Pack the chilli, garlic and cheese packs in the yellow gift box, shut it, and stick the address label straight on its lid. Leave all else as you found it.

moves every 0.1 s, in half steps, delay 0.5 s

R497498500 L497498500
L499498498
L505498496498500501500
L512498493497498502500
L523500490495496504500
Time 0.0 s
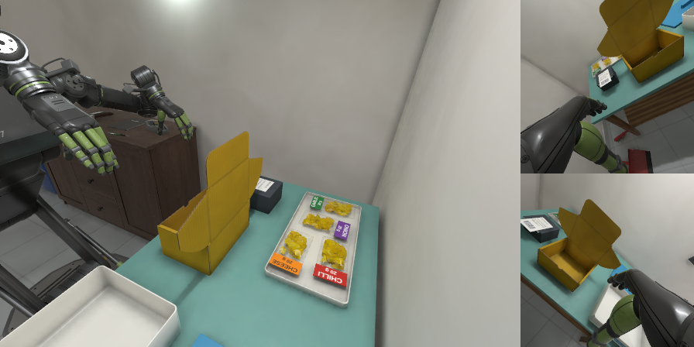C529 R412564365500600500596500471096t515488623i521606624m504606625r487607622l472604602e350535307 L422585466500600499404501529096t515512623i521394624m504394625r487393622l472396602e370576533

L532502486492494506500e523504480
L543502480490492507500e529504475
L550502477492492509500e537500469
L557502472492492509500e542498463
L562502466494492509500e549494458
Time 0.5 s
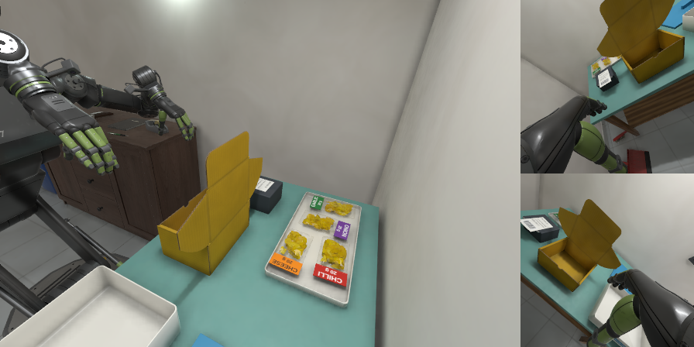C529 R412563365500600500596500471096t515488623i521606624m504606625r487607622l472604602e350535307 L423585466499600498404500529096t515512623i521394624m504394625r487393622l472396602e371577532

L565500460496490508500e552486453
L570498457499490508500e554478449
L570494457500490507500e554470446
L570490457504490505500e553462444
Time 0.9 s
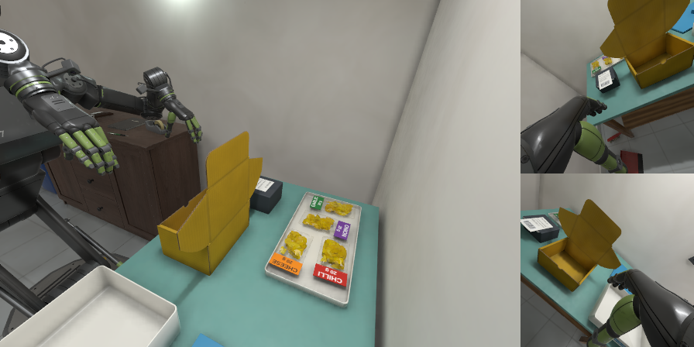C529 R412564365500600500596500471096t515488623i521606624m504606625r487607622l472604602e350535307 L434586461492599491403495523096t515512623i521394624m504394625r487393622l472396602e380577525

L569482458507490502500e551454441
L568474464512488499500e548442441
L564468472515488496500e540438444
L561460481516486495500e533434447
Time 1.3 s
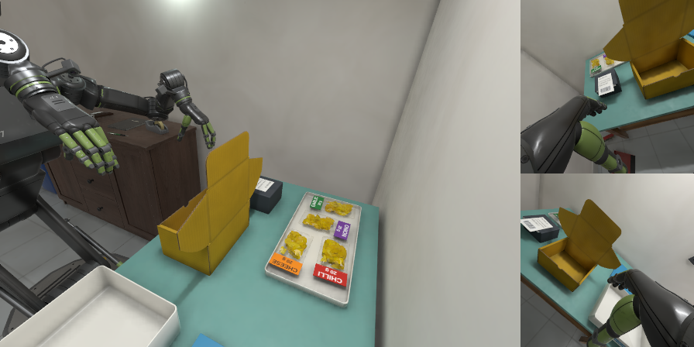C529 R412563365500600500596500471096t515488623i521606624m504606625r487607622l472604602e350535308 L447587454486598488402489518096t515512623i521394624m504394625r487393622l472396602e389575517

L557452489517484492500e527430449
Re500500500 L552446498516484488500e521434454
Re500498500 L546442505515484486500e514438459
L539444508513484488500e509444463
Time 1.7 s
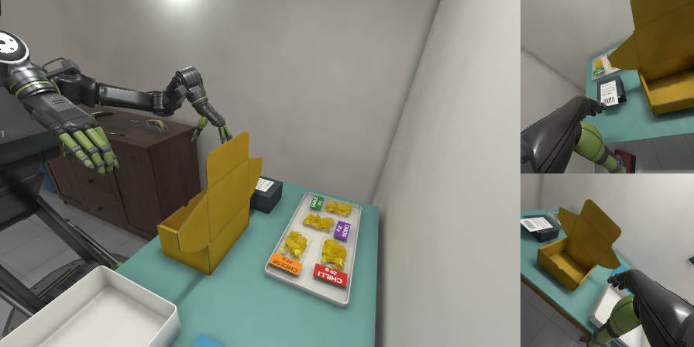C529 R412564365500600500596500471096t515488623i521606624m504606625r487607622l472604602e350535307 L464583445484599494402485508096t515512623i521394624m504394625r487393622l472396602e402561502

L531446511512486489500e506450468
L524452515510488490500e503458475
L516460511507492492500e501466482
L509474508505494494500e502478486
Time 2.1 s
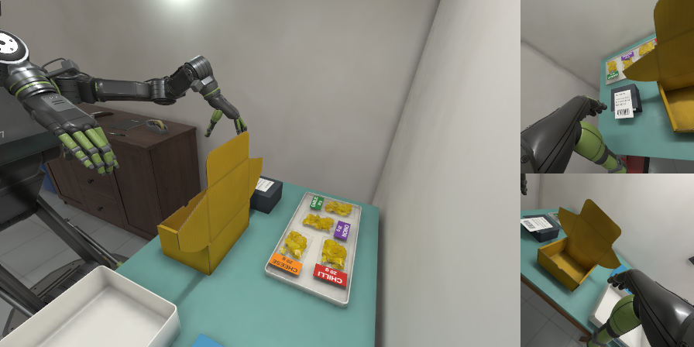C529 R412564365500600500596500471096t515488623i521606624m504606625r487607622l472604602e350535307 L477573444490599505401490495096t515512623i521394624m504394625r487393622l472396602e407547492

L502486503
hold
hold
hold
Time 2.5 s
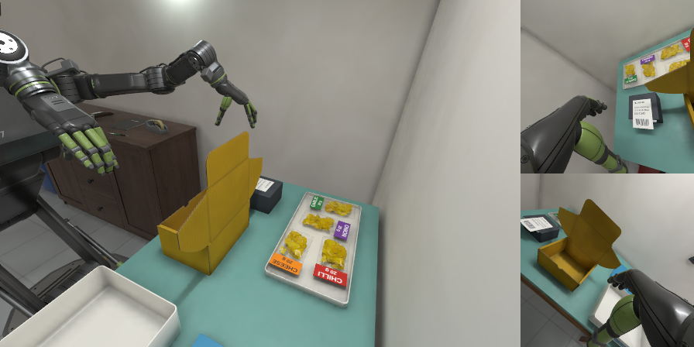C529 R412563365500600500596500471096t515488623i521606624m504606625r487607622l472604602e350535307 L483563447495599511401497486096t515512623i521394624m504394625r487393622l472396602e407539488

hold
L496496501
L493496500
L494496499
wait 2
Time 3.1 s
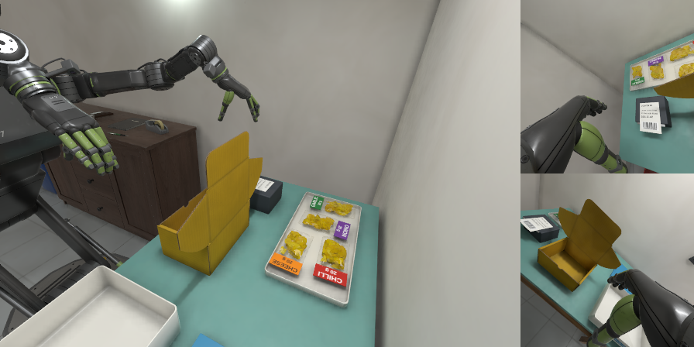C529 R412564365500600500596500471096t515488623i521606624m504606625r487607622l472604602e350535307 L485560448498599514401500483096t515512623i521394624m504394625r487393622l472396602e407536487

R491498479
R485498456
R475498434
R472498423
R474498432 L497496500
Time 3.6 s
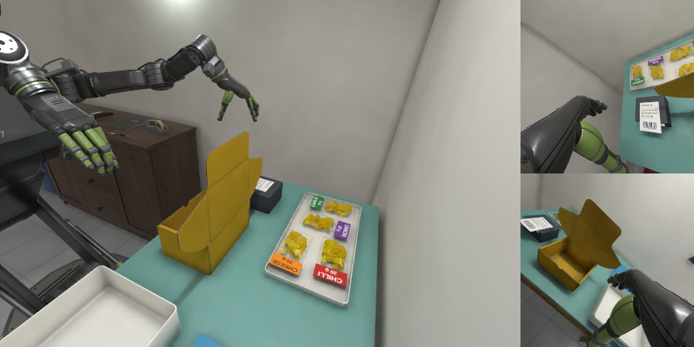C529 R412564365500600500596500471096t515488623i521606624m504606625r487607622l472604602e350535307 L484560448498599514401500483096t515512623i521394624m504394625r487393622l472396602e407536487

R480498450
R489498476
hold
hold
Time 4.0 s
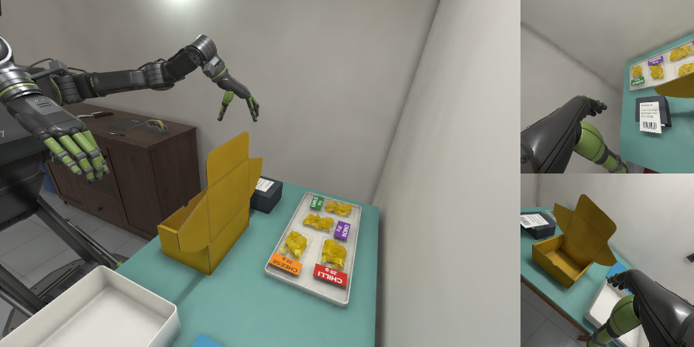C529 R410564357500600500596500471096t515488623i521606624m504606625r487607622l472604602e344536302 L484560448498599514401500483096t515512623i521394624m504394625r487393622l472396602e407536487

hold
hold
hold
hold
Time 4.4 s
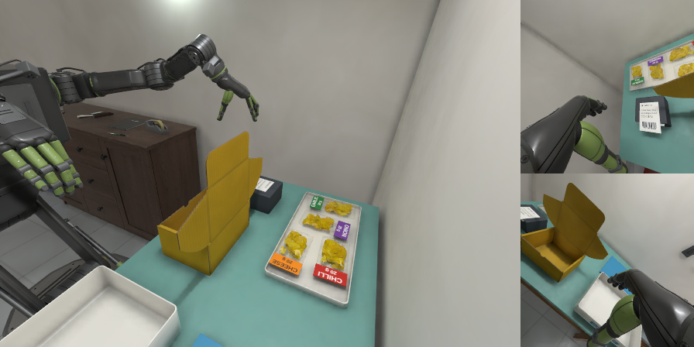C529 R406564346500600500596500471096t515488623i521606624m504606625r487607622l472604602e335538296 L484560447498599514401500483096t515512623i521394624m504394625r487393622l472396602e407536487

R496496501
hold
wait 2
B502502498
B507507491
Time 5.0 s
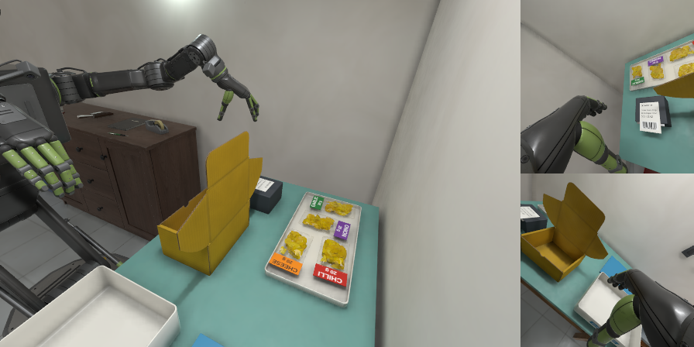C529 R406564346500600500596500471096t515488623i521606624m504606625r487607622l472604602e335538296 L484560448498599514401500483096t515512623i521394624m504394625r487393622l472396602e407536487

R501498502 B514514482
B522522473
B530529464
B536535457
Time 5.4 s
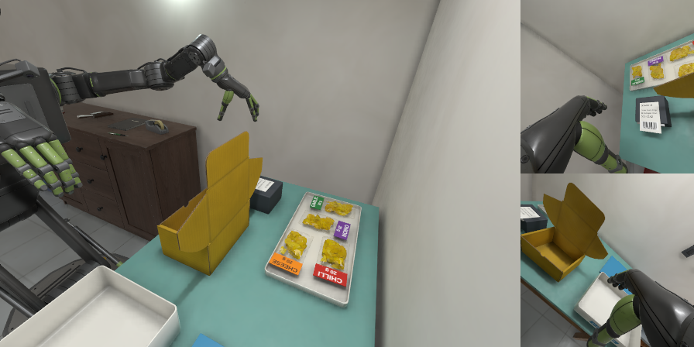C529 R406563346500600500596500471096t515488623i521606624m504606625r487607622l472604602e335538296 L485560447498599514401500483096t515512623i521394624m504394625r487393622l472396602e408536487

B541539450
B545543446
B548545442
B549546441
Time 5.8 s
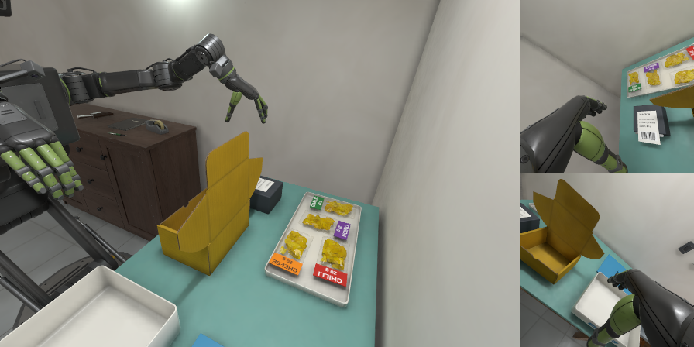C529 R410563344500600500593500464096t515488623i521606624m504606625r487607622l472604602e336538300 L496559439499599514400500491096t515512623i521394624m504394625r487393622l472396602e423536484

B549545441
B548545443
B545543445
B541539450
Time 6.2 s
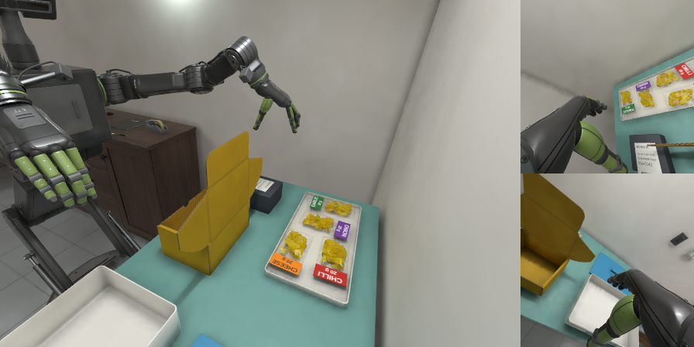C529 R420563340500600500587500452096t515488623i521606624m504606625r487607622l472604602e339538305 L518560422501599514400500505096t515512623i521394624m504394625r487393622l472396602e447536478

L494496502500500500500 B536534456
B530529464
L492494499 B523523471
B516515480
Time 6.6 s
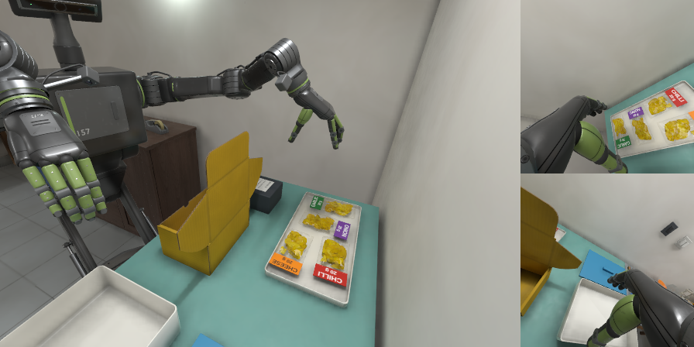C529 R431563332499600500576501435096t515488623i521606624m504606625r487607622l472604602e346538314 L544560394503599513403500524096t515512623i521394624m504394625r487393622l472396602e488536460

B508508490
hold
hold
hold
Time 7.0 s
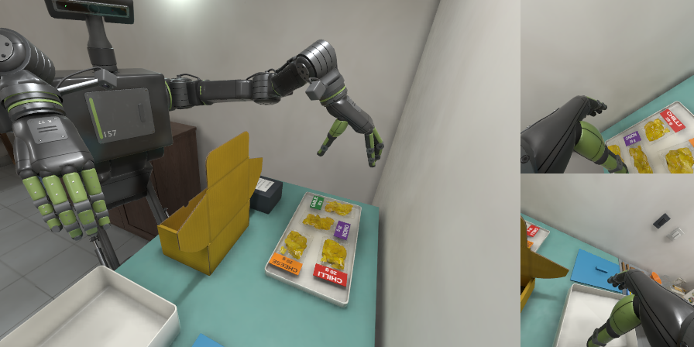C529 R437563326499600500568501427096t515488623i521606624m504606625r487607622l472604602e350538318 L556560374504599513406499535096t515512623i521394624m504394625r487393622l472396602e509536447

hold
hold
hold
hold
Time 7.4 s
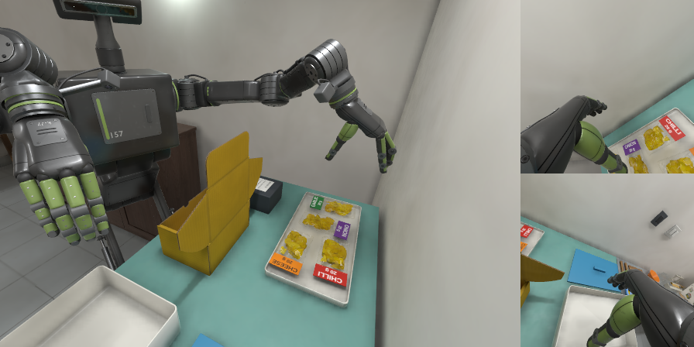C529 R437563325500600500567500426096t515488623i521606624m504606625r487607622l472604602e350538319 L557560371505599513407500536096t515512623i521394624m504394625r487393622l472396602e512536445

hold
hold
L498502501t500499500i500501500m500501500r500501500l500501500
L498522501t500489501i500512501m500512500r500512500l500509505
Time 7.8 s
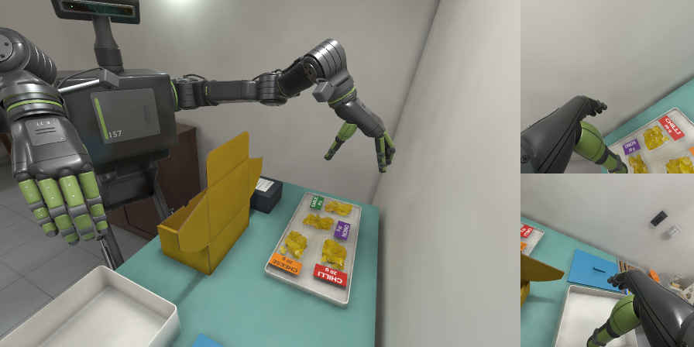C529 R438563325500600500567501426096t515488623i521606624m504606625r487607622l472604602e351538319 L558560371505599513407500537096t515512623i521394624m504394625r487393622l472396602e511536445

L497548500t500488501i500514501r500512500l500508504
L497580500t500486501i500513500m500512500r500512500
L499602498t500495501i500501500m500501500l501506502
L499614498t500481500i500508501m500505500r500506500l500504502
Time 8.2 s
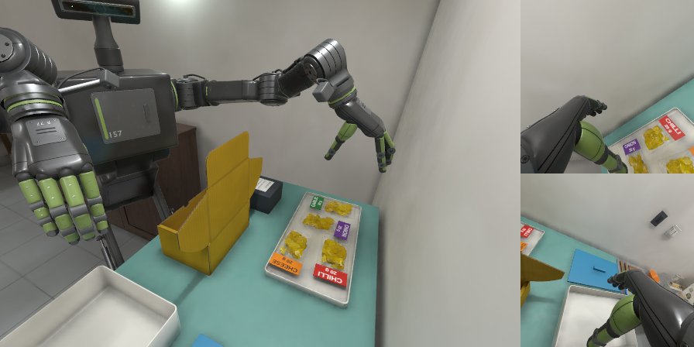C529 R437563325500600500567500426096t515488623i521606624m504606625r487607622l472604602e351538319 L557560371505599513407500536096t515512623i521395624m504394625r487393622l472396602e511536445

L496614498500502500500t500497500i500503500m500505500e502554509
L496614498e499548506
L496606498e496548501
L497586500m500501500e494540499
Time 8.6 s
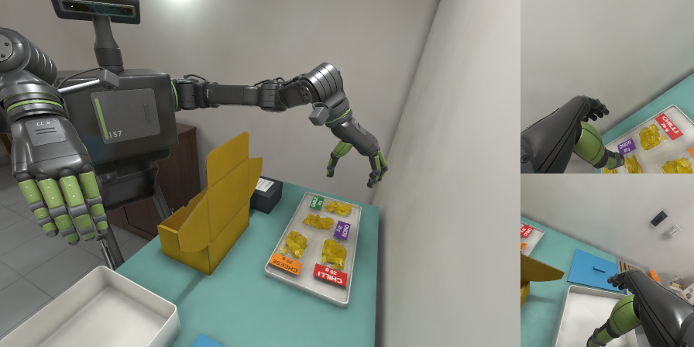C529 R437563325500600500567500426096t515488623i521606624m504606625r487607622l472604602e351538319 L557576371505599513407500536074t515497625i521410625m504407625r488408622l473408608e513545447

L497558500e495528496
L497528500e496514495
Le498504497
L498496501
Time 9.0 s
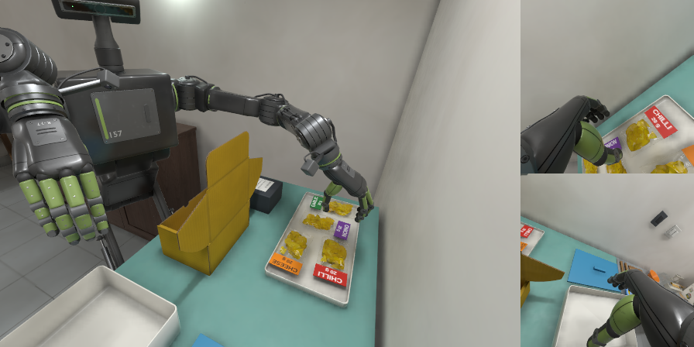C529 R437563325500600500567500426096t515488623i521606624m504606625r487607622l472604602e351538319 L557598370505599513407500537065t515492625i521413625m504412625r488412622l472410609e513553448

hold
hold
L498498501
L500498500
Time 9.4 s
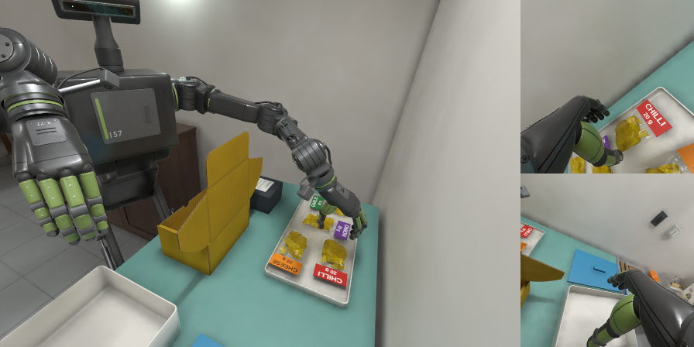C529 R437563325500600500567500426096t515488623i521606624m504606625r487607622l472604602e351538319 L557609370505599513407500537066t515494625i521413625m504412625r488412622l472410609e512559448

hold
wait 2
L500516500
L502538499
L502556499499502498500
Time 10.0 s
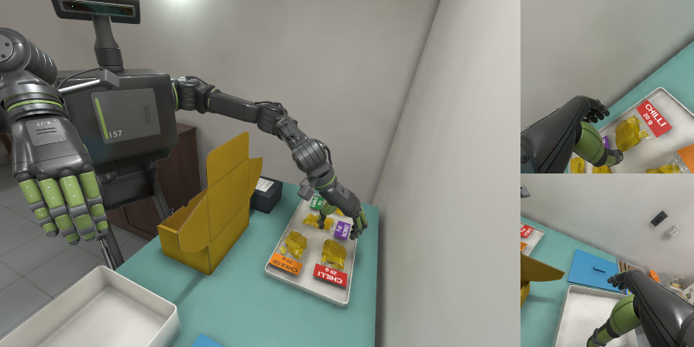C529 R437563325500600500567500426096t515488623i521606624m504606625r487607622l472604602e351538319 L557609369505599513407500537066t515494625i521413625m504412625r488412622l472410609e512559448

L502560499
L501556502
L498546501
L498538501
L498530501
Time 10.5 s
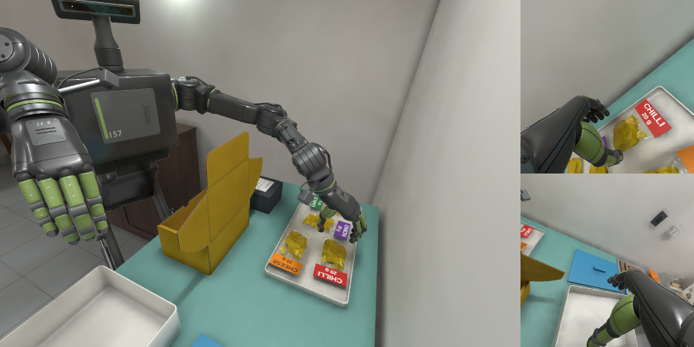C529 R437563325500600500567500426096t515488623i521606624m504606625r487607622l472604602e351538319 L557613369505599513407500537066t515494625i521413625m504412625r488412622l472410609e512561447

L500516503
Lt500497500i500503500m500501500r500506500l500506500
Lt500491500i500506500m500503500
Lt501486499i500508500m500505499r500505500
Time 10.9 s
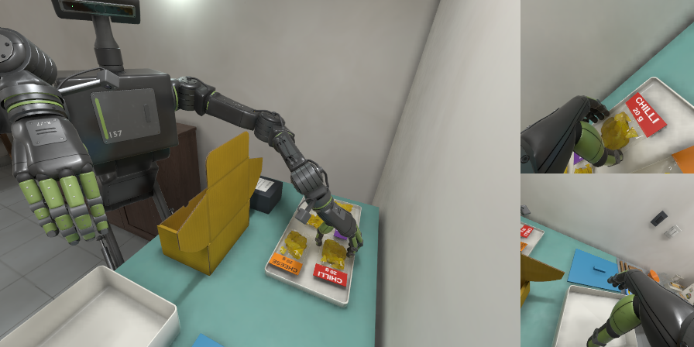C529 R437563325500600500567500426096t515488623i521606624m504606625r487607622l472604602e351538319 L558626369506599513408500538066t515494625i521413625m504412625r488412622l472410609e510567446

Lt500490499r500504500l500503500
Li500506500m500505500r500507500l500506500
Li500505500m500505501r500508500l500507500
Lt500499500r500507500l500506500
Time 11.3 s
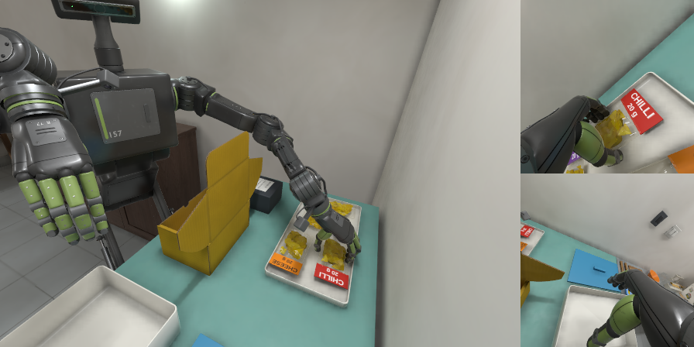C529 R437563325500600500567500426096t515488623i521606624m504606625r487607622l472604602e351538319 L558630369506599512408501538064t515492625i521414625m504413625r488415622l473414609e509569446

Lt499500500m500504500r500505500
Li500503500r500504500l500503500
hold
Lt500499500l500502500
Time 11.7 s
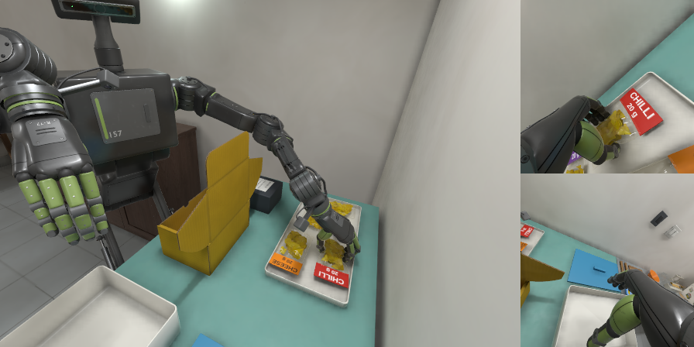C529 R437563325500600500567500426096t515488623i521606624m504606625r487607622l472604602e351538319 L558630369506599513408501538048t515482624i521421625m504419625r488421622l472421609e509569446

Lt500498500i500502500m500502500r500502500
Lt501493499i500505499m500503499
Lt501488498i500507499m500504499l500501500
Lt501488498i500507499m500504499r500502500
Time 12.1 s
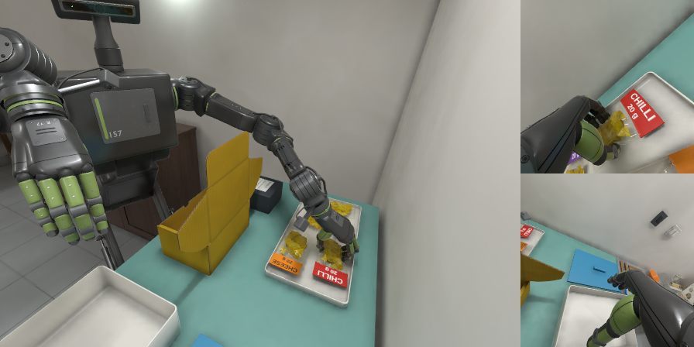C529 R437563325500600500567500426096t515488623i521606624m504606625r487607622l472604602e351538319 L558630369506599513408501538046t515484624i521423625m504423625r487427622l472426609e509569446

Li500506499m500504500r500503500l500502500
Lt500493499i500505499r500503500l500503500
Li500505499m500503500r500504499
Lt500494500i500505500m500503500l500503500
Lm500503500r500503500
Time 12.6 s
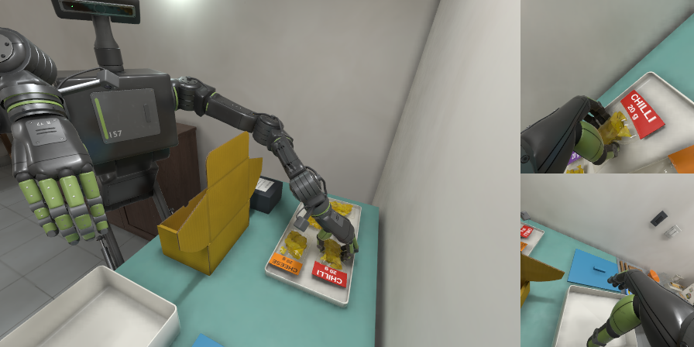C529 R437563325500600500567500426096t515488623i521606624m504606625r487607622l472604602e351538319 L558630369506599513408501538036t515478623i521427625m504426624r487429622l472427609e509569446

Lt500494499i500505500m500503500r500503500l500502500
L498498501t500497500i500504500m500503500r500504500l501503500
L498482501t500499500i500503500r500504500e503488498
L498460501t499500500r500504500l500503500e507476500
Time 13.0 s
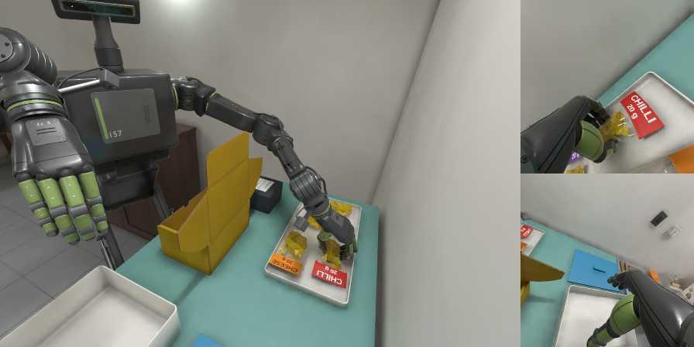C529 R437563325500600500567500426096t515488623i521606624m504606625r487607622l472604602e351538319 L558630369506599513408501538029t516473623i521430624m504429625r487432622l472430609e509569446

L500434503m500502500
L498418501501500502500t500499500
L498416501t500499500l500501500
L498426501t500499500
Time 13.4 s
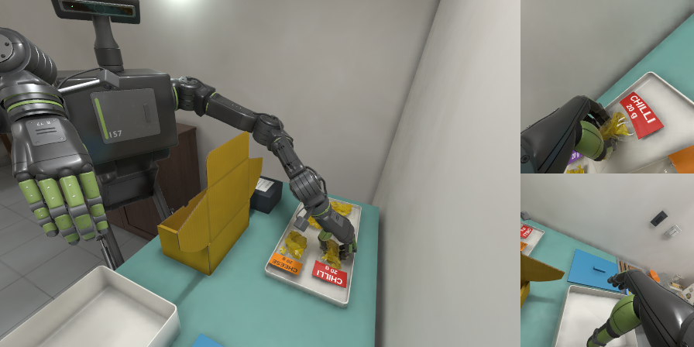C529 R437563325500600500567500426096t515488623i521606624m504606625r487607622l472604602e351538319 L558630369506599513408501538025t516472624i521432625m504431625r487435622l472434609e510568446

L498452501r500501500
L498478501i500501500
hold
hold
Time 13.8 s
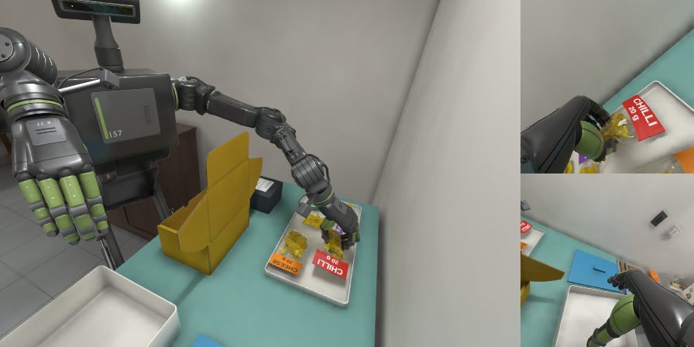C529 R437563325500600500567500426096t515488623i521606624m504606625r487607622l472604602e351538319 L558616369505599513408500538027t515474624i521433626m504433625r487437622l472436609e512561447

Lr500501499
hold
Lt500499500
hold
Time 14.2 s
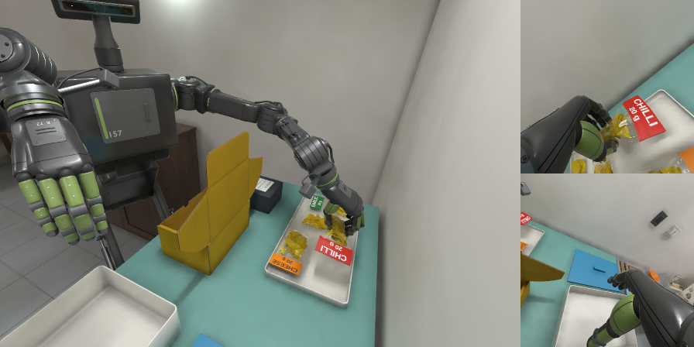C529 R437563325500600500567500426096t515488623i521606624m504606625r487607622l472604602e351538319 L558607369505599513408500538027t515475624i521433626m504433625r487438622l472437609e512559447

hold
Ll500501500
hold
hold
hold
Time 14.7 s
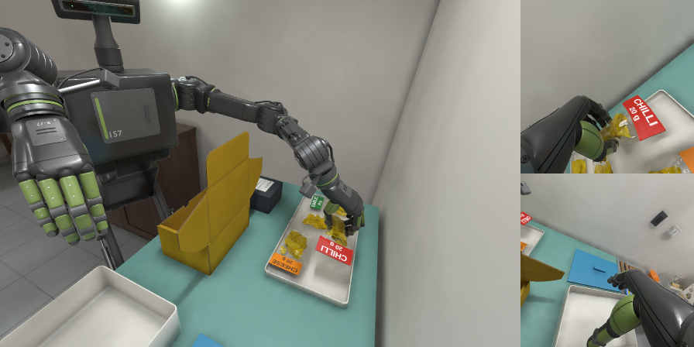C529 R437563325500600500567500426096t515488623i521606624m504606625r487607622l472604602e351538319 L558607369505599513408500538028t515475624i521433626m504433625r487438621l472437609e512559447

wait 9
L497470502
L492438506499500498500
L477408513498500497500e509462516
L460392520498502494500e512450526
L448384527497502490500
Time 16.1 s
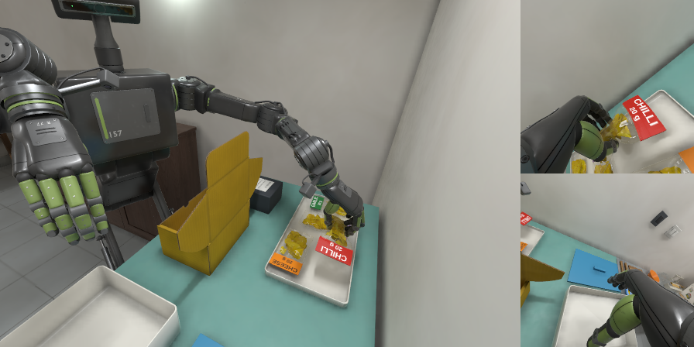C529 R437563325500600500567500426096t515488623i521606624m504606625r487607622l472604602e351538319 L558607369505599513408500538028t515476625i521433626m504433625r487438621l472437609e512559447

L439384532497502490500
L436384531496502491500
L436388531496502491500
L430390530497502490500
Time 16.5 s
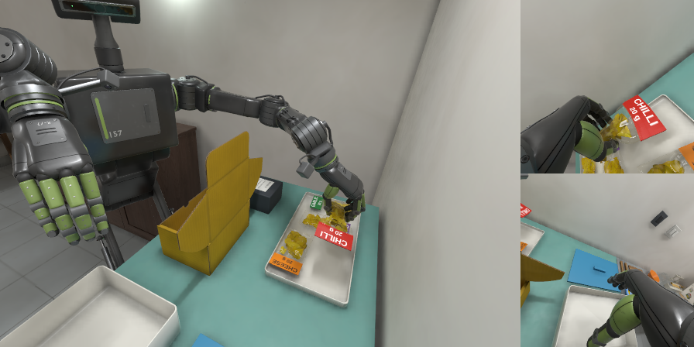C529 R437563325500600500567500426096t515488623i521606624m504606625r487607622l472604602e351538319 L553590371508599511408503539028t515476625i521433626m504433625r487438621l472437609e514551451

L420394530497502490500e495446504
L410402531497502490500e490424507
L403410528496502491500e482404509
L394424525497502492500r500501500e473398508
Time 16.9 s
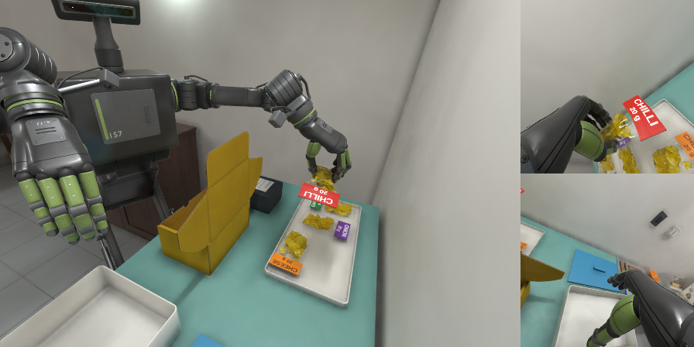C529 R437563325500600500567500426096t515488623i521606624m504606625r487607622l472604602e351538319 L540566377516598508409512540028t515476625i521433626m504433625r487438621l472437609e515543457

L385436524498502491500e462392503
L377454523500502493500e452392499
L373474524e442394496
L373498521e433402491
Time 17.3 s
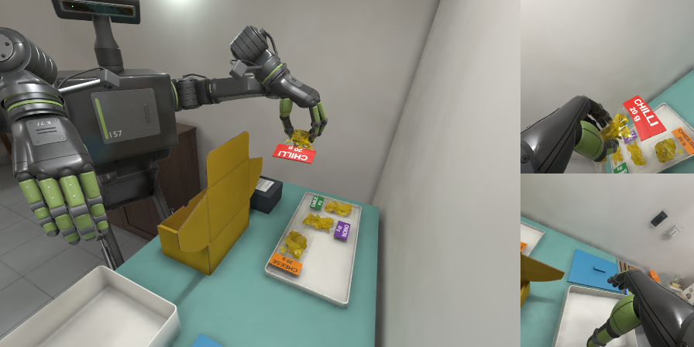C529 R437563325500600500567500426096t515488623i521606624m504606625r487607622l472604602e351538319 L525547382523597505411519541028t515476625i521433626m504433625r487438621l472437609e514533459

L376520519e422406486
L385550514503502508500e418416482
L401572512506500511500e429440469
L429596506505498514500e461480449
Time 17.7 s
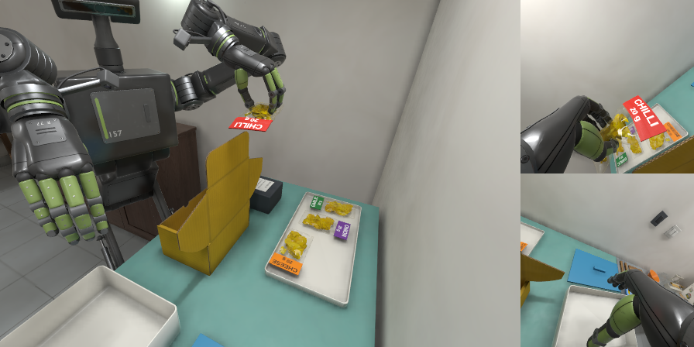C529 R437563325500600500567501426096t515488623i521606624m504606625r487607622l472604602e351538319 L497535387529596502413526542028t515476625i521433626m504433625r487439621l472437609e504505460

L456614498505498514500e492518433
L482624493506500515500e514540432
L498624491508500517500e524552436
L507622490505498516500e531564441
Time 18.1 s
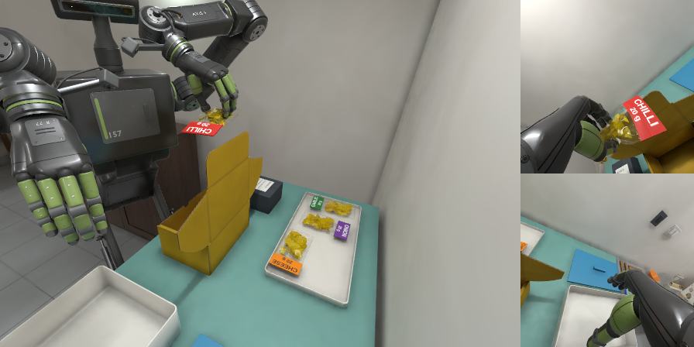C529 R437563325500600500567500426096t515488623i521606624m504606625r487607622l472604602e351538319 L474543389527596503412523543028t515476625i521433626m504433625r487439621l472437609e491490457

L508618491505498514500e537578447
L508596494504500512500
L508566497503500508500
L504534499
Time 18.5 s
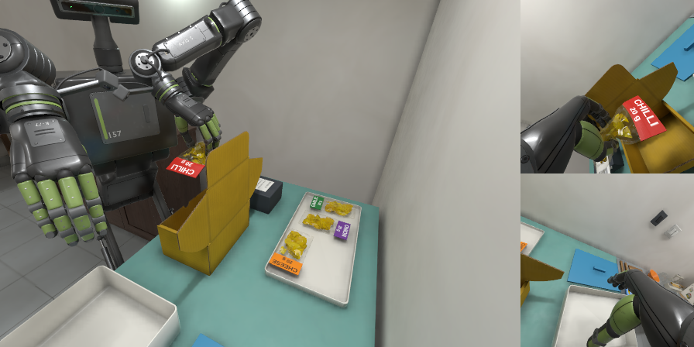C529 R437563324500600500567501426096t515488623i521606624m504606625r487607622l472604602e351538319 L466572387515598509410510542028t515476625i521433626m504433625r487439621l472437609e488494441

L501510502498500501500
L500498503
L500496503
hold
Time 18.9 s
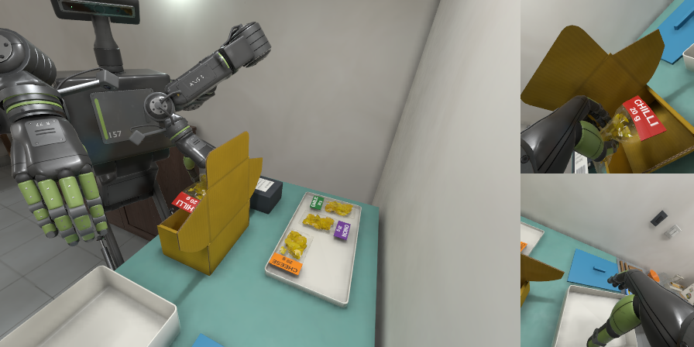C529 R437563324500600500567501426096t515488623i521606624m504606625r487607622l472604602e351538319 L467591386507599512409501542028t515476625i521433626m504433625r487439621l472437609e493506433

hold
hold
hold
hold
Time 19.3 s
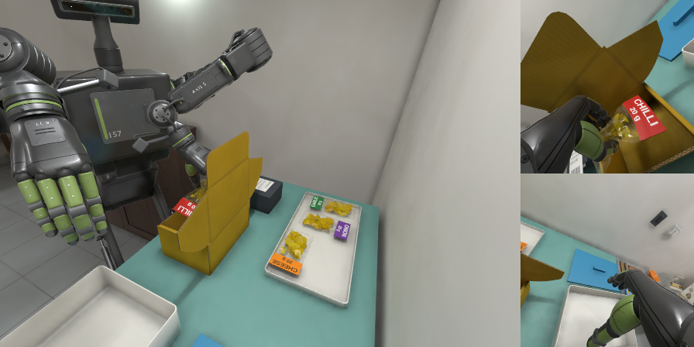C529 R437563325500600500567500426096t515488623i521606624m504606625r487607622l472604602e351538319 L468594385506599512409500542028t515476625i521433626m504433625r487439621l472437609e495509431

L502498503
hold
L500498503
hold
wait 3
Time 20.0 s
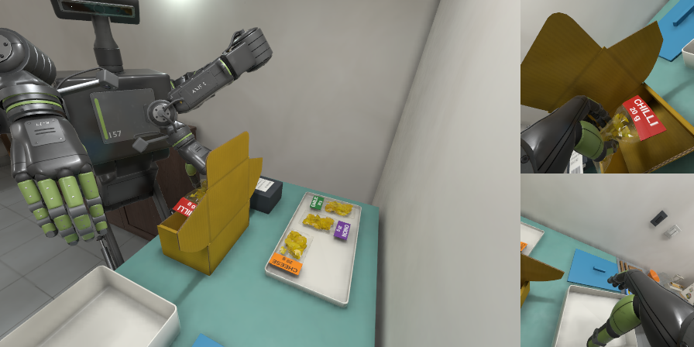C529 R437563325500600500567500426096t515488623i521606624m504606625r487607622l472604602e351538319 L468594385506599512409500542028t515476625i521433626m504433625r487439621l472437609e495509432

hold
hold
hold
hold
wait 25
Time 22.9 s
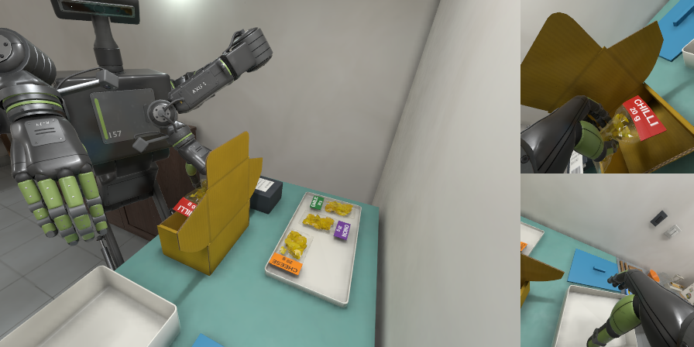C529 R437563325500600500567500426096t515488623i521606624m504606625r487607622l472604602e351538319 L468594385506599512409500542028t515476625i521433626m504433625r487439621l472437609e495509432

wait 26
L503526498
L507556492502502499500
L507580492
L505592494e516582465
L504598499e526604475
L504594502498500501500e519600483
L502576503e509578488
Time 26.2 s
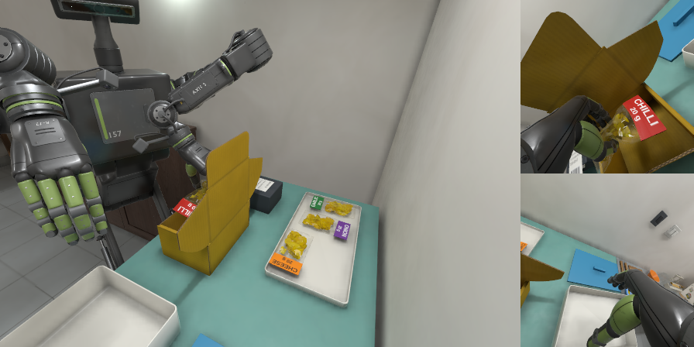C529 R437563325500600500567500426096t515488623i521606624m504606625r487607622l472604602e351538319 L468598385506599513409500542028t515476625i521433626m504433625r487439621l472437609e495513429

L500552503e506560495
L500526503
hold
hold
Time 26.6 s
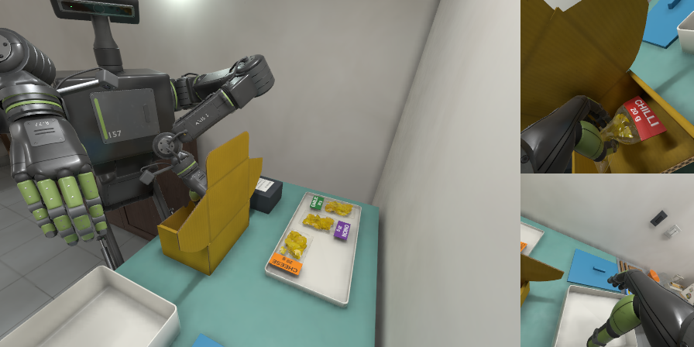C529 R437563324500600500567500426096t515488623i521606624m504606625r487607622l472604602e351538319 L469616383506599513410500543028t515476625i521433626m504433625r487439621l472437609e498527423

hold
hold
hold
hold
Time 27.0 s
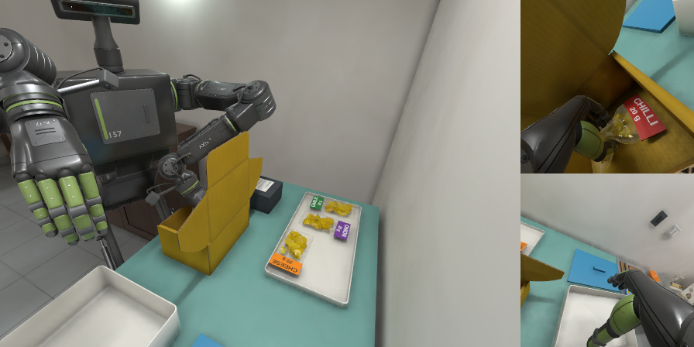C529 R437563325500600500567500426096t515488623i521606624m504606625r487607622l472604602e351538319 L470628383506599513410500543028t515476625i521433626m504433625r487439621l472437609e499540422

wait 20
Lt500501500i500498500m500497500r500496501l500496501
Lt500508500i500490500m500490501r500488501l499485502
Lt500514500i500484500m500484500r501483501l500481501
Lt500513500i500486500m500486500r500481499l500484499
Lr500488499l501489498
Lr500493499
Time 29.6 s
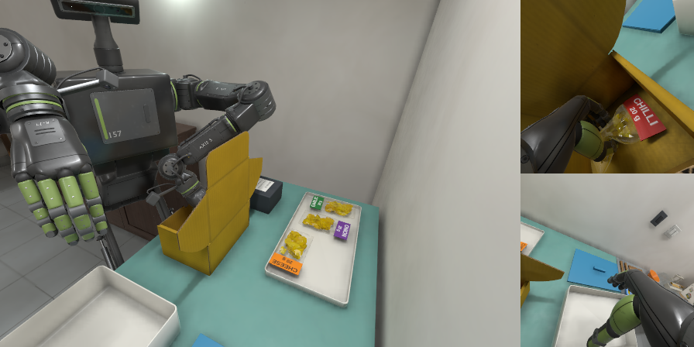C529 R437563325500600500567500426096t515488623i521606624m504606625r487607622l472604602e351538319 L470628383506599513410500543028t515476625i521433626m504433625r487439621l472437609e499540422

hold
L500496503
L497476502
L495450504
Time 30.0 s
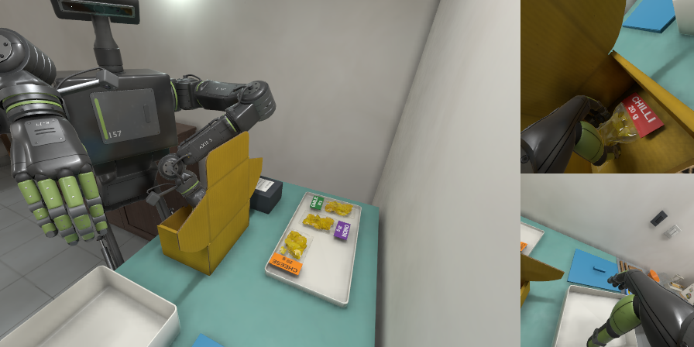C529 R437563325500600500567500426096t515488623i521606624m504606625r487607622l472604602e351538319 L470628383506599513410500543059t515490625i521416626m504416626r487418622l472417610e499540422

L494426505
L495410506e499440518
L493400508502502499500
L492396509500504497500
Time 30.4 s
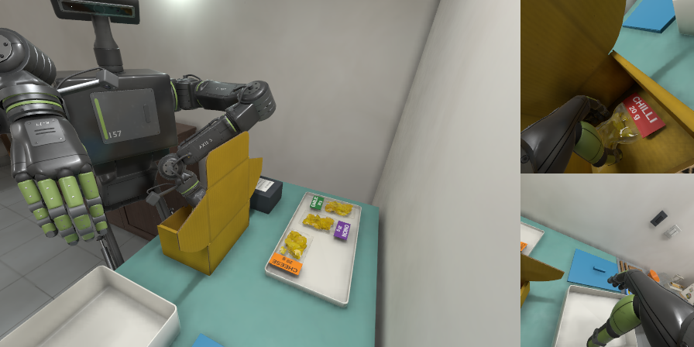C529 R437563325500600500567500426096t515488623i521606624m504606625r487607622l472604602e351538319 L470628383506599513410500543062t515492625i521415626m504415626r488414621l472413609e499540422

L492392513496508495500
L493388518497512492500e494426542
L494382522494518489500e492422552
L494376525493524488500e490426563
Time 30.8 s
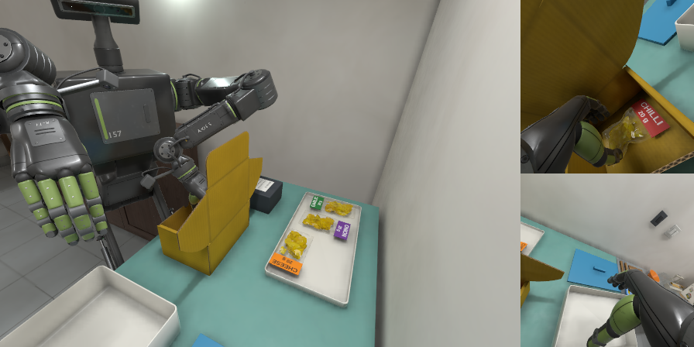C529 R437563325500600500567500426096t515488623i521606624m504606625r487607622l472604602e351538319 L469614384506599513410500543062t515492625i521415626m504415626r488414621l472413609e500531425

L501374527494526485500
L507376530494530485500
L525384529492536486500
L547392529492542486500
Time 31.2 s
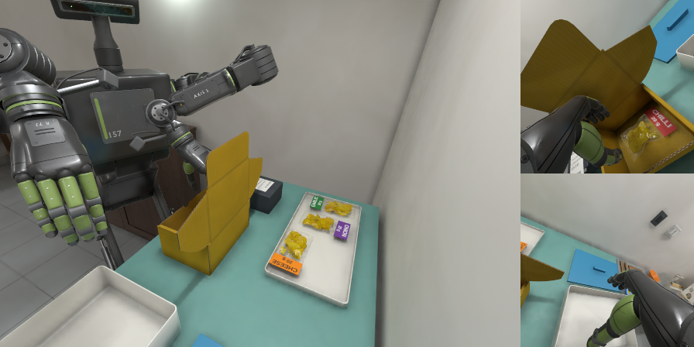C529 R437563325500600500567501426096t515488623i521606624m504606625r487607622l472604602e351538319 L467587387512599510413505549062t515492625i521415626m504415626r488414621l472413609e499511435

L573408530493548488500
L593426530496550488500e542578661
L609446531497552490500e527600655
L616464530500552493500
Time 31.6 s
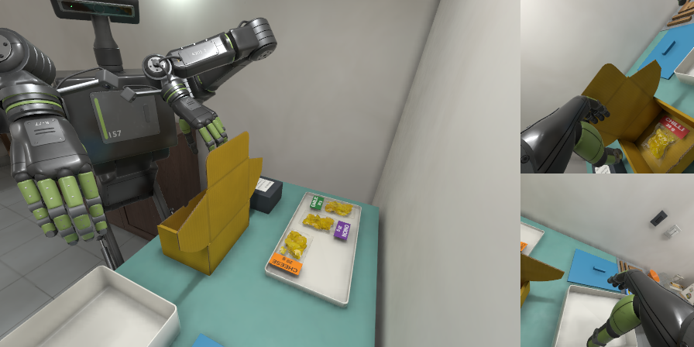C529 R437563325500600500567500426096t515488623i521606624m504606625r487607622l472604602e351538319 L468561392524597501427517566062t515492625i521415626m504415626r488414621l472413609e500501456

L620482532501550494500
L621496536502546493500
L619512540502542493500
L615524543505540494500
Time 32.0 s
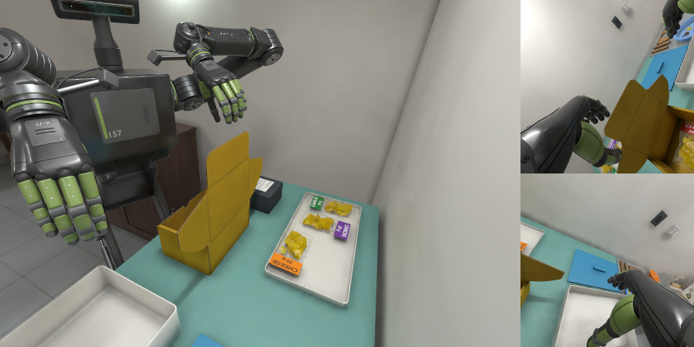C529 R437563325500600500567500426096t515488623i521606624m504606625r487607622l472604602e351538319 L485542397530594486456527586062t515492625i521415626m504415626r488414621l472413609e508516489

L611534544507536492500
L607542542508534494500
L602554538508530494500
L597564535508526494500
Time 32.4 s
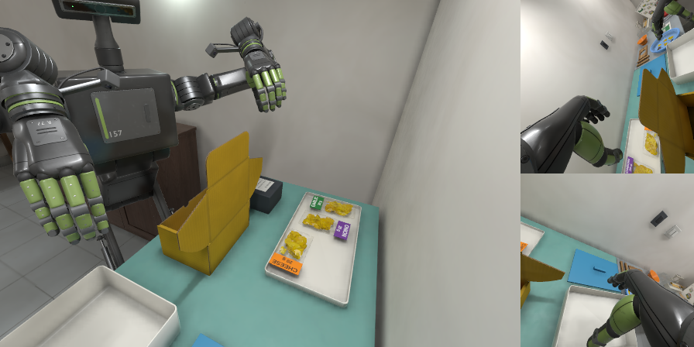C529 R438563325500600500567500426096t515488623i521606624m504606625r487607622l472604602e351538319 L512539405528593477489527596062t515492625i521415626m504415626r488414621l472413609e506535508

L589578531511522494500
L579588525511518494500e510500480
L567598519510514493500
L559604515510510493500
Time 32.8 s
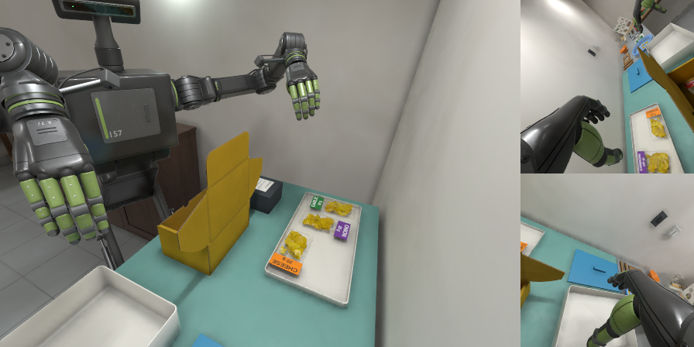C529 R438563325500600500567500426096t515488623i521606624m504606625r487607622l472604602e351538319 L536548414525594475515522596062t515492625i521415626m504415626r488414621l472413609e505540512

L550612512511508494500
L548612511509506496500
L547610509508506494500
L547606509508506494500e517518452
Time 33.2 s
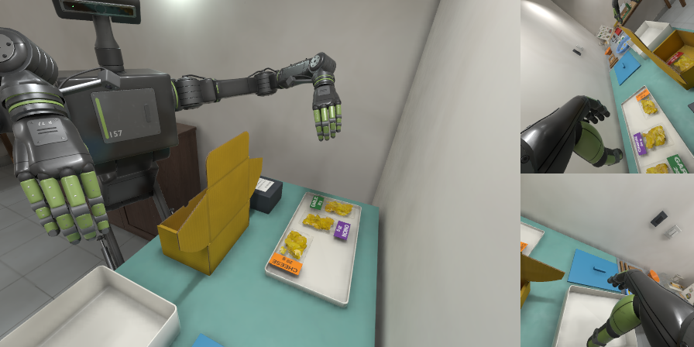C529 R438563325500600500567500426096t515488623i521606624m504606625r487607622l472604602e351538319 L553564420524595478529515595062t515492625i521415626m504415626r488414621l472413609e507541509

L539588508506504495500
L528564507505502496500
L514534505503502498500
hold
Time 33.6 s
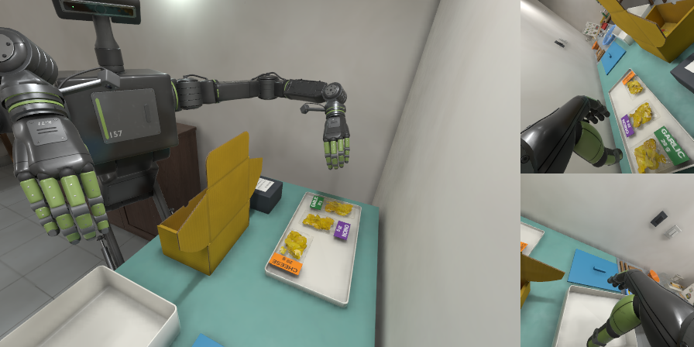C529 R438563325500600500567500426096t515488623i521606624m504606625r487607622l472604602e351538319 L566588424526595483535507593062t515492625i521415626m504415626r488414621l472413609e510544503

hold
hold
hold
L497498500
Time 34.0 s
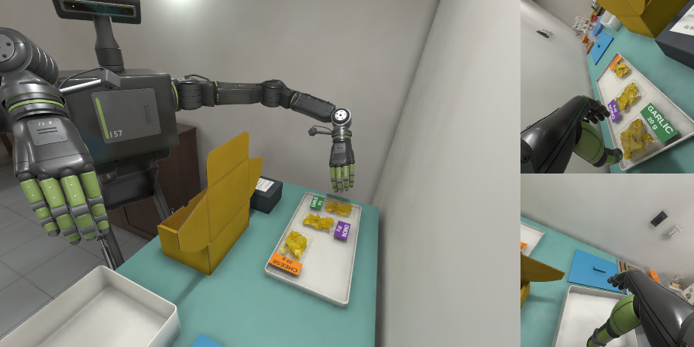C529 R438563325500600500567500426096t515488623i521606624m504606625r487607622l472604602e351538319 L575609426528595488538501592062t515492625i521415626m504415626r488414621l472413609e513549494

L496496498
L494496499
hold
hold
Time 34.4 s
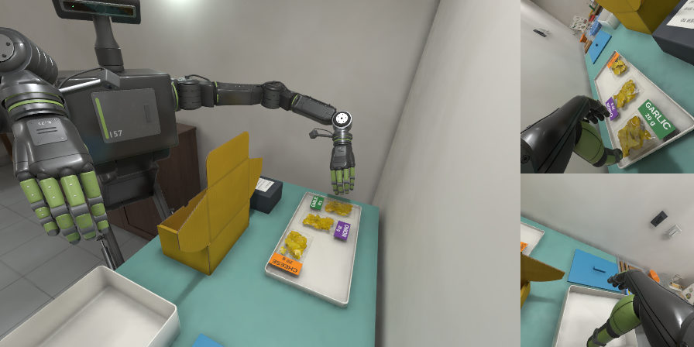C529 R438563325500600500567500426096t515488623i521606624m504606625r487607622l472604602e351538319 L575609426528595488539500592062t515492625i521415626m504415626r488414621l472413609e513549494

hold
L500516497
L504538495
L505556494
L505560494
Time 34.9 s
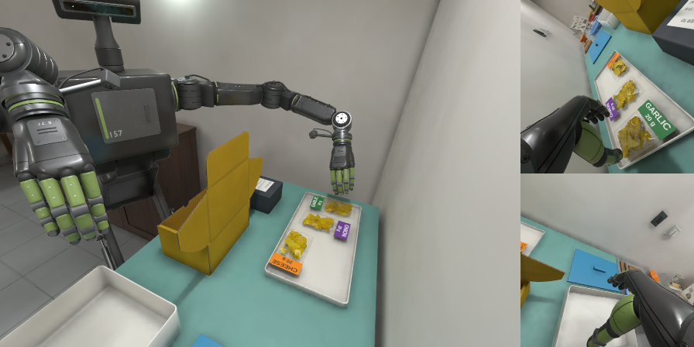C529 R438563325500600500567500426096t515488623i521606624m504606625r487607622l472604602e351538319 L575609426528595488539500592062t515492625i521415626m504415626r488414621l472413609e513549494

L502556496
L502546499
L498536501
L497528500
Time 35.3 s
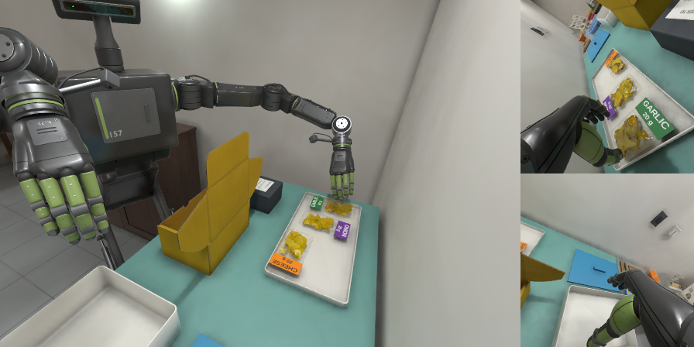C529 R438563325500600500567500426096t515488623i521606624m504606625r487607622l472604602e351538319 L576617425528595488539500592062t515492625i521415626m504415626r488414621l472413609e514552491

L497514500
L497504500502498499500
hold
Li500500499
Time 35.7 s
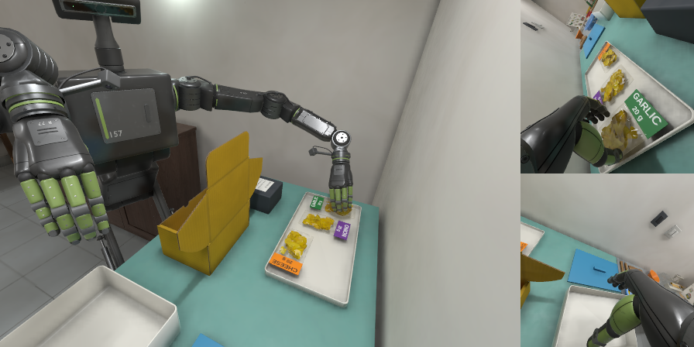C529 R438563325500600500567500426096t515488623i521606624m504606625r487607622l472604602e351538319 L577628424528595488539500592062t515492625i521415626m504415626r488414621l472413609e514558486

hold
Lt500500499
hold
Lm499500499
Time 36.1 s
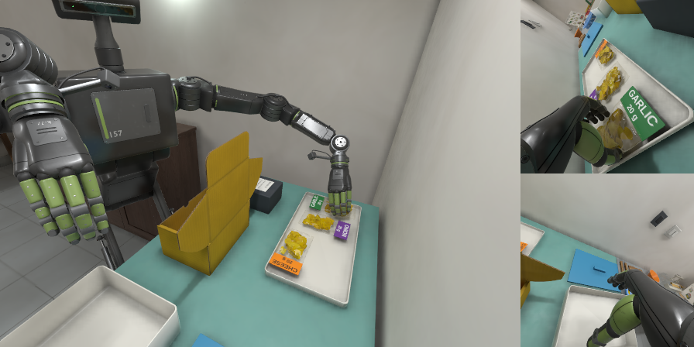C529 R437563325500600500567500426096t515488623i521606624m504606625r487607622l472604602e351538319 L577630424529595489538500592062t515492625i521415626m504415626r488414621l472413609e514559486

hold
Li500499500
hold
Lt500499501
Lt500497501i501502501m501501501r500501500l500501500
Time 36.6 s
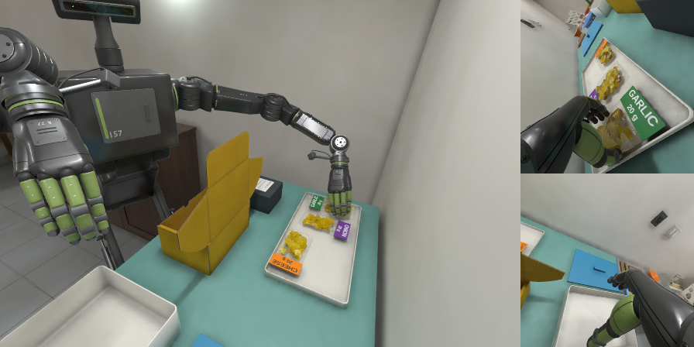C529 R438563325500600500567500426096t515488623i521606624m504606625r487607622l472604602e351538319 L577630424529595489538500592062t515492624i521415625m504415625r488414621l472413609e514559486

Lt500487501i500513501m501512501r500512500l500512500
Lt500488500
Lt500490500i500511500m500510500r500511500l500509500
Lt501496499i500502499m500502499l500504500
Lt501491498i500504499m500503499r500505500l500505500
Lt501487498i500506499m500504499r500504500
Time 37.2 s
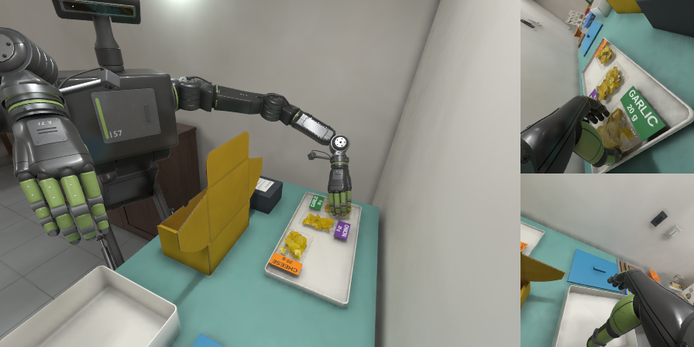C529 R438563325500600500567500426096t515488623i521606624m504606625r487607622l472604602e351538319 L577630424529595489538500592055t515488625i521418626m504418626r488418622l472417610e514559486

hold
Lt501491498i500505499m500504499r500503500l500502500
Lt501493498i500505499m500504499r500504500l500503500
Lt500496500i500503500m500503500l500503500
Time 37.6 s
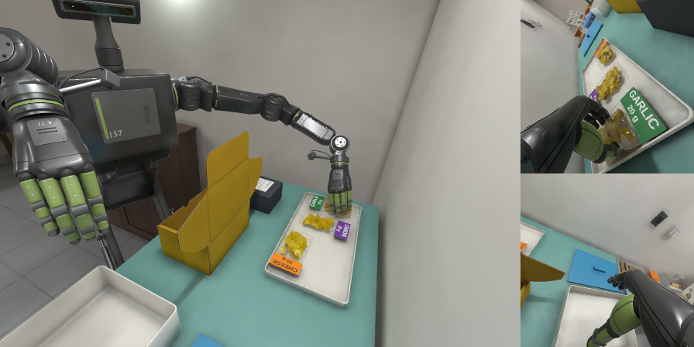C529 R438563325500600500567500426096t515488623i521606624m504606625r487607622l472604602e351538319 L577630424529595489538500592040t515481624i521426625m504426625r488428622l472426609e514559486

Lt500500501i500501500
Lt500501500r500502500l501502500
Li500502500m500502500r500503500l501502500
L498498501t500499500i500502500l500502500
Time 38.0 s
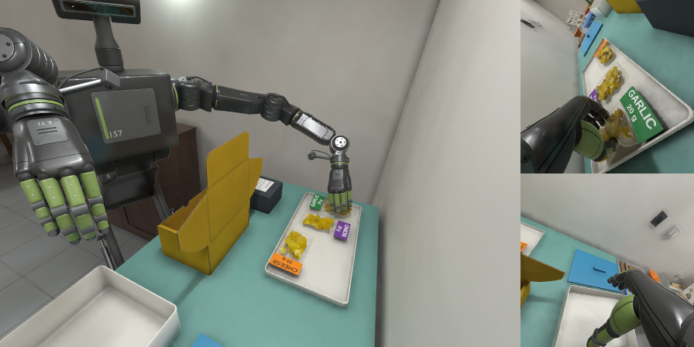C529 R438563325500600500567500426096t515488623i521606624m504606625r487607622l472604602e351538319 L577630424529595489538500592027t515472623i521431625m504430624r487432622l472431609e514559486

L498494501t500499500
L498474501i500501500
L498450501t500499500
L498424501
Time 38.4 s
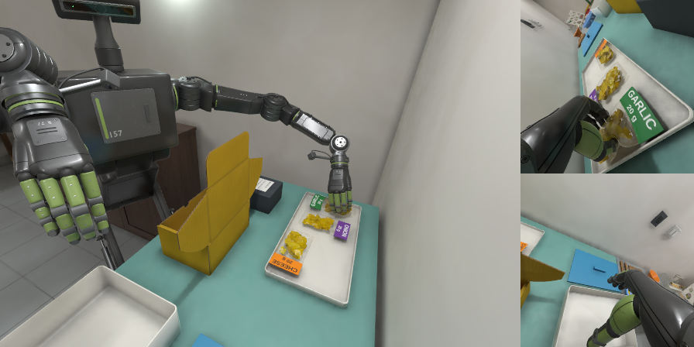C529 R438563325500600500567500426096t515488623i521606624m504606625r487607622l472604602e351538319 L577630424529595489538500592029t515475624i521430625m504431625r487435622l473433609e514559486

L496412501e501458517
L496418501
L496434498
L497464500
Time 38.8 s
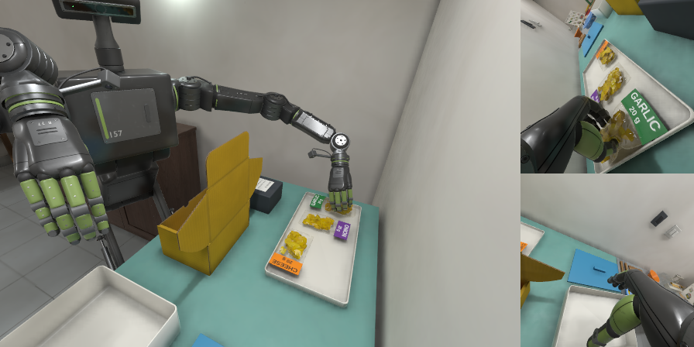C529 R438563325500600500567501426096t515488623i521606624m504606625r487607622l472604602e351538319 L577625424529595489538499592030t515476624i521430626m504432625r487436622l472435609e514557488

hold
hold
hold
hold
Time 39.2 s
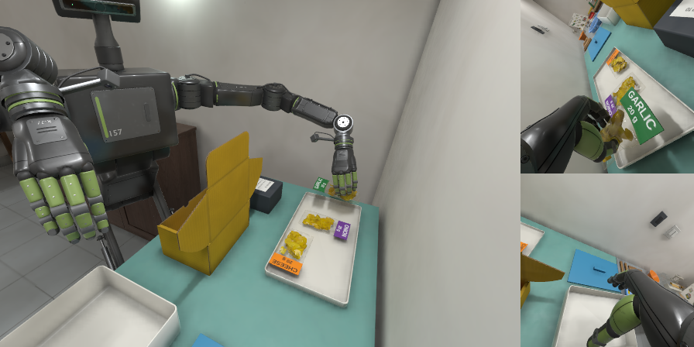C529 R437563325500600500567500426096t515488623i521606624m504606625r487607622l472604602e351538319 L577611425529595489538500593030t515476624i521430626m504432625r487436622l472435609e514550491

hold
hold
hold
hold
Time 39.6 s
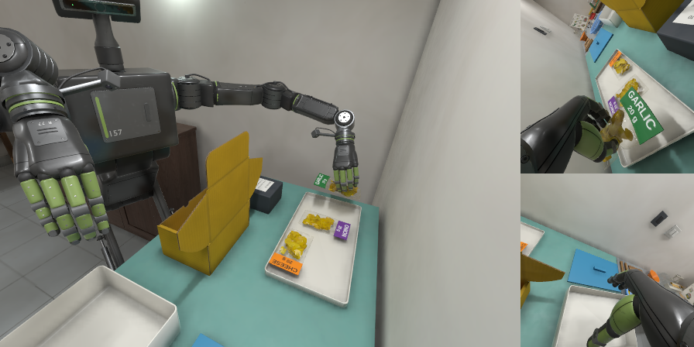C529 R438563325500600500567501426096t515488623i521606624m504606625r487607622l472604602e351538319 L577608424528595489538500593030t515476624i521430626m504432625r487436622l472435609e514549491

hold
hold
hold
hold
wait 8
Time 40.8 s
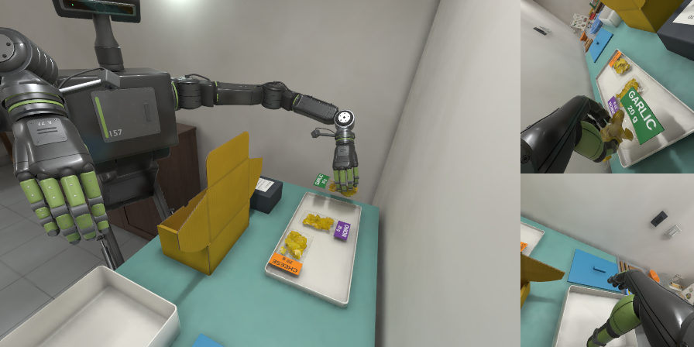C529 R438563325500600500567500426096t515488623i521606624m504606625r487607622l472604602e351538319 L577608424528595489538500592030t515476624i521430626m504432625r487436622l472435609e514549491

hold
L494468499
L490436500497500500500
L473404498496498501500
L458386497494496502500
L444378495492494503500
L435382494491494504500
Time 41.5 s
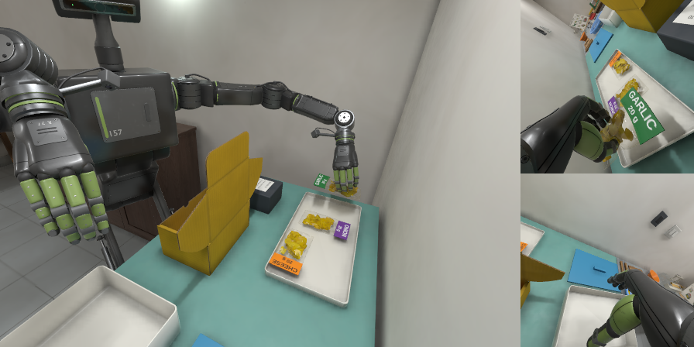C529 R438563325500600500567500426096t515488623i521606624m504606625r487607622l472604602e351538319 L577608424528595489538500592030t515476624i521431626m504432625r487436622l472435609e514549491

L430382490490494503500
L430386488490492503500e481480532
L424392485491488504500
L413398481491486504500
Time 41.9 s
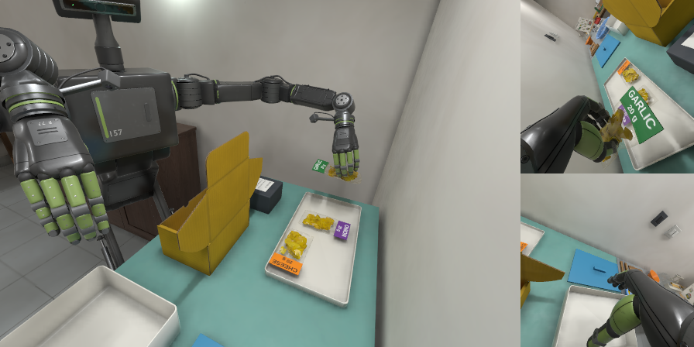C529 R438563325500600500567500426096t515488623i521606624m504606625r487607622l472604602e351538319 L571587423528595485536504593030t515476624i521431626m504432625r487436622l472435609e511543501

L402410474490480503500
L395422467491476502500
L388434462491472502500
L385444457493468500500
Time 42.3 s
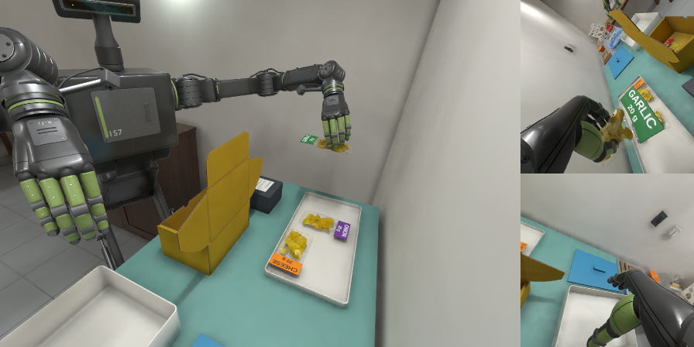C529 R438563325500600500567500426096t515488623i521606624m504606625r487607622l472604602e351538319 L558565421527594480532511594030t515476624i521431626m504432625r487436622l472435609e508540507

L381456455493466500500
L376466456494462502500e510448460
L373480458497458502500e508424441
L370492461498454501500
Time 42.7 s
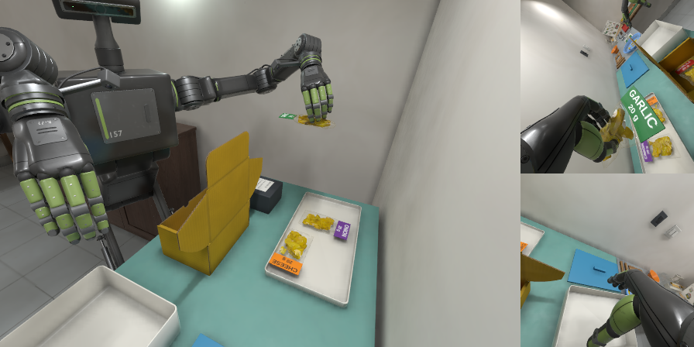C529 R438563325500600500567500426096t515488623i521606624m504606625r487607622l472604602e351538319 L538546415529593477518518597030t515476624i521431626m504432625r487436622l472435609e505538511

L371510465500450503500
L376526469501446502500
L384546470505444504500e454384344
L395568471506444505500e433400335
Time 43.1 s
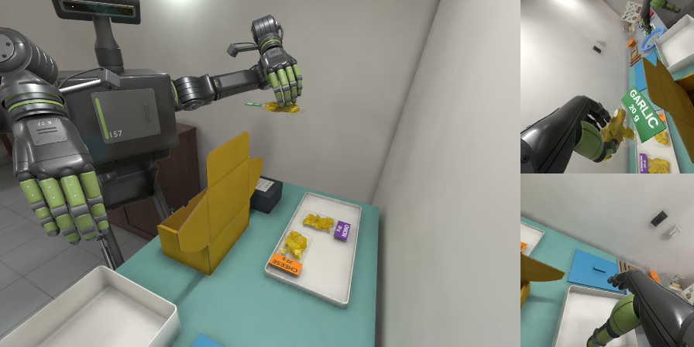C529 R438563325500600500567501426096t515488623i521606624m504606625r487607622l472604602e351538319 L510535405535592481490524597030t515476624i521431626m504432625r487436622l472435609e507527502

L418590472506446508500e421424349
L443608471508452511500e434466360
L471620475508458511500e463514375
L492626476507464512500e488548391
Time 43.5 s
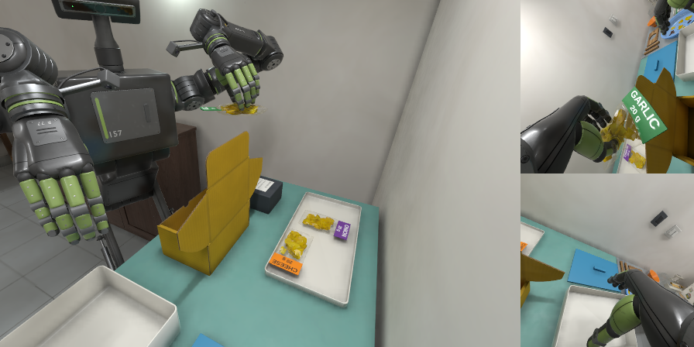C529 R438563325500600500567500426096t515488623i521606624m504606625r487607622l472604602e351538319 L486538398538592493460523589030t515476624i521431626m504432625r487436622l472435609e506509483

L503626478508470514500e501562412
L507618480508474514500
L505596484506478511500
L503568488502484506500e509558463
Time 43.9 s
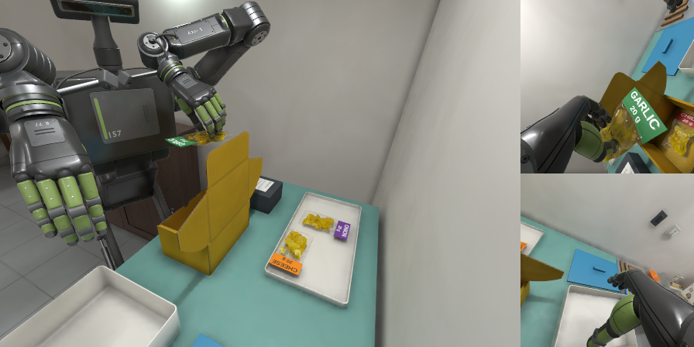C529 R437563325500600500567500426096t515488623i521606624m504606625r487607622l472604602e351538319 L467560391530594515425514565030t515476624i521431626m504432625r487436622l472435609e490495443

L502536496e508538481
L501510502500498500500
hold
hold
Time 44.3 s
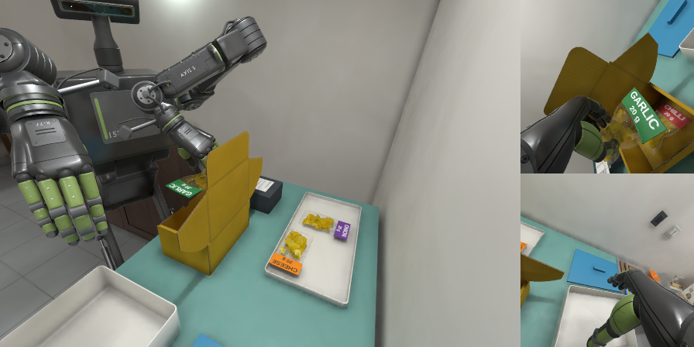C529 R437563325500600500567500426096t515488623i521606624m504606625r487607622l472604602e351538319 L467587386517595526412502547030t515476624i521431626m504432625r487436622l472435609e491509427

L500498503
hold
L501500504
L502500506
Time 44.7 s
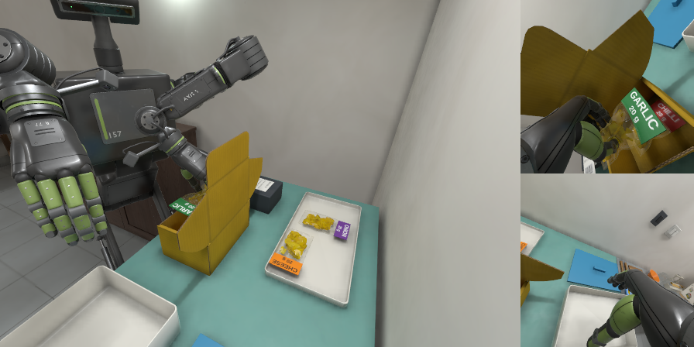C529 R437563325500600500567500426096t515488623i521606624m504606625r487607622l472604602e351538319 L468594385514595528409501542030t515476624i521431626m504432625r487436622l472435609e492513424

hold
hold
hold
hold
hold
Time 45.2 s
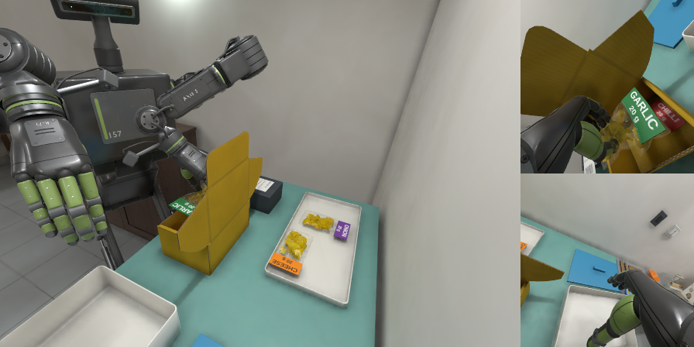C529 R437563324500600500567500426096t515488623i521606624m504606625r487607622l472604602e351538319 L467594385514595528409501542030t515476624i521431626m504432625r487436622l472435609e492513424

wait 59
L502520499501500502500
L506546495
L508568494
L508578497
L504582499
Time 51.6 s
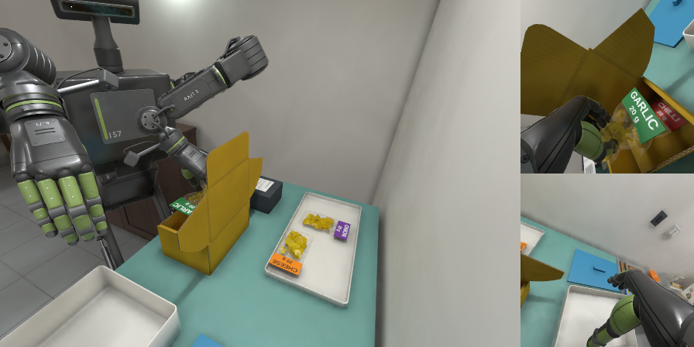C529 R437563325500600500567500426096t515488623i521606624m504606625r487607622l472604602e351538319 L468595385514595528409501542030t515476624i521431626m504432625r487436622l472435609e492514424

L503576500498502501500e509570483
L501560502e510564490
L501542504
L500522503
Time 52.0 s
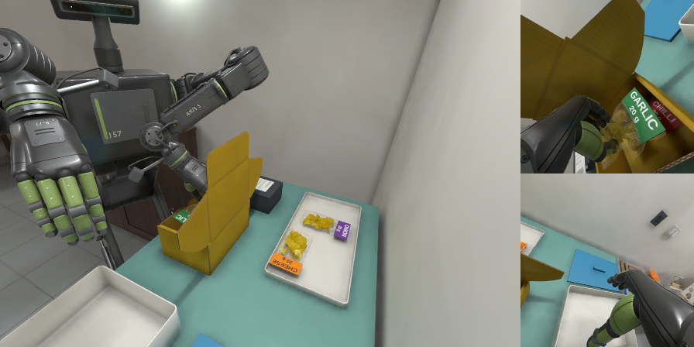C529 R437563325500600500567500426096t515488623i521606624m504606625r487607622l472604602e351538319 L469606384513595529409500542030t515476624i521431626m504432625r487436622l472435609e493519421

hold
L500498503
hold
hold
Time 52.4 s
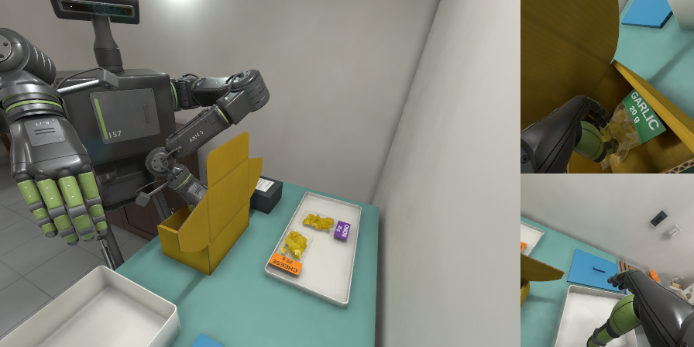C529 R437563325500600500567500426096t515488623i521606624m504606625r487607622l472604602e351538319 L470622383513595528410499543030t515476624i521431626m504432625r487436622l472435609e494534417

hold
hold
hold
hold
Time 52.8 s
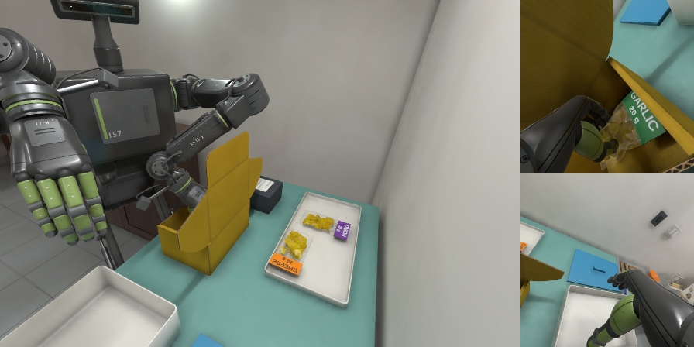C529 R437563325500600500567500426096t515488623i521606624m504606625r487607622l472604602e351538319 L469623383513595528410499543030t515476624i521431626m504432625r487436622l472435609e494535417

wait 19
Lt500499500i500500499m500499500r500499500l500499500
Lt500505500i500495500m500494500r500492500l500493501
Lt500512500i500488500m500486500r500488500l500486501
Lt500514500i500486500m500485500r500484500l500480500
Lm500489500r500487500
Lr500490500
Ll501498499
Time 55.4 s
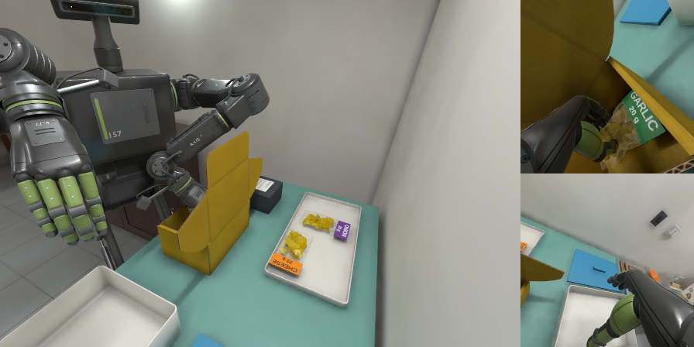C529 R437563325500600500567500426096t515488623i521606624m504606625r487607622l472604602e351538319 L469623383513595528410499543033t515477624i521429625m504430625r487434622l472432610e494535417

Ll501500499
Ll500499499
Ll500499500
L500488503
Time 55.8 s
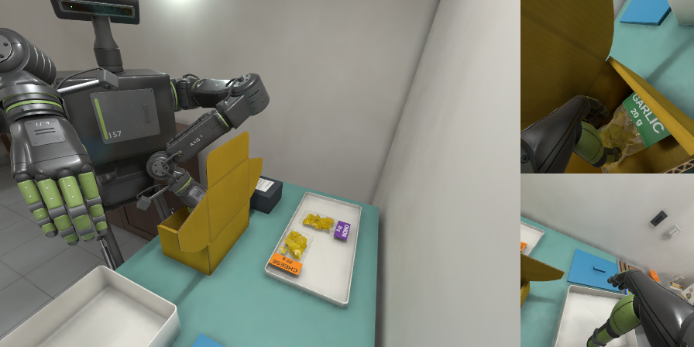C529 R437563325500600500567500426096t515488623i521606624m504606625r487607622l472604602e351538319 L469623383513595528410499543060t515490624i521416625m504416625r487418622l472413610e494535417

L498462504l500501500
L494434505
L492412506
L490398507499504498500
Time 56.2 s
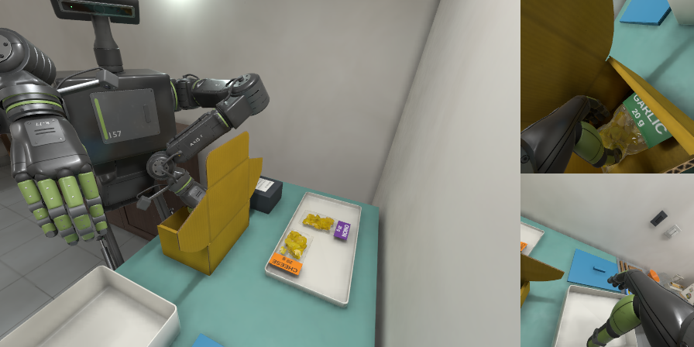C529 R437563325500600500567500426096t515488623i521606624m504606625r487607622l472604602e351538319 L469623383513595528410499543062t515492624i521415625m504415625r487414622l472411609e494535417

L490388510498508497500e497426532
L490382513496514495500e493416540
L489376516494520495500e482398556
L491372517491526492500e483400571
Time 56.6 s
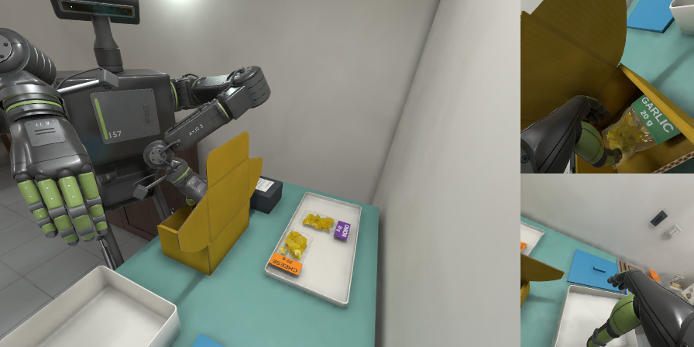C529 R437563325500600500567500426096t515488623i521606624m504606625r487607622l472604602e351538319 L468610384513595528410499543062t515492624i521415625m504415625r487414622l472412609e495528420

L493370518491530492500e495422582
L503370518490534493500e513446596
L521374514488540494500e532472614
L544384509488550497500e550506632
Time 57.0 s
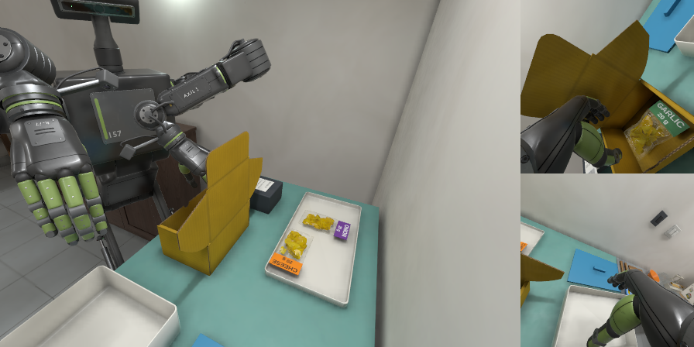C529 R437563324500600500567501426096t515488623i521606624m504606625r487607622l472604602e351538319 L466585386519596523415504552062t515492624i521415625m504415625r487414622l472412609e493509429

L572402503490558503500e571556640
L598422496491562504500
L617450489492566506500
L625474486493566508500
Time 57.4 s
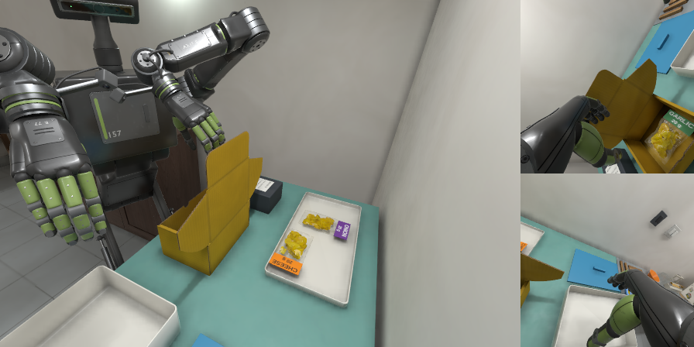C529 R437563325500600500567500426096t515488623i521606624m504606625r487607622l472604602e351538319 L466560388528595511428513569062t515492624i521415625m504415625r487414622l472412609e493497443

L625498483495562506500
L623520480499556506500
L617544479504552505500
L607564479506548505500
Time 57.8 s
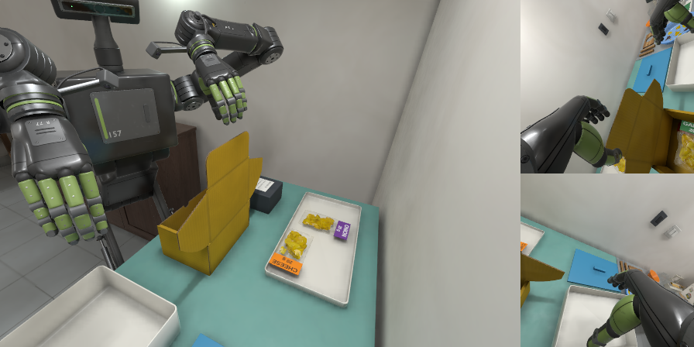C529 R437563325500600500567500426096t515488623i521606624m504606625r487607622l472604602e351538319 L487540387526596489469519593062t515492624i521415625m504415625r487414622l472412609e508512478

L588586483508542504500e513538468
L568604486508534501500e510534467
L543616490509526498500
L524624495509520496500
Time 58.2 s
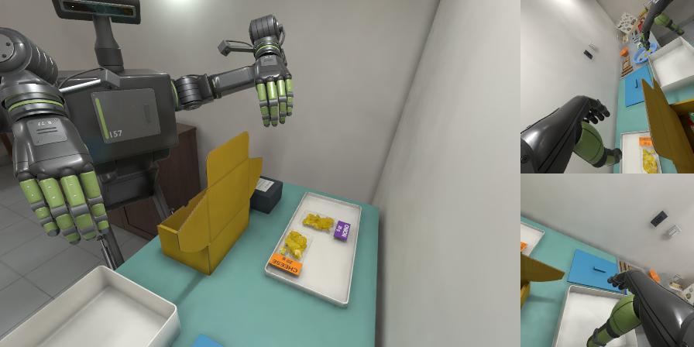C529 R437563325500600500567500426096t515488623i521606624m504606625r487607622l472604602e351538319 L514544383514597481509518598062t515492624i521415625m504415625r487414622l472412609e513528486

L508626497509514496500
L502628499509510496500e504538485
L497626500509510496500
L497616500508508497500
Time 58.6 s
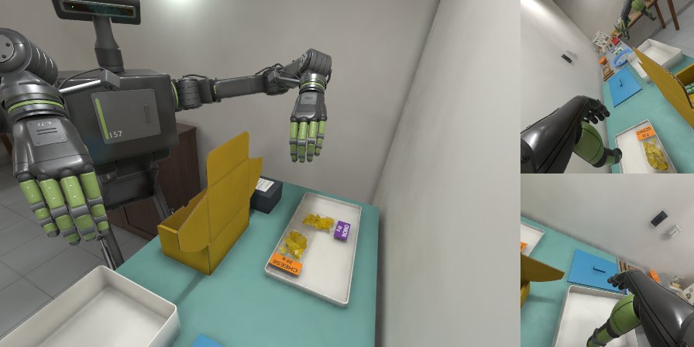C529 R438563325500600500567500426096t515488623i521606624m504606625r487607622l472604602e351538319 L529566380507599485533512594062t515492624i521415625m504415625r487414622l472412609e516537479

L497594500506506498500
L497562500506504498500
L497528500
hold
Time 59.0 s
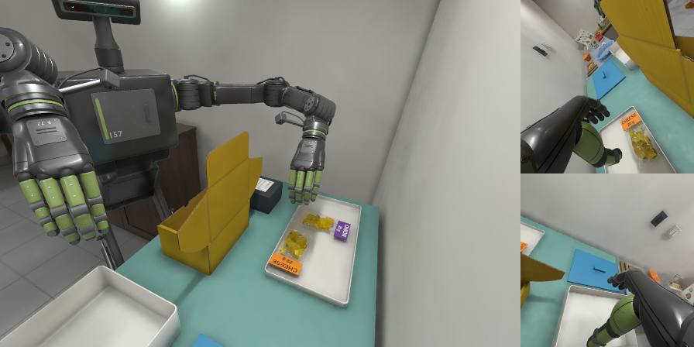C529 R437563325500600500567500426096t515488623i521606624m504606625r487607622l472604602e351538319 L531591379508599491541505591062t515492624i521415625m504415625r487414622l472412609e516544477

L498496501
hold
hold
hold
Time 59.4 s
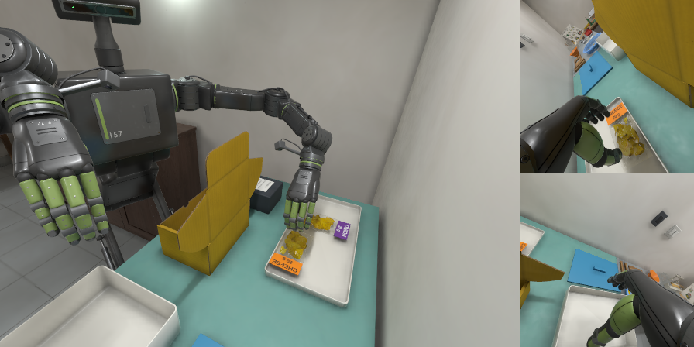C529 R438563325500600500567500426096t515488623i521606624m504606625r487607622l472604602e351538319 L531609379509599496545500589062t515492624i521415625m504415625r487414622l472412609e517552473

L497496500
hold
L497496500
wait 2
L501516502t500502500i500498500m500498500r500498500l500498500
L504536502500502500500t500514500i500486500m500486500r500486500l500491497
L504552502i500487500e499520486
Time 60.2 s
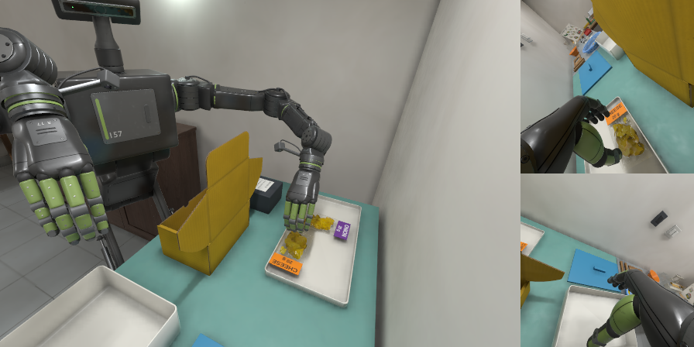C529 R437563325500600500567500426096t515488623i521606624m504606625r487607622l472604602e351538319 L531609379509599496545500589062t515492624i521415625m504415625r487414622l472412609e517552472

L503556500498502501500i500491500l500493497e498520487
L501552502
L500544503i500499500
L498536501
L498528501
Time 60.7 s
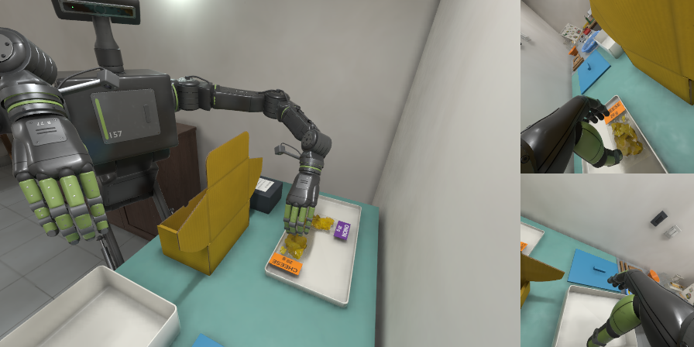C529 R437563325500600500567500426096t515488623i521606624m504606625r487607622l472604602e351538319 L532613379509599496545500589071t514496625i521410626m504410625r487410622l472409608e516554472

L498514501
hold
L498500501
L498500501
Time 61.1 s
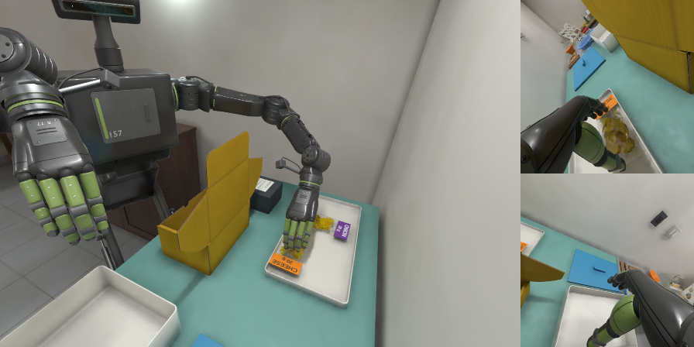C529 R438563325500600500567500426096t515488623i521606624m504606625r487607622l472604602e351538319 L532626379509600495546500589090t514506624i521401625m504401625r487401622l472402605e516559469

hold
hold
hold
hold
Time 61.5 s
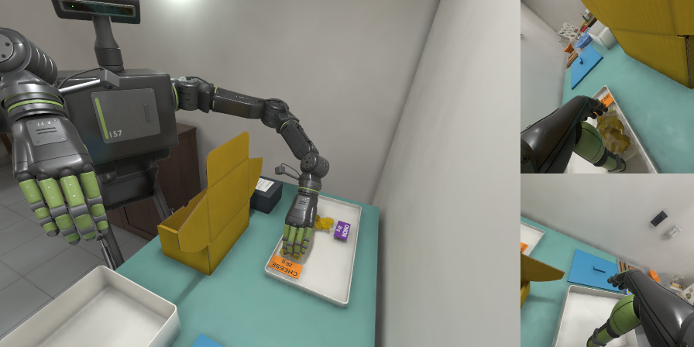C529 R437563325500600500567500426096t515488623i521606624m504606625r487607622l472604602e351538319 L532629379509599495546501589090t514506624i521401625m504401625r487401622l472402605e516560469

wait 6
Lt501493500i500507500m500507500r500506500l500516504
Lt501488500i500512500m500512500r500511500l500522504
Lt500488500i500512500m500512500r500511500l500519502
Lt500488500i500512500m500512500r500511500l501506500
Lt500488500i500512500m500512500r500511500l500504500
Lt500489500i500512500m500512500r500511500l500502500
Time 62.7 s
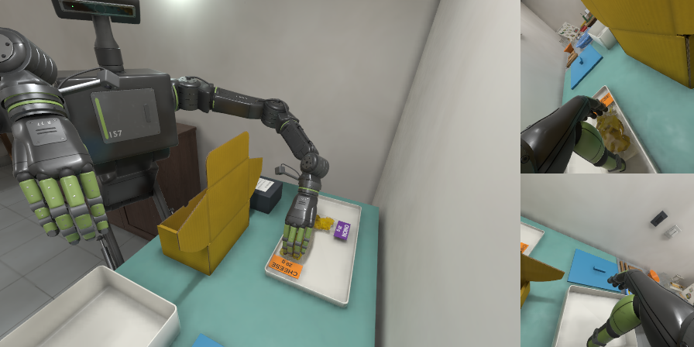C529 R437563325500600500567500426096t515488623i521606624m504606625r487607622l472604602e351538319 L532629379509599495546501589086t515504624i521403625m504402625r487402622l472406607e516560469

Lt500489500i500512500m500511500r500511500
Lt500490500i500505500m500505500r500505499
Lt500495500i500506500m500505500r500505499
Lt500496500
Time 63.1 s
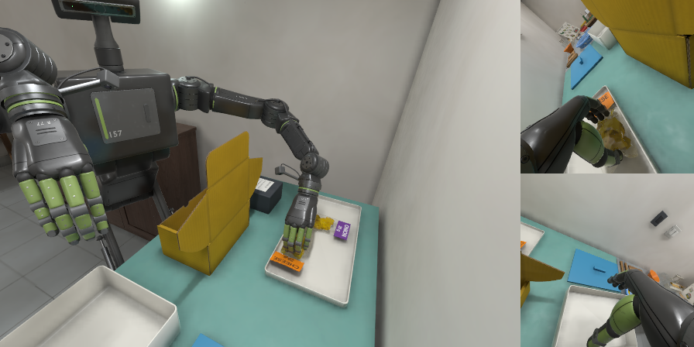C529 R437563325500600500567500426096t515488623i521606624m504606625r487607622l472604602e351538319 L532629379509599495546501589062t515492624i521415625m504416625r487415622l472424609e516560469

Lt500495500
Lt500497499i500502499m500501499r500505500l500504500
Lt501492499i500505499m500503499r500506500l500506500
Lt501488498i500507499m500504499
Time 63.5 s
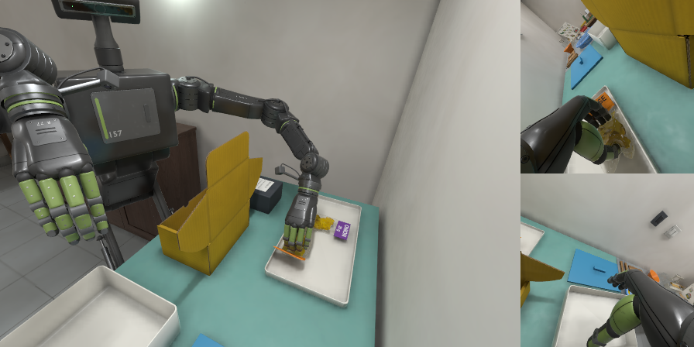C529 R437563325500600500567500426096t515488623i521606624m504606625r487607622l472604602e351538319 L532629379509599495546501589044t515484625i521424626m504425626r487425622l472426609e516560469

Lt501486498i500508499m500505499
Lr500503500
Lt500491498i500506499m500504499r500504500l500502500
Lt500495499i500504499
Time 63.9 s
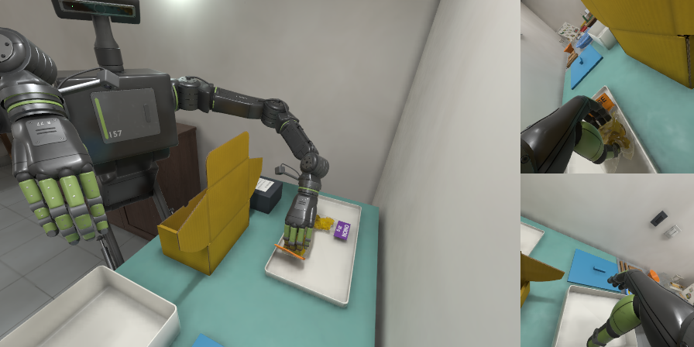C529 R437563325500600500567500426096t515488623i521606624m504606625r487607622l472604602e351538319 L532629379509599495546501589041t515483625i521427625m504427625r487430622l472429609e516560469

Lt500497500i500503500m500503500r500503500l500502500
Lt500499500i500502500m500502500r500503500
Lt500499500l501502500
hold
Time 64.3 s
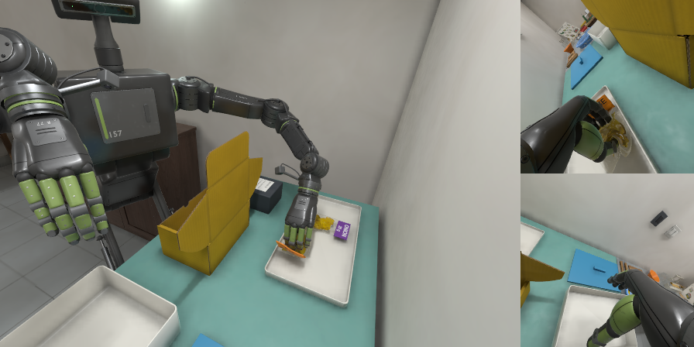C529 R437563325500600500567500426096t515488623i521606624m504606625r487607622l472604602e351538319 L532629379509599495546501589029t516475624i521432625m504430625r487433622l472432609e516560469

L498498501t500498500i500502500l500501500
L498482501t500498500
L498460501
L500432500500500497500r500502499
L498414501m500501500l500501500
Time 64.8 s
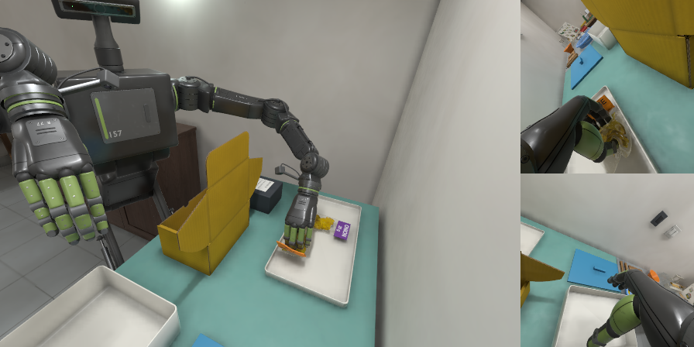C529 R437563325500600500567500426096t515488623i521606624m504606625r487607622l472604602e351538319 L532629379509599495546501589031t515477624i521431625m504431625r487435622l473435609e516560469

L497414500e503460508
L498428501e502466503
L498456501
L498482501
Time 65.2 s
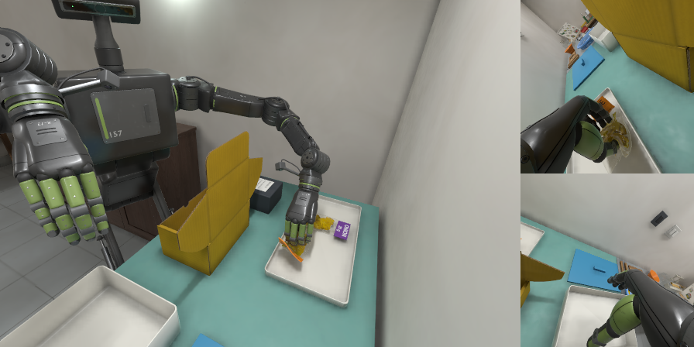C529 R438563325500600500567501426096t515488623i521606624m504606625r487607622l472604602e351538319 L532624379509599495546500589031t515478625i521431626m504432625r487437622l472435609e516559470

hold
hold
hold
hold
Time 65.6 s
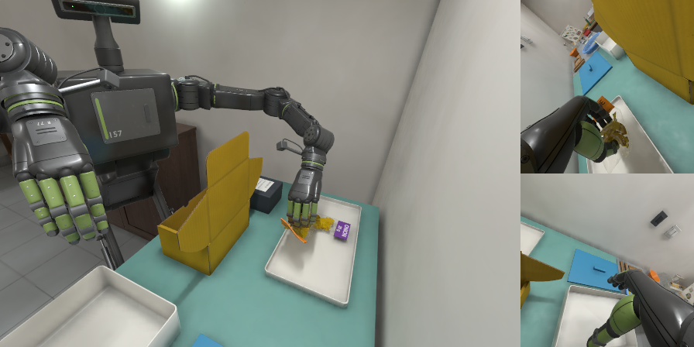C529 R437563325500600500567500426096t515488623i521606624m504606625r487607622l472604602e351538319 L532607379510599495546500589031t515478625i521431626m504432625r487438621l472436609e517550472

hold
L496498501
hold
Lr500501500
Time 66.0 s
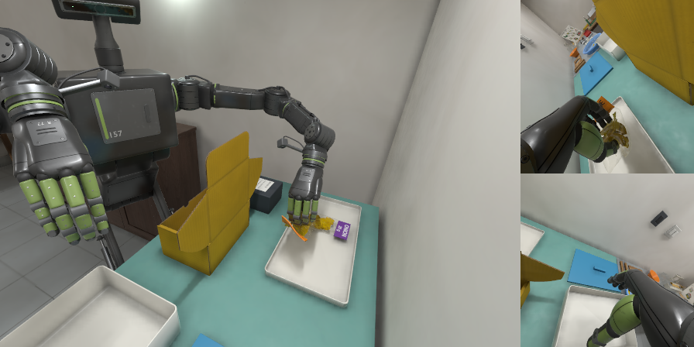C529 R438563325500600500567500426096t515488623i521606624m504606625r487607622l472604602e351538319 L533607379510599495546500589031t515478625i521431626m504432625r487438621l472436609e517550472

L498498501m500501500
Lt500501500i500497500m500497500r500495501l500494500
Li500496500m500496500r501492500l501491500
Lr501492500l500491500
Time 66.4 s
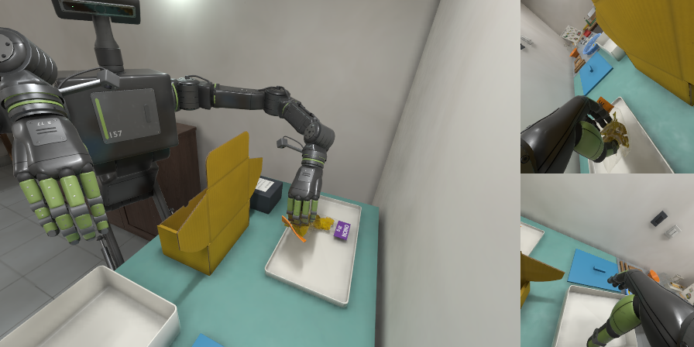C529 R437563325500600500567500426096t515488623i521606624m504606625r487607622l472604602e351538319 L532607379510599495546500589031t515478625i521431626m504432625r487438621l472436609e517550472

Lr500494500l500495500
hold
hold
hold
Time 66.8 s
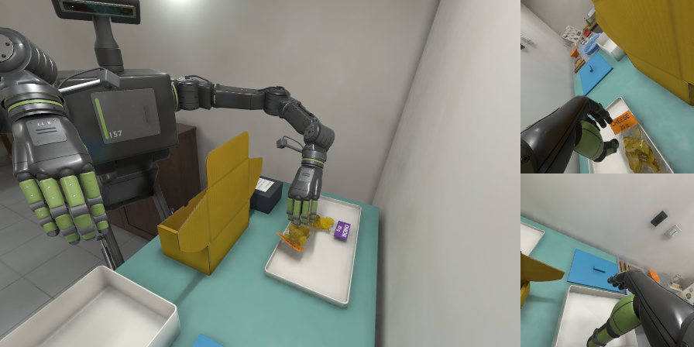C529 R437563325500600500567500426096t515488623i521606624m504606625r487607622l472604602e351538319 L532607379510599495546500589032t515477624i521430626m504430625r487434622l472431609e517550472

hold
hold
hold
hold
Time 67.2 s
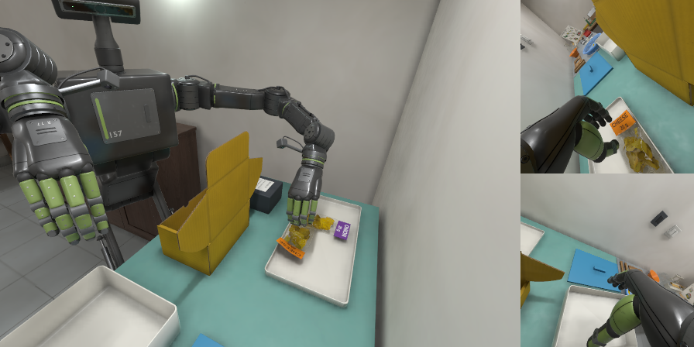C529 R437563325500600500567500426096t515488623i521606624m504606625r487607622l472604602e351538319 L532607379510599495546500589034t515478624i521429626m504429625r487428622l472426609e517550472

hold
hold
hold
hold
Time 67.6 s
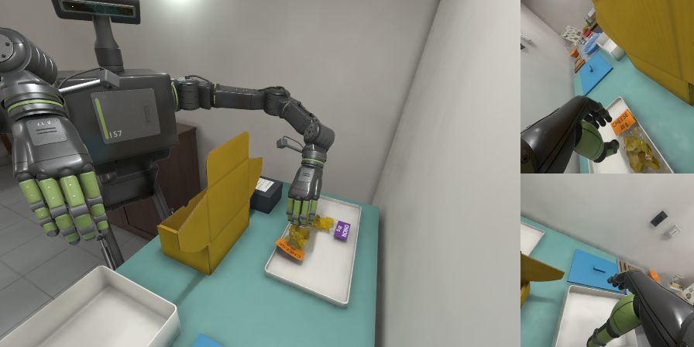C529 R437563325500600500567500426096t515488623i521606624m504606625r487607622l472604602e351538319 L532607379510599495546500589034t515478624i521429626m504429625r487428622l472426609e517550472

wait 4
L501500502500486503500t500503500i500497500m500497500r500497500l500497500
L504500505500468507500t500514500i500486500m500486500r500486500l500486500
L507502510500452510500
L510502510498440511500
L510502510497434512500m500497500e499482528
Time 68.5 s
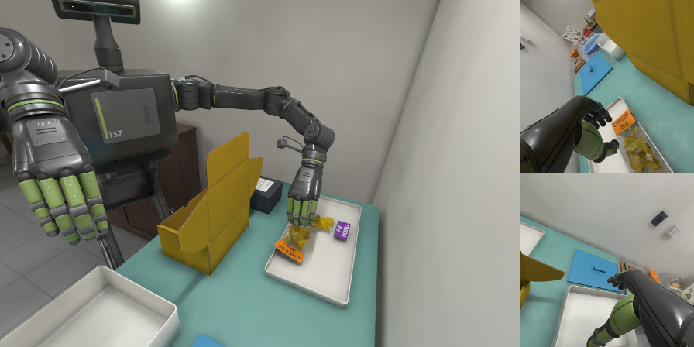C529 R437563325500600500567500426096t515488623i521606624m504606625r487607622l472604602e351538319 L532607379510599495546500589034t515478624i521429626m504429625r487428622l472426609e517550472

L510502510498434514500i500499500
L510502510500434513500
L510504510500434513500
L510502510498434514500
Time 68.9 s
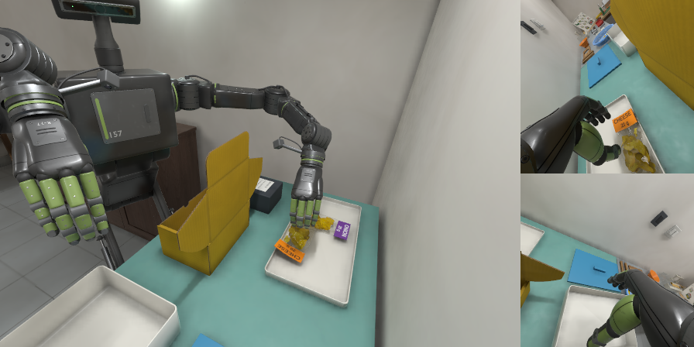C529 R437563325500600500567500426096t515488623i521606624m504606625r487607622l472604602e351538319 L533607380506600497526502596055t515488625i521418626m504418625r487417622l472414610e517550475

L510502510498436514500
L509502508500446510500
Re500502500 L506500508499460506500e501494494
L501500504498478504500
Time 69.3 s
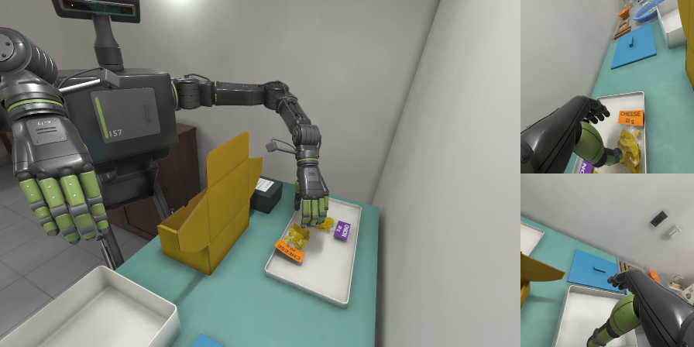C529 R438563325500600500567500426096t515488623i521606624m504606625r487607622l472604602e351538319 L536608382497600496472503596062t515492624i521415626m504415625r487414622l472412609e516546481

hold
hold
R498498501
L497500500
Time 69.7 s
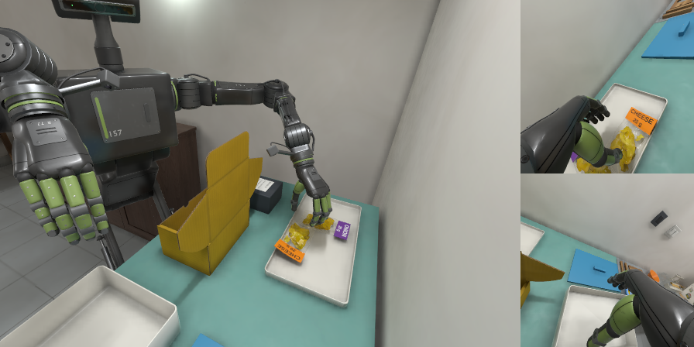C529 R437563325500600500567500426096t515488623i521606624m504606625r487607622l472604602e351538319 L538609384491599492438501578062t515492624i521415626m504415625r487414622l472412609e516546482

L496516501
L495536504
L495552506
L496558505
L497554502
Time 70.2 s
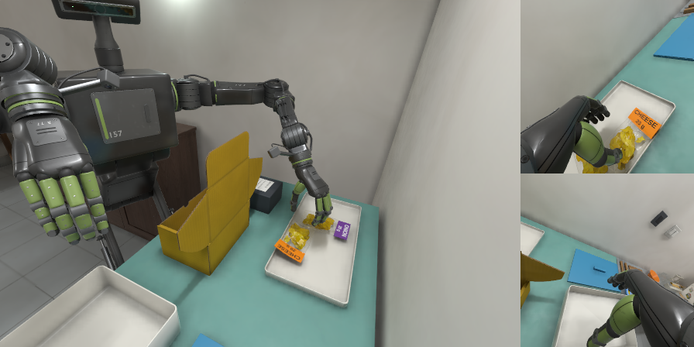C529 R438563325500600500567500426096t515488623i521606624m504606625r487607622l472604602e351538319 L538609384490599490431500572062t515492624i521415626m504415625r487414622l472412609e516545482

L497544502502500499500
L497536502
L498528501
L498516501
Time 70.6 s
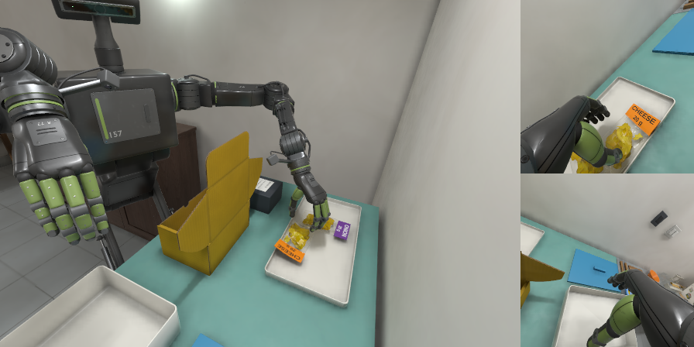C529 R437563325500600500567500426096t515488623i521606624m504606625r487607622l472604602e351538319 L537617385490599490431500572062t515492624i521415626m504415625r487414622l472412609e516548481

hold
hold
hold
hold
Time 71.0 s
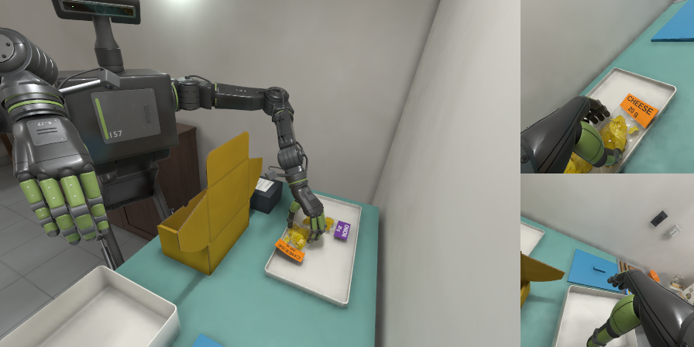C529 R438563325500600500567500426096t515488623i521606624m504606625r487607622l472604602e351538319 L537628385490599491431500572062t515492624i521415626m504415625r487414622l472412609e516553479

hold
hold
Lt499501500i500499500
hold
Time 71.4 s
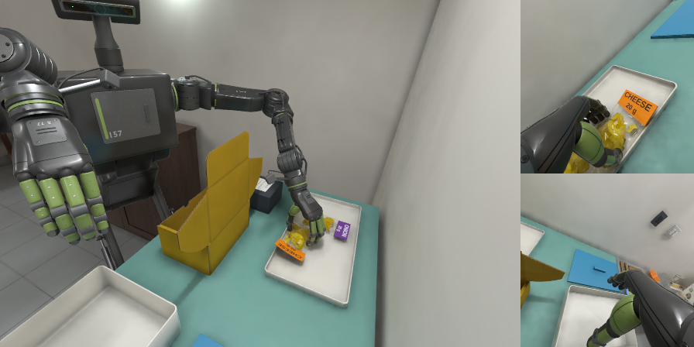C529 R437563325500600500567500426096t515488623i521606624m504606625r487607622l472604602e351538319 L537629385490599491431500572062t515491624i521415626m504415625r487414622l472412609e516554479

hold
Li499500499
Lt499499500m500501500r500501500l500501500
Lt500488500i500512500m500512500r500512500l500512500
Li501513501
Lt500489500i500511501m500511500r500510500l500509500
Lt500497500i500501500m500501500
Lt500491499i500504499m500502500r500505500l500504500
Lt501487498i500507499m500504499r500505500l500504500
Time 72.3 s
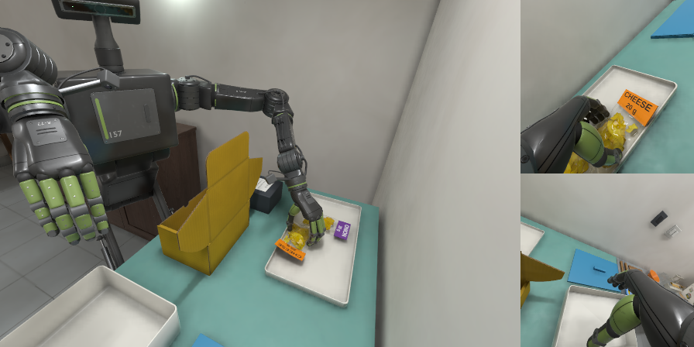C529 R437563325500600500567500426096t515488623i521606624m504606625r487607622l472604602e351538319 L537630385490599491431500572056t515489625i521417625m504418625r487418622l472417610e516554479

Li500507499
Lt500489498i500507499m500505499r500504500l500504500
Lm500504499r500504500l500504500
Lt500496499r500504500
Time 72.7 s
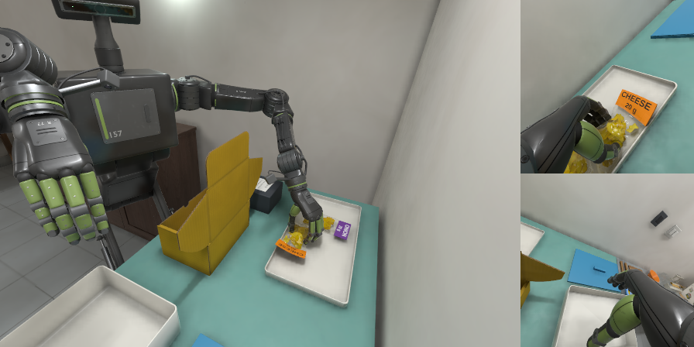C529 R437563325500600500567500426096t515488623i521606624m504606625r487607622l472604602e351538319 L537630385490599491431500572041t515482625i521425626m504425626r487428622l472426610e516554479

Lt500499500i500502500m500502500r500504499l500503500
Lt499500500i500501500
Lt499500500
Lr500502500
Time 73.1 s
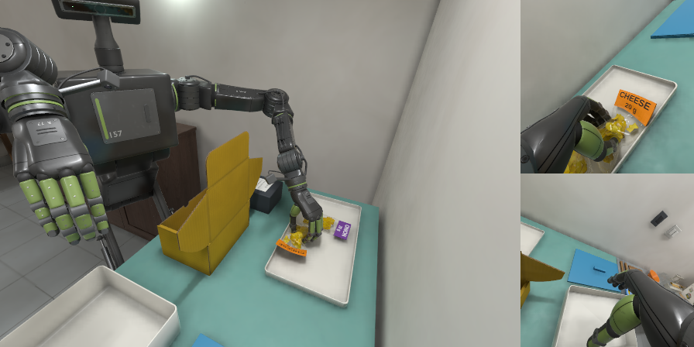C529 R437563325500600500567500426096t515488623i521606624m504606625r487607622l472604602e351538319 L537630385490599491431500572027t516472624i521431625m504430625r487432622l472431610e516554479

L497494500t500499500i500501500
L496474495t500499500
L494450492t500499500m500501500e502476499
L494426492e501468502
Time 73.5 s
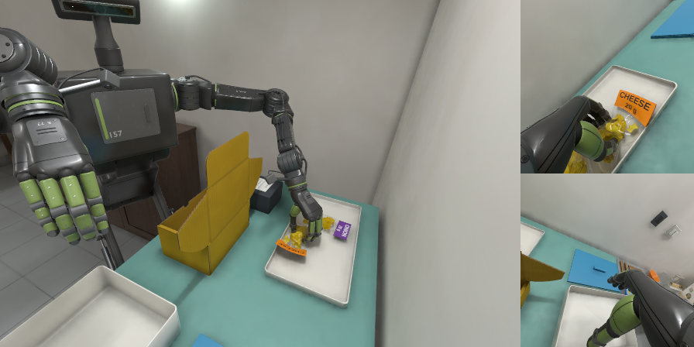C529 R438563325500600500567500426096t515488623i521606624m504606625r487607622l472604602e351538319 L537630385490599491431500572029t516475624i521431625m504431625r487435622l472434610e516554479

Re500500500 L495416494e500466507
L496418498e499468508
L497436500
L500460500498500501500
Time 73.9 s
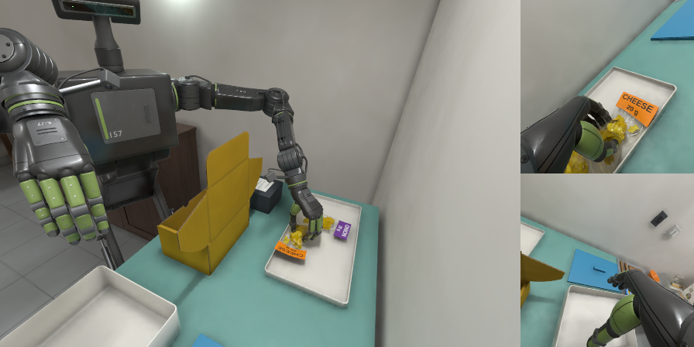C529 R438563325500600500567500426096t515488623i521606624m504606625r487607622l472604602e351538319 L537626384490599491431500572031t515476624i521431625m504431625r487436622l472434610e516553479

hold
L498498501
hold
hold
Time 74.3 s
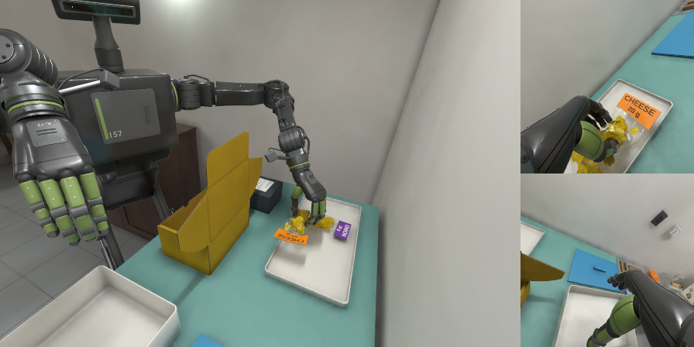C529 R437563325500600500567501426096t515488623i521606624m504606625r487607622l472604602e351538319 L536610383491599491431500572031t515477624i521431625m504431625r487436622l472434610e516546481

hold
hold
hold
hold
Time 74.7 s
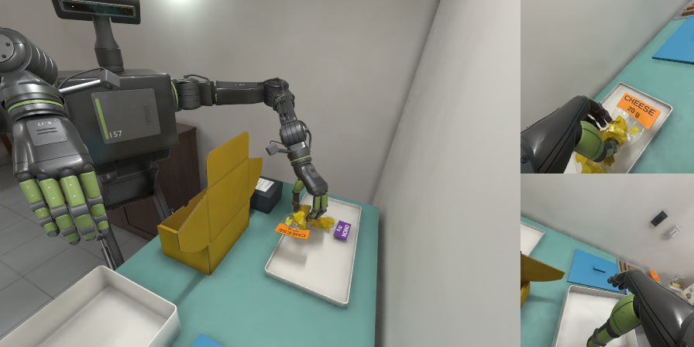C529 R438563325500600500567500426096t515488623i521606624m504606625r487607622l472604602e351538319 L537607383490599490431500572031t515477624i521431625m504431625r487436622l472434610e516544481

hold
hold
hold
hold
hold
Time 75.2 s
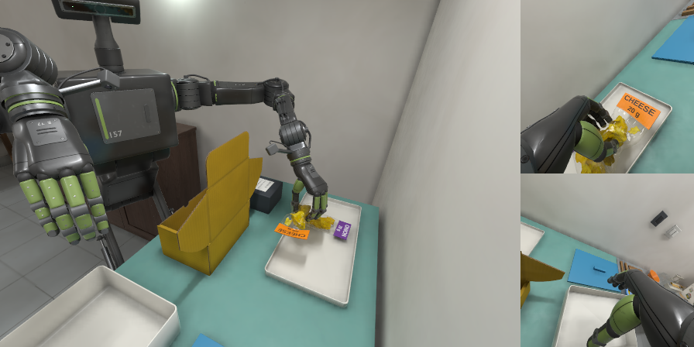C529 R438563325500600500567500426096t515488623i521606624m504606625r487607622l472604602e351538319 L536607383490599490431500572031t515477624i521431625m504431625r487436622l472434610e516544481

hold
hold
hold
hold
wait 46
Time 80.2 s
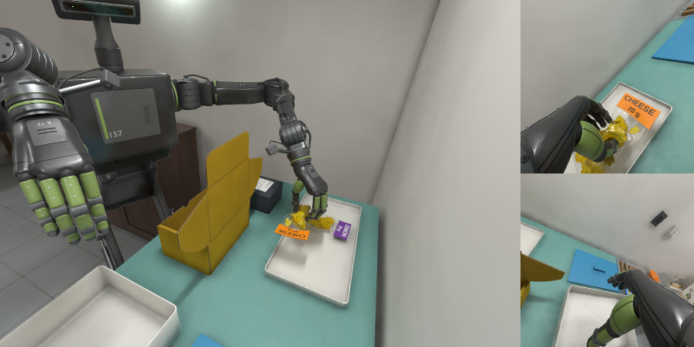C529 R438563325500600500567500426096t515488623i521606624m504606625r487607622l472604602e351538319 L536607383490599490431500572031t515477624i521431625m504431625r487436622l472434610e516544481

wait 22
L498468501
L498436501499500498500
L494400502496500495500
L491378504495498494500l501501500e494460515
L489366506494498492500e492454513
L485364506493498490500
L479366506492498489500
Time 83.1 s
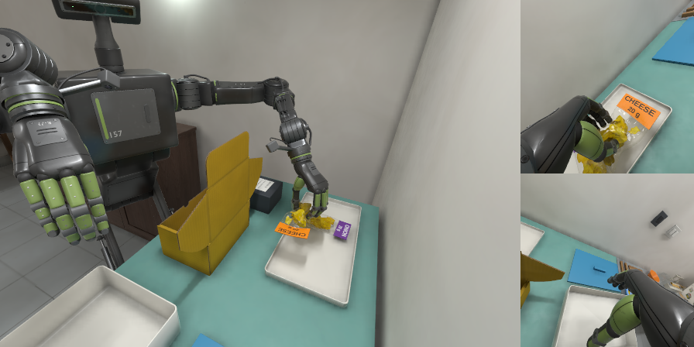C529 R438563325500600500567501426096t515488623i521606624m504606625r487607622l472604602e351538319 L537603383490599490431500572031t515477624i521431625m504431625r487436622l472434610e516544482

L469370509492496489500
L450376510493496488500
L428386512495496486500e488450497
L407406513496496488500
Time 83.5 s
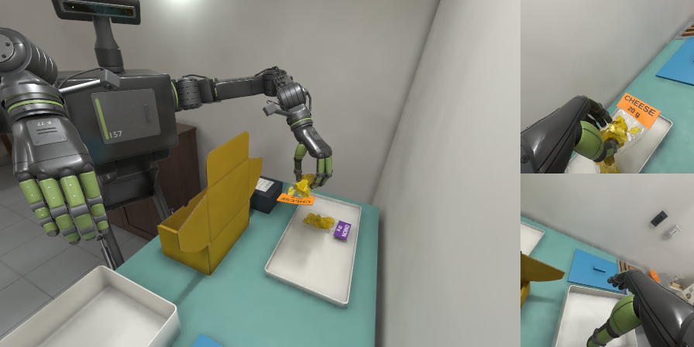C529 R437563325500600500567500426096t515488623i521606624m504606625r487607622l472604602e351538319 L535574384496599485430508571031t515477624i521431625m504431625r487436622l473435610e514534486

L388426515497496490500
L378448515500496490500
L372468514503494490500
L368492512505494494500e478438451
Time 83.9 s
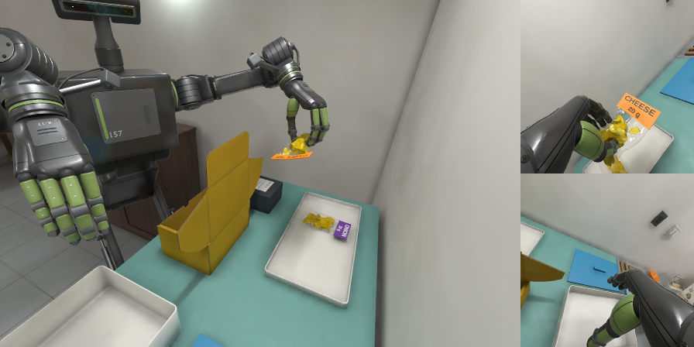C529 R438563325500600500567501426096t515488623i521606624m504606625r487607622l472604602e351538319 L527550385504598480429517568031t515477624i521431625m504431625r487436622l473435610e513529487

L367516510508496497500e472436441
L378544508510496500500e472444426
L391568505511496502500e471456416
L420596500514496505500
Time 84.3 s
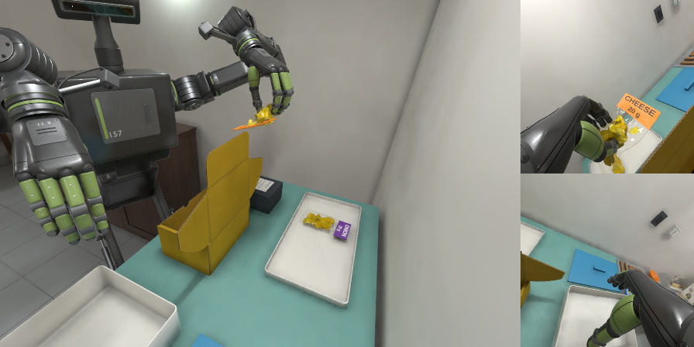C529 R437563325500600500567500426096t515488623i521606624m504606625r487607622l472604602e351538319 L503536388513597478428525565031t515477624i521431625m504431625r487436622l473435610e510518484

L448616497516496508500
L475626494516496511500
L494628492514498512500e513550438
L506628491511498512500e518560451
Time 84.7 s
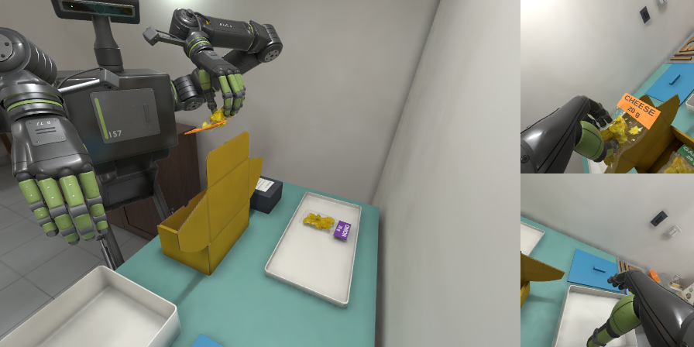C529 R437563325500600500567500426096t515488623i521606624m504606625r487607622l472604602e351538319 L476541390516597484427523564031t515477624i521431625m504431625r487436622l473435610e504505471

L510622493510498510500e519566458
L509598496509498508500
L505568496508498507500
L502534499
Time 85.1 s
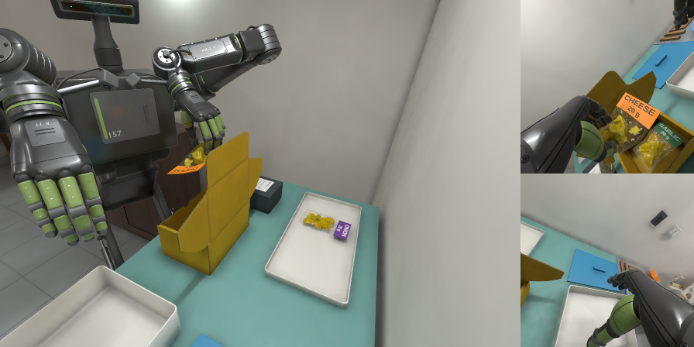C529 R437563324500600500567501426096t515488623i521606624m504606625r487607622l472604602e351538319 L467571388510599497424510564031t515477624i521431625m504431625r487436622l473435610e504509450

L501510502
hold
hold
hold
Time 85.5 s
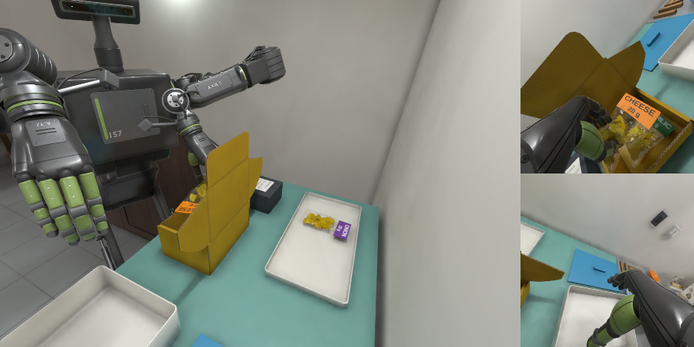C529 R437563325500600500567500426096t515488623i521606624m504606625r487607622l472604602e351538319 L468591387504600503422501563031t515477624i521431625m504431625r487436622l473435610e506519444

hold
L501498502
L501496502
hold
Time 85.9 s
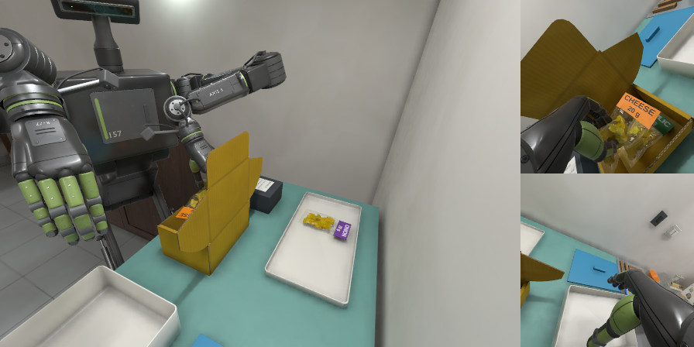C529 R437563325500600500567500426096t515488623i521606624m504606625r487607622l472604602e351538319 L468594387503600504422500563031t515477624i521431625m504431625r487436622l473435610e507522442

hold
hold
hold
hold
hold
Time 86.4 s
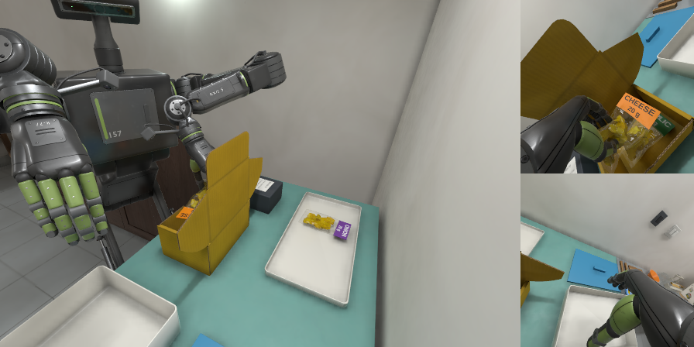C529 R437563325500600500567500426096t515488623i521606624m504606625r487607622l472604602e351538319 L469594386503600504422500563031t515477624i521431625m504431625r487436622l473435610e507522443

hold
hold
hold
hold
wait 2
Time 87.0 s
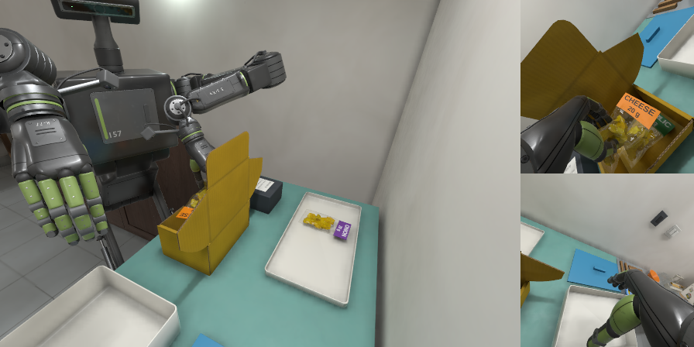C529 R437563325500600500567500426096t515488623i521606624m504606625r487607622l472604602e351538319 L469594386503600504422500563031t515477624i521431625m504431625r487436622l473435610e507522443

hold
hold
hold
hold
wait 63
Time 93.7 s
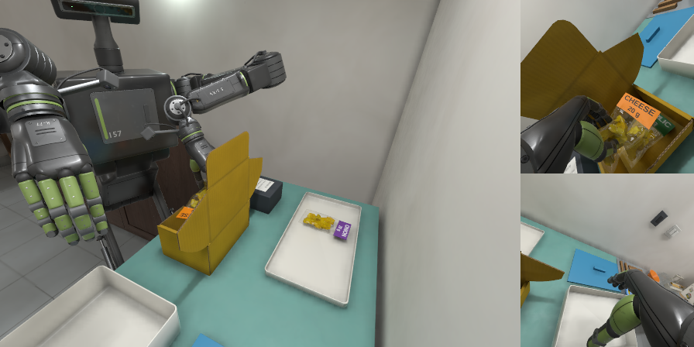C529 R437563325500600500567500426096t515488623i521606624m504606625r487607622l472604602e351538319 L469594386503600504422500563031t515477624i521431625m504431625r487436622l473435610e507522443

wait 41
L504526499
L509556496500502500500
L509578496e504548479
L509584496e503550478
L504572499e499546478
L501552502500500500500
L500526503
hold
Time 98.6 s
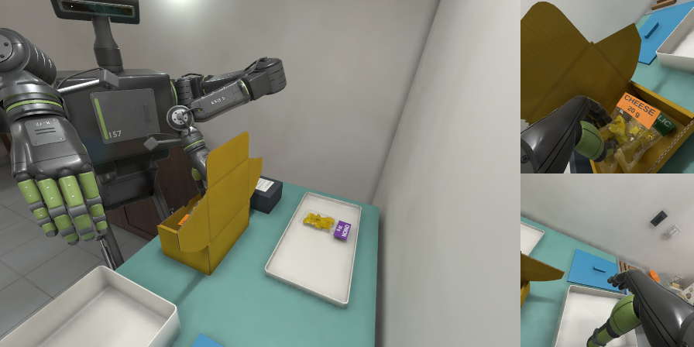C529 R437563325500600500567500426096t515488623i521606624m504606625r487607622l472604602e351538319 L470605385503600505423500564031t515477624i521431625m504431625r487436622l473435610e508528440

L500500503
hold
hold
hold
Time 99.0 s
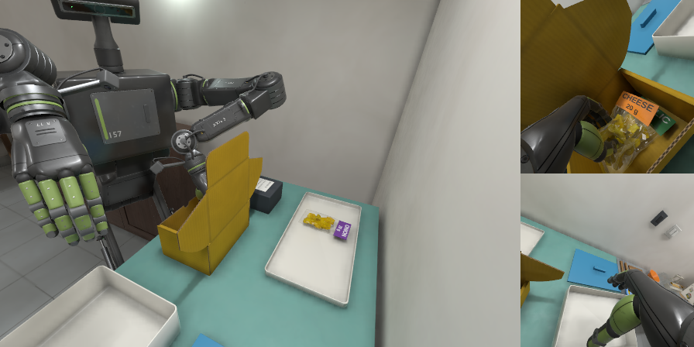C529 R437563325500600500567500426096t515488623i521606624m504606625r487607622l472604602e351538319 L471617385503600505423499564030t515477624i521431625m504431625r487436622l473435610e508536437

hold
hold
hold
hold
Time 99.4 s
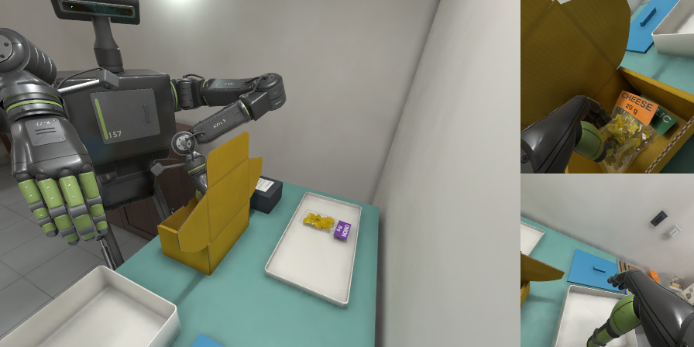C529 R437563325500600500567500426096t515488623i521606624m504606625r487607622l472604602e351538319 L471617385503600505423499564030t515477624i521431625m504431625r487436622l473435610e508536437

hold
hold
hold
hold
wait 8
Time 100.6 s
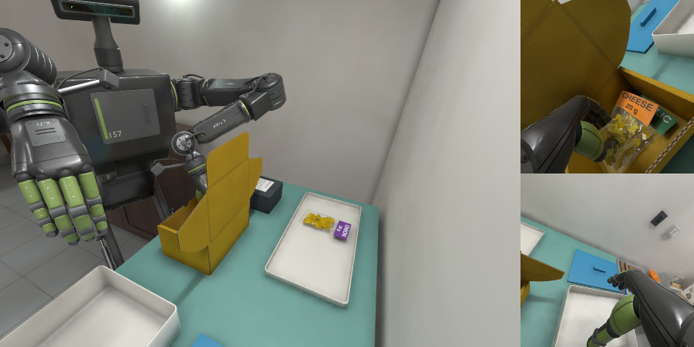C529 R437563325500600500567500426096t515488623i521606624m504606625r487607622l472604602e351538319 L471617385503600505423499563030t515477624i521431625m504431625r487436622l473435610e508536437

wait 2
Lt499500500i500498500m500499500r500498500l499497500
Lt499507500i500492500m500492500r500489501l500490501
Lt500513500i500486500m500486500r500481500l499481500
Lt500513500i500486500m500486500r501486500l500484500
Lr500489499l501491499
Ll501495499
Lt500501500m500499500
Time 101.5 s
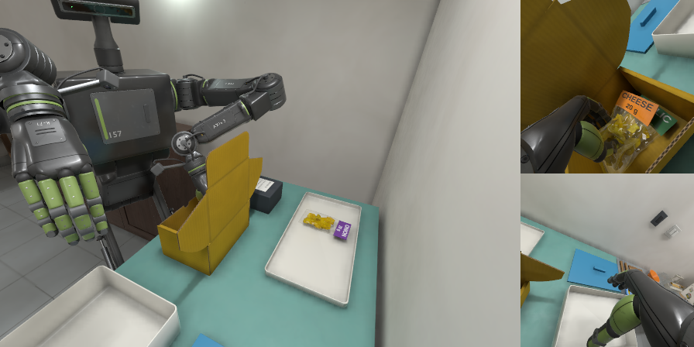C529 R437563325500600500567500426096t515488623i521606624m504606625r487607622l472604602e351538319 L471617385503600505423499563036t515479625i521428625m504428625r487432622l472431610e508536437

Lr500499500
L497492502
L497482502
L495474504
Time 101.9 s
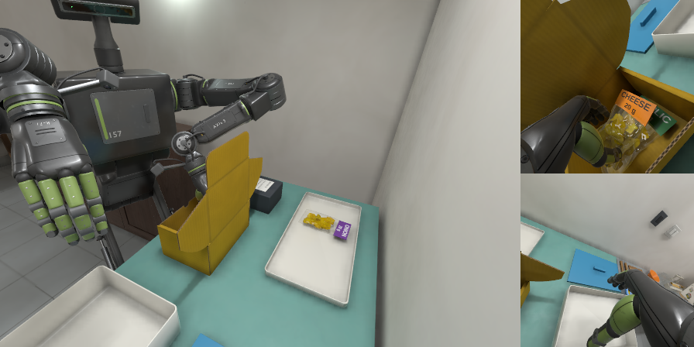C529 R437563325500600500567500426096t515488623i521606624m504606625r487607622l472604602e351538319 L471617385503600505423499563062t515492625i521415625m504415625r487415622l473415610e508536437

L496474505
L498482504
hold
L500498503
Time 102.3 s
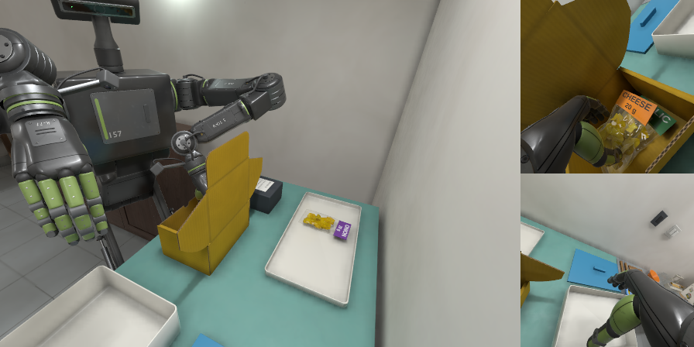C529 R437563325500600500567500426096t515488623i521606624m504606625r487607622l472604602e351538319 L471616385503600505423499563062t515492625i521414625m504415625r487414622l473413609e508536437

hold
hold
hold
hold
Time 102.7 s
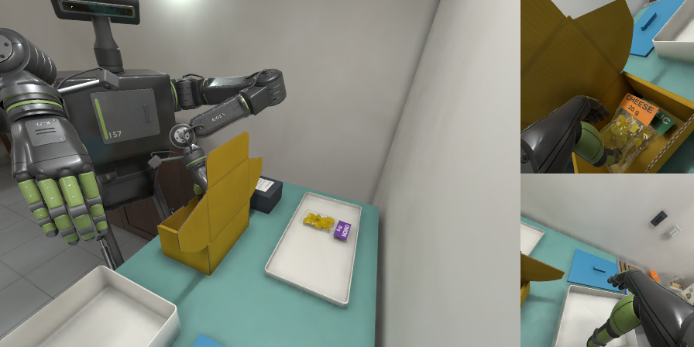C529 R437563325500600500567500426096t515488623i521606624m504606625r487607622l472604602e351538319 L470612386503600505423499563062t515492625i521414625m504415625r487414622l473413609e508533438

R501498504
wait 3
R500492503e502498499 L498492501e499492498
R500478503e502484499 L498480501e499478498
R498462501e502468499 L500464503e500464500
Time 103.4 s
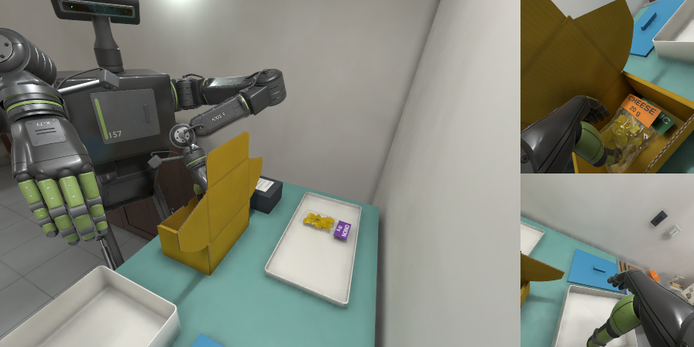C529 R437563325500600500567500426096t515488623i521606624m504606625r487607622l472604602e351538319 L470612386503600505423499563062t515492625i521414625m504415625r487414622l473413609e508533438

R498450501e500456500 L500450503e501454502
R500444503e503450500 L501442502e500448503
R500448503e503450500 L501446502e500452503
R500452503e503454500 L500452503e500456500
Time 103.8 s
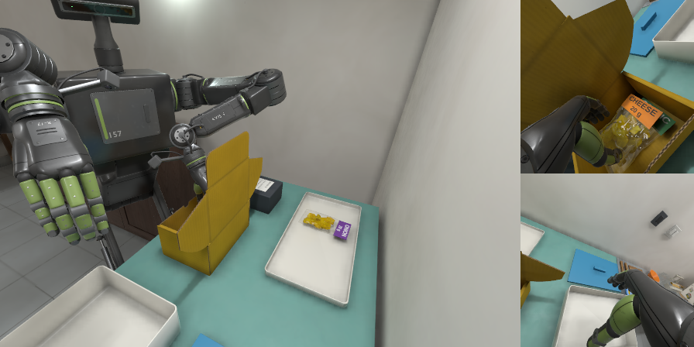C529 R437563325500600500567501426096t515488623i521606624m504606625r487607622l472604602e351538319 L470611386503600505423499563062t515492625i521414625m504415625r487414622l473413609e508533438

R500456503e500458500 L500458503e499458498
R500466503e500464500 L498468501e499464496
R500484503e500478500 L498484501
hold
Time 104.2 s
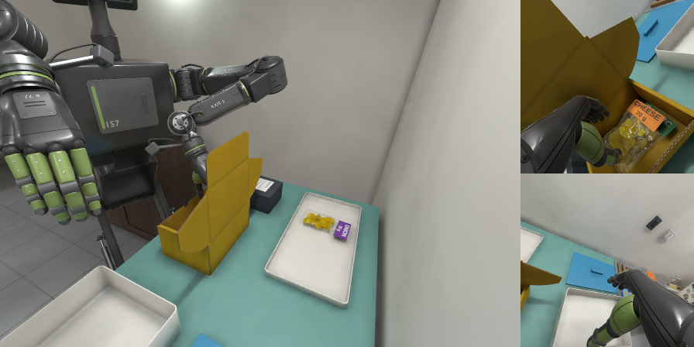C529 R437553325500600500567500426096t515488623i521606624m504606625r487607622l472604602e351529319 L470602386503600505423499563062t515492625i521414625m504415625r487414622l473413609e508523438

hold
hold
hold
hold
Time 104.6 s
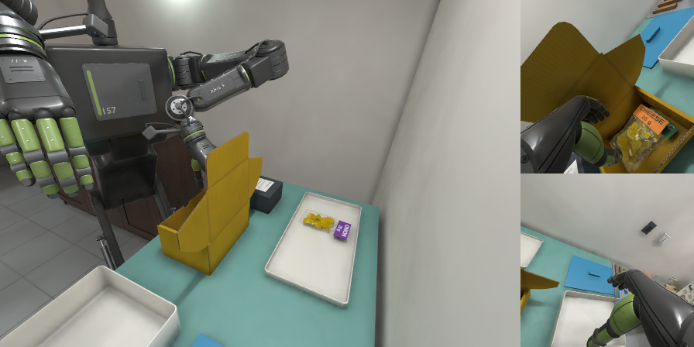C529 R438544325500600500567500426096t515488623i521606624m504606625r487607622l472604602e351519319 L470592385503600505423499563062t515492625i521414625m504415625r487414622l473413609e508513438

B497497508
B492491522
B486484538
B482478552
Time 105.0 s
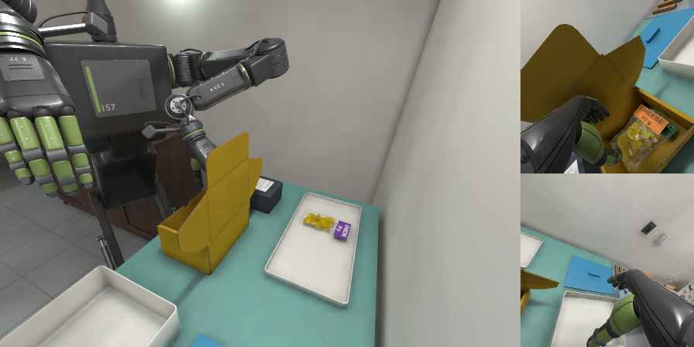C529 R437544325500600500567501426096t515488623i521606624m504606625r487607622l472604602e351519319 L470593385503600505423499563062t515492625i521414625m504415625r487414622l473413609e508513438

B478474562
B477471568
B476471569
B478472565
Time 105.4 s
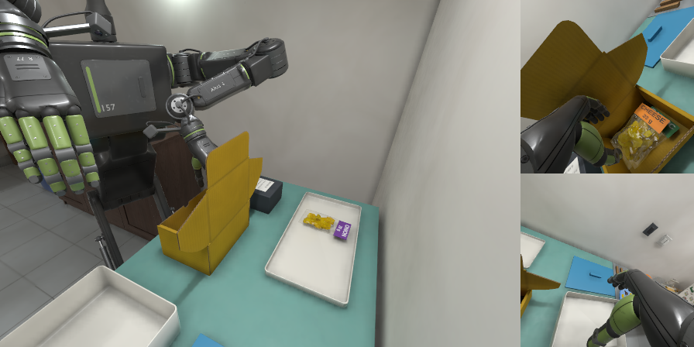C529 R440544327499600500570501429096t515488623i521606624m504606625r487607622l472604602e354519317 L470593389503600505420499560062t515492625i521414625m504415625r487414622l473413609e503513445

B480476557
B484481546
B489488531
B495494514
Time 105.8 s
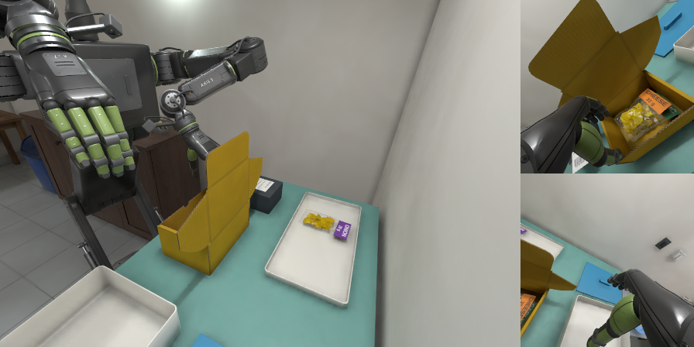C529 R444544336500600500581500441096t515488623i521606624m504606625r487607622l472604602e361519312 L464592402502600505412500547062t515492625i521414625m504415625r487414622l473413609e490513460

hold
hold
hold
hold
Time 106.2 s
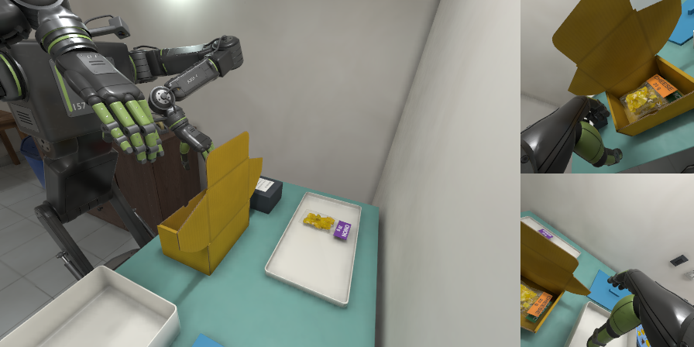C529 R448544346500600500590500457096t515488623i521606624m504606625r487607622l472604602e372519308 L455592415501600506404500529062t515492625i521414625m504415625r487414622l473413609e470513479

hold
Le503512508
Le506540515
Le509562526
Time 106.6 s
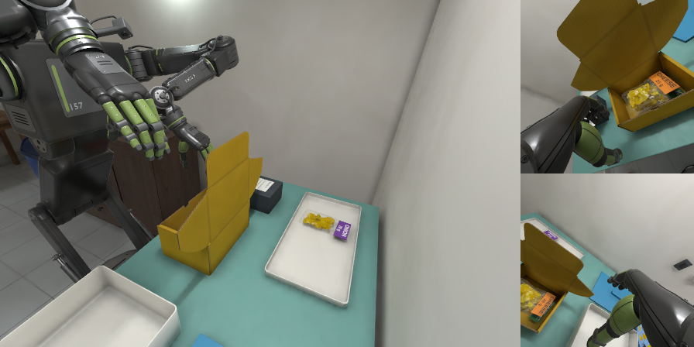C529 R449544347499600500591501458096t515488623i521606624m504606625r487607622l472604602e372519308 L455593416501600506404499528062t515492625i521414625m504415625r487414622l473413609e469513479

Le507574525
Re503502500 Le503574520
L498498501e499572518
Le496570518
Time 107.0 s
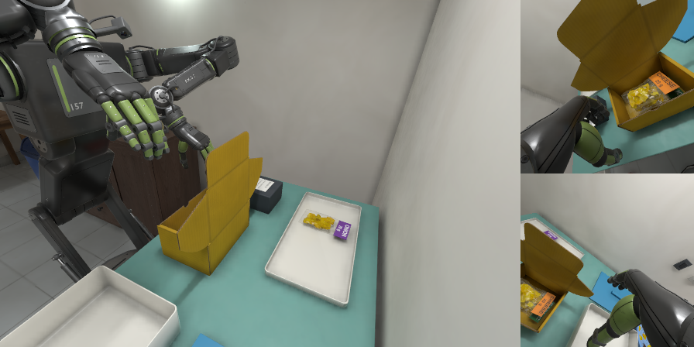C529 R448544347500600500591500458096t515488623i521606624m504606625r487607622l472604602e371519308 L455592416501600506404500528062t515492625i521414625m504415625r487414622l473413609e469514479

R498500501 Le491568512
Le488568511
Le489554508
hold
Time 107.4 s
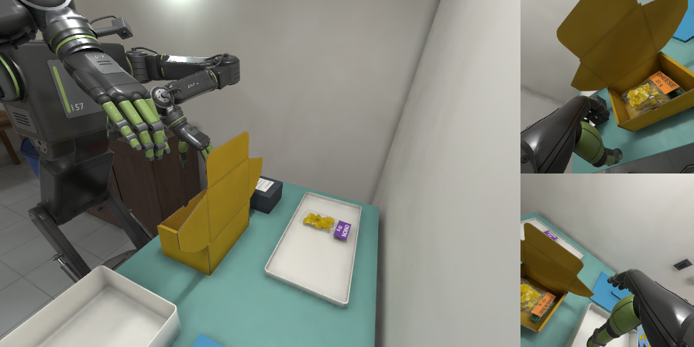C529 R449544347500600500591500458096t515488623i521606624m504606625r487607622l472604602e372519308 L455592416501600506404499528062t515492625i521414625m504415625r487414622l473413609e470532485

hold
hold
hold
R498498504
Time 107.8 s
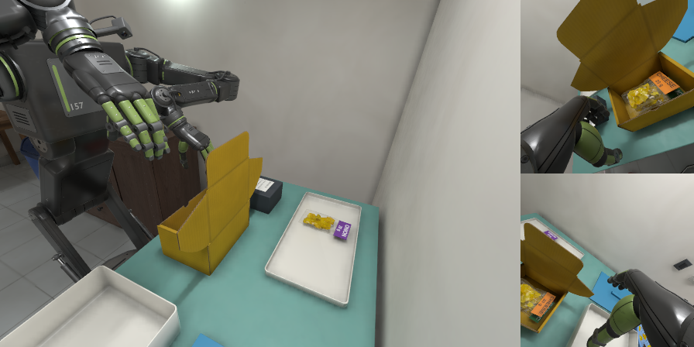C529 R449544347500600500591500458096t515488623i521606624m504606625r487607622l472604602e372519308 L455593416501600506404499528062t515492625i521414625m504415625r487414622l473413609e468546487

R497498510503498500500
R496500518508496501500
R497502525512494503500e500498500
R494502532515494504500e500498500
R492500539520492503500
R489500548525490503500e496502498
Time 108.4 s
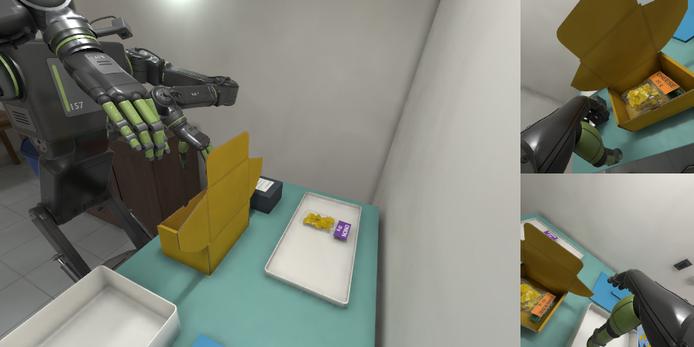C529 R449544347500600500591500458096t515488623i521606624m504606625r487607622l472604602e372519308 L455593416501600506404499528062t515492625i521414625m504415625r487414622l473413609e468547487

R487498555529488505500e496500498
R484494562533488507500
R482488566537488509500e500498500
R479482571542488509500e497498500
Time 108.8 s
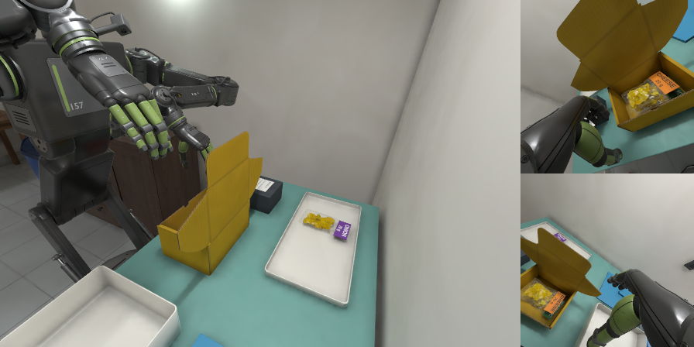C529 R448545353497599510593507463096t515488623i521606624m504606625r487607622l472604602e372519308 L455593416501600506404499528062t515492625i521414625m504415625r487414622l473413609e468547487

R475474577546490508500e496504498
R470466580550490510500e500506500
R469454579552490513500e500500500
R468444577556492515500e497498500
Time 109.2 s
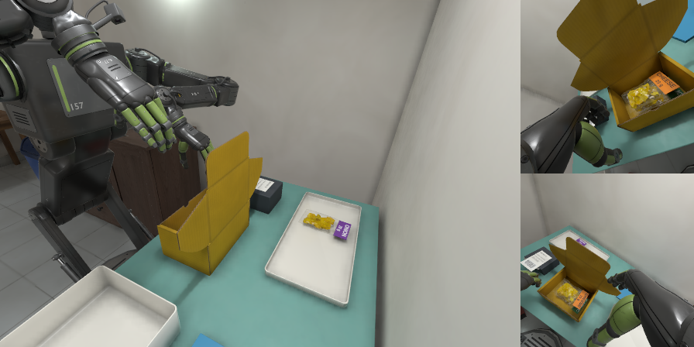C529 R445545364491595529594517472096t515488623i521606624m504606625r487607622l472604602e371519308 L455593416501600506404499528062t515492625i521414625m504415625r487414622l473413609e468547487

R468432574561494517500e496502498
R469420569563494520500e499504498
R470406560567496522500e500504500
R475398549568500524500e497504500
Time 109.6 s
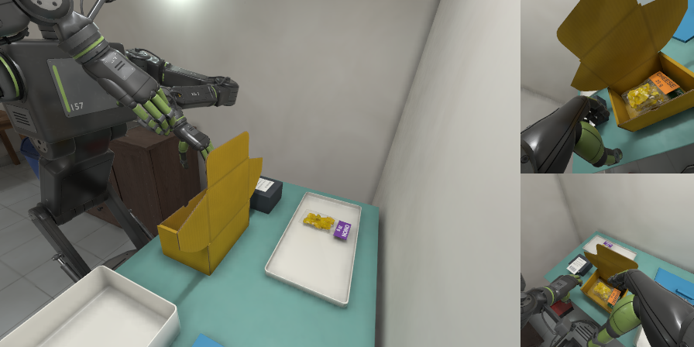C529 R439539381481580557594531488096t515488623i521606624m504606625r487607622l472604602e371519308 L455593416501600506404499528062t515492625i521414625m504415625r487414622l473413609e468547487

R481392537568502526500e500506500
R487386522569502531500e500504500
R496384508569504535500e500504500
R505384494570506540500e497502500
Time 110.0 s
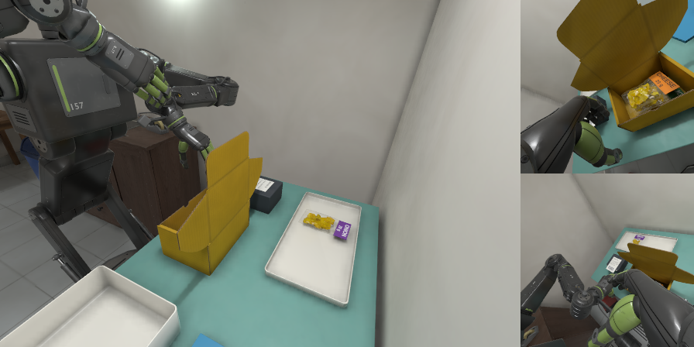C529 R432524398469545584589544509096t515488623i521606624m504606625r487607622l472604602e370519307 L455593416501600506404499528062t515492625i521414625m504415625r487414622l473413609e468547487

R515390481569506541500e500504500
R525398466567508545500e500506500
R535410456565508549500e496504498
R543424447564508552500e497502500
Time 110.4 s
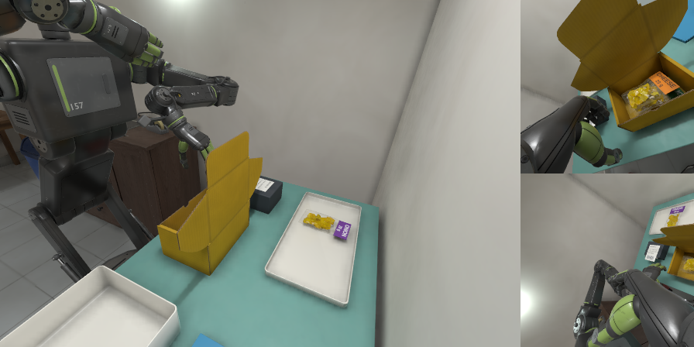C529 R428496406466486593577552536096t515488623i521606624m504606625r487607622l472604602e370520307 L455593416501600506404499528062t515492625i521414625m504415625r487414622l473413609e468547487

R549440442561506554500e499508498
R554456442558506556500e499506498
R556476442554506557500e496504498
R556492445550504560500e496504498
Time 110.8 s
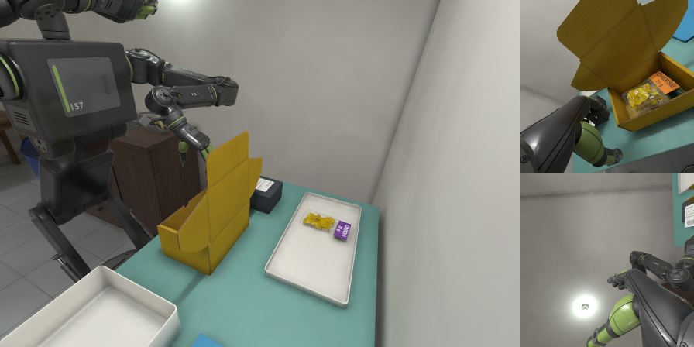C529 R433471400485435575562552558096t515488623i521606624m504606625r487607622l472604602e369520307 L455593416501600506404499528062t515492625i521414625m504415625r487414622l473413609e468547487

R552508450548502559500e496504498
R549520458545500559500
R545534466540498560500
R538540474538496559500e497498500
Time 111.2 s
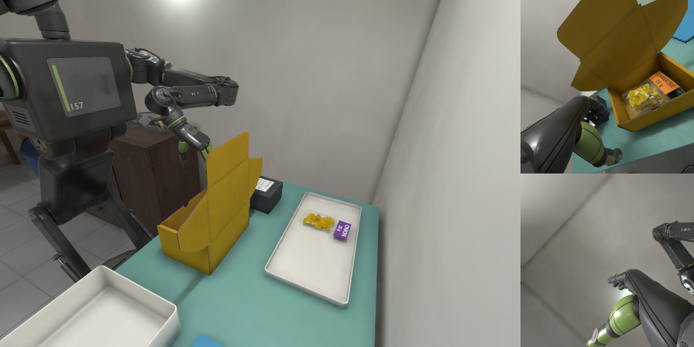C529 R446459386522411540545545577096t515488623i521606624m504606625r487607622l472604602e368520307 L455593416501600506404499528062t515492625i521414625m504415625r487414622l473413609e468547487

R529546483535494556500e496502498
R521550491531492554500e500502500
R513552498529490551500e500504500
R506550505525490549500e500500500
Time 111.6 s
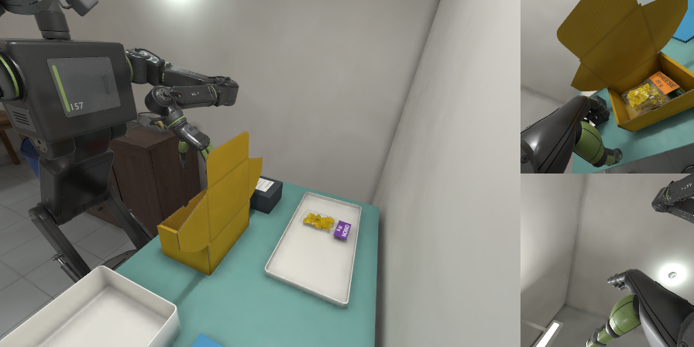C529 R460462375561421511528534590096t515488623i521606624m504606625r487607622l472604602e368521306 L455593416501600506404499528062t515492625i521414625m504415625r487414622l473413609e468547487

R500550510522490546500
R494544515520488543500
R491542517517488539500
R486536518515488536500
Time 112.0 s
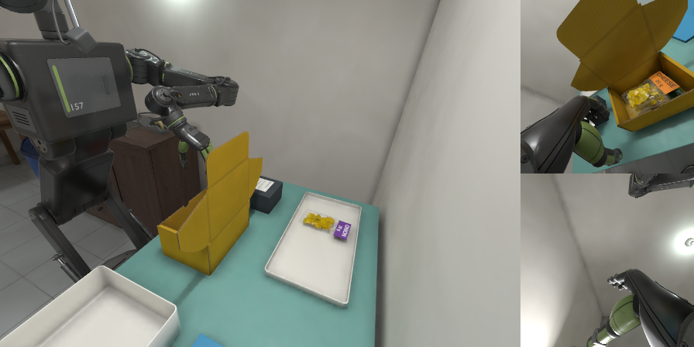C529 R467474371588453499512520597096t515488623i521606624m504606625r487607622l472604602e367522306 L455593416501600506404499528062t515492625i521414625m504415625r487414622l473413609e468547487

R485532519514488532500
R483526518511490527500
R485522516508492524500e500498500
R484516515507492520500e497496500
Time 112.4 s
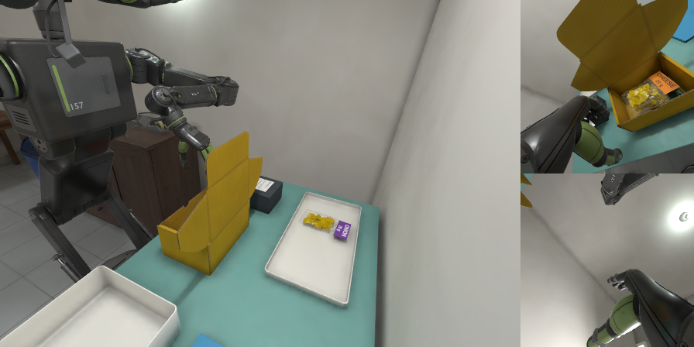C529 R468485372598481501501508600096t515488623i521606624m504606625r487607622l472604602e366522306 L455593416501600506404499528062t515492625i521414625m504415625r487414622l473413609e468547487

R487512512506492515500e500500500
R490508510504494509500
R493504508502498506500
hold
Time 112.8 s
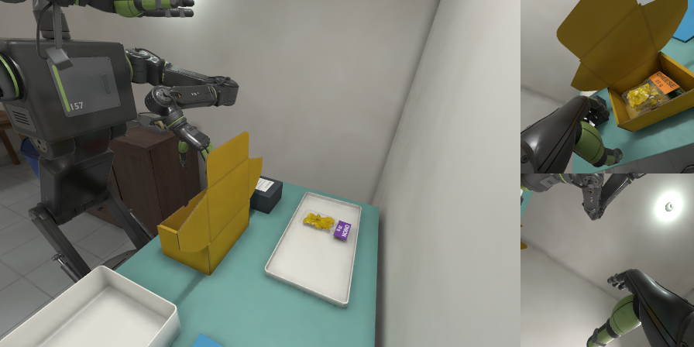C529 R464494376599507509491496600096t515488623i521606624m504606625r487607622l472604602e366522306 L455593416501600506404499528062t515492625i521414625m504415625r487414622l473413609e468547487

hold
R498500501t500501500i500499500m500499500r500499500l500499500 L501496502500504500500t500499500i500501500m500501500r500501500l500501500
R499508496498496504500t500512501i500488501m500488500r500488500l500491505 L514488505500518503500t500495500i500505500m500505500r500505500l500505500
R500520490496494511500t500512501i500486501l500492504 L527478509501536504500
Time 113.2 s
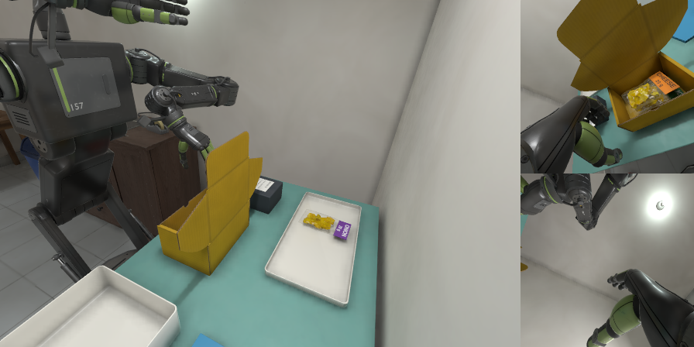C529 R462498378598517514487491599096t515488623i521606624m504606625r487607622l472604602e366522306 L455593416501600506404499528062t515492625i521414625m504415625r487414622l473413609e468547487

R502536483493492518500t500514501i500487500m500488500r500489500 L537472512503556508500t500496500i500505500m500505500r500505500l500505500
R505548476490490523500t500513500i500488500m500488500r500488500l501489503 L544468512502568509500t500496500i500505500m500505500r500505500l500503500
R507558472487488525500t500513500i500488500m500488500r500488500l500487502 L544466509500572507500t500496500
R506564468486488528500t500511500i500489500m500488500r500488500l500489501e511504504 L539468505501574504500t500498500i500501500m500501500
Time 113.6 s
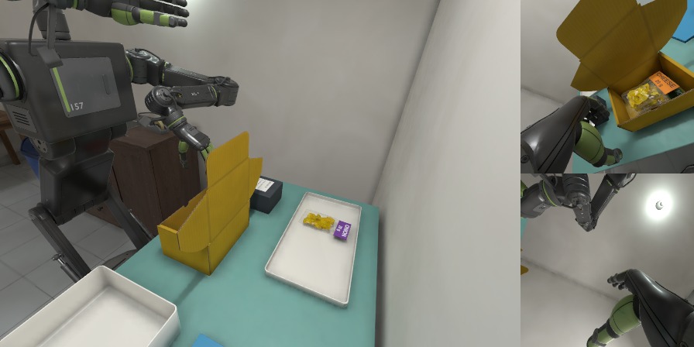C529 R462498378597518514487491599096t515488623i521605624m504606625r487606622l472604602e366522306 L455593416501600506404499529062t515492625i521415625m504415625r487414622l473413609e468546487

R506568465487488530500t500504500i500495500m500495500r500495500 L534470502500574500500t500493499i500504499m500502499
R505568464486486531500t500503500i500497500m500495500r500495500 L529472498499574498500t500498500i500502500m500501500
R506570465486486531500t500499500i500499500m500499500 L526478498498574497500t500501500i500499500m501500500
R506568465486486531500t500510499i500494499m500496499 L525480496496574495500t500502500i500498500m500499500
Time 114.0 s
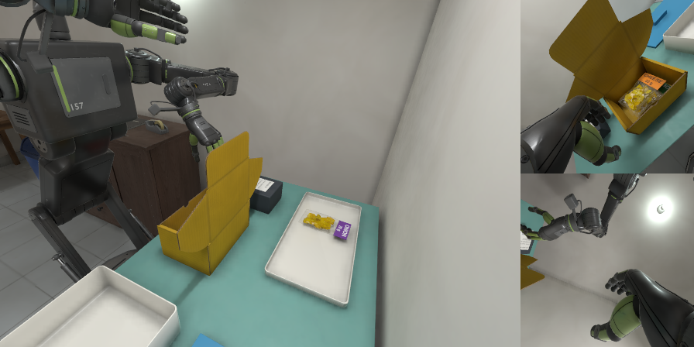C529 R462506374594530519482494598069t515505625i521587625m504590625r488591622l473591609e367525306 L463587418499600508422494562050t515486625i521421625m504421625r487421622l473419609e467540503

R507568467486486531500t500502500i500499500m500498500 L524482495498574494500i500499500
R507568467485488529500t500510499i500496500m500496500e535494516 L522482493495576494500e508498481
R507568467485488529500t500497500i500503500m500500501e539494518 L524484492492576493500
R506568468486488531500m500501500e544498522 L527484492492574493500e507506482
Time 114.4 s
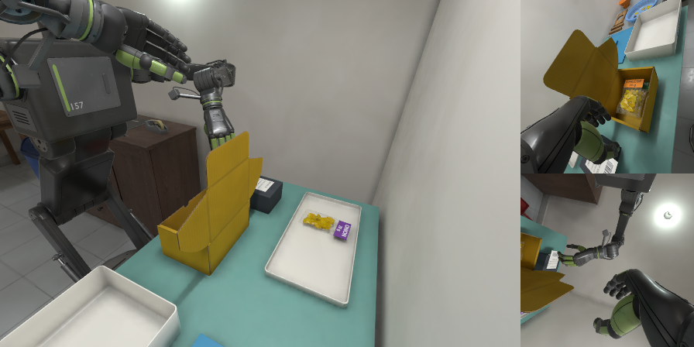C529 R464523366581554524472500596048t515515625i521577625m504579625r488579622l473580610e372527307 L472581418503600508472493596042t515481624i521425625m504424625r487423622l473420609e463534514

R506568468486486531500i500503500e549500525 L528486491492574493500e517512447
R507570467485486529500e553500530 L533488490492574493500e518510438
R509570466485486529500e558504536 L537488489491574494500
R509566468486488528500e560504540 L543484490489574496500
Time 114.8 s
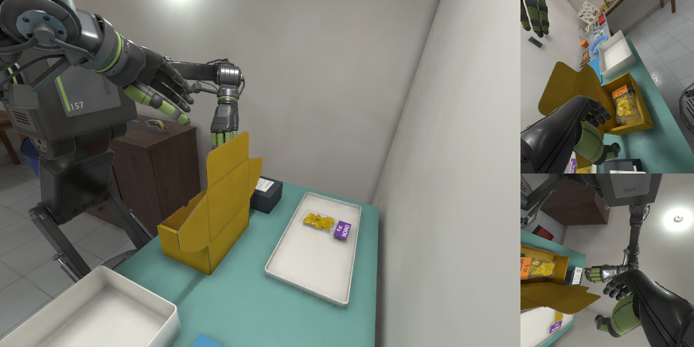C529 R465540358564572524462503592038t515522624i521573625m504575625r488578622l473580610e379527311 L478577417511599502525496597045t515483624i521423625m504423625r487423622l473420609e465534511

R505562474488490527500e557504542 L550486490489574496500
R503554478488490524500e554504544 L554490492490572497500
R501540482491492517500 L548488494492560499500
R500526487493494510500 L536490495493544498500
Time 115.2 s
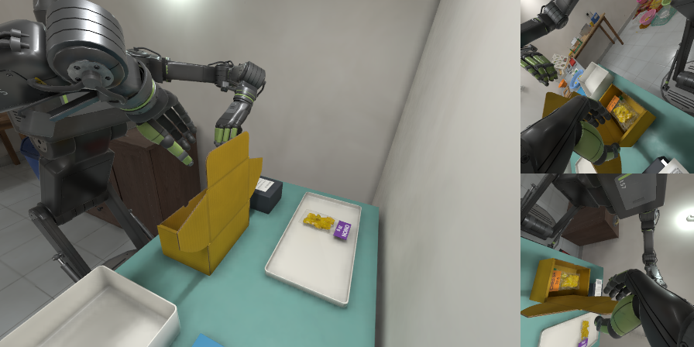C529 R466554352547586522453503588045t515517624i521577625m504577625r488578622l473580610e387527315 L484575414513599491567498574045t515483624i521423625m504423625r487423622l473420609e467535503

R498512494496498505500 L519492498496524498500
hold
L500498503
hold
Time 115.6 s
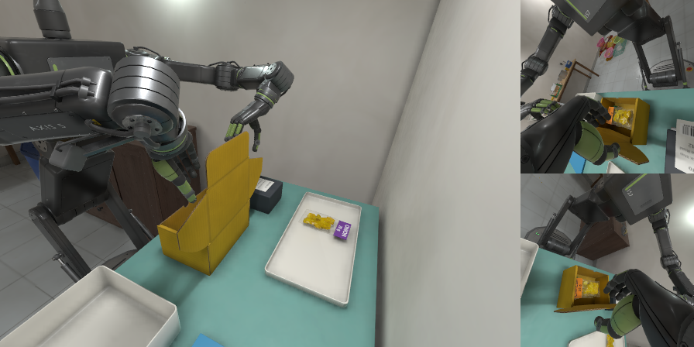C529 R468568345527595517445500583045t515517624i521577625m504577625r488578622l473580610e398528323 L495573412507597478596500529045t515483624i521423625m504423625r487423622l473420609e470534484

hold
hold
hold
R497498502 L494498502
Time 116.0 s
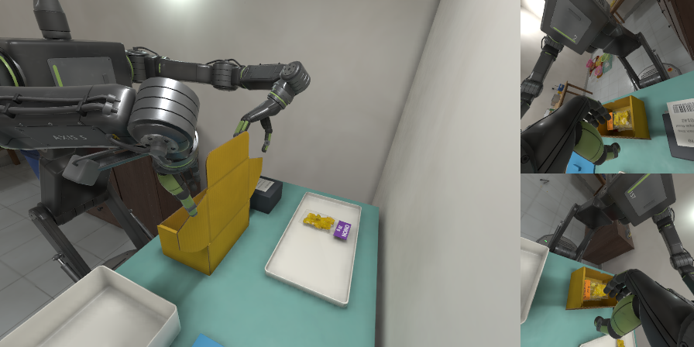C529 R468572343521597515442500582045t515517624i521577625m504577625r488578622l473580610e402529327 L499571411502596474600501508045t515483624i521423625m504423625r487423622l473420609e470531472

hold
hold
hold
R497514502501498502500 L503514498499500498500
R497530502 L508528497
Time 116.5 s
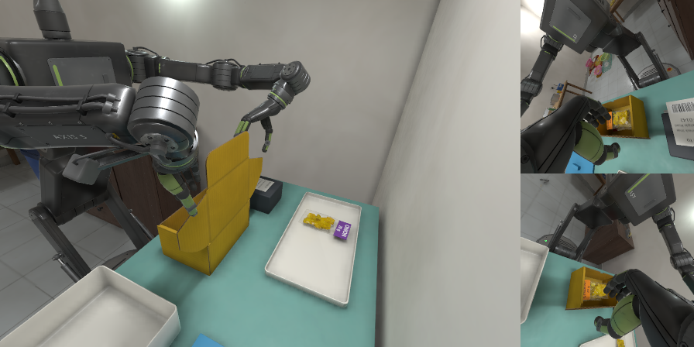C529 R468572343521597515443500582045t515517624i521577625m504577625r488578622l473580610e402529327 L500572411502597474600500509045t515483624i521423625m504423625r487423622l473420609e470531472

R497542502 L506538498
R497544502 L502542499
R496540501 L497542500
R496532501 L496532501
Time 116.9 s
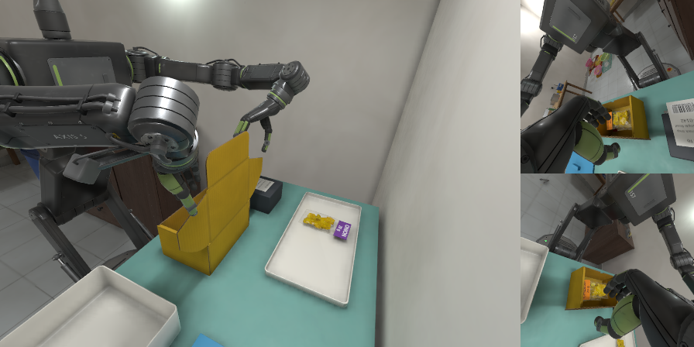C529 R468572343521597515442500582045t515517624i521577625m504577625r488578622l473580610e402529327 L500572411502596474600500509045t515483624i521423625m504423625r487423622l473420609e470532472

R497518502 L495518504
hold
L497498502
hold
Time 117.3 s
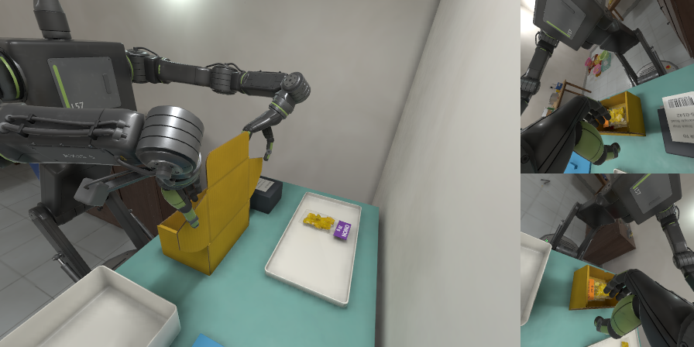C529 R468581343520597516442499581045t515517624i521577625m504577625r488578622l473580610e402534328 L501581410503596474600500509045t515483624i521423625m504423625r487423622l473420609e469536470

hold
hold
R492498503t500505500i500496500m500495500r500495500l500497500 L495496504499498498500t500495500i500505500m500504500r500505500l500505500
R490498503498498501500 L492496506
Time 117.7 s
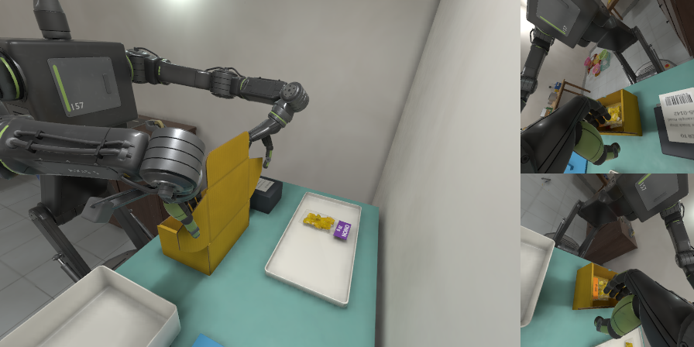C529 R468585343521597516442499581045t515517624i521577625m504577625r488578622l473580610e402535328 L501585410503596473600500509045t515483624i521423625m504423625r487423622l473420609e469537470

R488496504i500496500m500495500r500495500l500497500 L490498507i500504500m500504500r500505500l500504500
R488496504500500500500t500504500i500496500m500495500r500495500l500497500 L490498507t500496500i500504500m500504500r500506500l500505500
R488498501i500496500m500495500r500495500l500497500 L490498507i500504500m500504500r500506500
R488498501t500503500i500496500m500495500r500495500l500497500 L490498507t500496500i500504500m500504500r500506500l500505500
R491498504t500504500i500496500m500495500r500495500l500496500 L491498504t500496500i500504500m500504500r500506500l500505500
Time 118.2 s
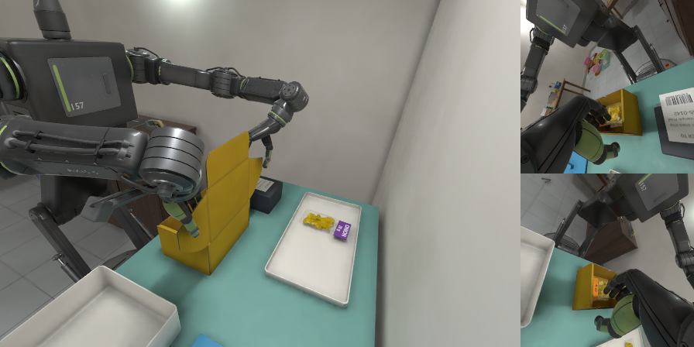C529 R467585343520597515441499581038t515520624i521574625m504573625r488574622l473577610e402536327 L501584411504596473600499510038t515479624i521427625m504426625r487427622l473424609e469538472

R489498506t500504500i500496500m500495500r500495500e496496495 L489498506t500496500i500504500m500504500r500506500l500505500
R488498504t500504500i500496500m500495500r500495500l500496500 L490498507t500496500i500504500m500504500r500506500l500505500
R488496504t500499500i500496500m500495500r500494500l500495500 L490498507t500496500i500504500m500504500r500506500l500505500
R489496506i500496500m500495500r500494500l500495500 L489496506t500501500i500504500m500504500r500506500l500501500e502494503
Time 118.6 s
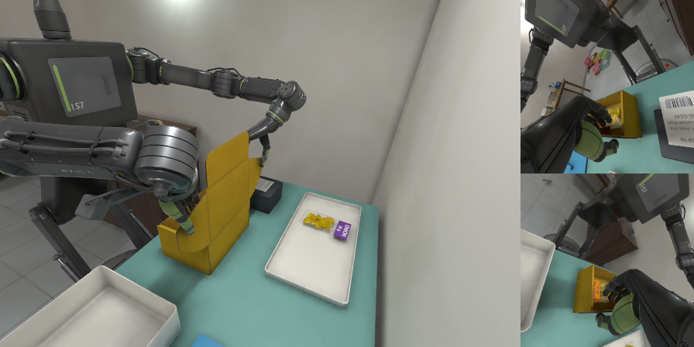C529 R466585344520597515441499581030t515524624i521569625m504568625r488568622l473574610e400536326 L500584412504596473600499510030t515476624i521431625m504430625r487433622l473429609e470538474

R488498504i500496500m500495500r500494500l500494500 L489498506i500505500m500504500r500501499l500499500
R488498504i500496500m500495500r500494500l500494500 L489496506i500505500m500504500
R489498506500502500500i500496500m500495500r500494500l500494500 L488498504501498502500i500505500m500504500
R490498510500514500500i500496500m500495500r500498499l500494500 L484498502500488500500i500505500m500505500
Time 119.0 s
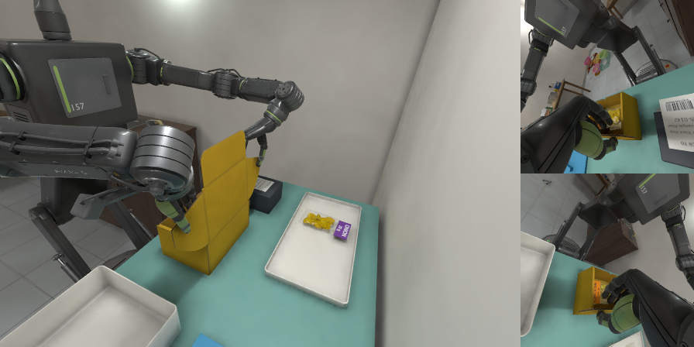C529 R464585344520597515441499581021t515527624i521564625m504561625r488562622l473570610e398535324 L498585413504596473600499510022t515472624i521436625m504435625r487440622l472434609e470539477

R489498516500526500500i500495500m500496500r500500499l500494499 L479498499500474500500i500505500m500505500
R487498522500538500500i500495500l500499499 L474498495500460500500i500505500m500505500
R486498528500548500500i500495500 L470498493500452500500i500504500m500505500
R489496531502552499500t501508499i500499499m500499499l500499500e449498469 L467498490498448501500t501493499i500502499m500500499l500501500
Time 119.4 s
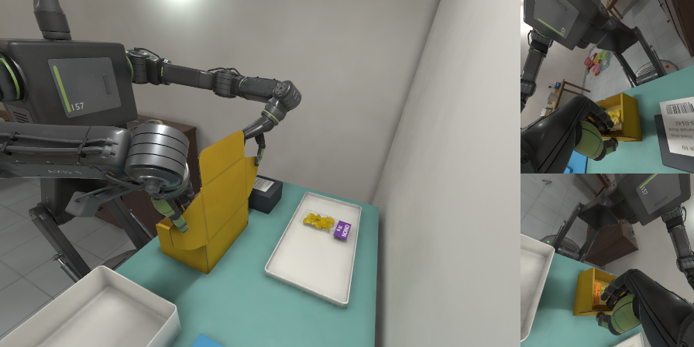C529 R462585345520597515441499581018t514524624i521559625m504555626r487555622l472562610e396536322 L496584413504596473600499510018t515474625i521442625m504440625r487442621l473434609e470539480

R490496533502552499500t501516497i500497498m500497498r500499500l499500500e452496473 L468500487498448501500t501486497i500504498m500500499
R493498533502552499500t502522495i500495497m500496498l499499500 L469500486498448501500t502479495i499506497m500501499r500501500
R497498532499552498500t502520495i499494498r500498499l499499500 L472500483499448498500t502480494i499506497m500502499l499501500e492494539
R499500531499554498500t501510498i500498500m500497499 L473502481499448498500t502484495m500503499r501502499
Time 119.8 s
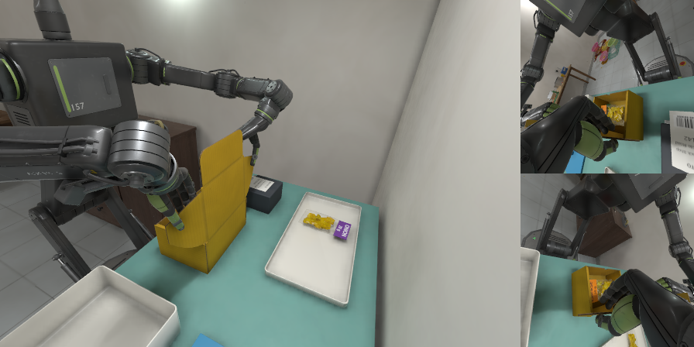C529 R460585349523597509465500594016t514521625i521553626m504550626r487554621l473559609e387537315 L492585412511596475593499536014t514476625i521448626m504447625r487441621l473434609e469541491

R501502532500554497500t500508498m501494497r501497499 L476502478497448500500t501489497i500504499m500504499r501503499l500501500
R503502530502552496500i500499500m501493497 L477502477497446500500t501491498i500503499r500502499l500501500
R506502531500552497500t499510497i500497499m501493497r501500500 L479504476498446497500t501489497i500505498r500501500l500501500
R506502531499552496500m500493498l500499500 L481504475498448497500t501487496m501503498l499501500
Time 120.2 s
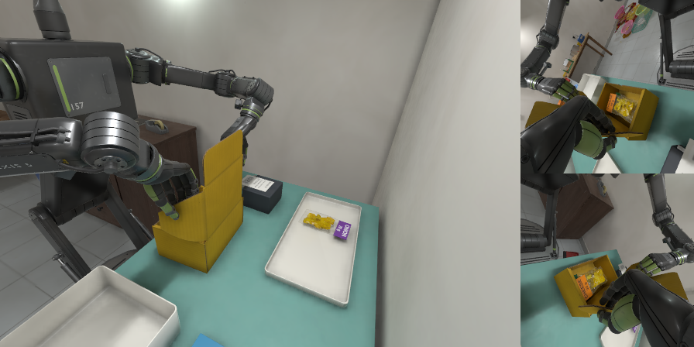C529 R459585356526597499503501600001t516532623i521548623m504550625r487554622l473558609e377536310 L486585409520596480573499569001t515466623i520453623m504447624r487441621l473435609e467542501

R506506531498548491500t500512497i500497499m500493497e510484503 L482508476494450495500
R488520527494534479500t500513497i499497499r499500500 L474522489487464482500t502486496i499507498m500504499l497500500
R468534524489518468500t501513496m501493496l500499500 L464538505484482469500m500504499
R456548521483506461500t501514496i499494498m501492496e452576493 L461550517483494461500t506487496i499509496l495499500
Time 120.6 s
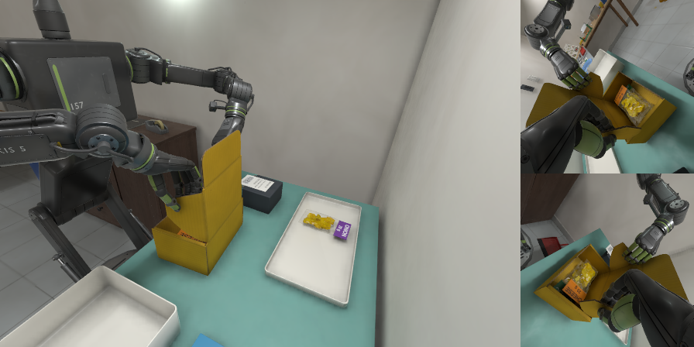C529 R459585362525596488541501591000t516533623i521547623m505548625r488552621l473558609e374534308 L482585405528595488541500591000t515466623i520453624m504449624r488443621l474437609e466540505

R455558517479496456500t503514496e442596499 L466562521482502456500
R460564507476490458500e435592504 L474568522485508456500t508486496
R466568501471484462500e436578508 L483570523490512457500
R473562498473486468500 L490564520493512460500
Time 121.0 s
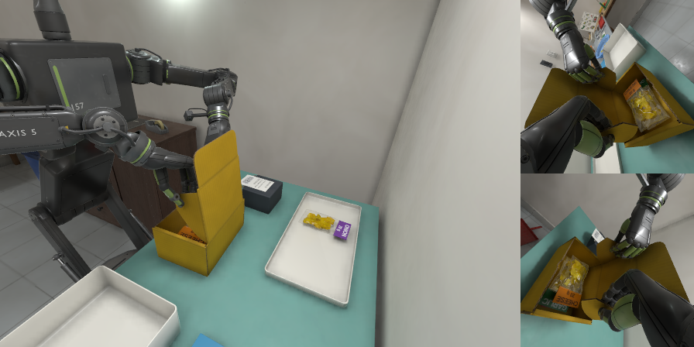C529 R459588366532592478562498579000t514534624i520547623m504547625r488552621l473557609e374532308 L478587402539591488518505598000t512465623i520453625m504449624r488443621l475439609e466541506

R480554497478490474500 L496556515494508469500t509486496l495500501
R489534496487496482500 L501538512497502482500
R495518494
R501508494497500500500 L508510504504498502500t509487496l497503500
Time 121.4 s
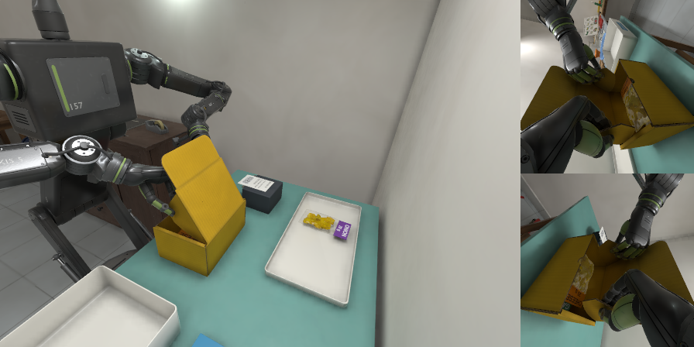C529 R451597369560573468556490582000t514533624i520547624m504547625r487552621l473556609e362549307 L471597405566571474525511596000t511465623i520453624m504450624r488443621l474438609e458555514

L508508504
hold
hold
Lt507486495i500510495l497502500
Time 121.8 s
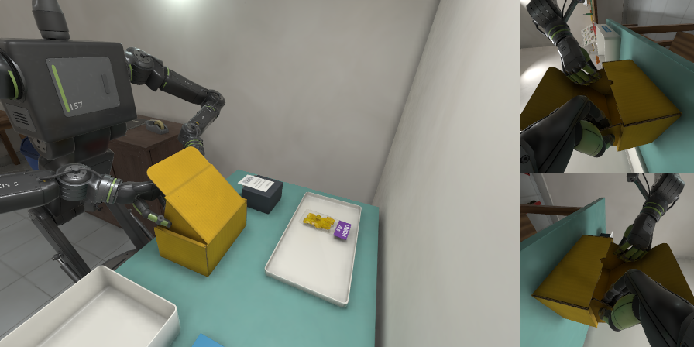C529 R448605369574557464549491587000t514533624i520547624m504547625r487552621l473556609e352561310 L469605407577554466534509594000t513465623i520453624m504450624r488443621l472437610e450565520

hold
hold
hold
Rt504514496l500499500
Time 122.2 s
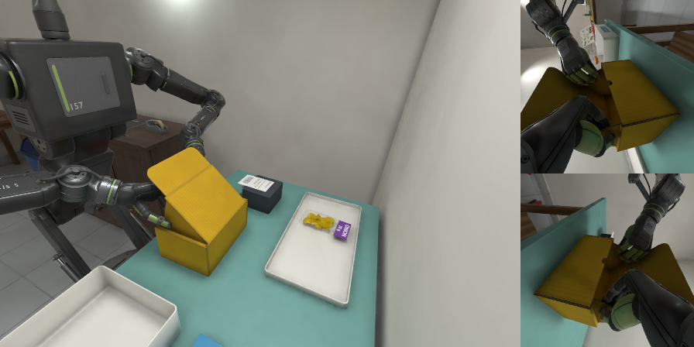C529 R448605369574557464548492587000t514533624i520547624m504547625r487552621l473556609e352561310 L469605407577554467534509594000t515465624i520453624m504450624r488443621l472440610e450565520

hold
hold
Lt507485495i495509496l498502500
Rt502508498i500497499m500496498 Lt504492498i497505498m500501499l499501500
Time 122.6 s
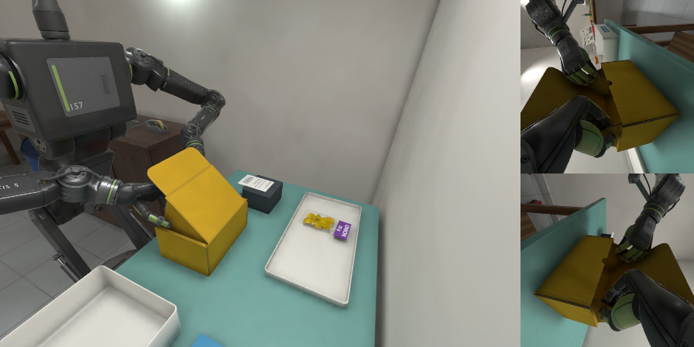C529 R448605369574557464548492587000t514533624i520547624m504547625r487552621l473556609e352561310 L469605407577554467534509594000t515466624i524454624m504450624r488443621l472441610e450565520

Rt500501500i500499500m500499500 Lt500499500i501501500m500501500l500499500
R499502496t500498500i500502500m500502500r500502500l500502500 Lt500502500i504499499m500498500r500498500l500497500
Rt500497500i500506501m500504500r500505500l500505500 Lt500504500i503497500m500496500r500495500l501497500
Rt501492500i500516502m500515501r500509500l500509500 L502500503500498500500t501509500i503488500m500490500r500490500l501493500
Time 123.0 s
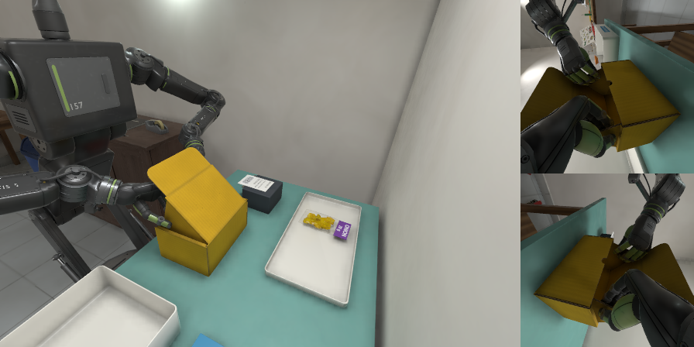C529 R448605369574557464548492587000t514533624i520547624m504547625r487552621l473555609e352561310 L469605407577554467534509594000t515466624i522454624m504450624r488443621l472442610e450565520

Rt501483499i500522501m500522501r500514500l500514500 Lt501512500i501480500m500483500r500489501l500488499
Rt501487500m500516500 L498498501t500506501i499483501m500486501
Rt501497500i501510500m500511499r500511501l500510500 Lt500501500i497490501l499494500
Rt501504500i501504500 Lt500498500i497496501
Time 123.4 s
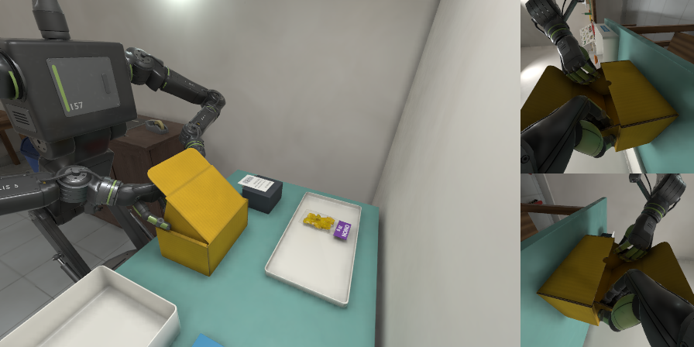C529 R448606369574557464549492587003t513530624i520547624m504548625r487553621l473556609e352561310 L469606408577555468533509594002t514467624i524452624m504449624r488442621l473440610e450565520

Rt500505500 Li497499500
R487494502i500501500 L492496506
R464486505 L477490513
R444474500501500502500 L461486522503500500500
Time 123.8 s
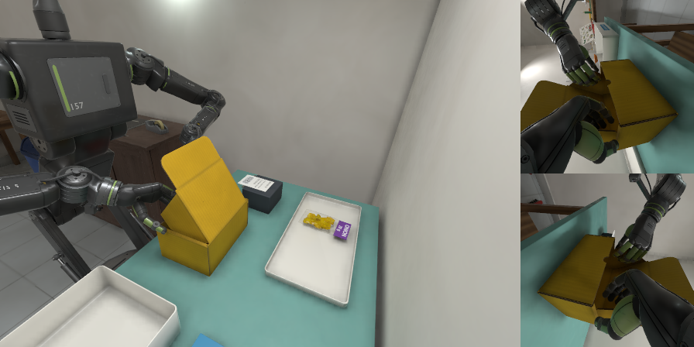C529 R448606369574557464549492587039t515516624i520570625m504570625r487569621l473572609e352561310 L470606408577555468533509594030t515477624i525432625m504432625r488431622l473428609e450565520

R438460484505506504500 L451482528
R451444459518516507500 L447480526506504498500
R480430427531530511500 L451478518511512494500
R507418407539534515500 L462476506517522489500e524466495
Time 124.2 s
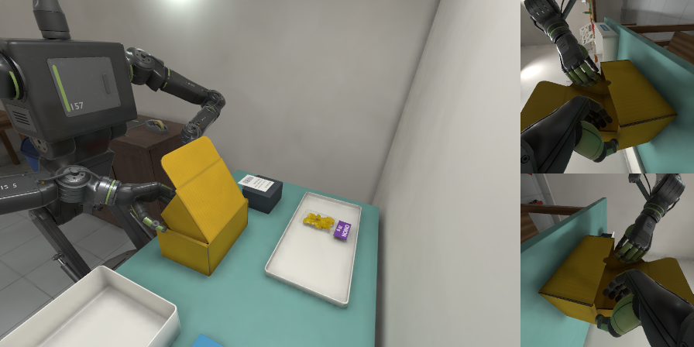C529 R445605369574557464549492587036t515521624i521572625m504573625r487573622l473575609e350560309 L468606409577555468533509594030t515476624i522431625m504431625r488430622l473428609e449565521

R521412406541530514500 L477474490522534486500
R527410417541524511500 L487472482526538485500
R532418440537512509500e494448495 L487470482524536485500
R537422457533504510500 L486468485522532486500
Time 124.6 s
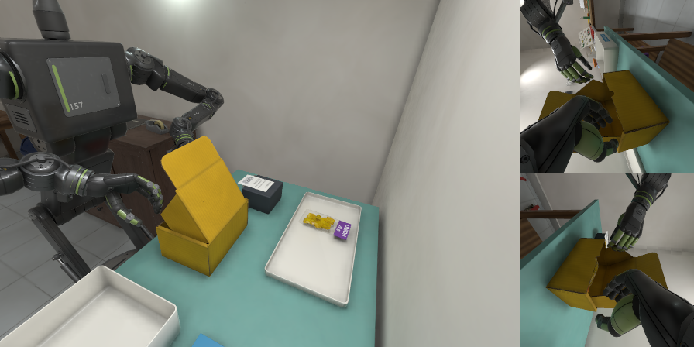C529 R436596363568563464556487582036t515521624i521572625m504573625r487573622l473575609e340553307 L458602413577556468535505593029t515476624i522431625m504431625r488430622l473428609e448564524

R544426472530498510500 L486466488520530487500
R556434490527488509500 L484460489519530485500
R566442508524480509500e574500494 L483458491521530484500
R578456526521474511500e600518499 L482452489522532483500
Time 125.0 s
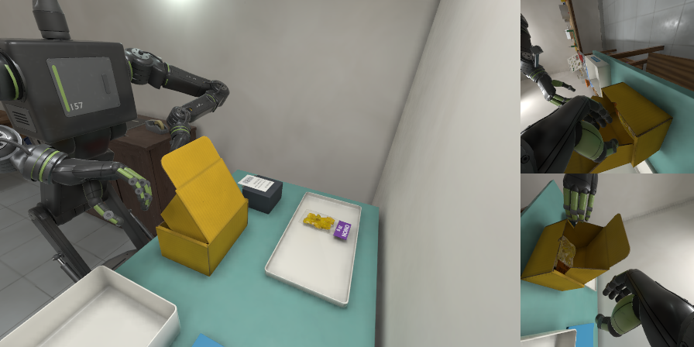C529 R441577343553581475573471562036t515521624i521572625m504573625r487573622l473575609e332535304 L453596410573554458558483580029t515476624i522431625m504431625r488430622l473428609e457553519

R592484551518464517500 L478438487527536479500
R599512571511460522500 L476428485530540477500
R592540581503462528500 L481420485532540476500
R579564581497470530500e648512559 L488418481532540476500
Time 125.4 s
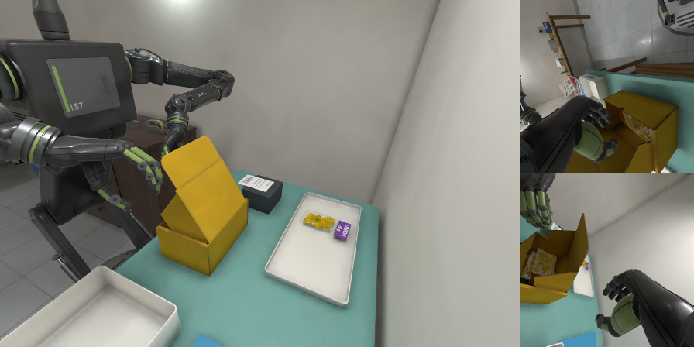C529 R453563340547588495571465561036t515521624i521572625m504573625r487573622l473575609e343531303 L450588407569553450571465561029t515476624i522431625m504431625r488430622l473428609e463540512

R568582576493476533500e634508571 L495418476532540476500
R558588566488482534500 L504422472530540477500
R546588558487488532500 L516430468531540479500
R535578546488494527500 L525444466528536481500e486454448
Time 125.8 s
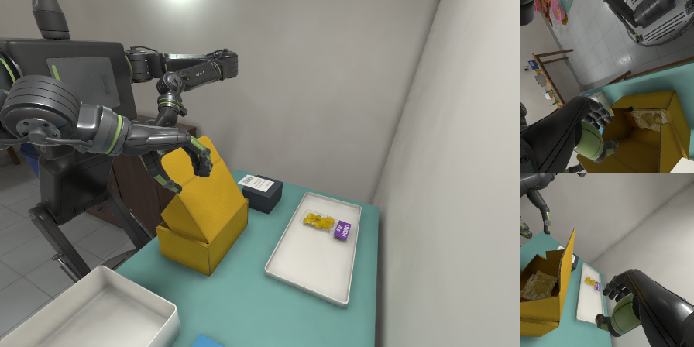C529 R472566354530594514558470576036t515521624i521572625m504573625r487573622l473575609e373536308 L446573403563553443576442530029t515476624i522431625m504431625r488430622l473428609e468518500

R527566535490496520500 L524460469522528486500
R517544522494498515500 L516476478514518492500
R506518511 L506488491506508495500
R500500503498500501500
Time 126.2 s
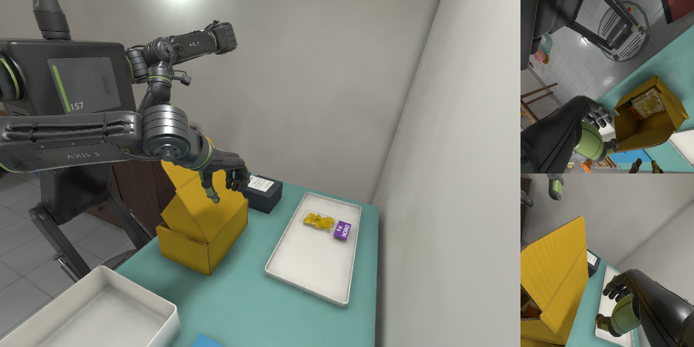C529 R484584369504599510551490585036t515521624i521572625m504573625r487573622l473575609e399538325 L447557396555557438568427493030t515476624i522431625m504431625r488430622l473428609e465500488

hold
hold
hold
L500500500
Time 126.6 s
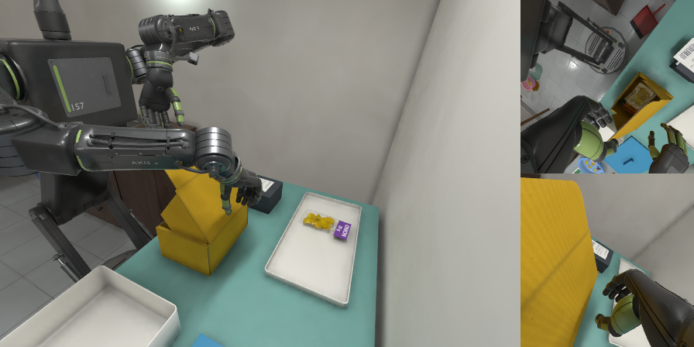C529 R488595374491600505550500587036t515521624i521572625m504573625r487573622l473575609e408541336 L451552391550560438560424475030t515476624i522431625m504431625r488430622l473428609e464496482

R499498498 L502500499
hold
L498498501
hold
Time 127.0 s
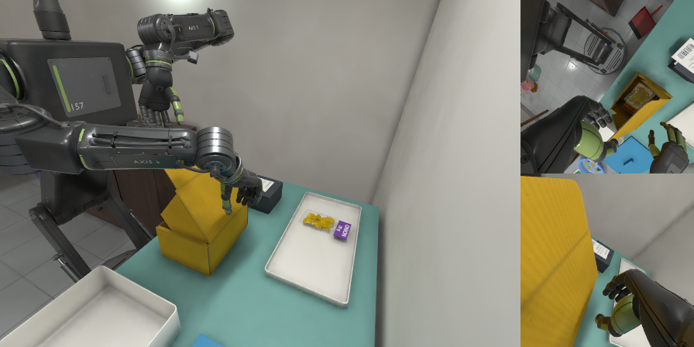C529 R488595374492600504550500587036t515521624i521572625m504573625r487573622l473575609e409541337 L451551391550560438559424474030t515476624i522431625m504431625r488430622l473428609e463495482

L498498501
L500500500
R491502504 L505516494496502495500
R482504509 L511534484494502489500
R478506511 L517544482494502489500
R478506511500498500500 L522548483
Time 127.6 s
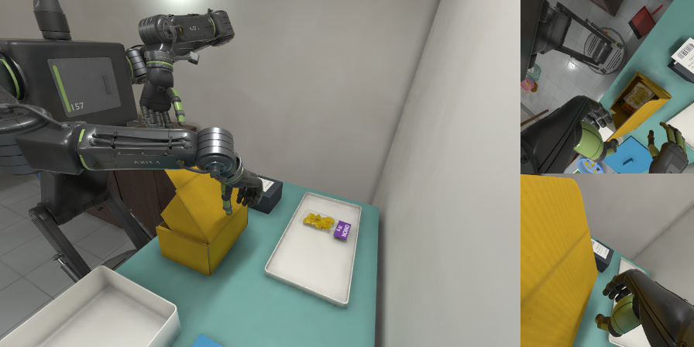C529 R488595373492600504550500587036t515521624i521572625m504573625r487573622l473575609e409541337 L451552391550560438560424475030t515476624i522431625m504431625r488430622l473428609e464496482

R477506513 L525546486498500497500e509524488
R480506513 L522540489
R486502508502500499500 L511522494
R492500503 L503506500
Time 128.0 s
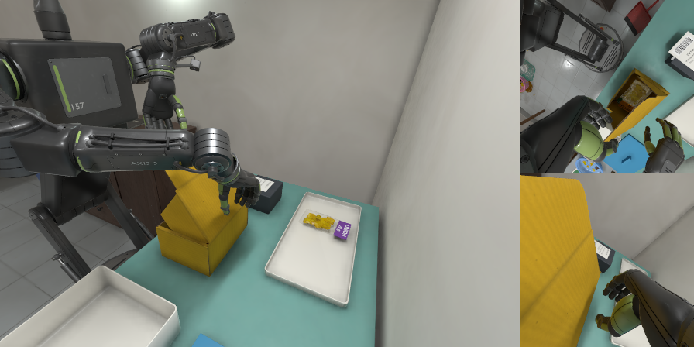C529 R486596375492600504550500587036t515521624i521572625m504573625r487573622l473575609e408541336 L453556389552556436556420476030t515476624i522431625m504431625r488430622l473428609e464497481

hold
L498498501
Lt500496500i499504500m500505500r500505500l500505500
hold
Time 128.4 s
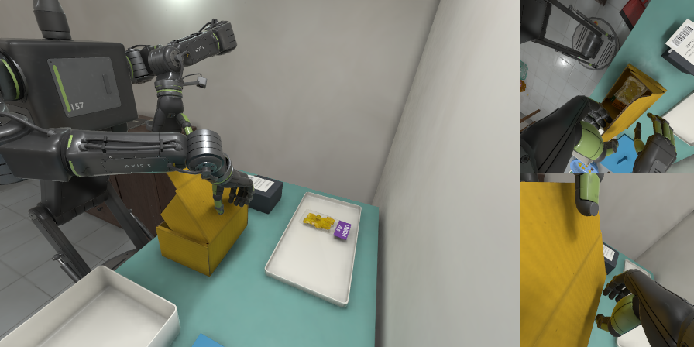C529 R482597377492600504549500587036t515521624i521572625m504573625r487573622l473575609e405542332 L459566386553554435554419477030t515476624i522431625m504431625r488430622l473428609e466502478

Lt500496500i500504500m500505500r500506500l500505500
Lt500497500i500504500m500505500r500506500l500506500
Lt500497500i500504500m500505500r500505500l500506500
Lt500497500i500504500m500505500r500506500l500506500
Lt500497500i500504500m500505500r500506500l500506500
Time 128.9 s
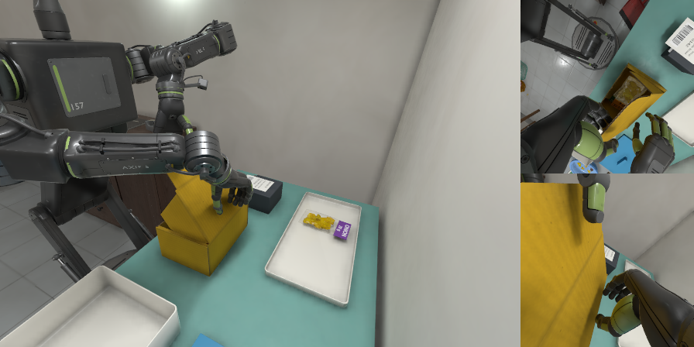C529 R482597377492600505549500587036t515521624i521572625m504573625r487573622l473575609e404543332 L459566386553554435554419477025t515474624i521433625m504434625r488433622l472430610e466503478

Lt500496500i500504500m500505500r500506500l500506500
Lt500496500i500505500m500505500r500506500l500506500
Lt500496500i500505500m500505500l500505500
Lt500496500i500505500m500504500
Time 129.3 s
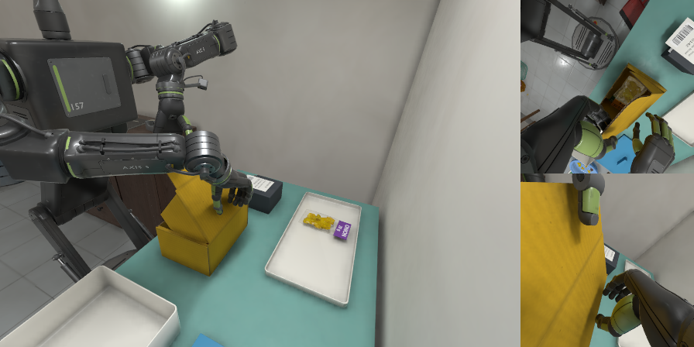C529 R482597377492600505549500587036t515521624i521572625m504573625r487573622l473575609e404543332 L459566386553554435554419477017t515470624i521438625m504439625r488439622l473437610e466503478

Lt500496500i500505500
Lt500497499i500502499m500502499r500504500l500504500
Lt501487496i499506497m500504498
Lt502478491i499511495m501506496
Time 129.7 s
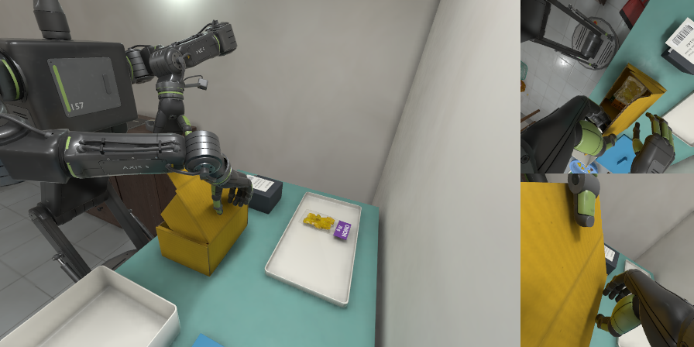C529 R482597377492600505549500587036t515521624i521572625m504573625r487573622l473575609e404543332 L459566386553554435554419477007t515466624i521443625m504445626r488447622l472444610e466503478

Lt503476489i499513494m501507496r500504498
L497498502t502477490i499514494m501508496r501505497
L491502504494500489500
R497496502 L485508506489500476500m500508496r501504498
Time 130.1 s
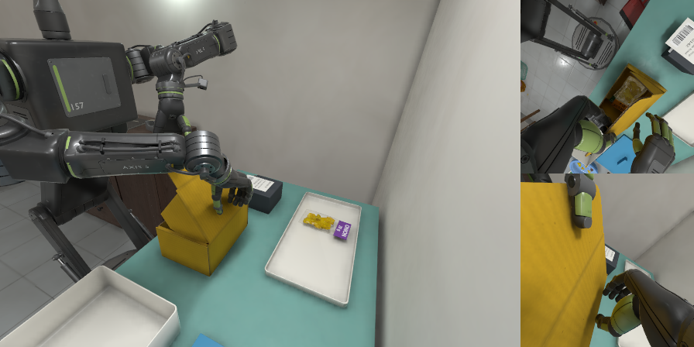C529 R482597377492600505549500587036t515521624i521572625m504573625r487573622l473575609e404543332 L459566386553554435554419477002t515464624i521446626m504448626r488451622l472449610e466503478

R495498504 L482514509485500466500
L483516508483500461500
R496500501 L485520506480500457500
L486520505479500456500
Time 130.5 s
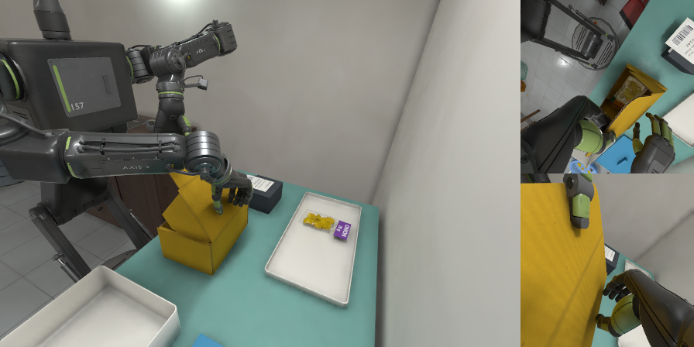C529 R482597377492600505549500587036t515521624i521572625m504573625r487573622l473575609e404543332 L459566386554554435553419477000t516461624i520447625m505449625r487452622l472451610e466503478

R496500501 L488522504478500454500
R495500504t501500500 L488522504475500454500
R495500504 L490524503477500457500e505580451
R494500502 L490526503479500459500e506604465
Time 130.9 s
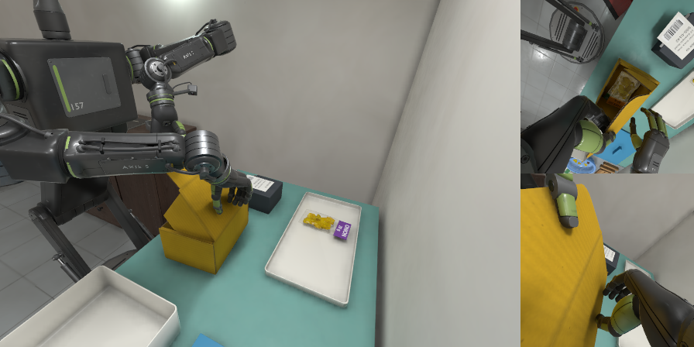C529 R482597377492600505549500587036t515521624i521572625m504573625r487573622l473575609e404543332 L456569387565531430531406486000t516461624i520447625m504449625r488453621l473451610e466504473

R495500504e500500500 L492526503481500462500e499604476
R495500504t502500500e503494500 L494528502483500468500e495590484
R495498504e503494500 L497526500485500474500e494576495
Rt503501500e501500502 L498524501489500478500e494568502
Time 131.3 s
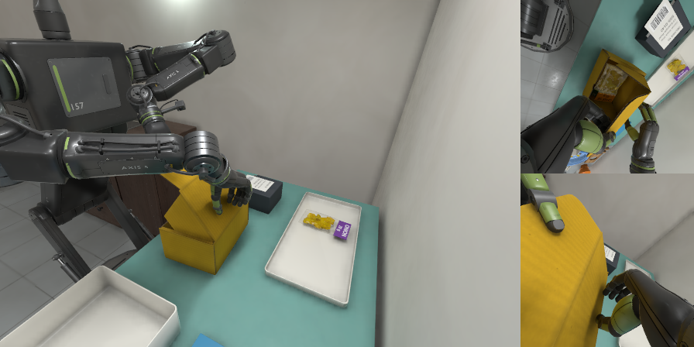C529 R481598377492600505549500587036t514521624i521572625m504573625r487573622l473575609e404543331 L454573388570503428503400498000t516462624i520447625m504448625r488453621l473451610e467511463

Rt503501501 L501522502491500484500e493556508
L504522499493500488500e496540508
L506518498t502476490i500511496r501502499e497528510
L506516498498500497500e498522511
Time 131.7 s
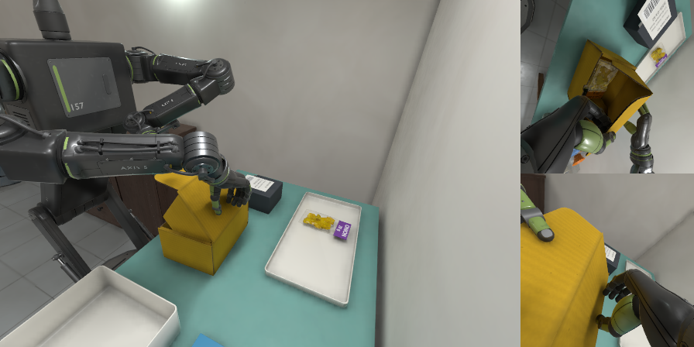C529 R481598377492600505549500587036t514521624i521572625m504573625r487573622l473575609e404542331 L452579389566474430474404511000t516462624i520447625m504449625r487453621l473451610e466536457

L504510499499500498500e500514510
Rt504501499 L504504499
L504502499500500500500t502475489i499508496m500506497
hold
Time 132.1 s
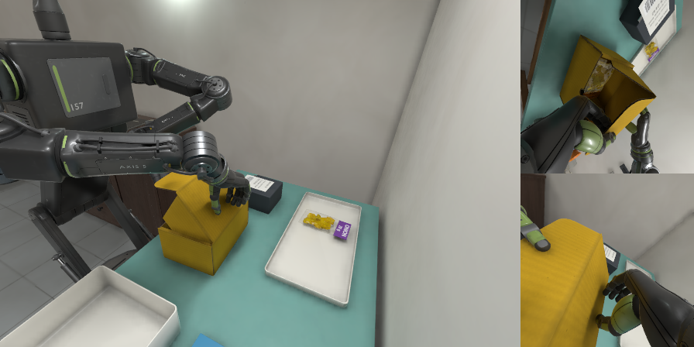C529 R481598378492600505549500587036t514521625i521572625m504573625r487573622l473575609e404542331 L452583389563463431464408516000t515463624i520449624m504450625r487453621l473451610e465544458

R497500502
R497500502500500500500 Lt502480492i500507497m500505498
R502504506500496500500 L508510497503500510500t501492498i500503499m500502499r500501499e503508520
R506506511501494502500t505501500 L512522493507500520500t500501500i500499500m500499500r500499500l500499500e505516536
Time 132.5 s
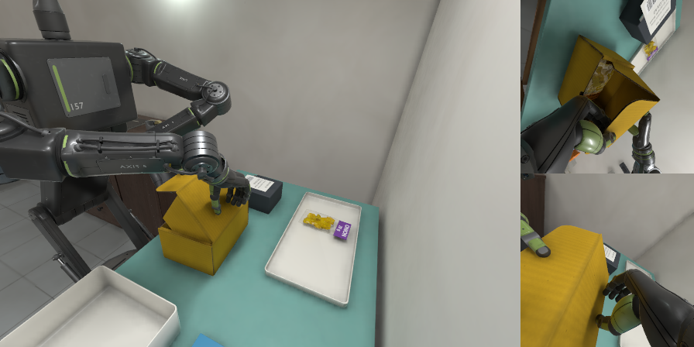C529 R481598378492600505549500587036t514521625i521572625m504573625r487573622l473575609e404542331 L452585389562461432462409517000t515463624i521450625m504450625r488451622l473451610e465547459

R504506512501494502500 L510526497514500532500t500502500i500496500m500497500r500497500l500497500e509504538
R500504507t505501501 L503522500520498543500t500503499i500493500m500494500r500496500l499495500
L497514502526498551500t501511499i500483501m500484500r499480499l499480501
L494508502527498555500t502512499i500484501r500481499l499482500
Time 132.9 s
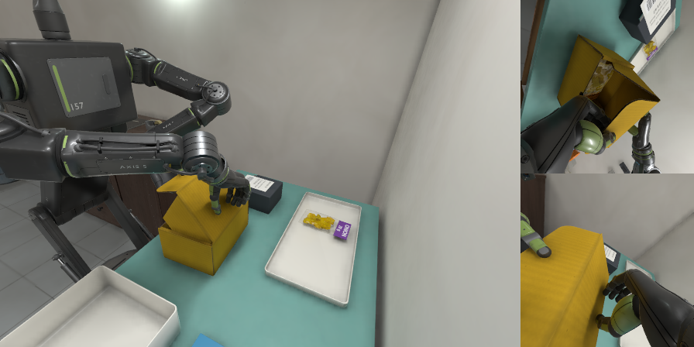C529 R481598377492600505548500588036t514521624i521572625m504573625r487573622l473575609e404542332 L453586388562461432462409517000t515463624i521450624m503450625r488451622l473451610e465548460

Rt503502500 L494504502528498559500t503509499i500488501m501488500r501490499l501488499
R497502502 L495502504526498561500t503504499r501496500l501493499
L500500503526498561500m500497500r500499500
R495502504t503501500 L501498502526498561500t504498500
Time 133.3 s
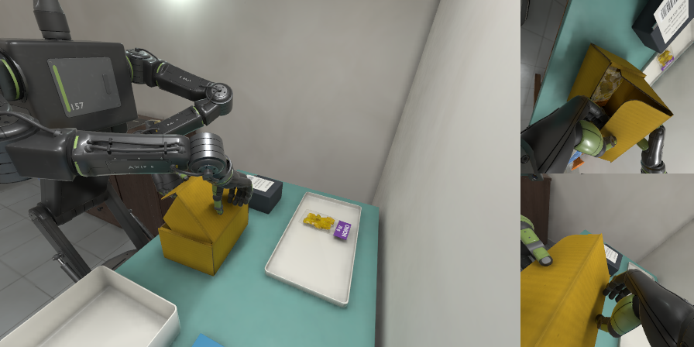C529 R482599379491599505545500589037t516521624i521572625m504573625r487573622l473575609e406543334 L454592388570486430486401506012t513472625i521445624m503445625r487446622l472446610e467547467

L502496499524498557500t504495500
L502496499519498551500t505494500
R494502502 L497502500514498542500t505494501
R491502504 L493508500511498532500t504495501
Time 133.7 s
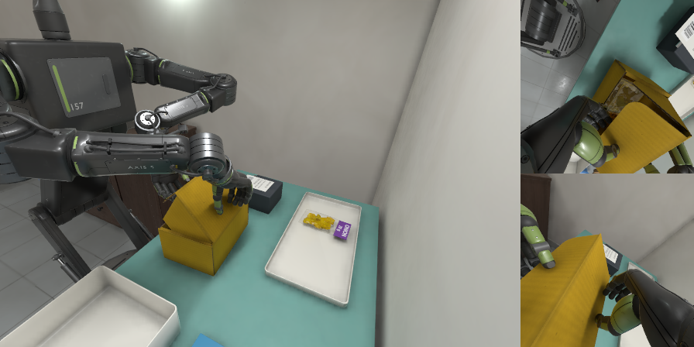C529 R482599379491600505545500589036t516521625i521572625m504573625r487573622l473575609e406543334 L453595389568529432528405487040t513485623i521430625m504431625r488430622l472428609e469539473

R489504506 L490516503507500522500t504497501
R489506506 L488522504505500516500
R486508505t503501499 L488524504503500510500t502501501
R486508505 L488524504502500506500t501502501
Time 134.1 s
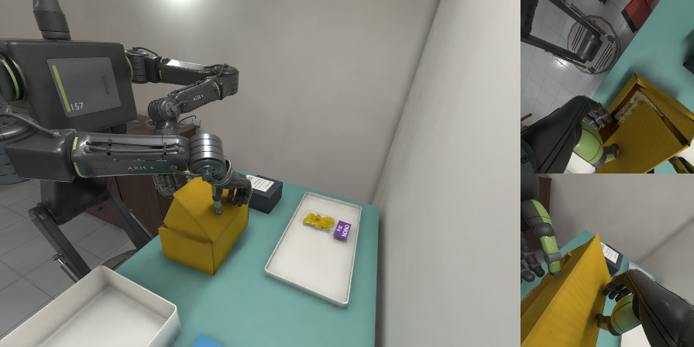C529 R481599379491599505545500589036t516522625i521572625m504573625r487573622l473575609e405543333 L453597389551562440561425474036t514481623i521430625m504430625r488429622l472427609e470535476

R489508506 L489524506t500503501
R489510506t504500500 L491524504
R489510506 L492522503t499504500
R491508504t504500501i500501500 L494516502
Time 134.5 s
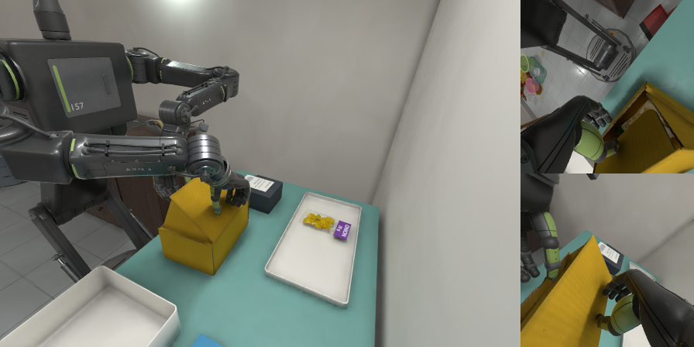C529 R480600380491600505545500589036t515521625i521572625m504573625r487573622l473575609e404544332 L450602390541572444571436470031t517476624i521430625m504430625r488429622l472427609e470538476

R492506503 L496506501t499504500
R492506503 Lt498504500
Lt498505500
Rt506500500
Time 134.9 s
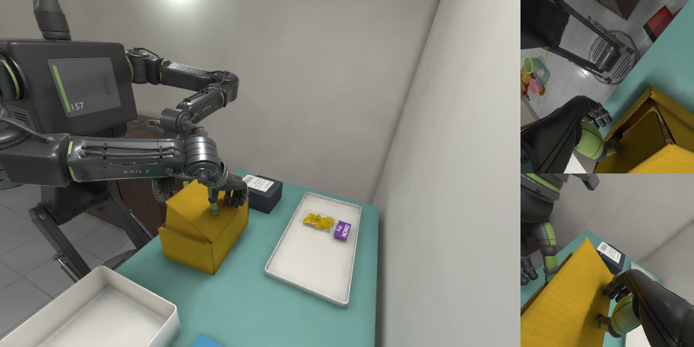C529 R479602380492600505545499589036t514522624i521572625m504573625r487573622l473575609e403545331 L448608391540573444572438470031t517476625i521430625m504430625r488429622l472427609e469541476

L498498501t498506500i500499500m500499500r500499500l500499500
L482488509t498506501
R494502502t506500501 L465478519498498501500t499506501i500499500
R490484503t506500501 L465476537487484510500e502498549
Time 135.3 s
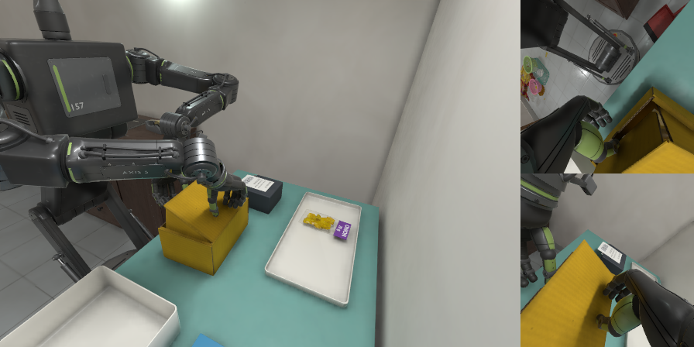C529 R478602381492600505545500589036t514521624i521573625m504573625r487573622l473575609e403545331 L448609391540573444572438470032t516477624i521430625m504430625r488429622l472427609e469542476

R486460505t505500501 L477482553471468522500t500499500
R471446515t499500500 L495492559460456530500t501495500
R448448524t496500499 L510500560454450532500
R439468526 L519502558453448533500
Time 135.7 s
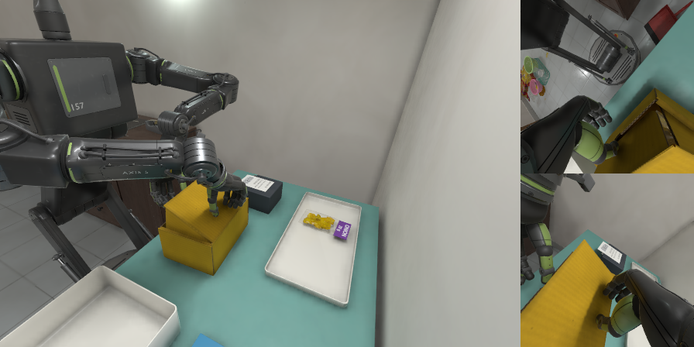C529 R478602380491600505545500589036t514521624i521573625m504573625r487573622l473575609e403545331 L445608392540573444572438470036t514480624i521429625m504429625r488428622l473426609e469542476

R441492522e472492473 L524504555452448536500t500498500
R452514516500500497500t499500500e477500480 L529504551453448538500
R466528511 L532504549454450535500
R478532507499500498500 L529504541462458529500
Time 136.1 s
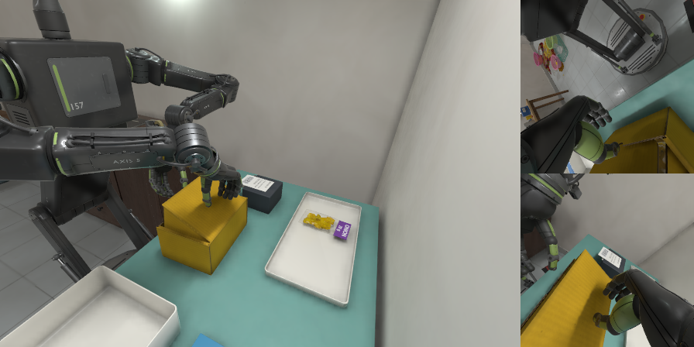C529 R473594382491600505545500589036t519521625i521573625m504573625r487573622l473575609e401541328 L442605403543567439585448504036t515480625i521429625m504429625r488428622l473426609e467545495

R484532505498500497500 L523504530470466523500
R488526504 L520502523473472521500
R488524504499500496500 L517502522475474519500
R490524503499500496500 L520502523476472518500
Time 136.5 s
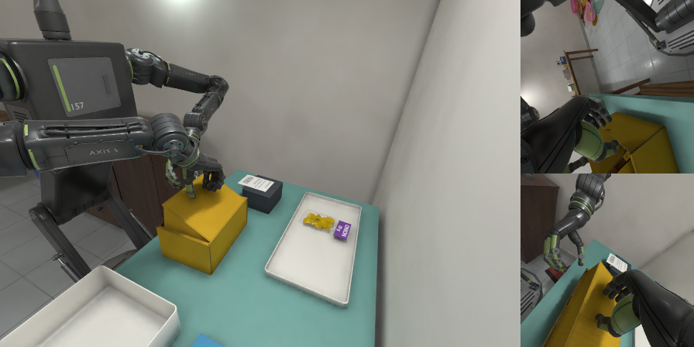C529 R462595387493600505545499589036t514521624i521573625m504573625r487573622l473575609e394540321 L449606416552556435583486555034t515478625i521429625m504429625r488428622l473426609e449551531

R491524502498500497500 L518502524476472518500
R491524502498500497500t502500501 L518504524475472519500e440538520
R492524503499500496500 L525504526471466525500e433542518
R494526502499500496500t502499501 L533506533464458532500e424548512
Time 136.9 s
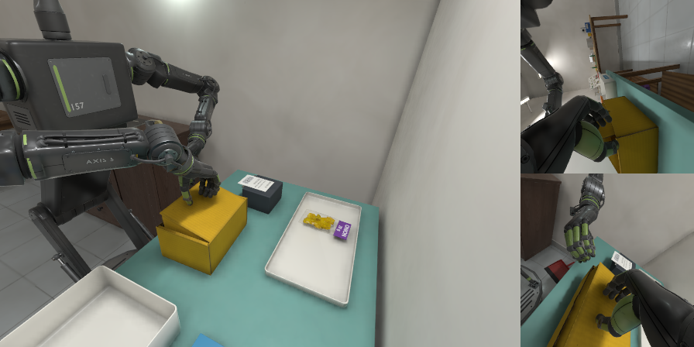C529 R459601388495600503545499589036t514521624i521573625m504573625r487573622l473575609e392542320 L455607423558551436568513572034t515478625i521429625m504429625r488428622l473426609e438555540

R494520499 L537504539457450535500e420550508
R497510500499500498500 L540506543455448537500e419552499
R496508498 L541506541456446538500e417554490
Rt502500500 L542504539457446540500e417558480
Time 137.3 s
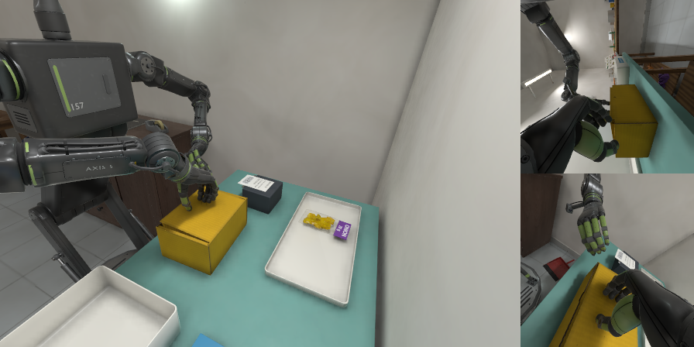C529 R458606388498600502545499589036t514521625i521573625m504573625r487573622l473575609e391545320 L460607429563549440547538580034t515478625i521429625m504429625r488428622l473426609e425563544

L542504536457448540500e414562470
L539502535456448538500e410564458
L534500532461452535500e417558450
L525498523469462529500
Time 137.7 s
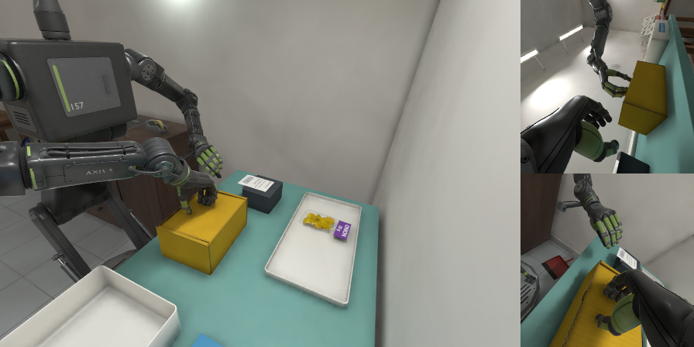C529 R458608389500600500545500589037t515521625i521573625m504573625r487573622l473575609e391545320 L469609438571549449503570571034t515478625i521429625m504429625r488428622l473426609e408573545

L515498514479474519500
Rt502500500m500499501
hold
L499496498500500500500
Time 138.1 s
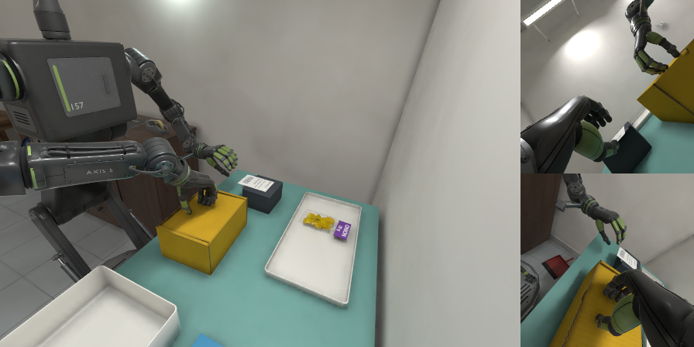C529 R458608389499600500545500589037t515521625i521573625m504573625r487573622l473575609e391545320 L477610447573554459463582543034t515478625i521429625m504429625r488428622l473426609e395582540

Rt501500499
L499498498
R495496494500498500500 L502502496
R492474483500492500500 L508508494
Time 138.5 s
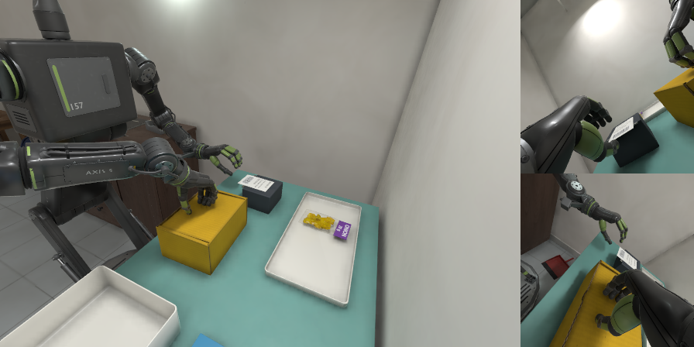C529 R458608389500600501545500589037t515521625i521573625m504572625r487573622l473575609e391545320 L480611450573558464449582526034t515478625i521429625m504429625r488428622l473426609e385589532

R496452465500488500500t500503500i500498500m500499500 L515514494
R505440441500490500500t499500501i500499500m500500499 L520520493
R515444418500492500500e486474485 L521520491500498500500
R523454402i500501500m500501500e489478488 L523514490
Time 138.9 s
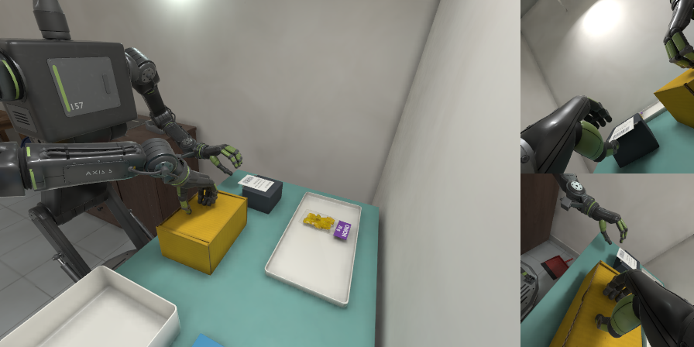C529 R458608389500600501545499589036t516521624i521573625m504572625r487573622l473575609e391546320 L480610450573558464448582526034t515478625i521429625m504429625r488428622l473426609e385589532

R530460397e495482494 L521508491
R531466399 L518504491
R525470413 L517502492
R519476435 L512500493
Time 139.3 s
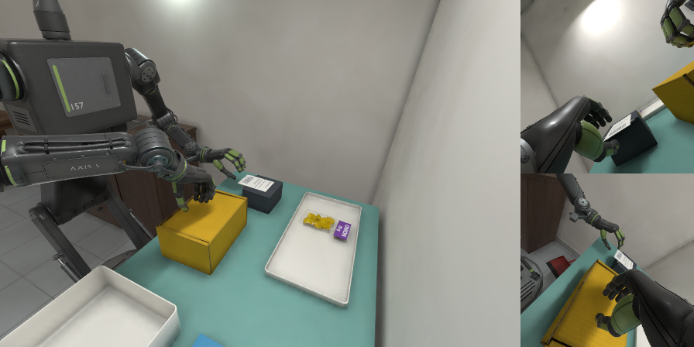C529 R459599379500600501539499592035t515522624i521571625m504572625r487573622l473575609e388543317 L484614448573558464448582526034t515478625i521429625m504429625r488428622l473426609e388591530

R511484462 L509498496
R504492485
hold
hold
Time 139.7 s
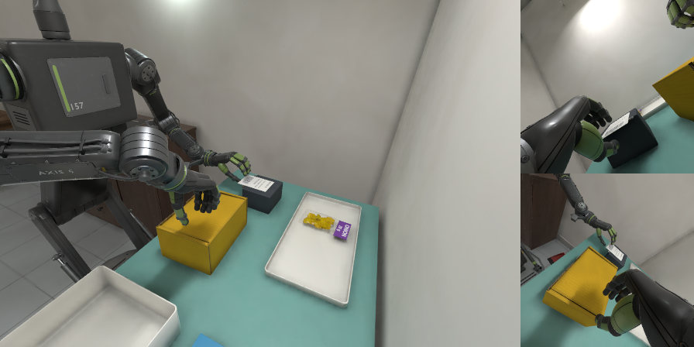C529 R466590355500600501537499593037t515521625i521572625m504572625r487573622l473575609e387538316 L489617446573558464448582525034t515478625i521429625m504429625r488428622l473426609e392594526

hold
hold
L497496500
hold
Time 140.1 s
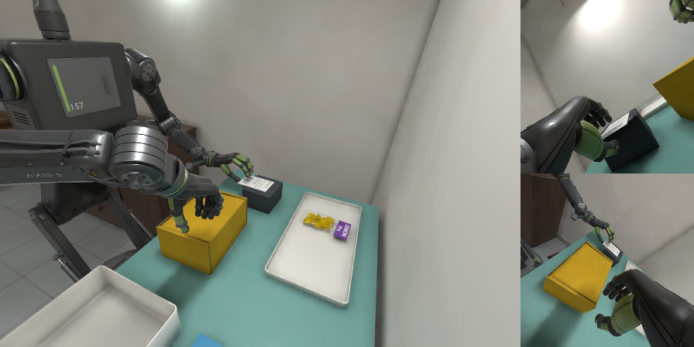C529 R468588350500600501537499593037t515521625i521572625m504572625r487573622l473575609e388538316 L490617446573558464448582525034t515478625i521429625m504429625r488428622l473426609e393594525

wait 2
L498498501t500494500i500505500m500505500r500505500l500505500
hold
Lt500494500i500505500m500505500r500505500l500505500
Lt500495500i500505500m500505500r500505500l500505500
Lt500495500i500505500m500505500r500505500l500505500
Lt500495500i500506500m500505500r500505500l500506500
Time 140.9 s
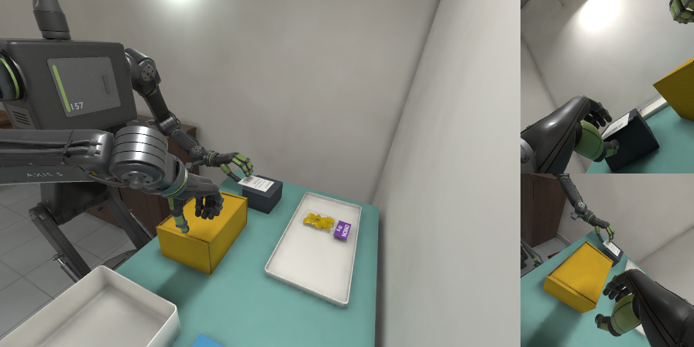C529 R468588350500600501537499593037t515521625i521572625m504572625r487573622l473575609e388538316 L490616445573558464448582525031t515476625i521430625m504430625r488429622l473427609e393594525

Lt500495500i500506500m500505500r500505500l500506500
Lt500495500i500506500m500505500r500505500l500506500
Lt500494500i500506500m500505500r500505500l500506500
Lt500494500i500506500m500505500r500505500l500506500
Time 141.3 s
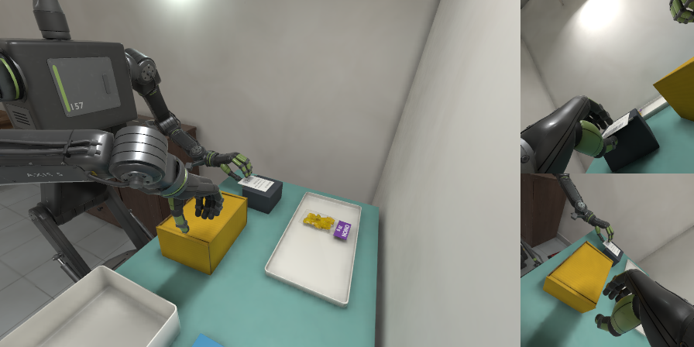C529 R468588350500600501537499593037t515521625i521572625m504572625r487573622l473575609e388538316 L490616445573558464448582525017t515469625i521437626m504437625r488436622l473434610e393594525

Lt500494500i500505500m500505500r500505500l500505500
Lt500496499i500503499m500501500r500507500l500506500
Lt501490496i499506497m500501498
Lt501483493i499508496m501503497r500502499
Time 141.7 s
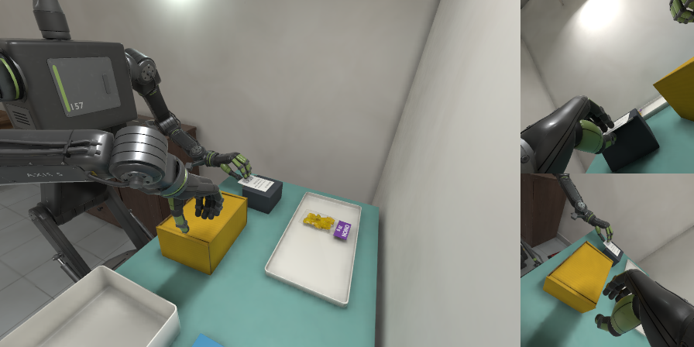C529 R468588350500600501537499593037t515521625i521572625m504572625r487573622l473575609e388538316 L490616445573558464448582525006t515464625i521443626m504443625r488442622l472441610e393594525

Lt502478491i499508496m501504498r501503499
Lt502479492i500507496
L498494501
L500482500500500500500t502482493i499509496r500503498
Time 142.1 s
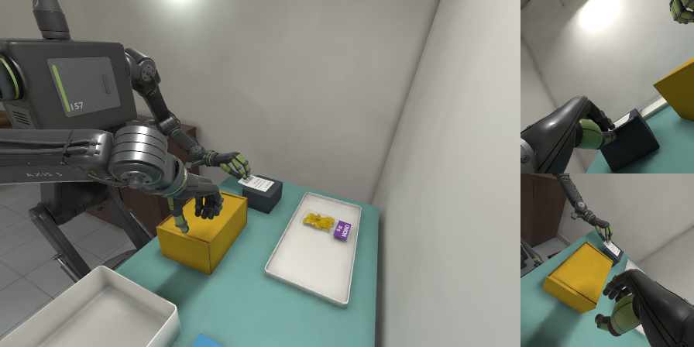C529 R468588350500600501537499593037t515521625i521572625m504572625r487573622l473575609e388538316 L490616446573558464448582525001t515463626i521448626m504446625r487449622l472449610e393594525

L503470498r500504498
L506460495i499509496
L509452496
L512446493
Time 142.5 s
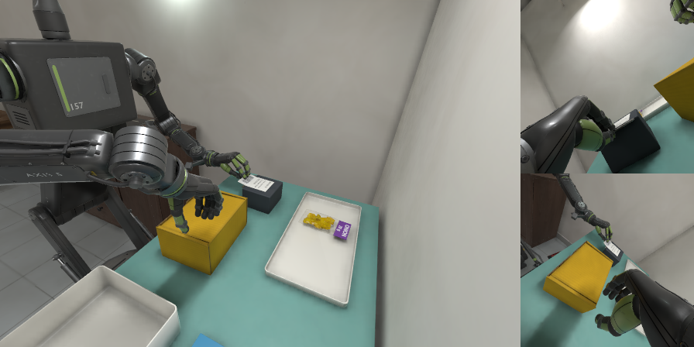C529 R468588350500600501537499593037t515521625i521572625m504572625r487573622l473575609e388538316 L490615445574557464449582525000t515459624i522447626m505447624r488449623l472450610e393594525

L516442491t502486494m500505497
L520436490
L519432478
L512428463e568486494
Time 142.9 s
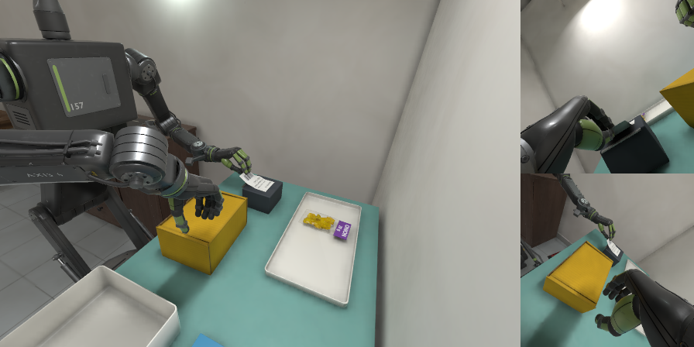C529 R468588350500600501537499593037t515521625i521572625m504572625r487573622l473575609e388538316 L492609445574558464448582525000t515458624i521447626m505447625r488452621l472450610e393594525

R497498500 L491440439e552508466
L459466410500498500500e526538432
L437488394502496499500e500558404
L431496389e485560391
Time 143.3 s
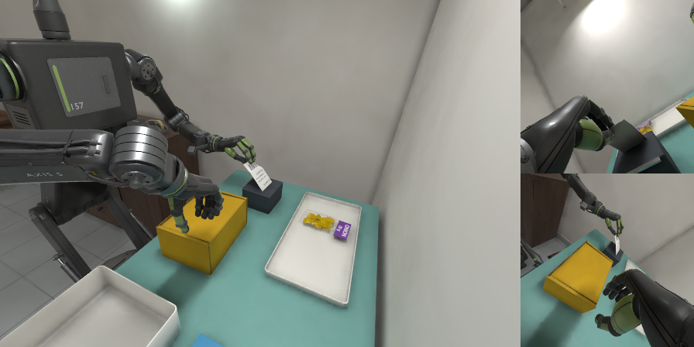C529 R468588350500600501537499593037t515521625i521572625m504572625r487573622l473575609e388538316 L497595442574558464448582525000t515457623i522447625m504446624r488452621l472450610e407589530

L430496388500498500500
L431498389500496500500
L431498392
L432500394500498500500e491516396
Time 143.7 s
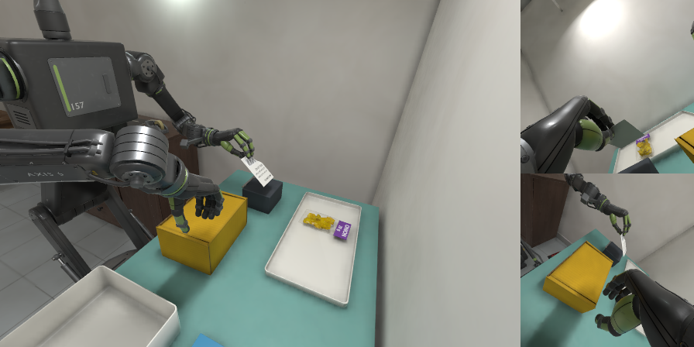C529 R468588350500600501537499593037t515521625i521572625m504572625r487573622l473575609e388538316 L491587424574558466448582525000t515457623i522447625m504446624r488452621l472450610e413595517

L441500406500498500500e497508410
L454500429500498500500t502487495m500506497e490504427
L471498459e488500454
L488498484500500500500
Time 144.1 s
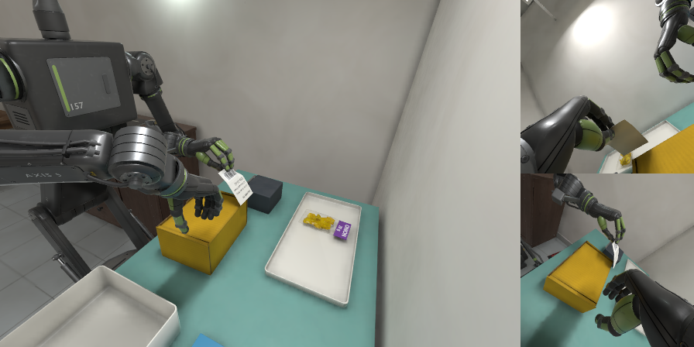C529 R468588350500600501537499593037t515521625i521572625m504572625r487573622l473575609e388538316 L476587400575558468447582524000t515457623i522447625m504446624r488452621l472450610e408605492

hold
hold
hold
hold
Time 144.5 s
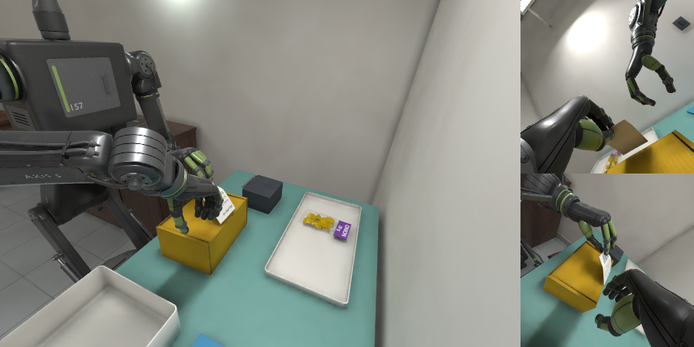C529 R468588350500600501537499593037t515521625i521572625m504572625r487573622l473575609e388538316 L466587383576558469447582523000t515457624i522447625m504446624r488452621l472450610e406606476

hold
L499498506
hold
hold
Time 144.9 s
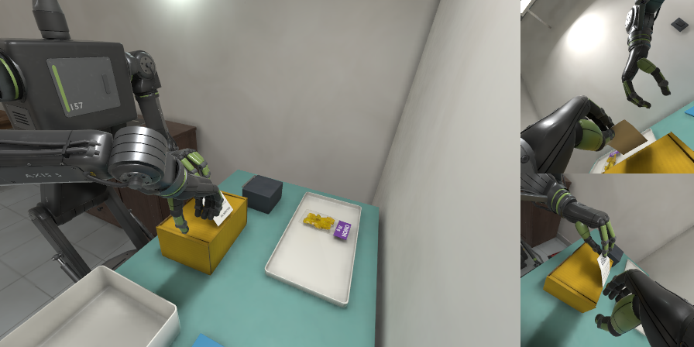C529 R468588350500600501537499593037t515521625i521572625m504572625r487573622l473575609e388538316 L466587383576558469447582524000t515457624i522447625m504447624r488452621l472450610e406606476

hold
L501504514500498500500
L499510526500496500500
L493514523
L486516515
L481520512m501507496
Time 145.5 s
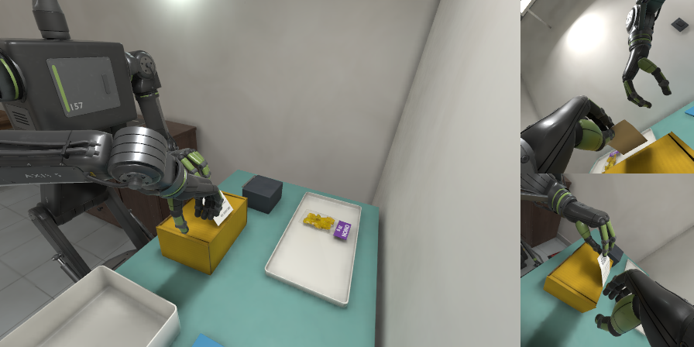C529 R468588350500600501537499593037t515521625i521572625m504572625r487573622l473575609e388538316 L466587383576558469447582523000t515457624i522447625m504447624r488452621l472450610e406606476

L478522511
L477524510
L477526510500500503500
L480526510502500506500
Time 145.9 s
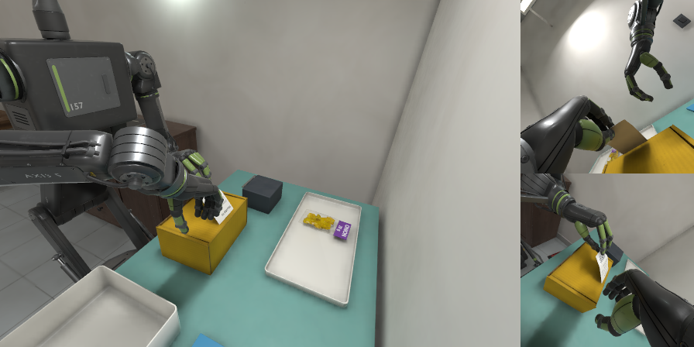C529 R468588350500600501537499593037t515521625i521572625m504572625r487573622l473575609e388538316 L465590387576558471447581523000t515457624i522447625m504447624r488452621l472450610e404606480

L484528509504500509500
L488526507505500514500t502488496
L492522506506500515500
L495518504506500515500
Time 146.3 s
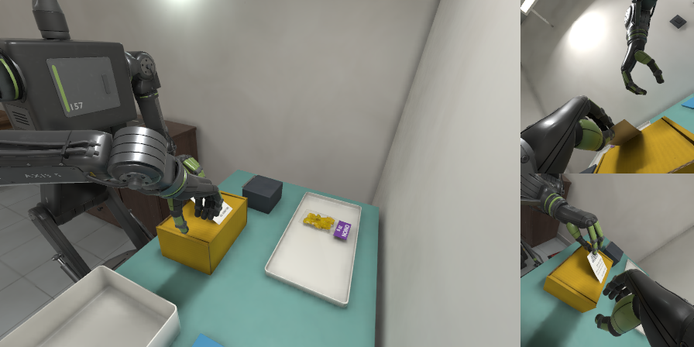C529 R468588350500600501537499593037t515521625i521572625m504572625r487573622l473575609e388538316 L460596389576558471446581523000t515458624i522447625m505447624r488452621l472450610e401607483

L497514502505500514500
hold
L500502503
hold
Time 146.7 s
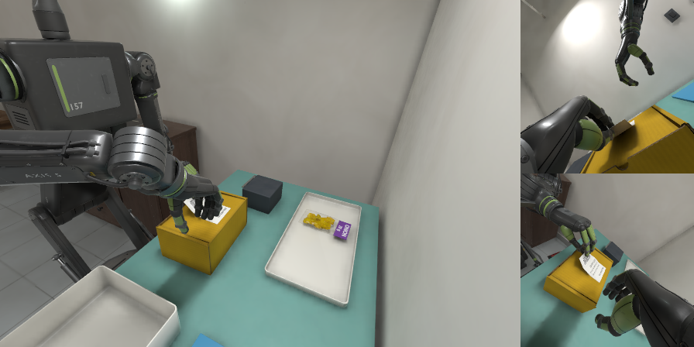C529 R468588350500600501537499593037t515521625i521572625m504572625r487573622l473575609e388538316 L457602390571565473440576525000t515458624i522447625m505447624r488452621l472450610e398607484

hold
R503506520
R509516541
R517524565 Lt502487495r501502499
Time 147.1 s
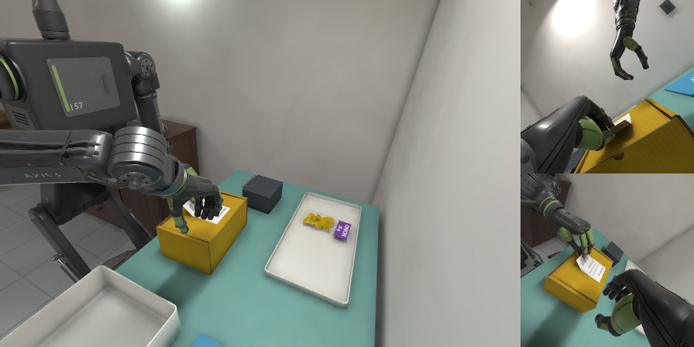C529 R468588350500600501537499593037t515521625i521572625m504572625r487573622l473575609e388538316 L457604390566571475435571527000t516458624i522447625m505447624r488452621l472450610e397607484

R522526581e535510526
R524526587498500501500e539504531
R523526586
R519530578
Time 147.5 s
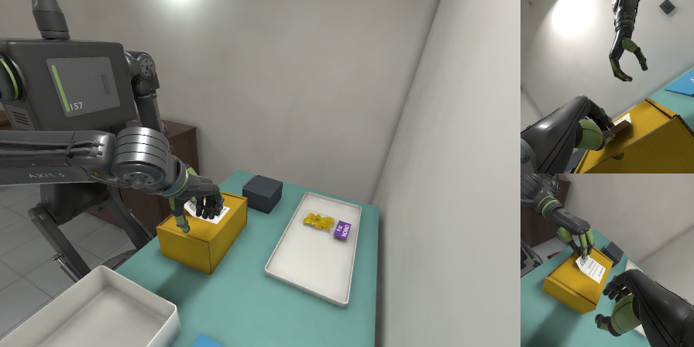C529 R469590354500600501537499593037t515521625i521572625m504572625r487573622l473575609e389539317 L457604390566571475435571527000t516458624i522447625m505447624r488452621l472450610e397607484

R514534568
R507536545
R503536523
R499532508
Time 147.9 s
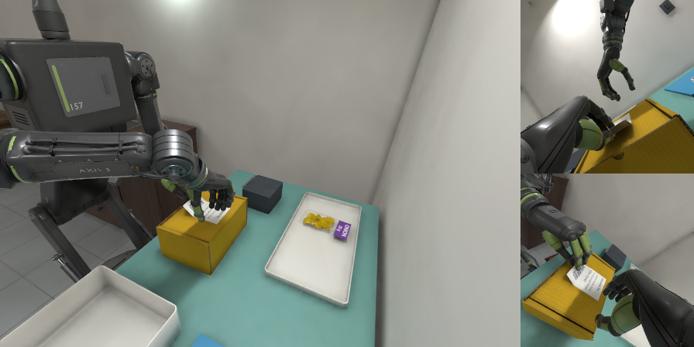C529 R473596371499600500537500593037t515521625i521572625m504572625r487573622l473575609e397541324 L457604390566571475435571527000t516458624i522447625m505447624r488452621l472450610e397607484

R497524502
R497512500
R496508501
R492498503
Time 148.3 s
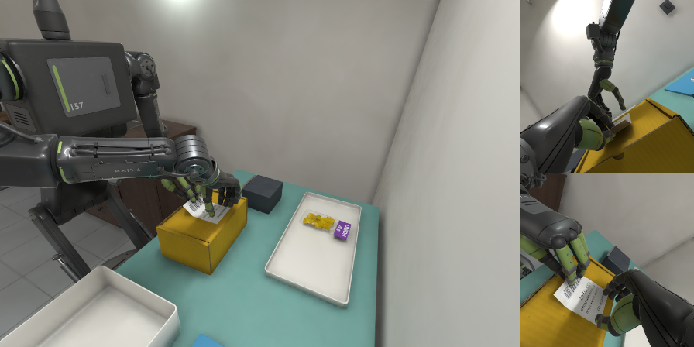C529 R475605381499600500537500593037t515521625i521572625m504572625r487573622l473575609e401545329 L457604390566571475435571527000t516458624i522447625m505447624r488452621l472450610e397607484

R486490505500500500500
R476488511e487486482
R464494515
R470506513
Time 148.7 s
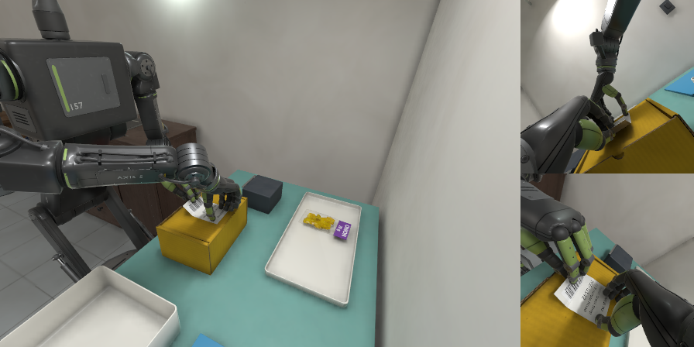C529 R475607382500600500538500593037t515521624i521572625m504572625r487573622l473575609e401547329 L457604390566571475435571527000t516458624i522447625m505447624r488452621l472450610e397607484

R485516506
R495514504
R498514501
R498516501
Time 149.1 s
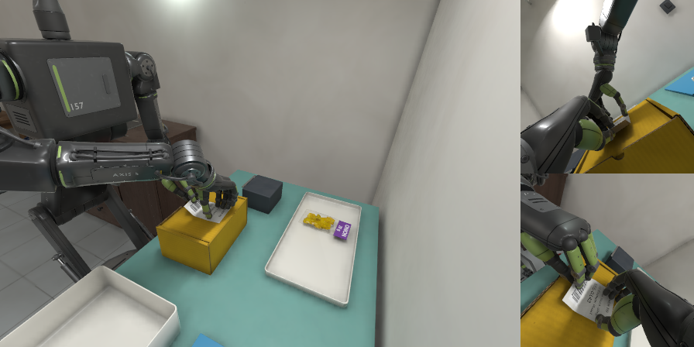C529 R471606384500600500538500593036t515521625i521572625m504572625r487573622l473575609e398545326 L457604390566571475435571527000t516458624i522447625m505448623r488452620l472450610e397607484

Li499508497r500503498
R497514500t500502499
hold
Rt500502500
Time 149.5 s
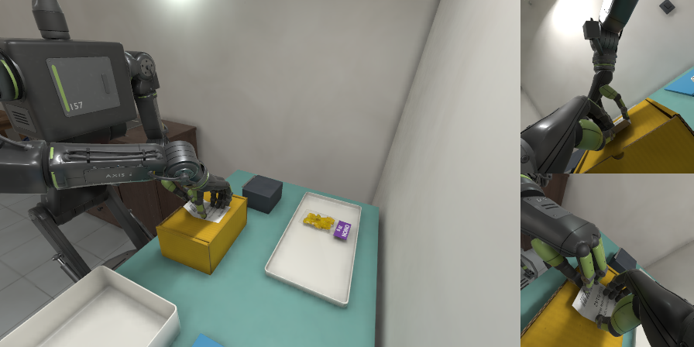C529 R469607384500600500538500593037t515520625i521572625m504572625r487573622l473575609e398546326 L457605390566571475435571527000t516459624i522448625m505448623r488452621l472450610e397607484

hold
Rt501507499i500497500m500499500 Lt501490497i499506498m500503499
Rt501513498i500494499m500497499 L498496501t500497499i500502499m500501499r500501500
Rt501515497i500493499 L498492501t500501500i500499500m500499500r500499500l500499500
Rt501509498i500495499 L497492502t500503500i500497500m500497500r500497500l500496500
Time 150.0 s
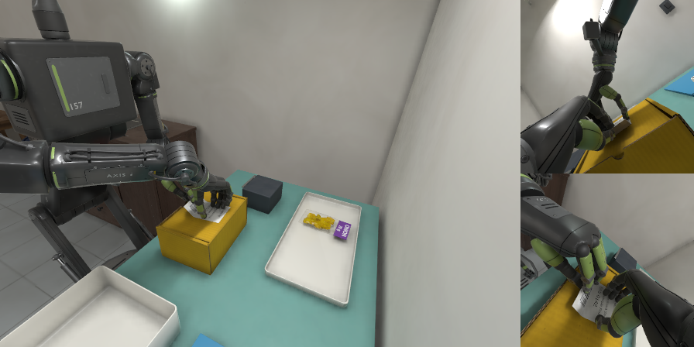C529 R469607385500600501538499593037t515520624i521572625m504572625r487573622l473575609e398546326 L457605390566571475435571528000t516459624i522448625m505448623r488451621l472450610e397607484

Rt500501500i500497500m500500501 Lt500504499i500494500m500494500r500494500l500495500
Rt499488503i500504501m500503501 Lt499508499i500491500m500493501r500492500l500485500
Rm500504501 L494494502t498507499m500494502r500490501l499490500
Rt499489502i500505501 Lt498506499m499496501r500492501l500493500
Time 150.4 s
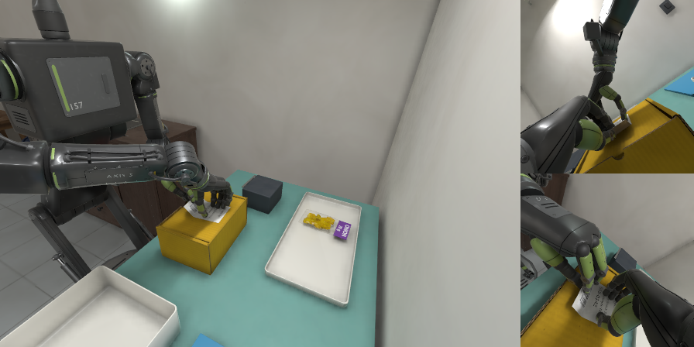C529 R469607385500600501538499593028t515527623i521571625m504570624r487573622l473575609e398546326 L457604390566571475435571527000t516460625i522448625m505448623r487451621l472450610e397607483

Rt499488502m500503501 Li499499500m499497501
R498498501500500500500t499488502i500504501 L498498501
Rt499488502i500504501m499503501 Lt498500500
Rt499491501i500501501m499501501 Lt498499500
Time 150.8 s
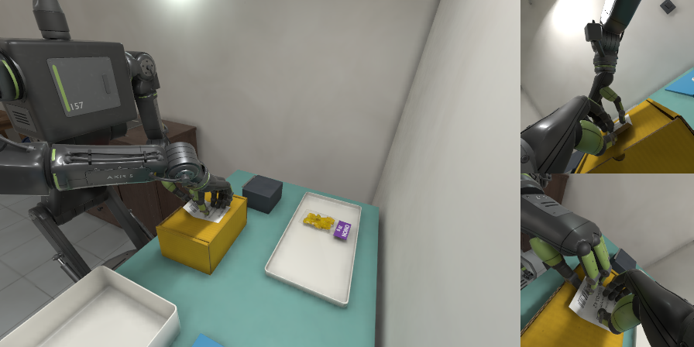C529 R469607385500600502538499593026t516530623i521570625m504571625r487573622l473575609e398546326 L457604390566571475435571527014t516469624i522439625m505441624r487442621l472437610e397607483

Rt499498500i500498500m500499500
Rt499500499 Lt499498500
Ri500498499
Rt500502500 Lt499498500
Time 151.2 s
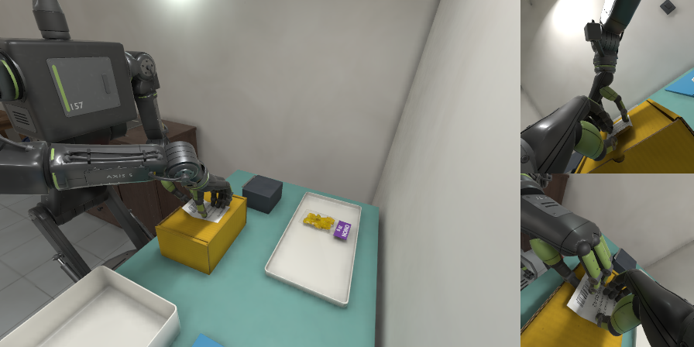C529 R469607385500600501538499593039t515520625i521574626m504573625r487573622l473575609e398546326 L457604390566571475435571527019t515472624i521438625m504438625r487438622l473436610e397607483

Rt500502500
Rt501503500 Lt499499501
L498496504
Rt501503500 L496496505
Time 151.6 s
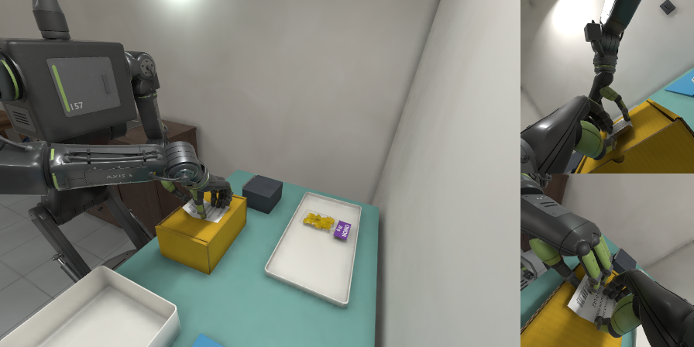C529 R469607385500600501538499593040t514518624i521572626m504573626r487573622l473575609e397546326 L457604390566571475435571527017t515470624i521438625m504438625r487438622l473436610e397607483

Rt500503500m500499500 L494498505t500499500
L491498504
L489498506
L488498507501500502500
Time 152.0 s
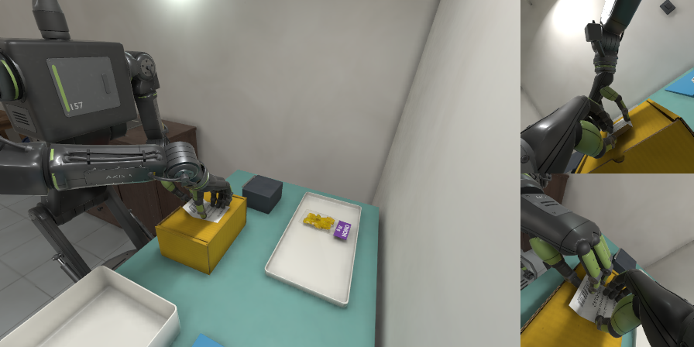C529 R469607385500600501538499593038t515520624i521572625m504573625r487573622l473575609e397546326 L457604390566571475435571527016t514469624i521438625m504438625r487438622l473436610e397607483

L488498507
Rt499500500 L485496506
L486498508t500500499
Rt499499500 L489498506
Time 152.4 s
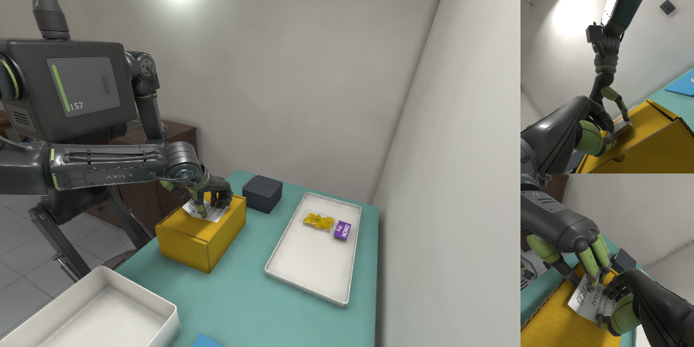C529 R469607385500600501538499593035t516522624i521572625m504572625r487573622l473575609e397546326 L455604391566571475435571527016t514469625i521438625m504438625r487438622l473436610e396607484

Rm500501499 Lt500501500
Rt499498500
Rm500501500
Rt498498500
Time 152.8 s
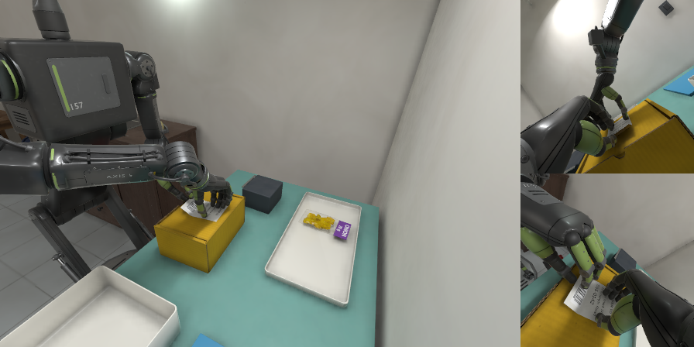C529 R469607385500600501538499593034t516523624i521572625m504572625r487573622l473575609e397546326 L453603392566571475434570528015t515468625i521438625m504438625r487438622l473436610e394607485

hold
Rt498498500
hold
hold
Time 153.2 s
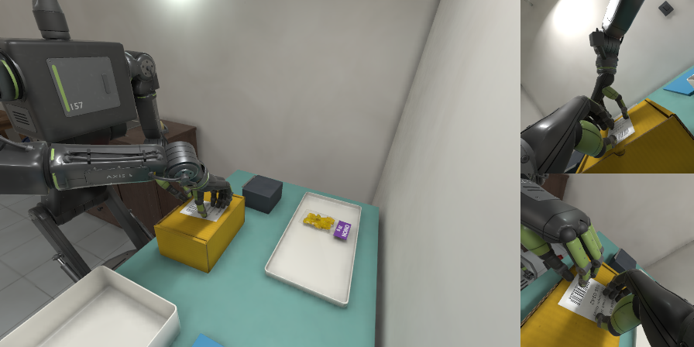C529 R469607385500600501538499593035t516523624i521572625m504573625r487573622l473575609e398546326 L452603392566571475434570528016t514469624i521438625m504438625r487438622l473436610e394607485

Rt499498500 L483486508t501508500i500491500m500492500r500491500l500492500
Rt499498501 L466474515t501512500i500488500m500488500r500489500l501490500
L449468522t500510500r500490500l500490499
R498498501 L438466527
R495492504498498501500 L430466530
R494486505 L438474527
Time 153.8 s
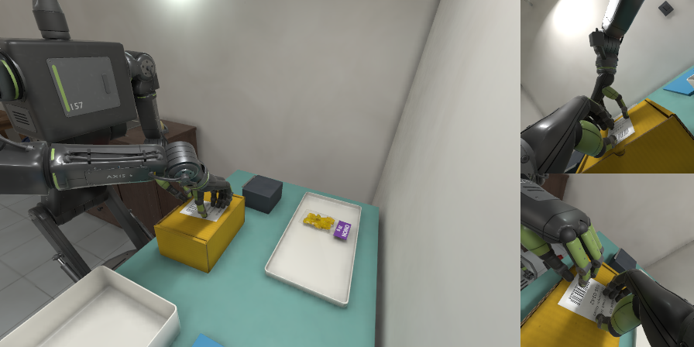C529 R469607385500600501538499593036t515522624i521572625m504573625r487573622l473575609e398546326 L451602393566571475434570528020t515471625i521436625m504436625r487435622l473434610e393607485

R494488505t501500499 L464486515
Rt501501499 L489496506
hold
R501496502
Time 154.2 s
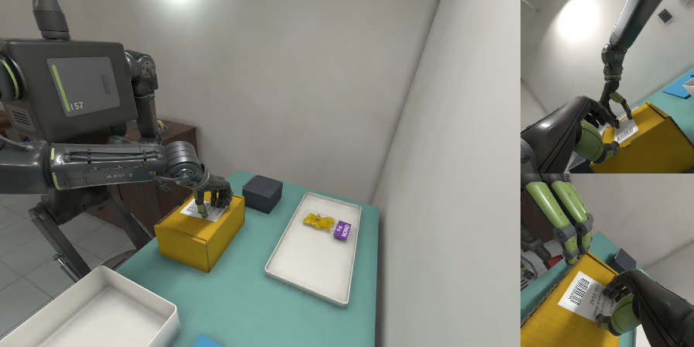C529 R469607385500600501538499593037t514521625i521572625m504573625r487573622l473575609e398546326 L440596397565571475434570528039t515480625i521426625m504426625r487426622l473424609e388607488

R500496503
hold
R498496504
R498496504
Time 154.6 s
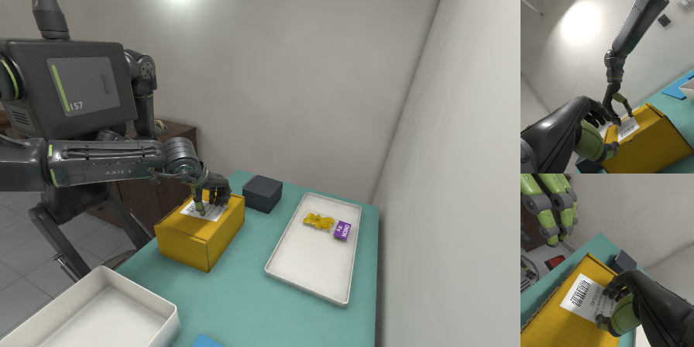C529 R468605385499600501537500593037t515521624i521572625m504573625r487573622l473575609e397545325 L434594399566571475434570528039t515480625i521426625m504426625r487425622l473424609e382606490

hold
hold
R476492511 L498498501
R450488520497500500500
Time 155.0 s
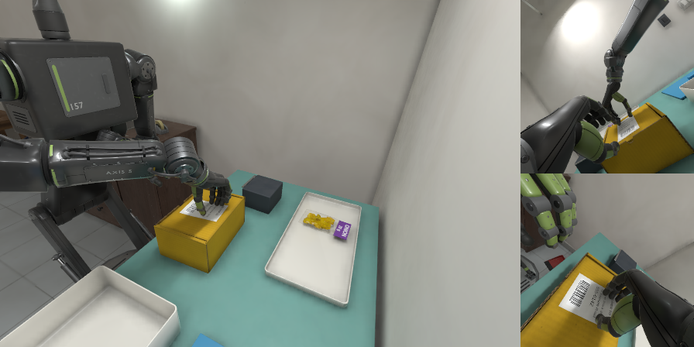C529 R468605385499600501537500593036t515521624i521572625m504573625r487573622l473575609e398545325 L434594399566571475434570528039t515480625i521426625m504426625r487425622l473424609e382606490

R440496523
R445506524e478494481
R461518517e488502491
R480522510e492508496
R491520504
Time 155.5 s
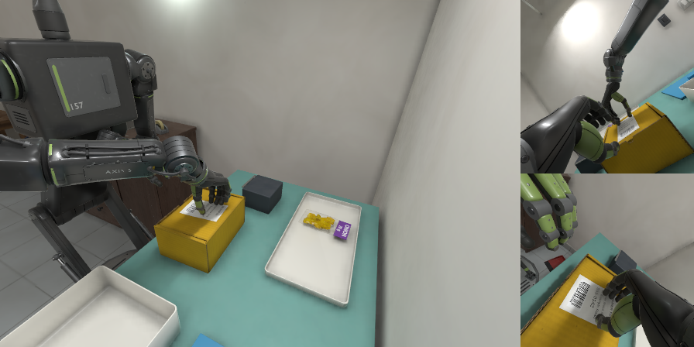C529 R466605386499600501537500593036t515521624i521572625m504573625r487573622l473575609e397545324 L434594399566571475434570528039t515480625i521426625m504426625r487425622l473424609e382606490

R497508502
R497506502500498500500
Ri500501500
Rm500500501
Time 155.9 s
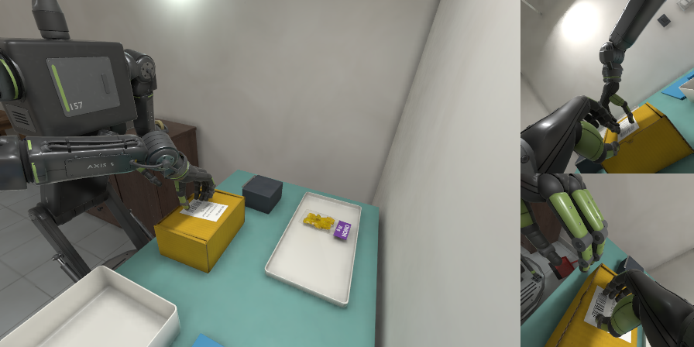C529 R455606390500600499537501593036t515521624i521572625m504573625r487573622l473575609e392544320 L434594399566571475434570528039t515480625i521426625m504426625r487425622l473424609e382606490

hold
Rt501501501
hold
R497502500t501494501i500507500m500508501r500507500l500507500
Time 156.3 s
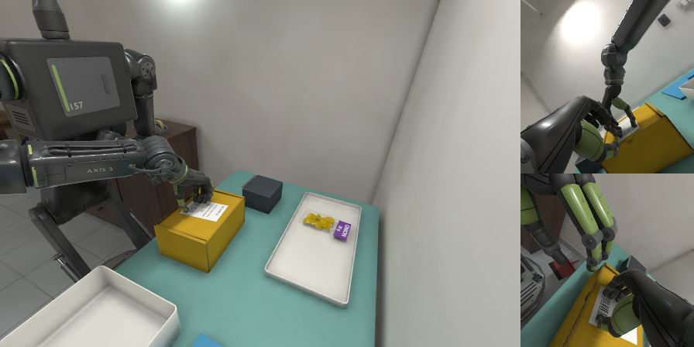C529 R455608391500600500537500593036t515521624i521572625m504572625r487573622l473575609e392545320 L434594399566571475434570528039t515480625i521426625m504426625r487425622l473424609e382606490

R495482494t501486500i500512500m500515500r500512500l500512500
R492458486t501484499m500517500
R486436468499500498500t500492499m500508499
R473430448498500497500t499499500m500499500
R460438425497500492500t499502500e431464455
R454452409496500491500t500502500e415472454
R451458402496500491500e406478459
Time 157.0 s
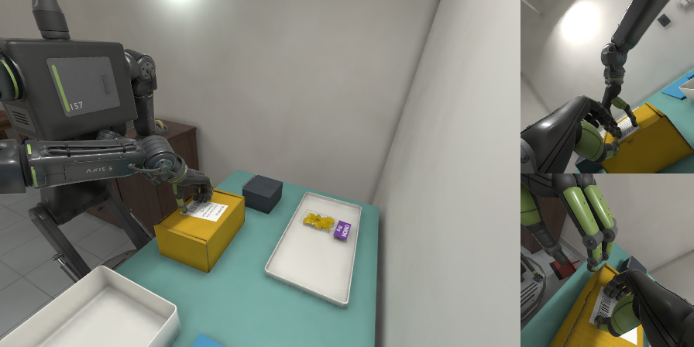C529 R454605390500600500536500593055t516512625i521581625m504583626r487582622l473585609e390543319 L434594399566571475434570528039t515480625i521426625m504426625r487425622l473424609e382606490

R449462400496500491500e401480465
R449464403494500489500
R452464411496500491500
R462470431497500492500
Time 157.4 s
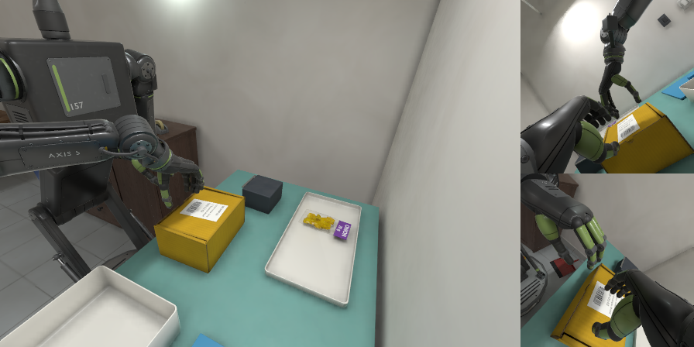C529 R448592376504600498536501593061t515508624i521584625m504585625r487585622l473587609e376536310 L434594399566571475434570528039t515480625i521426625m504426625r487425622l473424609e382606490

R475480451496500495500
R487490477
hold
R501498502500500500500
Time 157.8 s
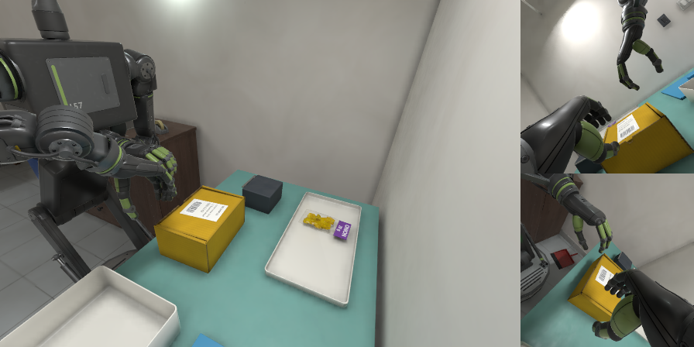C529 R438585354512599495537500593060t515509624i521584625m504585625r487585622l473587609e355532303 L434594399566571475434570528039t515480625i521426625m504426625r487425622l473424609e382606490

hold
hold
hold
hold
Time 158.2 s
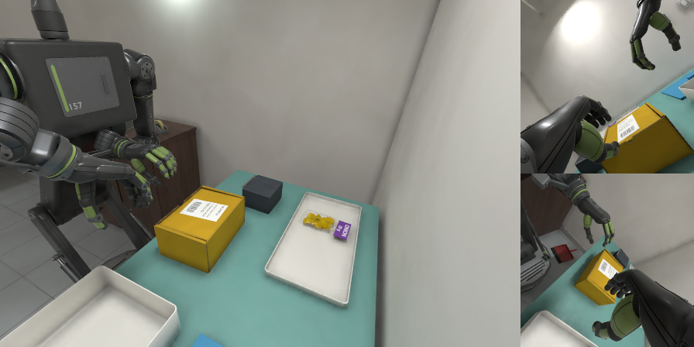C529 R434581345515599494537500593060t515509624i521584625m504585625r487585622l473587609e349532303 L434594399566571475434570528039t515480625i521426625m504426625r487425622l473424609e382606490

hold
R500500503
hold
hold
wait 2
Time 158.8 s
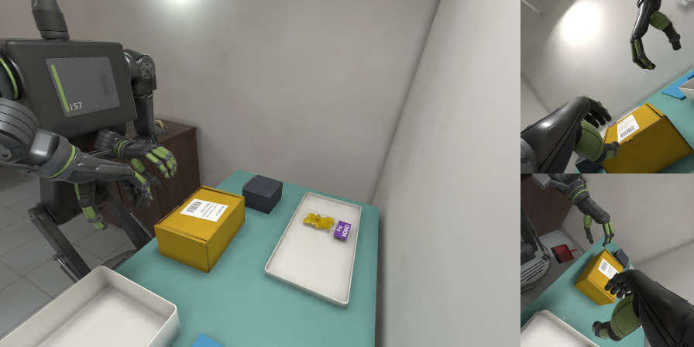C529 R434581345515599494537500593060t515509624i521584625m504585625r487585622l473587609e349532303 L434594399566571475434570528039t515480625i521426625m504426625r487425622l473424609e382606490

hold
hold
hold
hold
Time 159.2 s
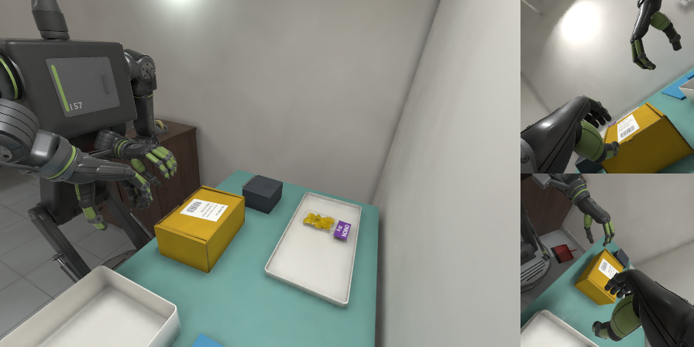C529 R434581345515599494537500593060t515509624i521584625m504585625r487585622l473587609e349532303 L434594399566571475434570528039t515480625i521426625m504426625r487425622l473424609e382606490

hold
hold
hold
hold
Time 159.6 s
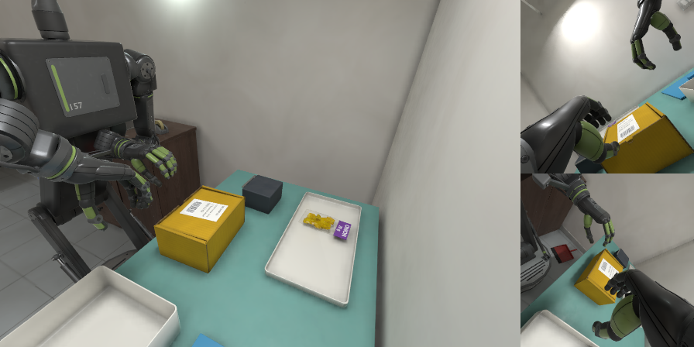C529 R434581345515599494537500593060t515509624i521584625m504585625r487585622l473587609e349532303 L434594399566571475434570528039t515480625i521426625m504426625r487425622l473424609e382606490

hold
hold
hold
hold
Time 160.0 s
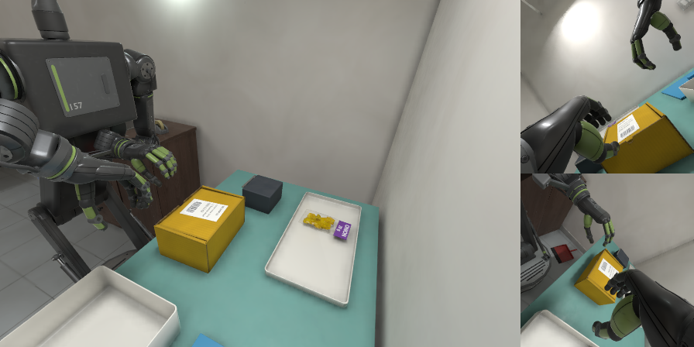C529 R434581345515599494537500593060t515509624i521584625m504585625r487585622l473587609e349532303 L434594399566571475434570528039t515480625i521426625m504426625r487425622l473424609e382606490

done
